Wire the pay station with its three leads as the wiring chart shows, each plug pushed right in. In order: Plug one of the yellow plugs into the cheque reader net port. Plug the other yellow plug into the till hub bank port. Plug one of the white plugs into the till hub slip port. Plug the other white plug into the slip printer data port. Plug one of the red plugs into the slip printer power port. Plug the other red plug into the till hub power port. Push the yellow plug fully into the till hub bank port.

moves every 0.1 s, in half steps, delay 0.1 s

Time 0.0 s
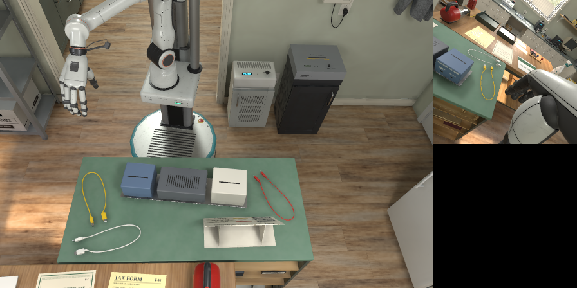C554 R373758495500600500490500401136t521485675i530648677m506649678r482650673l460647646e446685599

hold
Ri499500500m500498500
Ri497500500m500473498r500485502l500497502
Ri494500500m501437479r501441491l502469509
Ri493500499m502423446r502416458l509424494
Rm503444439r503429424l511414454
Rm502477456r501468434l507445436
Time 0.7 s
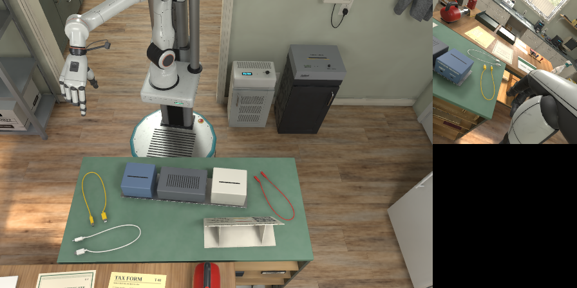C554 R373758495500600500489500401104t521484675i523646677m507573640r484573647l466589650e446685599

R500500500m501495483r501494465l501486451
Rm500498491r501500492l500502478
Ri499501500m500500494r501500497l501501492
R504502490498504498500t500506501i499496500l501500495
R507510472498512496500t500511501i500490500
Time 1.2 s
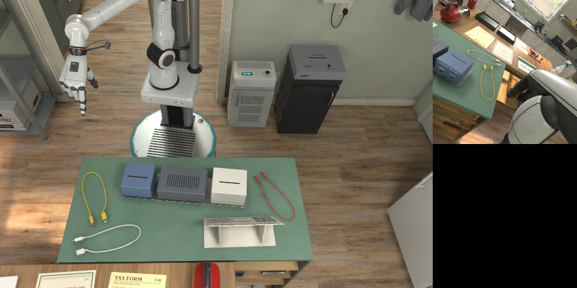C554 R373758495500600500489500401097t521484675i521644678m509562606r486557594l470555586e446685599

R511518452496520496500t500513501i500488500
R514524436494526494500t500513500i500489500
R516522438492526494500t500512500i500488500
R513518450492522496500t500513500i500488500
R511514458494520496500t500513500i500489500
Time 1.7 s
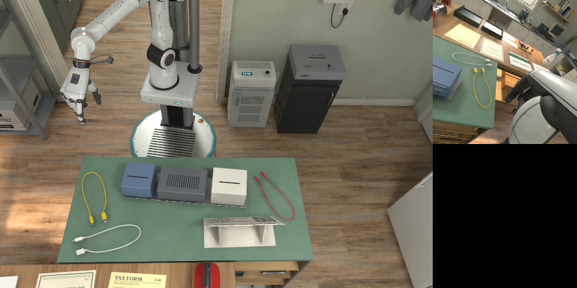C554 R376764481505600496469498405067t522505676i521624678m509562606r486557594l470555585e442685596

R509514460494518496500t500512500i500488495
R509514460494516498500t500510499i500488489
R509512462494516498500t500509494i501488482
R511512462494518496500t500510486i502489484
R511512462494518496500t500509484i502490490
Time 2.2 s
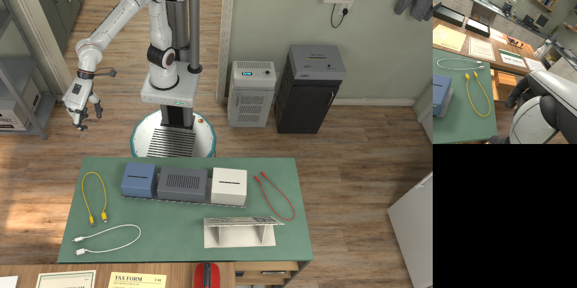C554 R379768470508599492454496411039t522523673i522603663m509562606r486557594l470555585e439685593

R509514464494518496500t500503491i501497496
R509514462494518496500t501505491i500498499
R509514462494516498500i500498500
R509514464496516498500t502509495
R509512464496518496500t500504501i501494498m500500498r500500499l501500499
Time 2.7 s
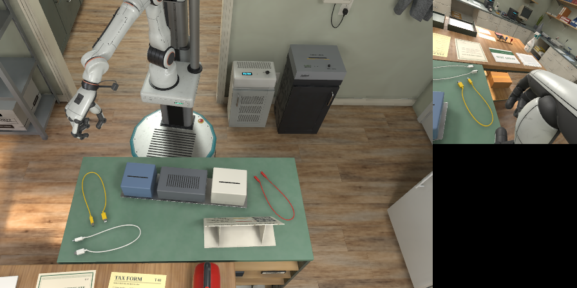C554 R381772459510599486440495421025t523533656i524596657m509562606r486557594l470555585e436685587

R511512462494518496500t500499500i500499500m501500500r500500501l501500500
R509514464494516496500t501502499m500500501r500500501
R509516466496516496500t501508496i501494498m500500499r500501499l500500499
R509514462496518496500t502517494i503486494m500499495r500500496l500500496
R509512462496518496500t500501500i500501500m500500501r500501500l500500501
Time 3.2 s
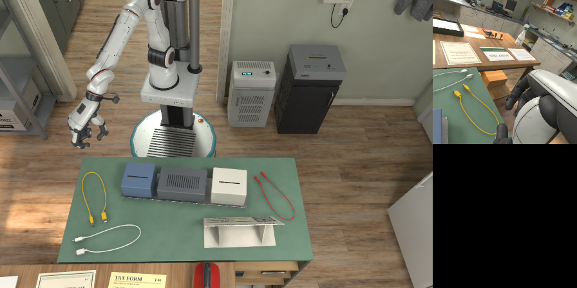C554 R384776448512598481427495432014t524541654i525591655m509562604r486557593l470556584e433685579

R511514464494518496500t500495502m500500502r500500502l500500502
R509514464494516498500
R513518454494520496500
R516524436494530492500
R520532425494534492500
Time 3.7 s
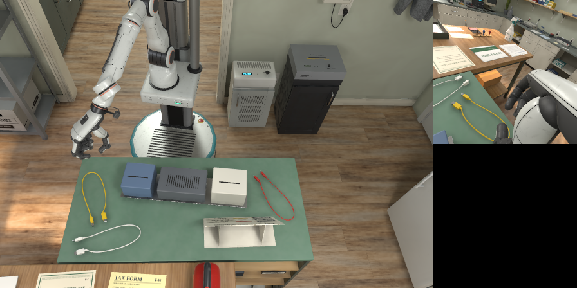C554 R387780435512596474415496447018t524539654i524594656m509561605r486557594l469556585e431688569

R520534421492534492500
R520544421490534494500
R520558427490532494500
R518574436490530496500
R515586446492526498500
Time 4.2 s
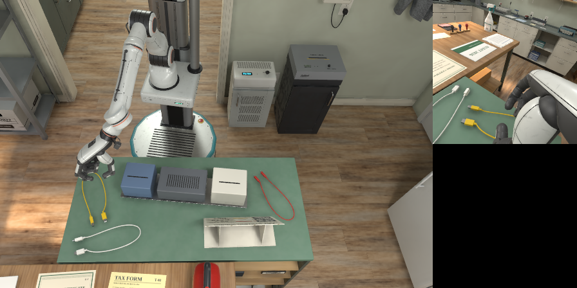C554 R392793414509593465403500476018t524539654i524594656m509561605r486557594l469556585e431697547

R513588458492520500500
R511584464492518500500
R509570472494516500500
R507556478496512500500
R504532486496506500500
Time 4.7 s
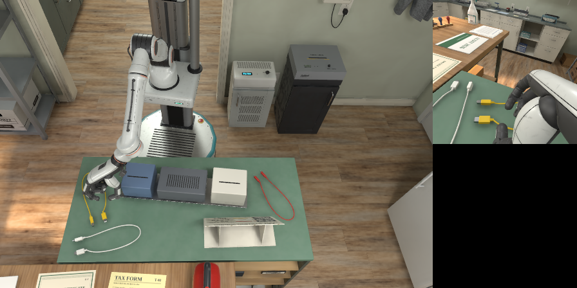C554 R396815402502591459400500494018t524539654i524594656m509561605r486557594l469556585e433711528

R500512496
hold
R500498504
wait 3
R498496504
hold
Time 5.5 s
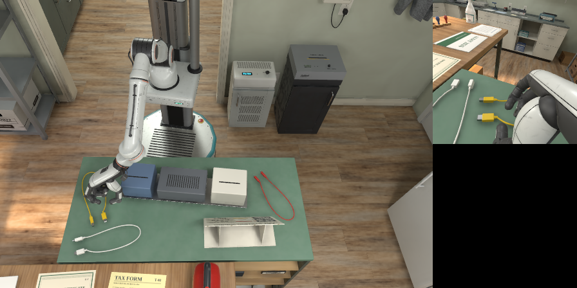C554 R396818401502591458400500496018t524539654i524594656m509561605r486557594l469556585e434714525

hold
hold
R500498498502494500500t499498500i499502500
R502500494506488502500t499492502i499508502
R502504490508480502500t495488511i497513512
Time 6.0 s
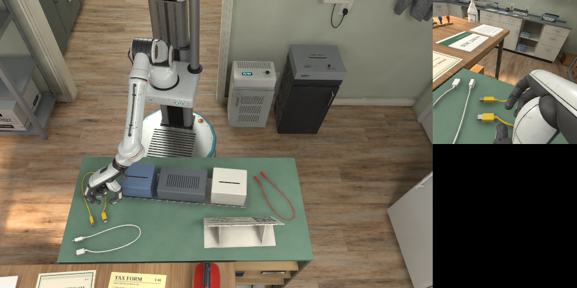C554 R396818401503591459400500493020t524537655i524596656m509561605r486557594l469556585e433714525

R502506486510474502500t494488516i498509513
R502504486512472504500t495493512
R504504484512472504500t500499505i500503505
R504504484512472502500t501500501
R502504486510474502500t503498501
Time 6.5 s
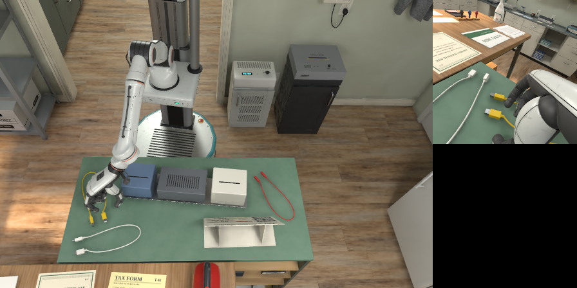C554 R397820397508595471405499469039t519525670i521609671m509561605r486557594l469556585e431716524

R502502490506480502500t502499500
R502502494504486502500t501499500
R502498496502492500500
hold
hold
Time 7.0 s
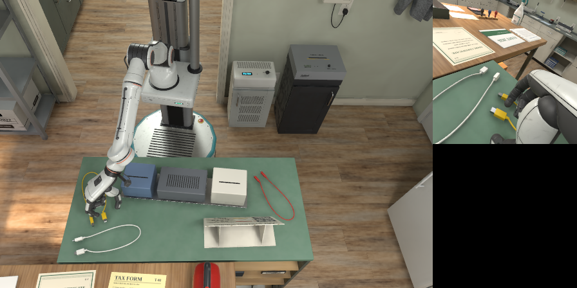C554 R398822395511597479411500455041t521524671i521610672m509561605r486557594l469556585e430719522

R502508502
R504518502500498500500
R510516504
R514504508500496500500
R516498510500492500500
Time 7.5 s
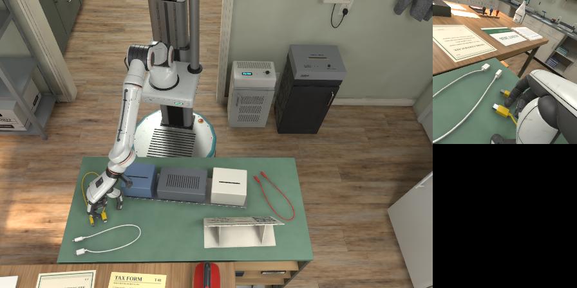C554 R399825395511597479411500454041t521524671i521610672m509561605r486557594l469556585e430719521

R514498510500492500500
R508500506
hold
hold
Ri500499499
Rt500501497i500499500
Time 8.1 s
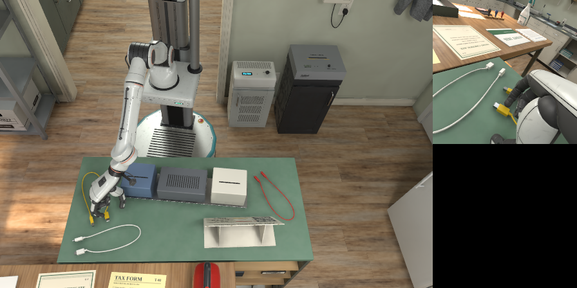C554 R402825396512597479413500451041t521524671i521610672m509561605r486557594l469556585e431718522

R496498500500502500500t501506488
R492500498500506500500t503511484
R492500496498508500500t502511488i500501500
R492500498498508500500t500503500i500497498l501500499
R492500498500506500500t499504504i501486496m500500497r500500497l501500497
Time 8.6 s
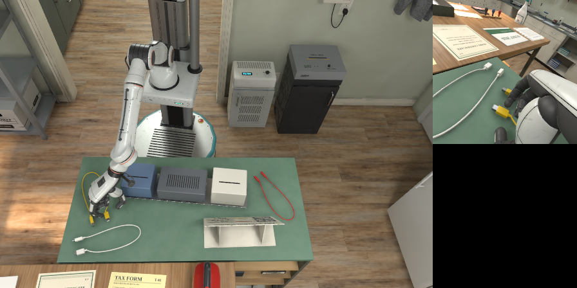C554 R401825395511597478411500454030t524534656i521609672m509561605r486557594l469556585e430719522

R492502496500506500500t500498498i500496491m500500501r500500499l501500500
R492500496t501504496i502495487m500500501r500500501l500500501
R492500496i502497489r500500502
R492498496t500498499i501494494
R492502496i500499499
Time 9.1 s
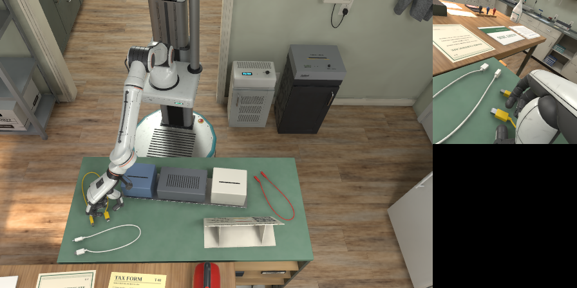C554 R399826394511597478409500458021t523538655i523599658m509561605r486557594l470556585e430721520

R496504500t500498500i500498500
R498508502t501503500
R500508502t501509498i501492497m500500498r500500498l501500498
R500510502t500503500i500499500m500501500r500500499l501500500
R500508502t500504499i501495499m500500499r500500498l500500499
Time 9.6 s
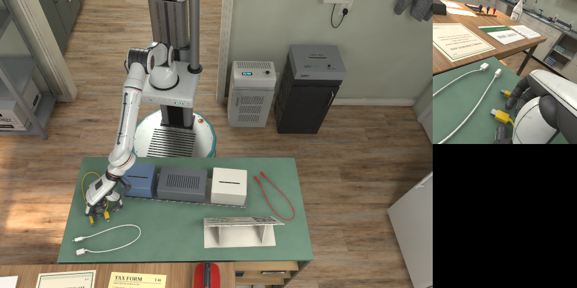C554 R398827393511597478409500457018t524538654i524594656m509561605r486557594l470556585e430722519

R500508502t500498501i500503501m500500501r500500501l500500501
R500508502m500500501
R500508502i499503501
R500508502
R500508502
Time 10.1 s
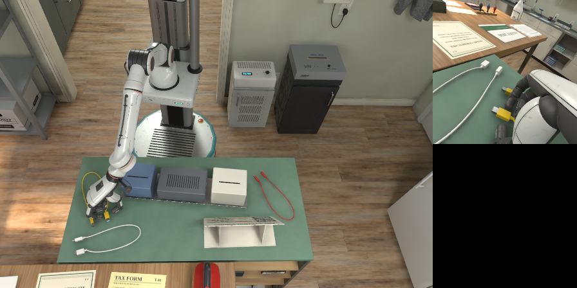C554 R398830393510597478409500458018t524539655i524594656m509562605r486557594l470556585e429723518

R500498502
hold
hold
hold
hold
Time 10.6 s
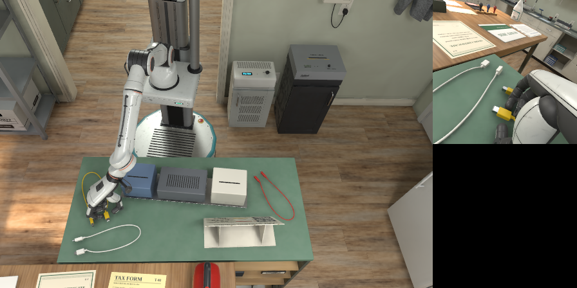C554 R398831393510597478409500458018t524539655i524595657m509562605r486557594l470556585e429724518

hold
hold
Rt500505500i500497500
Rt500507500i500495500
Rt500506500
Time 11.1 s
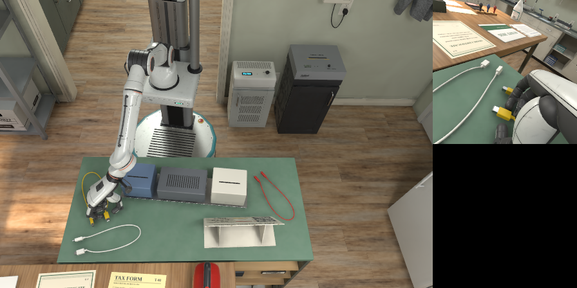C554 R398831393510597478409500458017t524540655i524594657m509562605r486557594l470556585e429724518

Rt500502500i500495500
Ri501495500
Rt500501500i501495500
Rt500502500i501495500
Rt500503500i500495500
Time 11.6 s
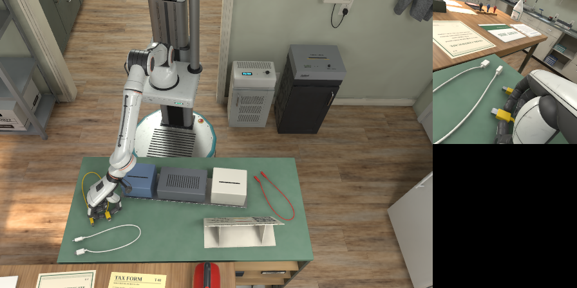C554 R398831393510597478409500458008t524545655i525587657m509562605r486557594l470556585e429724518

Rt500504500i500495500
Rt500499499i500499499
Rt501508496i502491495m500500498r500500498l500500498
Rt502517492i503483490m500499495r500500496l501500496
Rt503522489i504479488r500500496
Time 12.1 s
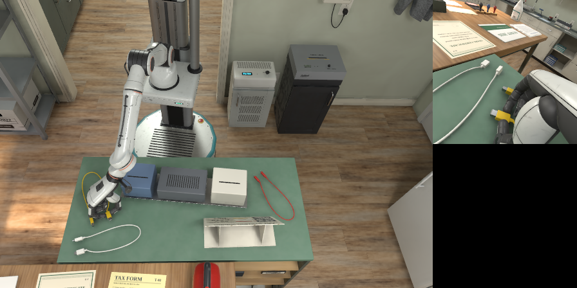C554 R398831393510597478409500458004t524547654i526583656m509562605r486557594l470556584e429724518

Rm500500495r500500496l501501496
Rt503523490i505478488m500500495r500500496l501501496
Rr500500496
Rm500500496r500501496l500501497
Rt503522489i505478487m500500496r500501496l500501497
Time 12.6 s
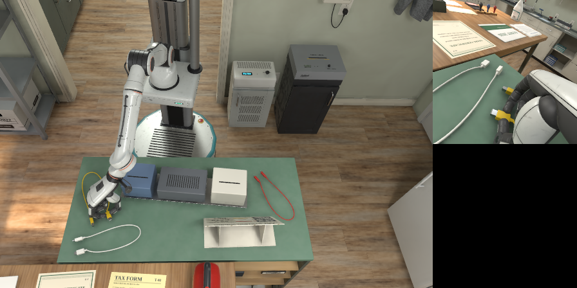C554 R398831393510597478409500458002t524549654i525582657m509561597r486557587l470557578e429724518

R498484504
R496464508m500501496r499501496l500501497
R491442520500504500500
R485432538502508500500
R484434560502510500500m500502498r500502499l500501499
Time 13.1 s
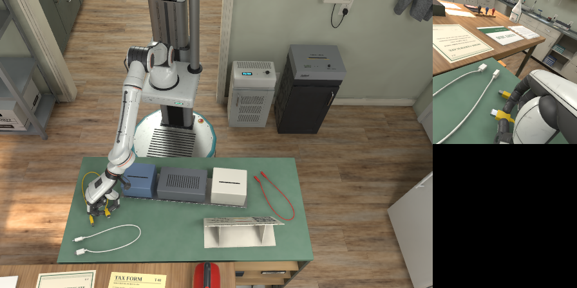C554 R397824395510597478409500459002t524549654i525582657m509562591r486558581l469558574e430720521

R486448580500514500500
R492466596500516500500
R499484602502516500500i505478486r499502499
R503494604504516500500
R503496606504518500500
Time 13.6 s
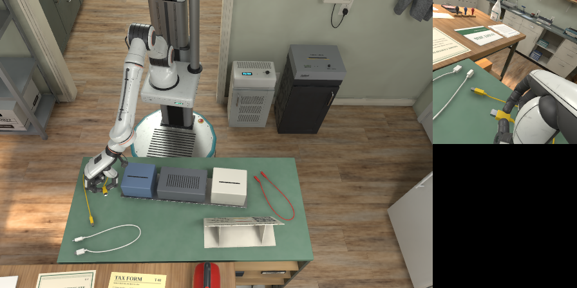C554 R394812416507597476404500471003t524549654i525582657m509564589r486560580l469559573e431703537

R505494604504518500500
R507494606504518500500
R517496602504518500500
R530498599504518500500
R548500589504518500500
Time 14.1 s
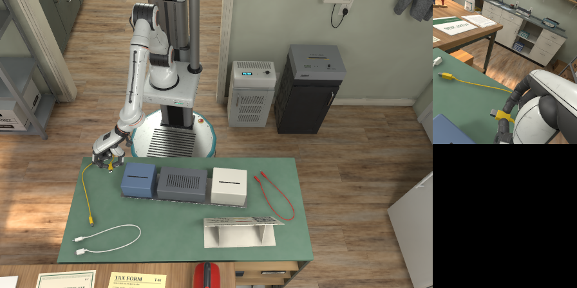C554 R395811445503597475401500487003t524549654i526582657m509564589r485561580l469559573e434692555

R564502580504518500500
R580508566504518500500
R589514544504518500500
R597520522504518498500
R602524503504516498500
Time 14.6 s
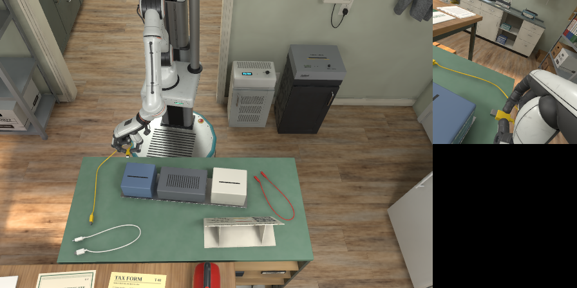C554 R413812464498597476400498504003t524549654i526582657m509564589r485561580l469559572e440689564

R594524492504514498500
R582526486502514498500
R558526485502510498500
R528528481
R510520484
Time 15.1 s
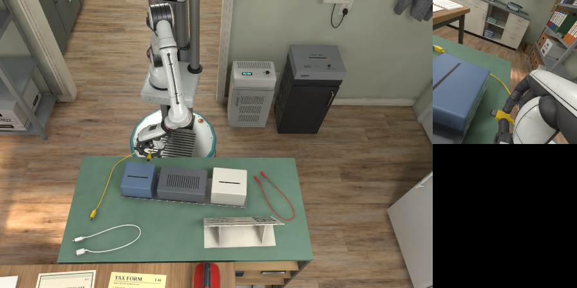C554 R435819462493597477402498518003t524549654i526582657m509564589r485561580l469559572e450694553

hold
R498500500
R498498502
hold
R500500496
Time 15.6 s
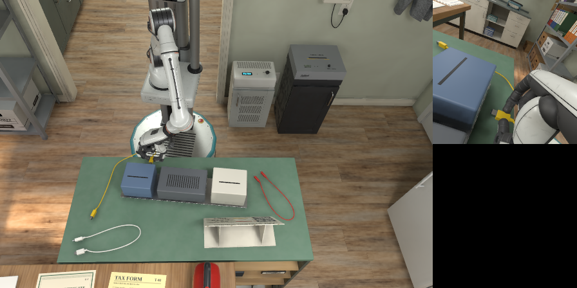C554 R437822460495597478402499518003t524549654i526582657m509564589r485561580l469559572e450696550

R498502488498500498500
R498502482
R498502480
R498502482
R498502486498500500500
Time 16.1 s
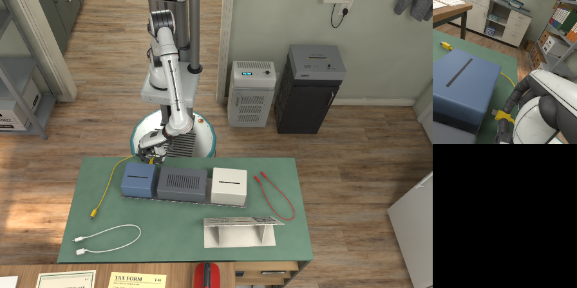C554 R437822456496597477402500518003t524549654i526582657m509564589r485561580l469559572e451697548

R498498488
R498498490
R498498492
R500496492
hold
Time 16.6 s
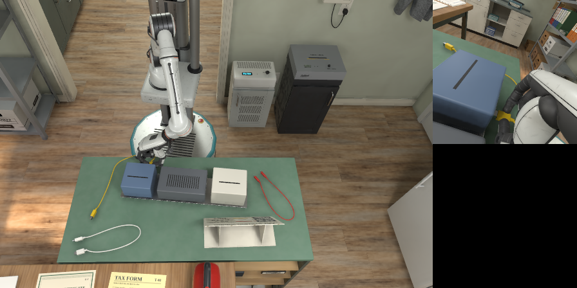C554 R436823454495597477402500518003t523549654i525582657m509564589r485561580l469559572e451698545

hold
hold
R500498500
R502496506
R502498510
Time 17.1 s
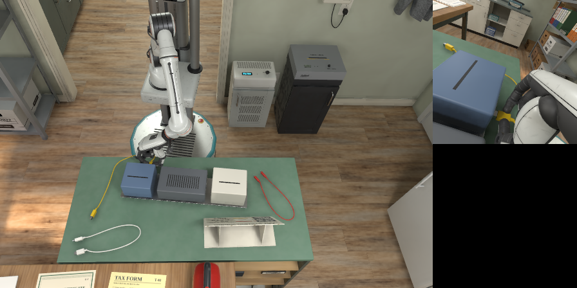C554 R436823454495597476402500518003t523549654i525582657m509564589r485561580l469559572e451698546

R500498512
R498498510
hold
hold
hold
R496500500498504498500
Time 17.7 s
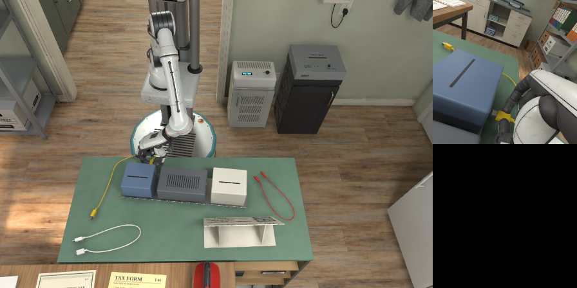C554 R437823455495597476402500518003t523549654i525582657m509564589r485561580l469559572e451697547

R494502496496506498500
R494500494
R496498492500502500500
R498498490
R498500492
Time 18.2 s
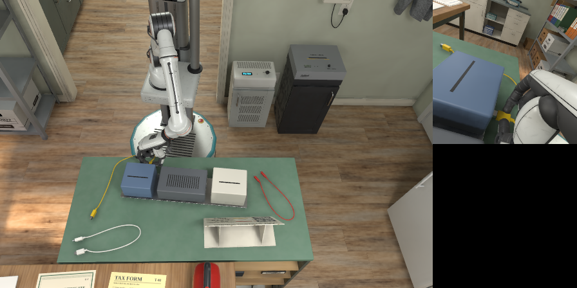C554 R436823453495597475402501521003t523549654i525582657m509564589r485561580l469559572e451698546

R498498494
R498498496
hold
hold
R500498494
R500498490
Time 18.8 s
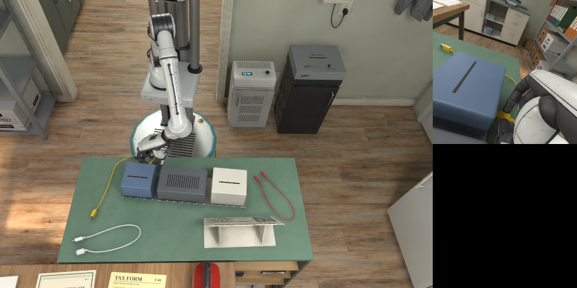C554 R436823453495597475402500521003t523549654i525582657m509564589r485561580l469559572e451699545

R498498484
R498498482
R500500482
R499498480
R499498480
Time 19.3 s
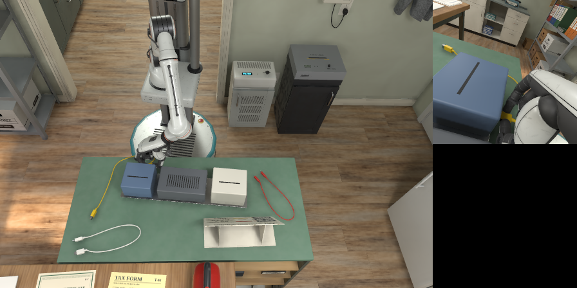C554 R436823451495597475402500521003t520549653i525582657m509564589r485561580l469559572e451700543

R499500478t508521490
R499500476
R499500478
R499498476
R498500498500500500500
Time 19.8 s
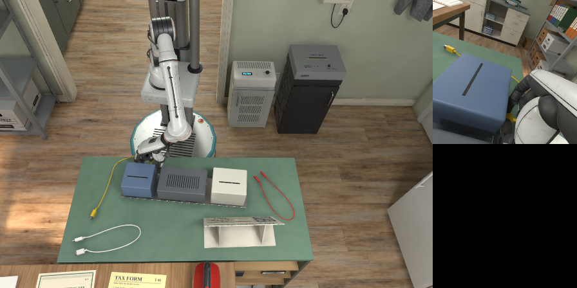C554 R436823449495597475402501522002t519550653i526582656m509564589r485561580l469559572e451701542

R500498500
Rt507521490
hold
hold
hold
R500498496498498500500
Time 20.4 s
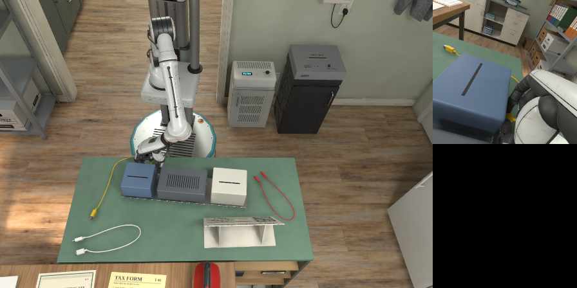C554 R436823449495597476402500522002t520550653i526582656m509564589r485561580l469559572e451701542

R500496500
R500496502
R502498504
R502498508
hold
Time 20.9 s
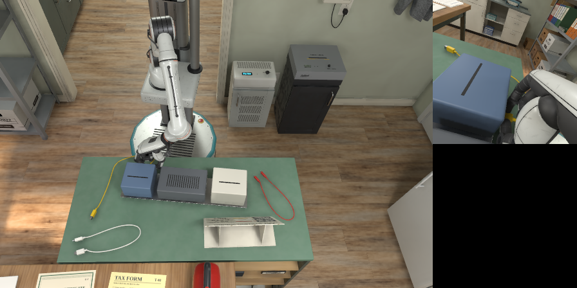C554 R436823449495597474402501521002t520550653i526582657m509564589r485561580l469559572e451700543

hold
R498498502
hold
hold
hold
Rt505518492i504481490
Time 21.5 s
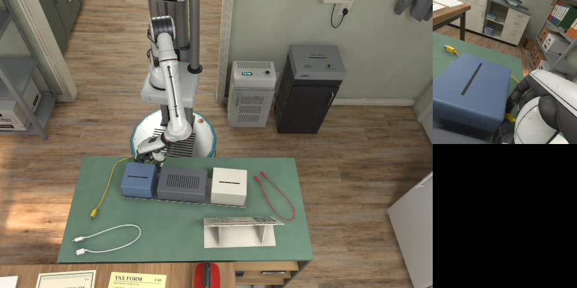C554 R436823449495597475402501521002t521550653i526582657m509564589r485561580l469559572e451700543

Rt502508497i502492496
Rt500499500i499500500
Ri498501500
R500498502t500498500i499502500
Rt500498500
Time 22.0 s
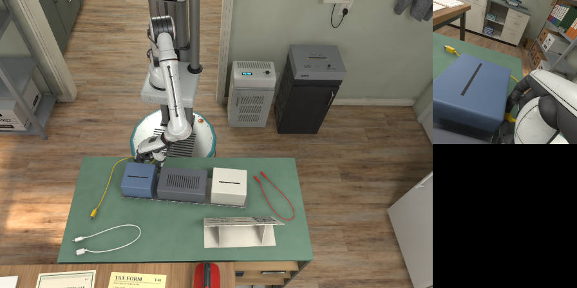C554 R436823449495597475402501521005t520548653i526584657m509564589r485561580l469559572e451700543

Rt501495500i499504499m500500501r500500501l500500501
Rt502493501i498508499m500499507r501500504l499500504
Rt503496501m500499508r501499506l500497507
Ri499503500m500500508r501497510l500498504
Rt502501500m499500508r500497507l502497505
Rm499499507r499500504l502498504
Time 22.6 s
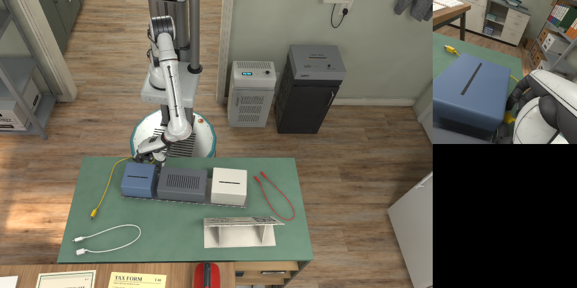C554 R436823449495597475402501521015t523542654i524592656m509563597r487559586l468557578e451700543

Rt501500500m500500503r499500503l502498504
Rm500500503l501500503
Rm500500502l500500502
Rt500501500i500498500m500499503r500499502
R500482510t500507500i501493500l500500501
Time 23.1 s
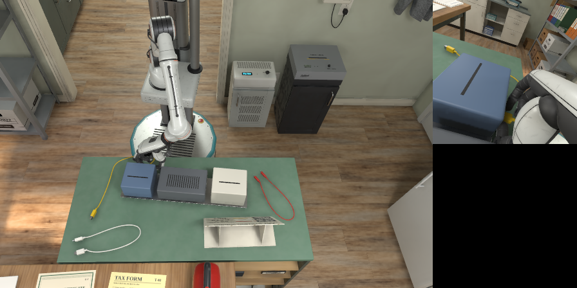C554 R436823449495597475402501521014t524542654i524592656m509562604r486558593l470555584e451700543

R501462520500500498500t500511500i501488500
R501438522t501503499i501496498m500500499r500500499
R498420514498502496500t500496500i500499500m500501500r500500499
R490412498496504496500t500499500i500497500r500499500
R476414483496504496500i500497501m500500501r500500501
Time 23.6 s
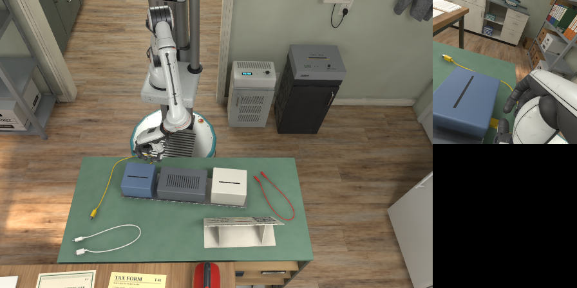C554 R436809453497596473402503522006t525546654i525584656m509562605r486557593l469555584e449695552

R455436461496504494500t500505500i501496500
R437468444496504494500t500505500i500498500
R426490434496502496500
R424498434496502496500t500503499i500495498m500500499r500500499l501500499
R424500434494504496500t501511494i502487493m500500496r500500496l501501497
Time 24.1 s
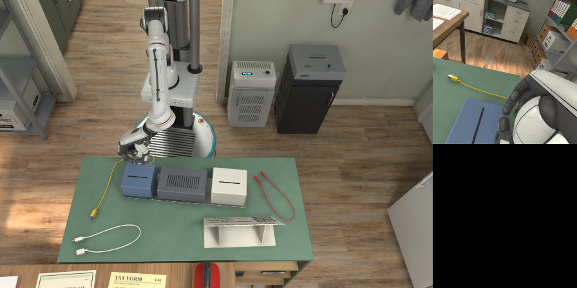C554 R422798439501596470403508525000t525553654i526580657m509562606r486557594l470555585e444695550

R424500432494504498500t500501500i500500501m499500500r500500499l501500500
R426506434494502498500i499504502r500500501l500500501
R424514434492502496500
R428526438492504496500m500500501
R430536438492504498500t500499501
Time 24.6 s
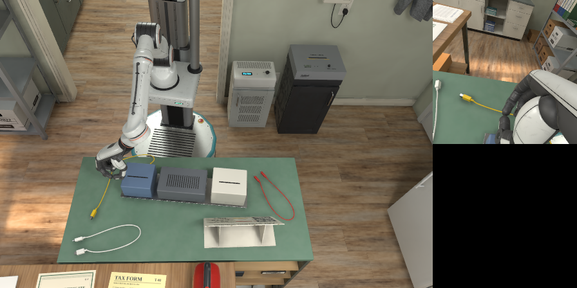C554 R402800420504594467405514527000t524554654i526579656m509562605r486557594l470555584e437703537

R437542444494502498500i500501500
R443540449494502498500m499500500
R453534459494502498500
R465526469494502498500
R482514482i501500500
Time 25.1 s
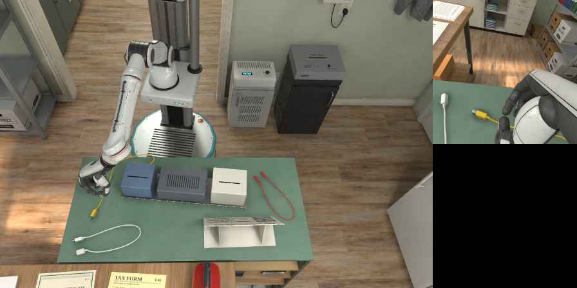C554 R388811406506593464406517529000t524553655i526580656m508562606r486557594l470555584e430717523

R494504496
hold
hold
R494510490
R487522478
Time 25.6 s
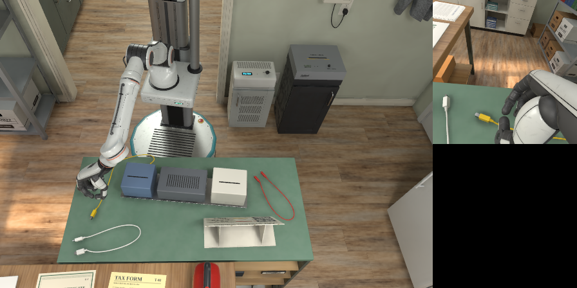C554 R386812404506592462406518529000t524553655i527580656m508562606r486557594l470555584e429719522

R483532472i499500501m501500500
R481534470
R485532474i499500500
R490526480
R494522488
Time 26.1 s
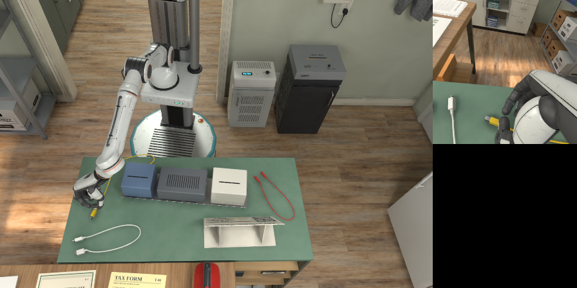C554 R382821396506593463406518529000t524553655i526580657m509562606r486557594l470555584e426730514

R498518496
R500510502
hold
hold
hold
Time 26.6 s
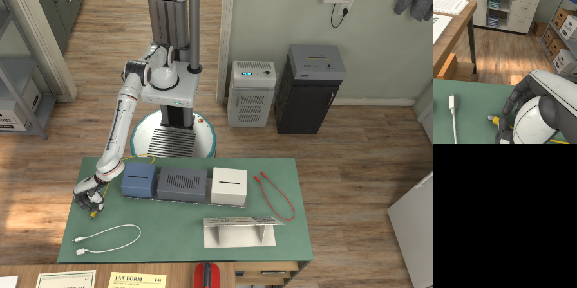C554 R382824395506592462406518529000t524553655i526580657m509562606r486557594l470555584e426733513

R500500502
R500504502
R500506502
R500508502
R500508502
R500508502
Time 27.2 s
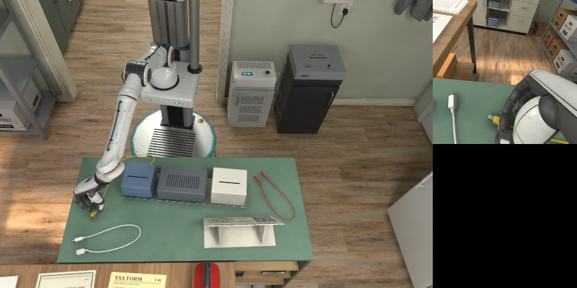C554 R382826395506592462406518529000t524553655i526580657m509562606r486557594l470555584e426734512

R500498502
hold
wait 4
R502500502
R504500500
R506500500500500502500t499500500
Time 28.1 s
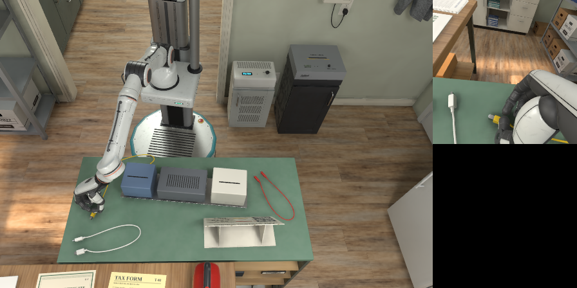C554 R382826395506592462406518529000t525554654i526580657m509562606r486557594l470555584e426734512

R508500500500500504500
R510500500502500508500t499500501
R510500500502500510500
R510502500502500510500
R510504500502500512500t499498501
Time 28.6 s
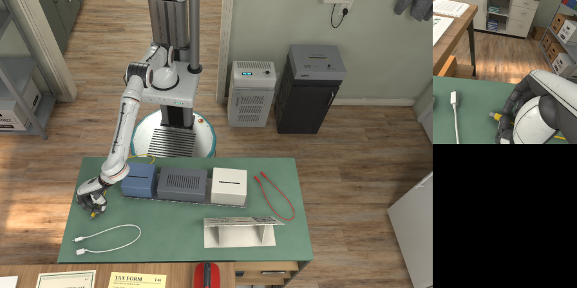C554 R384826394501593463405513529000t524555654i526580657m509562606r486557594l470555584e428735512

R512506498502500512500
R512508500502500510500
R508508500502500510500
R508508500502500508500
Rt500501500i499500501
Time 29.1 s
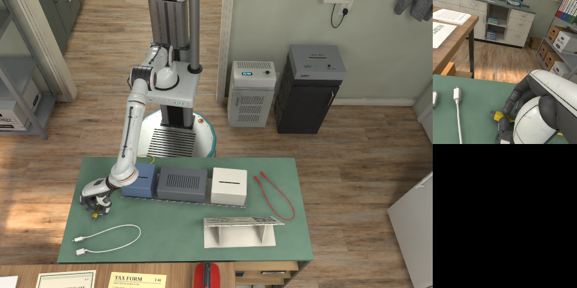C554 R386827394492593465404503529000t524552655i526579656m509562606r486557594l470555584e432738510

hold
Rt501502500
Ri499501501
Rt501502499i499502501
hold
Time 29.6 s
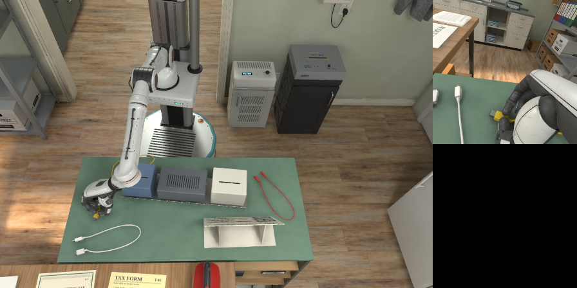C554 R387828393490593466404501529000t524552656i526579656m509561605r486557594l470555584e433739509

Rt501503498
Ri499502502
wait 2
Rt501503498m499500500
Ri500502502
hold
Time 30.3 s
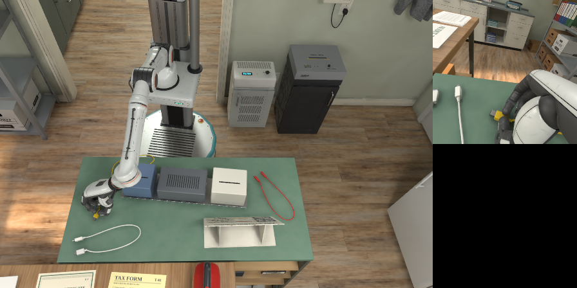C554 R387828393490593466404501529000t524553655i526579656m509561605r486557594l470555584e433739509

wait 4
Rt500503498
hold
Ri499502502
hold
Rt500504499
Rt499504499m499500500
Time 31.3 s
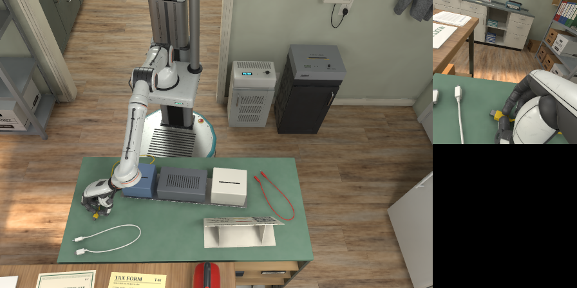C554 R387828393490593466404501529000t525553654i526580657m508561605r486557594l470555584e433739509

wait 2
Ri499501501
Rt500502499m499500500
Rm498500500
Ri500501501
Rm498500500
Ri501501501m498500500
Rt501502499m498500500
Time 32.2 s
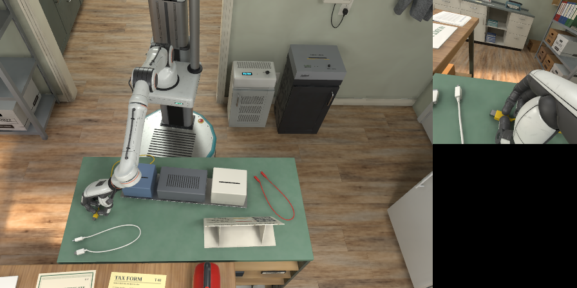C554 R387828393490593466404501529000t524554655i527580657m506561605r486557594l470555584e433739509

Rm498500500
Rt501501499i501502501
Ri500502501m498500500
hold
hold
Rm499501500
Rm498501500
hold
Rt500500499m498500501
Rt499500500i500502501m498500501
Rm498500501
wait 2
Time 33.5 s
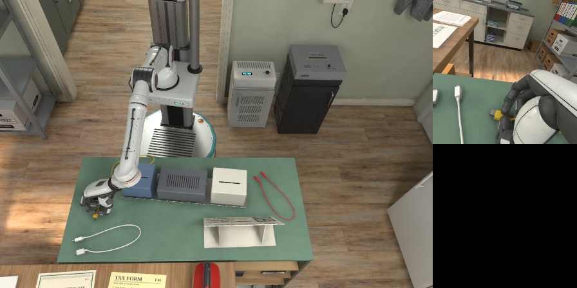C554 R387828394490593466404501529000t524554654i529579656m501561605r486557594l470555584e433739509

R498496502i499502502
R498492502t500500501
R498486502
R498484502i501500500
Ri504499499
R500496504i505499499r499500500
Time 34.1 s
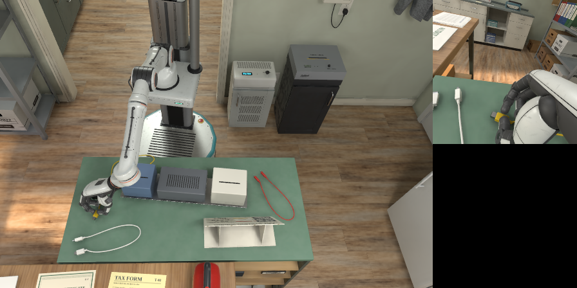C554 R387826393491593466404501529000t524554655i530581658m501561605r486557594l470555584e433738510

Ri503499499
Ri500499499
R498498502500500502500t500497499i497502499
R494496504496498504500t501491500i496507500
R494496508490494504500t501486500i496513500
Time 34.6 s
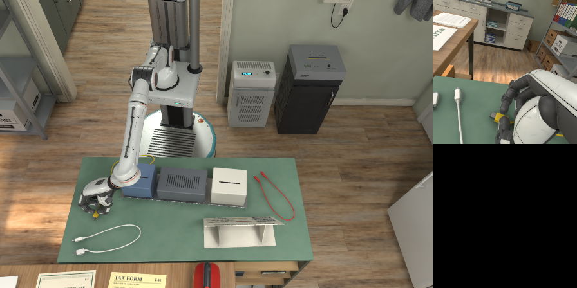C554 R386826394490593466404500529000t524553655i532581656m501561606r485557594l469555585e433738510

R494496510490492502500t500488500i497512500
R496498508492494502500t500492500
R498498504m500501500
Rt500499500i499500500r499500500
hold
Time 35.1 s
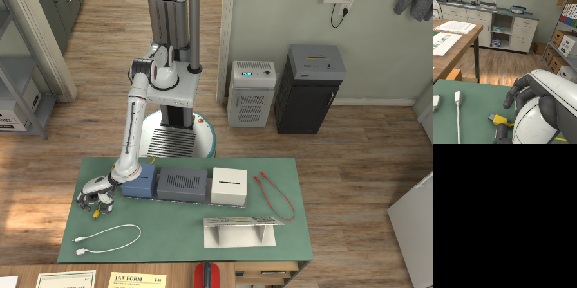C554 R385825395489591459403500524019t524538655i529595657m501561605r485557594l469555585e432731513

hold
hold
R500508500500502500500
R498520498500506500500
R498524498500506500500i499500499
R500518496500504500500
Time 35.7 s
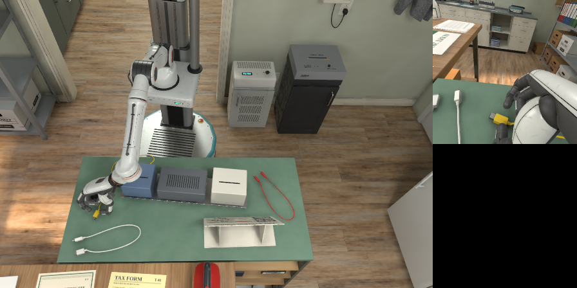C554 R385827394489591460404500526019t524539655i528595657m501562605r484557594l469555585e433734512

hold
R500502502i499499500
hold
hold
hold
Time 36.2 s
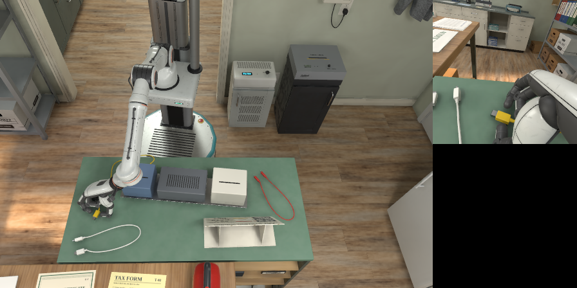C554 R385830394488591460404499528019t524539655i528596657m501562605r484557594l469555585e433736511

R500500502
R500502500
R500504500
R500506502
R500498502i498498499
Rr501500500
hold
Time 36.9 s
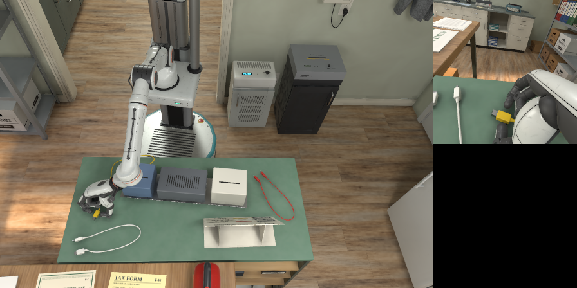C554 R385830393488591460404500528019t524539654i527596657m501561605r484557594l469555585e433737510

Ri499498500r500500499
Rm500501501
Ri498497499
Rt500503500i498495499m503501501
Rt500504500i499494499m504501501r501500500
Rt500504500
Rm503501502
Ri500495500
Rt500501500i500495500m502501502
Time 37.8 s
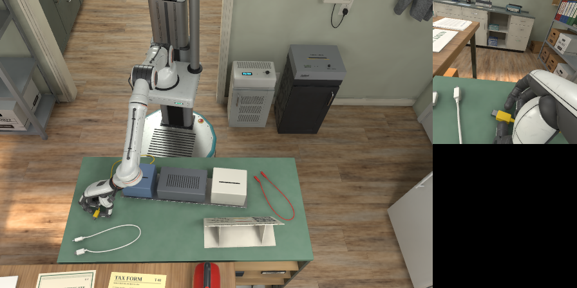C554 R385830393488591460404499528013t525543655i525594657m505561604r485557594l469555584e433737510

Rt500502500i500495500
Rt500502500i500494500m501501501
Rt500503500i500495500
Rt500503500i500495500
Rt500503500i500494500m501501500
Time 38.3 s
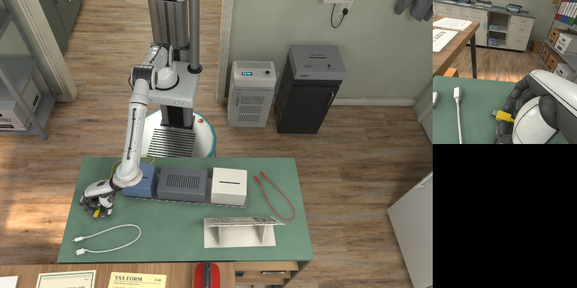C554 R385830393488591460404499528008t525545655i526587657m508561605r485557594l469555584e433737510

Rt500503500
Rt500499500i500498499
Rt501508496i501491495m500500498r500500498l501500498
Rt502517491i503484490m500500495r500500496l501501496
R500498502
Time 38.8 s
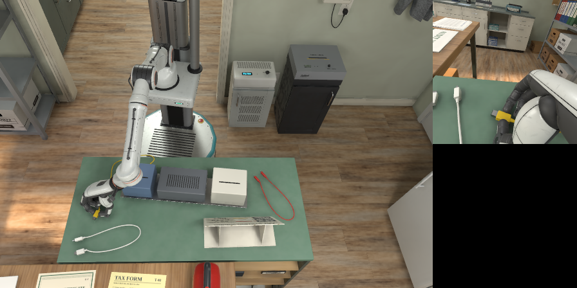C554 R385831393488591460404500528004t525547654i526583657m509562604r485557593l470555584e433737510

Rt501513495i502488494m500500495r500500496l501501496
Rt501510497i502490496m500500496r500500496l501501497
Rm500500496r500501496l501501497
Rt501510496m500500496r500501496l500501497
Rm500500496r500501496l500501497
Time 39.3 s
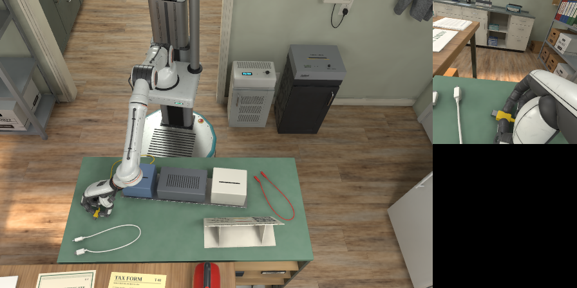C554 R385831393488591460404499528002t525549654i526582657m509562597r486557587l470557578e433737510

R500492502m500500496r500501496l500501497
R500472504m500500496r500501496l500501497
R500448512
R503426524i501489495m500502498r500502498l500501498
R507418540500498500500m500502498
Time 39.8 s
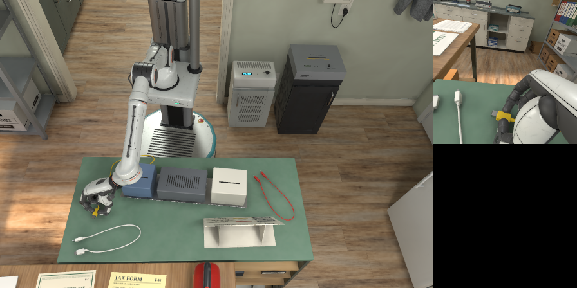C554 R386825394488591460404499528002t524549654i526582657m509562591r486558581l469559573e433733512

R511422558t502513494i502487493r499502499
R516434574502498498500t502515493i503485492
R520450588502498498500t502518492i503483490
R522464597502496500500t503520491i504481489r500501499
R522472599t503522489i505479487
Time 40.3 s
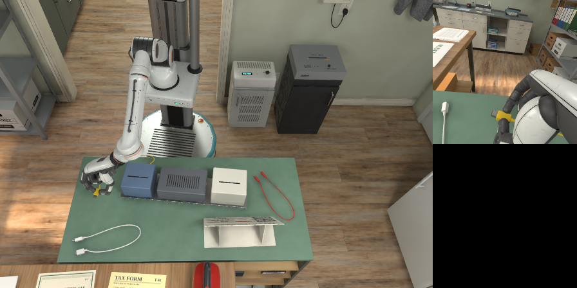C554 R389806411489591459403500526003t524549654i526582657m509564589r485560580l469560572e434711528

R524474599502498498500i505478487
R526476599
R532478597504498500500
R546482591504498500500
R560488585504498498500
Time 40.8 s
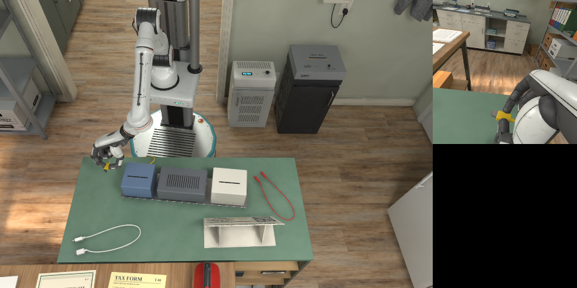C554 R396800437490590458403500523003t524549654i526582657m509564589r486561579l469560572e437694552

R572496574504498498500
R580502568
R582504564502498500500
R584506560502496498500
R589512554504496498500
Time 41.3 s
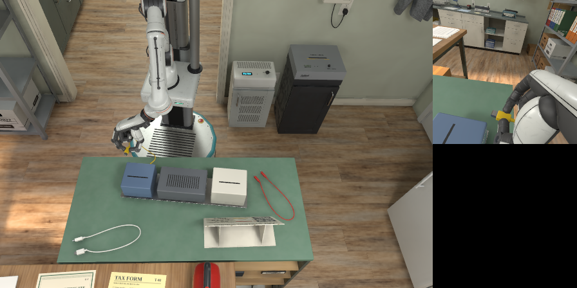C554 R415798457491591459402499521003t524549654i526582657m509564589r486561579l469560572e441688568

R593518540
R599526524504496498500
R598534512
R598540502502496496500
R596544492
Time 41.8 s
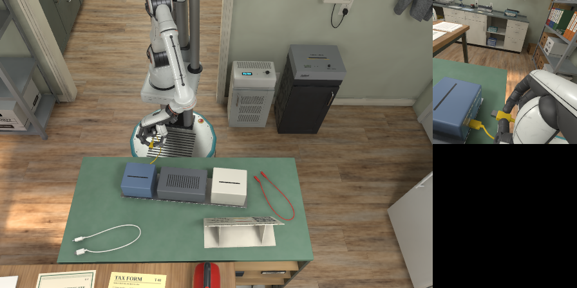C554 R440804467492591460402499518003t524549654i526582657m509564589r486561579l469560572e447688569

R592546482502496496500
R585550472502496496500
R569548466
R551544465500496498500
R529536469
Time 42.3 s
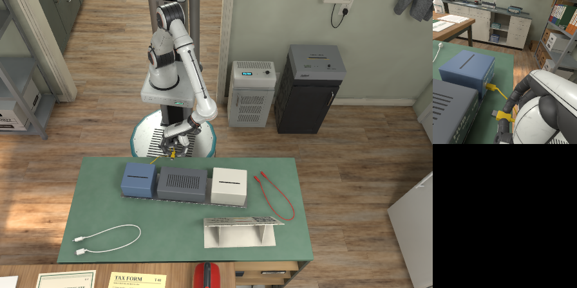C554 R464816462493591460401500516003t524549654i526582657m509564589r486561579l469560572e460695555

R511528476
R500514488
R498502498500498498500
Ri505479487
Rt503518492i504483490m500501499r500501499
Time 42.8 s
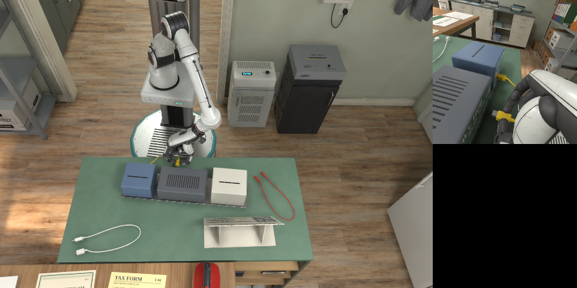C554 R468822456494592460401500515003t524549654i526582657m509564589r486561579l469560572e464699549

Rt502513494i503486493m500501498r500502497l500501498
Rt501510496i502490495r500501498l500501499
R498500496t501509496m501500500
R498502488m500499501r499499501l501499501
R496502482500498500500
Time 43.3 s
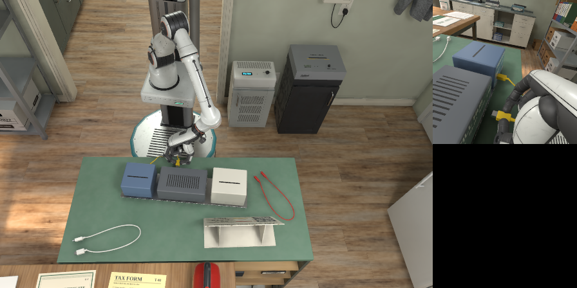C554 R468822456495592460401500514004t524549654i526582657m509565587r486562578l468561571e464700549

R496502482
R496502484
R498500488
R498498490
R498498492
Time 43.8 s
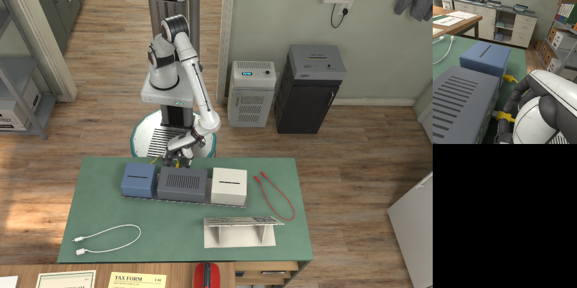C554 R467823451495592460401500513003t524549654i526582657m509564588r485561579l468560571e464702546

R498498494
Rt502511495i502488494m500500501l501500501
Rt503514494i503486492
Rt503516493i503484491
Rt504519491i504481489
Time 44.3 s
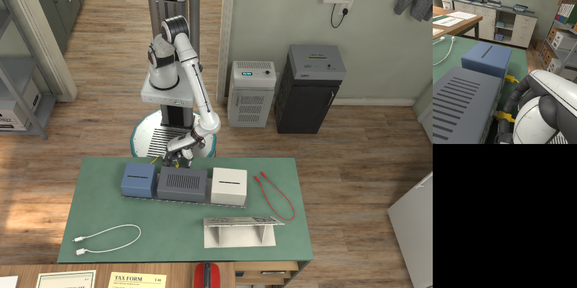C554 R467823450495592460401500514003t524549654i526582657m509564589r485561579l469560572e464702545

Rt504521490i504479488
Rt504522489i504478487
hold
hold
hold
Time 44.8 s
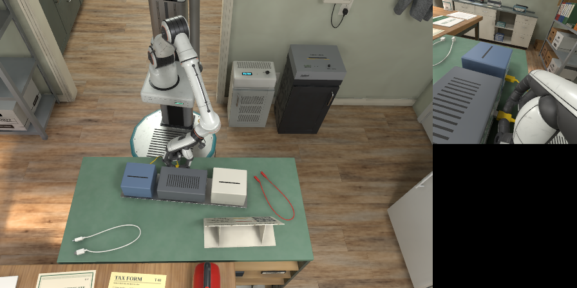C554 R467823450495592460401500514003t524549654i526582657m509564589r485561579l469560572e464702545

hold
hold
hold
hold
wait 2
R498498496
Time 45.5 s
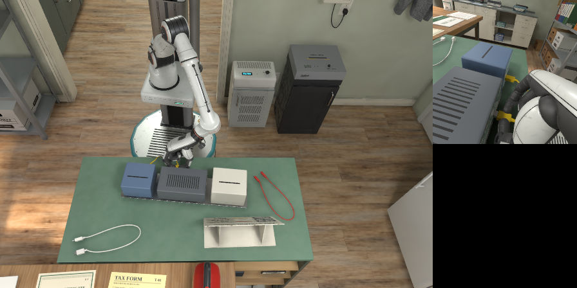C554 R467823450495592460401500514003t524549654i526582657m509564589r485561579l469560572e464702545

R498498490
R500498486
R500498486
R500498484
R498500482
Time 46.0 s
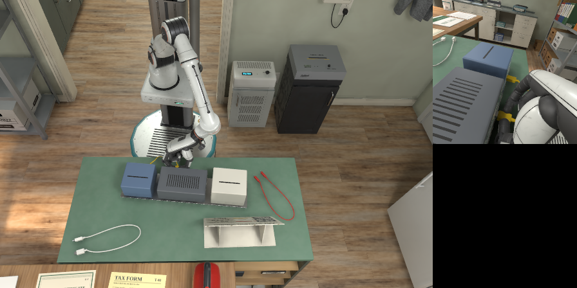C554 R467823449494592460401500514003t523549654i526582657m509564589r485561579l469560572e464703544

R497500478
R499500476
R499500478
R499500474
R499502472
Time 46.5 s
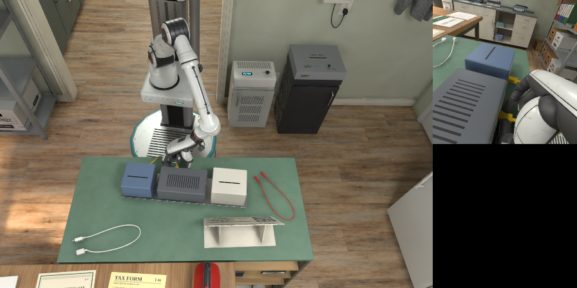C554 R467823447494592460401500514003t521549653i526582657m509564589r485561579l469560572e465704543

R498500502
hold
hold
R498498500
Rt505521490
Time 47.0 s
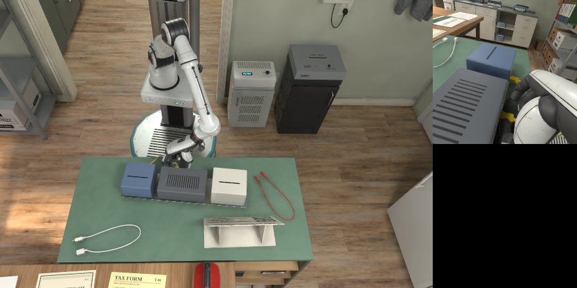C554 R467823446495592460401500514002t522550653i526582657m509564589r485561579l469560572e464703543

hold
R500498502
R500498504
R500498508t504519491i504480488
R500498510t504515493i503483490m500501499r500501499l500500499
R498498510t503513494i502485491
Rt503516493i502483490
Rt503518491i504481489m500499500l501500501
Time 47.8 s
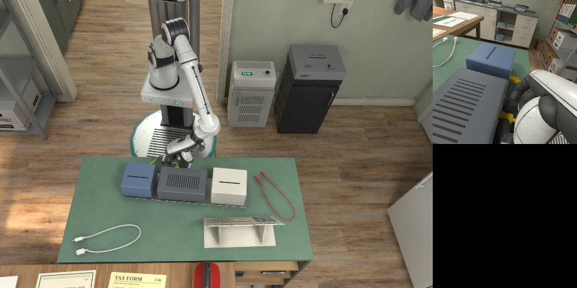C554 R467823447495592460401500513003t523549654i525582657m509565588r485562578l468560571e464703544

Rt503521490i504479488
Rt503522489i503478486m500499501r500500501
R498498502
hold
hold
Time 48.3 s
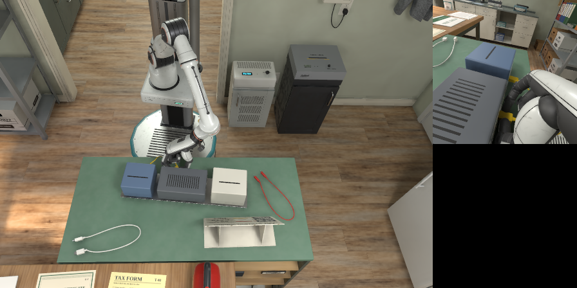C554 R467824447495592460401500514002t523550653i529582657m509564589r485562579l468560572e464703544

hold
R498498502
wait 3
Rt503520490
Rt502510496i500489495
Rt500499500i500499500
Ri500501500
Rt500498500i500502500
Rt500499500i500502500
Rt500497500i500503500
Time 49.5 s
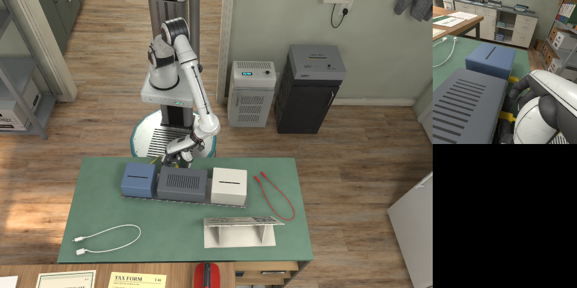C554 R467823447495592460401500513005t522548653i528584658m509564589r485562579l468560572e464703544

Rt501492501i499508499m500498507r500500504l500500503
Rt502493501i497507499m500497510r500497508l501497506
Rt502497501i497504499m500498511r501494507l501496509
Rt501501500m500500509r500497507l501498505
Ri499499500m500501506r500501504
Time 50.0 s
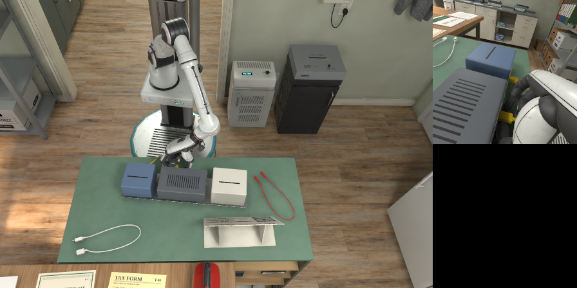C554 R467824447495592460401500513014t524541655i526592657m509561600r486557587l469556580e464703544

Rm500501504r500501505l501500502
Rr500500503
Rl500500502
Rr500499502l500500502
R500486510
R503468520500502500500
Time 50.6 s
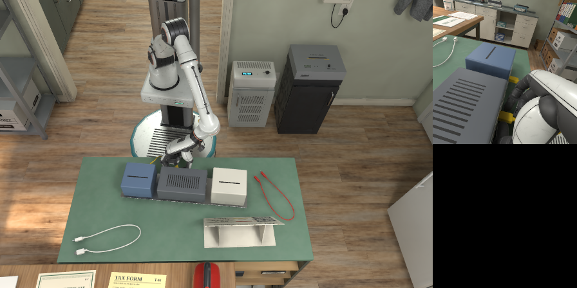C554 R467824447495592460401500513013t524542654i525591657m509562605r486558593l469556583e464703544

R503448522498508500500l501499501
R502432516496518502500
R502422508494526502500
R502418504494530502500
R500416502494532504500
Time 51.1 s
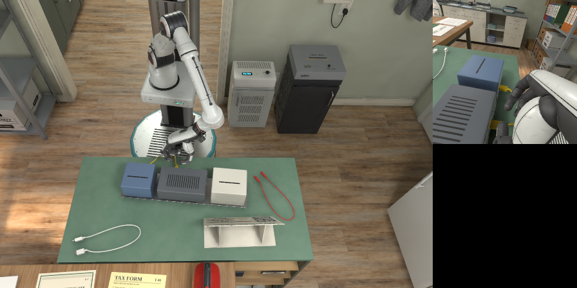C554 R467809451489590458403500525013t524542654i525591657m509562605r486557594l470555585e463699549

R500414500494534504500
R500422500492534504500
R500434500492532504500
R500464500494528504500
R498500500494524504500
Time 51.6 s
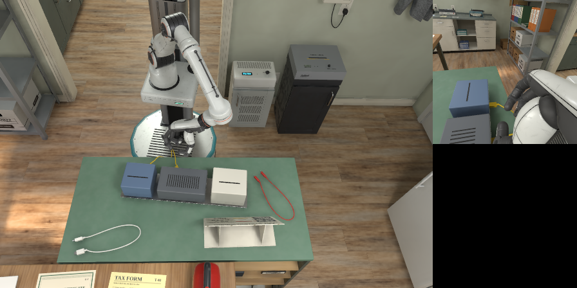C554 R467787451474587458415500552013t524542654i525591657m509562605r486557594l470555585e464700548

R496518500496516504500
hold
hold
hold
hold
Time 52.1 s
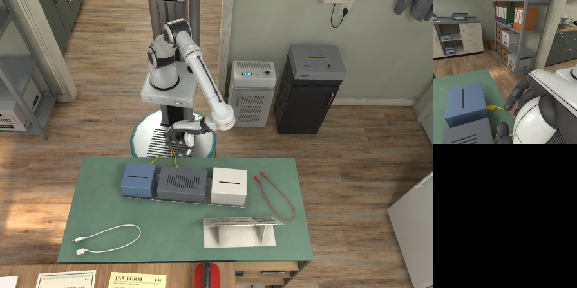C554 R467788451467586460422499562013t524542654i525591657m509562605r486557594l470555585e466704544

B503498500
B511493500
B523485500
B534478500
B542473500
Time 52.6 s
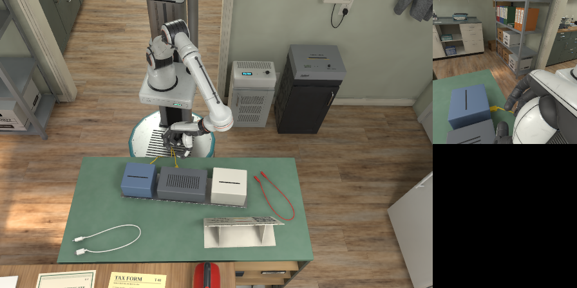C554 R464788447467585459422500562013t524542654i525591657m509562605r486557594l470555585e463704539

B548470500
B550468500
B552467500
B550468500
B545472500
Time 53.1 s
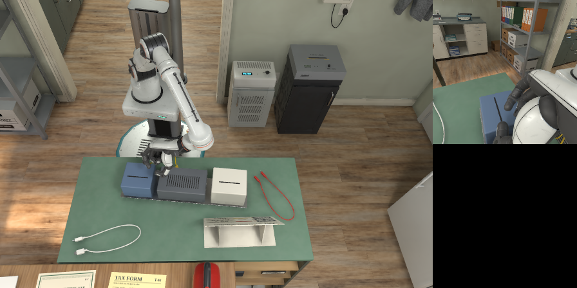C554 R444788423467586460422499562013t524542654i525591657m509562605r486557594l470555585e443704516

B538476500
R500498504 B529481500
B518488500
hold
hold
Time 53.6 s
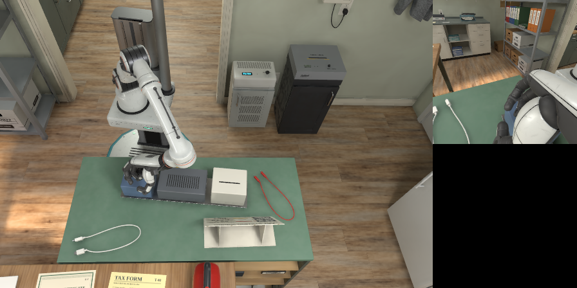C554 R430789405468586460422500562013t524542654i525591657m509562605r486557594l470555585e430704499

B500500500
R496504500
R494520498e500520498
R498536502e500538498
R500542502e500544500
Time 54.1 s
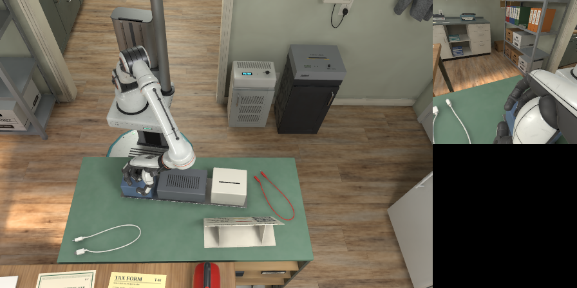C554 R430790405468586460422500562013t524542654i525591657m509562605r486557594l470555585e430705498

R498534502e500540500
R498524502e498532502
hold
hold
hold
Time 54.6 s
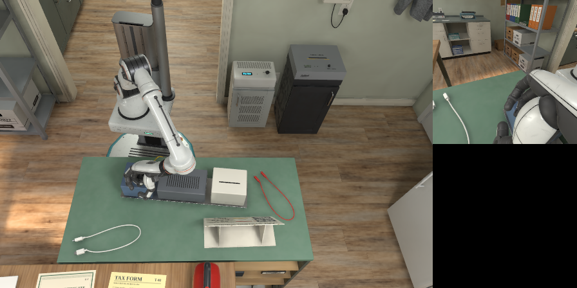C554 R430799405467586460422499562013t524542654i525591657m509562605r486557594l470555585e430715498

hold
hold
R486504486t500496501i499504500
R471508471t499490501i498509500
R457514453t496486508i497514508
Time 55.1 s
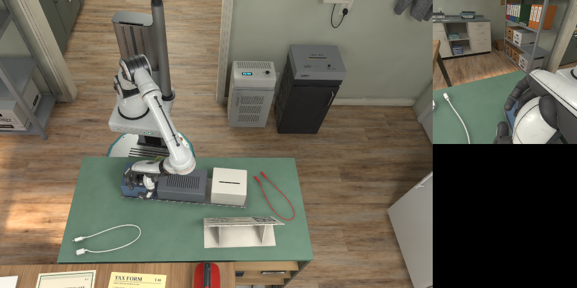C554 R429799404467585460422499562014t524542654i525592657m509562605r486557594l470555585e429715497

R449516443t494486515i497513514
R440520435
R440520431i500504506
R438520430
R436520428t501498501
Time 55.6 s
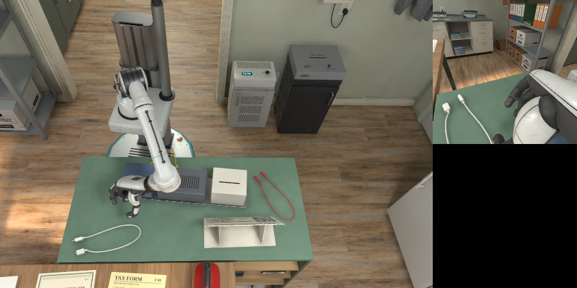C554 R416804388467586461422499563040t518524670i521609671m509562605r486557594l470555585e426723487

R436520428t503500500
R438520427t503499500
R442518433498498498500
R449516441
R457510453
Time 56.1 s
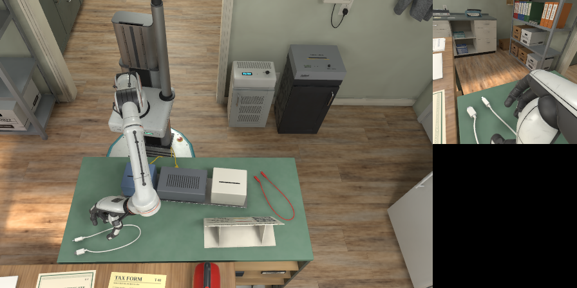C554 R400811368468586461422499563041t521524670i522610671m509562605r486557594l470555585e422737473

R469508465
R484502482
hold
hold
hold
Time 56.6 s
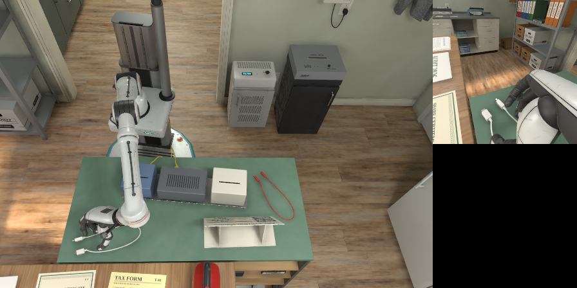C554 R393813359468586460422500562041t521523670i522610671m509562605r486557594l470555585e419745467

R488510488
R473522477
R463534469
R465532469
R475530477
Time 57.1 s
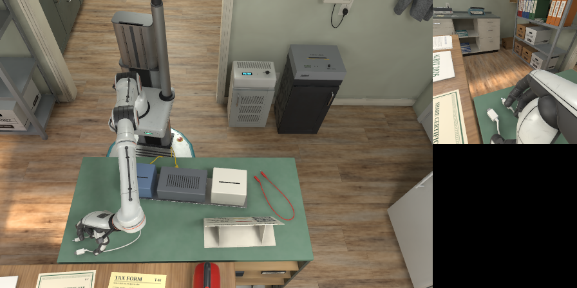C554 R388817355468586460422500562041t521523670i522610671m509562605r486557594l470555585e418753464

R484526486
R494522492
R500516492498498500500
R502510490498496500500
R502502488498494500500
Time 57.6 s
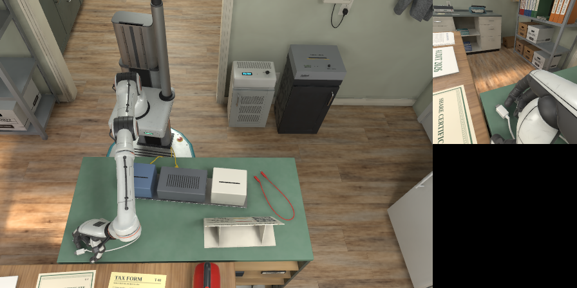C554 R385825350469586460421500562041t521523670i522610671m509562605r486557594l470555585e416764460

R502500494500496500500
hold
hold
R498498502
Rt500502497i500497495
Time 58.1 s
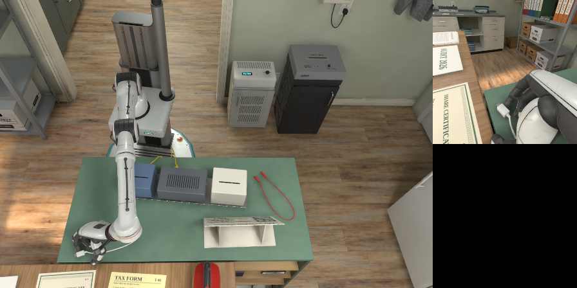C554 R386826348470586459420500560041t521523670i522610671m509562605r486557594l470555585e417767460

R494500504t501507488i502491485
R490500504t502512485i502488486
R486500504t503510488i502490491
R488498504500498500500t502508494i500497498
R488498504t500499499i500497500
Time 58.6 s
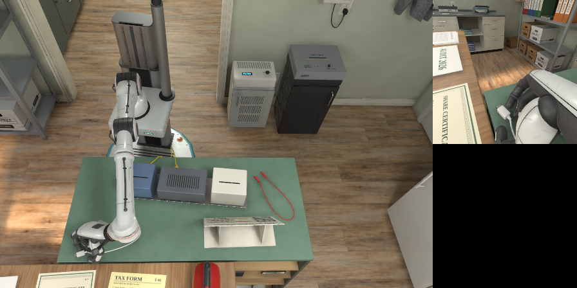C554 R384826348470586459420500560022t524536655i524596656m509562605r486557594l470555585e416765460

R488500506
R488500504t500498500
R488500504t500502500
R488500504t501505499i501497499m500500499r500500498l500500499
R488500504t500503500i500499500m500500501r500500499l501500500
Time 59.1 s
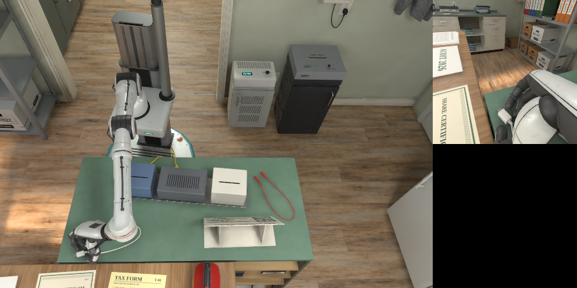C554 R381827349470586459419500559021t524536655i524595656m509562605r486557594l470555585e415761461

R492502504t500503499i500497499m500500499l500500499
R496506504t500500501i500501500m500500501r500500501l500500501
R498508502i500501500
R498508502t500499500
R498508502
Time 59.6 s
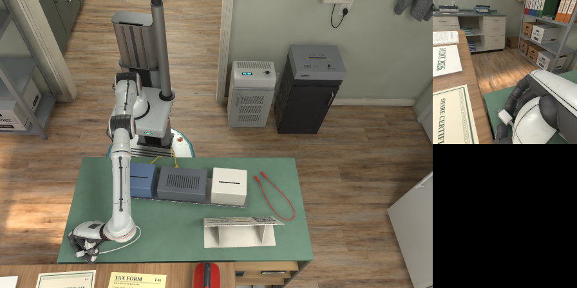C554 R380828349470586459419500559018t524539655i524594656m509562605r486557594l469555585e414761461

R500510504
R498498502
R498496502
hold
hold
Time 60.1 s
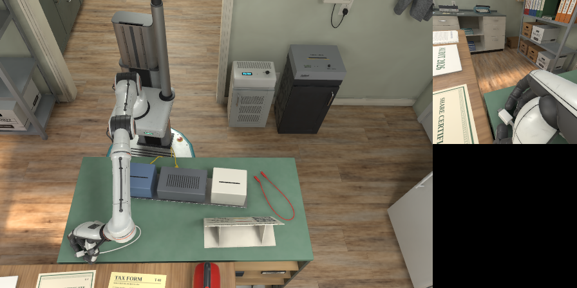C554 R380829349470586459419500559019t524538654i524594656m509562606r486557594l469555585e414762460

hold
hold
hold
hold
R500500504
R500502504
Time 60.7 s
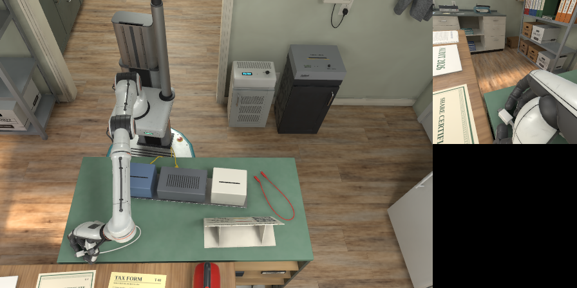C554 R380829349470586459419500559019t524538654i524594656m509562606r486557594l469555585e414761461

R500504504
R500508502
R500498502
hold
R498498502
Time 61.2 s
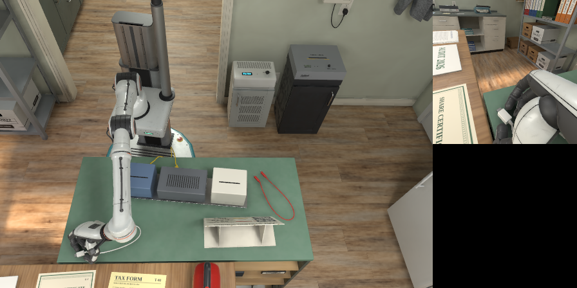C554 R380829349470586459419499559019t524538654i524594656m509562606r486557594l469555585e414761461

hold
hold
hold
R498498502500500498500
R498496500504498496500
R498496500506496494500
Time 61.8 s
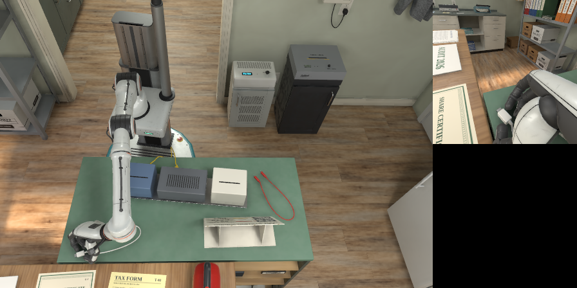C554 R380829349470587460419500559019t524538654i524594656m509562606r486557594l469555585e414761461

R498498502506496494500
R498500502506498494500
R498502502
R498504502
R498506502
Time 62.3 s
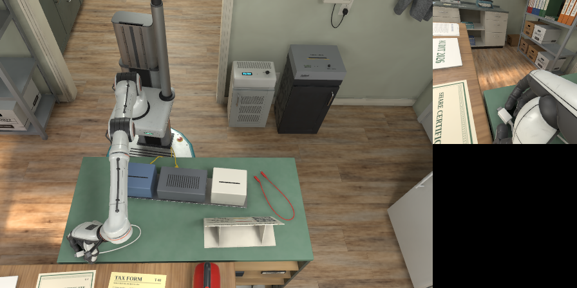C554 R380830349475590464418501557019t524538654i524594656m509562606r486557594l469555585e413765460

R498508502
R498498502
hold
hold
hold
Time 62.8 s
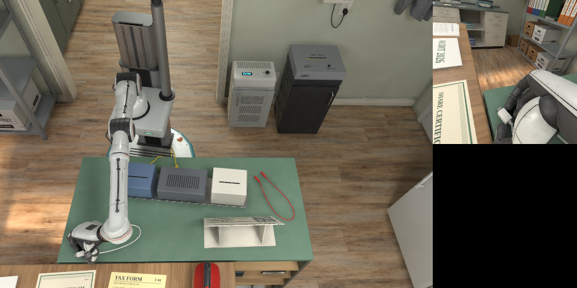C554 R380830349475590464418500557019t524538654i524594656m509562606r486557594l469555585e413765459

hold
hold
Rt500505500i500496500
Rt500506500
Ri500495500
Ri501495500
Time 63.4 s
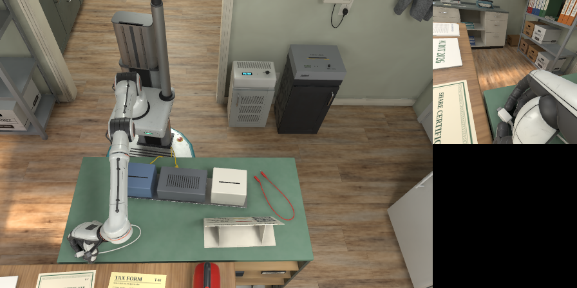C554 R380830349475590464418500557012t524543654i524591656m509562605r486557594l469555585e413765460

Ri501495500
Rt500501500i500495500
Rt500502500i500495500
Rt500503500i500495500
Rt501501499i501498499
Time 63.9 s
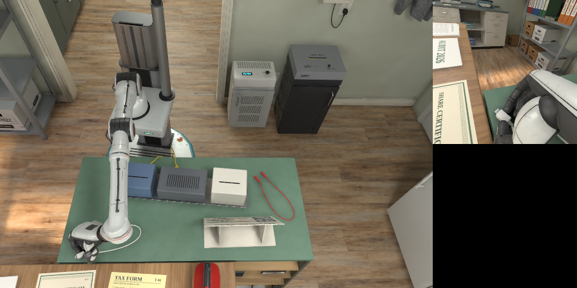C554 R380830349475590464418500557007t524545655i525585657m509562605r486557594l469555585e413765460

Rt502510496i502491495m500500497r500501497l501501497
Rt502518492i503483490m500499495r500500496l501501496
Rt502521490i503481489r500500496
Rm500500495r500500496l501501496
Rt503522489i504480489m500500495r500500496
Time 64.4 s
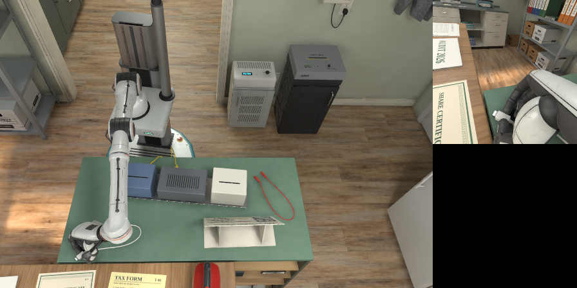C554 R380829349475590464418501557002t524548654i526582655m509561601r486557590l470556581e413765460

Rr500500496l501501497
Rm500500496r500501496l500501497
Rt503522489m500500496r499501496l500501497
hold
Rm500501496r499501496l500501497
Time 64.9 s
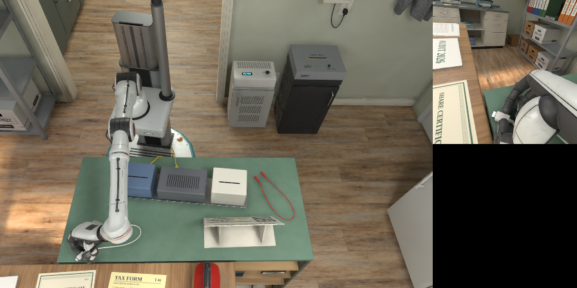C554 R380829349475590463418501557002t524548654i528581656m509561593r486558584l470558576e413764460

R498498504
R500482506
R506464510m500502498r500502498l500501499
R518448520t504520490i502482490
R529448533t503516492i501486492m500502498r500502498l500501498
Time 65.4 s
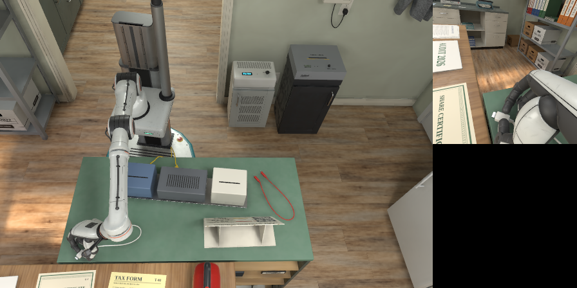C554 R381825350475590463418501557002t524549654i528581656m509563589r486559580l469560573e413761460

R531450537t503512494i500490495m500501498r500502498
R529456535t503513494i500489494m500500499
R517474524t503516492i502486493
R504490510t503518491i503484492m500500501r499500500l501499501
Rt504520489i504482490m500500501r499500501
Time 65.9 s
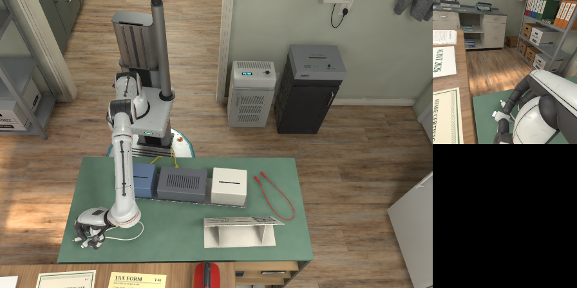C554 R388814358475590463418501557003t524548654i526581656m509564588r486561578l469560571e416745467

R498498502500500500500t503517492i503486492r499501500
Rt502512494i500490494m500500499r500501498l500501499
Rt501509496i496492495r500501499
Rt503509495
Rm500500501r500500501l501499501
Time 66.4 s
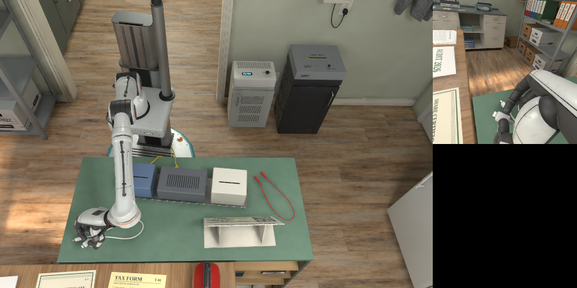C554 R388815358475590463418501557003t525549654i526582657m509564587r486562578l468561571e416745467

R498500502
R504512502
R510526500
R514538500
R514544500
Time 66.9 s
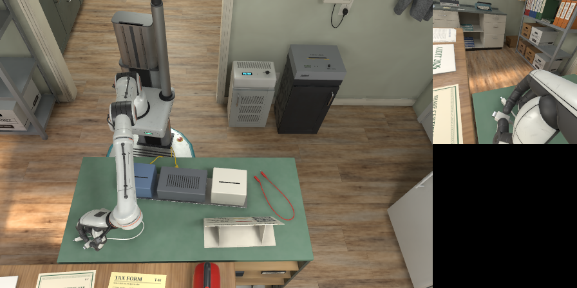C554 R390819357475590463418501557004t526548654i526582656m509564589r486561579l469560572e416747466

R510538500t501510495
R504528500
R500512502
hold
hold
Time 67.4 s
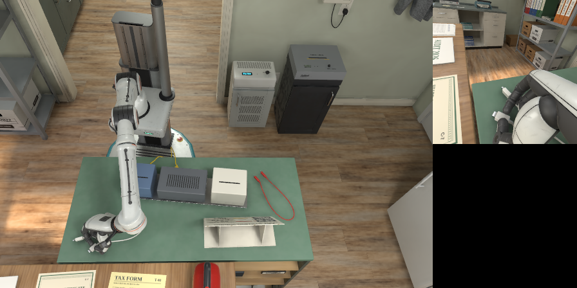C554 R392827357475589463418500557003t526548654i526582657m509564589r486561579l469560572e418751465

R498500502
R498504502
R498506502
R498508502
R498508502
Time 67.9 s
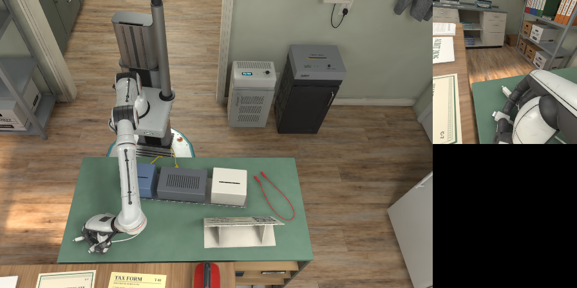C554 R392828357475590463418500557003t526548654i526582657m509564589r486561579l469560572e418751465

R498508504
R498506504
R498496502t500512495i502490495
hold
Rt500514494i502488494
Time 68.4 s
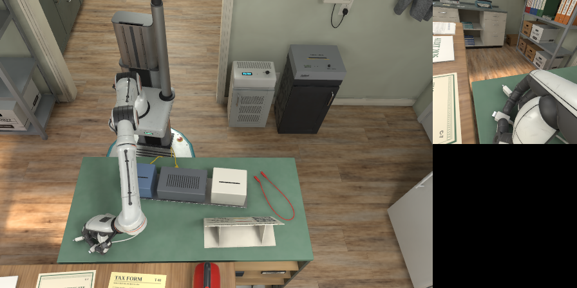C554 R392829357475590463418500557004t526548654i526582656m509564589r486561579l469560572e418751465

hold
R500498502
hold
Rt500508497i501493497
R498498504t500501500i500499500
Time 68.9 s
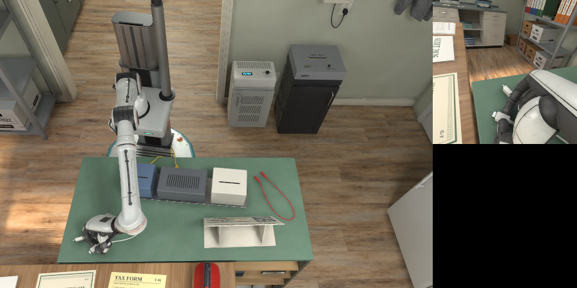C554 R392829357475590463418500557003t525548654i526582656m509564589r486561579l469560572e418752464

Rt500499500i500501500
Rt500498500i500502500
Rt500497500i500503500
Rt500496500i499503500
Rt500493500i499509500m500498505r500499502l500499502
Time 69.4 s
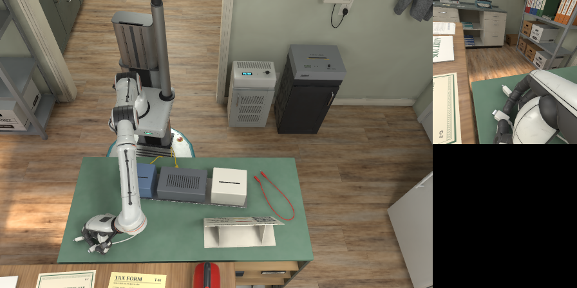C554 R392829357475590463418500557007t525546655i526584657m509564589r486561579l469560572e418751465

Rt500495500m500497510r500497509l501497508
Rm500498512r500498506l501498505
Rm500499510r500496506l501498508
Rm500500507r500497505l501499506
hold
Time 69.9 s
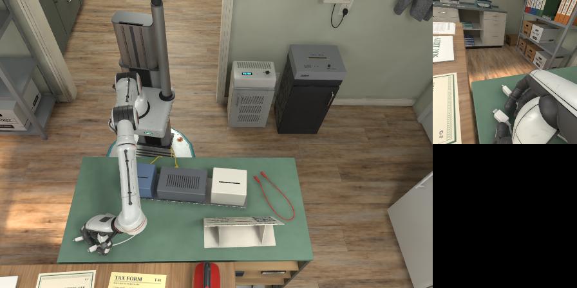C554 R392829357475590463418500557015t525540655i525592657m509561602r486557587l469556580e418751465

Rr500500503
Rr500501502l501500501
Rr500501502
Rr500501502
hold
Rt499498500i499502500r500500501
R500498502498504500500
R500498500498506502500
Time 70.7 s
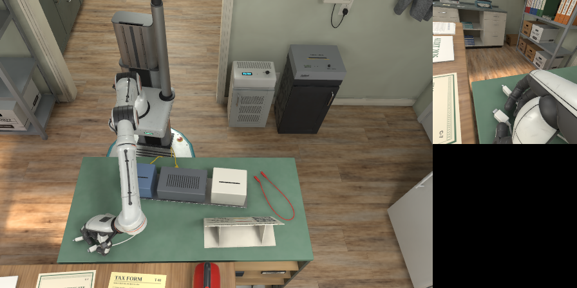C554 R392829357475590463418500557016t525540655i524593657m509561605r486557593l470556584e418751465

R500498500496510504500m500500501
R500498500494512506500
R502498500494514506500
R500498500494512504500
R498500502496508504500
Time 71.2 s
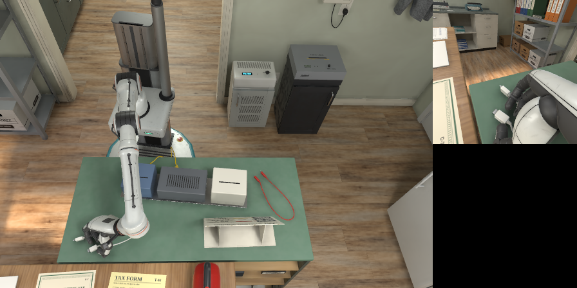C554 R392828356468587463424500565019t524538655i524595657m509561606r486557593l470556584e419759462

R498500502498506502500
hold
R498498502
hold
hold
R498500502
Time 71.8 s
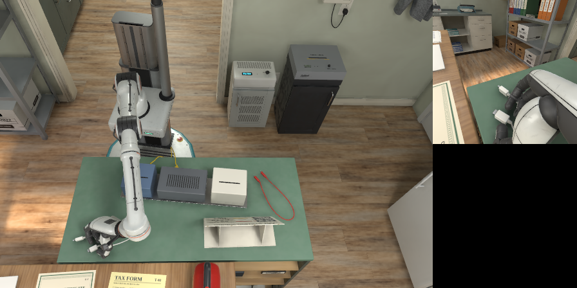C554 R392829356465586463427500568019t524538655i524595657m509561606r486557593l470556584e420763461

R498504502
R498508502500498500500
R498510502
R498508502
R498498502
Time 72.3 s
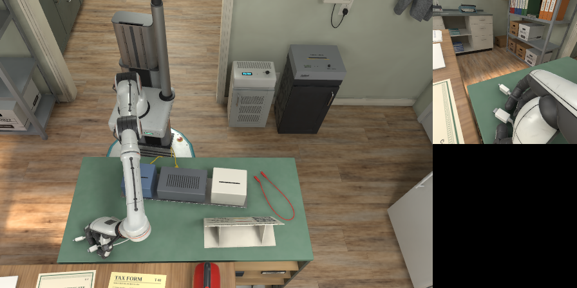C554 R392830356465586462426500568018t524538655i524595656m509561606r486557593l470556584e420763461

hold
hold
R498498504
hold
hold
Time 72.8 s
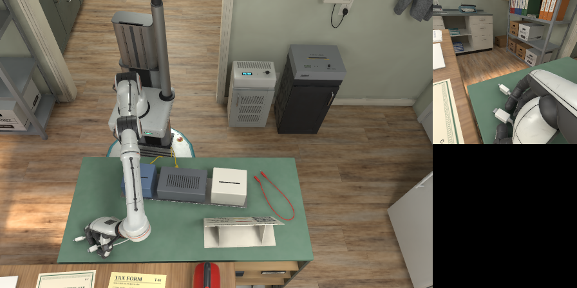C554 R392830356465586463426500568018t524538655i524594656m509561606r486557593l470556584e420763461

hold
Rt501506500i501495500
hold
hold
Ri500495500
Ri500495500
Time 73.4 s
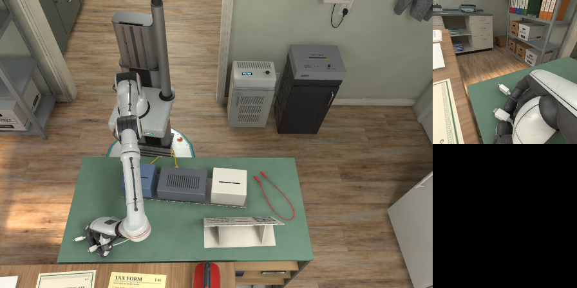C554 R392830356465586463426500568010t525544655i525590657m509561606r486557593l470556584e420763461

Rt499501500i500495500
Rt500503500i501495500
Rt500504500i501495500
Rt500499500i500499500
Rt500507497i501493496m500500498r500501498l500500499
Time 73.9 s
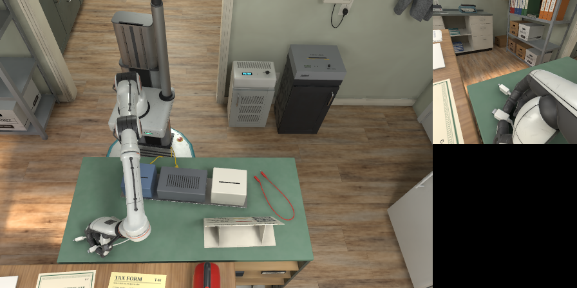C554 R392830356465586462426500568005t525546655i526584657m509561606r486557593l470556584e420763461

Rt502516492i503485491m500500495r500500496l500500496
Rt503523489i504479487r500500496l501500496
Rm500500495r500500496l501501496
Rt503522490i503479488m500500495r500500496l501501496
Rr500501496
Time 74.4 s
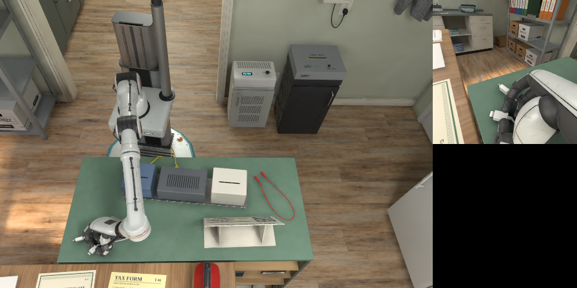C554 R392830356465586462426500568001t524549653i530582656m509561599r486557588l470556580e420763461

Rm500500496r500501496l500501497
Ri505478487m500500496r499501496l500501497
R500488504
R502468508m500500496r499501497l500501497
R510450520500498500500
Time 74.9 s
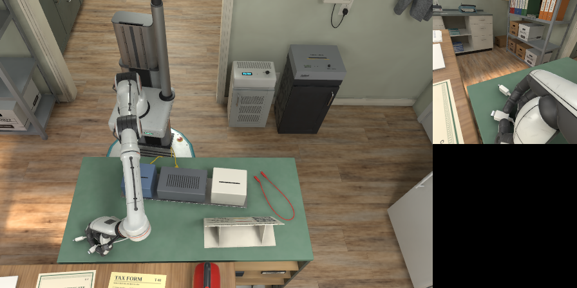C554 R392829356465586462426500568002t523549654i525582657m509562593r486558583l469558575e420763461

R521446537500494500500t506522489m500501497r500502498l500501498
R529446551500492500500
R538440563500490500500m500502498r500502499
R540436569502490500500
R544434573502490498500
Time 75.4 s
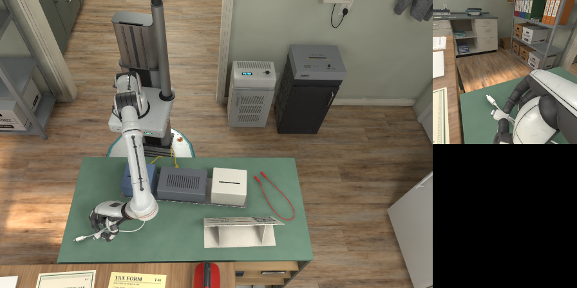C554 R400814368468585459421500562003t525549654i526582657m509563589r486560580l469559573e421738472

R546436575502490498500
R550444577504490500500
R552456579504490500500
R556472581502490500500
R560482585502490500500
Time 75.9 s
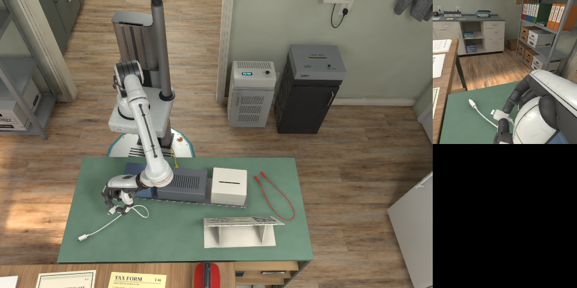C554 R413800389473586456415501552003t525549654i526582657m509564589r486560580l469559573e423716492

R562490582504490500500
R564492584504490500500
R564494584502490500500
R564494584502488500500
R564494584504488500500
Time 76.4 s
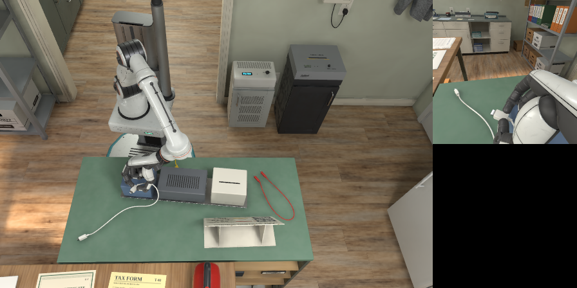C554 R431797412478586453410500543003t525549654i526582657m509564589r486560580l469559573e424706509

R562494582504490498500
R564494584502490498500
R564494584502488500500
R564494584502488500500
R562498584504490498500
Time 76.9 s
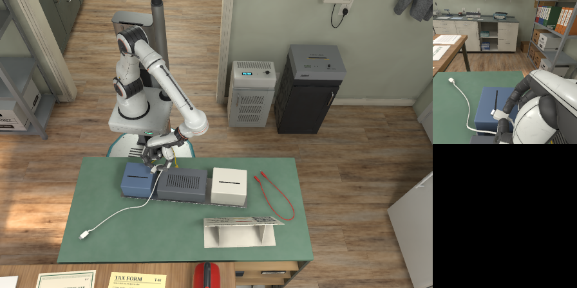C554 R448796435483586452405499532003t525549654i526582657m509564589r486560580l469559573e424701523

R558504589504488498500
R552514587502488500500
R548532583502488498500
R544550569504488498500
R547566539504488498500
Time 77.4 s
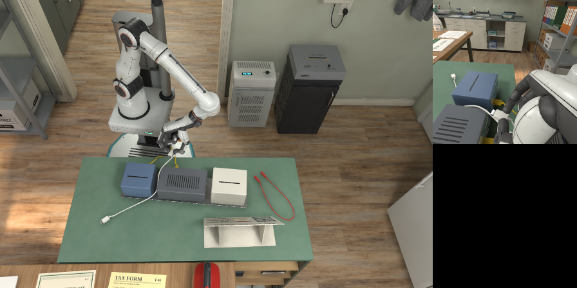C554 R463801458489586450402500521003t525549654i526582657m509564589r486560580l469559573e424699532

R556576511504488500500
R558570489504488498500
R553558479502490498500
R533542475502494498500
R515532478
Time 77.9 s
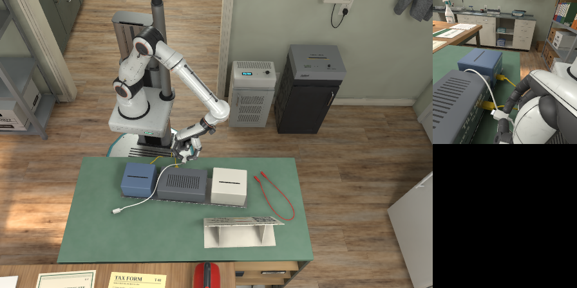C554 R477818458492587451401498512003t525549654i526582657m509564589r486560580l469559573e438705528

R502516486
hold
R500498498500498498500
hold
hold
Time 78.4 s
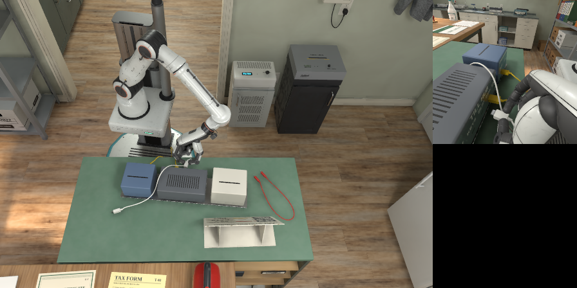C554 R478822456494587451401499511003t525549654i526582657m509564589r486560580l469559573e441707525

R496478504
R494454508
R492436508
R490432506
R488432502
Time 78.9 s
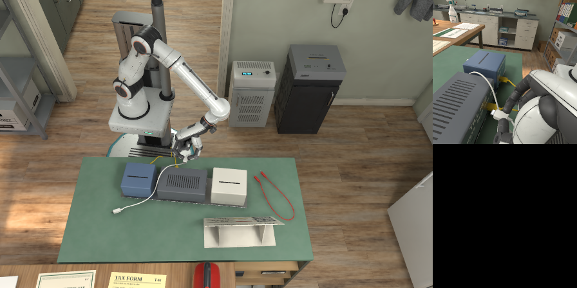C554 R477811457495587451401500511003t525549654i526582657m509564589r486560580l469559573e436704528

R482432494498500500500
R474428481494500500500
R465424469492498502500
R457424457492498502500
R451424447490498502500
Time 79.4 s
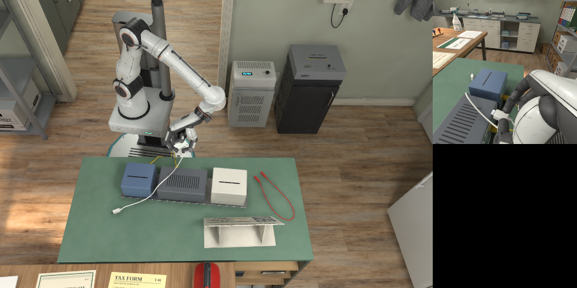C554 R471792452496586448400500509003t525549654i526582657m509564589r486560580l469559573e425699533

R451424445490498502500
R451424445490498502500
R449422443490498502500
R449426445490498502500
R449426445488498502500
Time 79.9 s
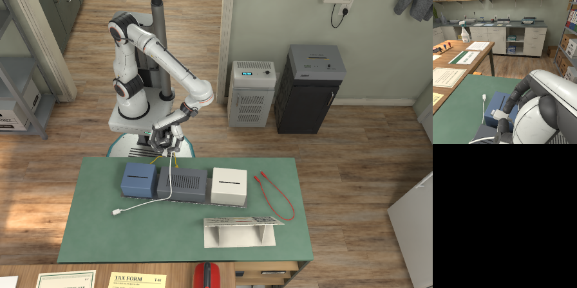C554 R458771437497582442400501506003t525549654i526582657m509564589r486560580l469559573e414696536

R451428445488498500500
R455430447490500500500
R455430447490500502500
R455432447490500502500
R453432445490502502500
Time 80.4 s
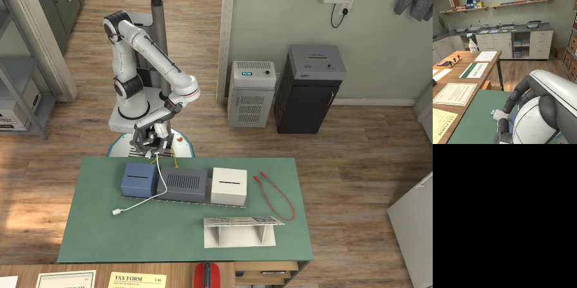C554 R446752422498577436400501504003t525549654i526582657m509564589r486560580l469559573e408696538

R455434447490502502500
R457434447490500500500
R455434447492500500500
R455434449492502502500
R461432453490500502500
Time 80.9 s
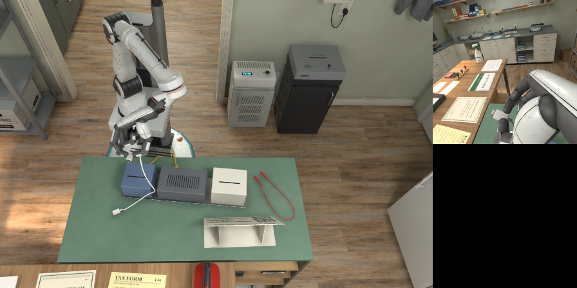C554 R434734406497573432400501505003t525549654i526582657m509564589r486560580l469559573e408696536

R467432461490500500500
R475434473492500500500
R483436478492500500500
R488438482492502500500
R488438486492502500500
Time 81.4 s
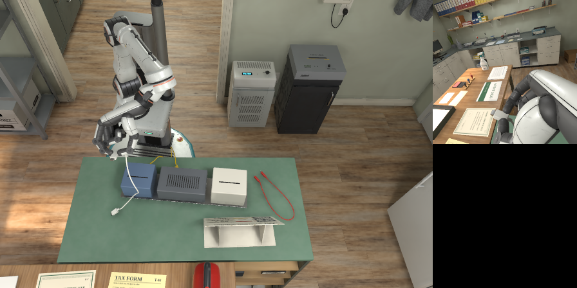C554 R427716397497569427400501505003t525549654i526582657m509564589r486560580l469559573e409696532

R490436488494500502500
R490436488494500502500
R492442488494500500500
R494450490494500500500
R494470498
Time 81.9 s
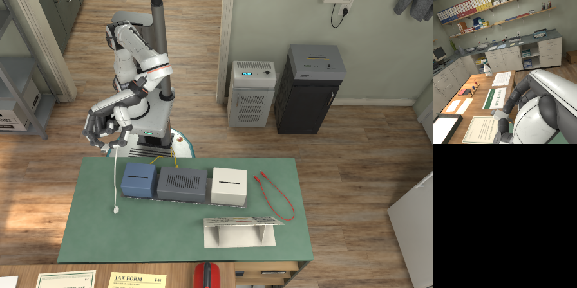C554 R425699393497565424400500505003t525549654i526582657m509564589r486560580l469559573e412698527

R496488500
hold
hold
hold
hold
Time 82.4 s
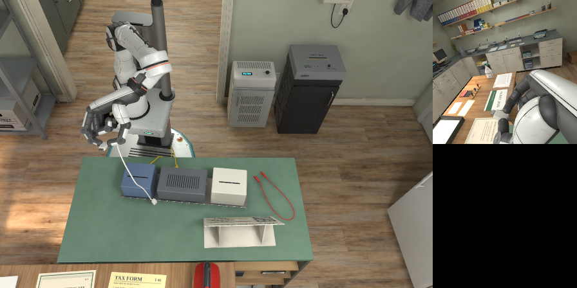C554 R425697392496564424400500505003t525549654i526582657m509564589r486560580l469559573e413698526

hold
hold
hold
hold
hold
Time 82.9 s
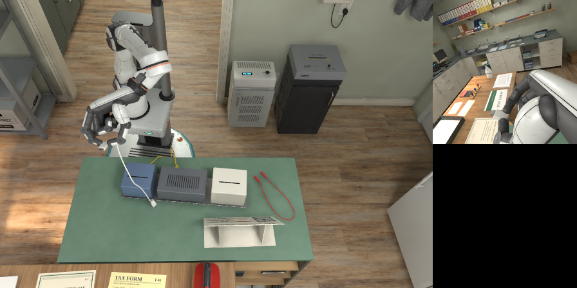C554 R425697392496564423400500505003t525549654i526582657m509564589r486560580l469559573e413698526

hold
hold
hold
hold
hold
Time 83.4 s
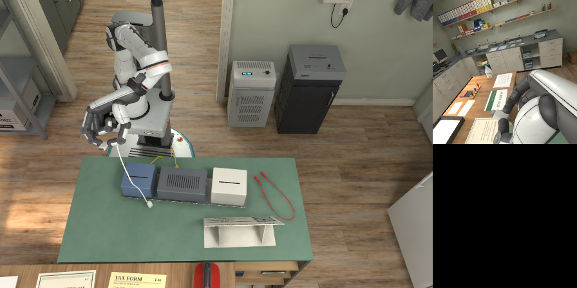C554 R425697392496564423400500505003t525549654i526582657m509564589r486560580l469559573e413698526

hold
hold
hold
hold
hold
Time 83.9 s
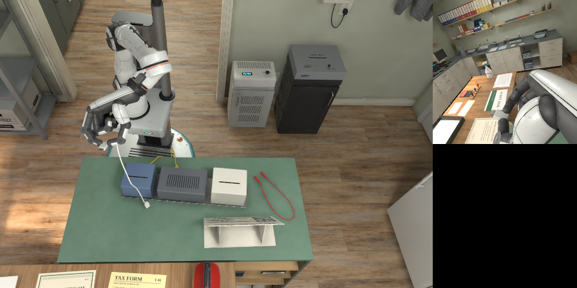C554 R425697392496564423400500505003t525549654i526582657m509564589r486560580l469559573e413698526

hold
hold
hold
hold
hold
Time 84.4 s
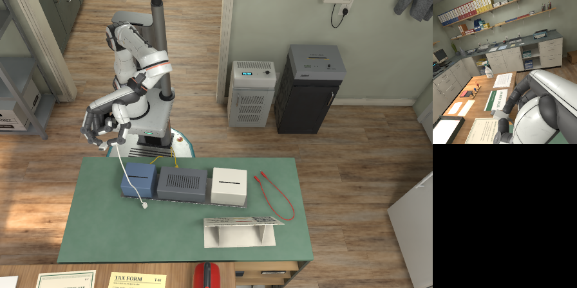C554 R425697392496564423400500505003t525549654i526582657m509564589r486560580l469559573e413698526

hold
hold
hold
hold
hold
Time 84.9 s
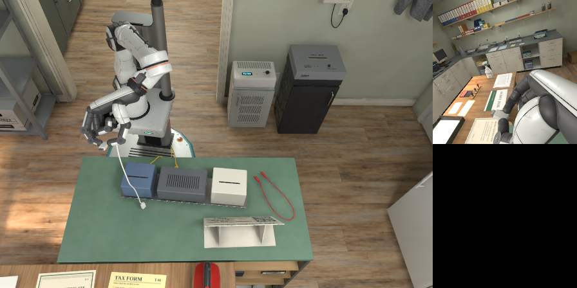C554 R425697392496564423400500505003t525549654i526582657m509564589r486560580l469559573e413698526

hold
hold
hold
hold
Rt503522489i505478486r499501499
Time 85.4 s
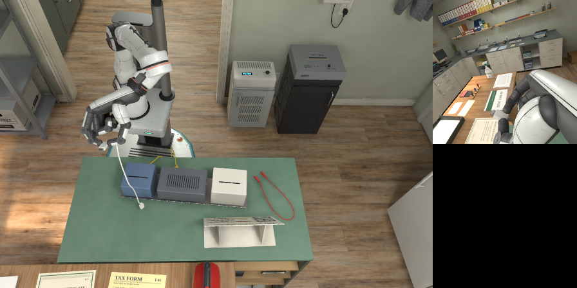C554 R425697392496564423400500505003t525549654i526582657m509564589r486560580l469559573e413698526

hold
hold
hold
hold
hold
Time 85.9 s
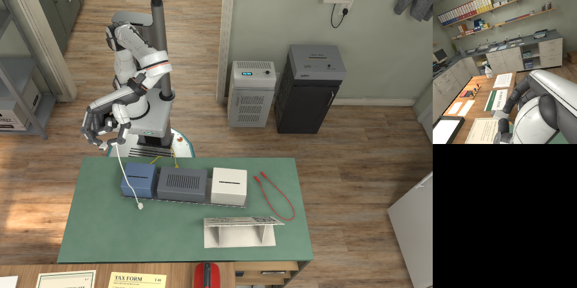C554 R425697392496564423400500505003t525549654i526582657m509564589r485561580l469559573e413698526

hold
hold
hold
hold
hold
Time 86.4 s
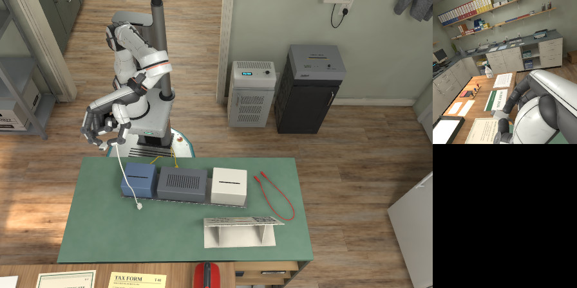C554 R425697392496564423400500505003t525549654i526582657m509564589r485561580l469559573e413698526

hold
hold
hold
hold
hold
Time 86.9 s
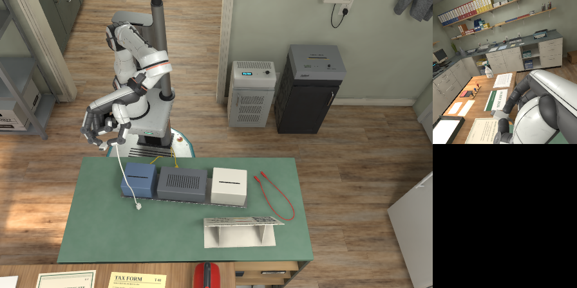C554 R425697392496564423400500505003t525549654i526582657m509564589r485561580l469559573e413698526

hold
hold
hold
hold
hold
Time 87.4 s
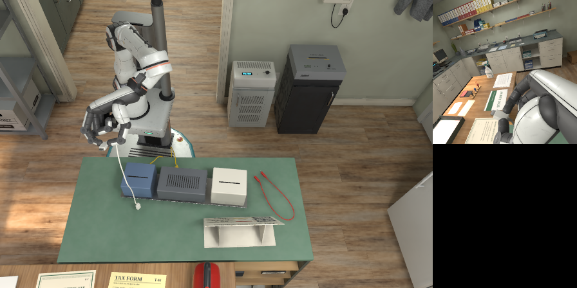C554 R425697392496564423400500505003t525549654i526582657m509564589r485561580l469559573e413698526

hold
hold
hold
R484498502
R468498503
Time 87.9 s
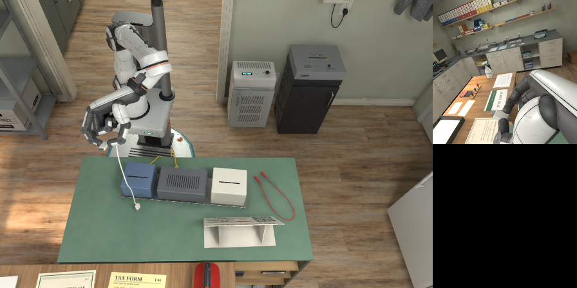C554 R425697392496564424400500505003t525549654i526582657m509564589r485561580l469559573e413698526

R450498503
R440498503
R430498506
R420498506
R416496504
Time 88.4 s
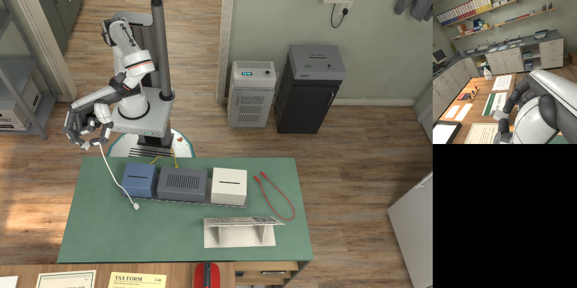C554 R410697392497564423400500505003t525549654i526582657m509564589r485561580l469559573e408696531

R416496506
R418498508
R418498514
R422498520
R427500530
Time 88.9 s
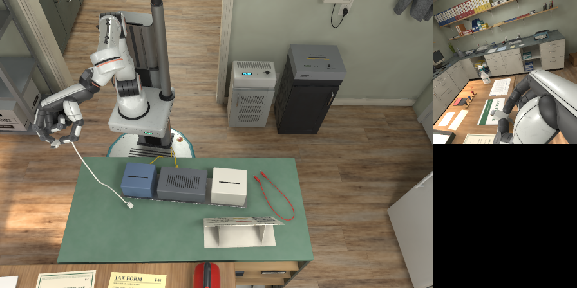C554 R388697393497564424400501504003t525549654i526582657m509564589r485561580l469559573e403695538

R433500538
R437500544
R443500547
R447502551
R455504555
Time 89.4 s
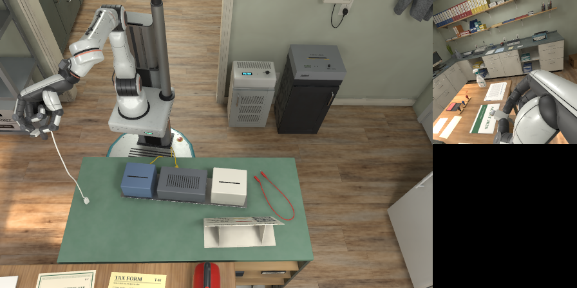C554 R371698404497564423400501504003t525549654i526582657m509564589r485561580l469559573e401695550

R465508559
R477510559
R489512556
R499514556
R507516556
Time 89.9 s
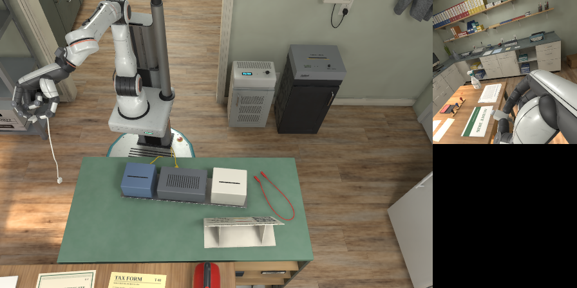C554 R364701419497564423400500504003t525549654i526582657m509564589r485561580l469559573e402697566

R517520552
R529522547504500500500
R545526545
R559528541506500498500
R569532536
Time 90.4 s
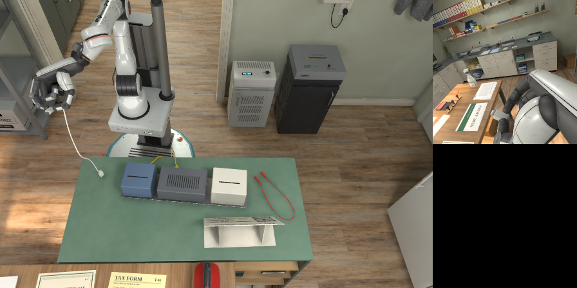C554 R372707433496564424400500505003t525549654i526582657m509564589r485561580l469559573e398702580

R573532534506500498500
R575532534508498500500
R577534534508498498500
R579536534506498498500
R577536534506498498500
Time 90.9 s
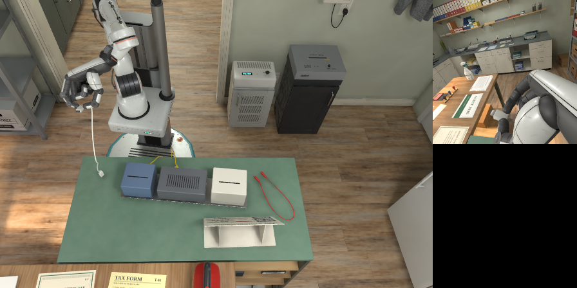C554 R392716444496567426400500506003t525549654i526582657m509564589r485561580l469559573e385704581

R579538534508498498500
R581542532508498498500t504521490
R581544530508498498500
R583546532508498498500
R583548532508498498500
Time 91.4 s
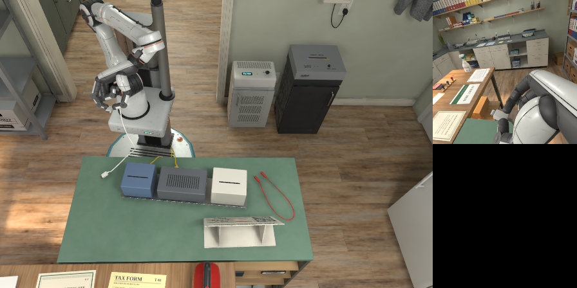C554 R413727453496570429400499505003t525548654i526582656m509564589r485561580l469559573e375703571

R583550530510498498500
R581554526
R579558522508498498500
R576562518510498498500
R574566514510498498500
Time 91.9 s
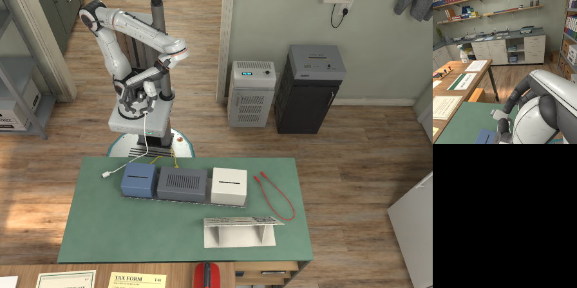C554 R435741461496574433400499505003t525548654i526582656m509564589r485561580l469559573e380698558

R572568512508498498500
R570568510508498496500
R568572510510498496500
R564574506510498498500
R560580503510498498500
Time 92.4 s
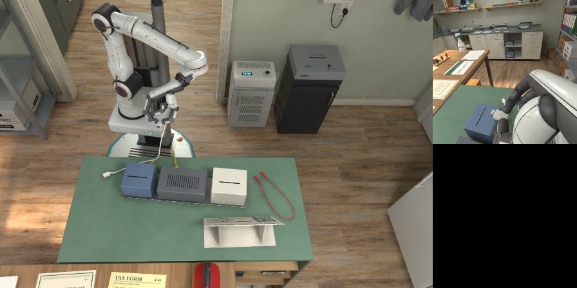C554 R454761465496578438400499506003t525548654i526582656m509564589r485561580l469559573e395695548

R554584499510498496500
R548588497508498496500
R542586493508496498500
R540586493510496498500
R538586491510498496500
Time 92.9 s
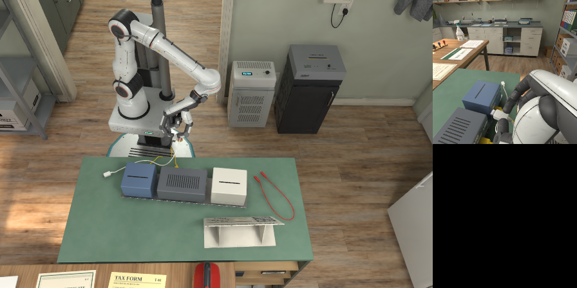C554 R467784464496582443400499506003t525548654i526582656m509564589r485561580l469559573e413696541

R532580489510498496500
R526574489510498496500
R520568488508498496500
R518568486508498498500
R516564484510498498500
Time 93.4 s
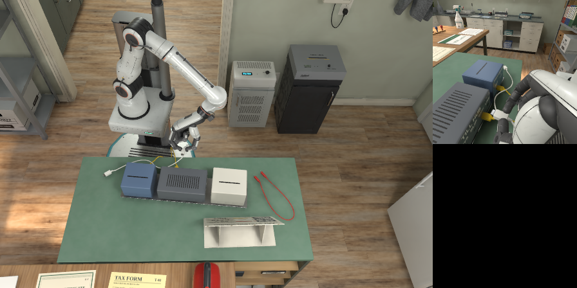C554 R475805461497586449400499506003t525548654i526582656m509564589r485561580l469559573e428700534

R514560484508498498500
R508548486506498498500
R504538486504498498500
R502520490
R500506498
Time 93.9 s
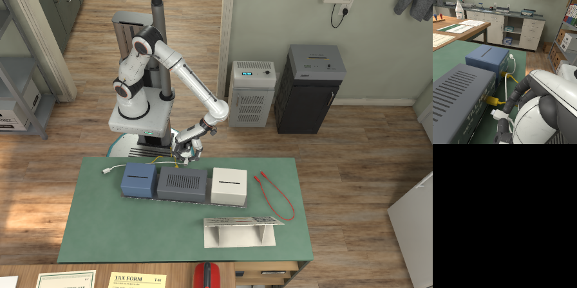C554 R478819457497588453400499505003t525548654i526582656m509564589r485561580l469559573e437705528

hold
hold
R498508492
R498516488
R498514490
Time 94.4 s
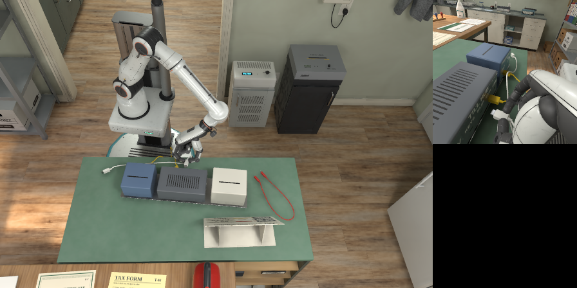C554 R478820456498589454400500504003t525548654i526582656m509564589r485561580l469559573e438705527

hold
hold
hold
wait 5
R496500490500498500500
R496502482
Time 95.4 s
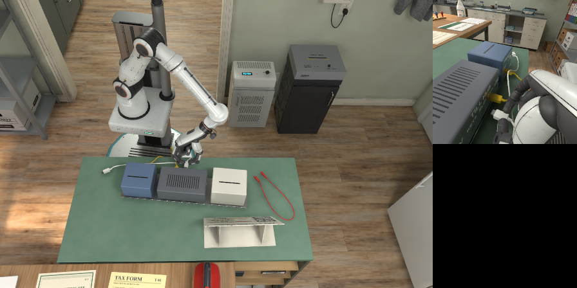C554 R478822455498589454400500504003t525548654i526582656m509564589r485561580l469559573e439706526

R496504480500496502500
R498502482
R498500486500498500500
R498500488
R498500486
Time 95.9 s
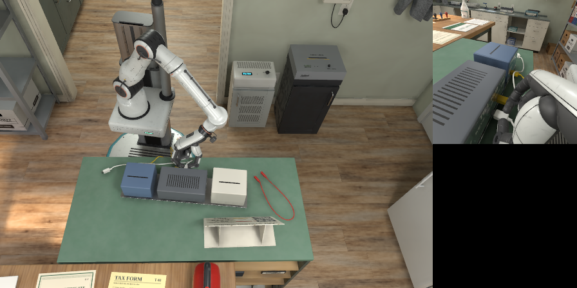C554 R478822451498589454400499502003t525548654i526582656m509564589r485561580l469559573e440707525

R498502486
R498502490
R498502492
hold
hold
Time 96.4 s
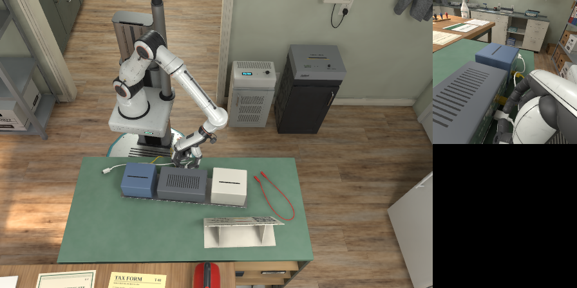C554 R477822450498589454400499502003t525548654i526582656m509564589r485561580l469559573e440707524

hold
R498502494t502517492i504483490
R498502496t500506498i501494497
Rt500499500i499500500
Rt500498500i497501500
Rt501498500i499502500
Rt501498500i500502500
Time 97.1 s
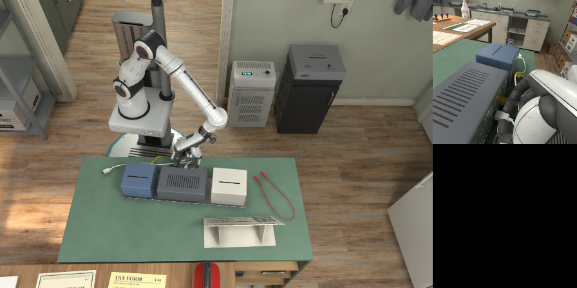C554 R477822449498589454400499502006t525546654i525583656m509564589r485561580l469559573e440707524

Rt501497500i500504500
hold
Ri499504501
Rt500501500
Ri499504502r501500500l499500500
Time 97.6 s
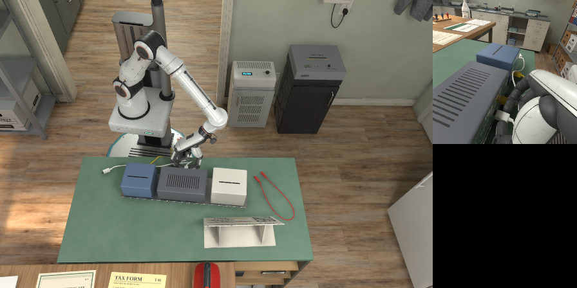C554 R478822449498589454400499502010t526543654i526585655m509564589r485561580l469559573e440707524

hold
hold
R496504506502504500500
R498506510504510504500i499504502r499500500l501500500
R500508514504516506500
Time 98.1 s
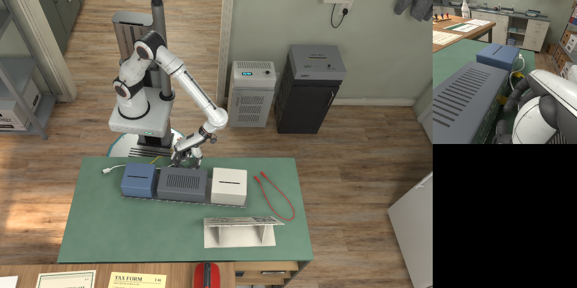C554 R478822449497589454400498503009t526544654i525586656m509564589r486561580l467559572e440707524

R502508516506518508500
R500508514504516506500
R500504510502512504500t499500500m500499505r500499502l501500502
R500502506502506502500i500499499m500499508r501495505l502496504
Rm500499508r500497509l502496506
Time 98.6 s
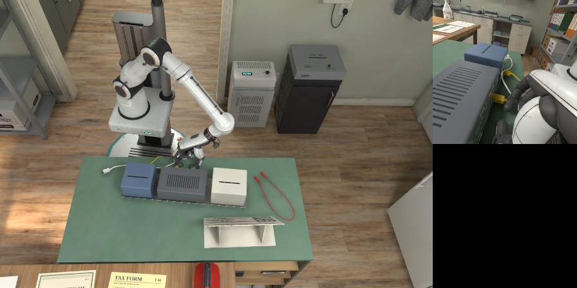C554 R478824453486590459402492516011t526544654i525589657m509563590r486560580l468559573e446712520

Rt499501500m499500509r500499505l501499506
R498498502m499500508r500500504l501500504
R498494502t500497500i500503500m500500507r500500503
R498480500t500495500i500505500m500500503r500499504l500500502
R498464502m500500502l500500502
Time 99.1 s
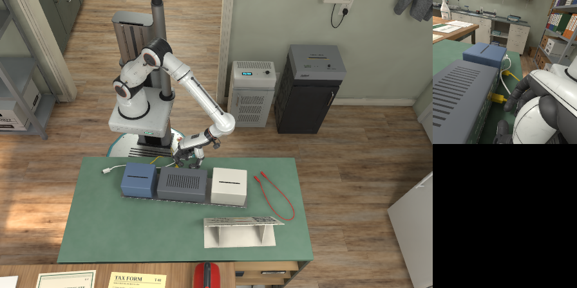C554 R478824453485590459402491517010t524545654i525590657m509562603r486557589l470556580e447712520

R502458508500496500500r500500503l500500503
R506464514502490498500
R511480524502482498500r500501502l501500502
R517492534504474496500
R521498541504468496500
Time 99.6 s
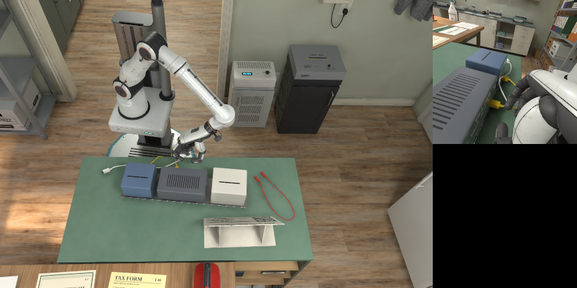C554 R479815456489591460401492509017t524540654i525594657m509562605r486557593l470556584e442708525

R523498545504466496500
R523502545506466494500
R521504541506466494500
R517508536504470496500
R515510532504476496500
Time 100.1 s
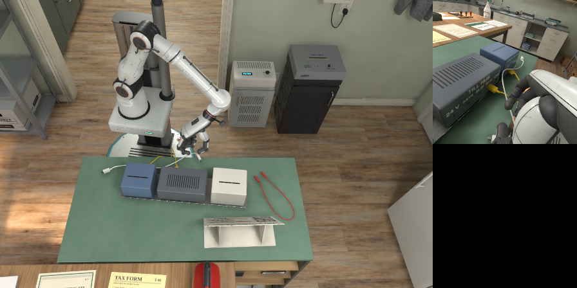C554 R487816468506593463403497477017t524540654i525594657m509562605r486557594l470556584e434702534

R513508524504482496500
R508506516504486498500
R502502510
hold
hold
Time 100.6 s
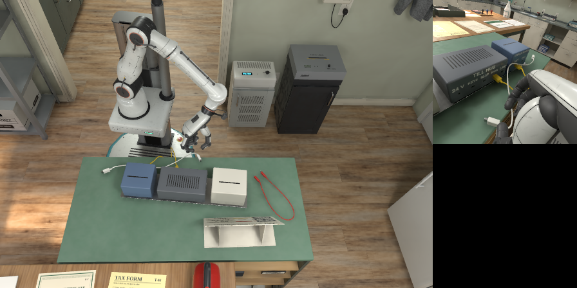C554 R490819474513593466407500462017t524540654i525594657m509562605r486557594l470556584e430700537

hold
R502514488500498500500
R503528478500496500500
R505532478
R504526482500496498500
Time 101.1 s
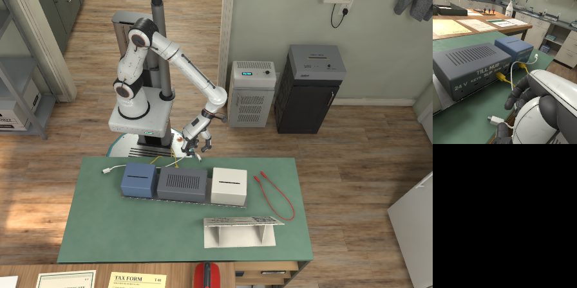C554 R491823471514593467408499461017t524540654i525594657m509562605r486557594l470556584e433701535

R502524488
R498522496
R498520500
R500516498
R500510498
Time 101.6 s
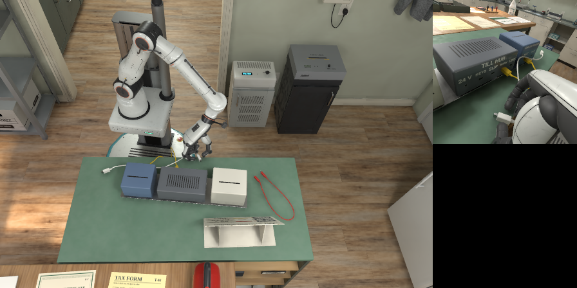C554 R492829469515593467409500459017t524540654i525594657m509562605r486557594l470556584e437703533

R498502500
hold
hold
Rt500503500i500497500
Rt500505500i500495500
Ri500495500
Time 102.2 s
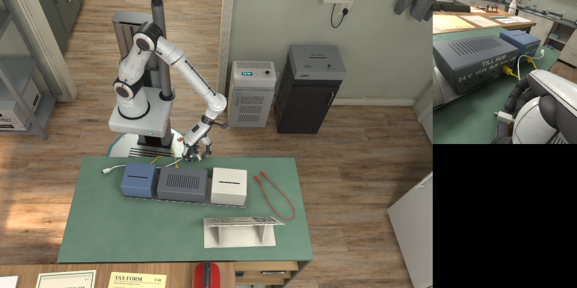C554 R492830469515593467409500459016t524540654i525593657m509562605r486557594l470556584e437704533

Ri500495500
Ri500495500
Rt500501501i501495500
Rt500502501i501494500
Rt500503500i501494500
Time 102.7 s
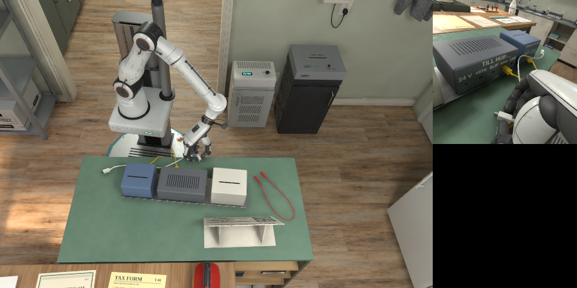C554 R492830469515593467409500459008t524545654i525586657m509562605r486557594l470556584e437704533

Rt500504500i500494500
Rt500504500i500494500
Rt500504500i501494500
Rt500501499i500498499
Rt501504497i501495496m500500498r500500497l500500498
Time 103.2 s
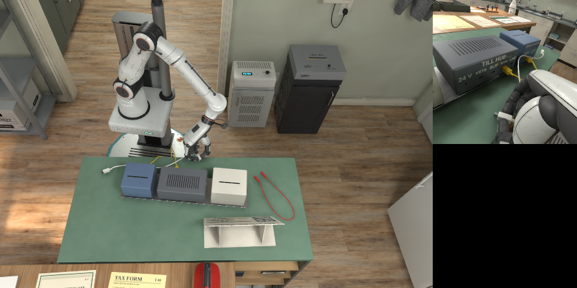C554 R492830469515593467409500459000t524549655i526579658m509562605r486557594l470556584e437704533

Rt501507495i501492494m500500495r500500496l500500496
Rt501508496r500500496l501500496
Rt501509497i502491496m500500495r500500496l501501496
Rm500500496r500500496l501501497
Rm500500496r500500496l501501497
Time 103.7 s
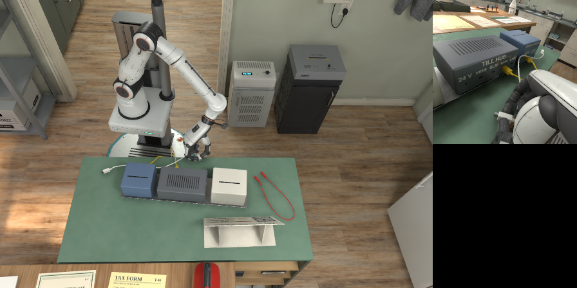C554 R492830469515593467409500459000t525550654i526578656m509562600r486557589l470556580e437704533

Rm500500496r500501496l500501497
R500498498m500500496r500501496l500501497
R504498490500504500500m500500496r499501496l500501497
R510498482500506500500m500500496r499501496l500501497
R513498476500508500500
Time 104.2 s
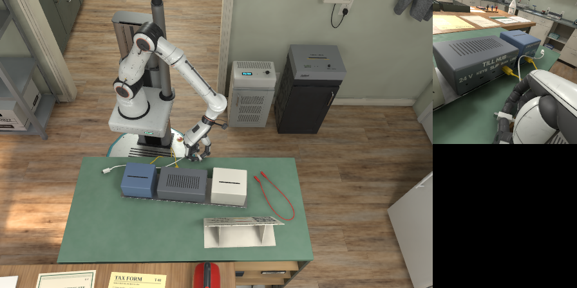C554 R492830468514593467408500460000t525550654i527578657m509562593r486558583l470558575e438704533

R511498474500508500500m500501497r500502498l500501498
R511498476500508500500
R509500478500506500500
R510500480500506500500m500501500r499502499
R508500484
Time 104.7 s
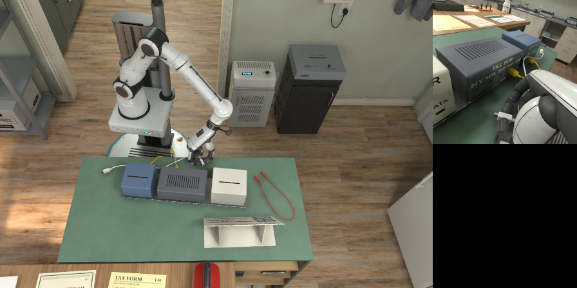C554 R496830461512594467406500467000t525550654i527578657m509563589r486560580l469560572e443707529

R504500492498502498500
hold
hold
R500498500500500500500
hold
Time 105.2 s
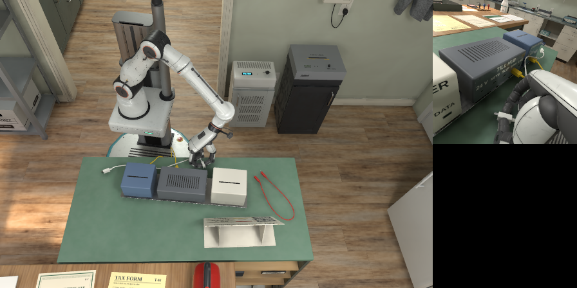C554 R497830459511593466405500469000t525550654i527578657m509564589r485561579l469560572e445709527

hold
Rt501506498i501493497
Rt500502499i500498499
Rt500499500i500501500
Rt500499500i500501500
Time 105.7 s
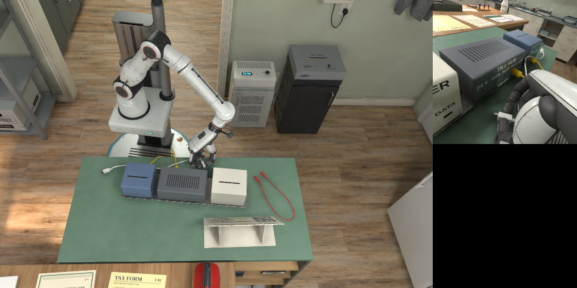C554 R497830459511593466405500469000t525549654i526578657m509564589r485561579l469560572e445709527

Rt500498500i500502500
Rt500498500i500502500
Rt500494500i499507499m500499502r500499502l500499502
Rt500491500i499512499m500499508
Rt500494500i498510499m500497511r500497508l501497507
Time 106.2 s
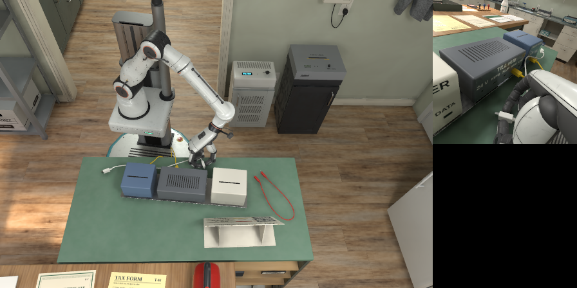C554 R497830459511593466405500469008t524545654i526584657m509563590r485560580l469559573e445709527

Rt500499500m500498510r500498505l501498504
Ri499501500m500500508r501496506l501498507
Rr501497505l501499506
Rl501499506
Rm500500502r500500503l501500503
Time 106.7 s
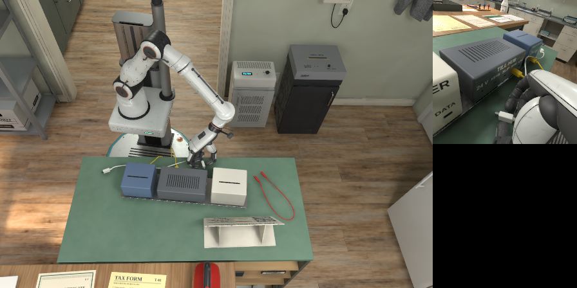C554 R497830459511593466405500469014t524542654i524592656m509562604r487555590l470556582e445709527

hold
Rr499501502
hold
R498496500r500501502
R498480500r500501501
R498462500
R498456502
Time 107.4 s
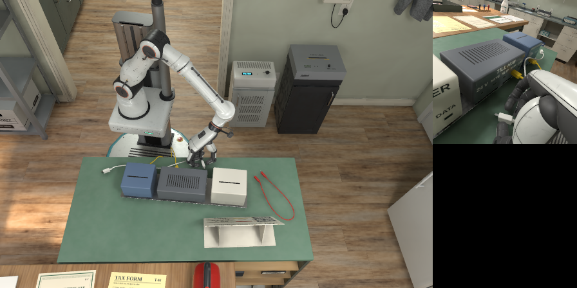C554 R497827459511593466405500469014t524542654i524592656m509561605r486557594l470556584e444708528

R498462502
R498478500
hold
hold
hold
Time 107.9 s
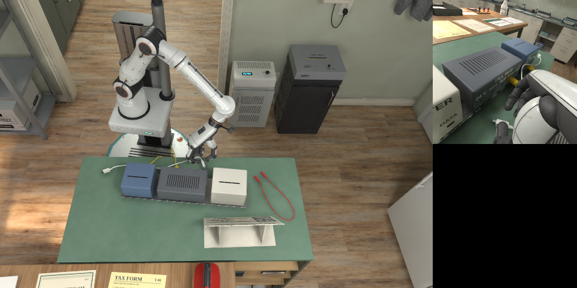C554 R497821459511593466405500469014t524542654i524592656m509561605r486557594l470556584e441706529

R496502500502498494500t500502500i500497500
R492506500504496488500t500508500i501492500
R488510500506496484500t500511500i501488500
R490510500508494482500t500502500i500497500
R490508500508494484500t501503498i501496497m500500498r500501498l500500499
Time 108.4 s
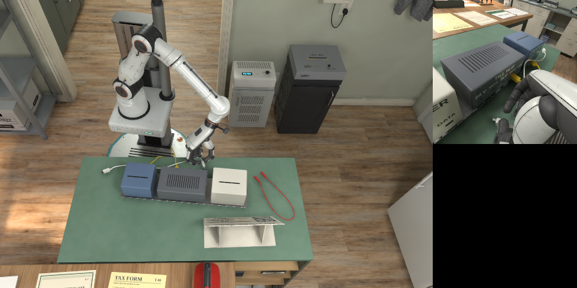C554 R496823459521593469406510467001t524550654i525583657m509561605r486557594l470556584e437704530

R492504502506496488500t500496500i500498500m499500500r500501500l500499500
Rt500501501i501496501r500500501
Rt499503501l500500501
R498498500t500505500i500498500m500501501
Rt501506498i501494497m500501499r500500499l500501499
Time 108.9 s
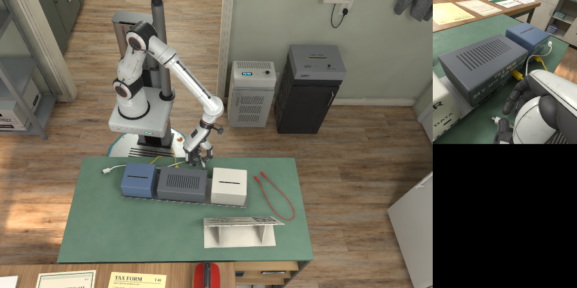C554 R496824459528592473408518465000t524551655i526580657m508561605r486557594l470555585e432702531

Rt502512494i502487493m500500496r500500496l501500496
Rt500501500i500499500m500500501r500500499l501500500
R498502500t499498502i499505503m500500502r500500501
R498506500
R498508500l500500501
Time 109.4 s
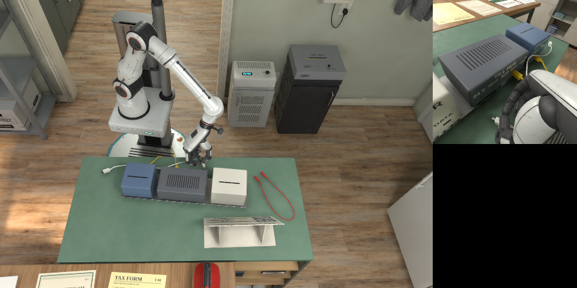C554 R496825459528592473408517465000t525555654i527578656m509562605r486557593l470556584e432702531

R500508500
R498510500
R498510502
R498498500t500499501
hold
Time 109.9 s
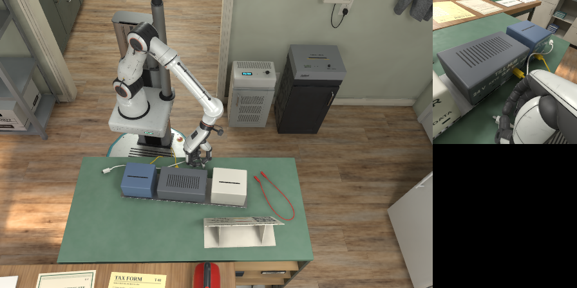C554 R496827459528592473408518465000t525555653i526579657m509562605r486557594l470555585e433702530

Rt499498501
hold
hold
Rt499499501
R498500502
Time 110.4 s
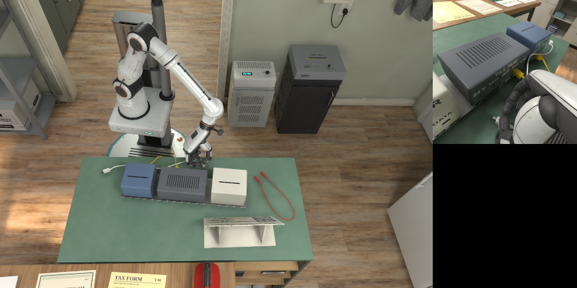C554 R496826459528592473408517465000t524554654i526579657m509562605r486557594l470555585e433702530

R500502502
R502502502
R504502504
R506502504498500502500
R506502504498500506500t499498502
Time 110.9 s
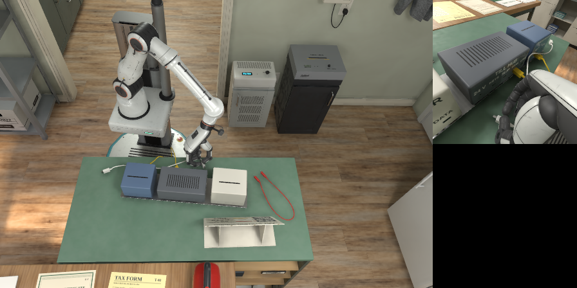C554 R497826460528592473408517465000t524555654i526579657m509562605r486557594l470555585e433702530

R508502506496500508500
R508502506496500510500
R508504506494500510500
R508508506494500510500t499497502
R508510504496500510500
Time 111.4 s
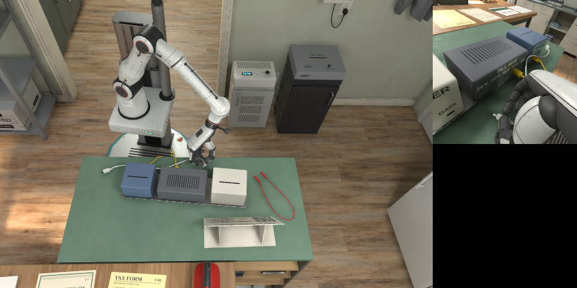C554 R499826461520593469407508464000t525554654i526579657m509562605r486557594l470555585e438705530

R506512504496500510500
R506510504496500508500
R504508504498500506500i499501501
Rt500502499
Rt500503499
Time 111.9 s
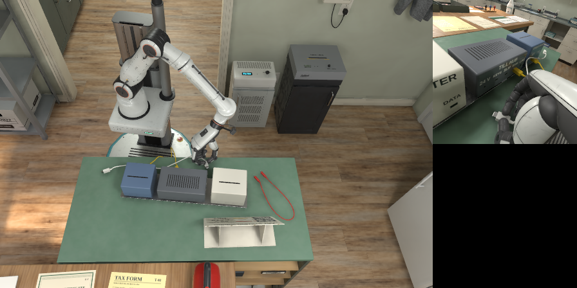C554 R501828461513593467407500464000t524551657i527578655m509562605r486557594l470555585e444708529

Rt500503498i499503502
Rt500504498
hold
Rt500504498
Rt501505498i499503503
Rt501505497
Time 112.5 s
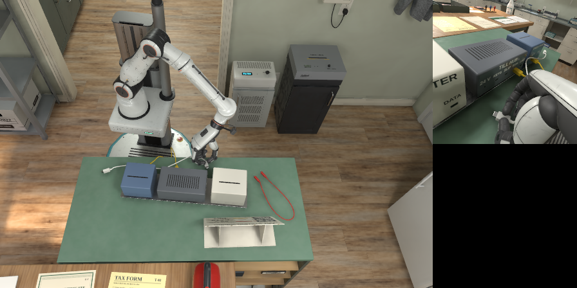C554 R501828461513593467407500464000t524552656i526579656m509562605r486557594l470555585e445708529

Rt501506497i499504503
Rm499500500
Rt501506497i499504503
hold
Rt501506496
Rt501506496
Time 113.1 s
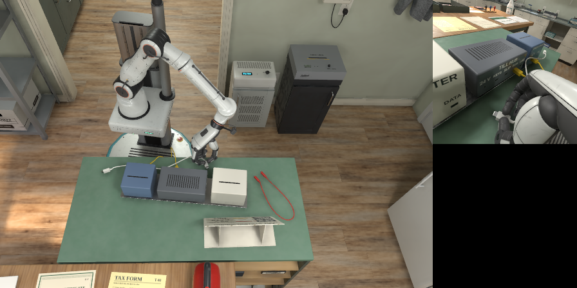C554 R501828462513593467407500464000t524552655i526580656m508562605r486557594l470555585e444708529

Ri499503503
Rm499500500
Rt500504498i500502502
Ri501498499m500500498r500500498l501500499
Rt500507497i501495497m501500495r500500496l501500496
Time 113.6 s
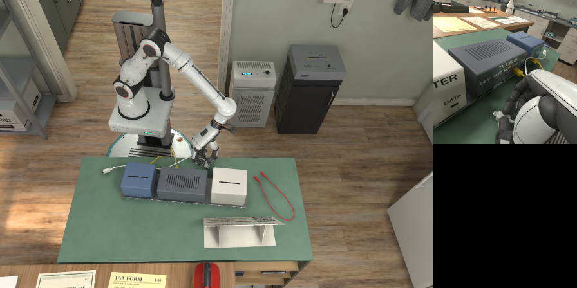C554 R501828462513593467407500464000t525553654i526580656m508562605r486557594l470555585e444708529

Rt501508497i501493497r500500496
Rm500500495r500500496l501501496
Rt501503499i500498500m501500496r500500496l501501496
Rt500502500i499499501m501500496r500500496
Rt500501500i499500501m501500496r500501496l500501497
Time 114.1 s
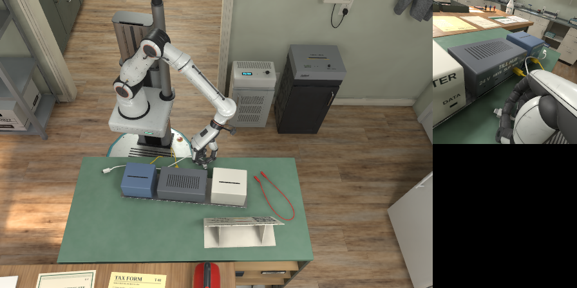C554 R501828462513593467407500464000t525558653i528575654m509562599r486557588l470556579e445708529

Ri499501501m500500496r499501496l500501497
Ri500501501m500501497r499502498
Rt500498500i499503501m500500501r499502500l500500501
Rt500497501i499505503m499500506r500499506l500499505
Rt500497501i499506503r500499506
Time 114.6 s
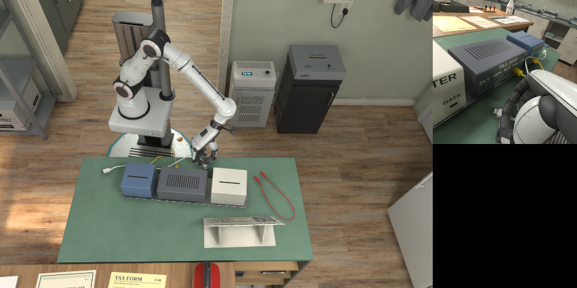C554 R501828461513593467407500464000t524557654i527575654m510563594r486558584l470558576e445708529

Rr500499504
Ri499506503m500500503r500500503l500500502
Ri498505503m500500503r500500503l500500502
Ri498505503m500500503r500500503l500500502
Ri498505504m500500503r500500503l501500502
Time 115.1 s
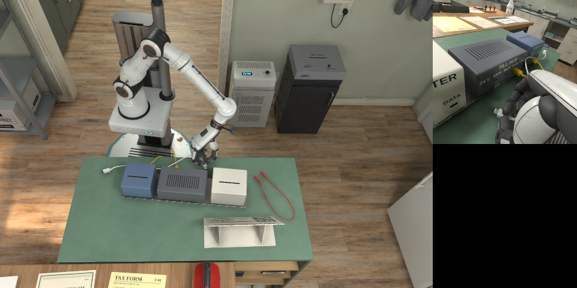C554 R501828462513593467407500464000t524554655i526579656m509562601r486557591l469557581e445708529

Rm500500503
Rm500500503l501499501
Rl500499501
hold
hold
Ri499503503m499501501
hold
Ri500503503
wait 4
Ri499503503
hold
Ri498503503
hold
Rm499500500
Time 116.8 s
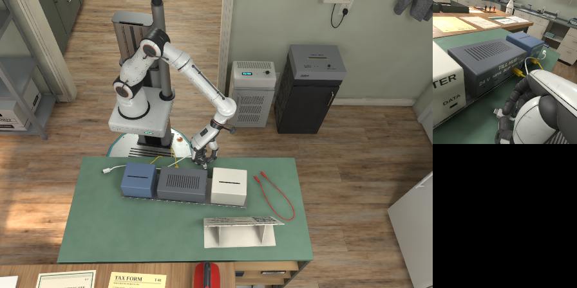C554 R501828462513593467407500464000t524554655i526580657m508562606r486557594l469556584e444708529

hold
Ri499503503
Rm499500500
R498504500i500503503m498500500
R498500500
R498496500i500504503m498500500
R498492498m498500500
R498488498i500503501
R498490500i500501500m498500500
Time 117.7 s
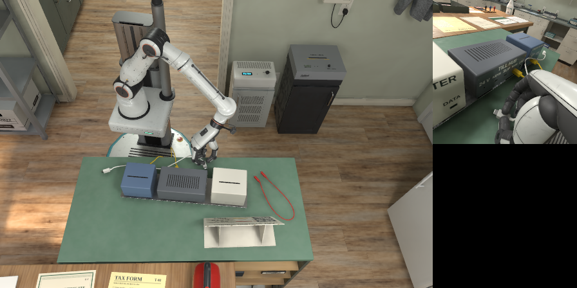C554 R501827462513593467407500464000t524554655i527582659m506562605r486557594l469556584e444708529

Ri502498498
Ri503497498
Rm499500500
hold
R498498500498500500500t500498500i500501499
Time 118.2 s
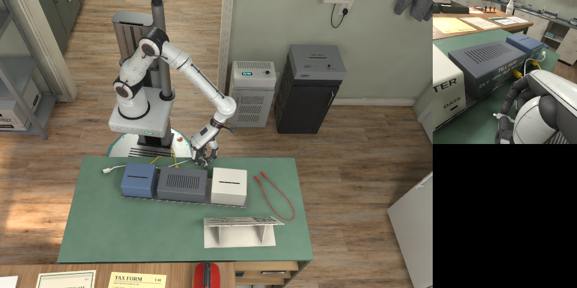C554 R501826461513593467407500464000t524554655i530580657m504562605r486557594l469556584e443707529

R496498502494498498500t500493500i499507499
R492498506488496496500t500487501i498512500
R490496508484494492500t500487501i498513500
R488496510482494492500
R490498508484496494500t500496500
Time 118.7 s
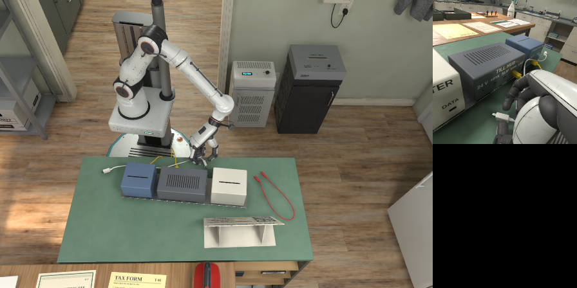C554 R500825462517590460408500462013t524542655i529591657m503561605r486557594l469556584e441706532

R494498504488498496500t500499499
R496498502i499500500
R496498502500500498500
hold
R498500500500500500500m501500500
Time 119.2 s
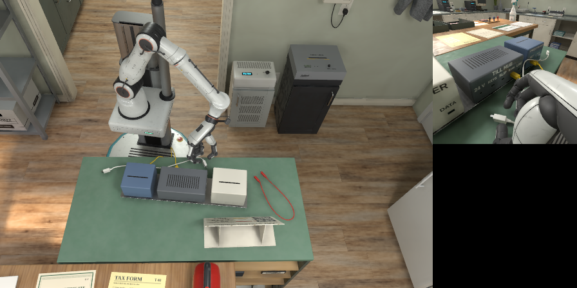C554 R499825463521586453409500460019t524538655i528595657m503561605r486557594l469556584e440705534

R498500500i499500500
hold
R498498500t500502500i499498500m501501501
R500498498502500504500t500507500i500492500
R502498498504500510500t500512500i500488500
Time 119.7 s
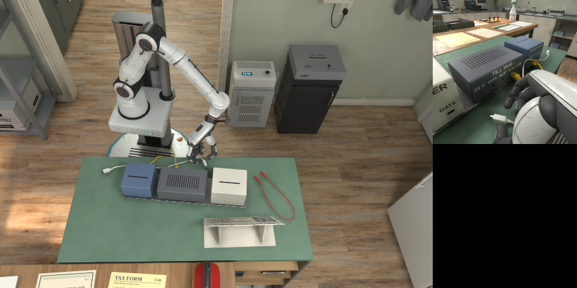C554 R499825463521586453409500459017t524540655i527595657m505561605r486557594l469556584e440705534

R502498496504502516500i501487499m501500500
R506498494506502518500t500507500i500494499
R506500494506502518500t500504500i500494499
R504498496506502518500t500494499i500498499l501500500
R502498496504502514500t501501497i502490496m500501498r500500497l501500498
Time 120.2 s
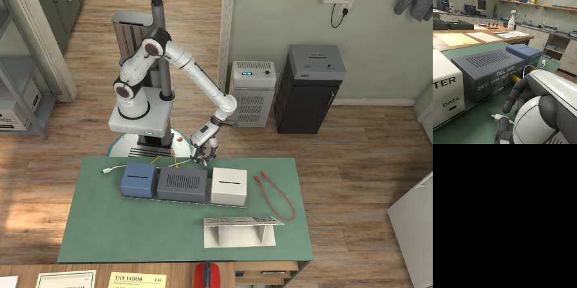C554 R499825462506591458409488460000t524552655i527583657m506561605r486557594l469556584e446708531

R502500496502502510500t500501500i500497500m500501501r499500500l501500500
Rt500505501r500500501l500500501
Rt500500501i499501501r500500501
R498498500500500500500t501508497i502492496m500500497r500501497l500500498
Rt500499500i500499500m499500500r500501500l501500500
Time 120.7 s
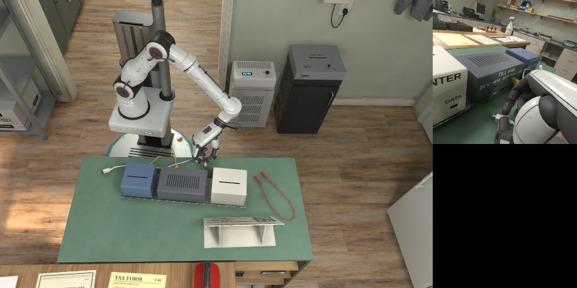C554 R500825461500592460410483461000t525552654i528579656m506562605r486557594l470556584e450711530

Rt499501501i500503501m498500501r500500501
Rt499498502i499505502m500500502
R498502500
R498506500
R498508500
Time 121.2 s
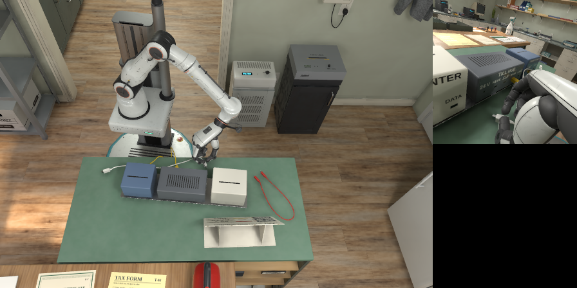C554 R500825461500592460410483461000t524554655i528579656m506562605r486557594l470555584e450711530

R498508500
R498510500
R498512500
R498498500i499501502
Ri498501503m501500500
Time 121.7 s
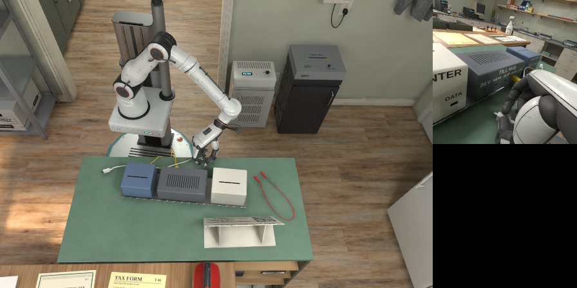C554 R500827461500591460409483461000t524554655i528579655m506562605r486557594l470555584e451712529

hold
Ri498500501
Ri498500501
hold
Rm498500501
R496504500
R492504500i500500501
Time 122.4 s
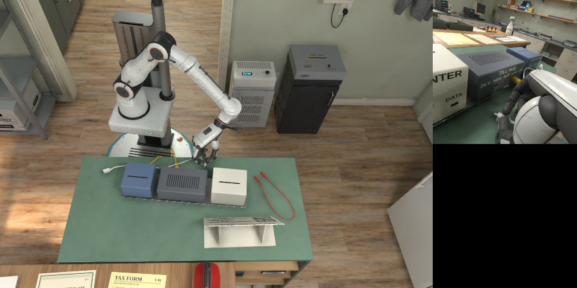C554 R500826461500592460410483461000t524554655i526579657m507561605r486557594l470555584e450712530

R490504498500500498500
R488504496502500496500i500501501m498501500
R488504496504500494500
R488504496506500490500i500503502m498501501
R488504494506500490500i500503502m498501501
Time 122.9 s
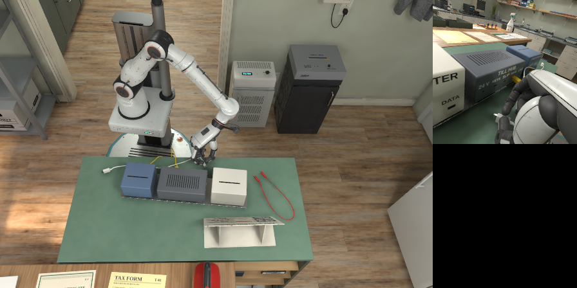C554 R498826461503592461409487461000t524553655i527578656m505561605r486557594l470555584e448710530

R486506494506500490500m498501501
R488508494506500490500t500501500i500502502m498500500
R488508494506500490500t500501500m498500500
R488508494504500492500m498500500
R490508496504500494500i500499499m498500500
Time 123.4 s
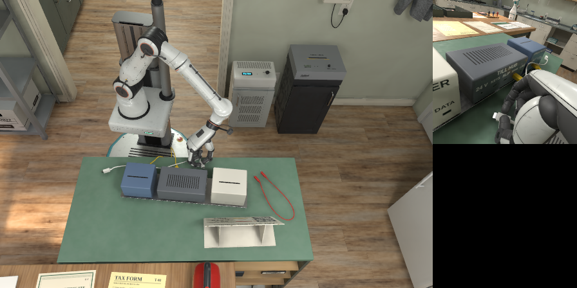C554 R496828459512593466408497461000t525556653i528582659m503562605r486557594l470555584e442707529

R494504498502500496500t499498502i500498499m498500500
Ri504498498
Rt499498503
Rt499497503i502498499
R496506500i498499499
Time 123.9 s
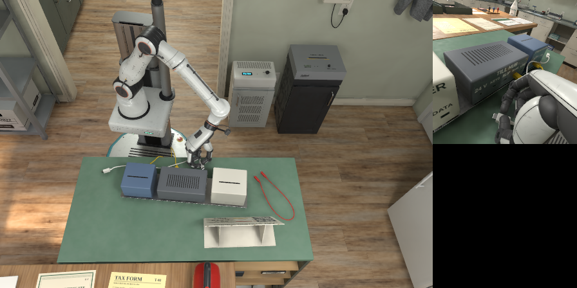C554 R495828459514593467408500461000t525555654i532580657m501561605r486557594l470556585e440706529

Ri498500500
Ri499500500
Rt498496503
Ri501500500
hold
Rt498496503r499500500
Rt498495504i499500500
Rm501500500
hold
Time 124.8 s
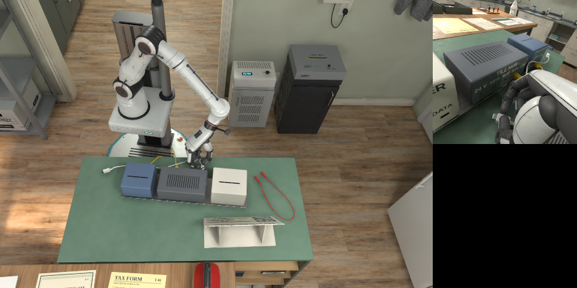C554 R495828459515593467408500461000t525555654i531580657m501561605r485557594l470556585e440706529

hold
Rt497495504
Ri499500500
Rt497494504
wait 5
Rt497493505
hold
hold
hold
hold
Rm499501500
hold
hold
Rt497492505
hold
hold
Ri501500500r501500500
Rm499500501
hold
hold
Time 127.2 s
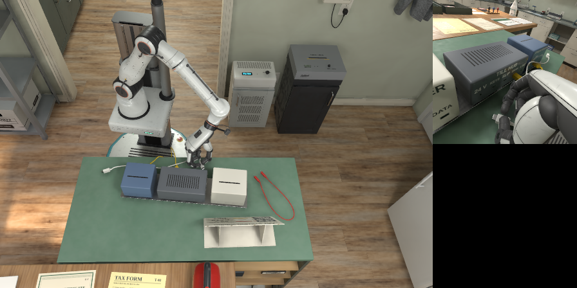C554 R495828459515593467408500461000t524554655i531580657m501562605r486557594l470556585e440706529

Rt497492504
Ri499500500
hold
Rr499500499
hold
hold
hold
hold
hold
hold
Ri500499500
hold
hold
hold
Rt497493504
hold
hold
hold
Rt497493503
hold
hold
hold
Rt498493504
hold
hold
hold
hold
Rt497494504
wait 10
Rt497495504m501500500
hold
hold
hold
hold
hold
hold
Ri499500500
hold
hold
hold
Rt498494504
hold
hold
hold
Rm499501500
hold
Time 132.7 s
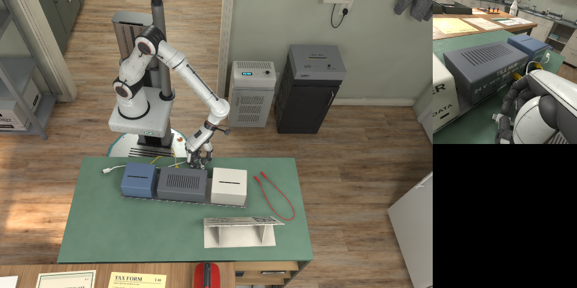C554 R495828459515593467408500461000t525554654i530580657m502562605r485557594l470556585e440706529

hold
R498506500
R498502500
R498498500m499500501
R498494502i501500499
R498490502
R500492500t498497501
R500496500t499500499
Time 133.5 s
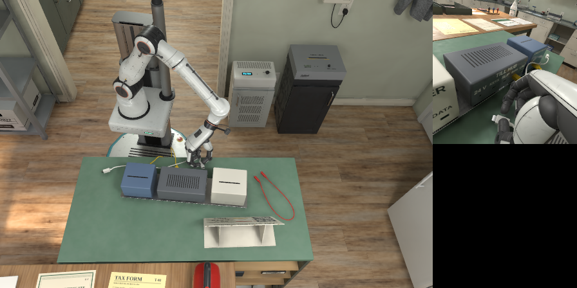C554 R495826459514593467408500461000t523549657i531580656m501562605r485557594l470556585e439705530

Rt501503498
Rt502505498
Rt502504498i499500500
Rt501500499i499502501
R498498504496498498500t501492499i499508500
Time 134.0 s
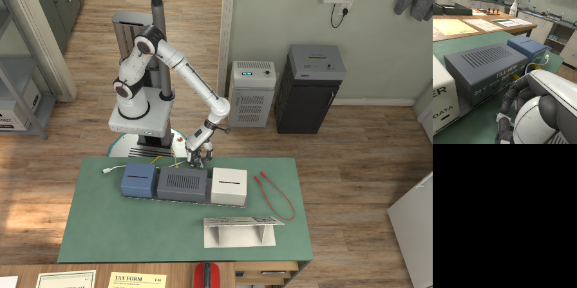C554 R495826459514593467408500461000t524553655i531580656m501562605r485557594l470556585e439705530

R498498508488496494500t500487500i498513500
R496498512484494492500t500488500i498512500
R496498512484494492500
R498498510486496492500
R498498506490496496500
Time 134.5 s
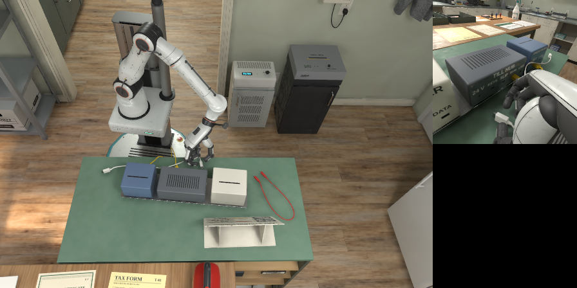C554 R495826461520589458410500457017t524539655i529595657m501562605r485557594l470556585e437704533

R498498504494498498500
hold
R498500500
Ri499500499
hold
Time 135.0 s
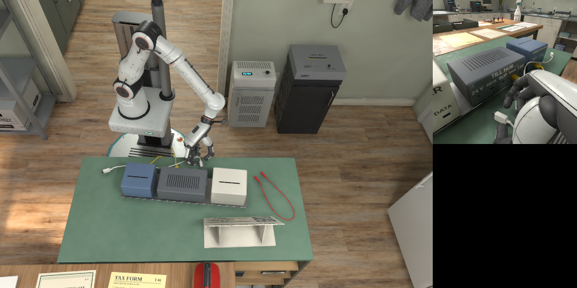C554 R495825461523586454410500455019t524538655i529595657m501562605r485557594l470556585e436703534

hold
R500498500502506504500t500502500i498498500
R502498498506512510500t500508500i498492500
R504498494508518516500t500512500i499488500
R504498492508522518500i500487499m501501501r499500500
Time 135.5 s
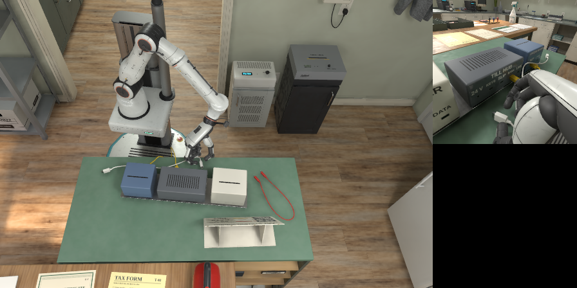C554 R495825461515588455408496461013t524543655i527594658m501561604r485557594l470556584e439705533

R504500494508524520500t500506500i501486499
R504500496506522518500t500504500i500492498m501502502
R504500496504516514500t500503500i500492498
R502500496504510508500t500497499i500493497m500502502
R498500498502506504500t501504496i502485493m500502499r500501497l501500497
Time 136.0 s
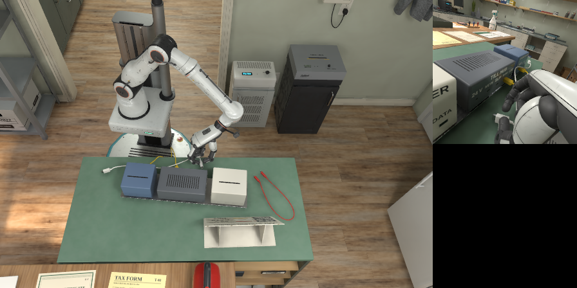C554 R496825460493592460404483478000t524553655i528587659m501560603r484557594l469556584e451713527

Rt500501500i500493498m500502503r500500501l501500500
Rt501507497i501492495m500502501r500500499l501500499
Rt500498502i499502502m500501503r500500501l501500502
Rt500501500i500497499l501500500
R500502500t499498502i499501502m499501503r500500501l501500501
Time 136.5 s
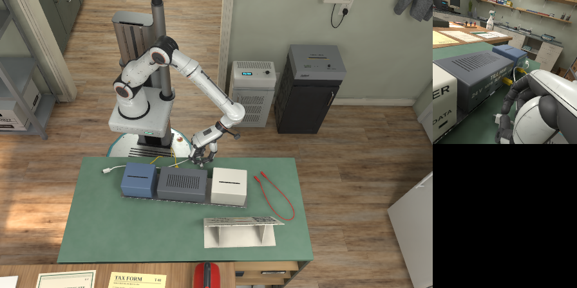C554 R495825460491592461404482480000t525555653i530579656m501561603r484557593l469556584e453714526

R500506500t500504499i500495498m499501500r500500499l501500499
R498510500t500499501i500500501m499501501r499500500l501500500
R498510500
R498510500i499501501l501500501
R498498500
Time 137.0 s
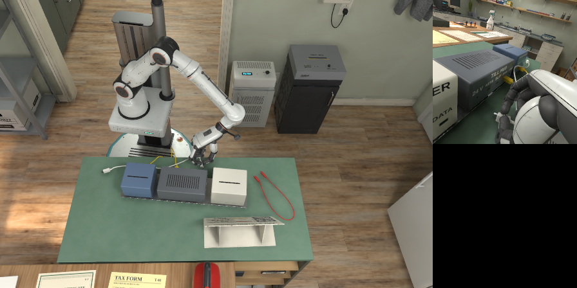C554 R496827460492592461404482480000t525554654i530578655m501560603r484557594l469556584e454715526

Ri498502502
hold
Ri498501501
Ri498500501
hold
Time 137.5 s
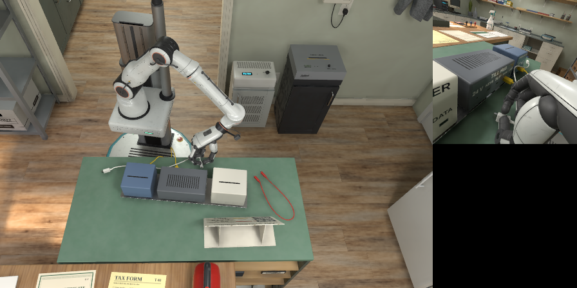C554 R496826460491592461404482480000t525554654i529581657m501560603r484557594l469556585e453715526

Ri498499500
R496502500500500498500
R492504500502500494500
R490504500504500490500
R488504498504500490500i499499500
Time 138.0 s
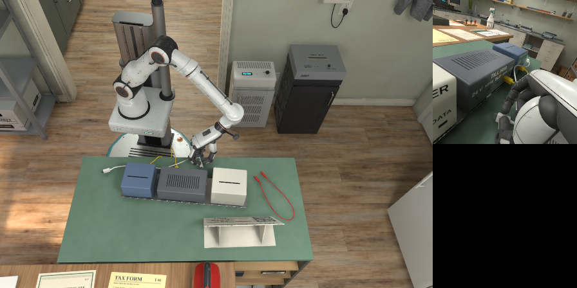C554 R495826460494592461403485480000t525554655i529580657m501560603r484557594l469556585e452714526

R488504498504500488500
R488504498504500488500i499498500
R486506498504500488500
R486508498502500490500t499500501i500497500
R486508496502500492500i500497499
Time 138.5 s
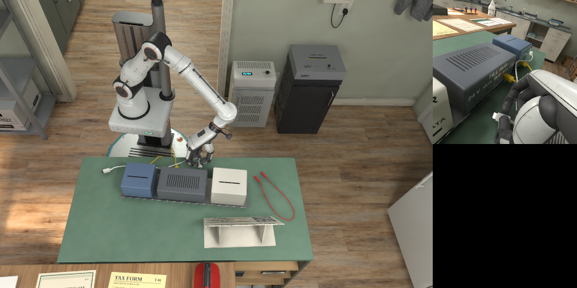C554 R493827459504593464402496479000t525555653i529581658m501560603r484557594l469556585e446710527

R490506498502500494500i500497498
Rt498497502i500497498
Rt498497502i502498498
Rt498497503
Ri501498499
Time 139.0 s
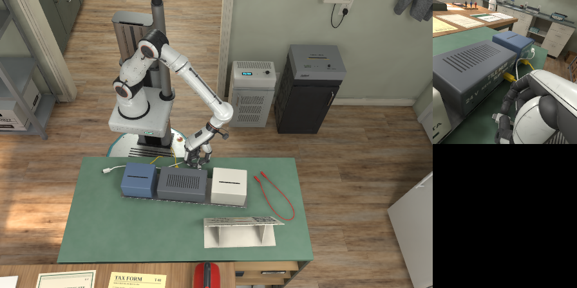C554 R492828459508593465402500479000t525555653i531580657m500561604r484557594l469556585e443708527

Ri499498499m500501501
Ri501500500m500501501
Rt497497503i502501500
Rt497496503
Ri500501500
Ri498500500
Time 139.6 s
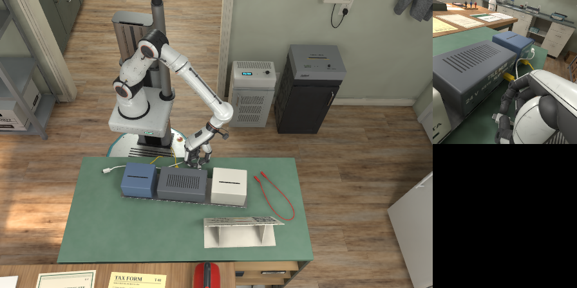C554 R492828459508593465402500479000t525555654i533579656m501562605r484557594l469556585e443708527

Ri497500500
Ri497500500
Rt497495503
Rt497495504
Rm499500501
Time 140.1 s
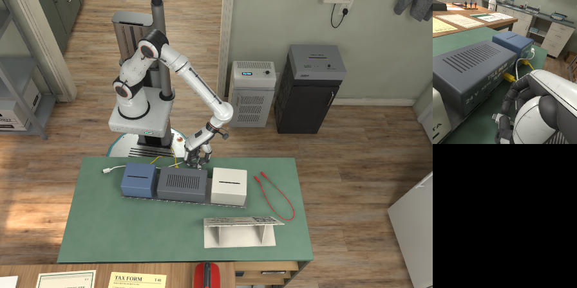C554 R492828459508593465402500479000t525555654i530580657m501561604r484557594l469556585e443708527

hold
Rt497494504i500499500
hold
hold
hold
Rt496494504
hold
hold
hold
Rt496493504
Ri501500500
hold
Rt497493504
Ri499500500
hold
hold
Rr501500500
hold
hold
Rt497492504
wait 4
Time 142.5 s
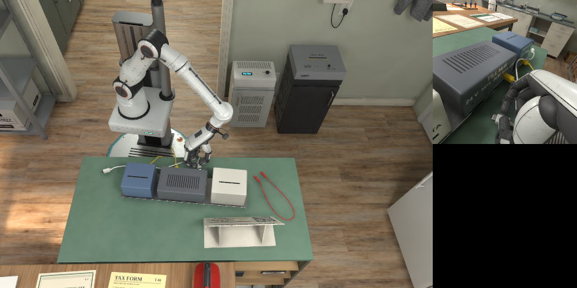C554 R491828459508593465402500479000t524554654i531581657m501561605r484557594l469556585e443708527

hold
hold
Rm500500501
hold
Rr499500500
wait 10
Rt497493503r500500499
hold
hold
hold
hold
Rt497495503
hold
Rr501500500
Rt497496503
hold
Rt498496503
hold
Rt498497503
hold
Rm500501500
hold
hold
Rt498497502
hold
hold
Rt499498502m501500500
hold
hold
hold
hold
hold
Rt499498502i499499499
Rr501500499
Rt499499502i499499500
hold
hold
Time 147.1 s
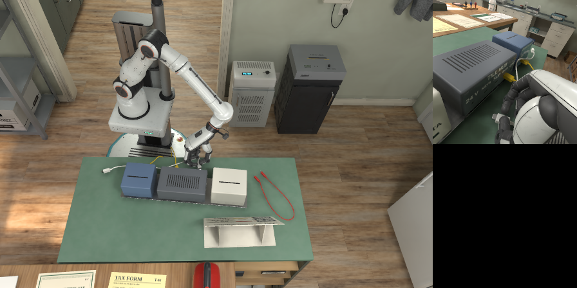C554 R492828459508593465402500479000t524554654i530581657m502561605r486557594l470556585e443708527

hold
Rm499500501
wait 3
Ri500499499
hold
Rt498499502
Rt499499501i499499499m501501500
Rt500502499i499496498m502500498r500500498l500500498
Rt501505498i499493497m503499495r500500496l501500496
Rt501508497i500491496m503499495r500500496
Rt499498502i499503501m501500501r500500502l500500502
Rt499496503i499505502m501500503r500500503l500500503
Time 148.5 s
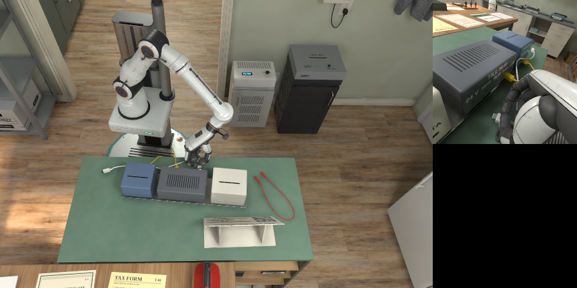C554 R492828459507593465402500479000t525558652i529575654m505561600r486557590l470556581e443708527

Rm501501505
Rt499495503i499502502
Ri499502502m501501502r500500501
Rt499494503i498502501
Ri498502501
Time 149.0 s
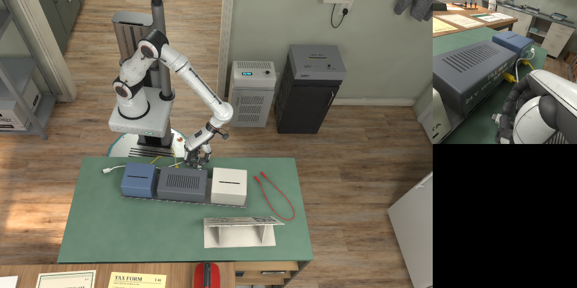C554 R492828459508593465402500479000t525556653i528579656m507561605r486557594l470556584e443708527

Rt499495503i498502501
Rt498495503i497501501
Ri498501502
hold
R498506500t498495503m499501501
Rt498495503i500501501m498501501
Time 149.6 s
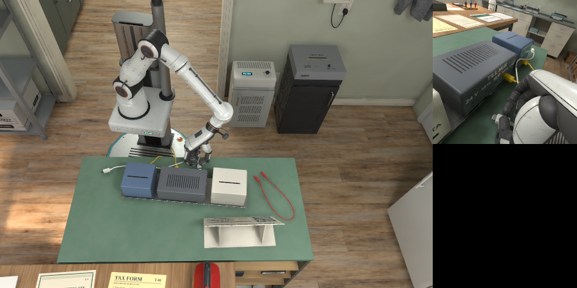C554 R492828459507593465402500479000t525554654i526580657m507561605r486557594l470556584e443708527

hold
hold
Ri500501501m498500500
hold
Ri501501502m498500500
Rt497495504m498500500
Ri501501501
Rm498500500
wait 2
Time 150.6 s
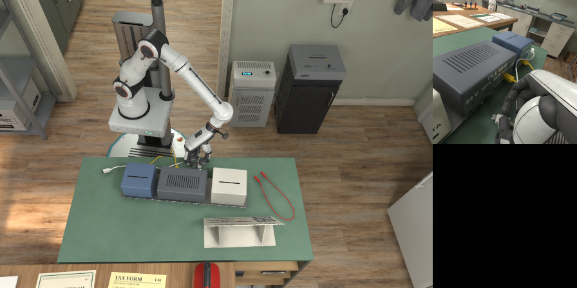C554 R492828459508593465402500479000t524554654i529580658m503561605r486557594l470556584e443708527

Ri502500500
Ri504500499m499501501
hold
hold
Ri499500500m499500500
Ri498500500
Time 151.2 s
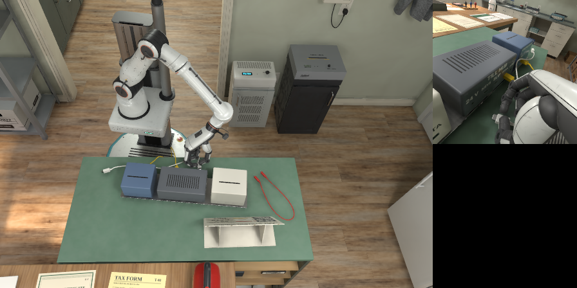C554 R492828459508593465402500479000t524554654i533580657m502562606r486557594l470556584e443708527

Ri497500500
Rt497494504
hold
hold
hold
hold
hold
Ri500499500m499500500
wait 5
Ri501500500
Rr499500500
hold
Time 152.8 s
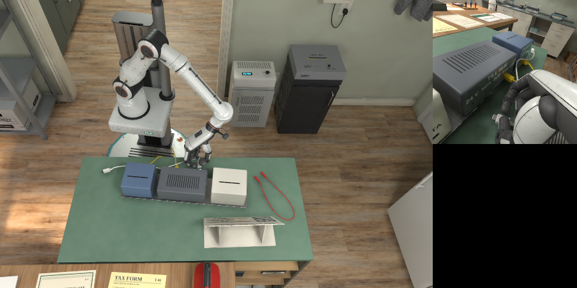C554 R492828459508593465402500479000t524554654i531580657m501562606r486557594l470556584e443708527

Rt497493505i499500500
hold
hold
Rt497493504
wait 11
Ri501500500
Rt497493503
hold
Ri499500499
Ri499500500
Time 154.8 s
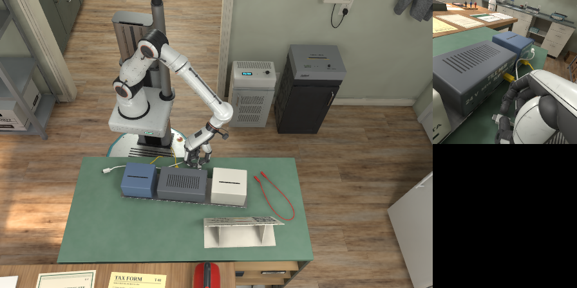C554 R492828459508593465402500479000t524553654i531580657m501562605r485557594l469556585e443708527

Ri499500500
hold
Rt498494504
hold
hold
hold
Rr499500499
Rt498495503
hold
Rr499500500
Rr500501500
Rt497495503
hold
hold
hold
hold
hold
hold
hold
hold
Rt498496503
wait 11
R498502500
R498498500
R498492500r501500500
R498488500
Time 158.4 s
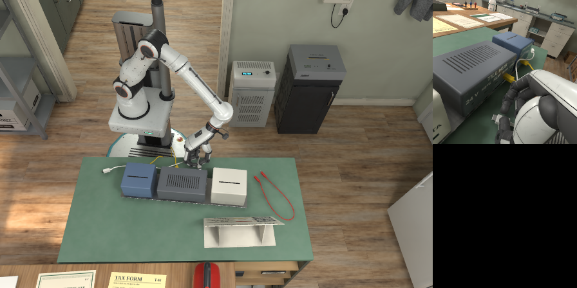C554 R491827459507593465402500479000t524553655i531580657m501562605r484557594l469556585e443708527

R498490500
Rt499500500
Rt501502499
Rt502503498
Rt502503498
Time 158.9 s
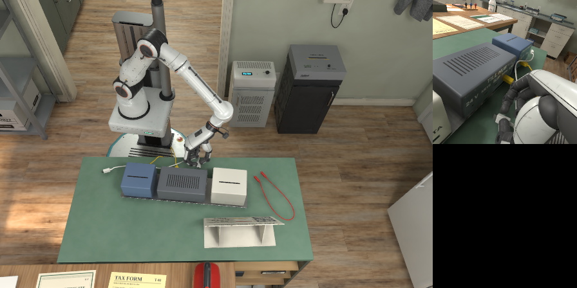C554 R491826459507593465402500479000t523551656i531580657m501562605r485557594l469556585e442707527

Rt501500499i500501500
R500498504494498498500t500493500i499507500
R500498510488496496500t500487501i499512500
R500498512484496496500t500487501i499513499
R498498512482496496500t500492500
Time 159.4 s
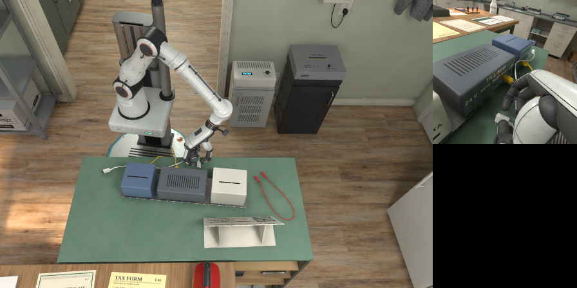C554 R492826460509591460403500477011t524544655i530590657m501562605r485557594l469556585e442707529

R500500510484496496500
R500500508488496498500t500499499i499500500
hold
hold
Ri499500500m501500500
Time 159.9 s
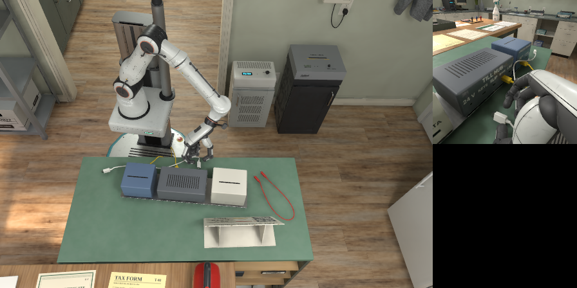C554 R492825461512586450403499474019t524538655i529595656m501562605r485557594l469556585e441706532

hold
hold
R498498500502506504500t500505500i498496500
R500496498506510508500t500511500i499490500
R504496494510516512500t501512500i500488500
R504498494510520516500t500508500i500487499
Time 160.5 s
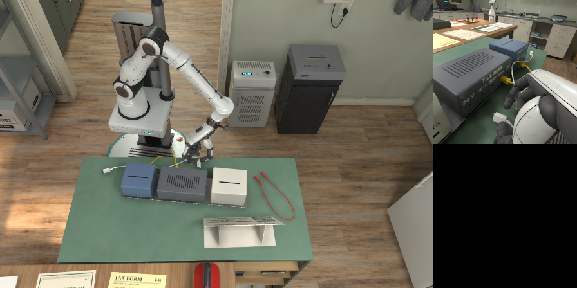C554 R492825461506588453402496480010t524545655i528592658m502561604r485557594l469556584e443707530

R504500494510518518500t500505500i500493499
R504500494510516516500t500504500i500493499
R502498496508514512500t500499500i500493499m500502502
R500500496506510508500t500501500i500493498
R500500498t500500499i500495497r500500499
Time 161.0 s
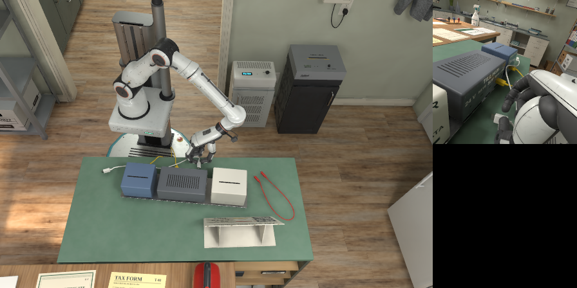C554 R493825460487592462402483494000t524552655i529585659m502560603r485557594l469556584e454715524

R498500500500502502500t501508496i501488494m500502499r500501497l501500498
Rt500500499i500496498m500502502r500500499l501500500
Rt501507497i501490495m500501500r500500498l501500498
Rt499498502i499501501m499501503r500500501l500500501
R498502500t500504499i500495498m499501500r500500499l500500499
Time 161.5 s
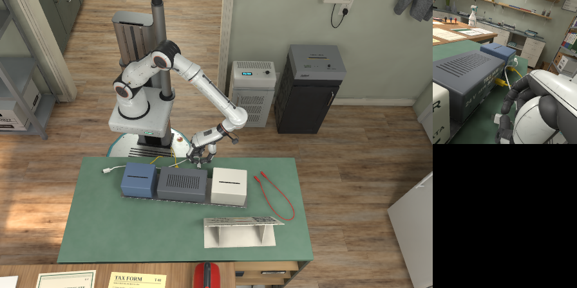C554 R492825460485592463402482496000t525557652i530577654m502561603r485557592l470556583e455717523

R498506500t500496502i499503502m499501503r500500501l500500502
R498510500t500497502i500502502r500500501
R498510502
R498510502
R498498500i499500501m499500501
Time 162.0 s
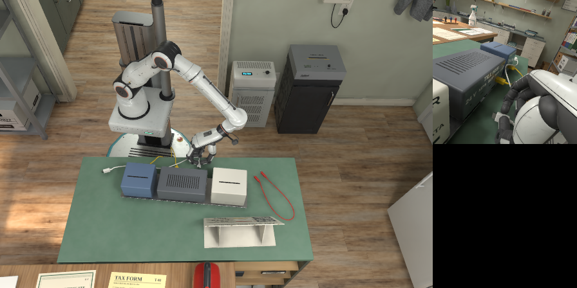C554 R492827460485592463402482496000t525554655i530580656m501562605r485557594l469556585e456718523

Ri498499501
hold
Ri498498500
Ri499498499
Rm499501501
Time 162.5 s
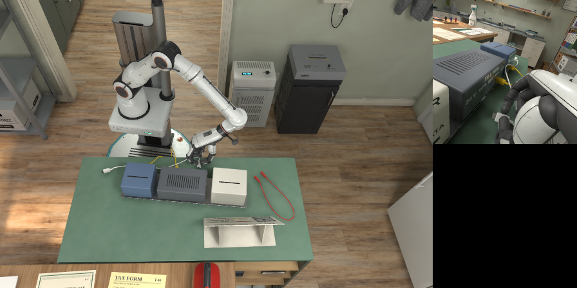C554 R492826460485592463402482496000t525554655i529581658m501561605r485557594l469556585e456717523

R498500500500500498500i499497499
R494502500500500492500
R490502500502500486500r499500500
R488502500502500486500i499497499
R488504500502500486500
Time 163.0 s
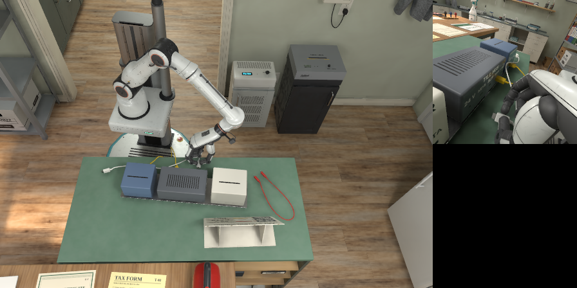C554 R492827460491593463401489496000t525554655i530581658m501561604r485557594l469556585e453715523

R488506500502500488500t499500500
R486508500502500490500i500497498
R488508498502500490500
R490506500502500492500t498498502i500497498
R494504500i500497498
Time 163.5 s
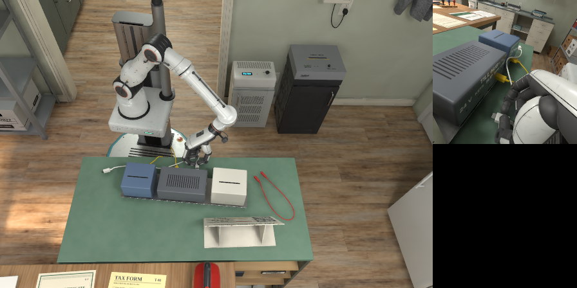C554 R490828460501593464400499495000t525555653i530580657m501561605r484557594l469556585e447710524

hold
Rt497498503i500497499
Rt497497503
Rt497492503i499501499
R498506500t497491503i498503499r499500499
R500508500t497490503i499505499
R500510500t497490503i502504500
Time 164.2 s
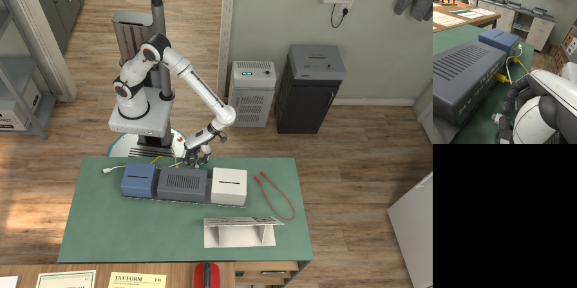C554 R489828460502594465400500496000t525553653i530581656m501561605r484557594l469556585e445710525

R500512500t497489504i503502500
R500512502t497489505i503500501
R500514502t497489506i500500501
R498516500t496488507i498500500
R498518500i497500500
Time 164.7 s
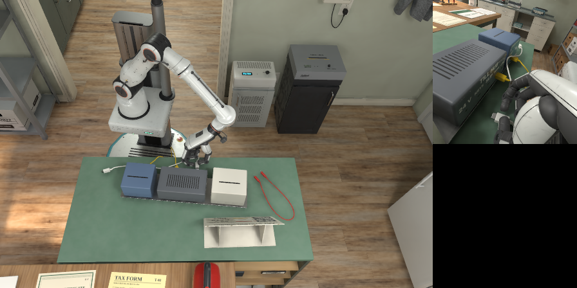C554 R490828460502593465400500496000t526552651i533585657m501562605r484557594l469556585e446710525

R498498500t495487509i497500500
Rt495486509
Rt495488507
Rt498496503
Rt502507497
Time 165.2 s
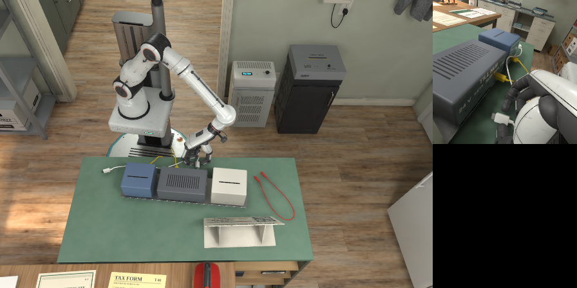C554 R490828460502594465400500495013t521539659i530585657m501561605r484557594l469556585e446710525

Rt504510495
Rt503506495i499501499
R498494500t502496497i499507499r501500500
R498488500
R498482500t500495500
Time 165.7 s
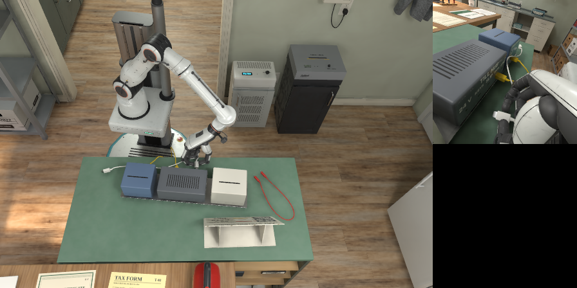C554 R490828460501594465400500495008t524546654i530588657m501561605r484557594l469556585e446710525

R498482502i499501500
R498482502
R500484500
R500490500
R498496500
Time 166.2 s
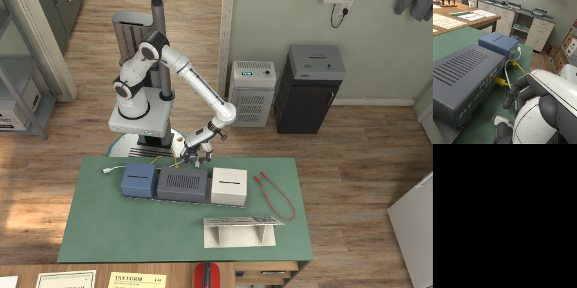C554 R490824460501594465400500495015t524541654i529593657m501562605r484557594l469556585e444709526

hold
hold
R500498502498498506500t500506500i498495499m501500500
R506498504494496514500
R510500504492494520500
R512500504493492524500i500494499m500501501
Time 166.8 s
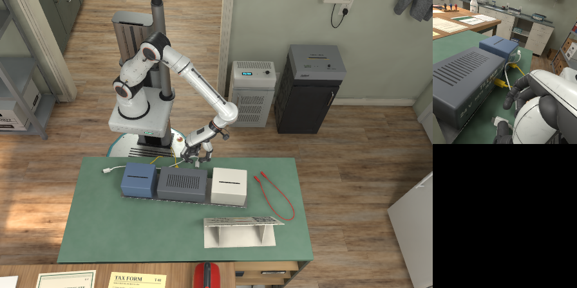C554 R490823460497593463400495494010t524545654i528592657m501561604r485557594l469556585e446710526

R510500504493494522500
R508500504492494518500t500501500
R504500502494496514500t500499499i499497498r500500499l501500499
R502500502496498510500t501507497i501490496m500501498r500501497l501500497
R502500502t500501500i500495499m500501502r501500500l501500500
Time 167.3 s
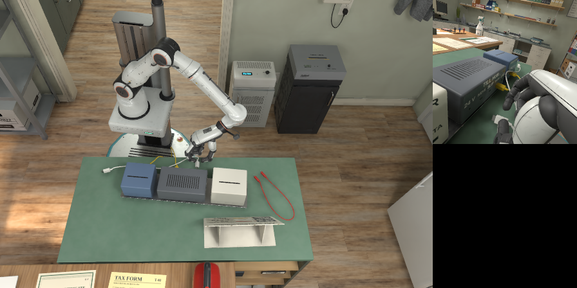C554 R492823460482589457404476489007t524547654i528590657m501560604r485557594l469556585e455716525

Rt501506498i501492497m500501500r500500499l501500499
Rt500497502i499500501m500501503r500500502l501499502
Rt500503499i500494498m500502501r500500499l501500500
R498500500t499497502i499499501m500501503r500500501l501500501
R500506502500506500500i500499500m499501502
R502512502500510500500m499501502
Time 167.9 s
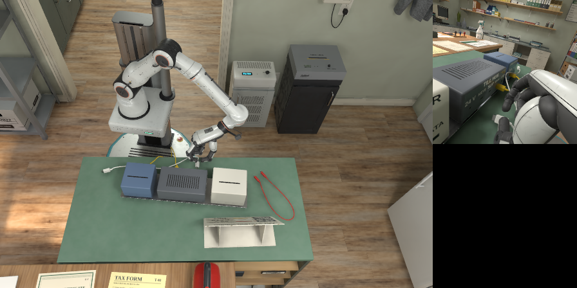C554 R492823460481588457404474489001t525551653i529586656m501560603r485557593l470556584e456717525

R504514502500508500500
R504512502t500499500
R502510500
R498508500r499500500
R494506500m500501501
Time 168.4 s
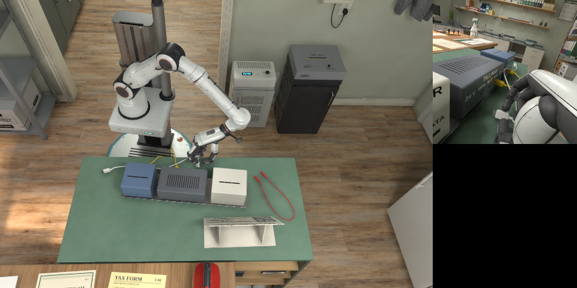C554 R493826461478588458404473495004t524548654i530587657m501561604r485557594l470556585e460721524

R490504500i499498500
R488504500r499500500
R486506498i498497500
R486506498500500498500r500500499
R488504500500500494500r501500500
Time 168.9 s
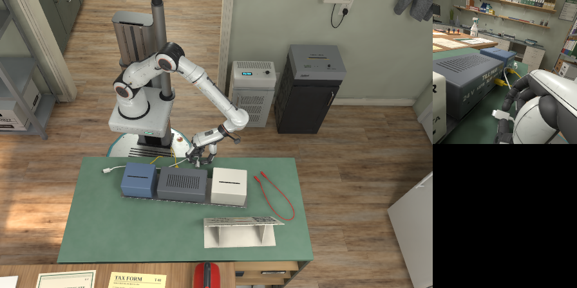C554 R491828461478588458404474494005t524548654i529587658m501560604r484557594l469556585e459720524

R488502502502500484500i500498499
R488502502501500478500i501498499
R492498500502500484500r499500500
hold
hold
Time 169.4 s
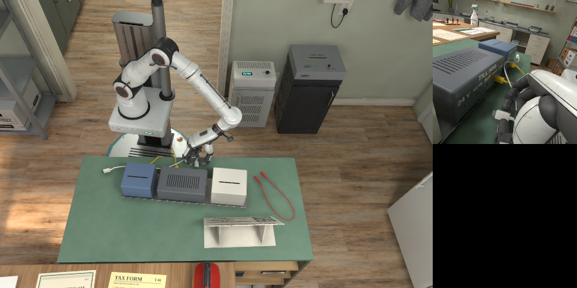C554 R489829461490590458401486494005t525548654i530587657m501561604r484557594l469556585e453715525

Rr499500500
hold
R498498500500500504500
R498494500500500512500
R502492500498500516500
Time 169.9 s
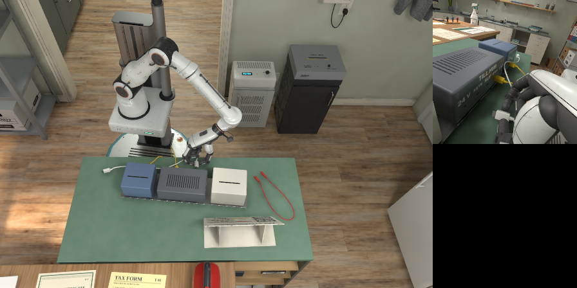C554 R489829461489590459401485494005t524548654i530587657m501561604r483557594l469556585e453715525

R506492500498500516500i499499499
R508490502498500512500
R510488502
R510490502
hold
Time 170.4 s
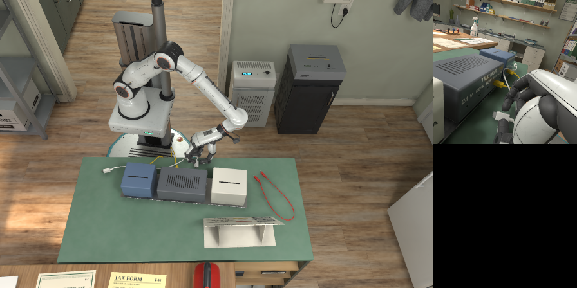C554 R491826461478588458404474494005t524548654i530587657m501561604r483557594l469556585e458719524

Ri499498500
hold
hold
R498500500
R498504502
R498506502
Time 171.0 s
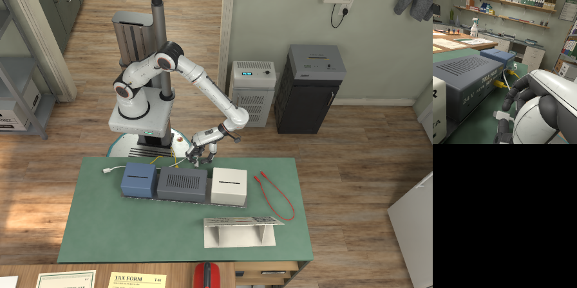C554 R492826461479588458404474494005t524548654i529587658m501560604r483557594l469556585e458719524

R500506502
R500506502
R498506500
R498504500i500498499
R498504500
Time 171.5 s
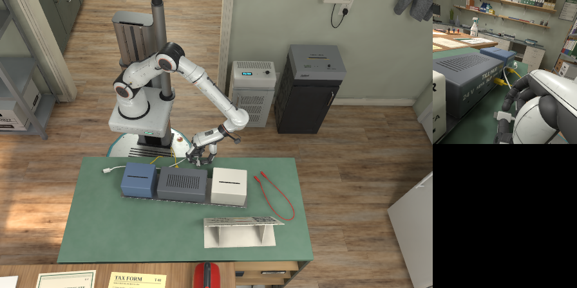C554 R492828461478588458404474494005t524548654i529587658m501560604r483557594l469556585e459720524

R496504500500500496500
R498498500500500500500
R500498500
hold
hold
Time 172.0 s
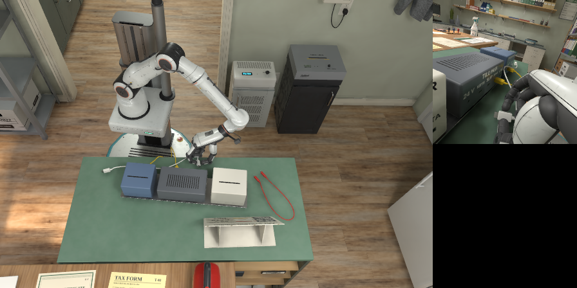C554 R492828461479588458404474494004t525548654i530587657m501560604r483557594l469556585e460721524

hold
hold
R496502500500500498500
R492502500500500492500i499498499
R488502500502500486500
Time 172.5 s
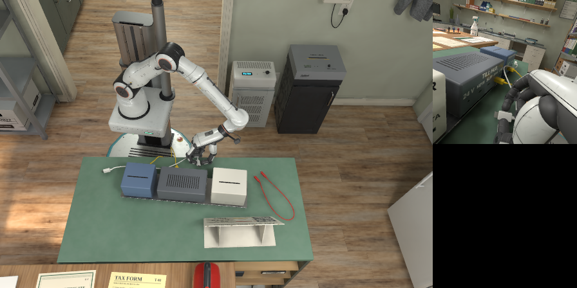C554 R492829461480588458403475494005t525548654i530587657m501560604r483557594l469556585e459720524

R488502500502500484500
R488502500502500482500
R490502500502500482500
R490502500502500482500i498499499m503501502r501500499
R492500500t500503499i498496498m504501500r501501498l501500498
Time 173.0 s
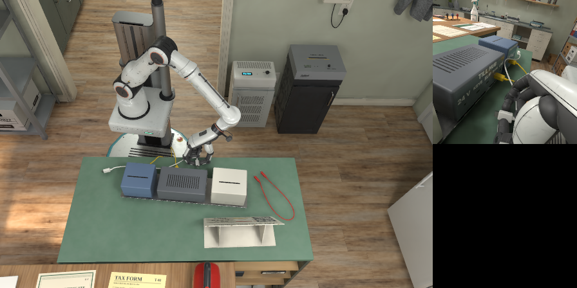C554 R490830461494591458401491494005t525548654i529587657m501560604r483557594l469556585e452714525

R496498500502500496500t500506498i498493497m504500497r501500496l501501496
Rt501509496i500489495m503499495r501500496l502501496
R498498500500500500500t501507497m502500495r501500496l502501496
Rt501503499i500495499m502500495r501501496l501501497
Rt500501500i499499501m502500496r500501496l500501497
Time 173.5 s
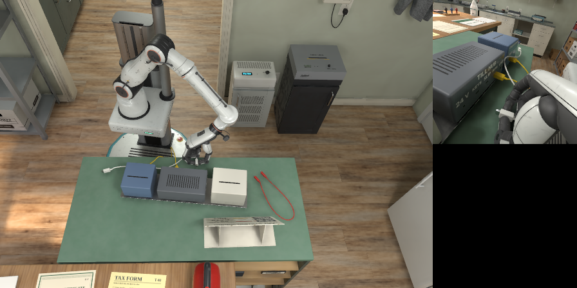C554 R490830461497591459400495494000t525553653i527582654m506560598r486557589l470557580e449712526

Ri499500501m501500497
Rt500501499i500500499m499500500r499500500l501500500
Rt500500499i501500498m498500503r500499502l501499502
Rt500499500i501500499
Rt500498500i500501500m500500502
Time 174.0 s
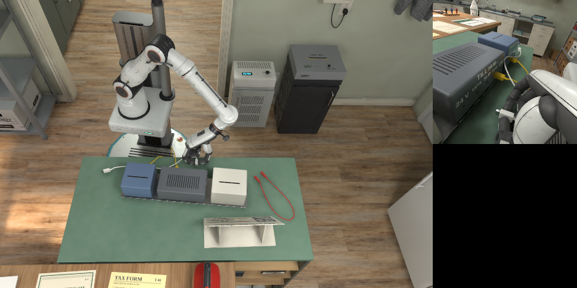C554 R490830461497591459400494494000t524552653i527583655m506559597r486557588l470557579e449712526

Rt500498500i500502500
Rt500498500
hold
hold
hold
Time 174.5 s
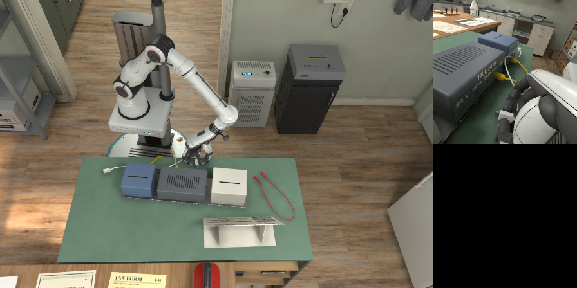C554 R490830461497591459400494494002t524549653i527585655m507560598r486557588l470557579e449712526

hold
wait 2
R498494502
R498488502502498498500
R498482502504498496500
R498478500504498494500
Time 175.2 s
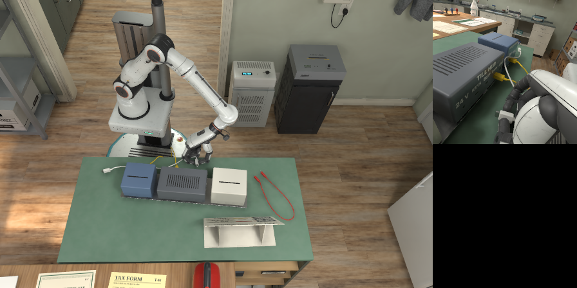C554 R490829461498591459400495493002t524549653i527585655m507560598r486557588l470557579e448711526

R498478502504498494500
R498478502504498496500
R498486500
R498494500
hold
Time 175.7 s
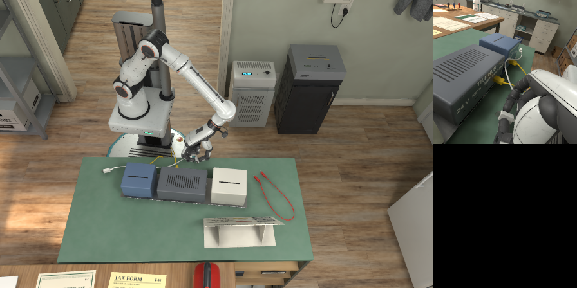C554 R490824461503593462400499492002t524549653i527585655m507560598r486557588l470557579e443708527

hold
R498504500t500501502i498499502m502502508r500500505l500499505
R498508498498500504500t500502501i498501501m502502507
R498510496496500506500t501504500i499498500m502502501r500501500l501500500
R500512496496500508500m501500495r500500496l501501496
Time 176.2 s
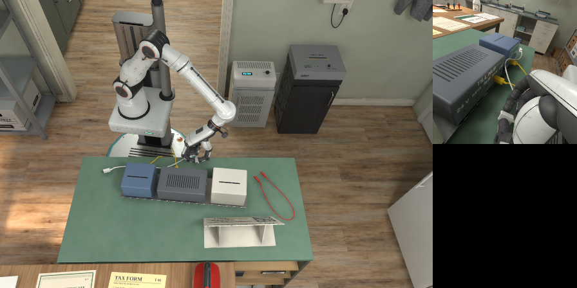C554 R490825461501592462400498492003t524549655i526586656m508561603r486556592l469556583e445709527

R500514496496500508500t500503499r500500496
R500514498496500506500t500503499i500498499m500500496r500500496l501501497
R498512498498500506500m500500496r500501496l501501497
R498510498498500506500m500500496r500501496l500501497
Ri500498500m500501496r500501496l500501497
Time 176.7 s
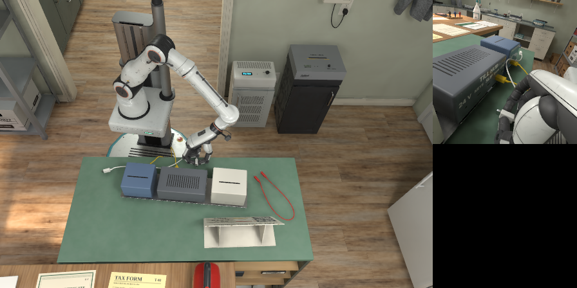C554 R490829460495591459401491492000t525552654i526584655m509561597r486557587l470557578e450712525

Rl500501497
Rm500502498r500502498
Ri500499500r499502499
R498500500t500501500m500500501r499501501l500499502
R498502500500500492500i500500501m500499504r500500503l501499503
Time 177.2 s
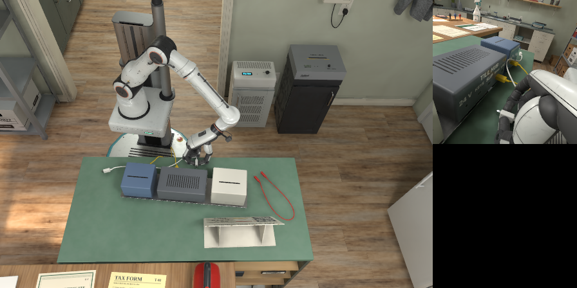C554 R490830460494591459401489492000t525553654i526583656m509563592r486559582l469559574e451713525

R498504500502500486500m500499505r500499504l501498504
R496502502502498490500t500500499m500500505r500499504l501499504
Rt500499500i500500499m500500504r500499504
R498498500500500498500m500500504l500499503
R498498500r500500502
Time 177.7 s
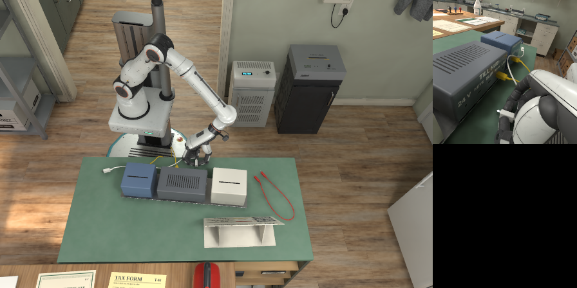C554 R490830460500591459400496491000t525552654i525584657m509562598r486558588l470557579e448711526

Rm500500503r500500502
Rt500498500i500499500l501500501
Rt500496500i500501500r500500502l501500501
Rt499492500i499506500m499500502r500499502l501500502
Rt500490500i499508500m499500503r500500503l500500503
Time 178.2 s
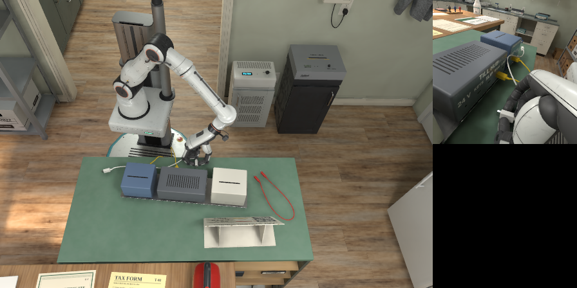C554 R490830460500591459400497492002t525550654i525585656m509562602r486558591l470556582e448711526

Rt500491502i499507500r500500502
Rt500493501r500500501
hold
hold
hold
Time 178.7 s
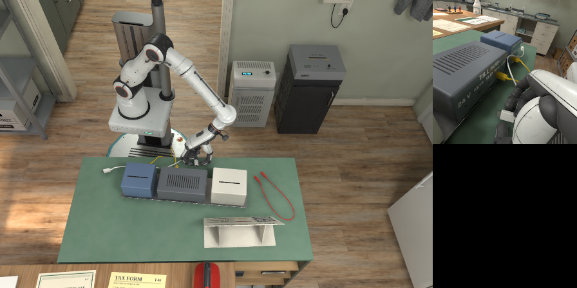C554 R490830460500591459400497492017t525539655i524593656m509562605r486557594l470556585e448711526

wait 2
Rt499500500
Rt499500501
Rt499501501
hold
R498494500
R498488502502500500500
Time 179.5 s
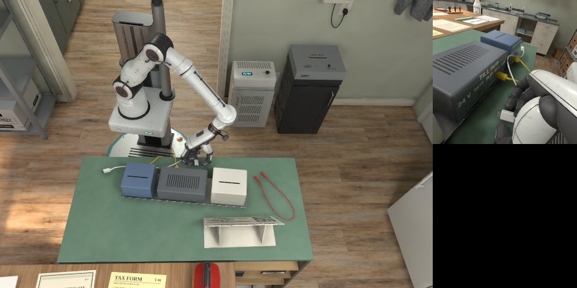C554 R490830460500591459400497492017t524539655i524593656m509562605r486557594l470556585e448711526

R498482502504500498500
R498478502504500496500
R498478502504500496500t501500499
R498478502
R498488502
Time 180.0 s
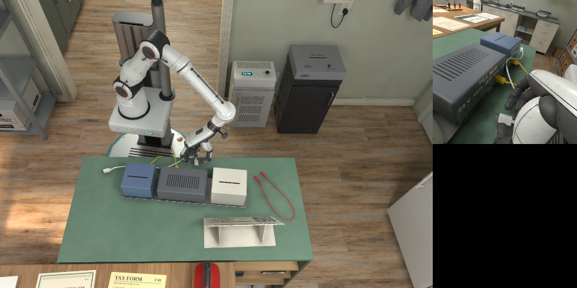C554 R490825461503593462400499491016t524540655i524593656m509562605r486557594l470556585e444708527

hold
hold
hold
R498498500t500503500i500498500
Rt500508500i500495500
Rt500510500
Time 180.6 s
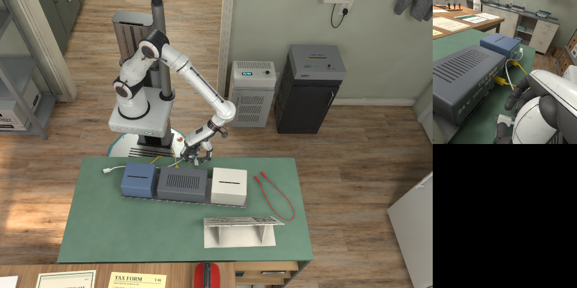C554 R490824461502593462400499491015t525541654i524593656m509562605r486557594l470556585e444708527

Rt500503500i501495500
Ri501495500
Rt500499500i501495500
Rt500501500i500496500
Rt500503500
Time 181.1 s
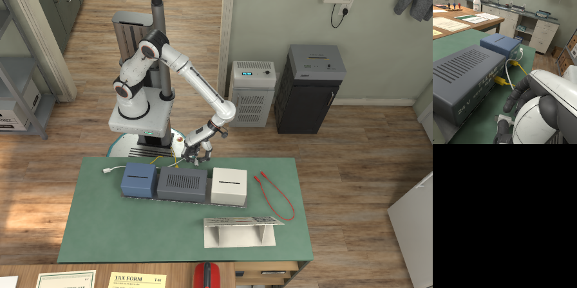C554 R490824461502593462400499491006t525547654i526585657m509561605r486557594l470556585e444708527

Rt500504498i500495497m500500499r500500499l500500499
Rt500501500i500499500m500500501r500499500l501500500
R498498502502500498500t500502499i500496499m500501500r500500499l501500499
R498498504500500492500t501507497i502492497m500501497r500501496l501501497
R498496508500498484500t500500501i500501500m500501501r500500501l500500501
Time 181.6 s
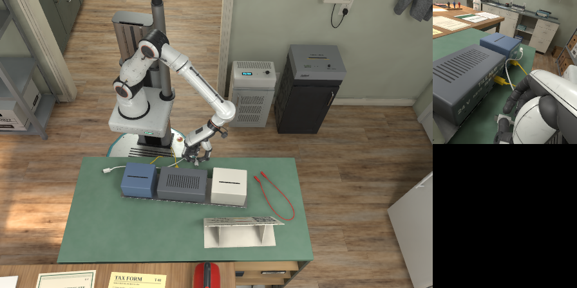C554 R490824461504593463400501492000t525550654i526582656m509561604r486557593l470556584e443708527

R496498510499496476500r500500502l500500501
R496500510501496470500
R496502508503498470500
R496502504503500476500
R496502502504500484500
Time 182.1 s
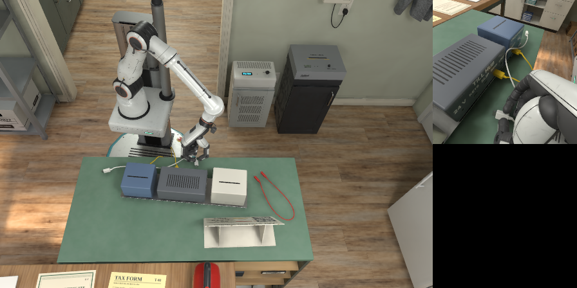C554 R491825463526589463403524490002t524550655i526584656m509562606r486557594l470556584e432702531

R496502500502498490500
R498500500502498494500
hold
Ri499500501
hold
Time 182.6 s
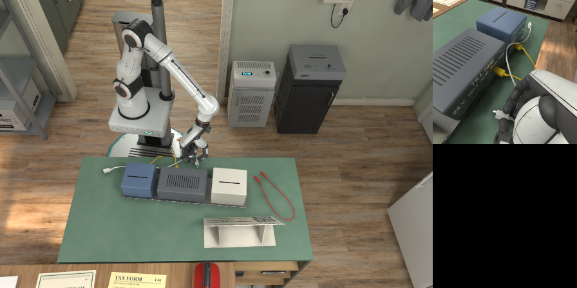C554 R491825463532588465405530489002t524550655i526583656m509562606r486557594l470556584e427700532

hold
Ri499501501
hold
R498502500i500501501
hold
Ri500502501
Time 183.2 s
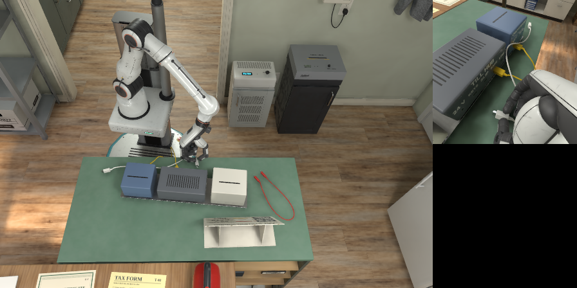C554 R491825463532588465405530489002t524549655i526583656m509562605r486557594l470556584e428700532

R498502500
R498504500
hold
Ri499503502
hold
R498504500
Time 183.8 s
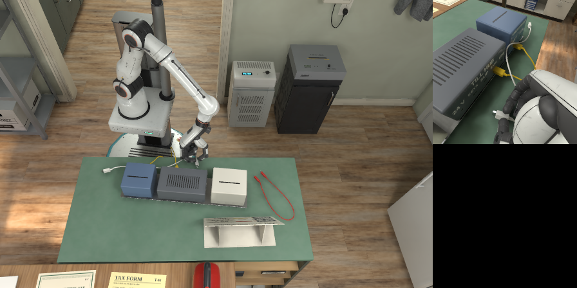C554 R491826463532588465405530489002t524549655i526583656m509562605r486557594l470556584e428700532

hold
Ri498504503
R498504500500500502500
R496504500
R496504500498500504500i499505503
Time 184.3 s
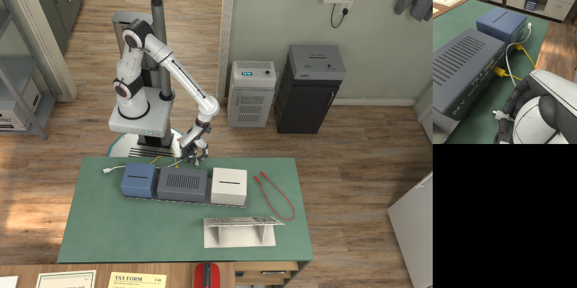C554 R491826463531588465405530489002t524549655i526582656m509562605r486557594l470556584e428700532

R494504500m499500500
R496500500500500504500i501500500
R494500500500502504500i501497499
R496502500i501497498
R494504500498500502500
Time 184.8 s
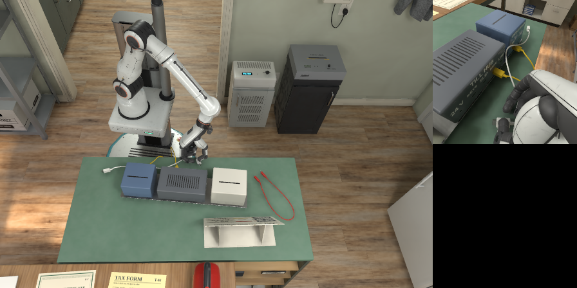C554 R490827463528589464404526490003t524549655i526585658m508562605r486557594l470556584e430701531

R494504500498498504500
R494506500500500506500
R496506500500500506500
R496506500498500506500
R496504500498500506500
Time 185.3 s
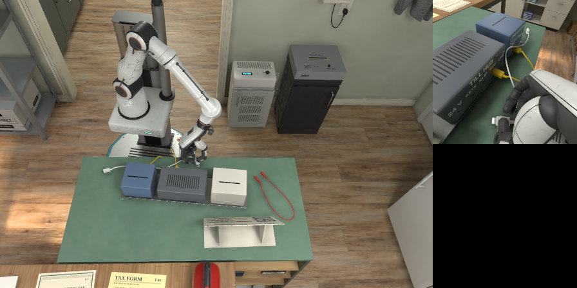C554 R489828463524590464403522489002t525550654i526584657m508562605r486557594l470556584e432702531

R496502500498500508500t499500500
R496504500498500512500
R496504500496502518500
R494506500497500522500
R496506500497500522500
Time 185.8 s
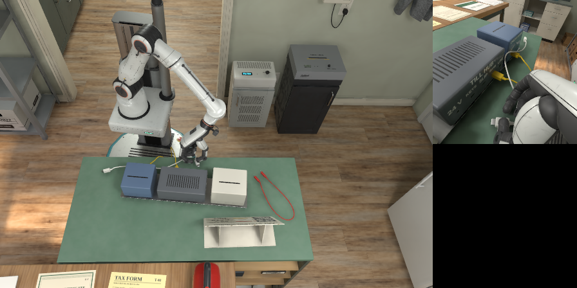C554 R488828463514591461401510489002t525550654i526584657m508562605r486557594l470556584e437704529

R494506498495500524500t498500502
R494506498494502520500
hold
R494508500500500504500
Rt497498503
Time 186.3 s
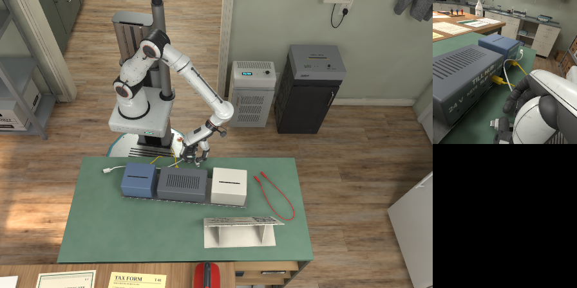C554 R487828462501591459401496489001t525551653i526584657m508562605r486557594l470556584e444708528

hold
R494508498500498500500t496495503i499501500
R494504498500494496500t496494503m501500500
R494504500502488492500t496493503i499501500
R496504500504484488500
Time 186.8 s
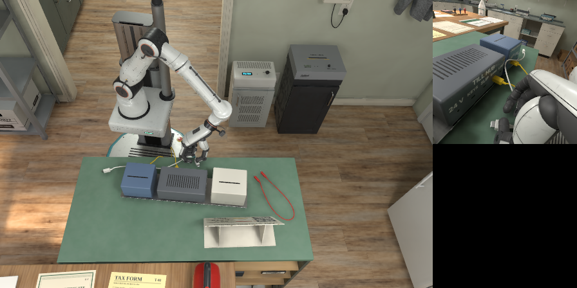C554 R487827462504591459401498485002t524550654i526585657m509562605r486557594l470556584e443707528

R498504502506482486500t497494503
R500504502506480486500t497494503
R500504504504482488500t497494503
R500504502502484490500t497494503
R500504502502488494500t498494503
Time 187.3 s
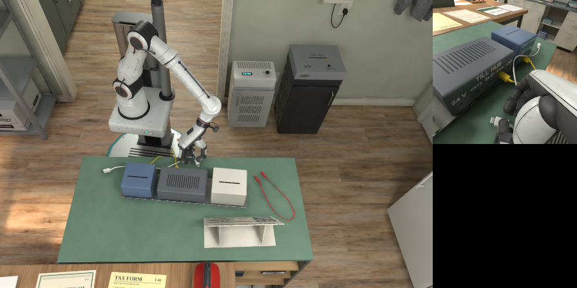C554 R488828463522591465405511469004t524549654i525586657m509562605r486557594l470556584e433702532

Rt498494503
hold
R498504500500500500500
hold
hold
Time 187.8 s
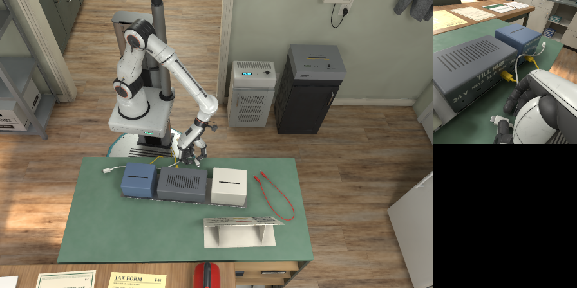C554 R488828463525591466407513466006t524546655i525586657m509562605r486557594l470556584e430701533

hold
Rt499497502
hold
R502504502t499498502
R504502504
R506502504t499498502
R504504504
Rt499499501
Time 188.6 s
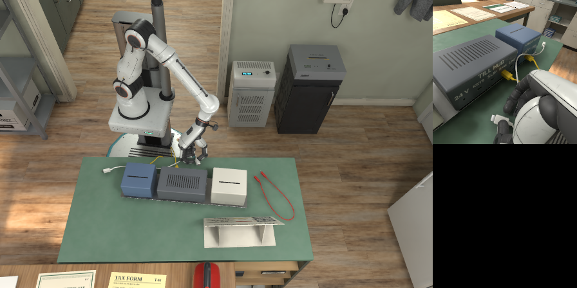C554 R489828463525591466407513466007t524545656i525586657m509562605r486557594l470556584e430701533

R498504500t500501500
Rt501502499
Rt501503498
R498502500498500502500
R498504500496500506500
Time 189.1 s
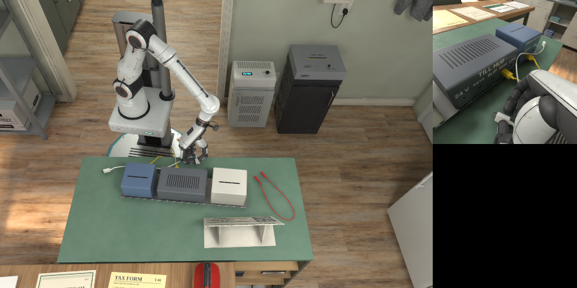C554 R489828464525591466407512466006t524547655i525586657m509562605r486557594l470556584e431701533

R500504502496500510500
R500502502496500512500
R500504500494500512500
R500504500494500512500
R500504500
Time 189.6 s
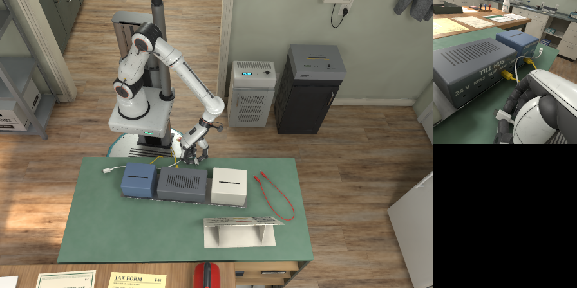C554 R489830463515591462406501465005t524548655i525586657m509562605r486557594l470556584e436703532

R498504500
R498504500
R498504502
hold
hold
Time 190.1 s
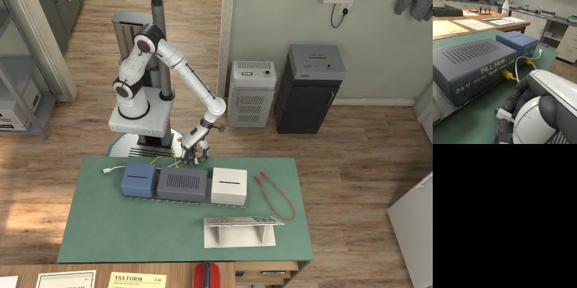C554 R489830463514591462406499466004t525548654i525585657m509562605r486557594l470556584e439705531

Rt500499500i500501500
Rt500494500i499506500
R498500500t500493501i499507500
Rt500492501i499507500
hold
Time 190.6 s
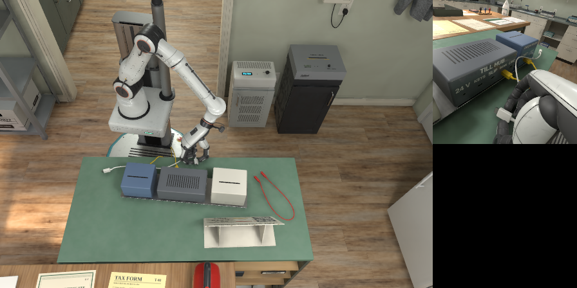C554 R489830463514591462406499465012t525543654i525591656m509562605r486557594l470556584e439705531

Ri499503500
Rt499498501i499501501
hold
Rt499506499i500497499m500500499r500500499l500500499
R498496500498500502500t500512497i501492497m500500496r500500496l500500496
R498490500498500504500t501517494i502486494m500499495l501500496
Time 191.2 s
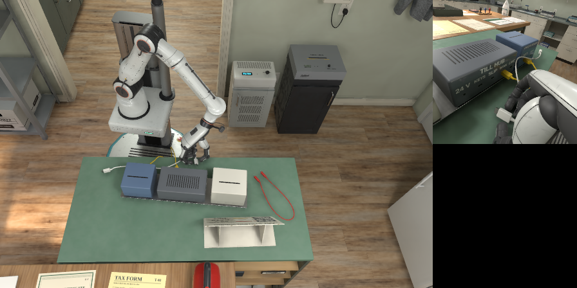C554 R489830463513591462406499466013t524543654i524592656m509562605r486557593l470556584e439705531

R500484500498500506500t502513495i502488495m500500495r500500496l501501496
R500478500496502508500t500492502i499505503m500500503r500500503l500500503
R500476502494504510500t499487504i498509505m500500503r500500503l500500503
R498476500494506508500t499486504i498510505m500500503
R498484500496504506500t499496501i499503501m500501503r500500502l500500502
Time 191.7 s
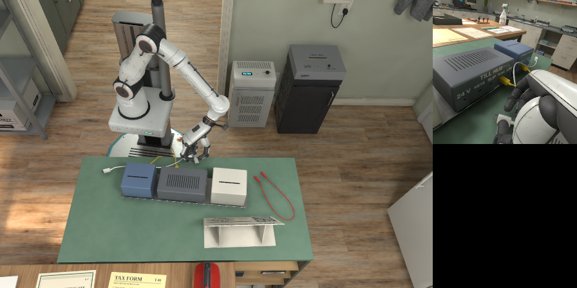C554 R489825464506591458406491467012t524543654i525591656m509561603r486557593l470556583e440705532

Rt500501500i500499500
hold
hold
hold
R508498504496504508500t500503500i500497500
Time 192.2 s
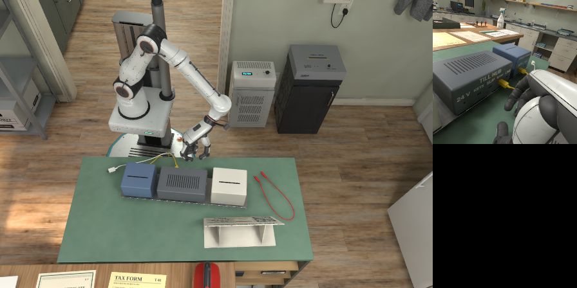C554 R489824463504590457406489469013t524542655i524591657m509562606r486557594l470556585e441706532

R514498508492508516500t500505500i501494500
R512500508494506512500
Rt500503500
Rt500500499i500497499m500500499r500500499l500500499
Rt501505497i501492496m500500496r500500496l501500497
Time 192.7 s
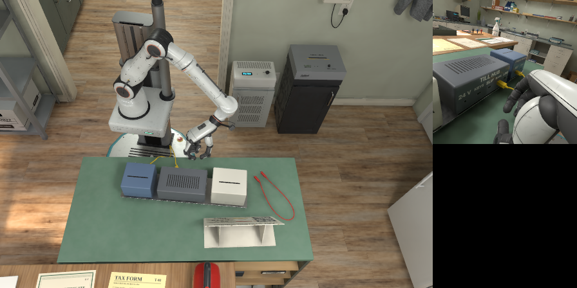C554 R490824464495589454406481473006t524547655i525586657m509562606r486557594l470556585e447709531

R498498500t500499500i500500499m499500500r499500500l501500500
Rt500500501i500502501
Rr500500502
Rm500500501
hold
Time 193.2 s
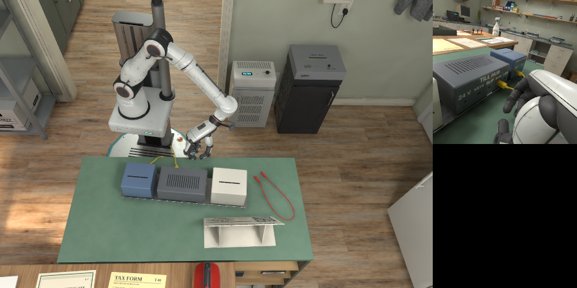C554 R490824464495589454406481473004t525548655i526585657m508562605r486557594l470556585e447709531

hold
hold
hold
hold
hold
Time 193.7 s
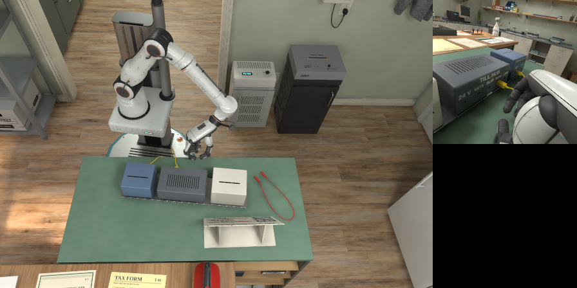C554 R490824464495589454406481473005t525548655i526585657m509562606r486557594l470556585e447709531

E497507
E486529
E473559
E462581
E461584
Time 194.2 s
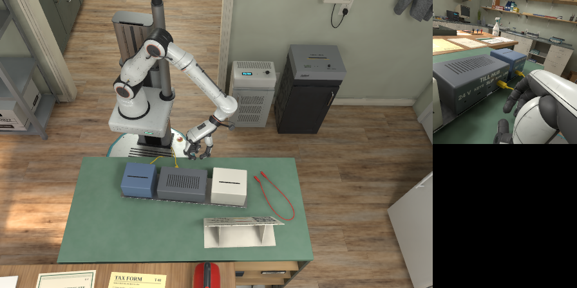C554 R490824464495589454406481473005t525548655i526585657m509562606r486557594l470556585e447709531

E470564
hold
hold
hold
hold
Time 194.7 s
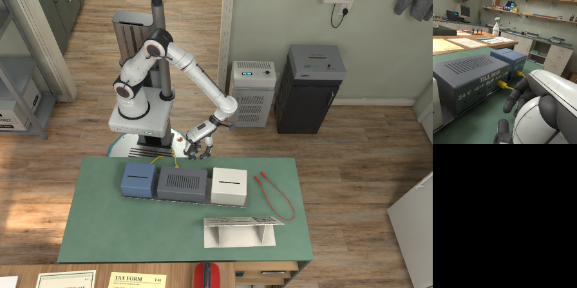C554 R490824464495589454406481473005t525548655i526585657m509562606r486557594l470556585e447709531

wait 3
E505499
E519497
E539495
E563492
E587489
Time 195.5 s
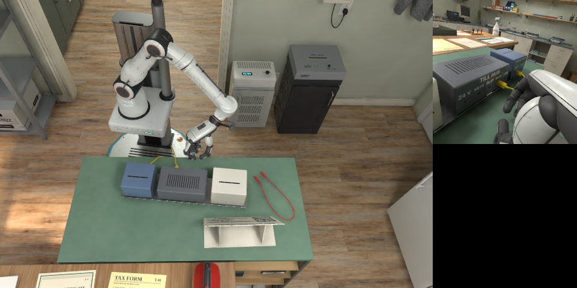C554 R490824464495589454406481473005t525548655i526585657m509562606r486557594l470556585e447709531

E609486
E629484
E647481
E661480
E672478
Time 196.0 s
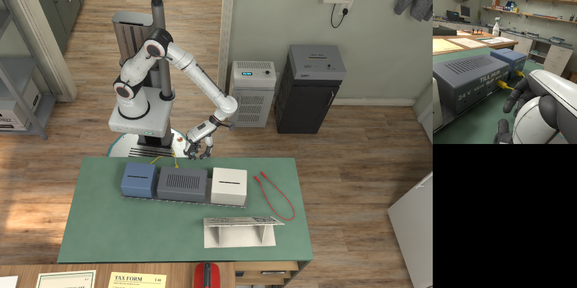C554 R490824464495589454406481473005t525548655i526585657m509562606r486557594l470556585e447709531

E679477
E681477
E680477
E676478
E667479
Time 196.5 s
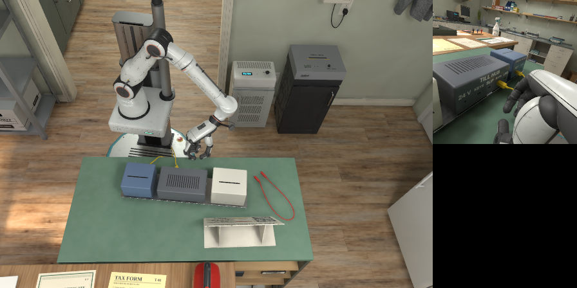C554 R490824464495589454406481473005t525548655i526585657m509562606r486557594l470556585e447709531

E654480
E639482
E621485
E600488
E576490
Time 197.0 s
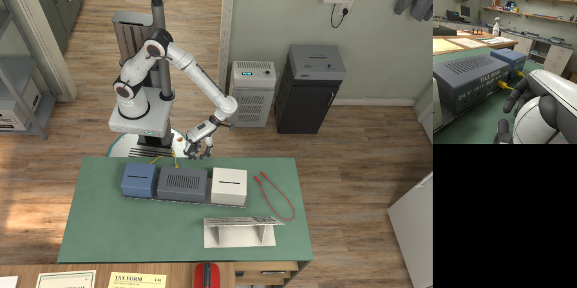C554 R490824464495589454406481473005t525548655i526585657m509562606r486557594l470556585e447709531

E551493
hold
hold
hold
hold
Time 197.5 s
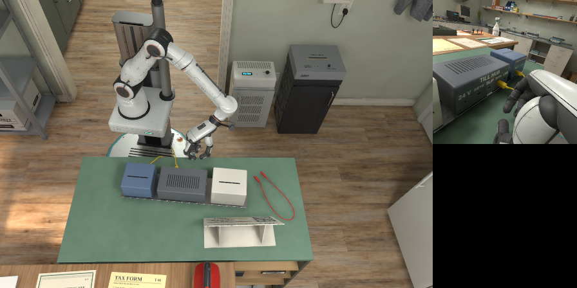C554 R490824464495589454406481473005t525548655i526585657m509562606r486557594l470556585e447709531

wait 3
R498480511t500497500i499504500
R498462526502500499500t499491500i498510500
R498452546509504496500
R495454559517510493500t500494500
R491466567522512489500
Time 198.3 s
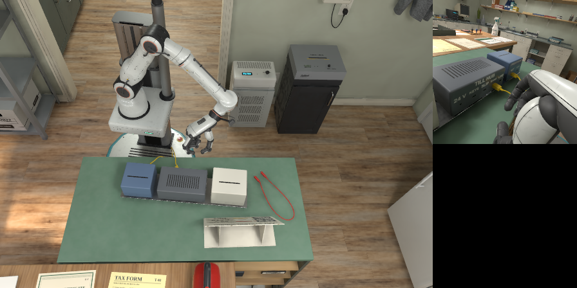C554 R490817470496590457405483473016t524541655i524593657m509562606r486557594l470556585e443706534

R488480570527514486500
R486486571531516485500
R486488571531514485500
R487488568530514486500
R487488561528514488500
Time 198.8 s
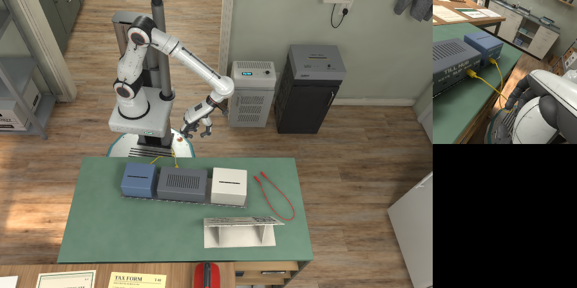C554 R488812491504598480401500483019t524538655i524595657m509562606r486557594l470556585e430700538

R490490551525510490500
R490494539520508493500
R493498522
hold
hold
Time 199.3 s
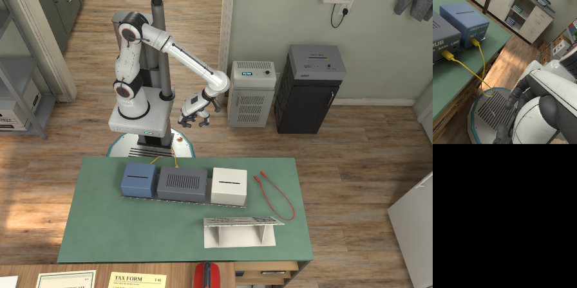C554 R486810504510599496401510493019t524538655i524595657m509562606r486557594l470556585e423698539

hold
hold
hold
B495500500
B487500500
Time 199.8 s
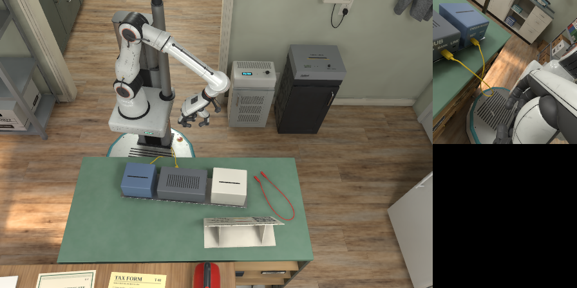C554 R486810504510599497401510493019t524538655i524595657m509562606r486557594l470556585e423698539

B478500500
B469500500
B461500500
B453500500
B446500500
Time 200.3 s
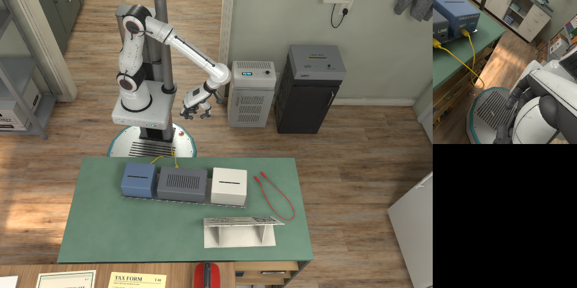C554 R488810519510599498401510493019t524538655i524595657m509562606r486557594l470556585e424698552

B442500500
R498498501 B437500500
B435500500
B431500500
B431500500
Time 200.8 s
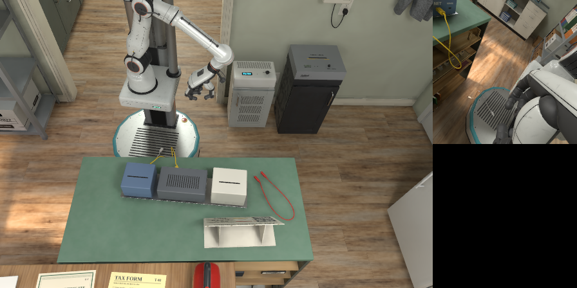C554 R491810553510599497401510493019t524538655i524595657m509562606r486557594l470556585e428698585

B430500500
B432500500
B437500500
B440500500
B445500500
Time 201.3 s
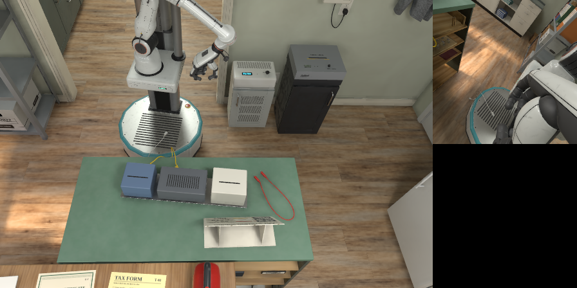C554 R495810590510599497401510493019t524538655i524595657m509562606r486557594l470556585e432698622

B451500500
B459500500
B466500500
B475500500
B484500500
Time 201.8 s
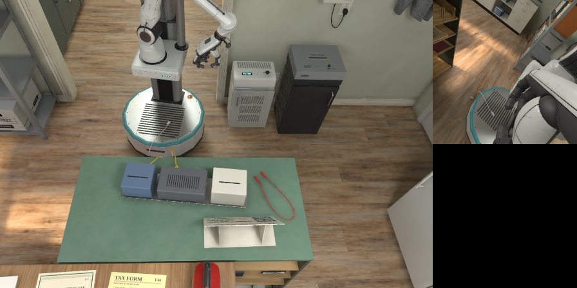C554 R498810613510599497401510493019t524538655i524595657m509562606r486557594l470556585e435698647

hold
hold
hold
hold
hold
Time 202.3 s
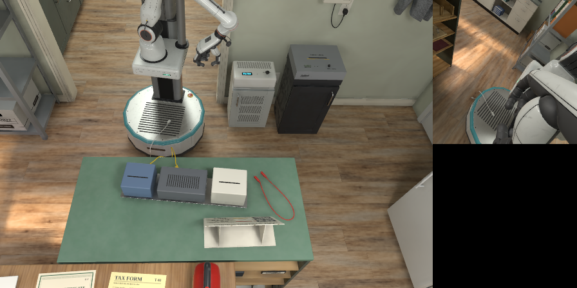C554 R498810615510599497401510493019t524538655i524595657m509562606r486557594l470556585e435698651

R497500500
R497506500e502508499
R497514500e502516499
R498522501e502524499
R500530500e500532500
R497536500e500540500
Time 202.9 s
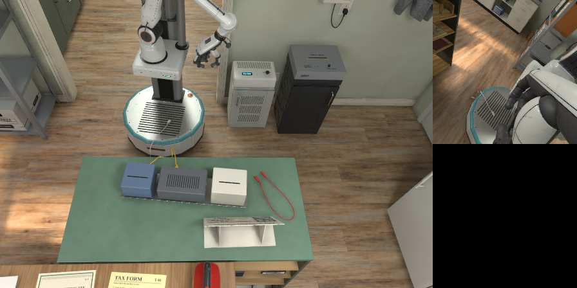C554 R498813615510599497401510493019t524538655i524595657m509562606r486557594l470556585e435701651

R497542500e502542499
R497550500e506542498
R498548501e506542498
R498540501e502542499
R499540498e500542500
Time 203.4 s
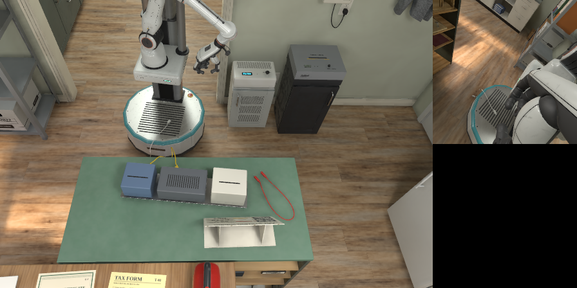C554 R498826615510599497401509493019t524538655i524595657m509562606r486557594l470556585e436712651

R499542498e502542499
R498538501e500540500
R498538501e500540500
R497538500e500540500
R497542500e502542499
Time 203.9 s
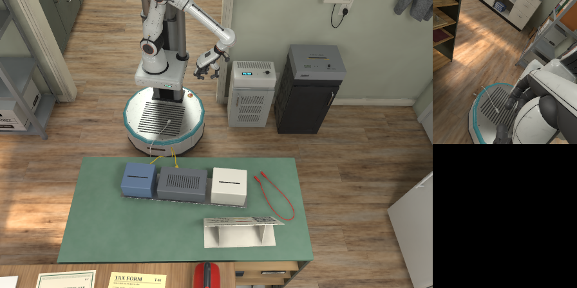C554 R498837615510599497401510493019t524538655i524595657m509562606r486557594l470556585e436723651

R497538500e500542500
R498542501e502542499
R500538500e502540499
R499538498e502540499
R497536500e500540500
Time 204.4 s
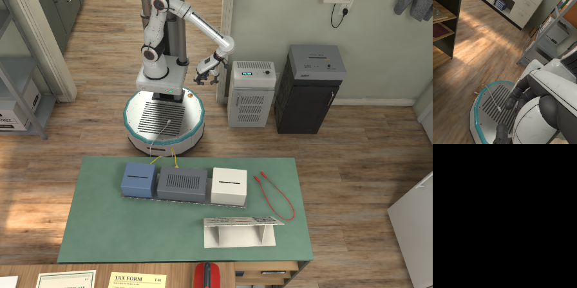C554 R498848615510599497401510493019t524538655i524595657m509562606r486557594l470556585e436735651

R497540500e500542500
R500538500e500542500
R500542500e502544499
R498540501e500542500
R497542500e500542500
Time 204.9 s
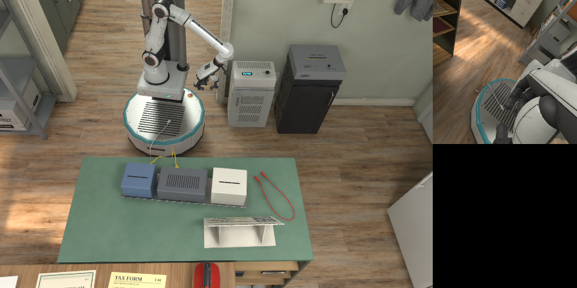C554 R498859615510599497401510493019t524538655i524595657m509562606r486557594l470556585e436746651

R497540500e500542500
R497542500e502542499
R500538500e500540500
R500538500e500540500
R498540501e500542500
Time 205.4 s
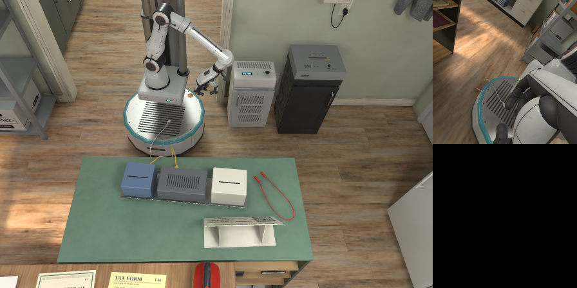C554 R498871615510599497401510493019t524538655i524595657m509562606r486557594l470556585e436757651

R497540500e500542500
R499538498e500542500
R499536498e500542500
R498530501e497540502
R498522501e497530502
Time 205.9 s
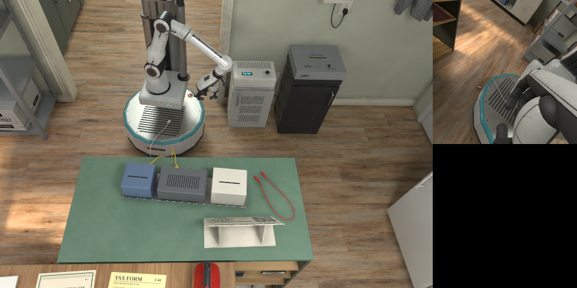C554 R498882615510599497401510493019t524538655i524595657m509562606r486557594l470556585e436769651

R498512501e500518500
R499504498
hold
hold
hold
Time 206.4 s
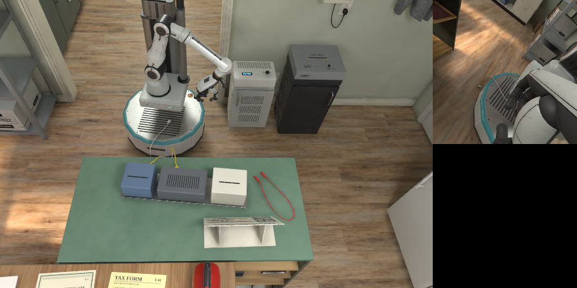C554 R498885615510599497401510493019t524538655i524595657m509562606r486557594l470556585e435773651

E496501
E484502
E465504
E443507
E420510
E398512
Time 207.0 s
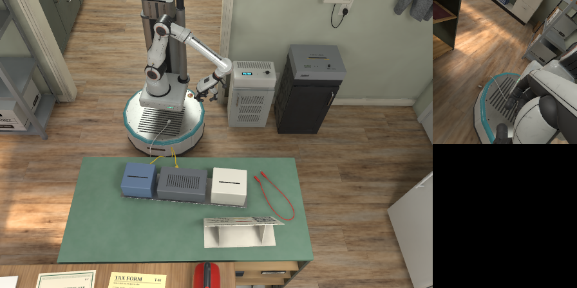C554 R498885615510599497401510493019t524538655i524595657m509562606r486557594l470556585e435773651

E378514
E361516
E346518
E333520
E325521
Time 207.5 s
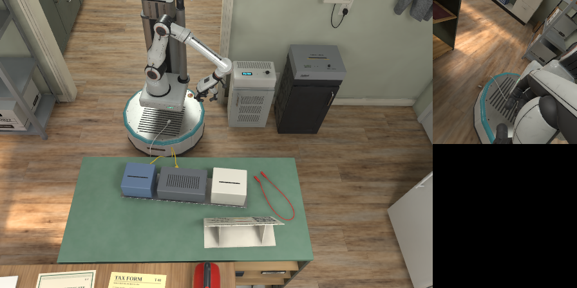C554 R498885615510599497401510493019t524538655i524595657m509562606r486557594l470556585e435773651

E319522
E317522
E318522
E323521
E332520
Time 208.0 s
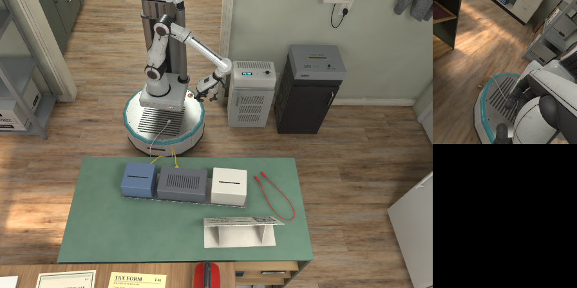C554 R498885615510599497401510493019t524538655i524595657m509562606r486557594l470556585e435773651

E343518
E358517
E376515
E395513
E416510
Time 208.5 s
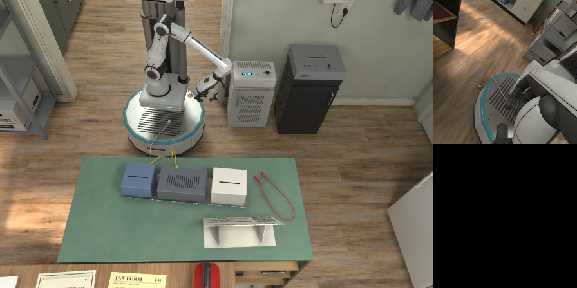C554 R498885615510599497401510493019t524538655i524595657m509562606r486557594l470556585e435773651

E439507
E464504
hold
hold
hold
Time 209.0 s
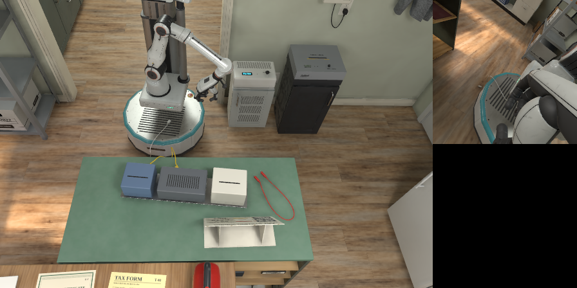C554 R498885615510599497401510493019t524538655i524595657m509562606r486557594l470556585e435773651

hold
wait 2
R498500501
R498506501e502506499
R500518500e502518499
R500530500e502532499
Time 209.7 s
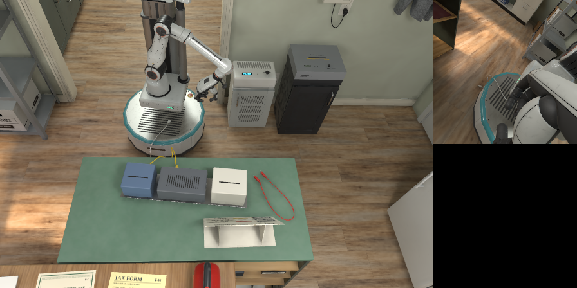C554 R498886615510599497401510493019t524538655i524595657m509562606r486557594l470556585e435773651

R498542501e502540499
R498548501e504542498
R497546499e502542499
R499542498e500542500
R498540501e500542500
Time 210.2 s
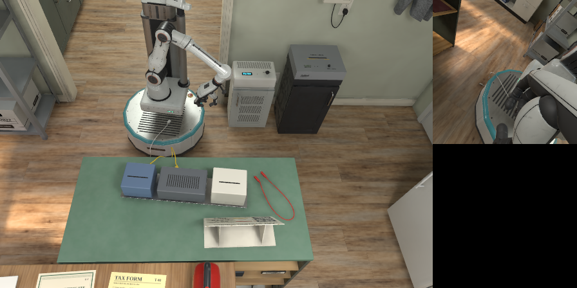C554 R498898615510599497401510493019t524538655i524595657m509562606r486557594l470556585e436784651

R498540501e500542500
R500540500e500542500
R500540500e500542500
R498540501e500542500
R498536501e498540501
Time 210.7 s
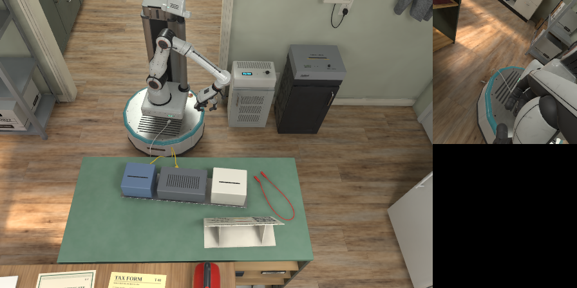C554 R498910615510599497401510493019t524538655i524595657m509562606r486557594l470556585e436795651

R499528498e496540502
R499516498e496528502
hold
hold
hold
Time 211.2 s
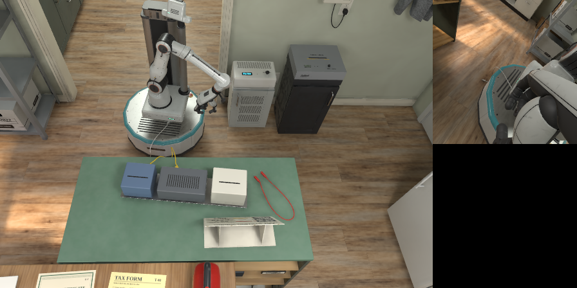C554 R498915615510599497401510493019t524538655i524595657m509562606r486557594l470556585e435803651

R498500501
hold
R491506491502500499500
R480518474504502500500
R468528457510504502500
R458538444514504502500
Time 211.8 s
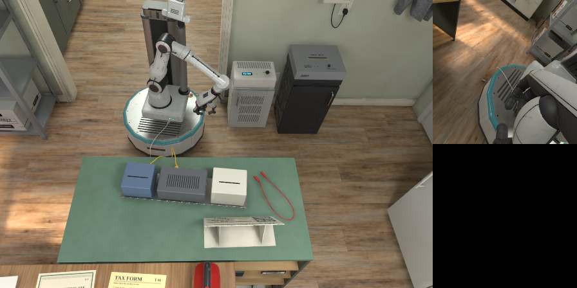C554 R496917613510599499401510494019t524538655i524595657m509562606r486557594l470556585e435803650

R448546433514504502500
R443550427514504502500
R444548429514506502500
R444548429515506504500
R443550427515504504500
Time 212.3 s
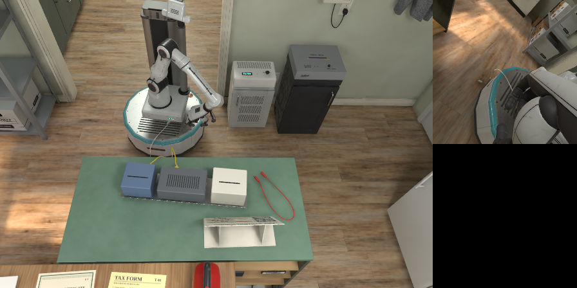C554 R483929596508599513400508500019t524538655i524595657m509562606r486557594l470556585e439806640

R442552425515504504500
R442552425512506503500
R444548429512506503500
R441552428515504504500
R440554430513504505500
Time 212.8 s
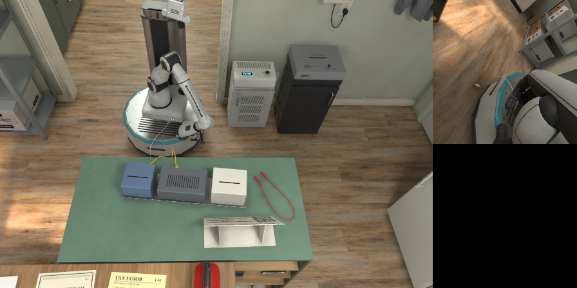C554 R467943576506596529400505506019t524538655i524595657m509562606r486557594l470556585e444814621

R437556438512504503500
R433560449512502501500
R429564459512500501500
R426566472512500501500
R425566483510500502500
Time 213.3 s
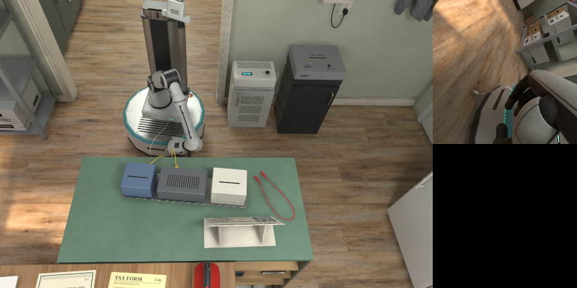C554 R450959561505590543400501509019t524538655i524595657m509562606r486557594l470556585e444828601

R424568492507498501500
R425568503507496501500
R424568507507496501500
R423570508509496500500
R423570508509496500500
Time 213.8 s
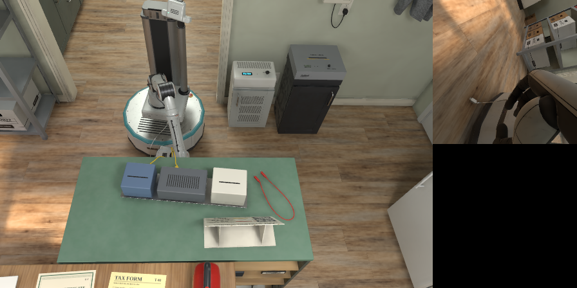C554 R429977560504585553400500508019t524538655i524595657m509562606r486557594l470556585e438839588

R425568509506494499500
R423568510506494499500
R426570511507496501500
R432574515507496501500
R441582520505496502500
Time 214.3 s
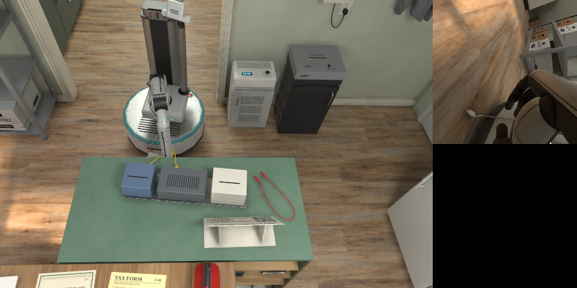C554 R408997563503579561400501505019t524538655i524595657m509562606r486557594l470556585e430853577

R452584524503498501500
R464584527501498502500
R476580530
R484570527498498501500
R490552522
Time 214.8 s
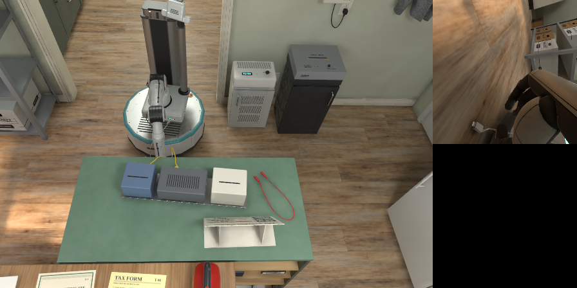C554 R396999570502576565400500503019t524538655i524595657m509562606r486557594l470556585e424872570

R495530513
R499512507
hold
hold
hold
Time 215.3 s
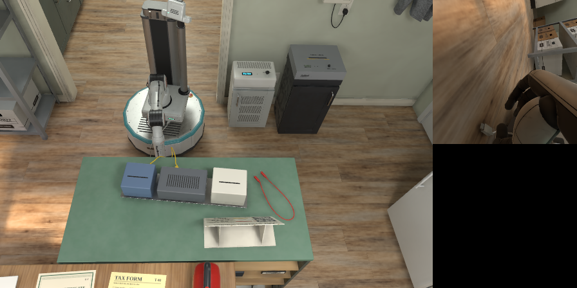C554 R395999573502576565400500502019t524538655i524595657m509562606r486557594l470556585e423878569

hold
hold
R501498497
hold
R502500499
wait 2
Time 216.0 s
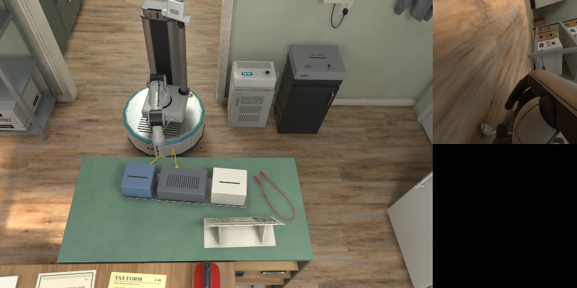C554 R395999573501576564400500502019t524538655i524595657m509562606r486557594l470556585e423878569

R503510516501498497500
R506524532502496495500
R508532542503494492500
R510532542503494492500
R508528538502496495500
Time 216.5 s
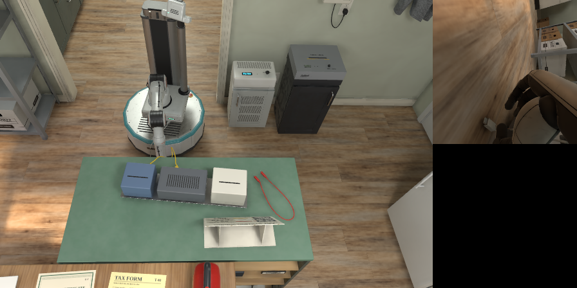C554 R396999579502575566400503499019t524538655i524595657m509562606r486557594l470556585e424880569

R507522530502496495500
R504512518
hold
hold
hold
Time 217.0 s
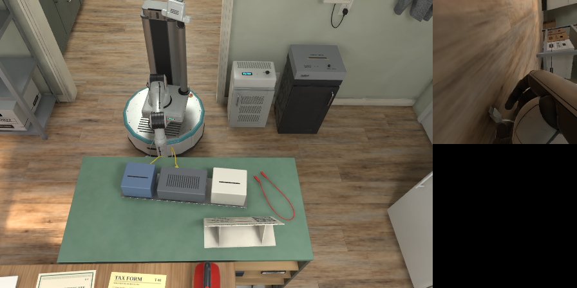C554 R397999585503574567400507497019t524538655i524595657m509562606r486557594l470556585e426883569

R501506502
R501514506500502500500
R500518509
R499516507
R500508504
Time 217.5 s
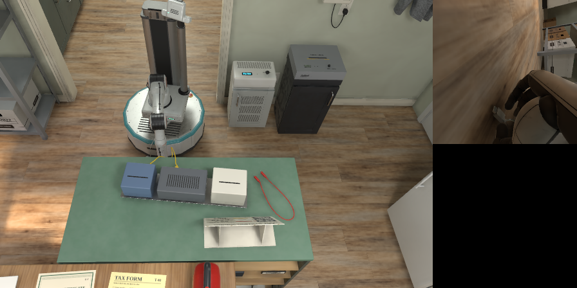C554 R397999586503574568400507498019t524538655i524595657m509562606r486557594l470556585e425886569

hold
hold
R500500500
R500504500
R500506500
R500506500
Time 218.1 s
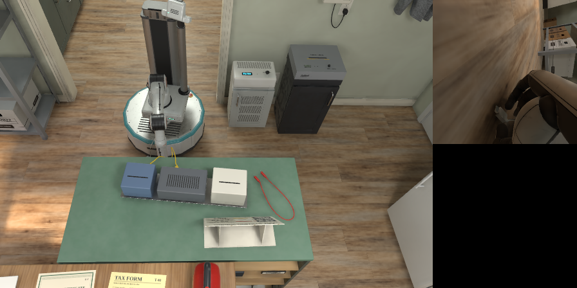C554 R397999587503574567400507497019t524538655i524595657m509562606r486557594l470556585e425887569

R500506500
R500506500
R500506500
R500508500
R500498500
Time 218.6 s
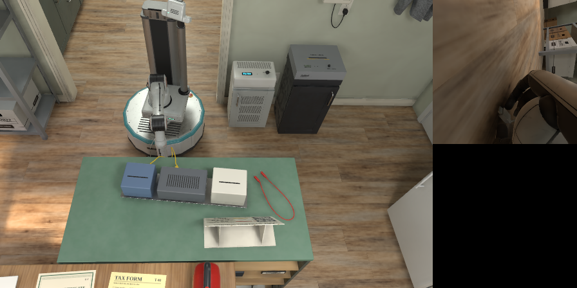C554 R397999587503574568400507498019t524538655i524595656m509562606r486557594l470556585e425889569

hold
hold
hold
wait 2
Rt500504500i500497500
Rt500506500i501495500
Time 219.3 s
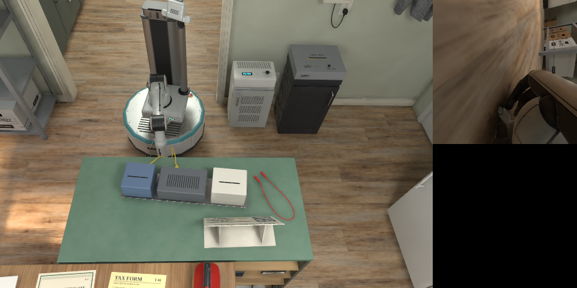C554 R397999587503574567400507497019t524539655i524595657m509562606r486557594l470556585e425889569

Ri501495500
Ri501494500
Ri500494500
Rt500501500i500494500
Rt500502500i501494500
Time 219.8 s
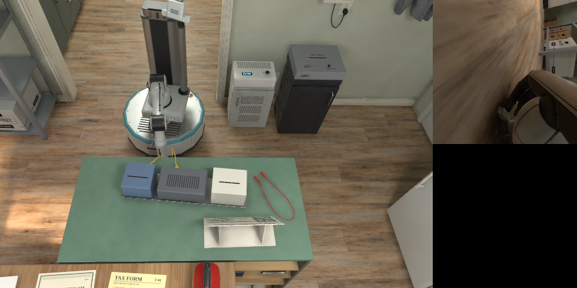C554 R397999587503574567400507498009t524545655i525588657m509562605r486557594l470556585e425889569

Rt500503500i501494500
Rt500504500i501494499
Rt500504500i501494499
Rt501503498i501495497m500500499r500500499l500500499
Rt501512494i502487493m500500496r500500496l500500497
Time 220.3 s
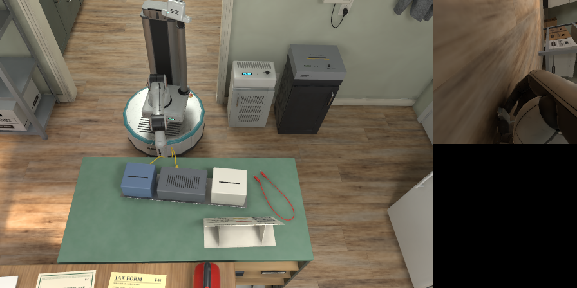C554 R397999587503574567400507498004t524547656i526583658m509562605r486557594l470556585e425889569

Rt503520489i504480487m500499495l500500496
Rt502517492i503483491m500500495r500500496l501501496
Rt501512495i502488494m500500495r500500496l501501496
Rt501508497i502491496m500500496r500500496
Rm500500496r500501496l500501497
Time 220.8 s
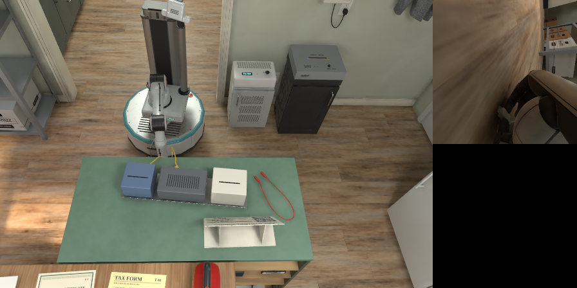C554 R397999587503574567400507497002t525549654i526582656m509562598r486557588l470557579e425889569

Rm500500496r500501496l500501497
hold
R501498497m500500496r499501496l500501497
R499488494
R500478489m500501497r499501497l500501497
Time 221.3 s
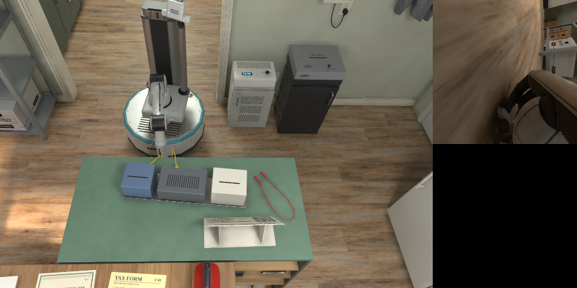C554 R398999586503574567400507497002t525548654i526582657m509562592r486558582l470558575e425889569

R498468486
R498462481m500502498r500502499
R498458481498502501500
R499456483r500502499
R500454485
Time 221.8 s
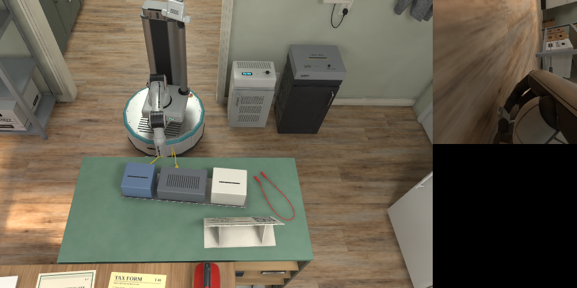C554 R397999582504575567400507498003t525548654i526582657m509564589r486560580l469559572e425881569

R500448485498500501500r499501499
R499436487496502502500
R501422487495502502500t501510496i502490495
R501408488495502502500t501512494i502487493
R501400488493502503500t501514493i502485492
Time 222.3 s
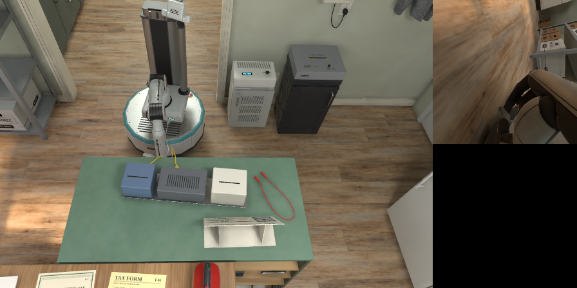C554 R397999578504577563400505499003t525548654i527582657m509564589r485561579l469559572e424866572

R503396488493502503500t502517492i503483490
R503392488493502503500t502519491i504481489
R501392488493502503500t503521490i504479487
R503392488493502503500t503520490
R503390488495502502500
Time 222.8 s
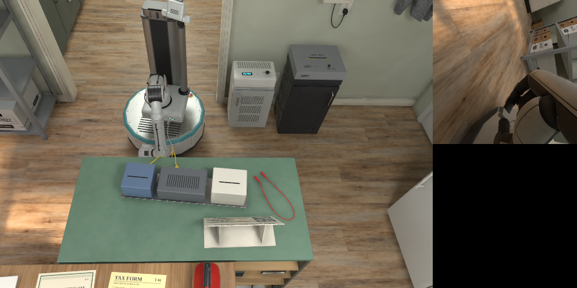C554 R398988574503583556400503500002t524549653i526581656m509564589r485561579l469559572e424840584

R501392488495502502500
R502392490493504503500
R502390490490504502500
R501392493488504503500
R499388494486504502500
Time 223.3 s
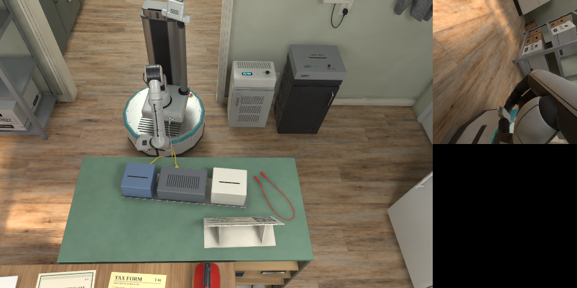C554 R398958571502588547400501503002t525549653i526581656m509564589r485561579l469559572e421819603

R500390496486504502500
R500390496484504503500
R501390497484504503500
R499390498483504501500
R499390498481504502500
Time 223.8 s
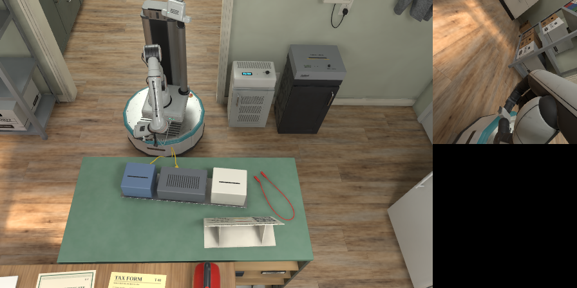C554 R398929569502595531400500506002t525549653i526581656m509564589r485561579l469559572e418805630

R499392498481504502500
R500390496481504502500
R500390496481504502500
R501400497484502503500
R499406498484502503500
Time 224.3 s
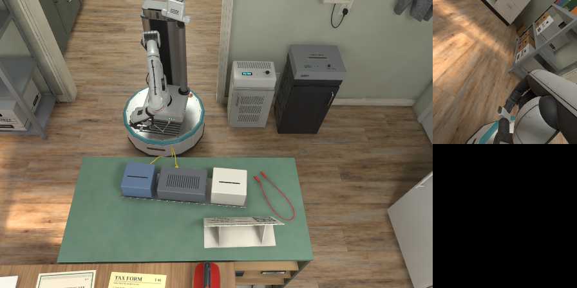C554 R398900567502599512400501510002t525549653i526581656m509564589r485561579l469559572e414800655

R499412498483502501500
R500416496485502500500
R500420496486502502500
R500418496484500503500
R499420498484500503500
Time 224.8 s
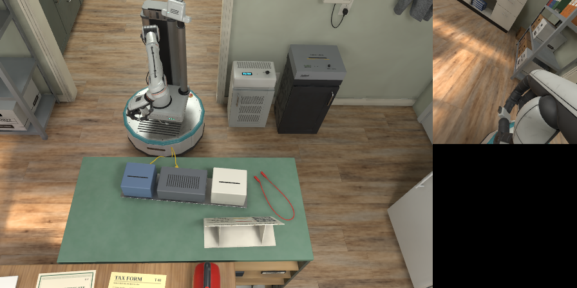C554 R398877566500600496401501511002t525549653i526581656m509564589r485561579l469559572e411801669

R499420498483500501500
R499420498483500501500
R500420496482500504500
R499422494482500504500t503518493i504481489
R498422490479500503500t503520491i504479487
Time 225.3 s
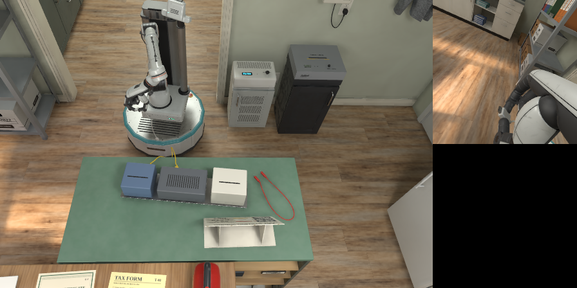C554 R398855564498598479401500511002t525549653i526581656m509564589r485561579l469559572e408803678

R496426486478500501500
R496428482477500502500t502518492i504481489
R495436478476500504500t502514494i503484491m500500499r500501499l500501500
R493442475476500504500t501512495i502486492
R493446470475500502500t502514494i503484491
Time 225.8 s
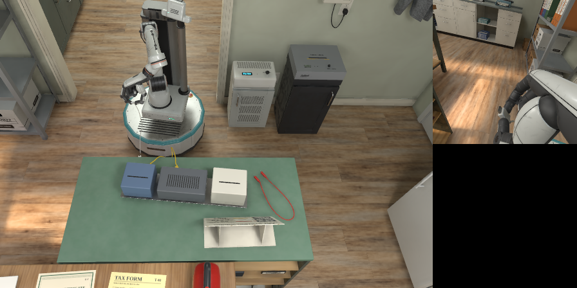C554 R397835558496591459401500511003t525549653i526581656m509564589r485561579l469560572e406804682

R493450466472500501500t501512495i502486492
R492454462471500504500t502515494i503484491
R491456460471500504500t502517493i503482490l501499500
R491458460470500502500t502519491i504480488m500500501
R491458460470500502500t503520490i505479487
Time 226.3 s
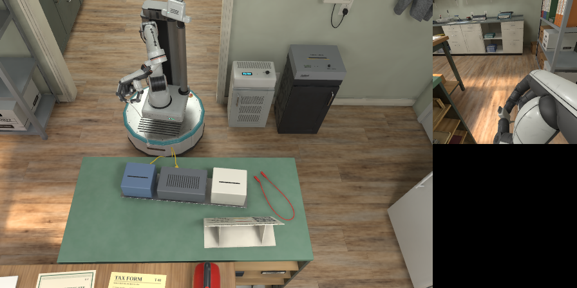C554 R395821547493578437401500511003t525549653i526581656m509564588r486561579l468560572e406804682

R490458458471500504500
R490460458471500504500
R492464462473500503500
R492470468477498504500
R493476475481500502500
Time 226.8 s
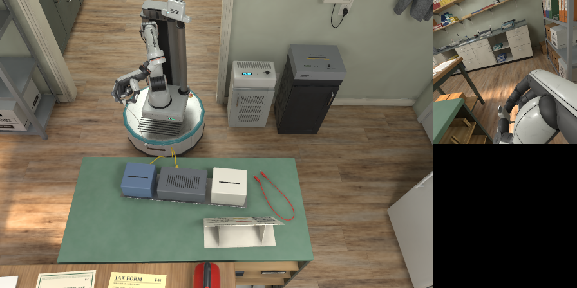C554 R393810535492560420401501511002t525549653i526581656m509564589r486561579l469559572e407804682

R494482483486500502500
R498490490492500501500t502518492i504481488
Rt501514494i503484491m500500499
Rt501510496i503488493m500501498r500501499l500501499
Rt500507498i501491495
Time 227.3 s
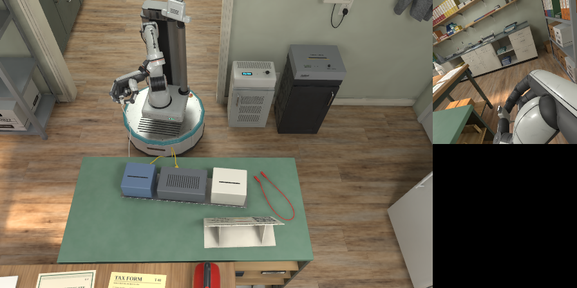C554 R392806531491553416401501511003t525549653i526581656m509564589r486561579l469559572e407803681

Rm501500500
Rt501508497m500499501l501499501
Ri502491495r500500501
R498500501
hold
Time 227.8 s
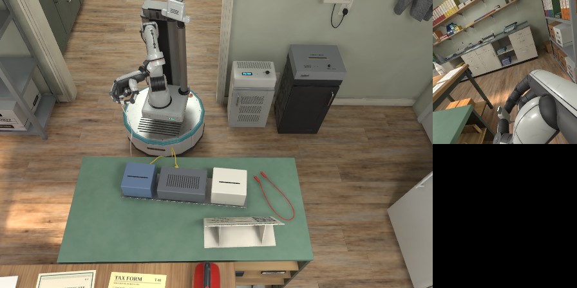C554 R392806531491553416401501511004t525548654i526581656m509564588r486562579l468559572e407804681

hold
hold
hold
hold
hold
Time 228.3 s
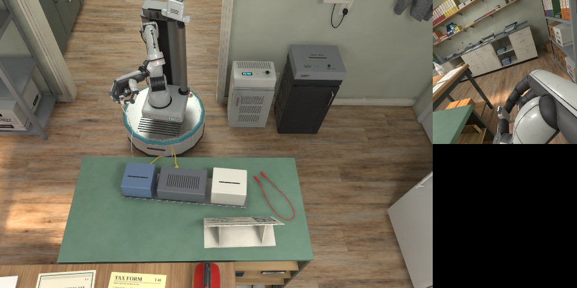C554 R392807531491553416401501511004t525548654i526581656m509564588r486562579l469559572e407804681

hold
hold
hold
hold
hold
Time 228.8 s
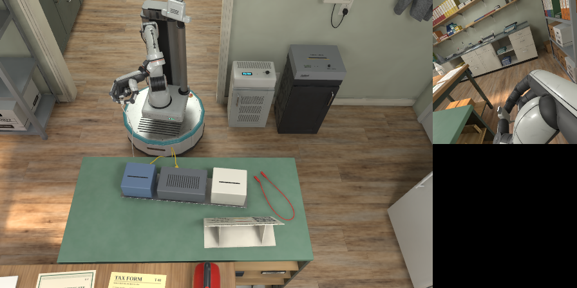C554 R392807531491553416401501511004t525548654i526581656m509564588r486562579l469559572e407804681

hold
hold
hold
hold
hold
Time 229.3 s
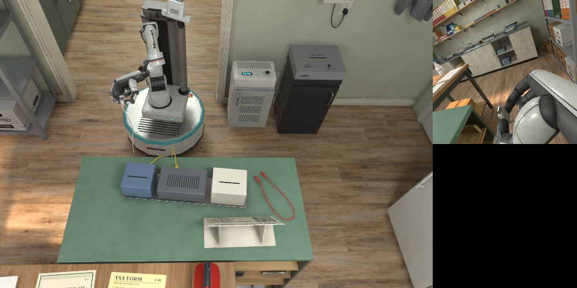C554 R392807531491553416401501511004t525548654i526581656m509564588r486562579l469559572e407804681

hold
hold
hold
hold
hold
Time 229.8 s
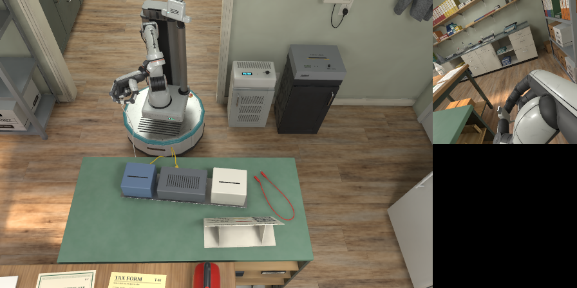C554 R392807531491553416401501511004t525548654i526581656m509564588r486562579l469559572e407804681

hold
hold
hold
hold
hold
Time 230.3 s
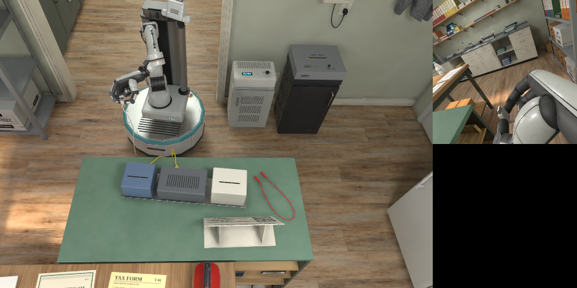C554 R392807531491553416401501511004t525548654i526581656m509564588r486562579l469559572e407804681

hold
hold
hold
hold
hold
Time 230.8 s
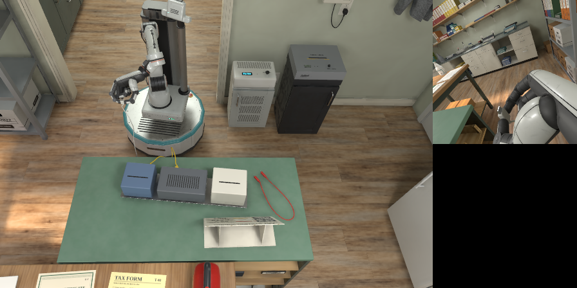C554 R392807531491553416401501511004t525548654i526581656m509564588r486562579l469559572e407804681

hold
hold
hold
hold
hold
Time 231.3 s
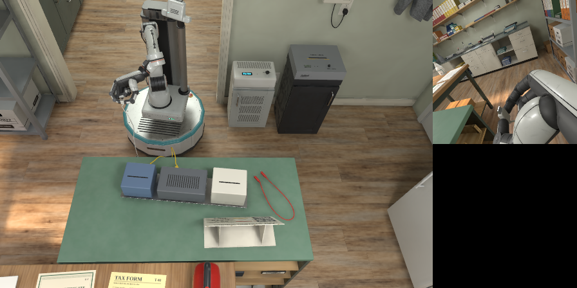C554 R392807531491553416401501511004t525548654i526581656m509564588r486562579l469559572e407804681

hold
hold
hold
hold
hold
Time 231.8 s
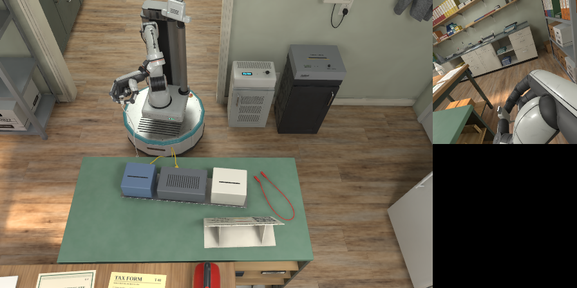C554 R392807531491553416401501511004t525548654i526581656m509564588r486562579l469559572e407804681

hold
hold
hold
hold
hold
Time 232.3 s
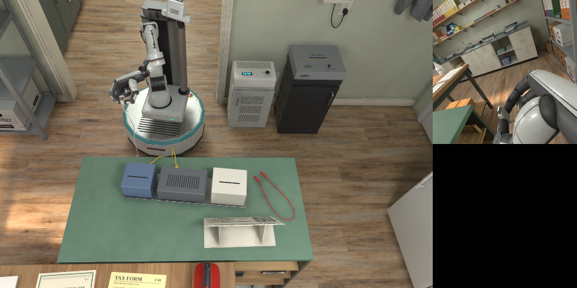C554 R392807531491553416401501511004t525548654i526581656m509564588r486562579l469559572e407804681

hold
hold
hold
hold
hold
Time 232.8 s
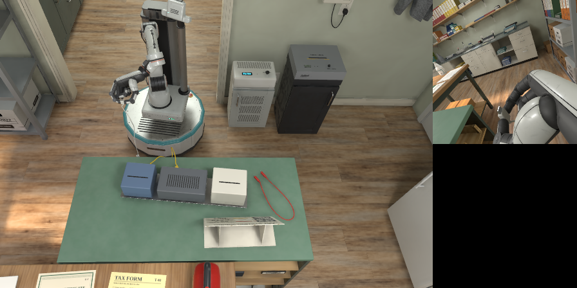C554 R392807531491553416401501511004t525548654i526581656m509564588r486562579l469559572e407804681

hold
hold
hold
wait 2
R498498501
R498492501e501494502
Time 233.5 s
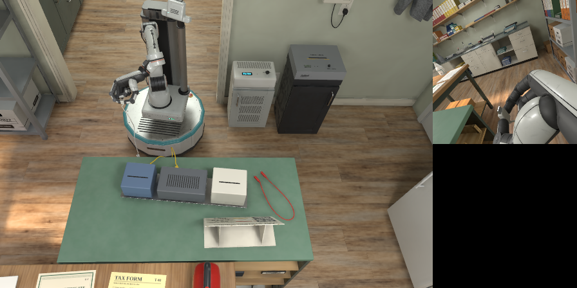C554 R392807531491553416401501511004t525548654i526581656m509564588r486562579l469559572e407804681

R498484501e499486503
R500480500e499480503
R500474500e500474500
R500468500e500468500
R498462501e500462500
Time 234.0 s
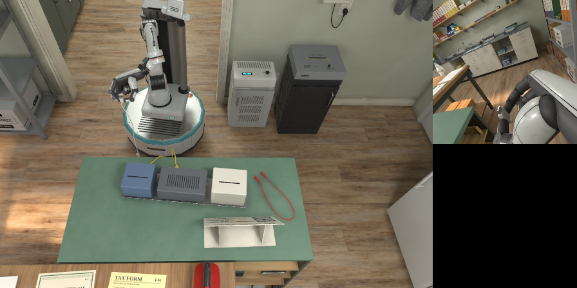C554 R392802531491553415401501511004t525548654i526581656m509564588r486562579l469559572e407799681

R498456501t501509496i501492496e500460500
R500450500e500460500
R500450500e499458498
R500456500e500458500
R498456501e501458502
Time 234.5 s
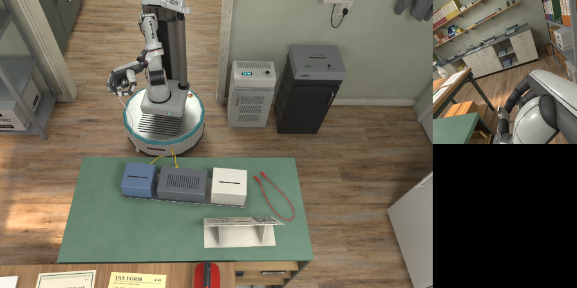C554 R392790531491553416401501511004t525548654i526581656m509564588r486562579l469559572e407788681

R499456503e499458503
R501458502e499458503
R500458500e500458500
R497458499e500458500
R498456501e500458500
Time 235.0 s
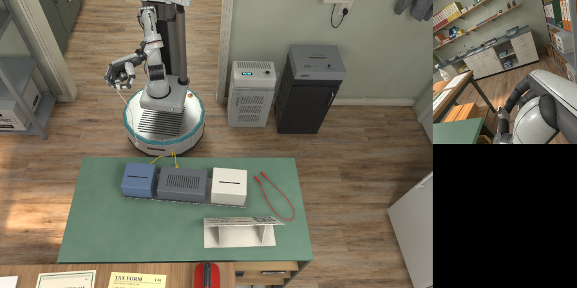C554 R392778531491553416401501511004t525548654i526581656m509564588r486562579l469559572e407777681

R500458500e499458503
R500456500e500458500
R498458501e501460502
R498460501e499460503
R500458500e501458502
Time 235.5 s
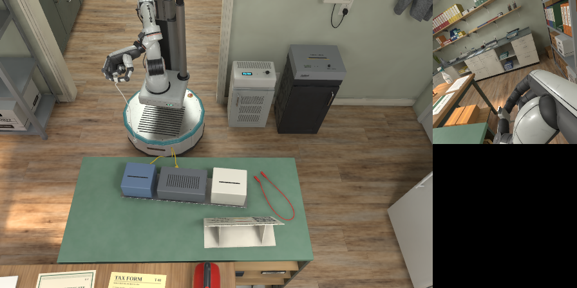C554 R392767531491553416401501511004t525548654i526581656m509564588r486562579l469559572e407765681

R500458500e500458500
R498460501e501460502
R498456501e500460500
R500460500e499462503
R500462500e499460503
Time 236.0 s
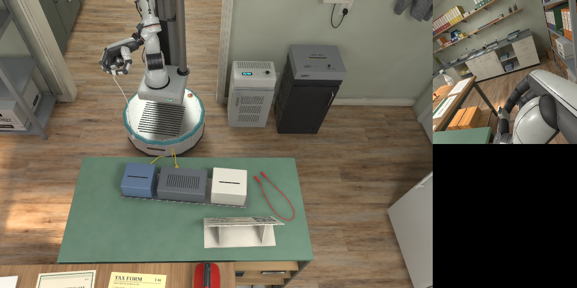C554 R392755531491553416401501511004t525548654i526581656m509564588r486562579l469559572e408754681

R500458500e499458503
R498456501e501458502
R498456501e500458500
R498458501e501458502
R500458500e500460500
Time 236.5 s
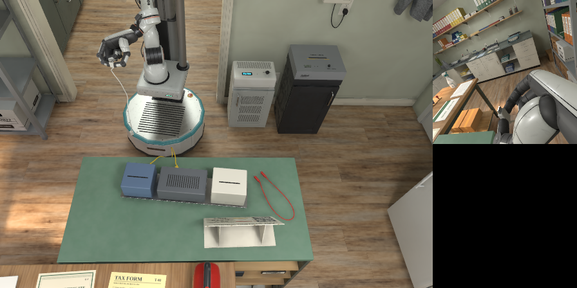C554 R392744531491553416401501511004t525548654i526581656m509564588r486562579l469559572e407743681

R500460500e500460500
R498460501e501460502
R498458501e499460503
R498456501e501458502
R500460500e498460501
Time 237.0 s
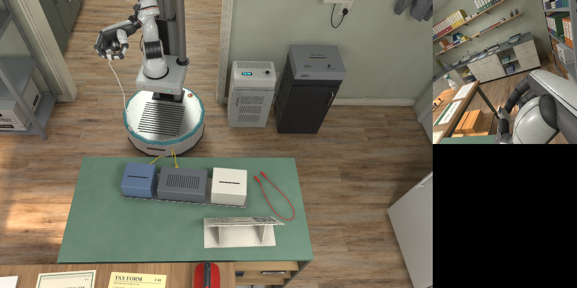C554 R392733531491553415401501511004t525548654i526581656m509564588r486562579l469559572e408731681

R500458500e500460500
R500458500e498460501
R498460501e499460503
R498460501e499460503
R499458503e499460503
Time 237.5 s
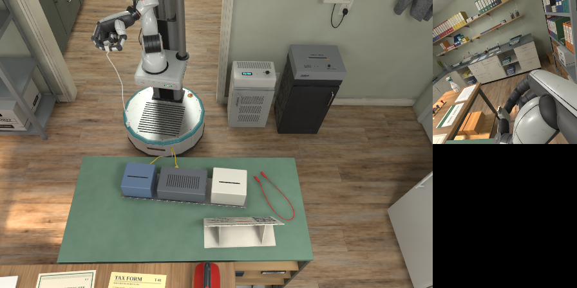C554 R392722531491553416401500511004t525548654i526581656m509564588r486562579l469559572e407720681

R500458500e500460500
R500458500e500460500
R498462501e501460502
R498468501e500460504
R498474501e500464504
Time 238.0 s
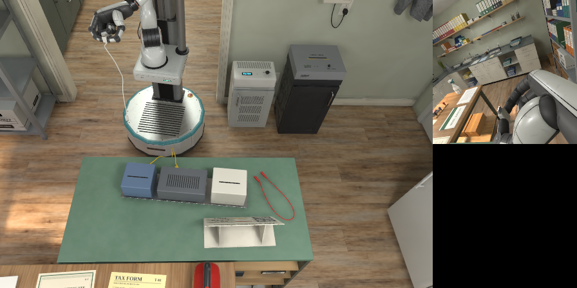C554 R392711531491553416401501511004t525548654i526581656m509564588r486562579l469559572e407709681

R500480500e499476503
R500486500e500488500
Re500496500
R498498501
hold
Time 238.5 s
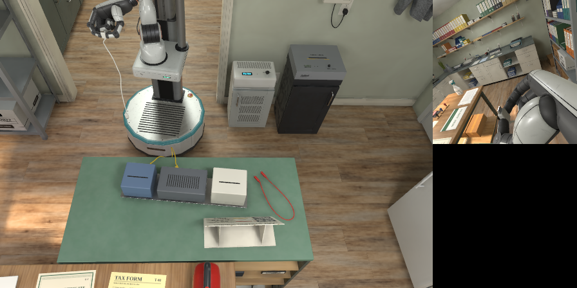C554 R392707531491553416401501511004t525548654i526581656m509564588r486562579l469559572e407704681

hold
hold
R496490506503496501500
R494480511507492501500
R490470517509488500500t501510496i502490496m500500501
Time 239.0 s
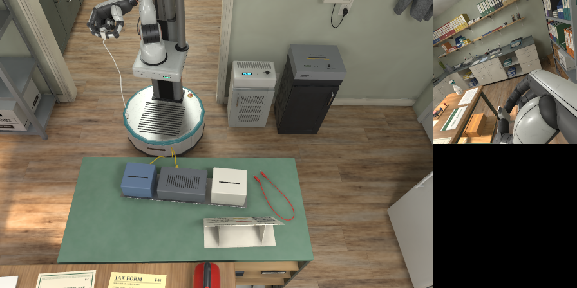C554 R392706532492553416400500510004t525548654i526581656m509564588r486562579l469559572e407704682

R487466521511486500500t501509496i502492496
R486462524515484500500t501510496i502490496
R486460524516484502500t501509496i501491496
R486460524516484502500
R486460524516484502500
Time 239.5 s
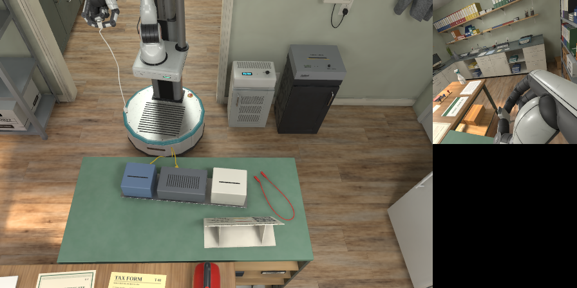C554 R389698537503563423400499496003t525548654i526581657m509564589r486562579l469559572e410705685

R488460523516484502500
R488460523514484502500t501510496i502490495
R489466520512486501500t501509496i502491495
R491474515510488502500
R493480510507492501500
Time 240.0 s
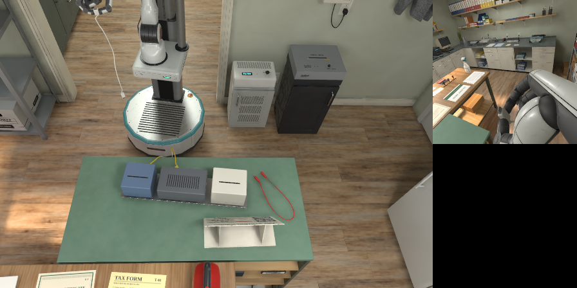C554 R387688544513573433402500481003t525548654i526581656m509564589r486562579l469559572e414703681

R494486507504496500500
R497494503503498501500
hold
hold
hold
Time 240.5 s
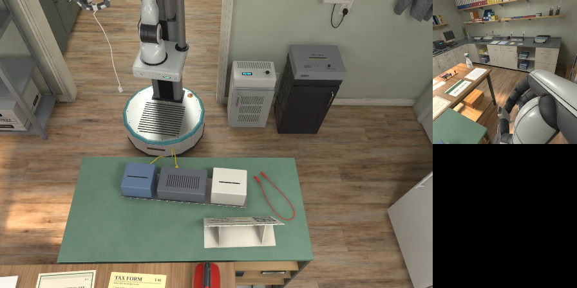C554 R386685546515576437403500476003t525548654i526581656m509564589r486562579l469559572e415703679

R498498501 E507493
E530471
E561442
E588416
E596408
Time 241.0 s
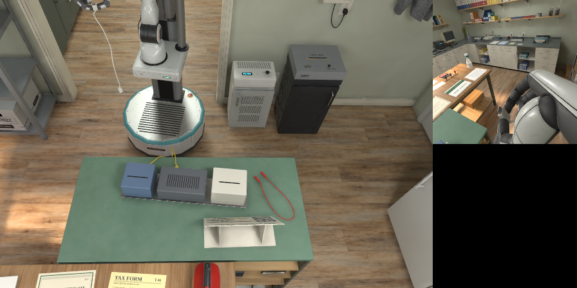C554 R386685546515576437403500476003t525548654i526581656m509564589r486562579l469559572e415703679

E583421
E552450
hold
hold
hold
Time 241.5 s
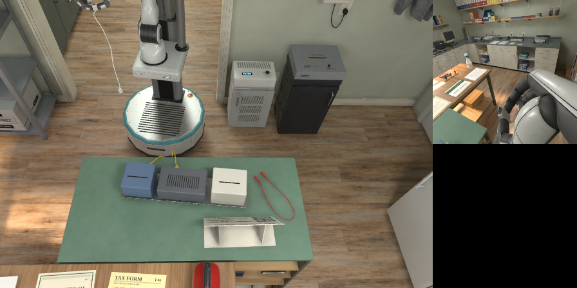C554 R386685546515576437403500476003t525548654i526581656m509564589r486562579l469559572e415703679

hold
hold
hold
hold
hold
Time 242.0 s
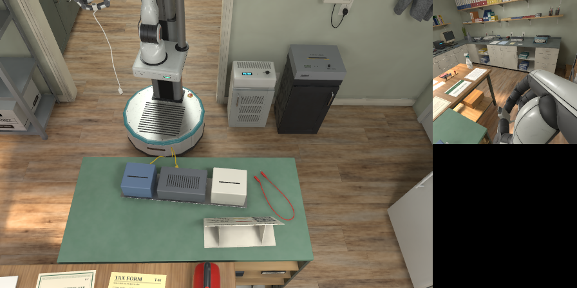C554 R386685546515576437403500476003t525548654i526581656m509564589r486562579l469559572e415703679

hold
hold
hold
hold
B504500500
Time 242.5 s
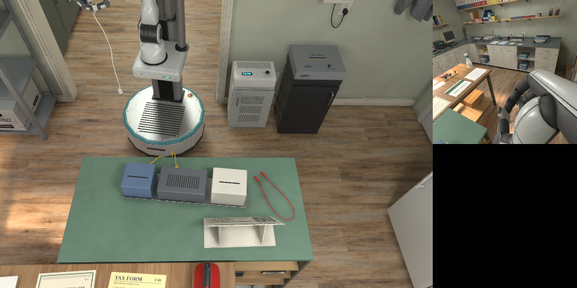C554 R386685546515576437403500476003t525548654i526581656m509564589r486562579l469559572e415703679

B513500500
B526500500
B540500500
B550500501
B557500501
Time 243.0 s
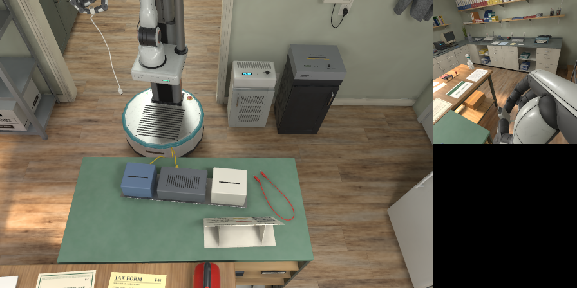C554 R385685536515576437403499476003t525548654i526581656m509564589r486562579l469559572e414703669

B561500500
B563500500
B560500500
B556501501
B549501501
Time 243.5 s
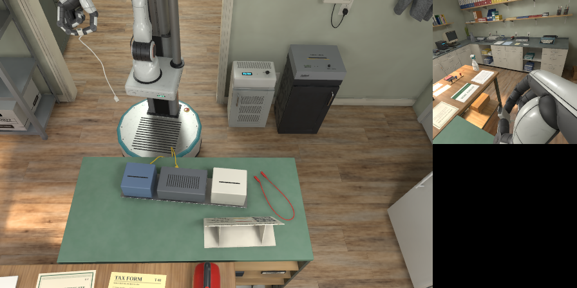C554 R382685503515576437403500476003t525548654i526581656m509564589r486562579l469559572e411703636

B538500500
B525500500
B513500500
hold
hold
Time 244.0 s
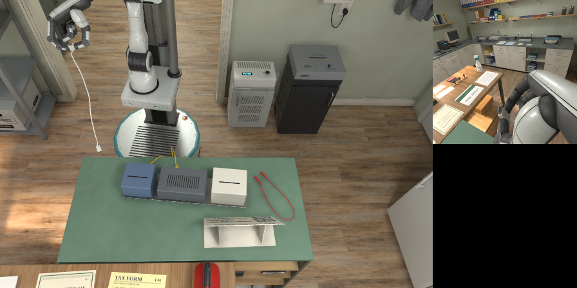C554 R380685484515576437403500476003t525548654i526581656m509564589r486562579l469559572e409703618

B501500500
B504500500
B505500500
B505500500
B506500500
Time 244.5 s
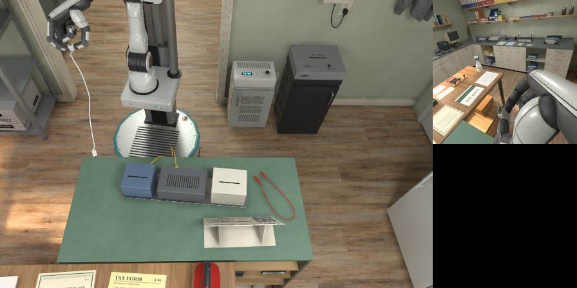C554 R380685484515576437403500476003t525548654i526581656m509564589r486562579l469559572e409703617

B507500500
B508500500
B508500500
B509500500
B509500500
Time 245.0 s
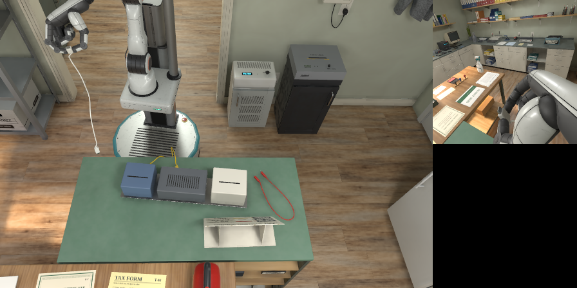C554 R380685480515576437403500476003t525548654i526581656m509564589r486562579l469559572e408703613

B510500500
B510500500
B511500500
B511500500
B511500500
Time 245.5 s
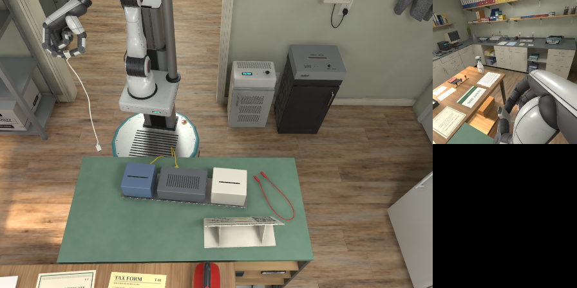C554 R379685474515576437403500476003t525548654i526581656m509564589r486562579l469559572e408703608

B510500500
B510500500
B510500501
B510500501
B509500500
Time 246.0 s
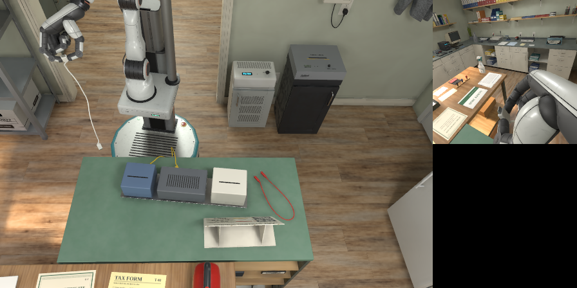C554 R379685469515576437403500476003t525548654i526581656m509564589r486562579l469559572e407703602

B509500500
B508500500
B508500500
B507500500
B506500500
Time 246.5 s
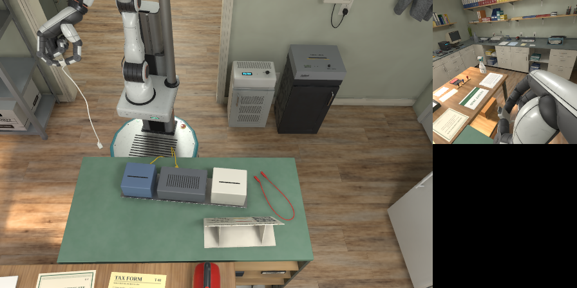C554 R378685464515576437403500476003t525548654i526581656m509564589r486562579l469559572e407703597

B504500500
B503500500
B503500500
hold
hold
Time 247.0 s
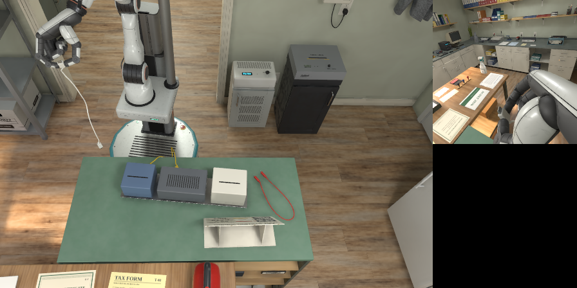C554 R378685462515576437403500476003t525548654i526581656m509564589r486562579l469559572e406703595

hold
B501500500
hold
B501500500
B502500500
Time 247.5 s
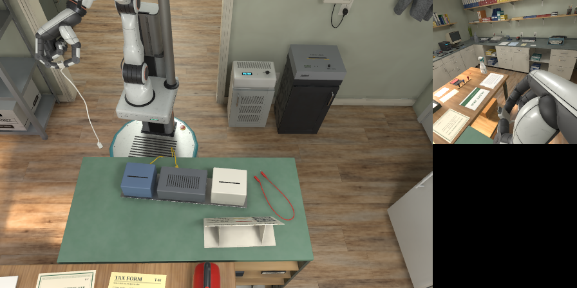C554 R378685461515576437403500476003t525548654i526581656m509564589r486562579l469559572e406703594

hold
B502500500
B503500500
B503500500
B503500500
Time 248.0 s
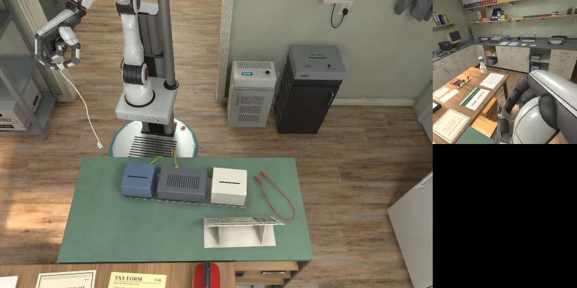C554 R378685460515576437403500476003t525548654i526581656m509564589r486562579l469559572e406703593

B504500500
B504500500
B504500500
B504500500
B505500500
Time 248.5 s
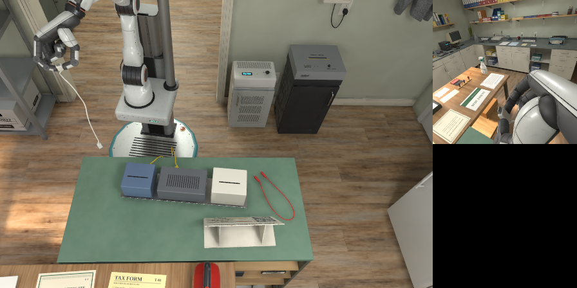C554 R378685458515576437403500476003t525548654i526581656m509564589r486562579l469559572e406703591

B505500500
B505500500
B505500500
B505500500
B505500500
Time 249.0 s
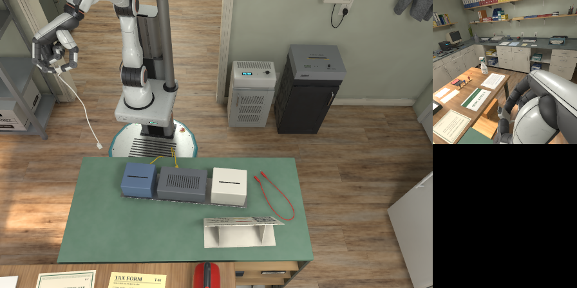C554 R377685456515576437403500476003t525548654i526581656m509564589r486562579l469559572e406703589

B505500500
B505500500
B506500500
B506500500
B506500500
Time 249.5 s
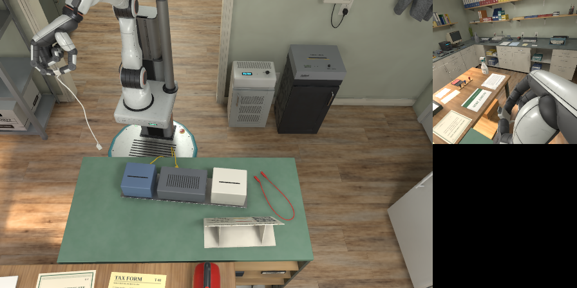C554 R377685453515576437403500476003t525548654i526581656m509564589r486562579l469559572e405703586

B505500500
B505500500
B505500500
B505500500
B505500500
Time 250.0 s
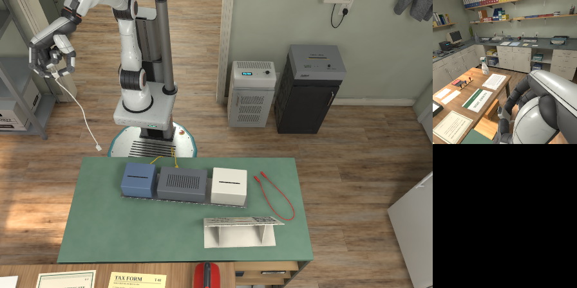C554 R377685450515576437403500476003t525548654i526581656m509564589r486562579l469559572e405703583

B505500500
B505500500
B504500500
B504500500
B504500500
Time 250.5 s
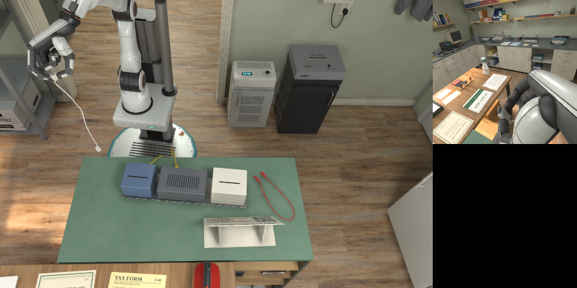C554 R377685447515576437403500476003t525548654i526581656m509564589r486562579l469559572e405703580

B504500500
B503500500
B503500500
B503500500
hold
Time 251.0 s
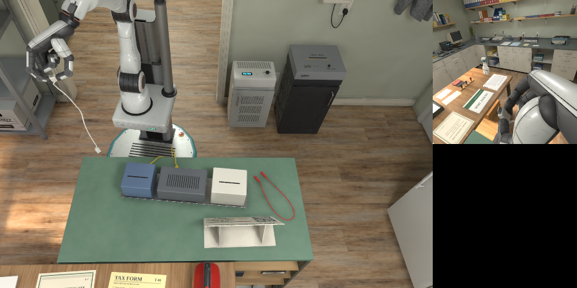C554 R376685445515576437403500476003t525548654i526581656m509564589r486562579l469559572e405703578

B502500500
hold
B502500500
hold
hold
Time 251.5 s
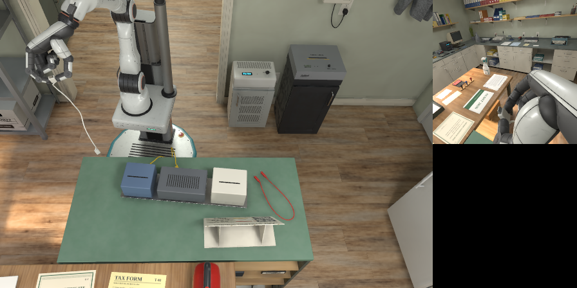C554 R376685444515576437403500476003t525548654i526581656m509564589r486562579l469559572e405703577

B501500500
B508500500
B520500500
B530500501
Rt502510496i502490495 B528500501
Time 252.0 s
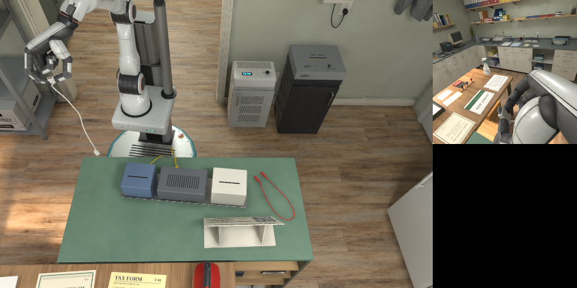C554 R376685441515576437403499476003t525548654i526581656m509564589r486562579l469559572e404703574

Rt501509497i501492496 B516500500
hold
Rt501511496i501489495
Rt502512495i502489494
Rt502509496i502491496m500500499
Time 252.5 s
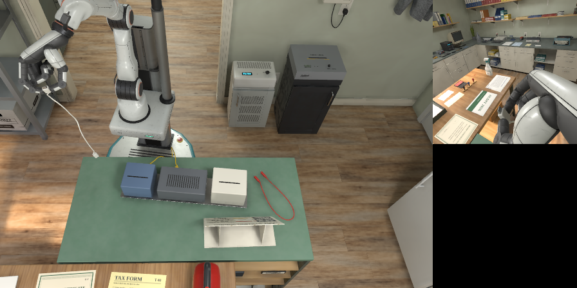C554 R375685433515576437403500476003t525548654i526581656m509564589r486562579l469559572e403703566

hold
hold
hold
hold
hold
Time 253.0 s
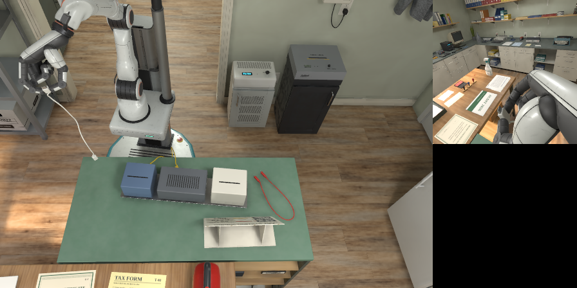C554 R375685433515576437403500476004t525548654i526581657m509564588r486562579l469559572e403703566

hold
hold
hold
hold
hold
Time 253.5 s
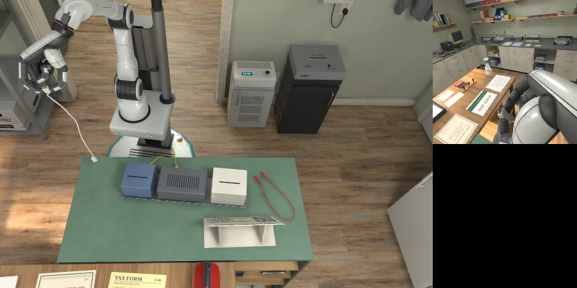C554 R375685433515576437403500476004t525548654i526581657m509564588r486562579l469559572e403703566

hold
hold
hold
hold
hold
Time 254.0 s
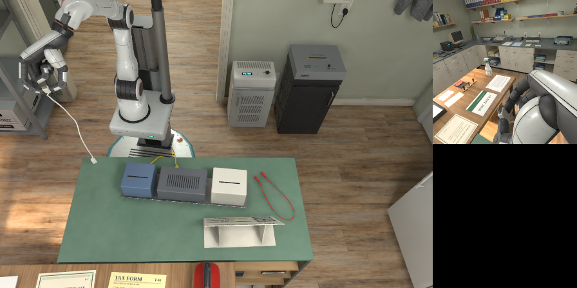C554 R375685433515576437403500476004t525548654i526581657m509564588r486562579l469559572e403703566

hold
hold
hold
hold
hold
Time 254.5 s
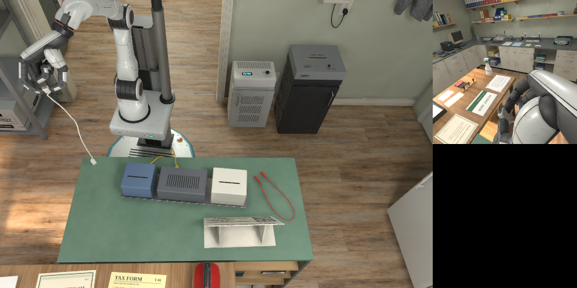C554 R375685433515576437403500476004t525548654i526581657m509564588r486562579l469559572e403703566

hold
hold
hold
hold
hold
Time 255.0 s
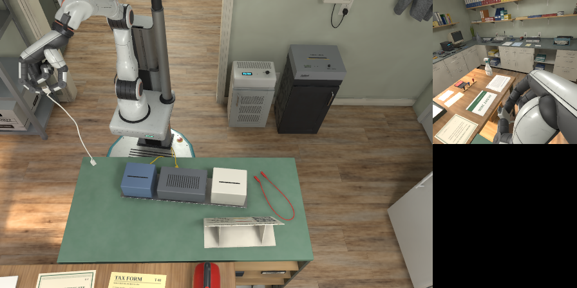C554 R375685433515576437403500476004t525548654i526581657m509564588r486562579l469559572e403703566

hold
hold
hold
hold
hold
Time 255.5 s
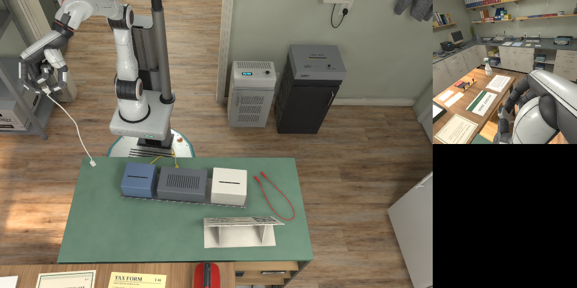C554 R375685433515576437403500476004t525548654i526581657m509564588r486562579l469559572e403703566

hold
Rt500509496i501491495m500500501
hold
hold
R501514488
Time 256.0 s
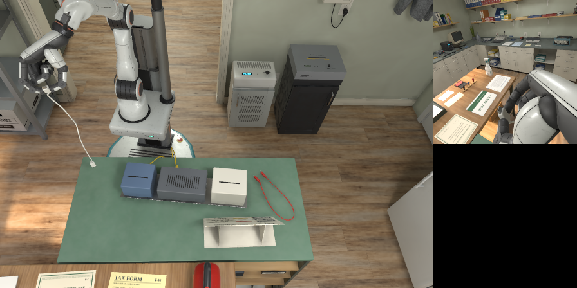C554 R375685433515576437403500476003t525548654i526581656m509564589r486562579l469559572e403703566

R504528478
R505534470
R504534472t501510496i502490495
R504534472t501509497i502491496
R506532472
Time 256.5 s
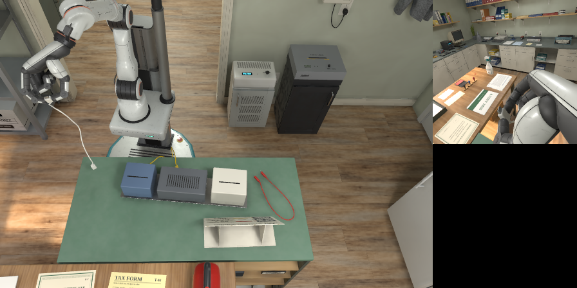C554 R376692427515577437403500476003t525548654i526581656m509564589r486562579l469559572e403703565

R506532472502502500500
R506532472i501491495
R507532470502500500500
R509530469
R511528469504500500500
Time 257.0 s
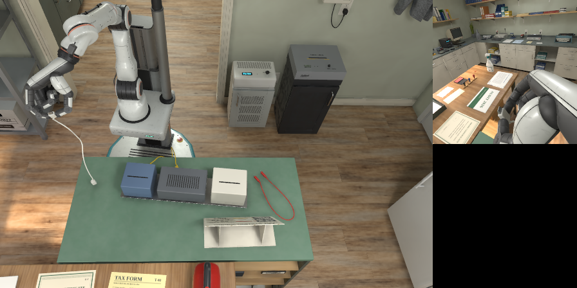C554 R378701419515577438403500476004t525548654i526581656m509564589r486562579l469559572e402702562

R511530471
R509530471504500500500
R511528471504498500500
R513532467504498500500
R515536465506496501500
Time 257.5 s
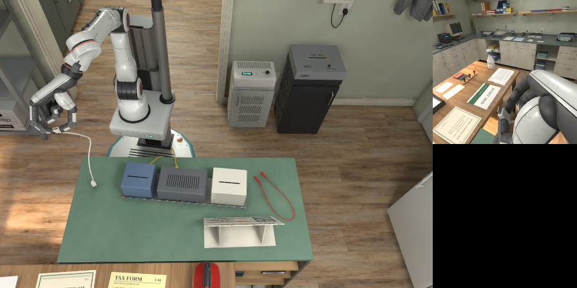C554 R381710411514580442403500476004t525548654i526581656m509564589r486562579l469559572e401701555

R517538465508496503500
R517538465506496503500
R519538463506494503500
R519538465508494503500t501510496i502490495
R521540466508492503500
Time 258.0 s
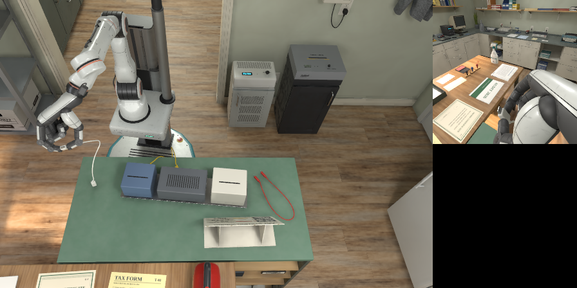C554 R386720401515584448404500472004t525548654i526581656m509564589r486562579l469559572e401700546

R523542466506488503500t501509496i502491495
R527546466506484503500t501511495i502489494
R531552465508480503500t501514494i502487493
R535556463508474505500t502516493i503485492
R537558463508470505500t502518492i504483490
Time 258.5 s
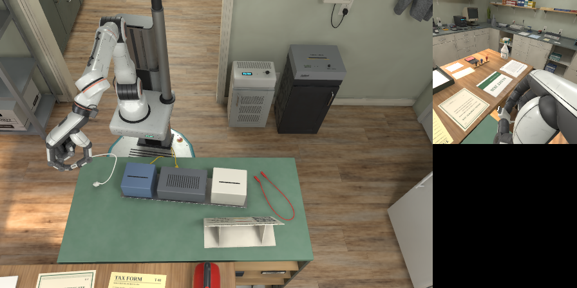C554 R394733392518588456408499460003t525548654i526581656m509564589r486562579l469559572e402700537

R539556465508468505500t502520491i504481489
R539556467506468504500t502521490i502479487
R539556467506468504500t504522490i501478487
R541558467506468504500
R543556470506470504500
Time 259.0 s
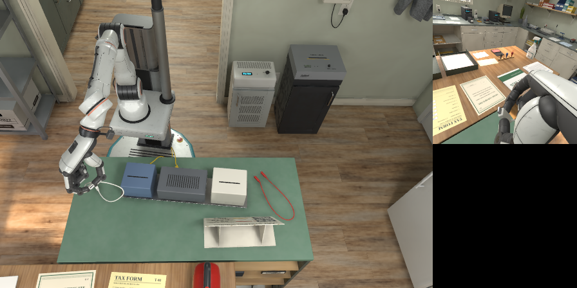C554 R405750382524593471424499435002t524549653i527581656m509564589r486562579l469559572e403702529

R544556474506472504500
R546556476505474506500
R550556478505474508500
R552554480503476508500
R552554482503476508500
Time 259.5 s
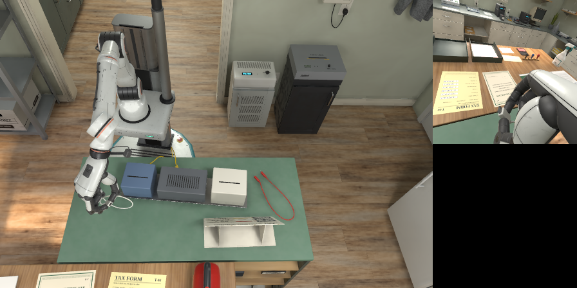C554 R418766375523596484444500417002t524549653i526581657m509564589r486562579l469559572e405704518

R554556484505476508500
R554556484505478508500
R553558486503480510500
R553558490501480510500
R555556493501480510500
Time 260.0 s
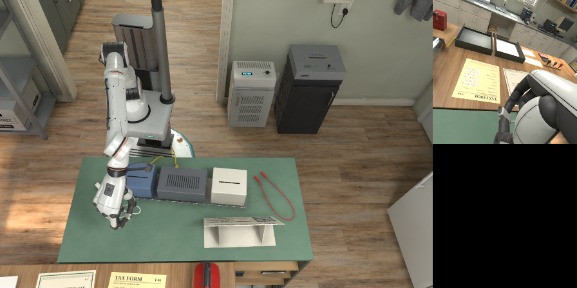C554 R432783370516598493462500407002t524549653i526581657m509564589r486562579l469559572e409708508

R553556492503480510500
R553558494503482510500t503520491i504479488
R552558496501484510500
R554558499501482510500t504521490i505477486
R550556498501484512500
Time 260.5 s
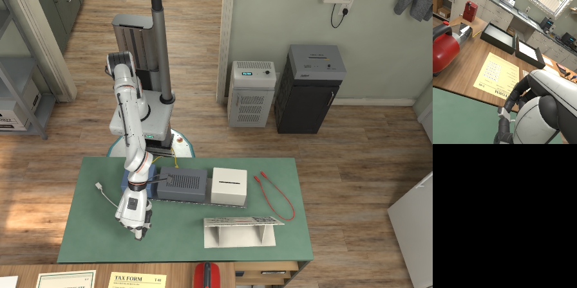C554 R447799369506600499480500402002t524549653i528581657m509564589r486562579l469559572e415713500

R544552498501486512500t503520491i502479487m500500499
R536546499501488510500t503518492i504481489
R532542501499488510500
R532540501499490512500t502515494i503484491m500501499r499500499l500501499
R528540500501492514500t502514495i503485492
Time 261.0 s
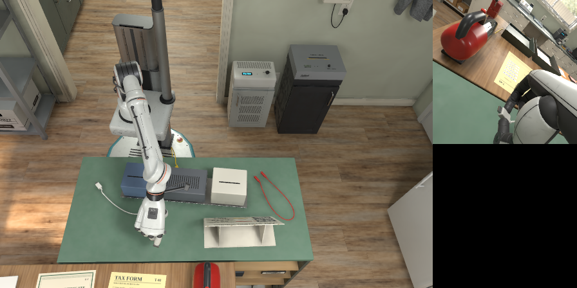C554 R458814368494600500493500400002t525549653i526581657m509564588r486562579l469559572e422719493

R526538502501492514500t501510496i502488494
R520534502499494512500t501509497i501489495m500500501l501500500
R516528501499496510500t501510496l501499501
R512524501499498510500
R510520503499500508500
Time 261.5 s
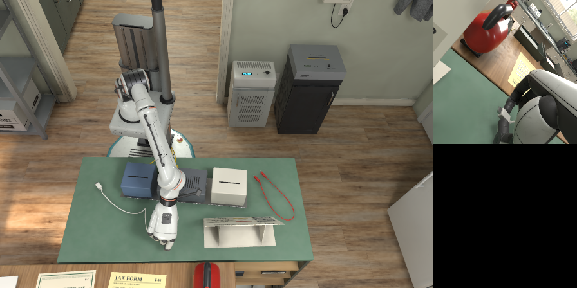C554 R464824368482598500499500400004t525548654i526581657m509565588r485561579l468560571e428725489

R506510503498500504500
hold
R498498502500500500500
hold
hold
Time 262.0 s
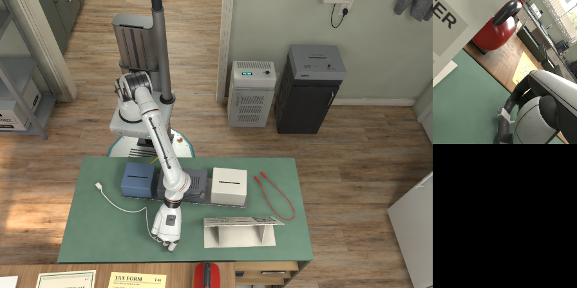C554 R466827368478598500500500400004t525548654i526581657m509565589r485561579l468559572e431727487

hold
hold
R498496504
R498494504
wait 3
R510500503500504498500
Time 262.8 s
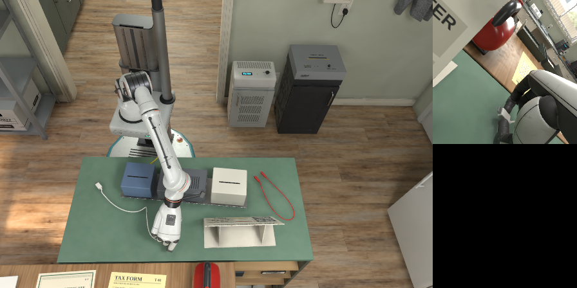C554 R466827368478598500499500400004t525548654i526581657m509565589r485561579l468559572e430727488

R522502502500508496500
R528502500499508494500
R526500500499508494500t502513495i503487493m500499500
R526500502501510494500t502512495
R526502500499508494500i502488493
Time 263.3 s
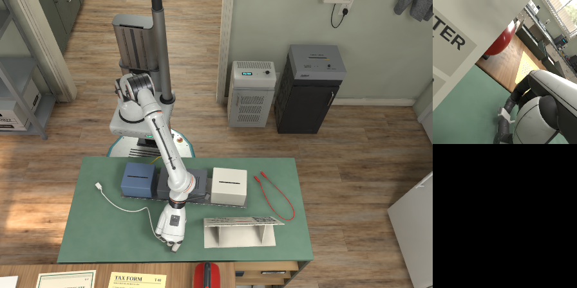C554 R471827368482598501493500400003t525548654i526581657m509564589r485561579l468559572e433729487

R524502500499508494500t502514494i502485492
R520502502500506496500t501513495i502486493
R512498501500504498500t501511496i502488494
hold
Rt501510496i502489494
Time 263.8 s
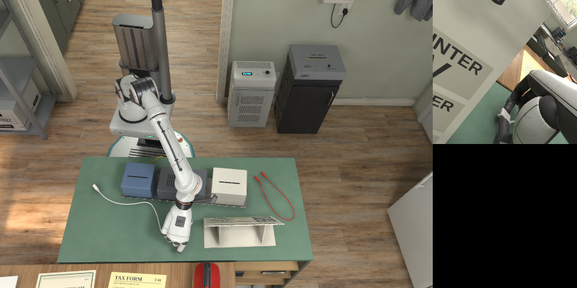C554 R478828368486599502486500401003t525548654i526581657m509564589r485561579l468559572e436732485

hold
hold
hold
R498498504
R498502502
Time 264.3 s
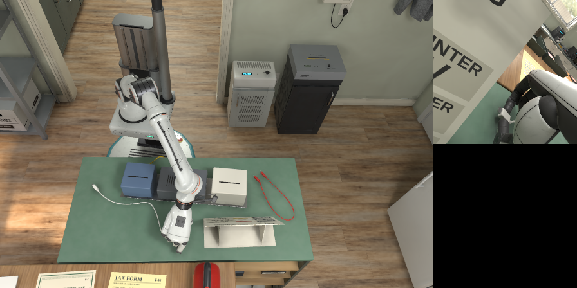C554 R477828368486599502486500401003t524548654i526581657m509564589r485561579l468559572e436732485

R498504502
R498504502
R498504502
R500504502
R500504502
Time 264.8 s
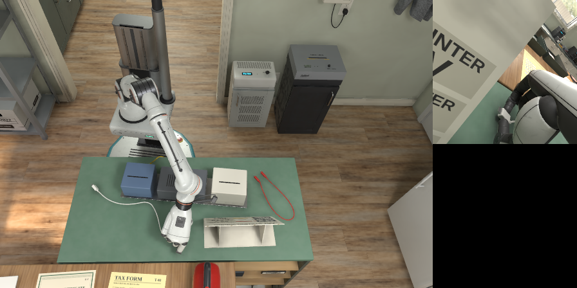C554 R477830368486599502487500401003t524548654i526581657m509564589r485561579l468559572e436733485

R498498502t501511495i502488494
Rt501510496i502489495
hold
hold
hold
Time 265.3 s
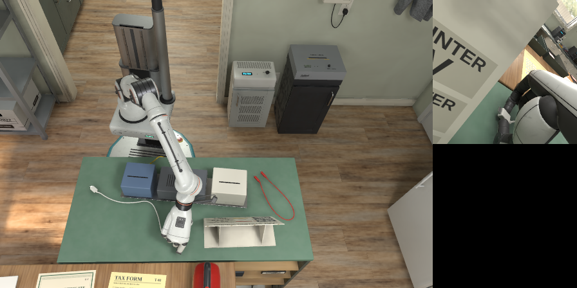C554 R477830368486599502487500401003t524548654i526581657m509564589r485561579l468559572e436733485

hold
Rt501509497i502491496
R500496504t501504499i501496498
Rt500499500i499500500l500500501
Ri500501500l500500501
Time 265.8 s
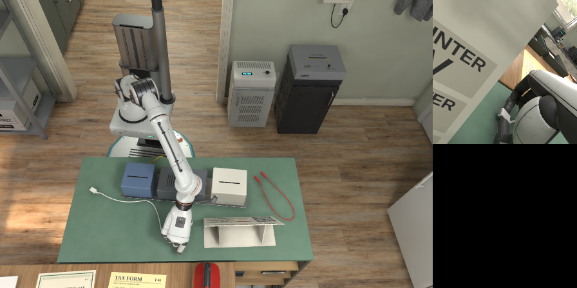C554 R477830368486599502486500401004t524548655i526581657m509564589r485561579l468559572e436733485

Rt500498500i500502500l501500500
Rt500498499l501500500
Rt500496500i499505500m500500501r500500501
Rt499490501i498513499m500499507r500499502l500500504
Rt500493500i499511499m500497510r501497509l501497507
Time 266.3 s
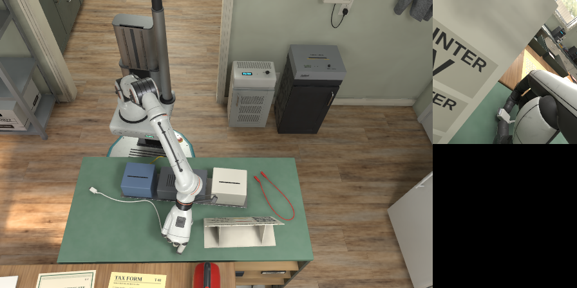C554 R477830368486599502486500401009t524544654i525584657m509564589r485561579l468559572e436733485

Rt500497500m500497511r500498506l502497509
Ri500501500m500500509r500498509l501498505
Rm500501506r500499507l501500502
Rm500501504r500498505l501500502
Rr500500503l501500502
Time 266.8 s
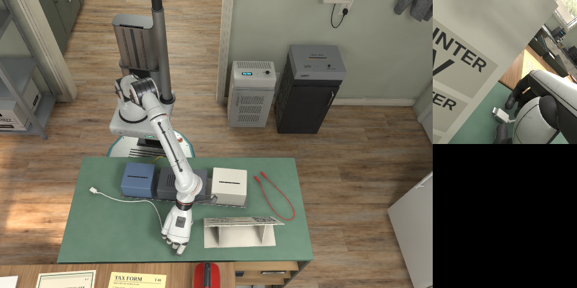C554 R477830368486599502486500401019t524538655i524595656m509562603r486558590l469556581e436733485

Rr500500502l500500502
Rl500500502
hold
Rl501499501
R498494502499500494500l501499501
R496492502497498486500
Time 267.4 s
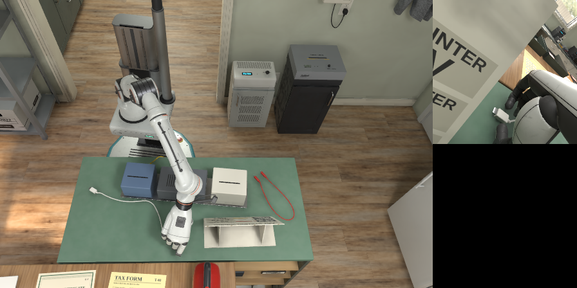C554 R478830368486599502487500401019t524538655i524595656m509562605r486557594l469556584e436733485

R494492501496498476500
R496492504497498470500
R494494503497498466500
R496496504495498463500
R494498503495498461500
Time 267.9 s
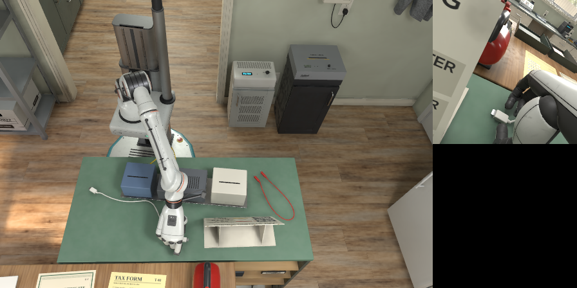C554 R478829368511599499488501401019t524538655i524595656m509562605r486557594l470555585e430726488

R494498505495498463500
R494498503497500470500
R496498502496500476500
R496498502497500484500
R496498502499500488500
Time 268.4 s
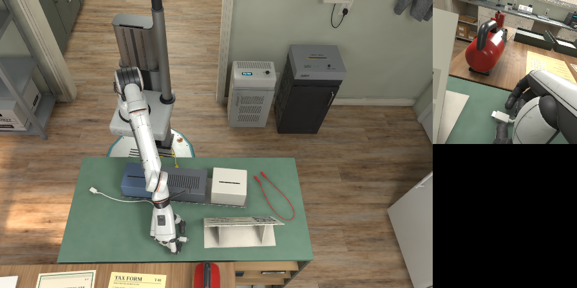C554 R479829368537593496490500401019t524538655i524595656m509562605r486557594l470555585e422722489

R498498502499500490500
R496500502499500490500
R498500504499500490500
R498500504499500490500
R498498502499500490500
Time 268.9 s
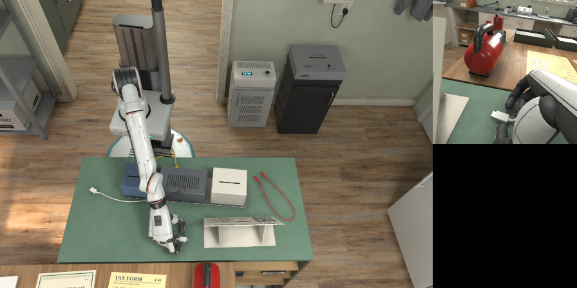C554 R479829368545589496490500401019t524538655i524595656m509562605r486557594l470555585e420722489

R496498502499500492500
R498500502499500494500
R498500502499500494500
R498498502
hold
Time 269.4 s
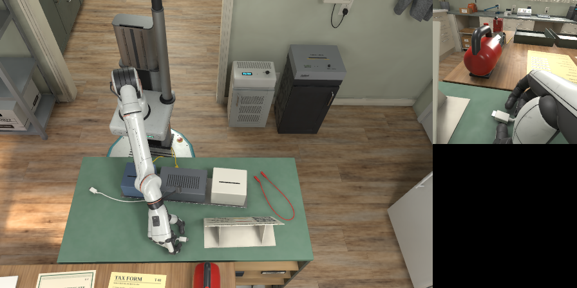C554 R479830368551586495490500401019t524538655i524595656m509562605r486557594l470555585e419722488

hold
hold
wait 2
R498500502
R498502504
R498504504
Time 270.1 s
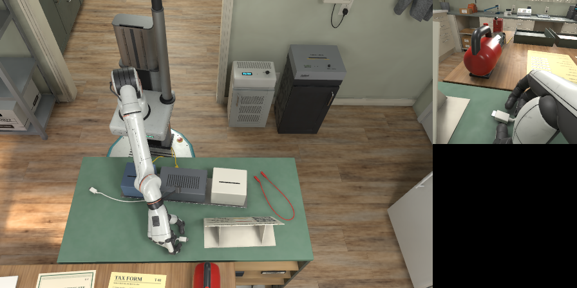C554 R479830368551586495490500400019t524538655i524595656m509562605r486557594l470555585e419722488

R498504502
R498506502
R498498502
Ri500499500
R500498502
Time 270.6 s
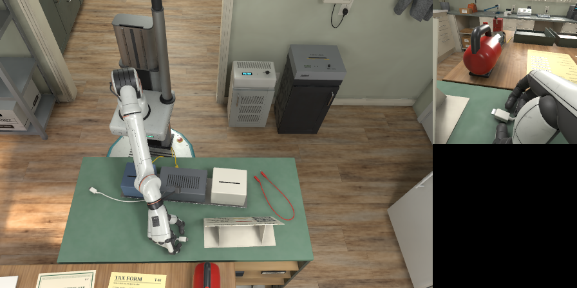C554 R479830368551586495490500400019t524538655i524595656m509562605r486557594l470555585e419722488

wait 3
Rt500502500i500498500
Rt500505500i500495500
hold
Ri501495500
Rt500502500i501495500
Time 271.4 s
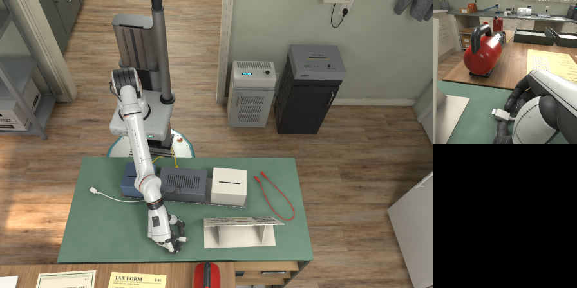C554 R479830368551586495490500400012t525542655i525590656m509562605r486557594l470555585e419722488

hold
Rt499502500i500495500
Rt499503500i500495500
Rt499504500i500495500
Rt500504500i501495500
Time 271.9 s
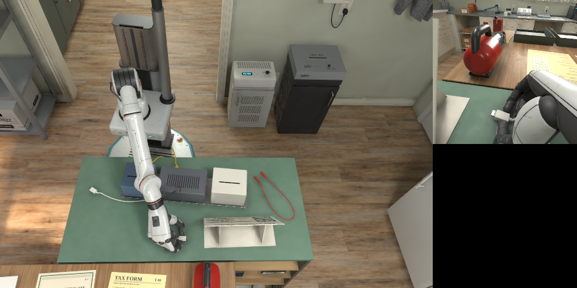C554 R479830368551586495490500401006t524545655i525583657m509562605r486557594l470555585e419722488

Rt500503499i500497499r500500499
Rt501512495i502488494m500500497r500500496l500501497
Rt502521490i504480488m500499495l501501496
Rt502517493i503483491r500500496
Rt501512495i502488494m500500495r500500496l501501496
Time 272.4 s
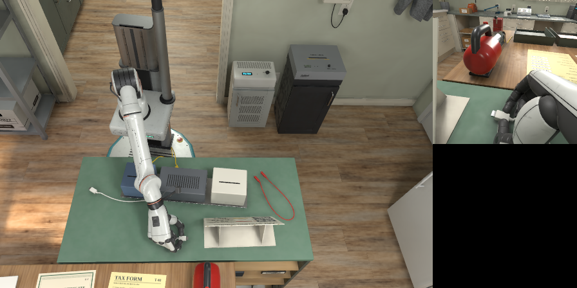C554 R479831368551586495490500401002t524548654i526581657m509561601r486557591l470556581e419722488

Rt501511496i502489495m500500495r500500496
Rr500501496l501501497
Rm500500496r500501496l500501497
Rm500500496r500501496l500501497
R498494502
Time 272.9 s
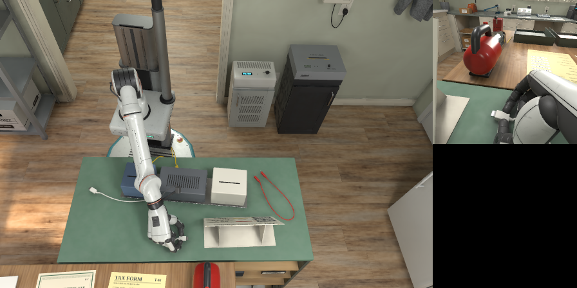C554 R479830368551586495490500401002t524548654i526581657m509561595r486558585l470558576e419722488

R496478504m500501496r500501496l500501497
R490458505
R483444509t502512495i503488494m500502498r499501497l500501498
R477442512500500498500m500502498r499502499
R466432517500502498500r499502499
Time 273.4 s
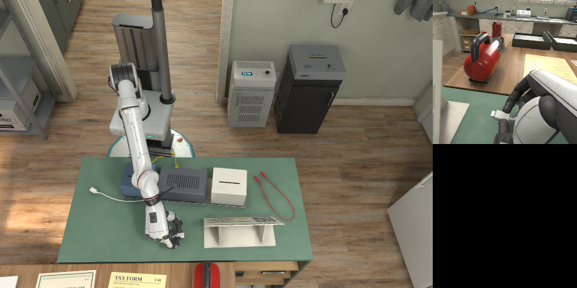C554 R477822369551586494490500401003t524548654i527581657m509563590r486559580l469559573e417719492

R454422524500504498500t502514494i502486492
R445414529500504500500t502517493i501483491
R443412531502504500500t503519491i502481489
R439408531502504500500t503521490i504479488
R441410531502504500500t504523488i505478486
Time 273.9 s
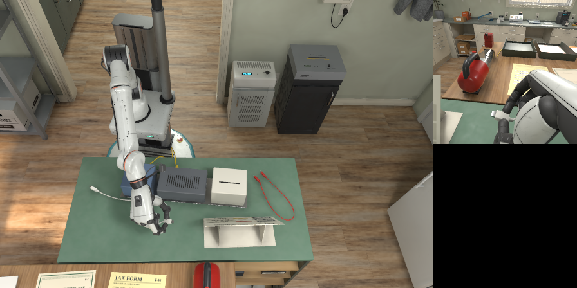C554 R464800376552585491485499401003t524548654i526581657m509564589r486560580l469559573e411709506

R441412535502506500500
R438412539502506500500
R436414543502506502500
R436418545502504502500
R438420547502504502500
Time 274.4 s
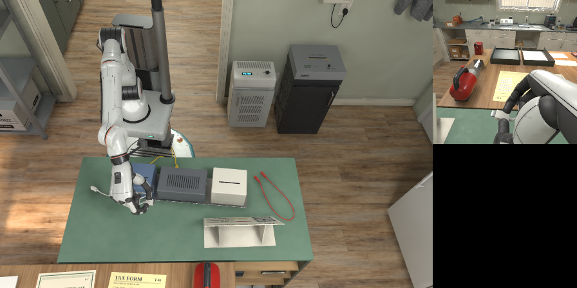C554 R447777385552585488479499402003t524548654i526581657m509564589r486560580l469559573e404702524

R436420549502506502500
R435420551502506504500
R435422551504506504500
R437422553504508504500
R439424557504508504500
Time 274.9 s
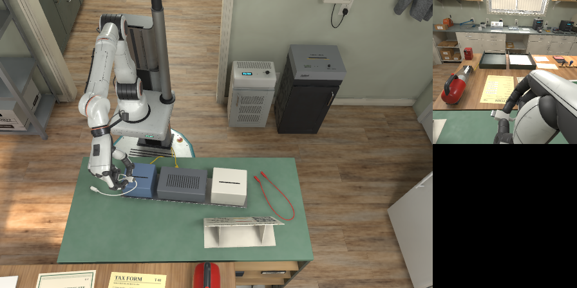C554 R430756398549586485472499404003t524548654i526581657m509564589r486560580l469559573e402700542

R443426561503510506500
R444430568503512508500
R448434572505514508500
R451438576507516509500
R463452581509520511500
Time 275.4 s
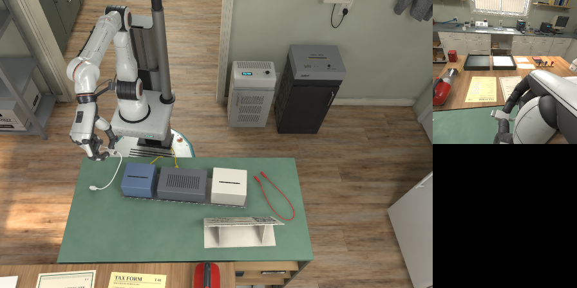C554 R414737415543588480460499408003t524548654i526581657m509564589r486560580l469559573e402702560

R478470588513526515500
R499498580515530517500
R516520568517530517500
R527536559517530515500
R533542557517530515500
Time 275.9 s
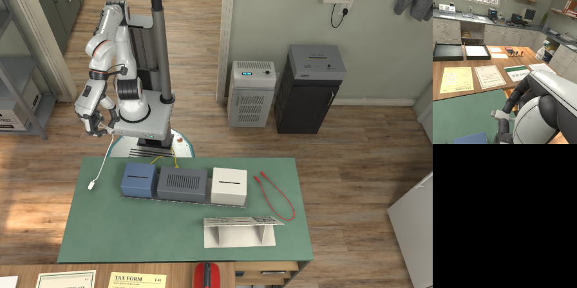C554 R411736436526594480437501423003t524548654i526581657m509564589r486560580l469559573e398706575

R542548554517532513500
R546554548515532511500
R553562541513530509500
R559564535511528507500
R562566529510526503500
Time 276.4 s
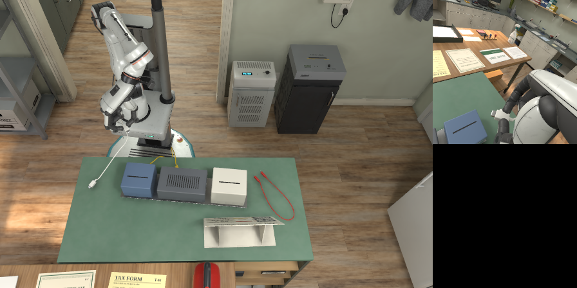C554 R422750450510598483416499446003t524548654i526581657m509564589r486560580l469559573e386705570

R564568526508524501500
R562570523506524499500
R562568523506524499500
R560566521504524498500
R561568519502522498500
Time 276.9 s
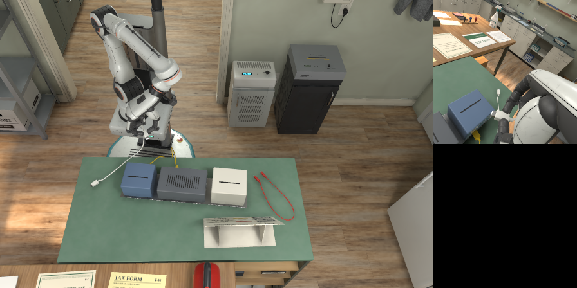C554 R438768457504599484405499468003t524548654i526581657m509564589r486560580l469559573e390702555

R561570519500520498500
R561572519498520498500
R561572517496522498500
R559570515494520496500
R557570513494518496500
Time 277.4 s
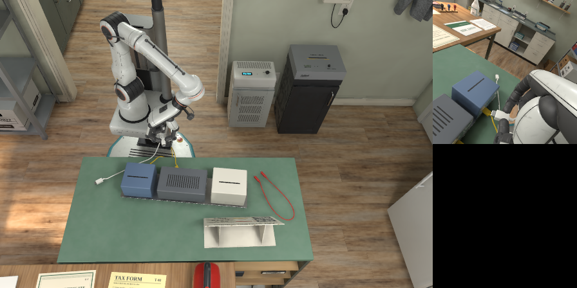C554 R455786461500598479401498489003t524548654i526581657m509564589r486560580l469559573e404700543

R555570511494518497500
R550562506496516498500
R540554503498514498500
R532546501498512498500
R532546497496510500500
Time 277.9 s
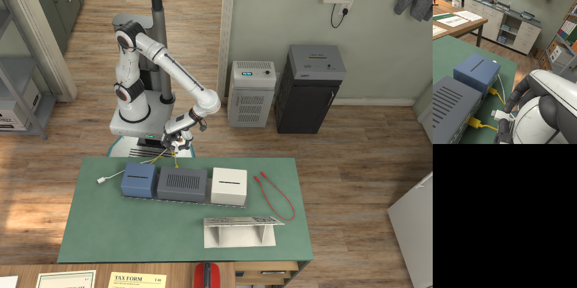C554 R467803463496597474400498505003t524548654i526581657m509564589r486560580l469559573e420703533

R533546495496510500500
R531546493498512502500
R525540488500510502500
R519536486500508502500
R513530485500506502500
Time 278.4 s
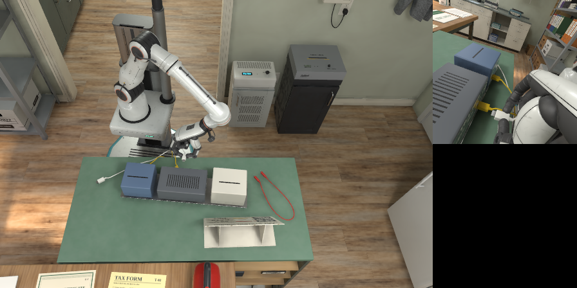C554 R475815460491596472401495515003t524548654i526581657m509564589r486560580l469559573e434709525

R509526485500504502500
R506524482500504502500
R504520482500502502500
R501512490t503521490i504480488r500501499
R500502498500500500500l500500499
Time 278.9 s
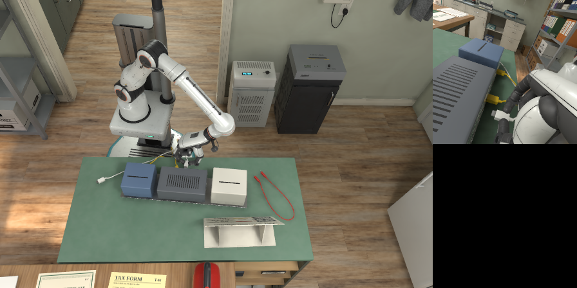C554 R478822456486595473402492519003t524548654i526581657m509564589r486560580l469559573e442714519

Rt503518492i504482490
Rt502515494i502485492m500501499r500501498
Rt501511496i497489494
Rt502512495r500501500
Ri498488494m500499501
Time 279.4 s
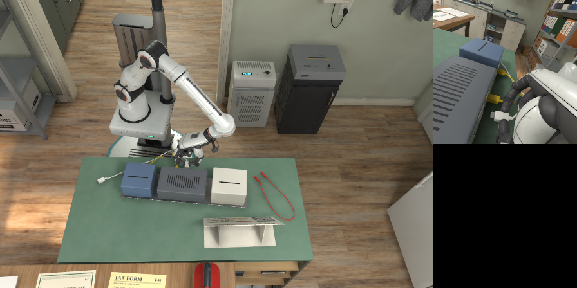C554 R478822456486595473402492519004t523548655i528581657m509565588r486562578l468560571e443715519

Rr499500501
R500500500
hold
hold
hold
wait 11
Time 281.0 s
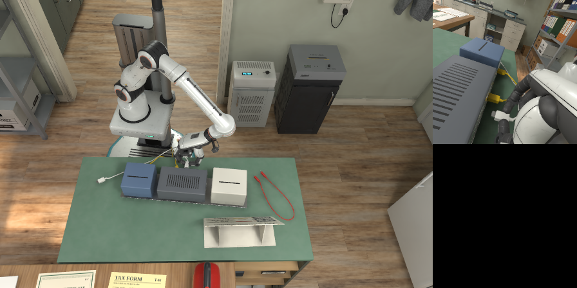C554 R478822455486595473402492519003t523548655i526581657m509564589r485561579l468560572e443715519

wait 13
R496500496494500499500
R495502490488498499500
R495502486488498499500
R495500488492500499500t502513495i502487493
R495500492t502512495i502488494
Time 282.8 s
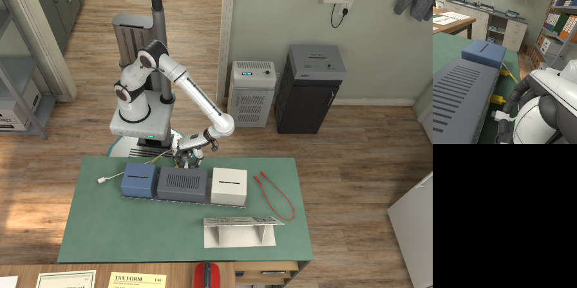C554 R478822453487593466402493519003t523548655i526581657m509564589r485561579l468560572e443714519

hold
hold
hold
hold
hold
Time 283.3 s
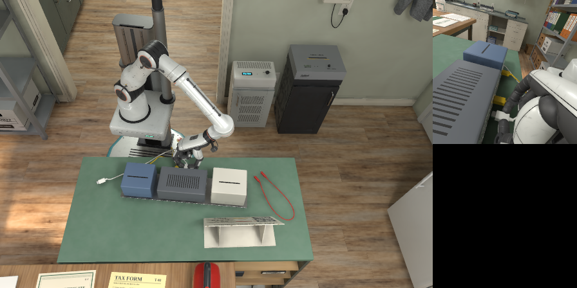C554 R477822452487593465402494519003t523548655i526581657m509564589r485561579l468560572e443715519

hold
hold
hold
hold
hold
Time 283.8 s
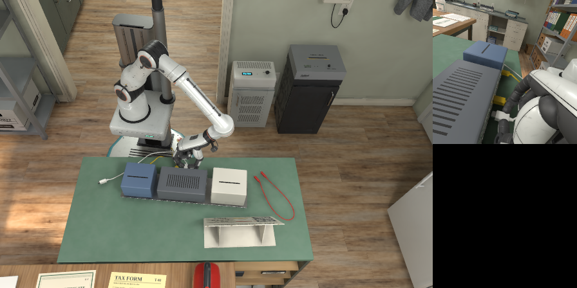C554 R477822452487593465402494519003t523548655i526581657m509564589r485562579l468560572e443715519

R498498496502500500500
R499498492504500498500
R497500490506500499500
R497500490506502499500
R497498490506502499500
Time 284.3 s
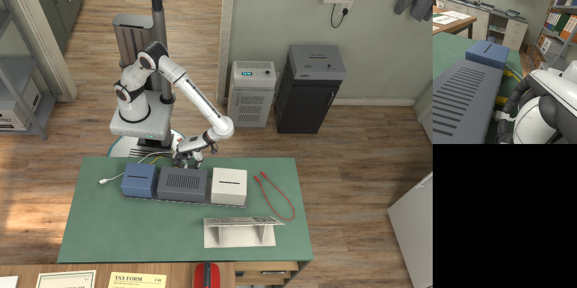C554 R477823450487594469402493520003t523548654i526581657m509564589r485562579l468560572e443715518

R497500490t503514494i503485492l501500501
Rt504517493i504483491
Rt505519492i504481490
Rt504521491i503479488
R499500492t505522489i501477486
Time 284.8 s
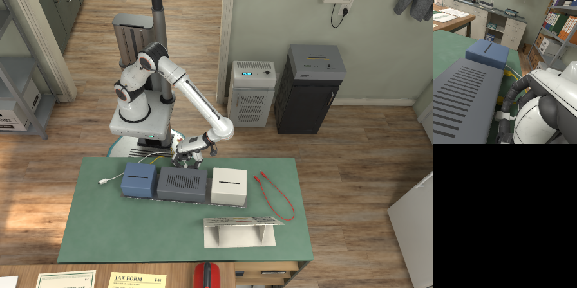C554 R477822450487595471402493520002t522549654i531581658m509564589r485562579l468560572e443715517

Rt505523488i500476485
hold
hold
hold
hold
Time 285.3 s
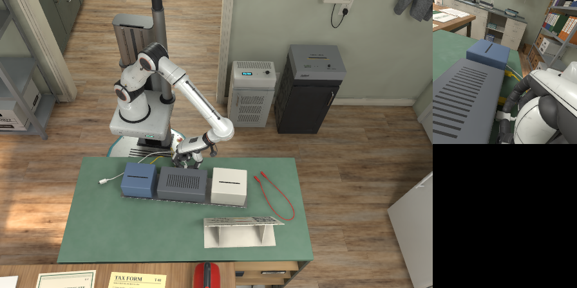C554 R477822449487595471402493520002t521549654i527581658m509564589r485562579l468560572e443716516

R498500500
R499500506
R499500512
R499500514t505521490i503478487l501500500
R499500512t505517492i503481489m500501499r500500499l501500499
R499498510t504513495i501485492m500501498r500501498l500501498
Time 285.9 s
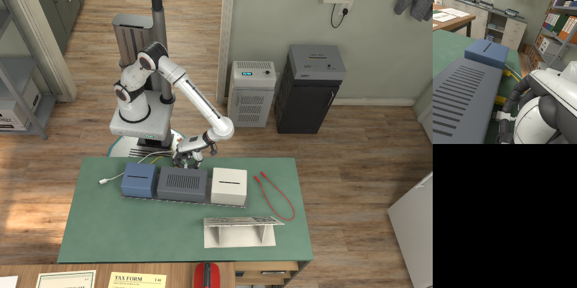C554 R477823451488595471402493520002t522549654i527581658m509564589r485562579l468560572e443715517

Rt504511496i502487494m500501499l500500499
R498498504502500498500
Rm500499501r500499501l501500501
R498498500500500500500
hold
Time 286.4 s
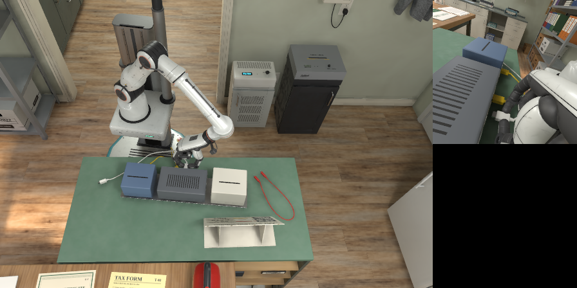C554 R477823453488595471402494520003t523548655i526581658m509565588r485562578l468560571e442715518

hold
R498500500494500499500
R498500498490498501500
R498500498486496501500
R498498496484496501500
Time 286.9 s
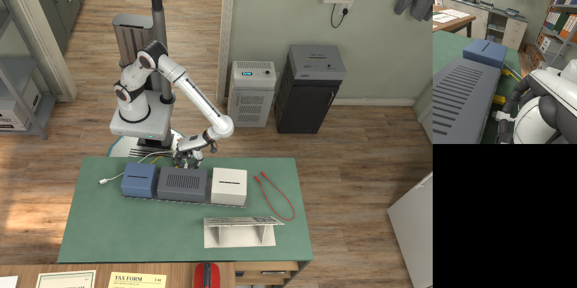C554 R477823452488594468402494519003t523548655i526581658m509564588r485561579l468560572e443715519

R498500496488498501500
R499500492t503512495i502487493m500500501
R497500490
R497500488500500500500t503513494i502486492l501499501
R497500492t504516493i503484491
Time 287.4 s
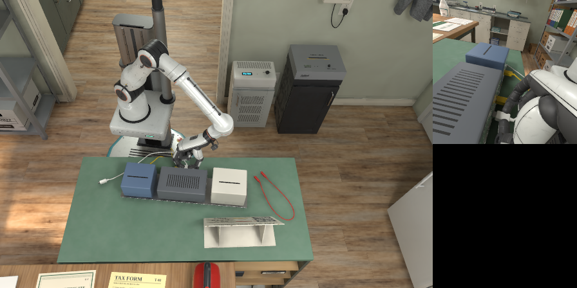C554 R477822450488591460402495518003t523548655i526581658m509564589r485561579l468560572e443714519

Rt504518492i503482490
Rt505520491i504480488
Rt505522490i505478487
Rt506524488i505476485
R498502498
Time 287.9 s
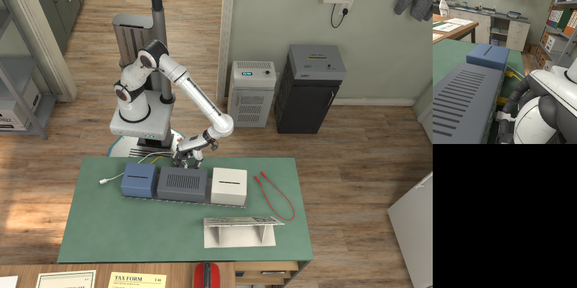C554 R477822449487591459402495518003t522549654i526581658m509564589r485561579l469559572e443715519

R498502504
R499502506
R499502508
hold
R498500504t505521491i504479488m500500499l500501499
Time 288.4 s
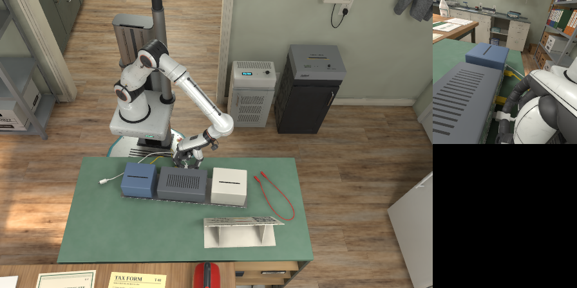C554 R477823450488591459402495518002t522549654i526581658m509564589r485561579l469559572e443714520

Rt504516493i502483491m500501498r500501498l500501498
Rt504512495i503487493
Rl501500500
Rm500500501r500500501
hold
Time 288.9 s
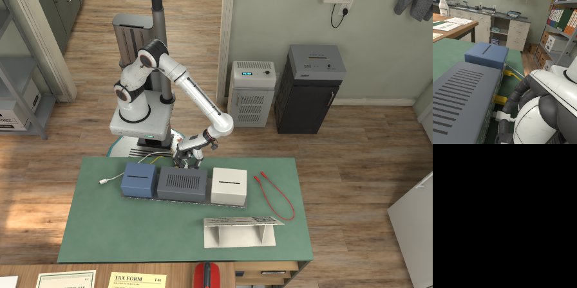C554 R477823451488591460402495518004t523548654i526581658m509565587r486562578l468560571e443714520

R496500500
R494500497
R496500496t503513495i502486493m500499501l501500501
R497500492t503516493i502484491
R497500490t504518492i503482490
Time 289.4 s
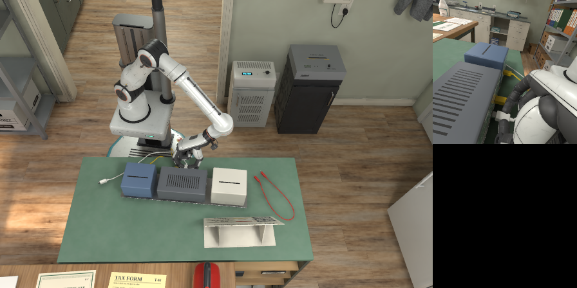C554 R477823451488591459402495518003t523548654i527581658m509565588r486562579l468560571e443714520

R497502490t504521491i504480489
R497502490t504523489i503478486
R497502488t505524488i501476485
hold
hold
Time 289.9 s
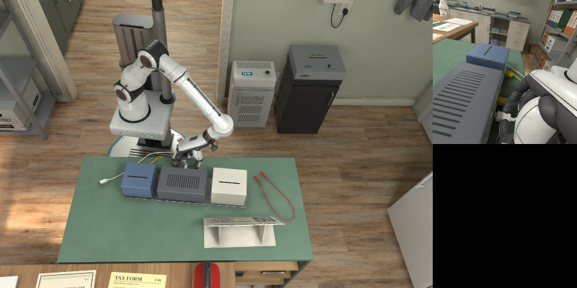C554 R477823449487591460402494519002t521549654i526581657m509564589r486562579l469560572e443715519

R498502500
R497500506
R499500510
R499500512
Rt506523489i505478486
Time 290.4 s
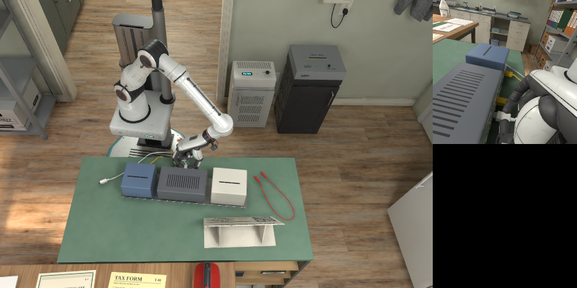C554 R477823450487591459402495518002t521549654i526581657m509564589r486562579l469560572e443714520

R498498504t505518492i504481489m500501498r500500499l500500499
Rt505514494i503485492m500501497r499501498l500501498
Rt504512496i502488494m500501498l500500499
Rm500500501r499500500
Rr500499501l501499501
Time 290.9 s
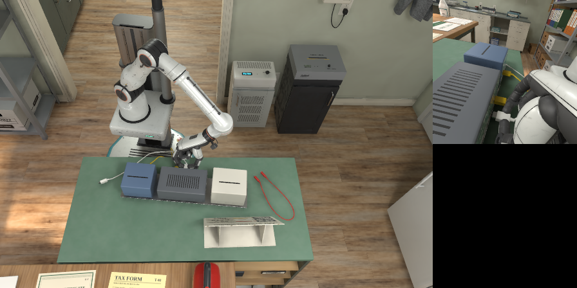C554 R477823451488591459402495518003t522548654i526581658m509565587r485562578l468560570e443714520

hold
hold
hold
R498498500504502500500
R500498498510502501500
R500498498512502501500
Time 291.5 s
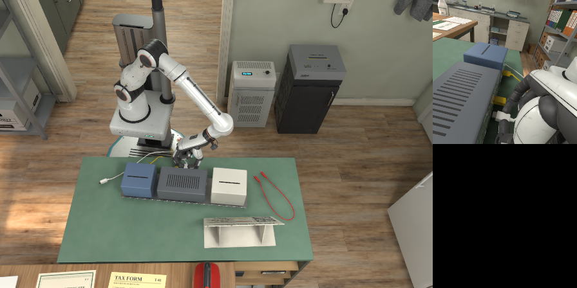C554 R477823451487591462402494519004t522548655i526581658m509565588r485561579l468559571e443714520

R498496498512502501500
R498496498510502501500
R498498498508502501500
hold
hold
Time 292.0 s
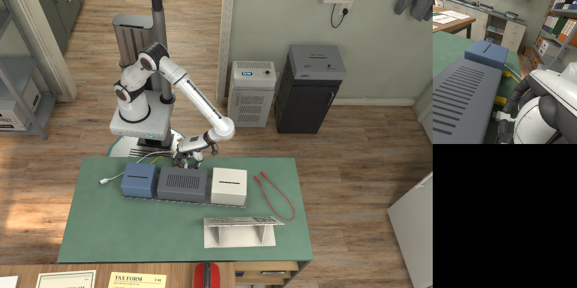C554 R477823451486595471402491520004t522548655i526581658m509565588r485561579l468559571e444716517

R500498502
hold
hold
R498498500
R498498498
R498498496
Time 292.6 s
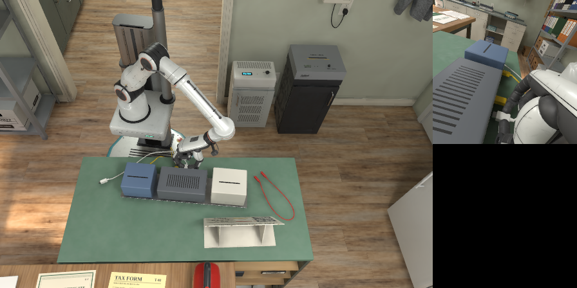C554 R477822451486595471402491520004t522548655i526581658m509565588r485561579l468559571e444716517

R499498494
R499498494
R499498494
R497498494
R497500494t504514494i503486492m500499501l501500501
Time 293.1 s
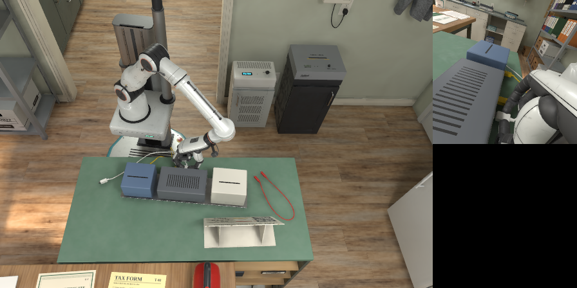C554 R477822449486595471402491520003t522548655i526581658m509565588r485561579l468559571e444716516

Rt504516493i503484491
Rt505518492i504482490
Rt505520491i504480488
Rt505522489i503478486
R501498494t505524488i500476484
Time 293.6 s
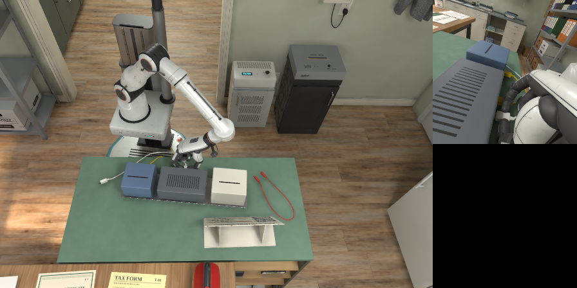C554 R477822450485595471402491520002t522549654i530581658m509564589r485561579l468559572e444716516

hold
hold
hold
R498500496500500504500
R498502496499500506500
hold
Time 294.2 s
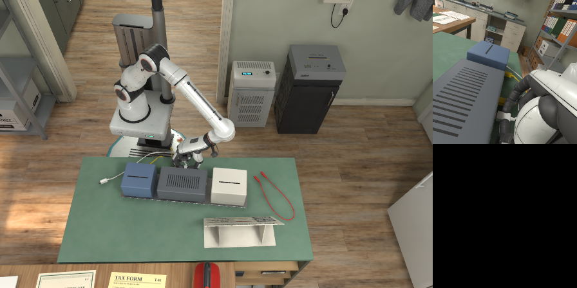C554 R477822449484594471403490520002t521549654i527581658m509564589r485561579l468559572e445717516

R499502494
R499502492
R499502490
R499502488
R497502486
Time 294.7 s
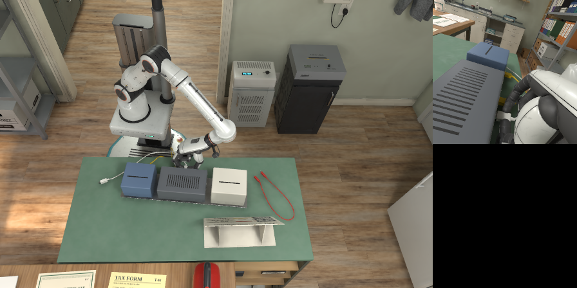C554 R477823449483594471403489521002t521549654i527581658m509564589r485561579l468559572e446718515

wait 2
R499502488500498498500
R497504488501500494500
R497504488501500494500
R497504488501500494500
R497504488501500492500
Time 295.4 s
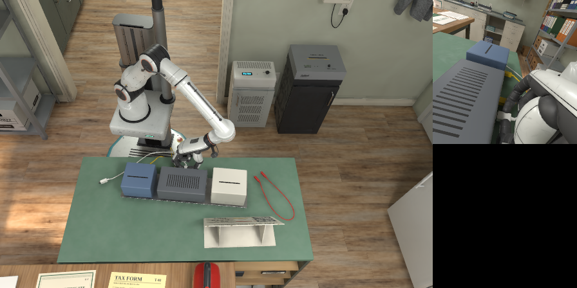C554 R477823449485594470403491521002t521549654i527581658m509564589r485561579l468559572e445717515

R497504488501500492500
hold
hold
R497506488498500500500
R497508488496500500500
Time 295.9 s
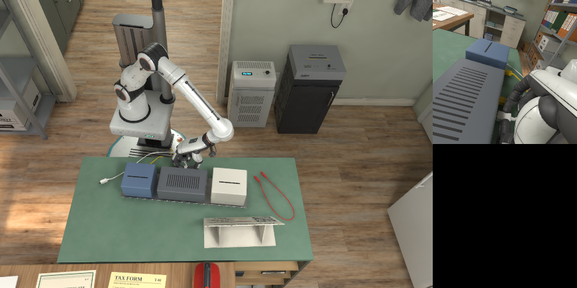C554 R477823449488595470403495522002t521549654i527581658m509564589r485561579l468559572e443716516

R497510488494498499500
R497510488494498499500
hold
R497508484
R498508482
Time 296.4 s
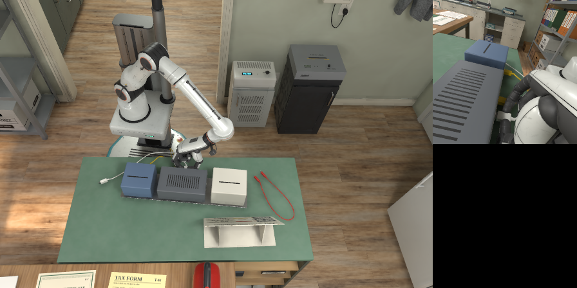C554 R477823449487593466403495523002t521549654i527581658m509564589r485561579l468559572e444716517

R498508480
hold
hold
hold
hold
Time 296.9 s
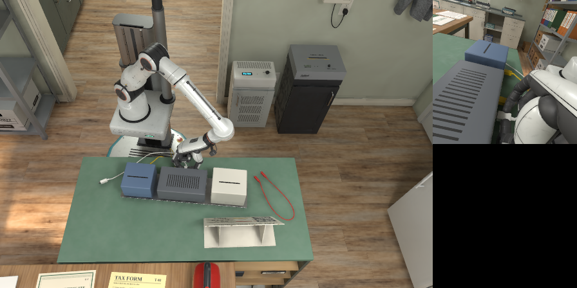C554 R477823448487593466403495523002t520550654i527581657m509564589r485561579l468559572e444716516

hold
hold
hold
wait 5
R496508482498498498500
R496508482496498498500
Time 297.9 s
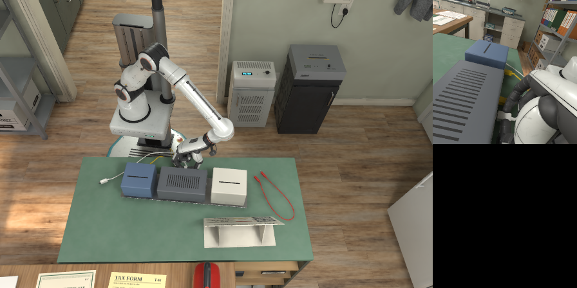C554 R477823448487593466403495523002t520550654i527581657m509564589r485561579l468559572e444716516

R498508480496496498500
R498508480496496500500
R496510480496498500500
R496510480496498498500
hold
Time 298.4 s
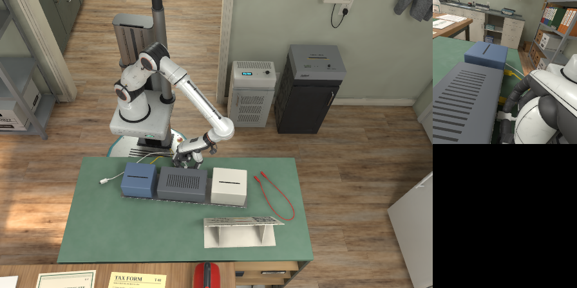C554 R477823448486591462403495524002t520550654i526581657m509564589r485561579l468559572e444716517

hold
hold
R496510480498496498500
R496510480496496498500
hold
R496512480496496498500
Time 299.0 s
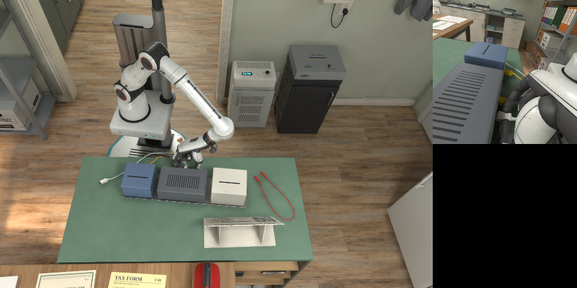C554 R477823448486591460403496524002t520550654i526581657m509564589r485561579l468559572e444716517

hold
R496512480496496496500
hold
hold
R496512478500498498500
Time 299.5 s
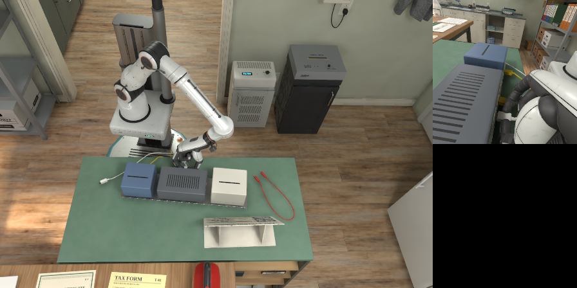C554 R477823448487589457403497524002t520549654i526581657m509564589r485561579l468559572e444715518

hold
R496512476500498498500
R496512476500500498500
R496512474
hold
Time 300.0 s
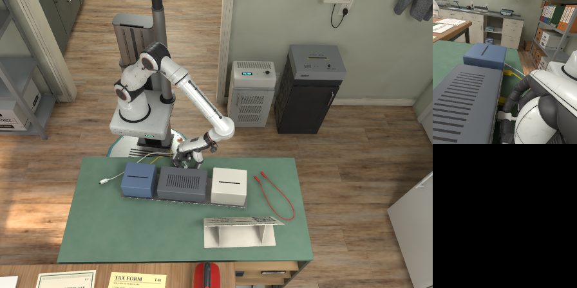C554 R477823448485589458403496526002t520550653i526582657m509564589r485561579l468559572e445716517

hold
hold
hold
hold
hold
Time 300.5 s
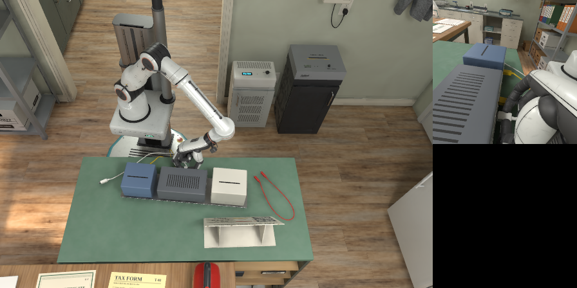C554 R477823448485589458404496526002t519550653i526582657m509564589r485561579l468559572e445717517

hold
hold
hold
hold
hold
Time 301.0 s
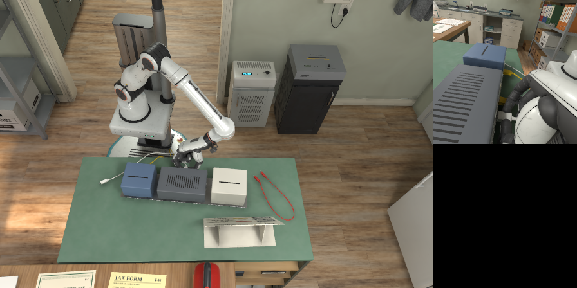C554 R477823448485589458404496526002t519550653i526582657m509564589r485561579l468559572e445716517

hold
hold
hold
hold
R494510475500498498500
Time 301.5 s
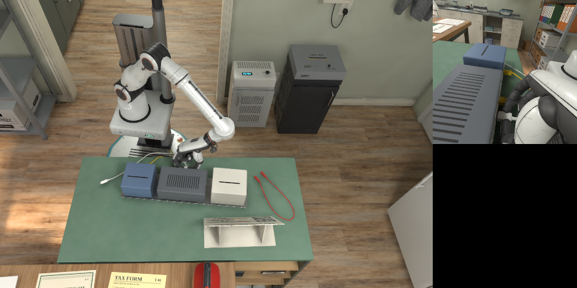C554 R477823447485589458403496526002t519550653i526582657m509564589r485561579l468559572e445716517

hold
hold
hold
hold
hold
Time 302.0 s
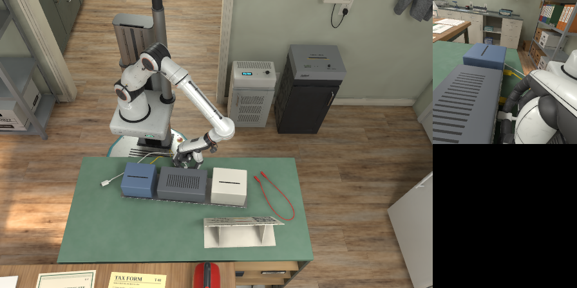C554 R477823447485589457404496526002t519550653i526582657m509564589r485561579l468559572e445717517

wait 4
R492510477
hold
hold
R492508477
hold
R494506477
hold
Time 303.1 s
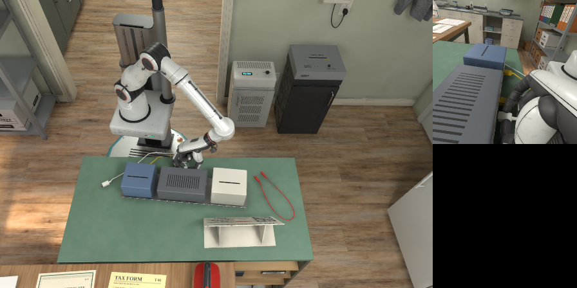C554 R477823447485589457403496526002t519550653i526582657m509564589r485561579l468559572e445716517

R496506478
R498508478
hold
R498510478
R496510478
hold
R494510479
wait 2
R494510477
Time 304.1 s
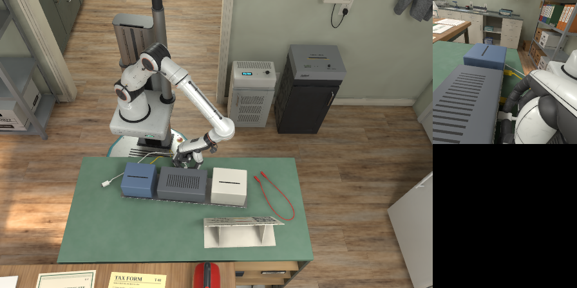C554 R477823447485589457404496526002t519550653i526582657m509564589r485561579l468559572e445717517

R492510477
R492510475
R490510473
hold
R492508475
hold
R494506475
hold
R496508476
hold
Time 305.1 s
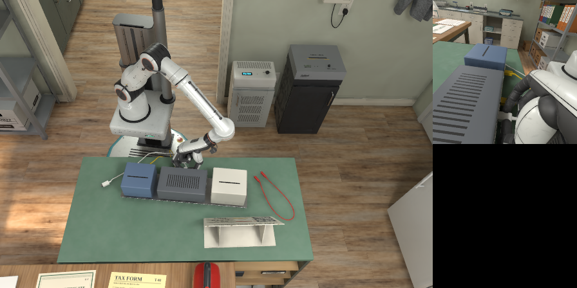C554 R477823446485589458404496526002t518550653i526582657m509564589r485561579l468559572e445717517

R498510478
R496510478
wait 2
R495508484
R497506488
R499504492500498498500
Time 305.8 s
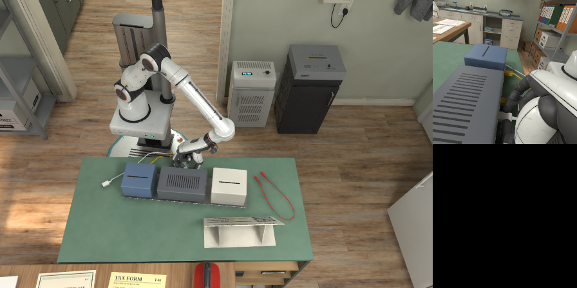C554 R477823446484589457404496526001t519550653i527582657m509564589r485561579l468559572e445717516

R498504496
R500502500500500498500
R500500502
hold
hold
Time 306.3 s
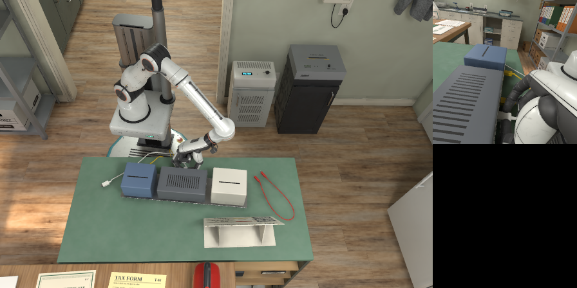C554 R477823447484589457404495526002t520550654i527582658m509564589r485561579l468559572e445717517

Rt507523489i503475485
Rt506517492i502482489m500499503r500499502l501499502
Rt505506497i500494495m500499508r500498506l501498507
Rt504498500i499503498m500496512r501495510l502496509
Rt505497501i500505499m500499508r500497511l501498509
hold
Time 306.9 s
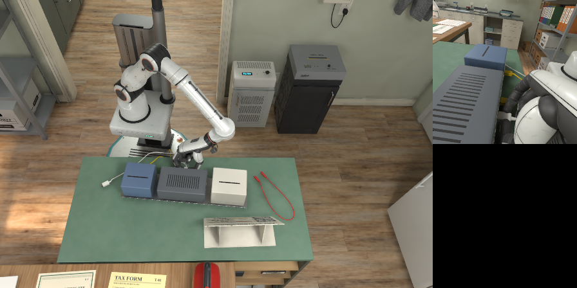C554 R477823447484589458403495526002t521549654i526583657m509562597r486559585l469557578e445717517

R498500502500500500500t503498501i499503500m500500503r500500503l500500503
R500500502t501500500m499500503r500500502
R500498502t499500500m499500503l501500501
Ri499501501m500501503
hold
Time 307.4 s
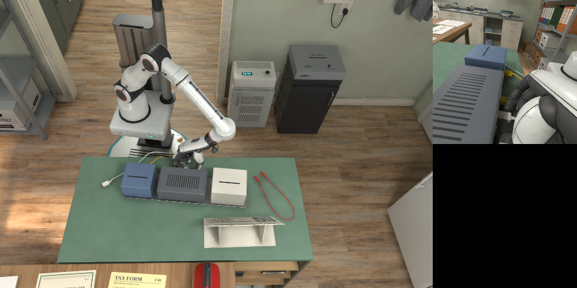C554 R478823447484589458403495526006t525547655i525587656m509561603r486557593l470555584e446717517

Rm500501502
hold
R498498502
R500488504
R499476508i499499501
R499462510i500499500
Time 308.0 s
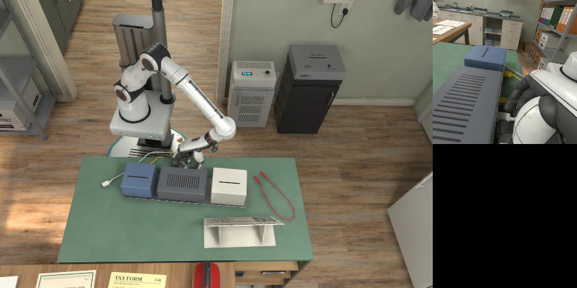C554 R478821447484589458404495526007t524547655i525588657m509562606r486557594l470556584e445716517

R499454514
R497448514i500499499
R493448513
R489452511
R487460509
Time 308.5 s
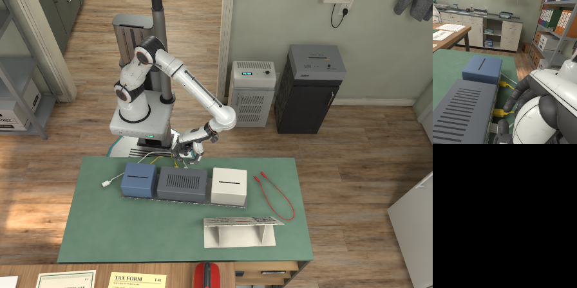C554 R477808451485589458403496525007t524547655i525587657m509562605r486557594l470556584e440712522

R492476505
hold
hold
hold
hold
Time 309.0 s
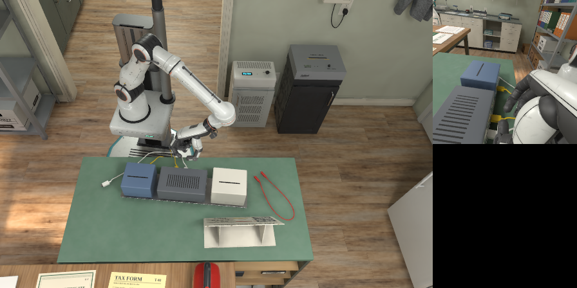C554 R476804452485589458403496526007t524547655i525587657m509562605r486557594l470556584e437710523

hold
R474496502t500494500i499505500
R448494502500500498500t500493500i499507500
R422492501502500496500
R405490502502500496500
R395488503502500496500
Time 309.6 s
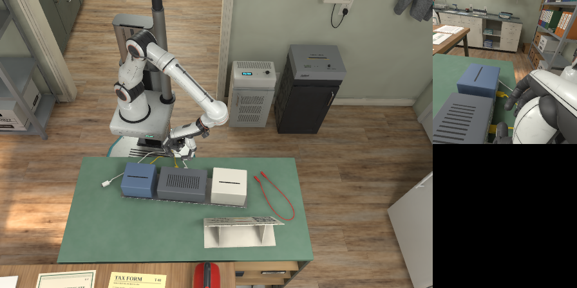C554 R466803452486590458403497526016t524540655i524593657m509562606r486557594l470556584e429707526

R391486505504500498500
R389486505504500498500
R389490503504502498500
R388494500504502500500
R390496497504502500500
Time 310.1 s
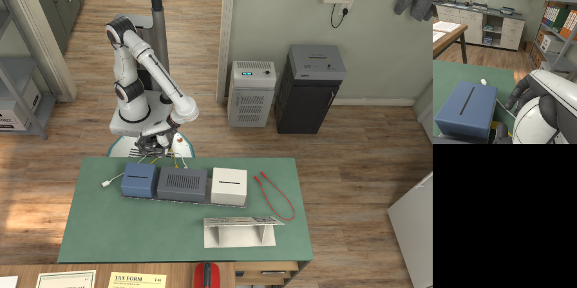C554 R437801452490591461403500524017t524539655i524594657m509562606r486557594l470556584e408701538

R390502493504502500500
R388506491
R389510489502502502500
R393510487504502502500
R401510488
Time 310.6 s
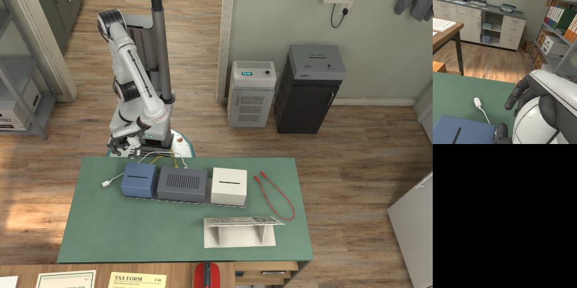C554 R408802450492593464403502525017t524540655i524594657m509562606r486557594l470556584e398700550

R414508491502500504500
R438504493
R458502494500502504500
R480500496
R494500499500502502500
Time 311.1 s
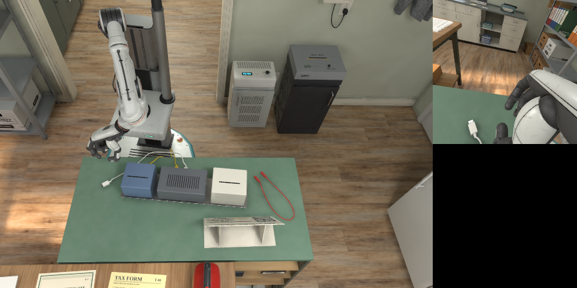C554 R388804447492594466403501524017t524540655i524594657m509562606r486557594l470556584e398701554

hold
hold
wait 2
R498500500
hold
hold
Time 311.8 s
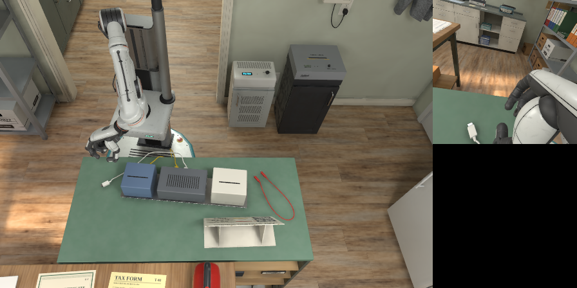C554 R387805447491594466403500525017t524540655i524594657m509562606r486557594l470556584e399701553

R500500500
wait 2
R501508494502506500500t500499500
R501518486502514498500
R502530476502522498500
R502536472502526498500
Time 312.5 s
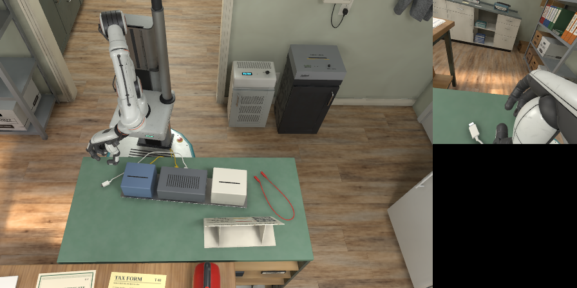C554 R387807445489594468405500532018t524539655i524594657m509562606r486557594l470556584e400700548

R505542468504528498500
R505542466504530496500
R503542466504532496500
R503542468502530498500
R502536472502526498500
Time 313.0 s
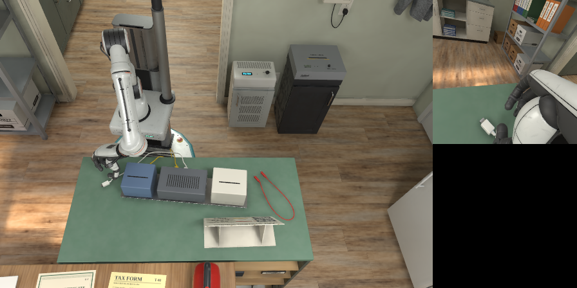C554 R389819436482595476419500558018t524538655i524594657m509562606r486557594l470556584e407703523

R502530478502520498500
R499526486500514498500
R499526492498508498500
R498524496
R498518498
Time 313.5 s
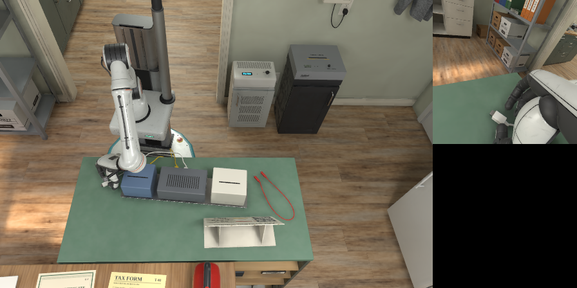C554 R389828432480596480429499570018t524538655i524594657m509562606r486557594l470556584e410708507

R498510502
hold
hold
hold
hold
hold
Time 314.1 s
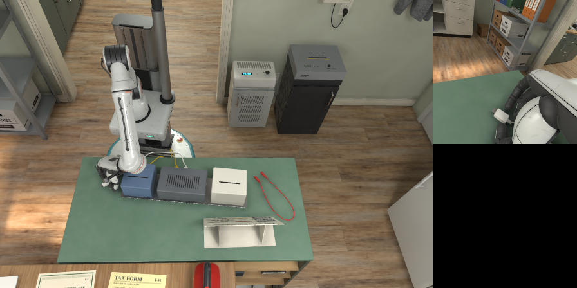C554 R389830431480596480428500570018t524538655i524594657m509562606r486557594l470556584e410709506

hold
hold
R498498504
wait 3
R500500500
R498502496
R499504494
R498506498
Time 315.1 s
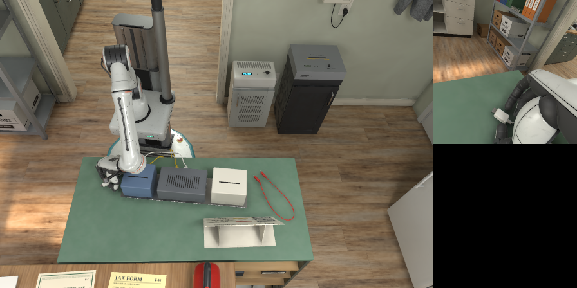C554 R389830431480596480428500570018t524538655i524594657m509562606r486557594l470556584e410709506

R498508500
R500498502i500501500
hold
hold
hold
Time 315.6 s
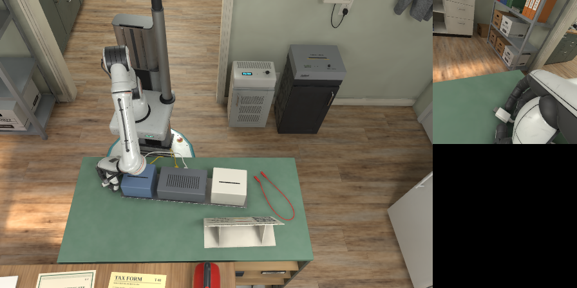C554 R389830430480596480428500570019t524538655i524595657m509562606r486557594l470556584e410710505

R498498502
hold
Rt500503500i500498500
Rt500505500i500495500
hold
Rt500503500i501495500
Ri501495500
Rt500501500i501495500
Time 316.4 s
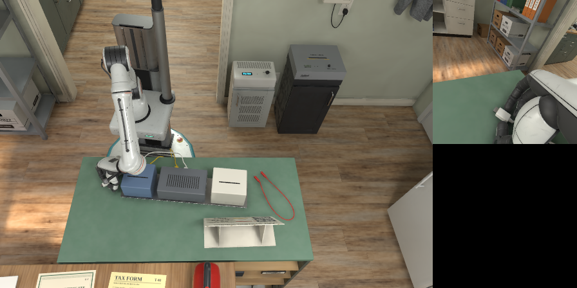C554 R389830430480596480428500570012t524543655i525590657m509562606r486557594l470556584e410710505

Rt500502500i500495500
Rt500503500i500495500
Rt500504500i500495500
Rt500504500i501494500
Rt501502498i501496498m500500499
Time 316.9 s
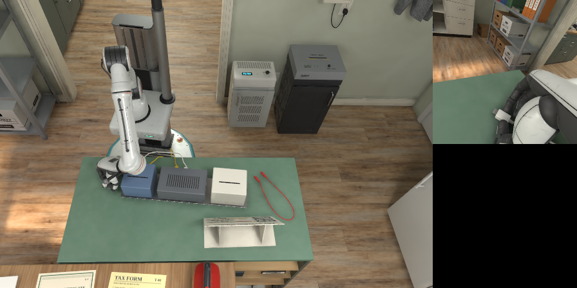C554 R389830430480596480428500570005t524546655i525584657m509562606r486557594l470556584e410710505

Rt501511494i502489493m500500496r500501497l500500497
Rt503520490i504482488m500499495r500500496
Rt503522489i504480487m500500495r500500496l501500496
Rt503523490i503479488m500500495r500500496l501501496
Ri500478487m500500496r500500496
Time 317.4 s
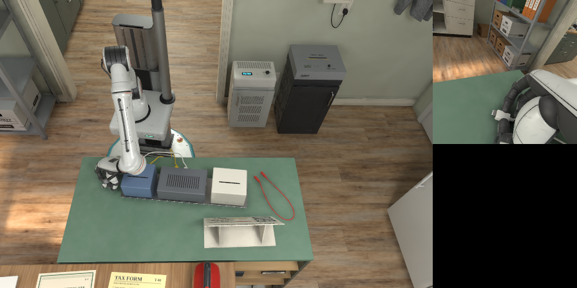C554 R389830430480596480428500570001t524549653i530581656m509561601r486557590l470556581e410710505

Rt505522490m500500496r500501496l501501497
Rt505522489m500500496r500501496l500501497
Rm500500496r500501496l500501497
R498496502m500500496r500501496l500501497
R496482504m500501496r499501496l500501497
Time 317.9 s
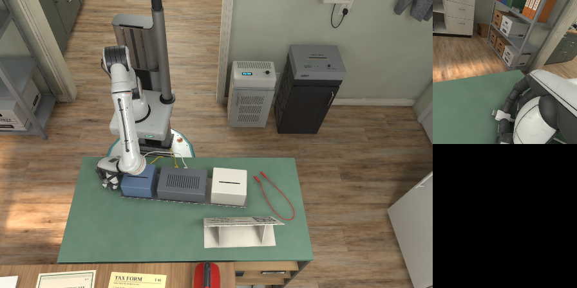C554 R389830430480596480428500570002t523549654i527582657m509562594r486558584l470558576e410710505

R491462509500498500500
R490446525502494498500t505522489m500502498r499502498l500501498
R492440542502488498500
R503440556500486500500
R518440568500484502500
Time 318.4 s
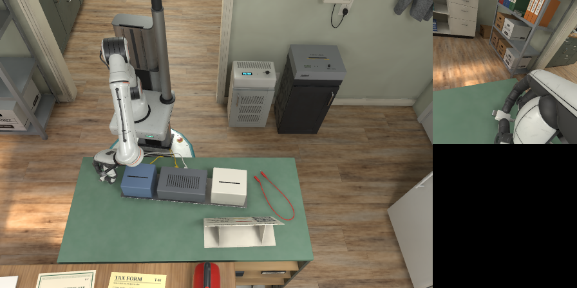C554 R387820435482596479425500566003t523549654i527582657m509564589r485560580l469559572e408705516

R536446575502484502500
R550452576502484500500
R564458574502486500500
R573464566502486500500
R584472549502486500500
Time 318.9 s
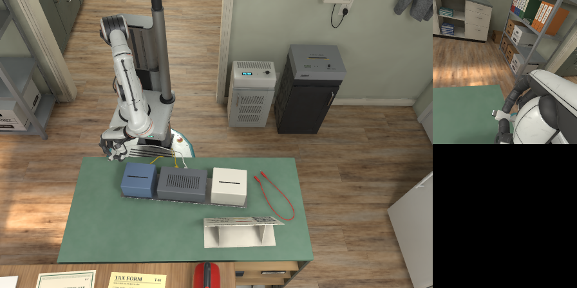C554 R398806455485596476416500554003t524549654i527582657m509564589r485560580l469559572e403700542

R593480534502486498500
R600490523504486498500
R605494515504486498500
R608496509502488498500t506522489r500501499
R606496509500488498500
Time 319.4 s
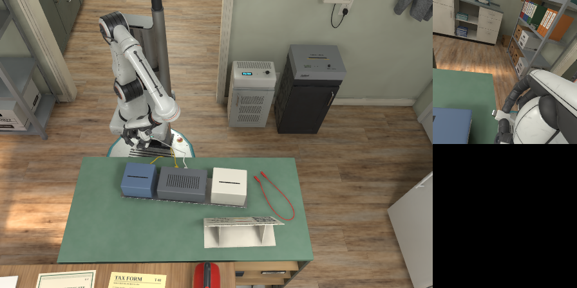C554 R423801464487596475409499542003t524549654i527582657m509564589r485560580l469559572e403700543

R606498509500486496500
R606498509502486496500
R604500505502488496500
R606504501500490496500
R605510497500490496500
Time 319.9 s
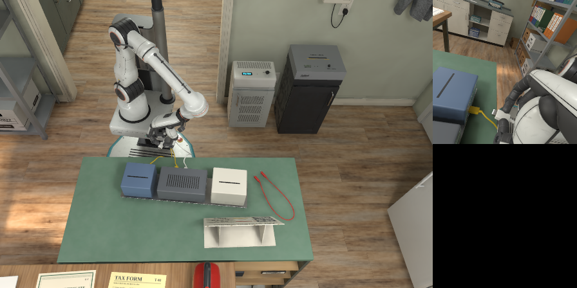C554 R452800466490596474405498531003t525548654i527581657m509564589r486561579l469559572e415702534

R605512497500490496500
R605514495500492498500
R605514495500492498500
R605514493500490496500
R605514493498490496500
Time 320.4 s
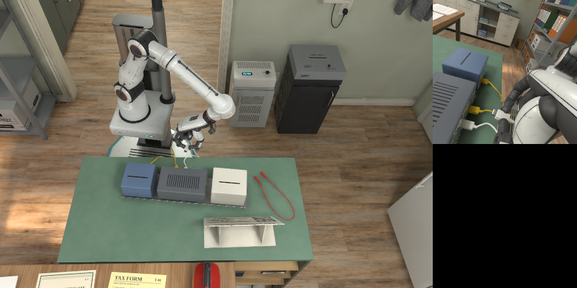C554 R481803465491596474403498525003t525548654i527581657m509564589r486561579l469559572e435709526

R591520490498492496500
R579526489500494496500
R566530483500494496500
R554534478
R546540478
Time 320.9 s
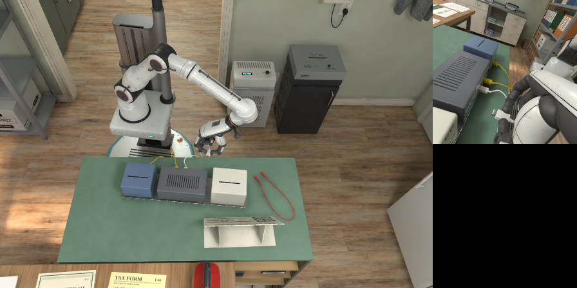C554 R505809463493596474402498519003t525548654i527581657m509564589r486561579l469559572e453720520

R544542476498496498500
R534538475
R524532476
R514528475
R508524479t506523489
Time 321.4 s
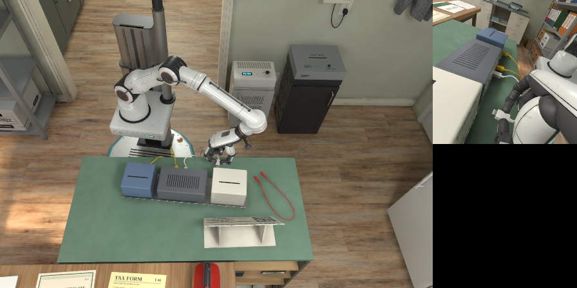C554 R515819456494596474402498517003t525548654i527581657m509564589r486561579l469559572e463732515

R501514488
R500502496500498498500
hold
hold
hold
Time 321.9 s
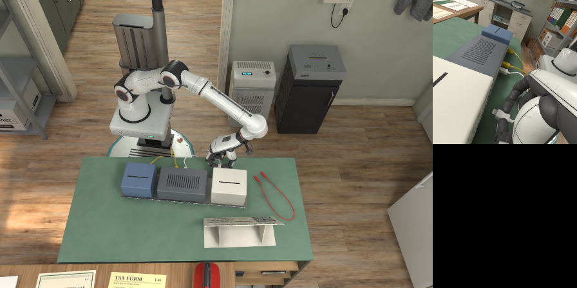C554 R517822453495596474401499516003t526548654i527581657m509564589r486561579l469559572e464734513

hold
R496500496502496498500
R497502492504490496500
R495502490504488494500
R495502490504488496500
R495502488504492496500
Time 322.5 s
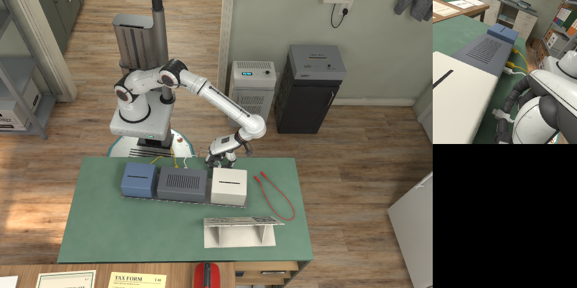C554 R517823452499597476401501511003t526548654i527581657m509564589r486561579l469559572e463732513

R497500490502496498500
R497498494
hold
hold
hold
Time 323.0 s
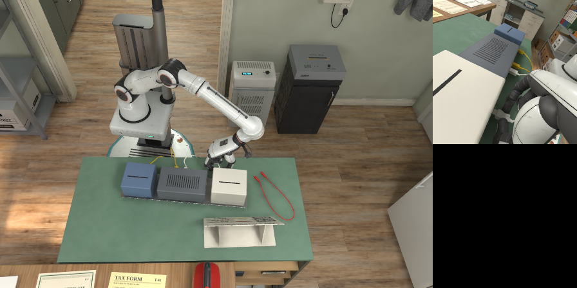C554 R516823449501598478400502507003t526548654i527581657m509564589r486561579l469559572e462732513

hold
R500496498502500498500
R500496496504500498500
R499496492504500500500
R497498490502500500500
R497498490
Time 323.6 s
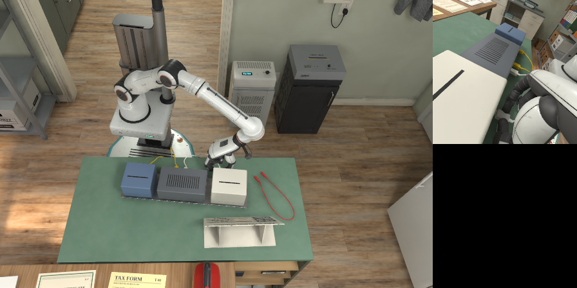C554 R517823448501598480400502507003t526548654i527581657m509564589r486561579l469559572e462733512

R497498490
hold
hold
hold
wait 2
R495500492
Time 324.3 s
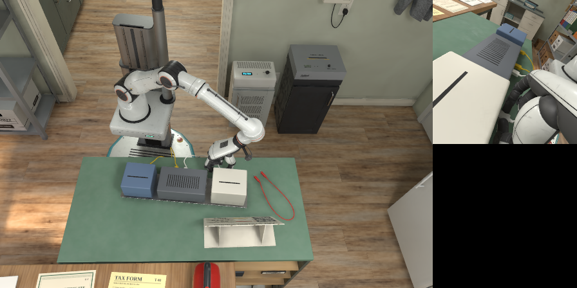C554 R517823447501598480400502507003t526548654i527581657m509564589r486561579l469559572e462733511

R495500488
R495498484
R496498482
R494500479
R494500475
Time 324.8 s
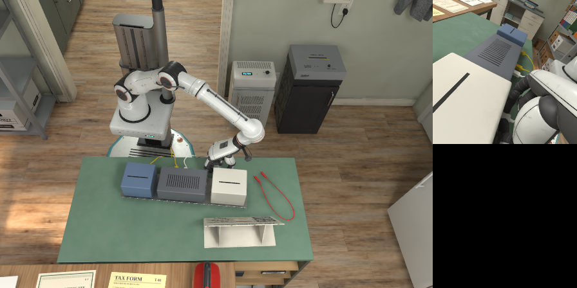C554 R516823446501598480400502507003t524549654i527582657m509564589r486561579l469559572e462734510

R494500477t503522489
R494500475
R494500471
R495500469
R498500498500500500500
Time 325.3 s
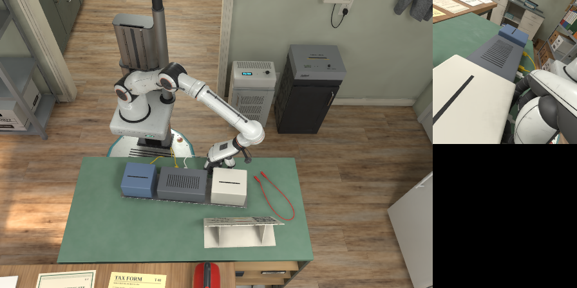C554 R516823444501598481400502507003t520549654i527582657m509564589r486561579l469559572e462735509

R496500502
hold
hold
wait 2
R494500499
R496500504
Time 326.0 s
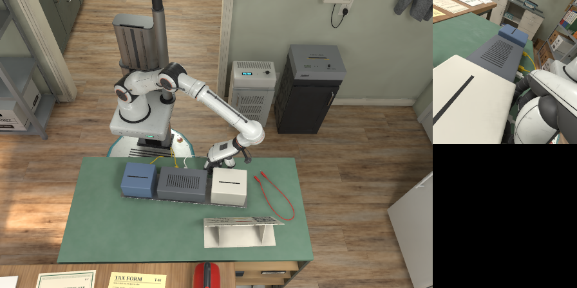C554 R516823444501598481400502508003t521548654i527581657m509564589r486561579l469559572e462734509

hold
hold
R498498502
hold
hold
hold
R498498502
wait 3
Rt505521490
Rt502511496i500489495
Rt500499500i500499500
Ri500501500r501500500l499500500
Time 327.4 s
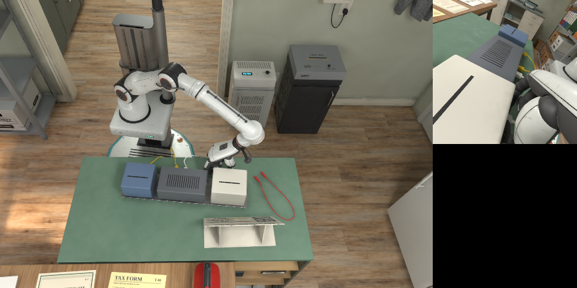C554 R516823444501598481400502507003t521548654i527581657m509564589r486561579l469559572e462734509

Rt501498500i501502500
Rt501498500i501502500
Rt500497500i500503500
Rt502494500i499508499m500498506r499497504l502498503
Rt502497500i497506499m500497510r499497509l501499504
Rt503500500m500497511r499498507l501499506
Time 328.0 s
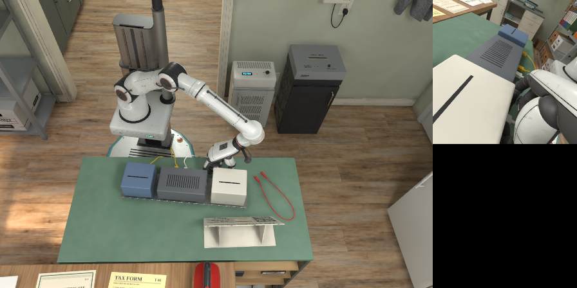C554 R516823445501598481400502507010t521543654i527587657m509563590r487560580l468559573e462734509

Rm500500509l501499504
Rm500501506r500500503l502497505
Rm500501503l501498505
Rm500501502r500500503l501499506
Rr500500503l500500503
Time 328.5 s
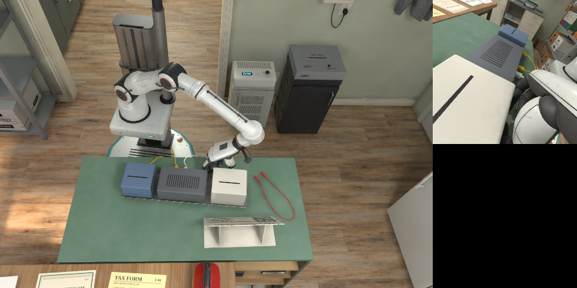C554 R516823445501598481400502507012t524543654i525591657m509561604r486557589l470555581e462734509

Rr500500503l500500502
R497486508r500500503
R498470518498500500500
R498446520492500501500
R498426518486502503500
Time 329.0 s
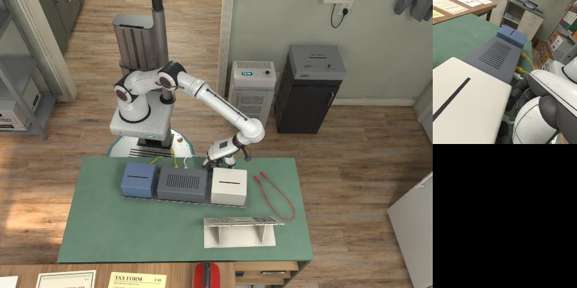C554 R516820446501598480400502507012t524543654i525591657m509562605r486557593l469555585e461732511

R499412512482502504500
R499410508478504504500
R500420502478504504500
R498440498482504504500
R498462498486502505500
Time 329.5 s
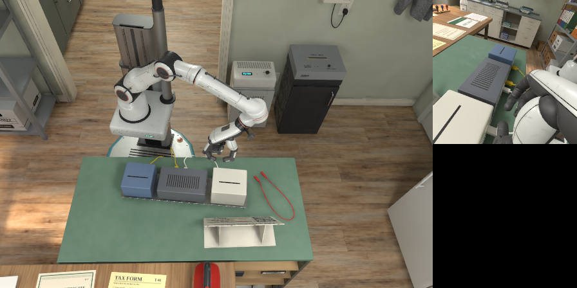C554 R516798448498593463400502509012t524543654i525591657m509562605r486557594l469555585e458726517

hold
hold
hold
hold
R496498500
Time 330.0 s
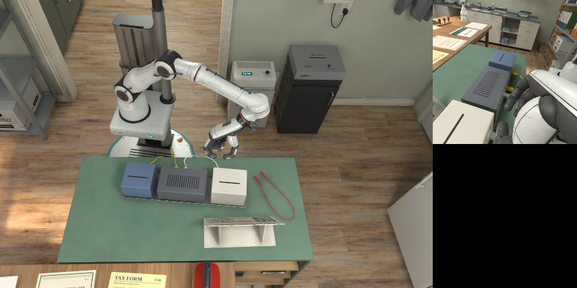C554 R516793447496591458400500509012t524543654i525591657m509562605r486557594l469555585e458726518

hold
R496500500
hold
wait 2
B500501500
B499505500
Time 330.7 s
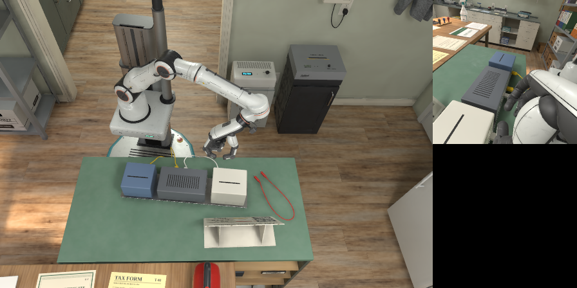C554 R516793447496591458400500509012t524543654i525591657m509562605r486557594l469555585e458726518

B497511500
B496518500
B495523500
B493528500
B492533500
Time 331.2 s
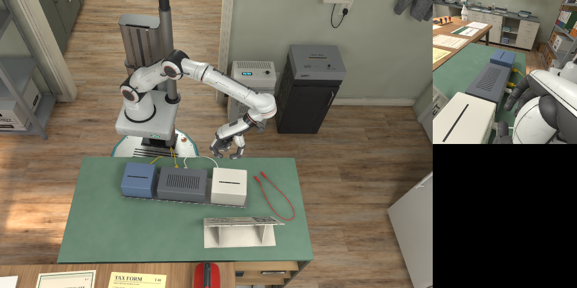C554 R525793448496591458400500509012t524543654i525591657m509562605r486557594l469555585e466726519

B491537500
B489543500
B488547500
B488551500
B487555500
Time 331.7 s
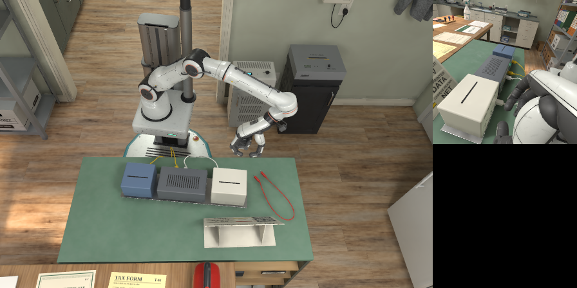C554 R548793451496591458400500509012t524543654i525591657m509562605r486557594l469555585e487726522

B486559500
B485562500
B484564500
B484566500
B483569500
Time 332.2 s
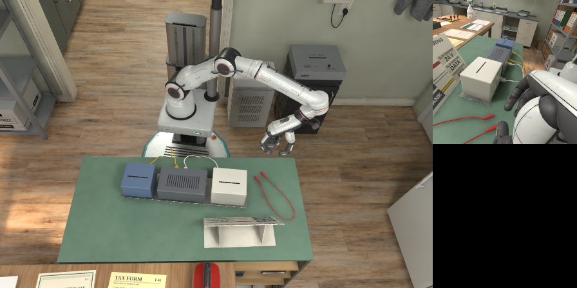C554 R581793456496591458400500509012t524543654i525591657m509562605r486557594l469555585e520726527

B483569500
B483571500
B483572500
B483570500
B482572500
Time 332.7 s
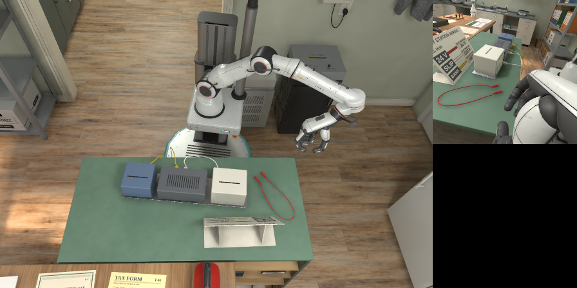C554 R621793461496591458400500509012t524543654i525591657m509562605r486557594l469555585e559726532

B483570500
B483569500
B484566500
B484565500
B485564500
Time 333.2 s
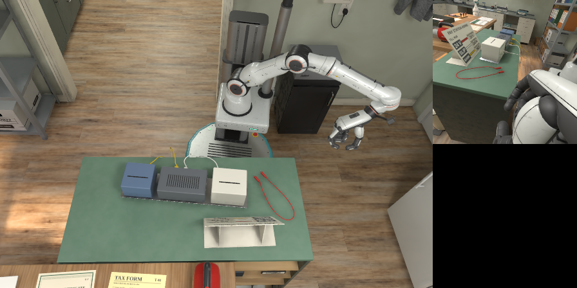C554 R659793467496591458400500509012t524543654i525591657m509562605r486557594l469555585e598726537

B485560500
B486557500
B487553500
B488549500
B489545500
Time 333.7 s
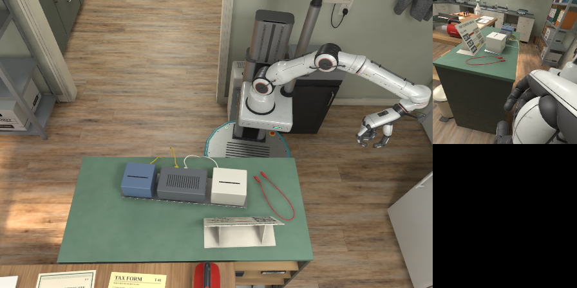C554 R692793471496591458400500509012t524543654i525591657m509562605r486557594l469555585e631725542

B490540500
B492535500
B493531500
B494525500
B495520500
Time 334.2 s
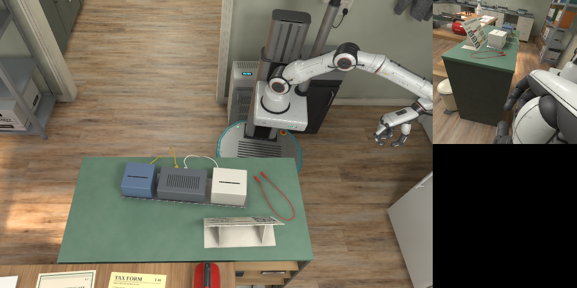C554 R712793474496591458400500509012t524543654i525591657m509562605r486557594l469555585e653725545

B497514500
B498508500
hold
hold
hold
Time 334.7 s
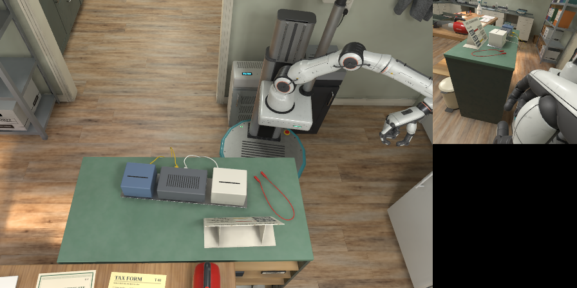C554 R717793474496591458400500509012t524543654i525591657m509562605r486557594l469555585e659725546

hold
R496500500t500499500i500501500
R476502496500506500500t500494500i499506500
R455506492500514500500
R433510486500522500500i499504500
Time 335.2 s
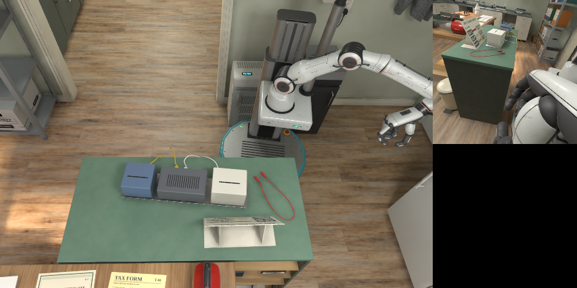C554 R714794474495590458401500513017t524540654i524594657m509562605r486557594l469555585e659725546

R417512483500528500500
R407514480500532500500
R401516482502536500500
R399516481502536500500
R399516479502536500500
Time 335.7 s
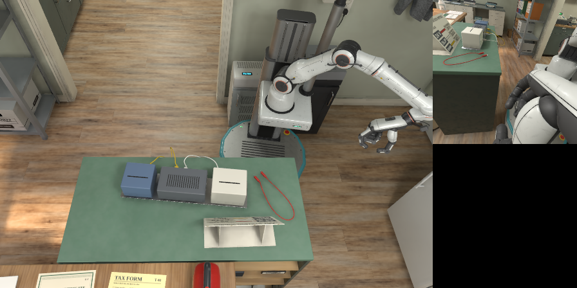C554 R690798469484591461408501540021t524537654i524596657m509562605r486557594l469555585e650720541

R401516480502536502500
R401516480502538502500
R403514480500538502500
R405514480500536502500
R405516480502536500500
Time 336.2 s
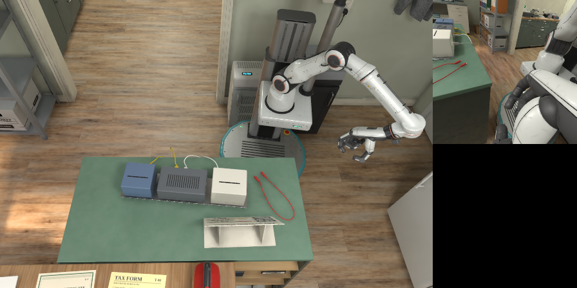C554 R663803463471590468427501568021t524537654i524596657m509562605r486557594l469555585e640717535

R405514480500536500500
R403516480500538500500
R405516480500536502500
R405514480502536502500
R403514480500536500500
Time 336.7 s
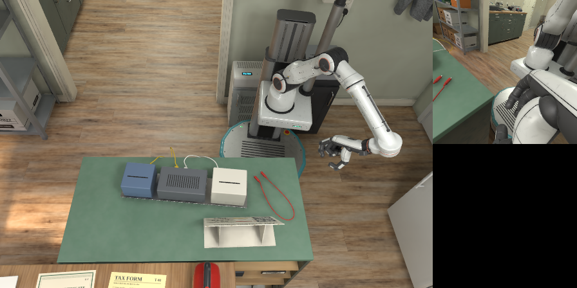C554 R637807457462591481455500589021t524537654i524596657m509562605r486557594l469555585e631718527

R403514480500534500500
R401516480500534500500
R401516480500536502500
R399514479500536502500
R397516479500534500500
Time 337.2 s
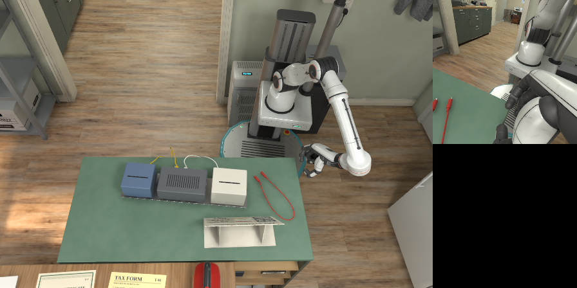C554 R611812452458591495487500599021t524537654i524596657m509562605r486557594l469555585e620721517

R397516479498534500500
R405514482498530500500
R413512483498526502500
R429510486500522502500
R449508490500514502500
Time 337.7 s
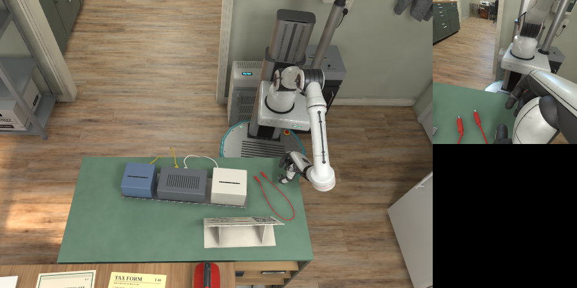C554 R585816446459591508517500598021t524537654i524596657m509562605r486557594l469555585e607728507

R472502496498506502500
hold
hold
hold
R500500502500500500500
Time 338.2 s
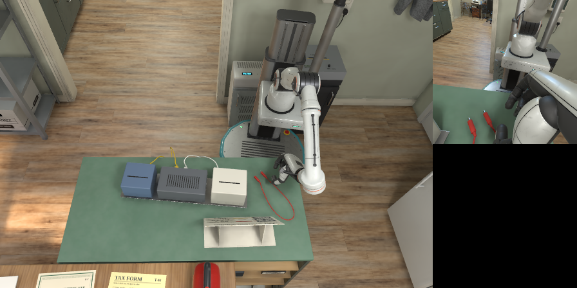C554 R580817445458590509522500598021t524537654i524596657m509562605r486557594l469555585e603731504

hold
R492506503i500499500
R479516506
R467528509500502500500
R459532511
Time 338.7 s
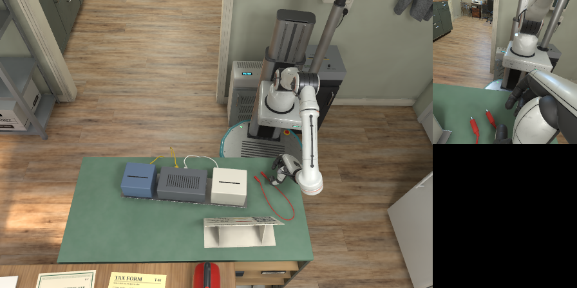C554 R577820446458590510522500597021t524537654i524596657m509562605r486557594l469555585e603731504

R465530509498502498500
R477526506
R490524505500500500500
R496522504
R498516502
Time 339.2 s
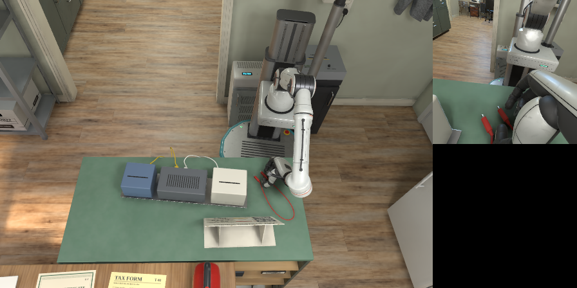C554 R571828447459591510524500597021t524537654i524596657m509562605r486557594l469555585e599733503

hold
hold
hold
hold
hold
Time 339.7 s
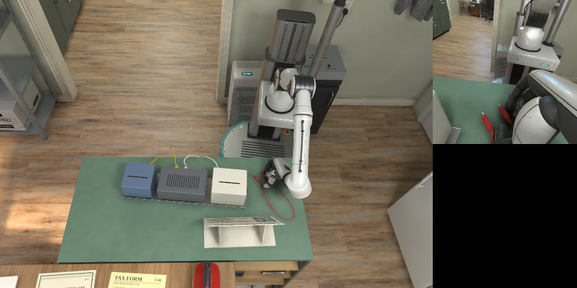C554 R571830447459591510524500597021t524537654i524596657m509562605r486557594l469555585e599734502

R502498502
hold
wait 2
R498498504
R496500506
R495500508500502500500
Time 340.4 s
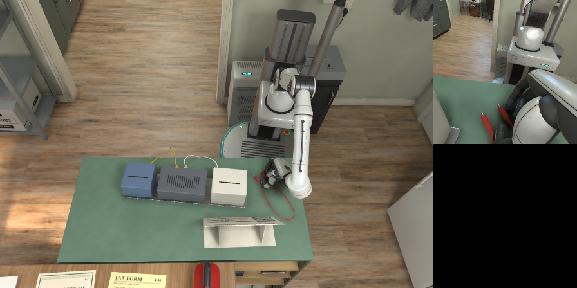C554 R571830447459591510524500597021t524537654i524596657m509562605r486557594l469555585e599733502

R495500510
R495502508
R497506506
R498508502
R500498502
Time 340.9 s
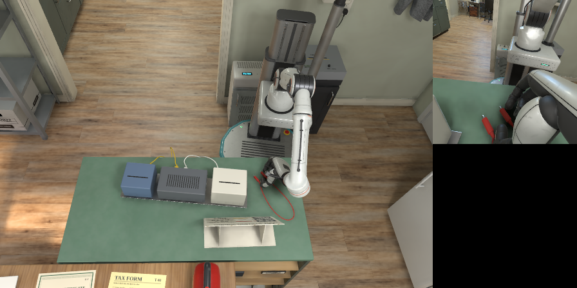C554 R570830449459591511525500597020t524537654i524595656m509562605r486557594l469555585e599733503

Ri500501501
hold
hold
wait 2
Rt500503500i500497500
Rt500505500i500495500
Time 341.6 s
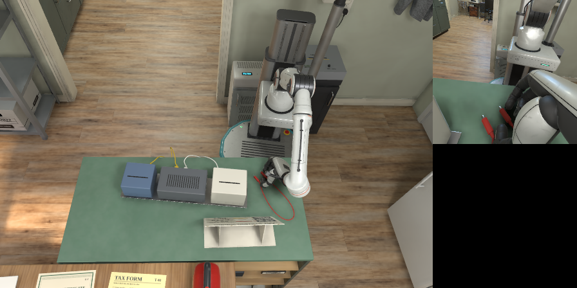C554 R570830449459591511525500597020t524537654i524595656m509562605r486557594l469555585e599733503

hold
Rt500503500i501495500
Rt500502500i501495500
Ri501495500
Rt500502500i500495500
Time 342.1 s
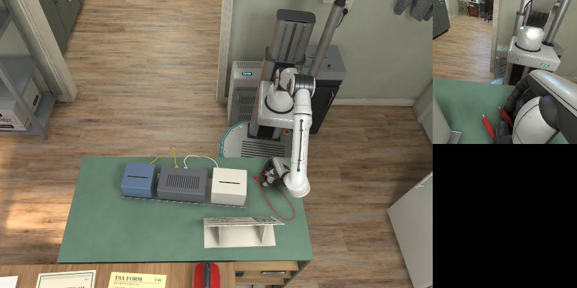C554 R570830449459591511525500597011t524543654i525588657m509562605r486557594l469555585e599733503

Rt500503500i500495500
Rt500504500i500495500
Rt500504500i501495500
Rt500504500i501495500
Rt500504500i501495500
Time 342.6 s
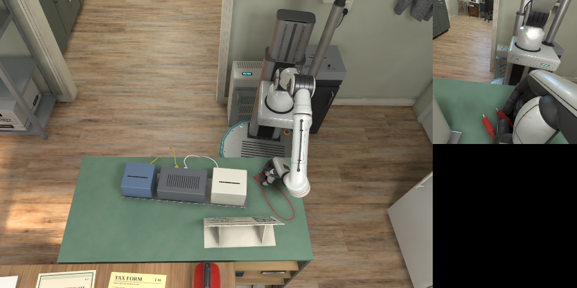C554 R570830449459591511525500597003t525547655i526581657m509562605r486557594l469555585e599733503

Rt500499500i500499500
Rt501507496i501492495m500500498r500500498l501500498
Rt502516492i503485490m500500495r500500496l501501496
Rt503522489i504480487r500500496
Rm500500495r500500496l501501496
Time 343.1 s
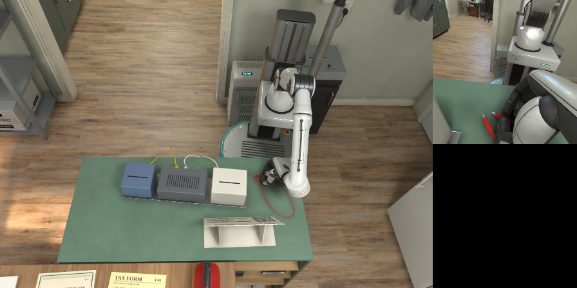C554 R570830449459591511525500597000t525551653i527577655m509562602r486557591l470556582e599733503

Rt502518492i502483491m500500496r500500496l501501496
Rt502514494i502487493m500500496r500501496
Rt501509496i501491496m500500496r500501496l500501497
Rt501512494i501489493m500500496r500501496l500501497
Rt502509496i502491495m500500496r500501496l500501497
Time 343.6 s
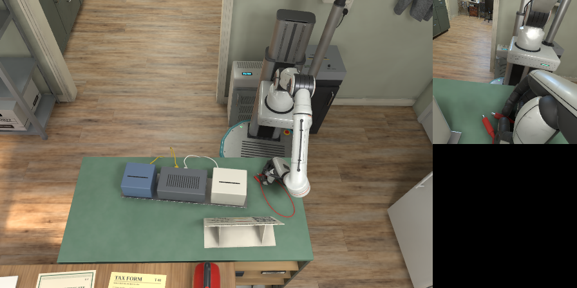C554 R570830449459591511525500597000t524551654i526577656m509562595r486558585l470558577e599733503

R498488502500498500500t502513494i502488493m500500496r499501496l500501497
R496470504500496500500t502511495i502490494m500501496r499501497l500501497
R491464507498488500500t502509496i502491495r499502498
R487472513500478498500m500502498l500501499
R482482519500470498500r500502499
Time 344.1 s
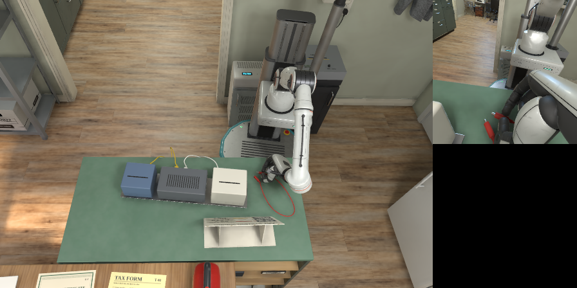C554 R569825449459591507518500598000t525551654i526577656m509563589r486560580l469559572e599729506

R478484520500466498500t502511495i502490494
R478482522500464498500t502513494i502488493
R478484522500462498500t502515492i502486491
R476486520500462498500t503518491i503484490
R475486516502464498500t503520490i504482489
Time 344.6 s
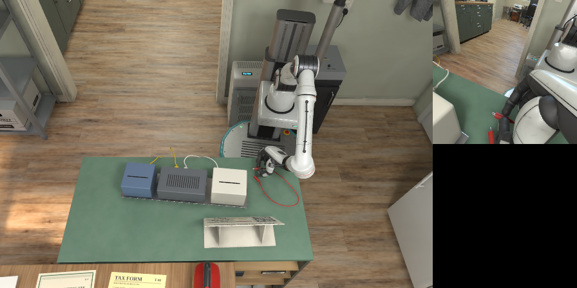C554 R563821454461592493484501599000t524551654i526577656m509564588r486561579l469560572e601719517

R475488514502464500500t503522488i504480487
R475492512502464500500
R475494510502464498500t504524487i505478486
R475496510502464498500
R475496510500462500500
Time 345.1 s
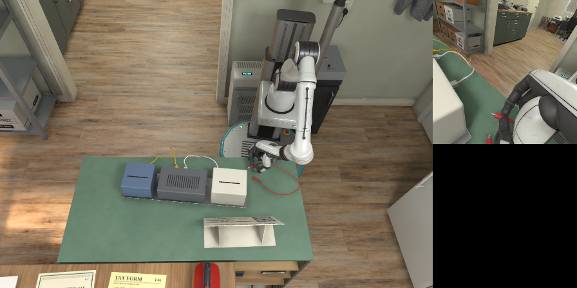C554 R556819456468593482451500587000t524552654i526577657m509564588r486561579l469560572e601711529

R475494508500464500500
R475494508502464498500
R475496508502462498500
R475496508502462498500
R473494508500464500500
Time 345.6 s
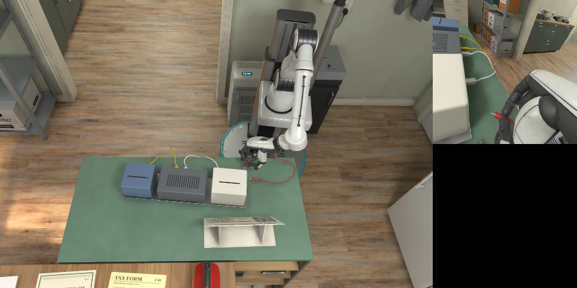C554 R550819457478594473423500564000t524552655i526577657m509564588r486561579l469560572e600705541

R474496504500464500500
R476498502502464500500
R476498498502464500500
R478500494502464500500
R480502494502468500500
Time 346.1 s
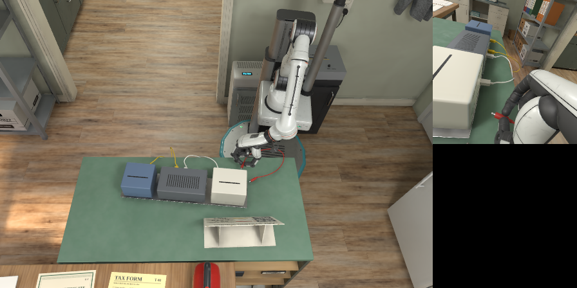C554 R544819457489595469406500534000t524552655i526577657m509564588r486561579l469560572e599702553

R483502492500472502500
R485504489500480502500
R487510483500490500500
R492510481
R497506492t504522488i505479486
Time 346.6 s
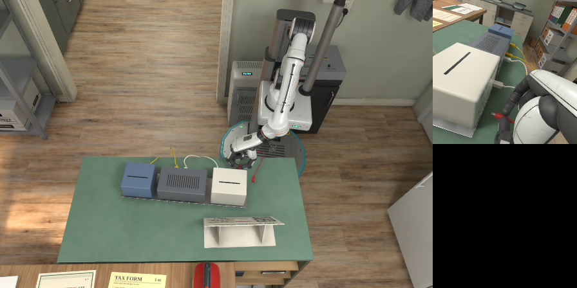C554 R541821453495595469401500515000t524552655i526577657m509564588r486561579l469560572e598702555

Rt503520490i504481488
Rt503515492i503485491m500500499r499501498l500500499
Rt502511495i502489494
Rr500501499
R500498500
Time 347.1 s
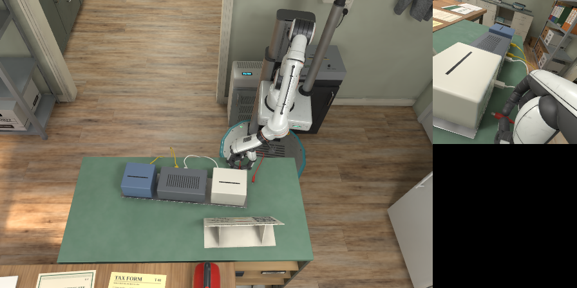C554 R540822452495595469401500515000t524552655i526577657m509564588r485562578l468560571e598702553

R501500494500498500500
R503502486500496500500
R503502484m500500501r500500501l501500501
R501502484500498502500
R499500486
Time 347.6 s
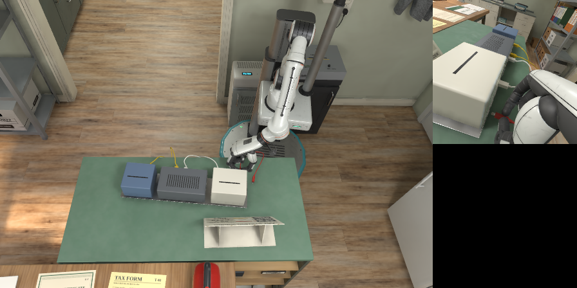C554 R541822449495595469401500514000t524551655i526577657m509564588r486562579l468560572e598703551

R501500490500498500500
R501500492
R499498492
Rt502512494i502488493
R500498496t503515493i503486492
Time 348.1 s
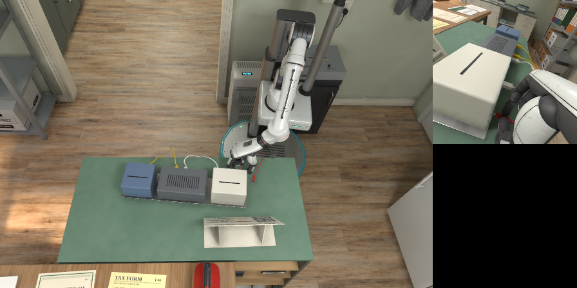C554 R541823447495595469401499513000t524552655i526577657m509564588r486562579l469560572e597703548

Rt504517491i504484490
Rt504519490i504482489
R500498496t505522488i505479486
R501498492t504523487i505478485
R499496488
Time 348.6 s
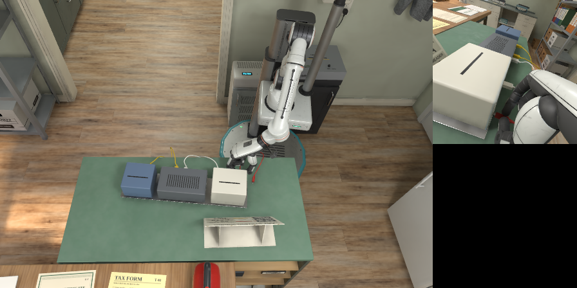C554 R541823447495595469401499513000t524552655i526577657m509564588r486562579l469560572e597703548

R499496486
R501496484
R502496482
R500496480
R501496484
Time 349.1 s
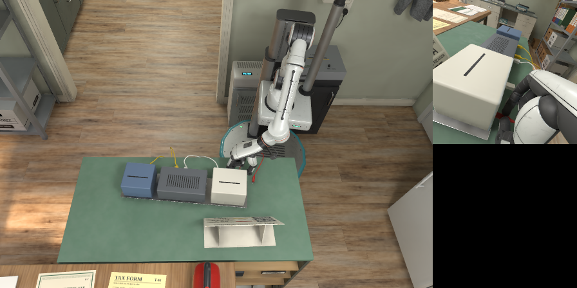C554 R541823445495595469401499513000t523553654i526577657m509564588r486562579l469560572e597704547

hold
hold
R503496492
R502496498
R502496502
R504496504
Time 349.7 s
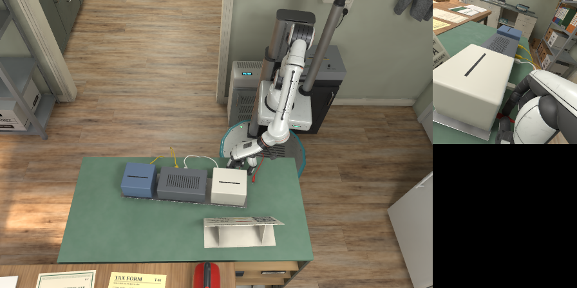C554 R541823445495595469401499513000t523553654i526577657m509564588r486562579l469560572e597704547

hold
hold
R500498502
hold
hold
hold
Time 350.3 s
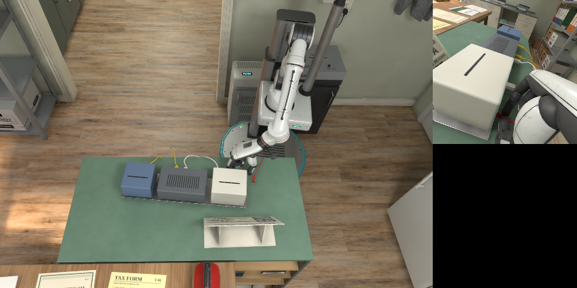C554 R541823445495595469401499512000t524552655i526577657m509564588r486562579l469560572e597704547

Rt504519490i504481488
Rt502508496i502491495
Rt500499500i500501500
Rt500499500
Rt500498500i500502500
Rt500497500i500502500
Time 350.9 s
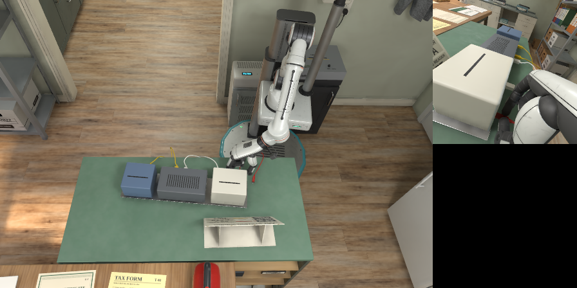C554 R541823445495595469401499512000t524551655i526578657m509564588r486562579l469560572e597704547

Rt500495500i499505500m500500501r500500501l500500501
Rt500491500i498513499m500499507r500500504l500499502
Rm500499508r500497508l501498504
Rt500496500m500499508r500494507l501497508
Ri500502500m499500508r500497508l501498505
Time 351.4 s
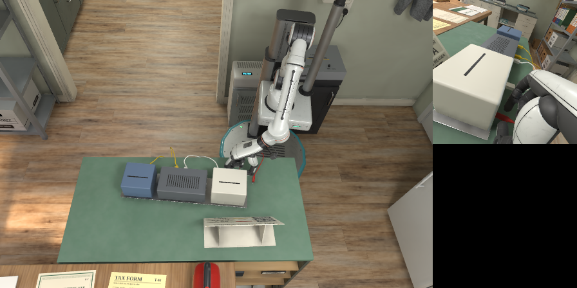C554 R541823445495595469401499512014t524542655i525591656m509563595r486560585l469558575e597704547

Rm499499507r500499507l502497505
Rm500499506r500501505l501498504
Rm500500503r500500503
Ri500499500m500500502l500500502
Rl500501502
hold
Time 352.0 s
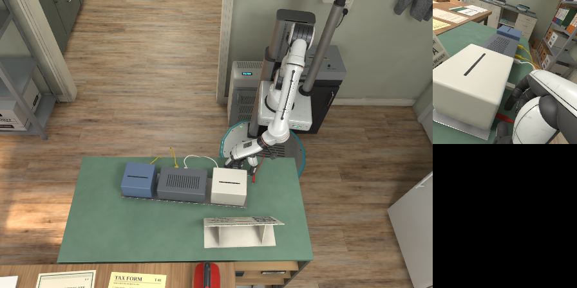C554 R541823445495595469401499512013t524542655i525591656m509562605r486557594l470555584e597704547

Rt500498500i499502500
R503484508500502500500t500497500i499503500
R508468519498504500500t500497500
R520468522496510502500
R535482519496520502500
R545492514496526502500
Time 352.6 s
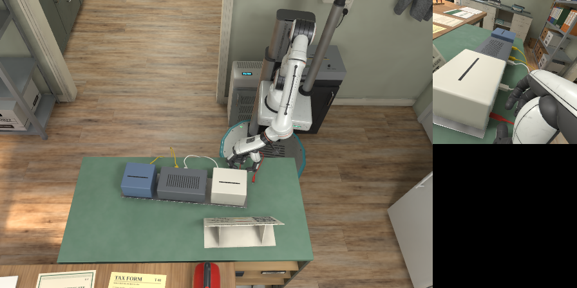C554 R544817448493594467402499518018t524539655i524594657m509562605r486557594l469556585e599702552

R549500510494530501500
R551502508494530499500
R551504508494530499500
R547502508494528499500
R544504506496526500500
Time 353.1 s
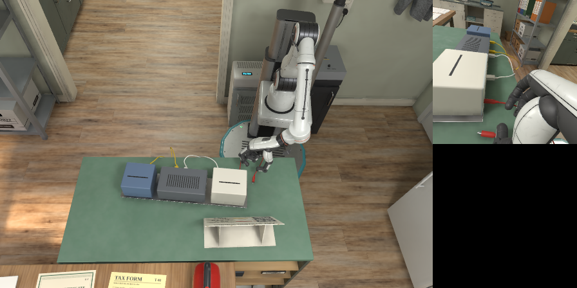C554 R557817451482592465411499545018t524539655i524594657m509562605r486557594l469556585e602703550

R536502505496522500500
R526500504498516500500
R514502503
R504500500500502498500
hold
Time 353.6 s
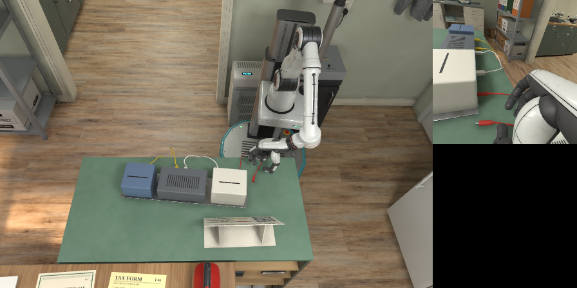C554 R564817452476591466418500557018t524539655i524594657m509562605r486557594l469556585e604704545

hold
R491512489
R482526476
R476534470
R476532470
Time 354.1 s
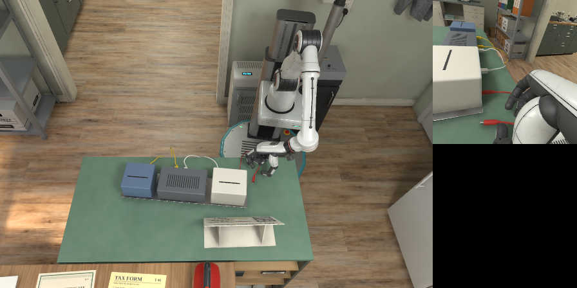C554 R561821448476591466418500558018t524539655i524594657m509562605r486557594l469556585e604706541

R482530476
R491524487
R494522496
R496520500
R500510502
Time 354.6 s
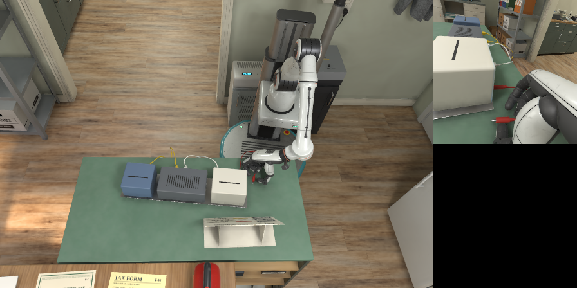C554 R558829444476591466418500558018t524539655i524594657m509562605r486557594l469556585e603709532

R500502502
hold
hold
R500498502
hold
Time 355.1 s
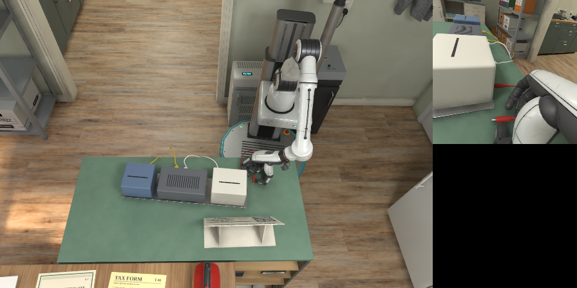C554 R558830444476591466418500557018t524539655i524594657m509562605r486557594l469556585e603710531

R500498502500498500500
R500500500500494500500
R498502500498492500500
R498506502
R500506502
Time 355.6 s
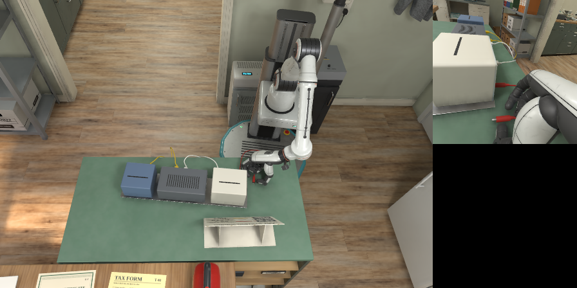C554 R558830443478591464416501554018t524539655i524594656m509562605r486557594l469556585e603709532

R500498502
Ri500501501
hold
hold
hold
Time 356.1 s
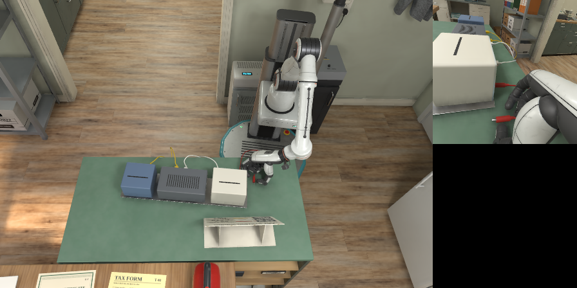C554 R558830443478591464416501554018t524539655i524594656m509562605r486557594l469556585e603709532

hold
R500500500t500504500i500497500
Rt500505500i500495500
hold
Rt500503500i500495500
Ri500495500
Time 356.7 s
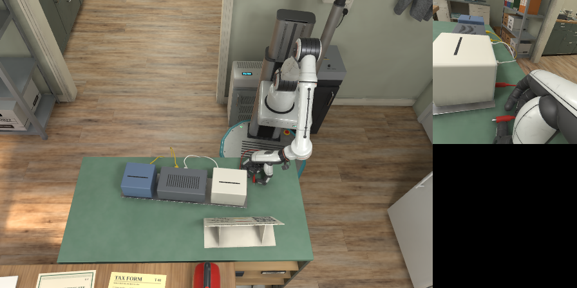C554 R558830443478591464416501554012t524543655i525591656m509562605r486557594l469556585e603709532

Ri501495500
Rt500502500i501495500
Rt500503500i501495500
Rt500504500i500495500
Rt500504500i500495500
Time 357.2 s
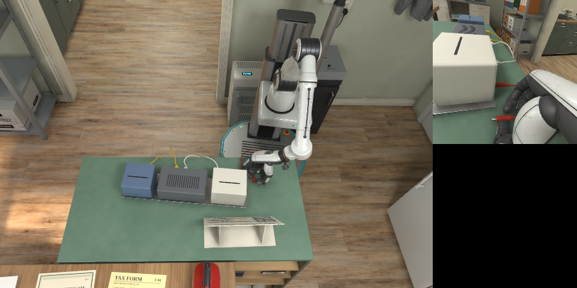C554 R558830443478591464416501554006t525546655i526584657m509562605r486557594l469556585e603709532

Rt500504500i500495500
Rt500504500i501495500
Rt500500499i500499499
Rt501509496i502490495m500500498r500500497l501500498
Rt502518491i503482489m500500495r500500496l501500496
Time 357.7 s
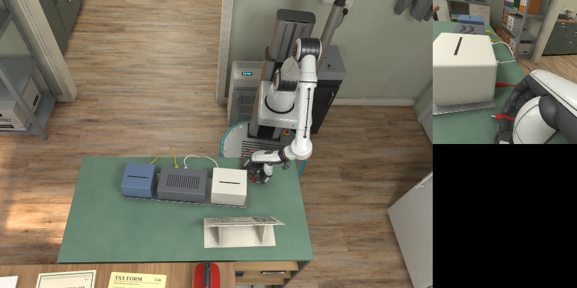C554 R558830443478591464416501554000t525550655i526579657m509562605r486557594l469556585e603709532

Rt502520490i503481489r500500496
Rt501515493i501486492m500500495r500500496l501501496
Rt500510495i498490494m500500496r500500496l501501496
Rt501509496i500491495m500500496r500500496
Rm500500496r499501496l500501497
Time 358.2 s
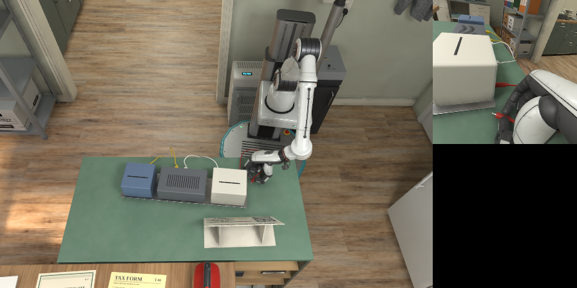C554 R558830443478591464416501554000t524552654i526577656m509562598r486557588l470557579e603709532

Rm500500496r499501496l500501497
Rm500500496r500501496l500501497
R500488504m500500496r500501496l500501497
R501470508500498500500
R499452514502496500500m500502498r499502498l500501498
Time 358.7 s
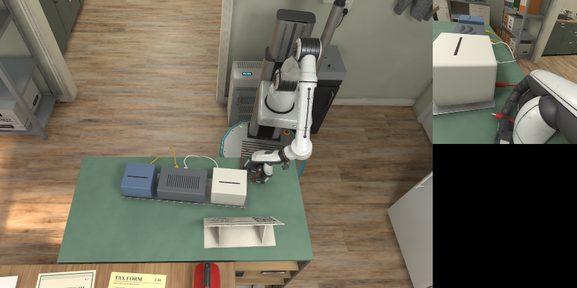C554 R558830443478591464416501554000t525552654i527577656m509562592r486558582l470558574e603709533

R496444524504492500500t501510495i502489494m500502498
R483440533506484499500t501513494i502487493r499502499
R466434541506478497500t501515492i502485491r500502499
R442442539506478497500t502517491i503483489
R417464531506480499500t502519490i504481488
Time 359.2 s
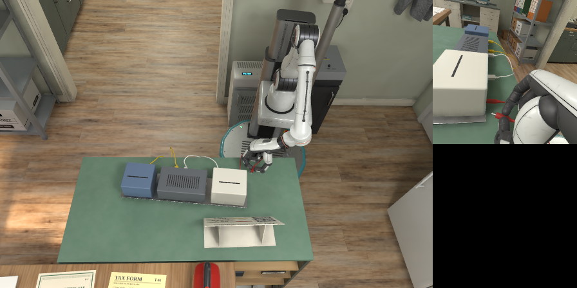C554 R554815450483592465410500543000t524552654i526577656m509564589r486560580l469559572e602703550

R400484520504482500500t502521488i504479486
R394490517502484500500
R396492515502486500500i504479486
R395496513502488502500
R397504509502490502500
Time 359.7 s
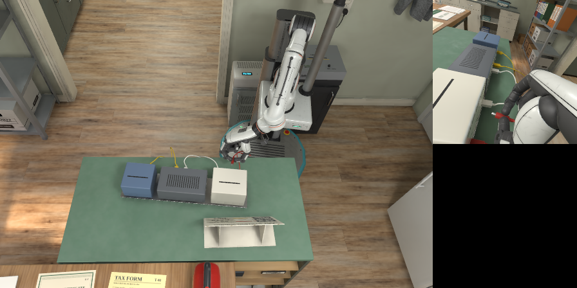C554 R529809456492594467404501526000t525552654i528577656m509564589r486561579l469559572e598701558

R397508507502492502500
R405514506502496504500
R424522502500498504500
R444532495
R467540489500500504500
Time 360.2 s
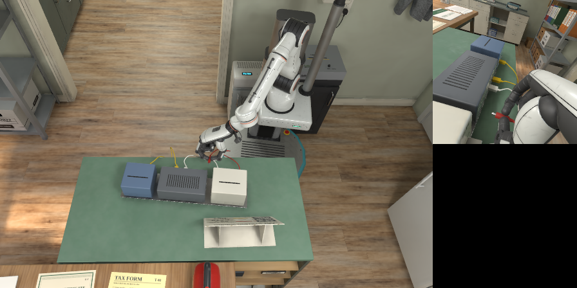C554 R503813457495595468402501519000t525552654i527577656m509564589r486561579l469559572e590703552

R483540485499502506500
R495532486
R501522488
R501510494t501519489i503481487
Rt500515492i502484490m500501499r499501498l500501499
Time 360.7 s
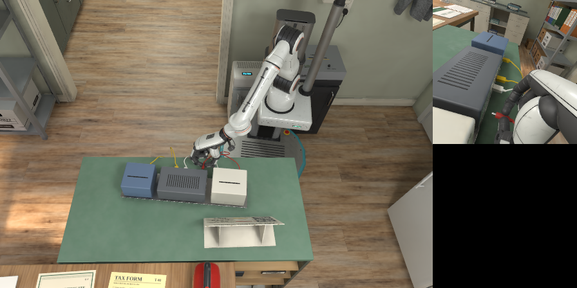C554 R498822454492595468402499519000t525552654i527577656m509564589r486561579l469559572e585706544

Rt499511495i501488493m500501498l500501498
R502498502t499509496i500491495l500501499
Rm500499500r500501500l501500500
Rt501510495i503489493m500499501r500500501l501499501
Rt500509496i502490494
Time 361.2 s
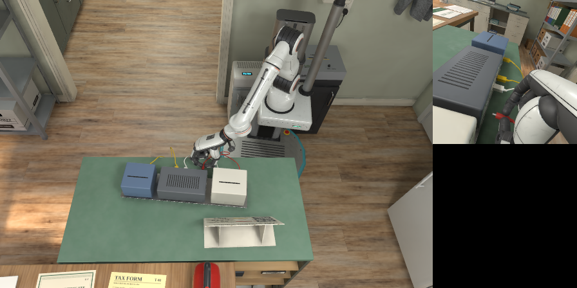C554 R498822454492594468402498519000t523552654i526577657m509565587r485561578l468561571e584707544

R502498502m500500501
hold
hold
R502500500
hold
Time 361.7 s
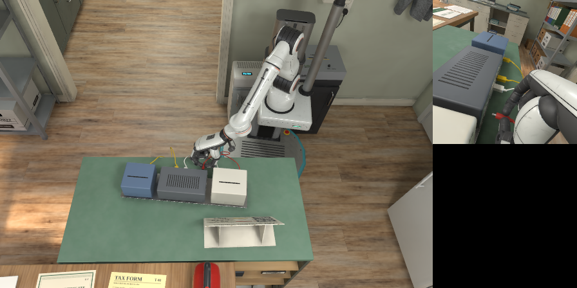C554 R498822454492594468402498519000t523552654i526577657m509564588r486561579l469560572e584706544

R501500494500498498500
R501502488
R501502486498498500500
R501500486498498500500
R501500488
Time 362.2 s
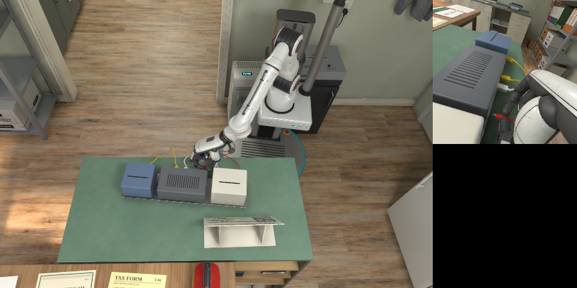C554 R499823451493594468402499518000t523552654i526577657m509564588r486561579l469560572e584707542

R501500490
R501498492
R499496492
Rt501511495i503487492m500500501
Rt501513494i503485491
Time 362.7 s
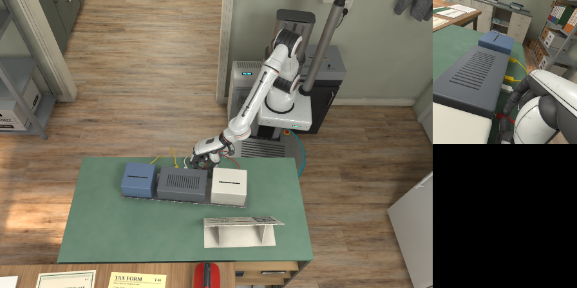C554 R498823448494594468402500518000t522552654i526577657m509564588r486561579l469560572e583708541

Rt502515492i504483489
Rt502517491i503481488
R502498498t503520490i505479486
Rt503521489i505478485
R500496498
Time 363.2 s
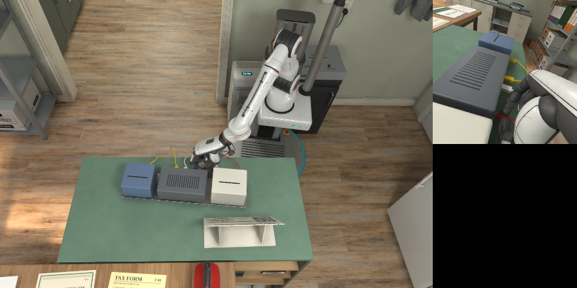C554 R498823448494594468402500518000t522552654i526577657m509564589r486561579l469560572e583708541

R500496496
R501496492
R501496486
R501496484
R502496482
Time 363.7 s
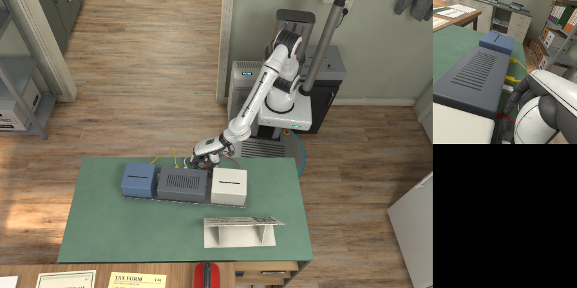C554 R498823448494594468402500518000t521553654i526577657m509564589r486561579l469560572e583708540

R502496478
hold
R503496486
hold
hold
R504496494t508520489i505479486
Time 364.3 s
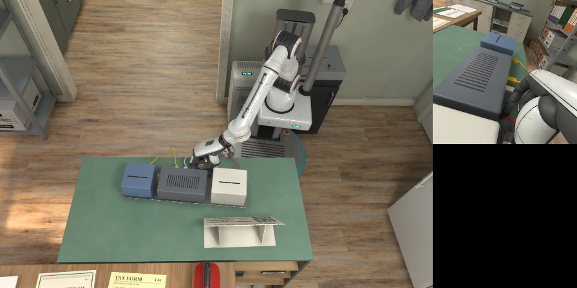C554 R498823446494594468402500518000t520553654i526578657m509564589r486561579l469560572e582709539

R504496498
R504496502
R506496504
hold
R504496502
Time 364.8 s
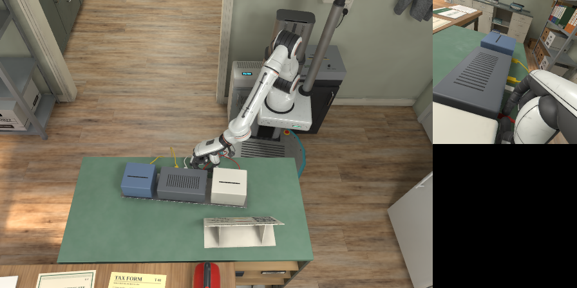C554 R499823447494594468402500518000t522553654i526577657m509564589r486561579l469560572e583708540

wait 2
R502496502t502511495i502489494
Rt499500500i500499500
R500496504t500499500i500501500
R499498506t500498500i500502500
Rt501498500i500502500
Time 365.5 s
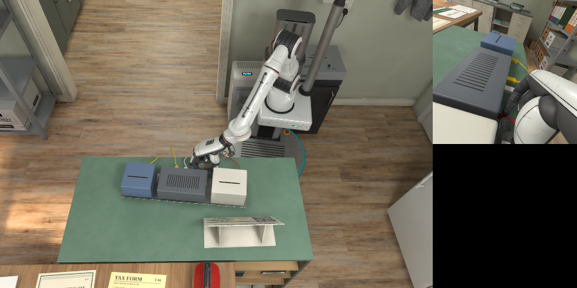C554 R498823447494594468402499517000t522552654i526578657m509564589r486561579l469560572e583708540

R499498506t500497500i499503500
R499496506t501492500i499509499m500498506r500498505l501498505
Rt501494500m500499508l500498504
R502496502t502497501m500500508r500497510l501497508
Rm500500509l501499505
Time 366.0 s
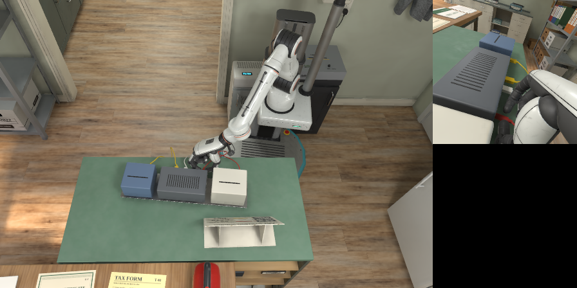C554 R498822448494594468402499518008t523545654i525587656m509562594r486559583l469558575e583708541

Rt501501500m500500503r500500505l501500505
Rm500500503r500500503l501500502
R500496504t500498500i499502500m500500503r500500503l500500502
R501480506t500496500i499503500m500500503l500500502
R501462512m500500503r500499502l500500502
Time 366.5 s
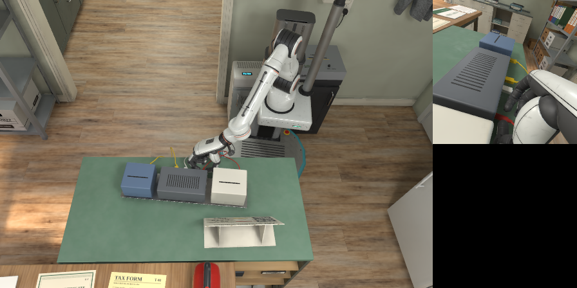C554 R498822448494594468402499518010t524545654i525589656m509562602r486558591l469556582e583708541

R502444518t500498500i500501500m500500502
R504436526r500500501l501499501
R509424535l501499501
R515418541
R518414548
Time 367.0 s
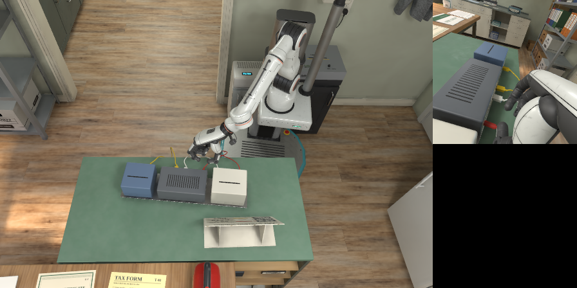C554 R499807453493594467402499518014t524541655i525592656m509562605r486557594l470556584e589704551

R522420548
R521434542
R514450529
R507472517
hold
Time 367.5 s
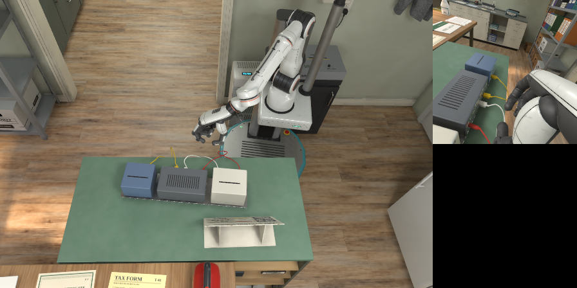C554 R504788465493594467402499518014t524541655i525592656m509562605r486557594l470555584e598700566

hold
hold
hold
hold
R482510498498498496500t500501500i500499500
R460524497497494492500t501506498i501494498m500500499r500500499l500500499
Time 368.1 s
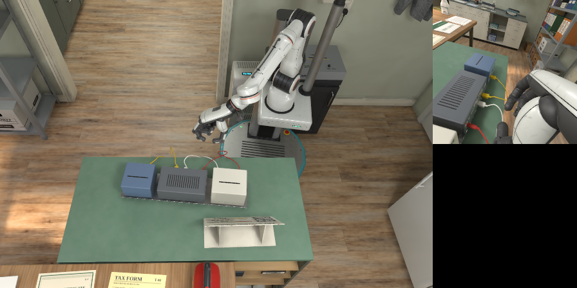C554 R504787465494594468402500518014t524541655i525592656m509562605r486557594l470555584e599700566

R440540493495492486500t500502500i500498500m500500501r500499500l501500500
R428548492493492483500t500503499i500497499m499500500r500500499
R416554491494492481500t501511496i502490496m500500497r500501497l500501498
R414556491494492481500t500498500i500500501m500500501r500501500l500500501
R412556491492490481500t501505498i501494498m500500499r500500499l500500499
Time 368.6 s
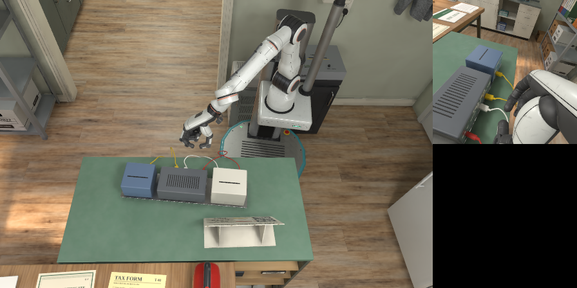C554 R489798462510593464402514510006t525547653i525586655m509562604r486557593l470556584e586703555

R417556489491492483500t499495503i498505503m500500502r500499502l500499502
R433550490493494487500i499503501
R453546490495496492500i499504502
R475544490496498496500
R489546489
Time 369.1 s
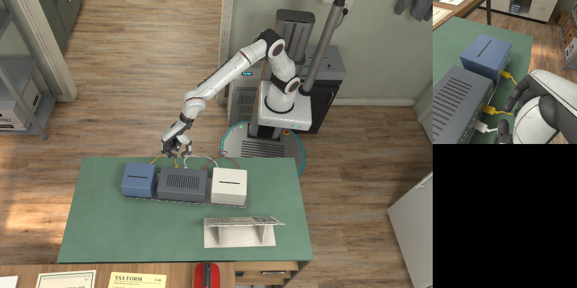C554 R471813458527588462405530501007t524546654i525587656m509562605r486557594l469555585e565713544

R499540490
R503532492498502502500
R503524494
R502520496
R502510500
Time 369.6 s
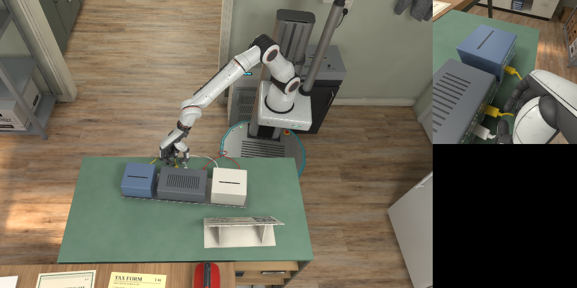C554 R469823455528588461405531501008t524546655i525588657m509562605r486557594l469555585e560717541

hold
R500496502
hold
hold
R502498498t500507500i500495500
R503496494
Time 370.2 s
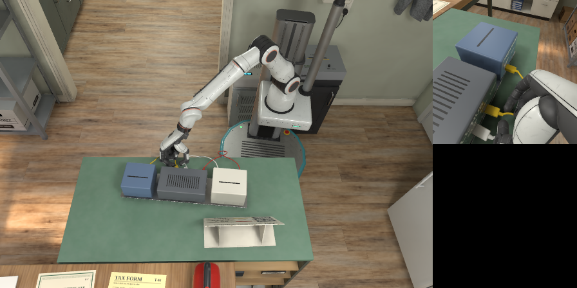C554 R469825455528588460405531501008t524546655i525588657m509562605r486557594l469555585e560718540

R503494492i500495500
R503494494t500503500i501495500
Ri501495500
Rt500502500i501494500
Rt500498500i500494500
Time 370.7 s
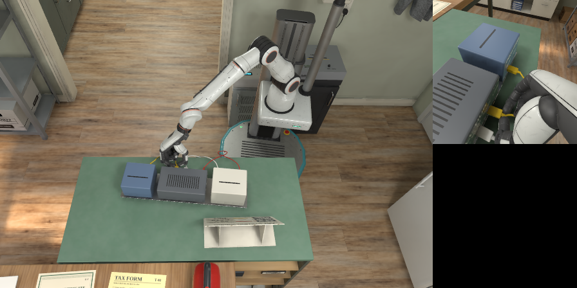C554 R469824454528588461405531501000t524553655i526581657m509562605r486557594l469555585e560718540

R502498498i500494499
R501498492i501493498
R501498488i501493498
R503498486i501497499
R503498484t501506497i501495497r500501499l501501499
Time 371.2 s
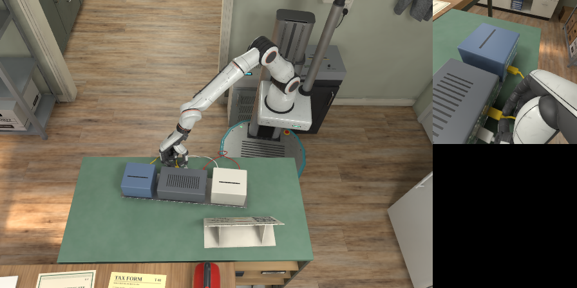C554 R468824453528588460405531502000t524549656i526577658m509562605r486557594l469555585e559719539

R504498482t501509496i501493496m500500496r500501496l501501496
Rr500500496
R502498500500500500500m500500495r500500496l501500496
R504498500t502509496m500500495r500500496l500501497
R504498496t502510496i502492496r500500496l500501497
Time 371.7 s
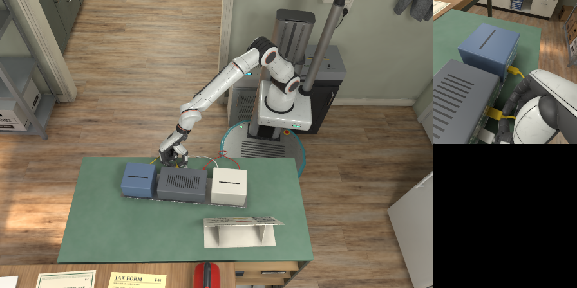C554 R468824453528587460405531502000t524550656i526576657m509562601r486557590l470556581e559719539

Rm500500496r500501496l500501497
Rt502511495i502491495m500500496l500501497
Rm500500496r499501497l500501497
R504496494
R506496497500496502500t502512494i502490495m500501497r499501497l500501498
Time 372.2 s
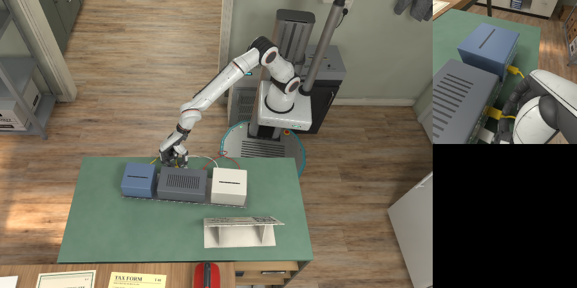C554 R468824453528587460405531502000t524550656i527576657m509562594r486558584l469558576e559719539

R506496499
R504496502t501512494i502490495m500501497r500502498l500501498
R504496502
R504496502i501489495m500501498r500502498
hold
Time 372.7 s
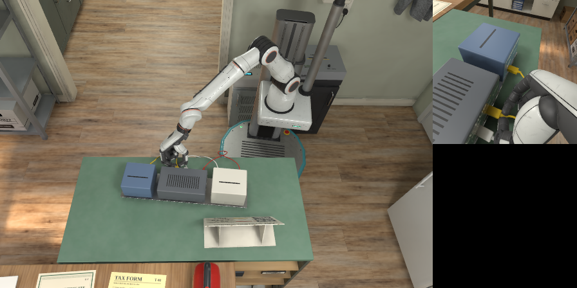C554 R469824454528587460405531501000t525552656i527576656m509563590r486560581l469559573e559718540

hold
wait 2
Rt501512494
Rt500510495i501493496m500499502r500500501l501499501
Rt500502497i500502498m500498507r500500505l500499502
Rt500495499i499510500m499500509r500497511l502496507
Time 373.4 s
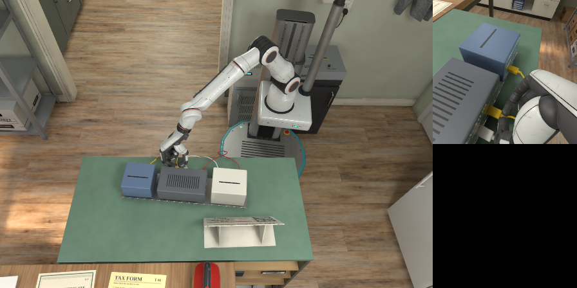C554 R469824453528587460405531501000t525552656i526575656m510563590r486560580l469559573e560718540

Rt499493500i498512500m499499509r500498507l501498507
Rt499493500i498512501r500499504
Ri499505501m500500503r500500503l500500502
Rt500499499i500501500m500500503l500500502
Rm500500503r500500503l500500502
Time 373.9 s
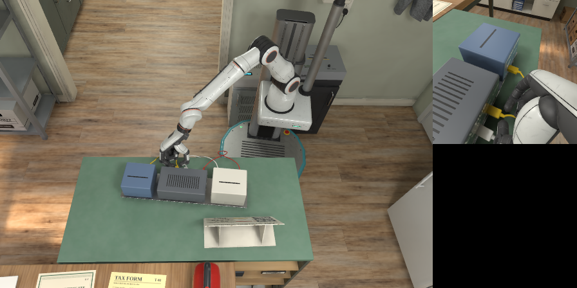C554 R469824454528587460405531501010t524545654i525589657m509562600r486558590l469556581e560718540

Rt500501500m500500503r500499502l501500503
Ri500499500m500500503r500499502
Rm500500503
Ri500499500
Rt500498500i500501500
R500486502t500495500i499504500
R497468506
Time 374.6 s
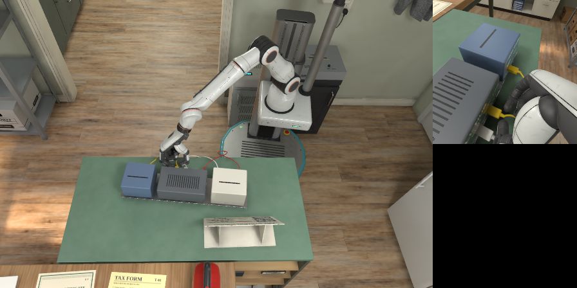C554 R469824454528587460405531501009t524545654i525589657m509562605r486557594l470556584e560718540

R499448510
R503438514
R512428519502502502500
R526418526503506506500
R540412529503508508500
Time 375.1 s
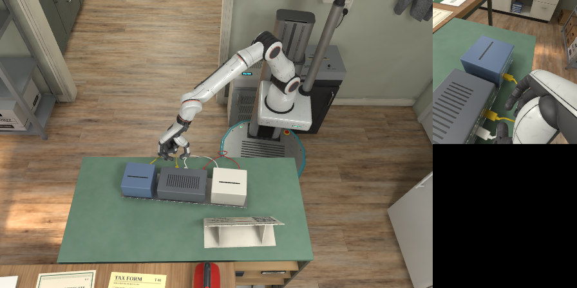C554 R469811457527588460405530502015t524541654i524593657m509562606r486557594l470556584e564714544

R547414532503508510500
R544426528503506510500
R534444521503506506500
R521468512504504502500
R510488505
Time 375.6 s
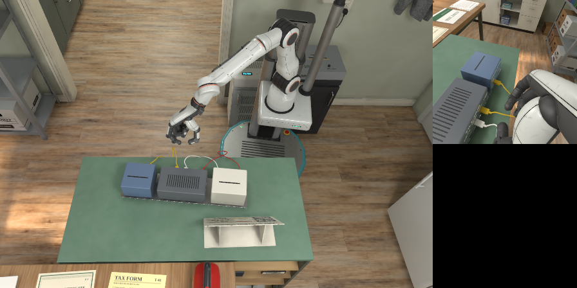C554 R479790464515590460403521510015t524541654i524593657m509562606r486557594l470556584e581705554

hold
hold
hold
hold
hold
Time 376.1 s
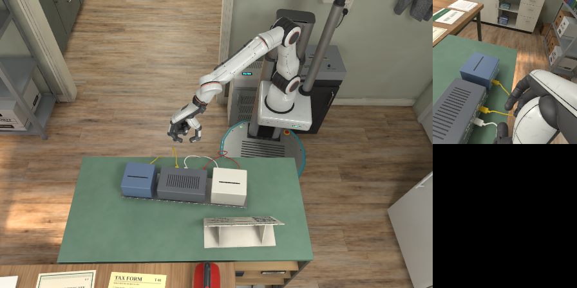C554 R479789465515591461403521510015t524541654i524593657m509562606r486557594l470556584e582704554

hold
hold
hold
hold
hold
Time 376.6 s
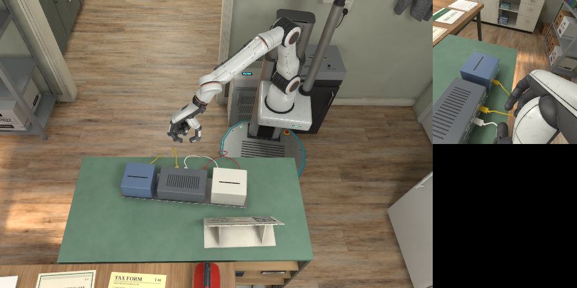C554 R480789465515591461403521510015t524541654i524593657m509562606r486557594l470556584e582704554

hold
hold
hold
hold
hold
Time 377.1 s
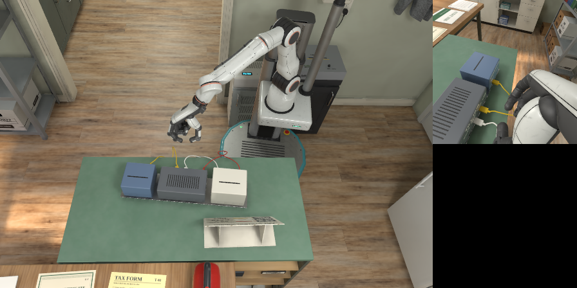C554 R480789465515591461403521510015t524541654i524593657m509562606r486557594l470556584e582704554

done
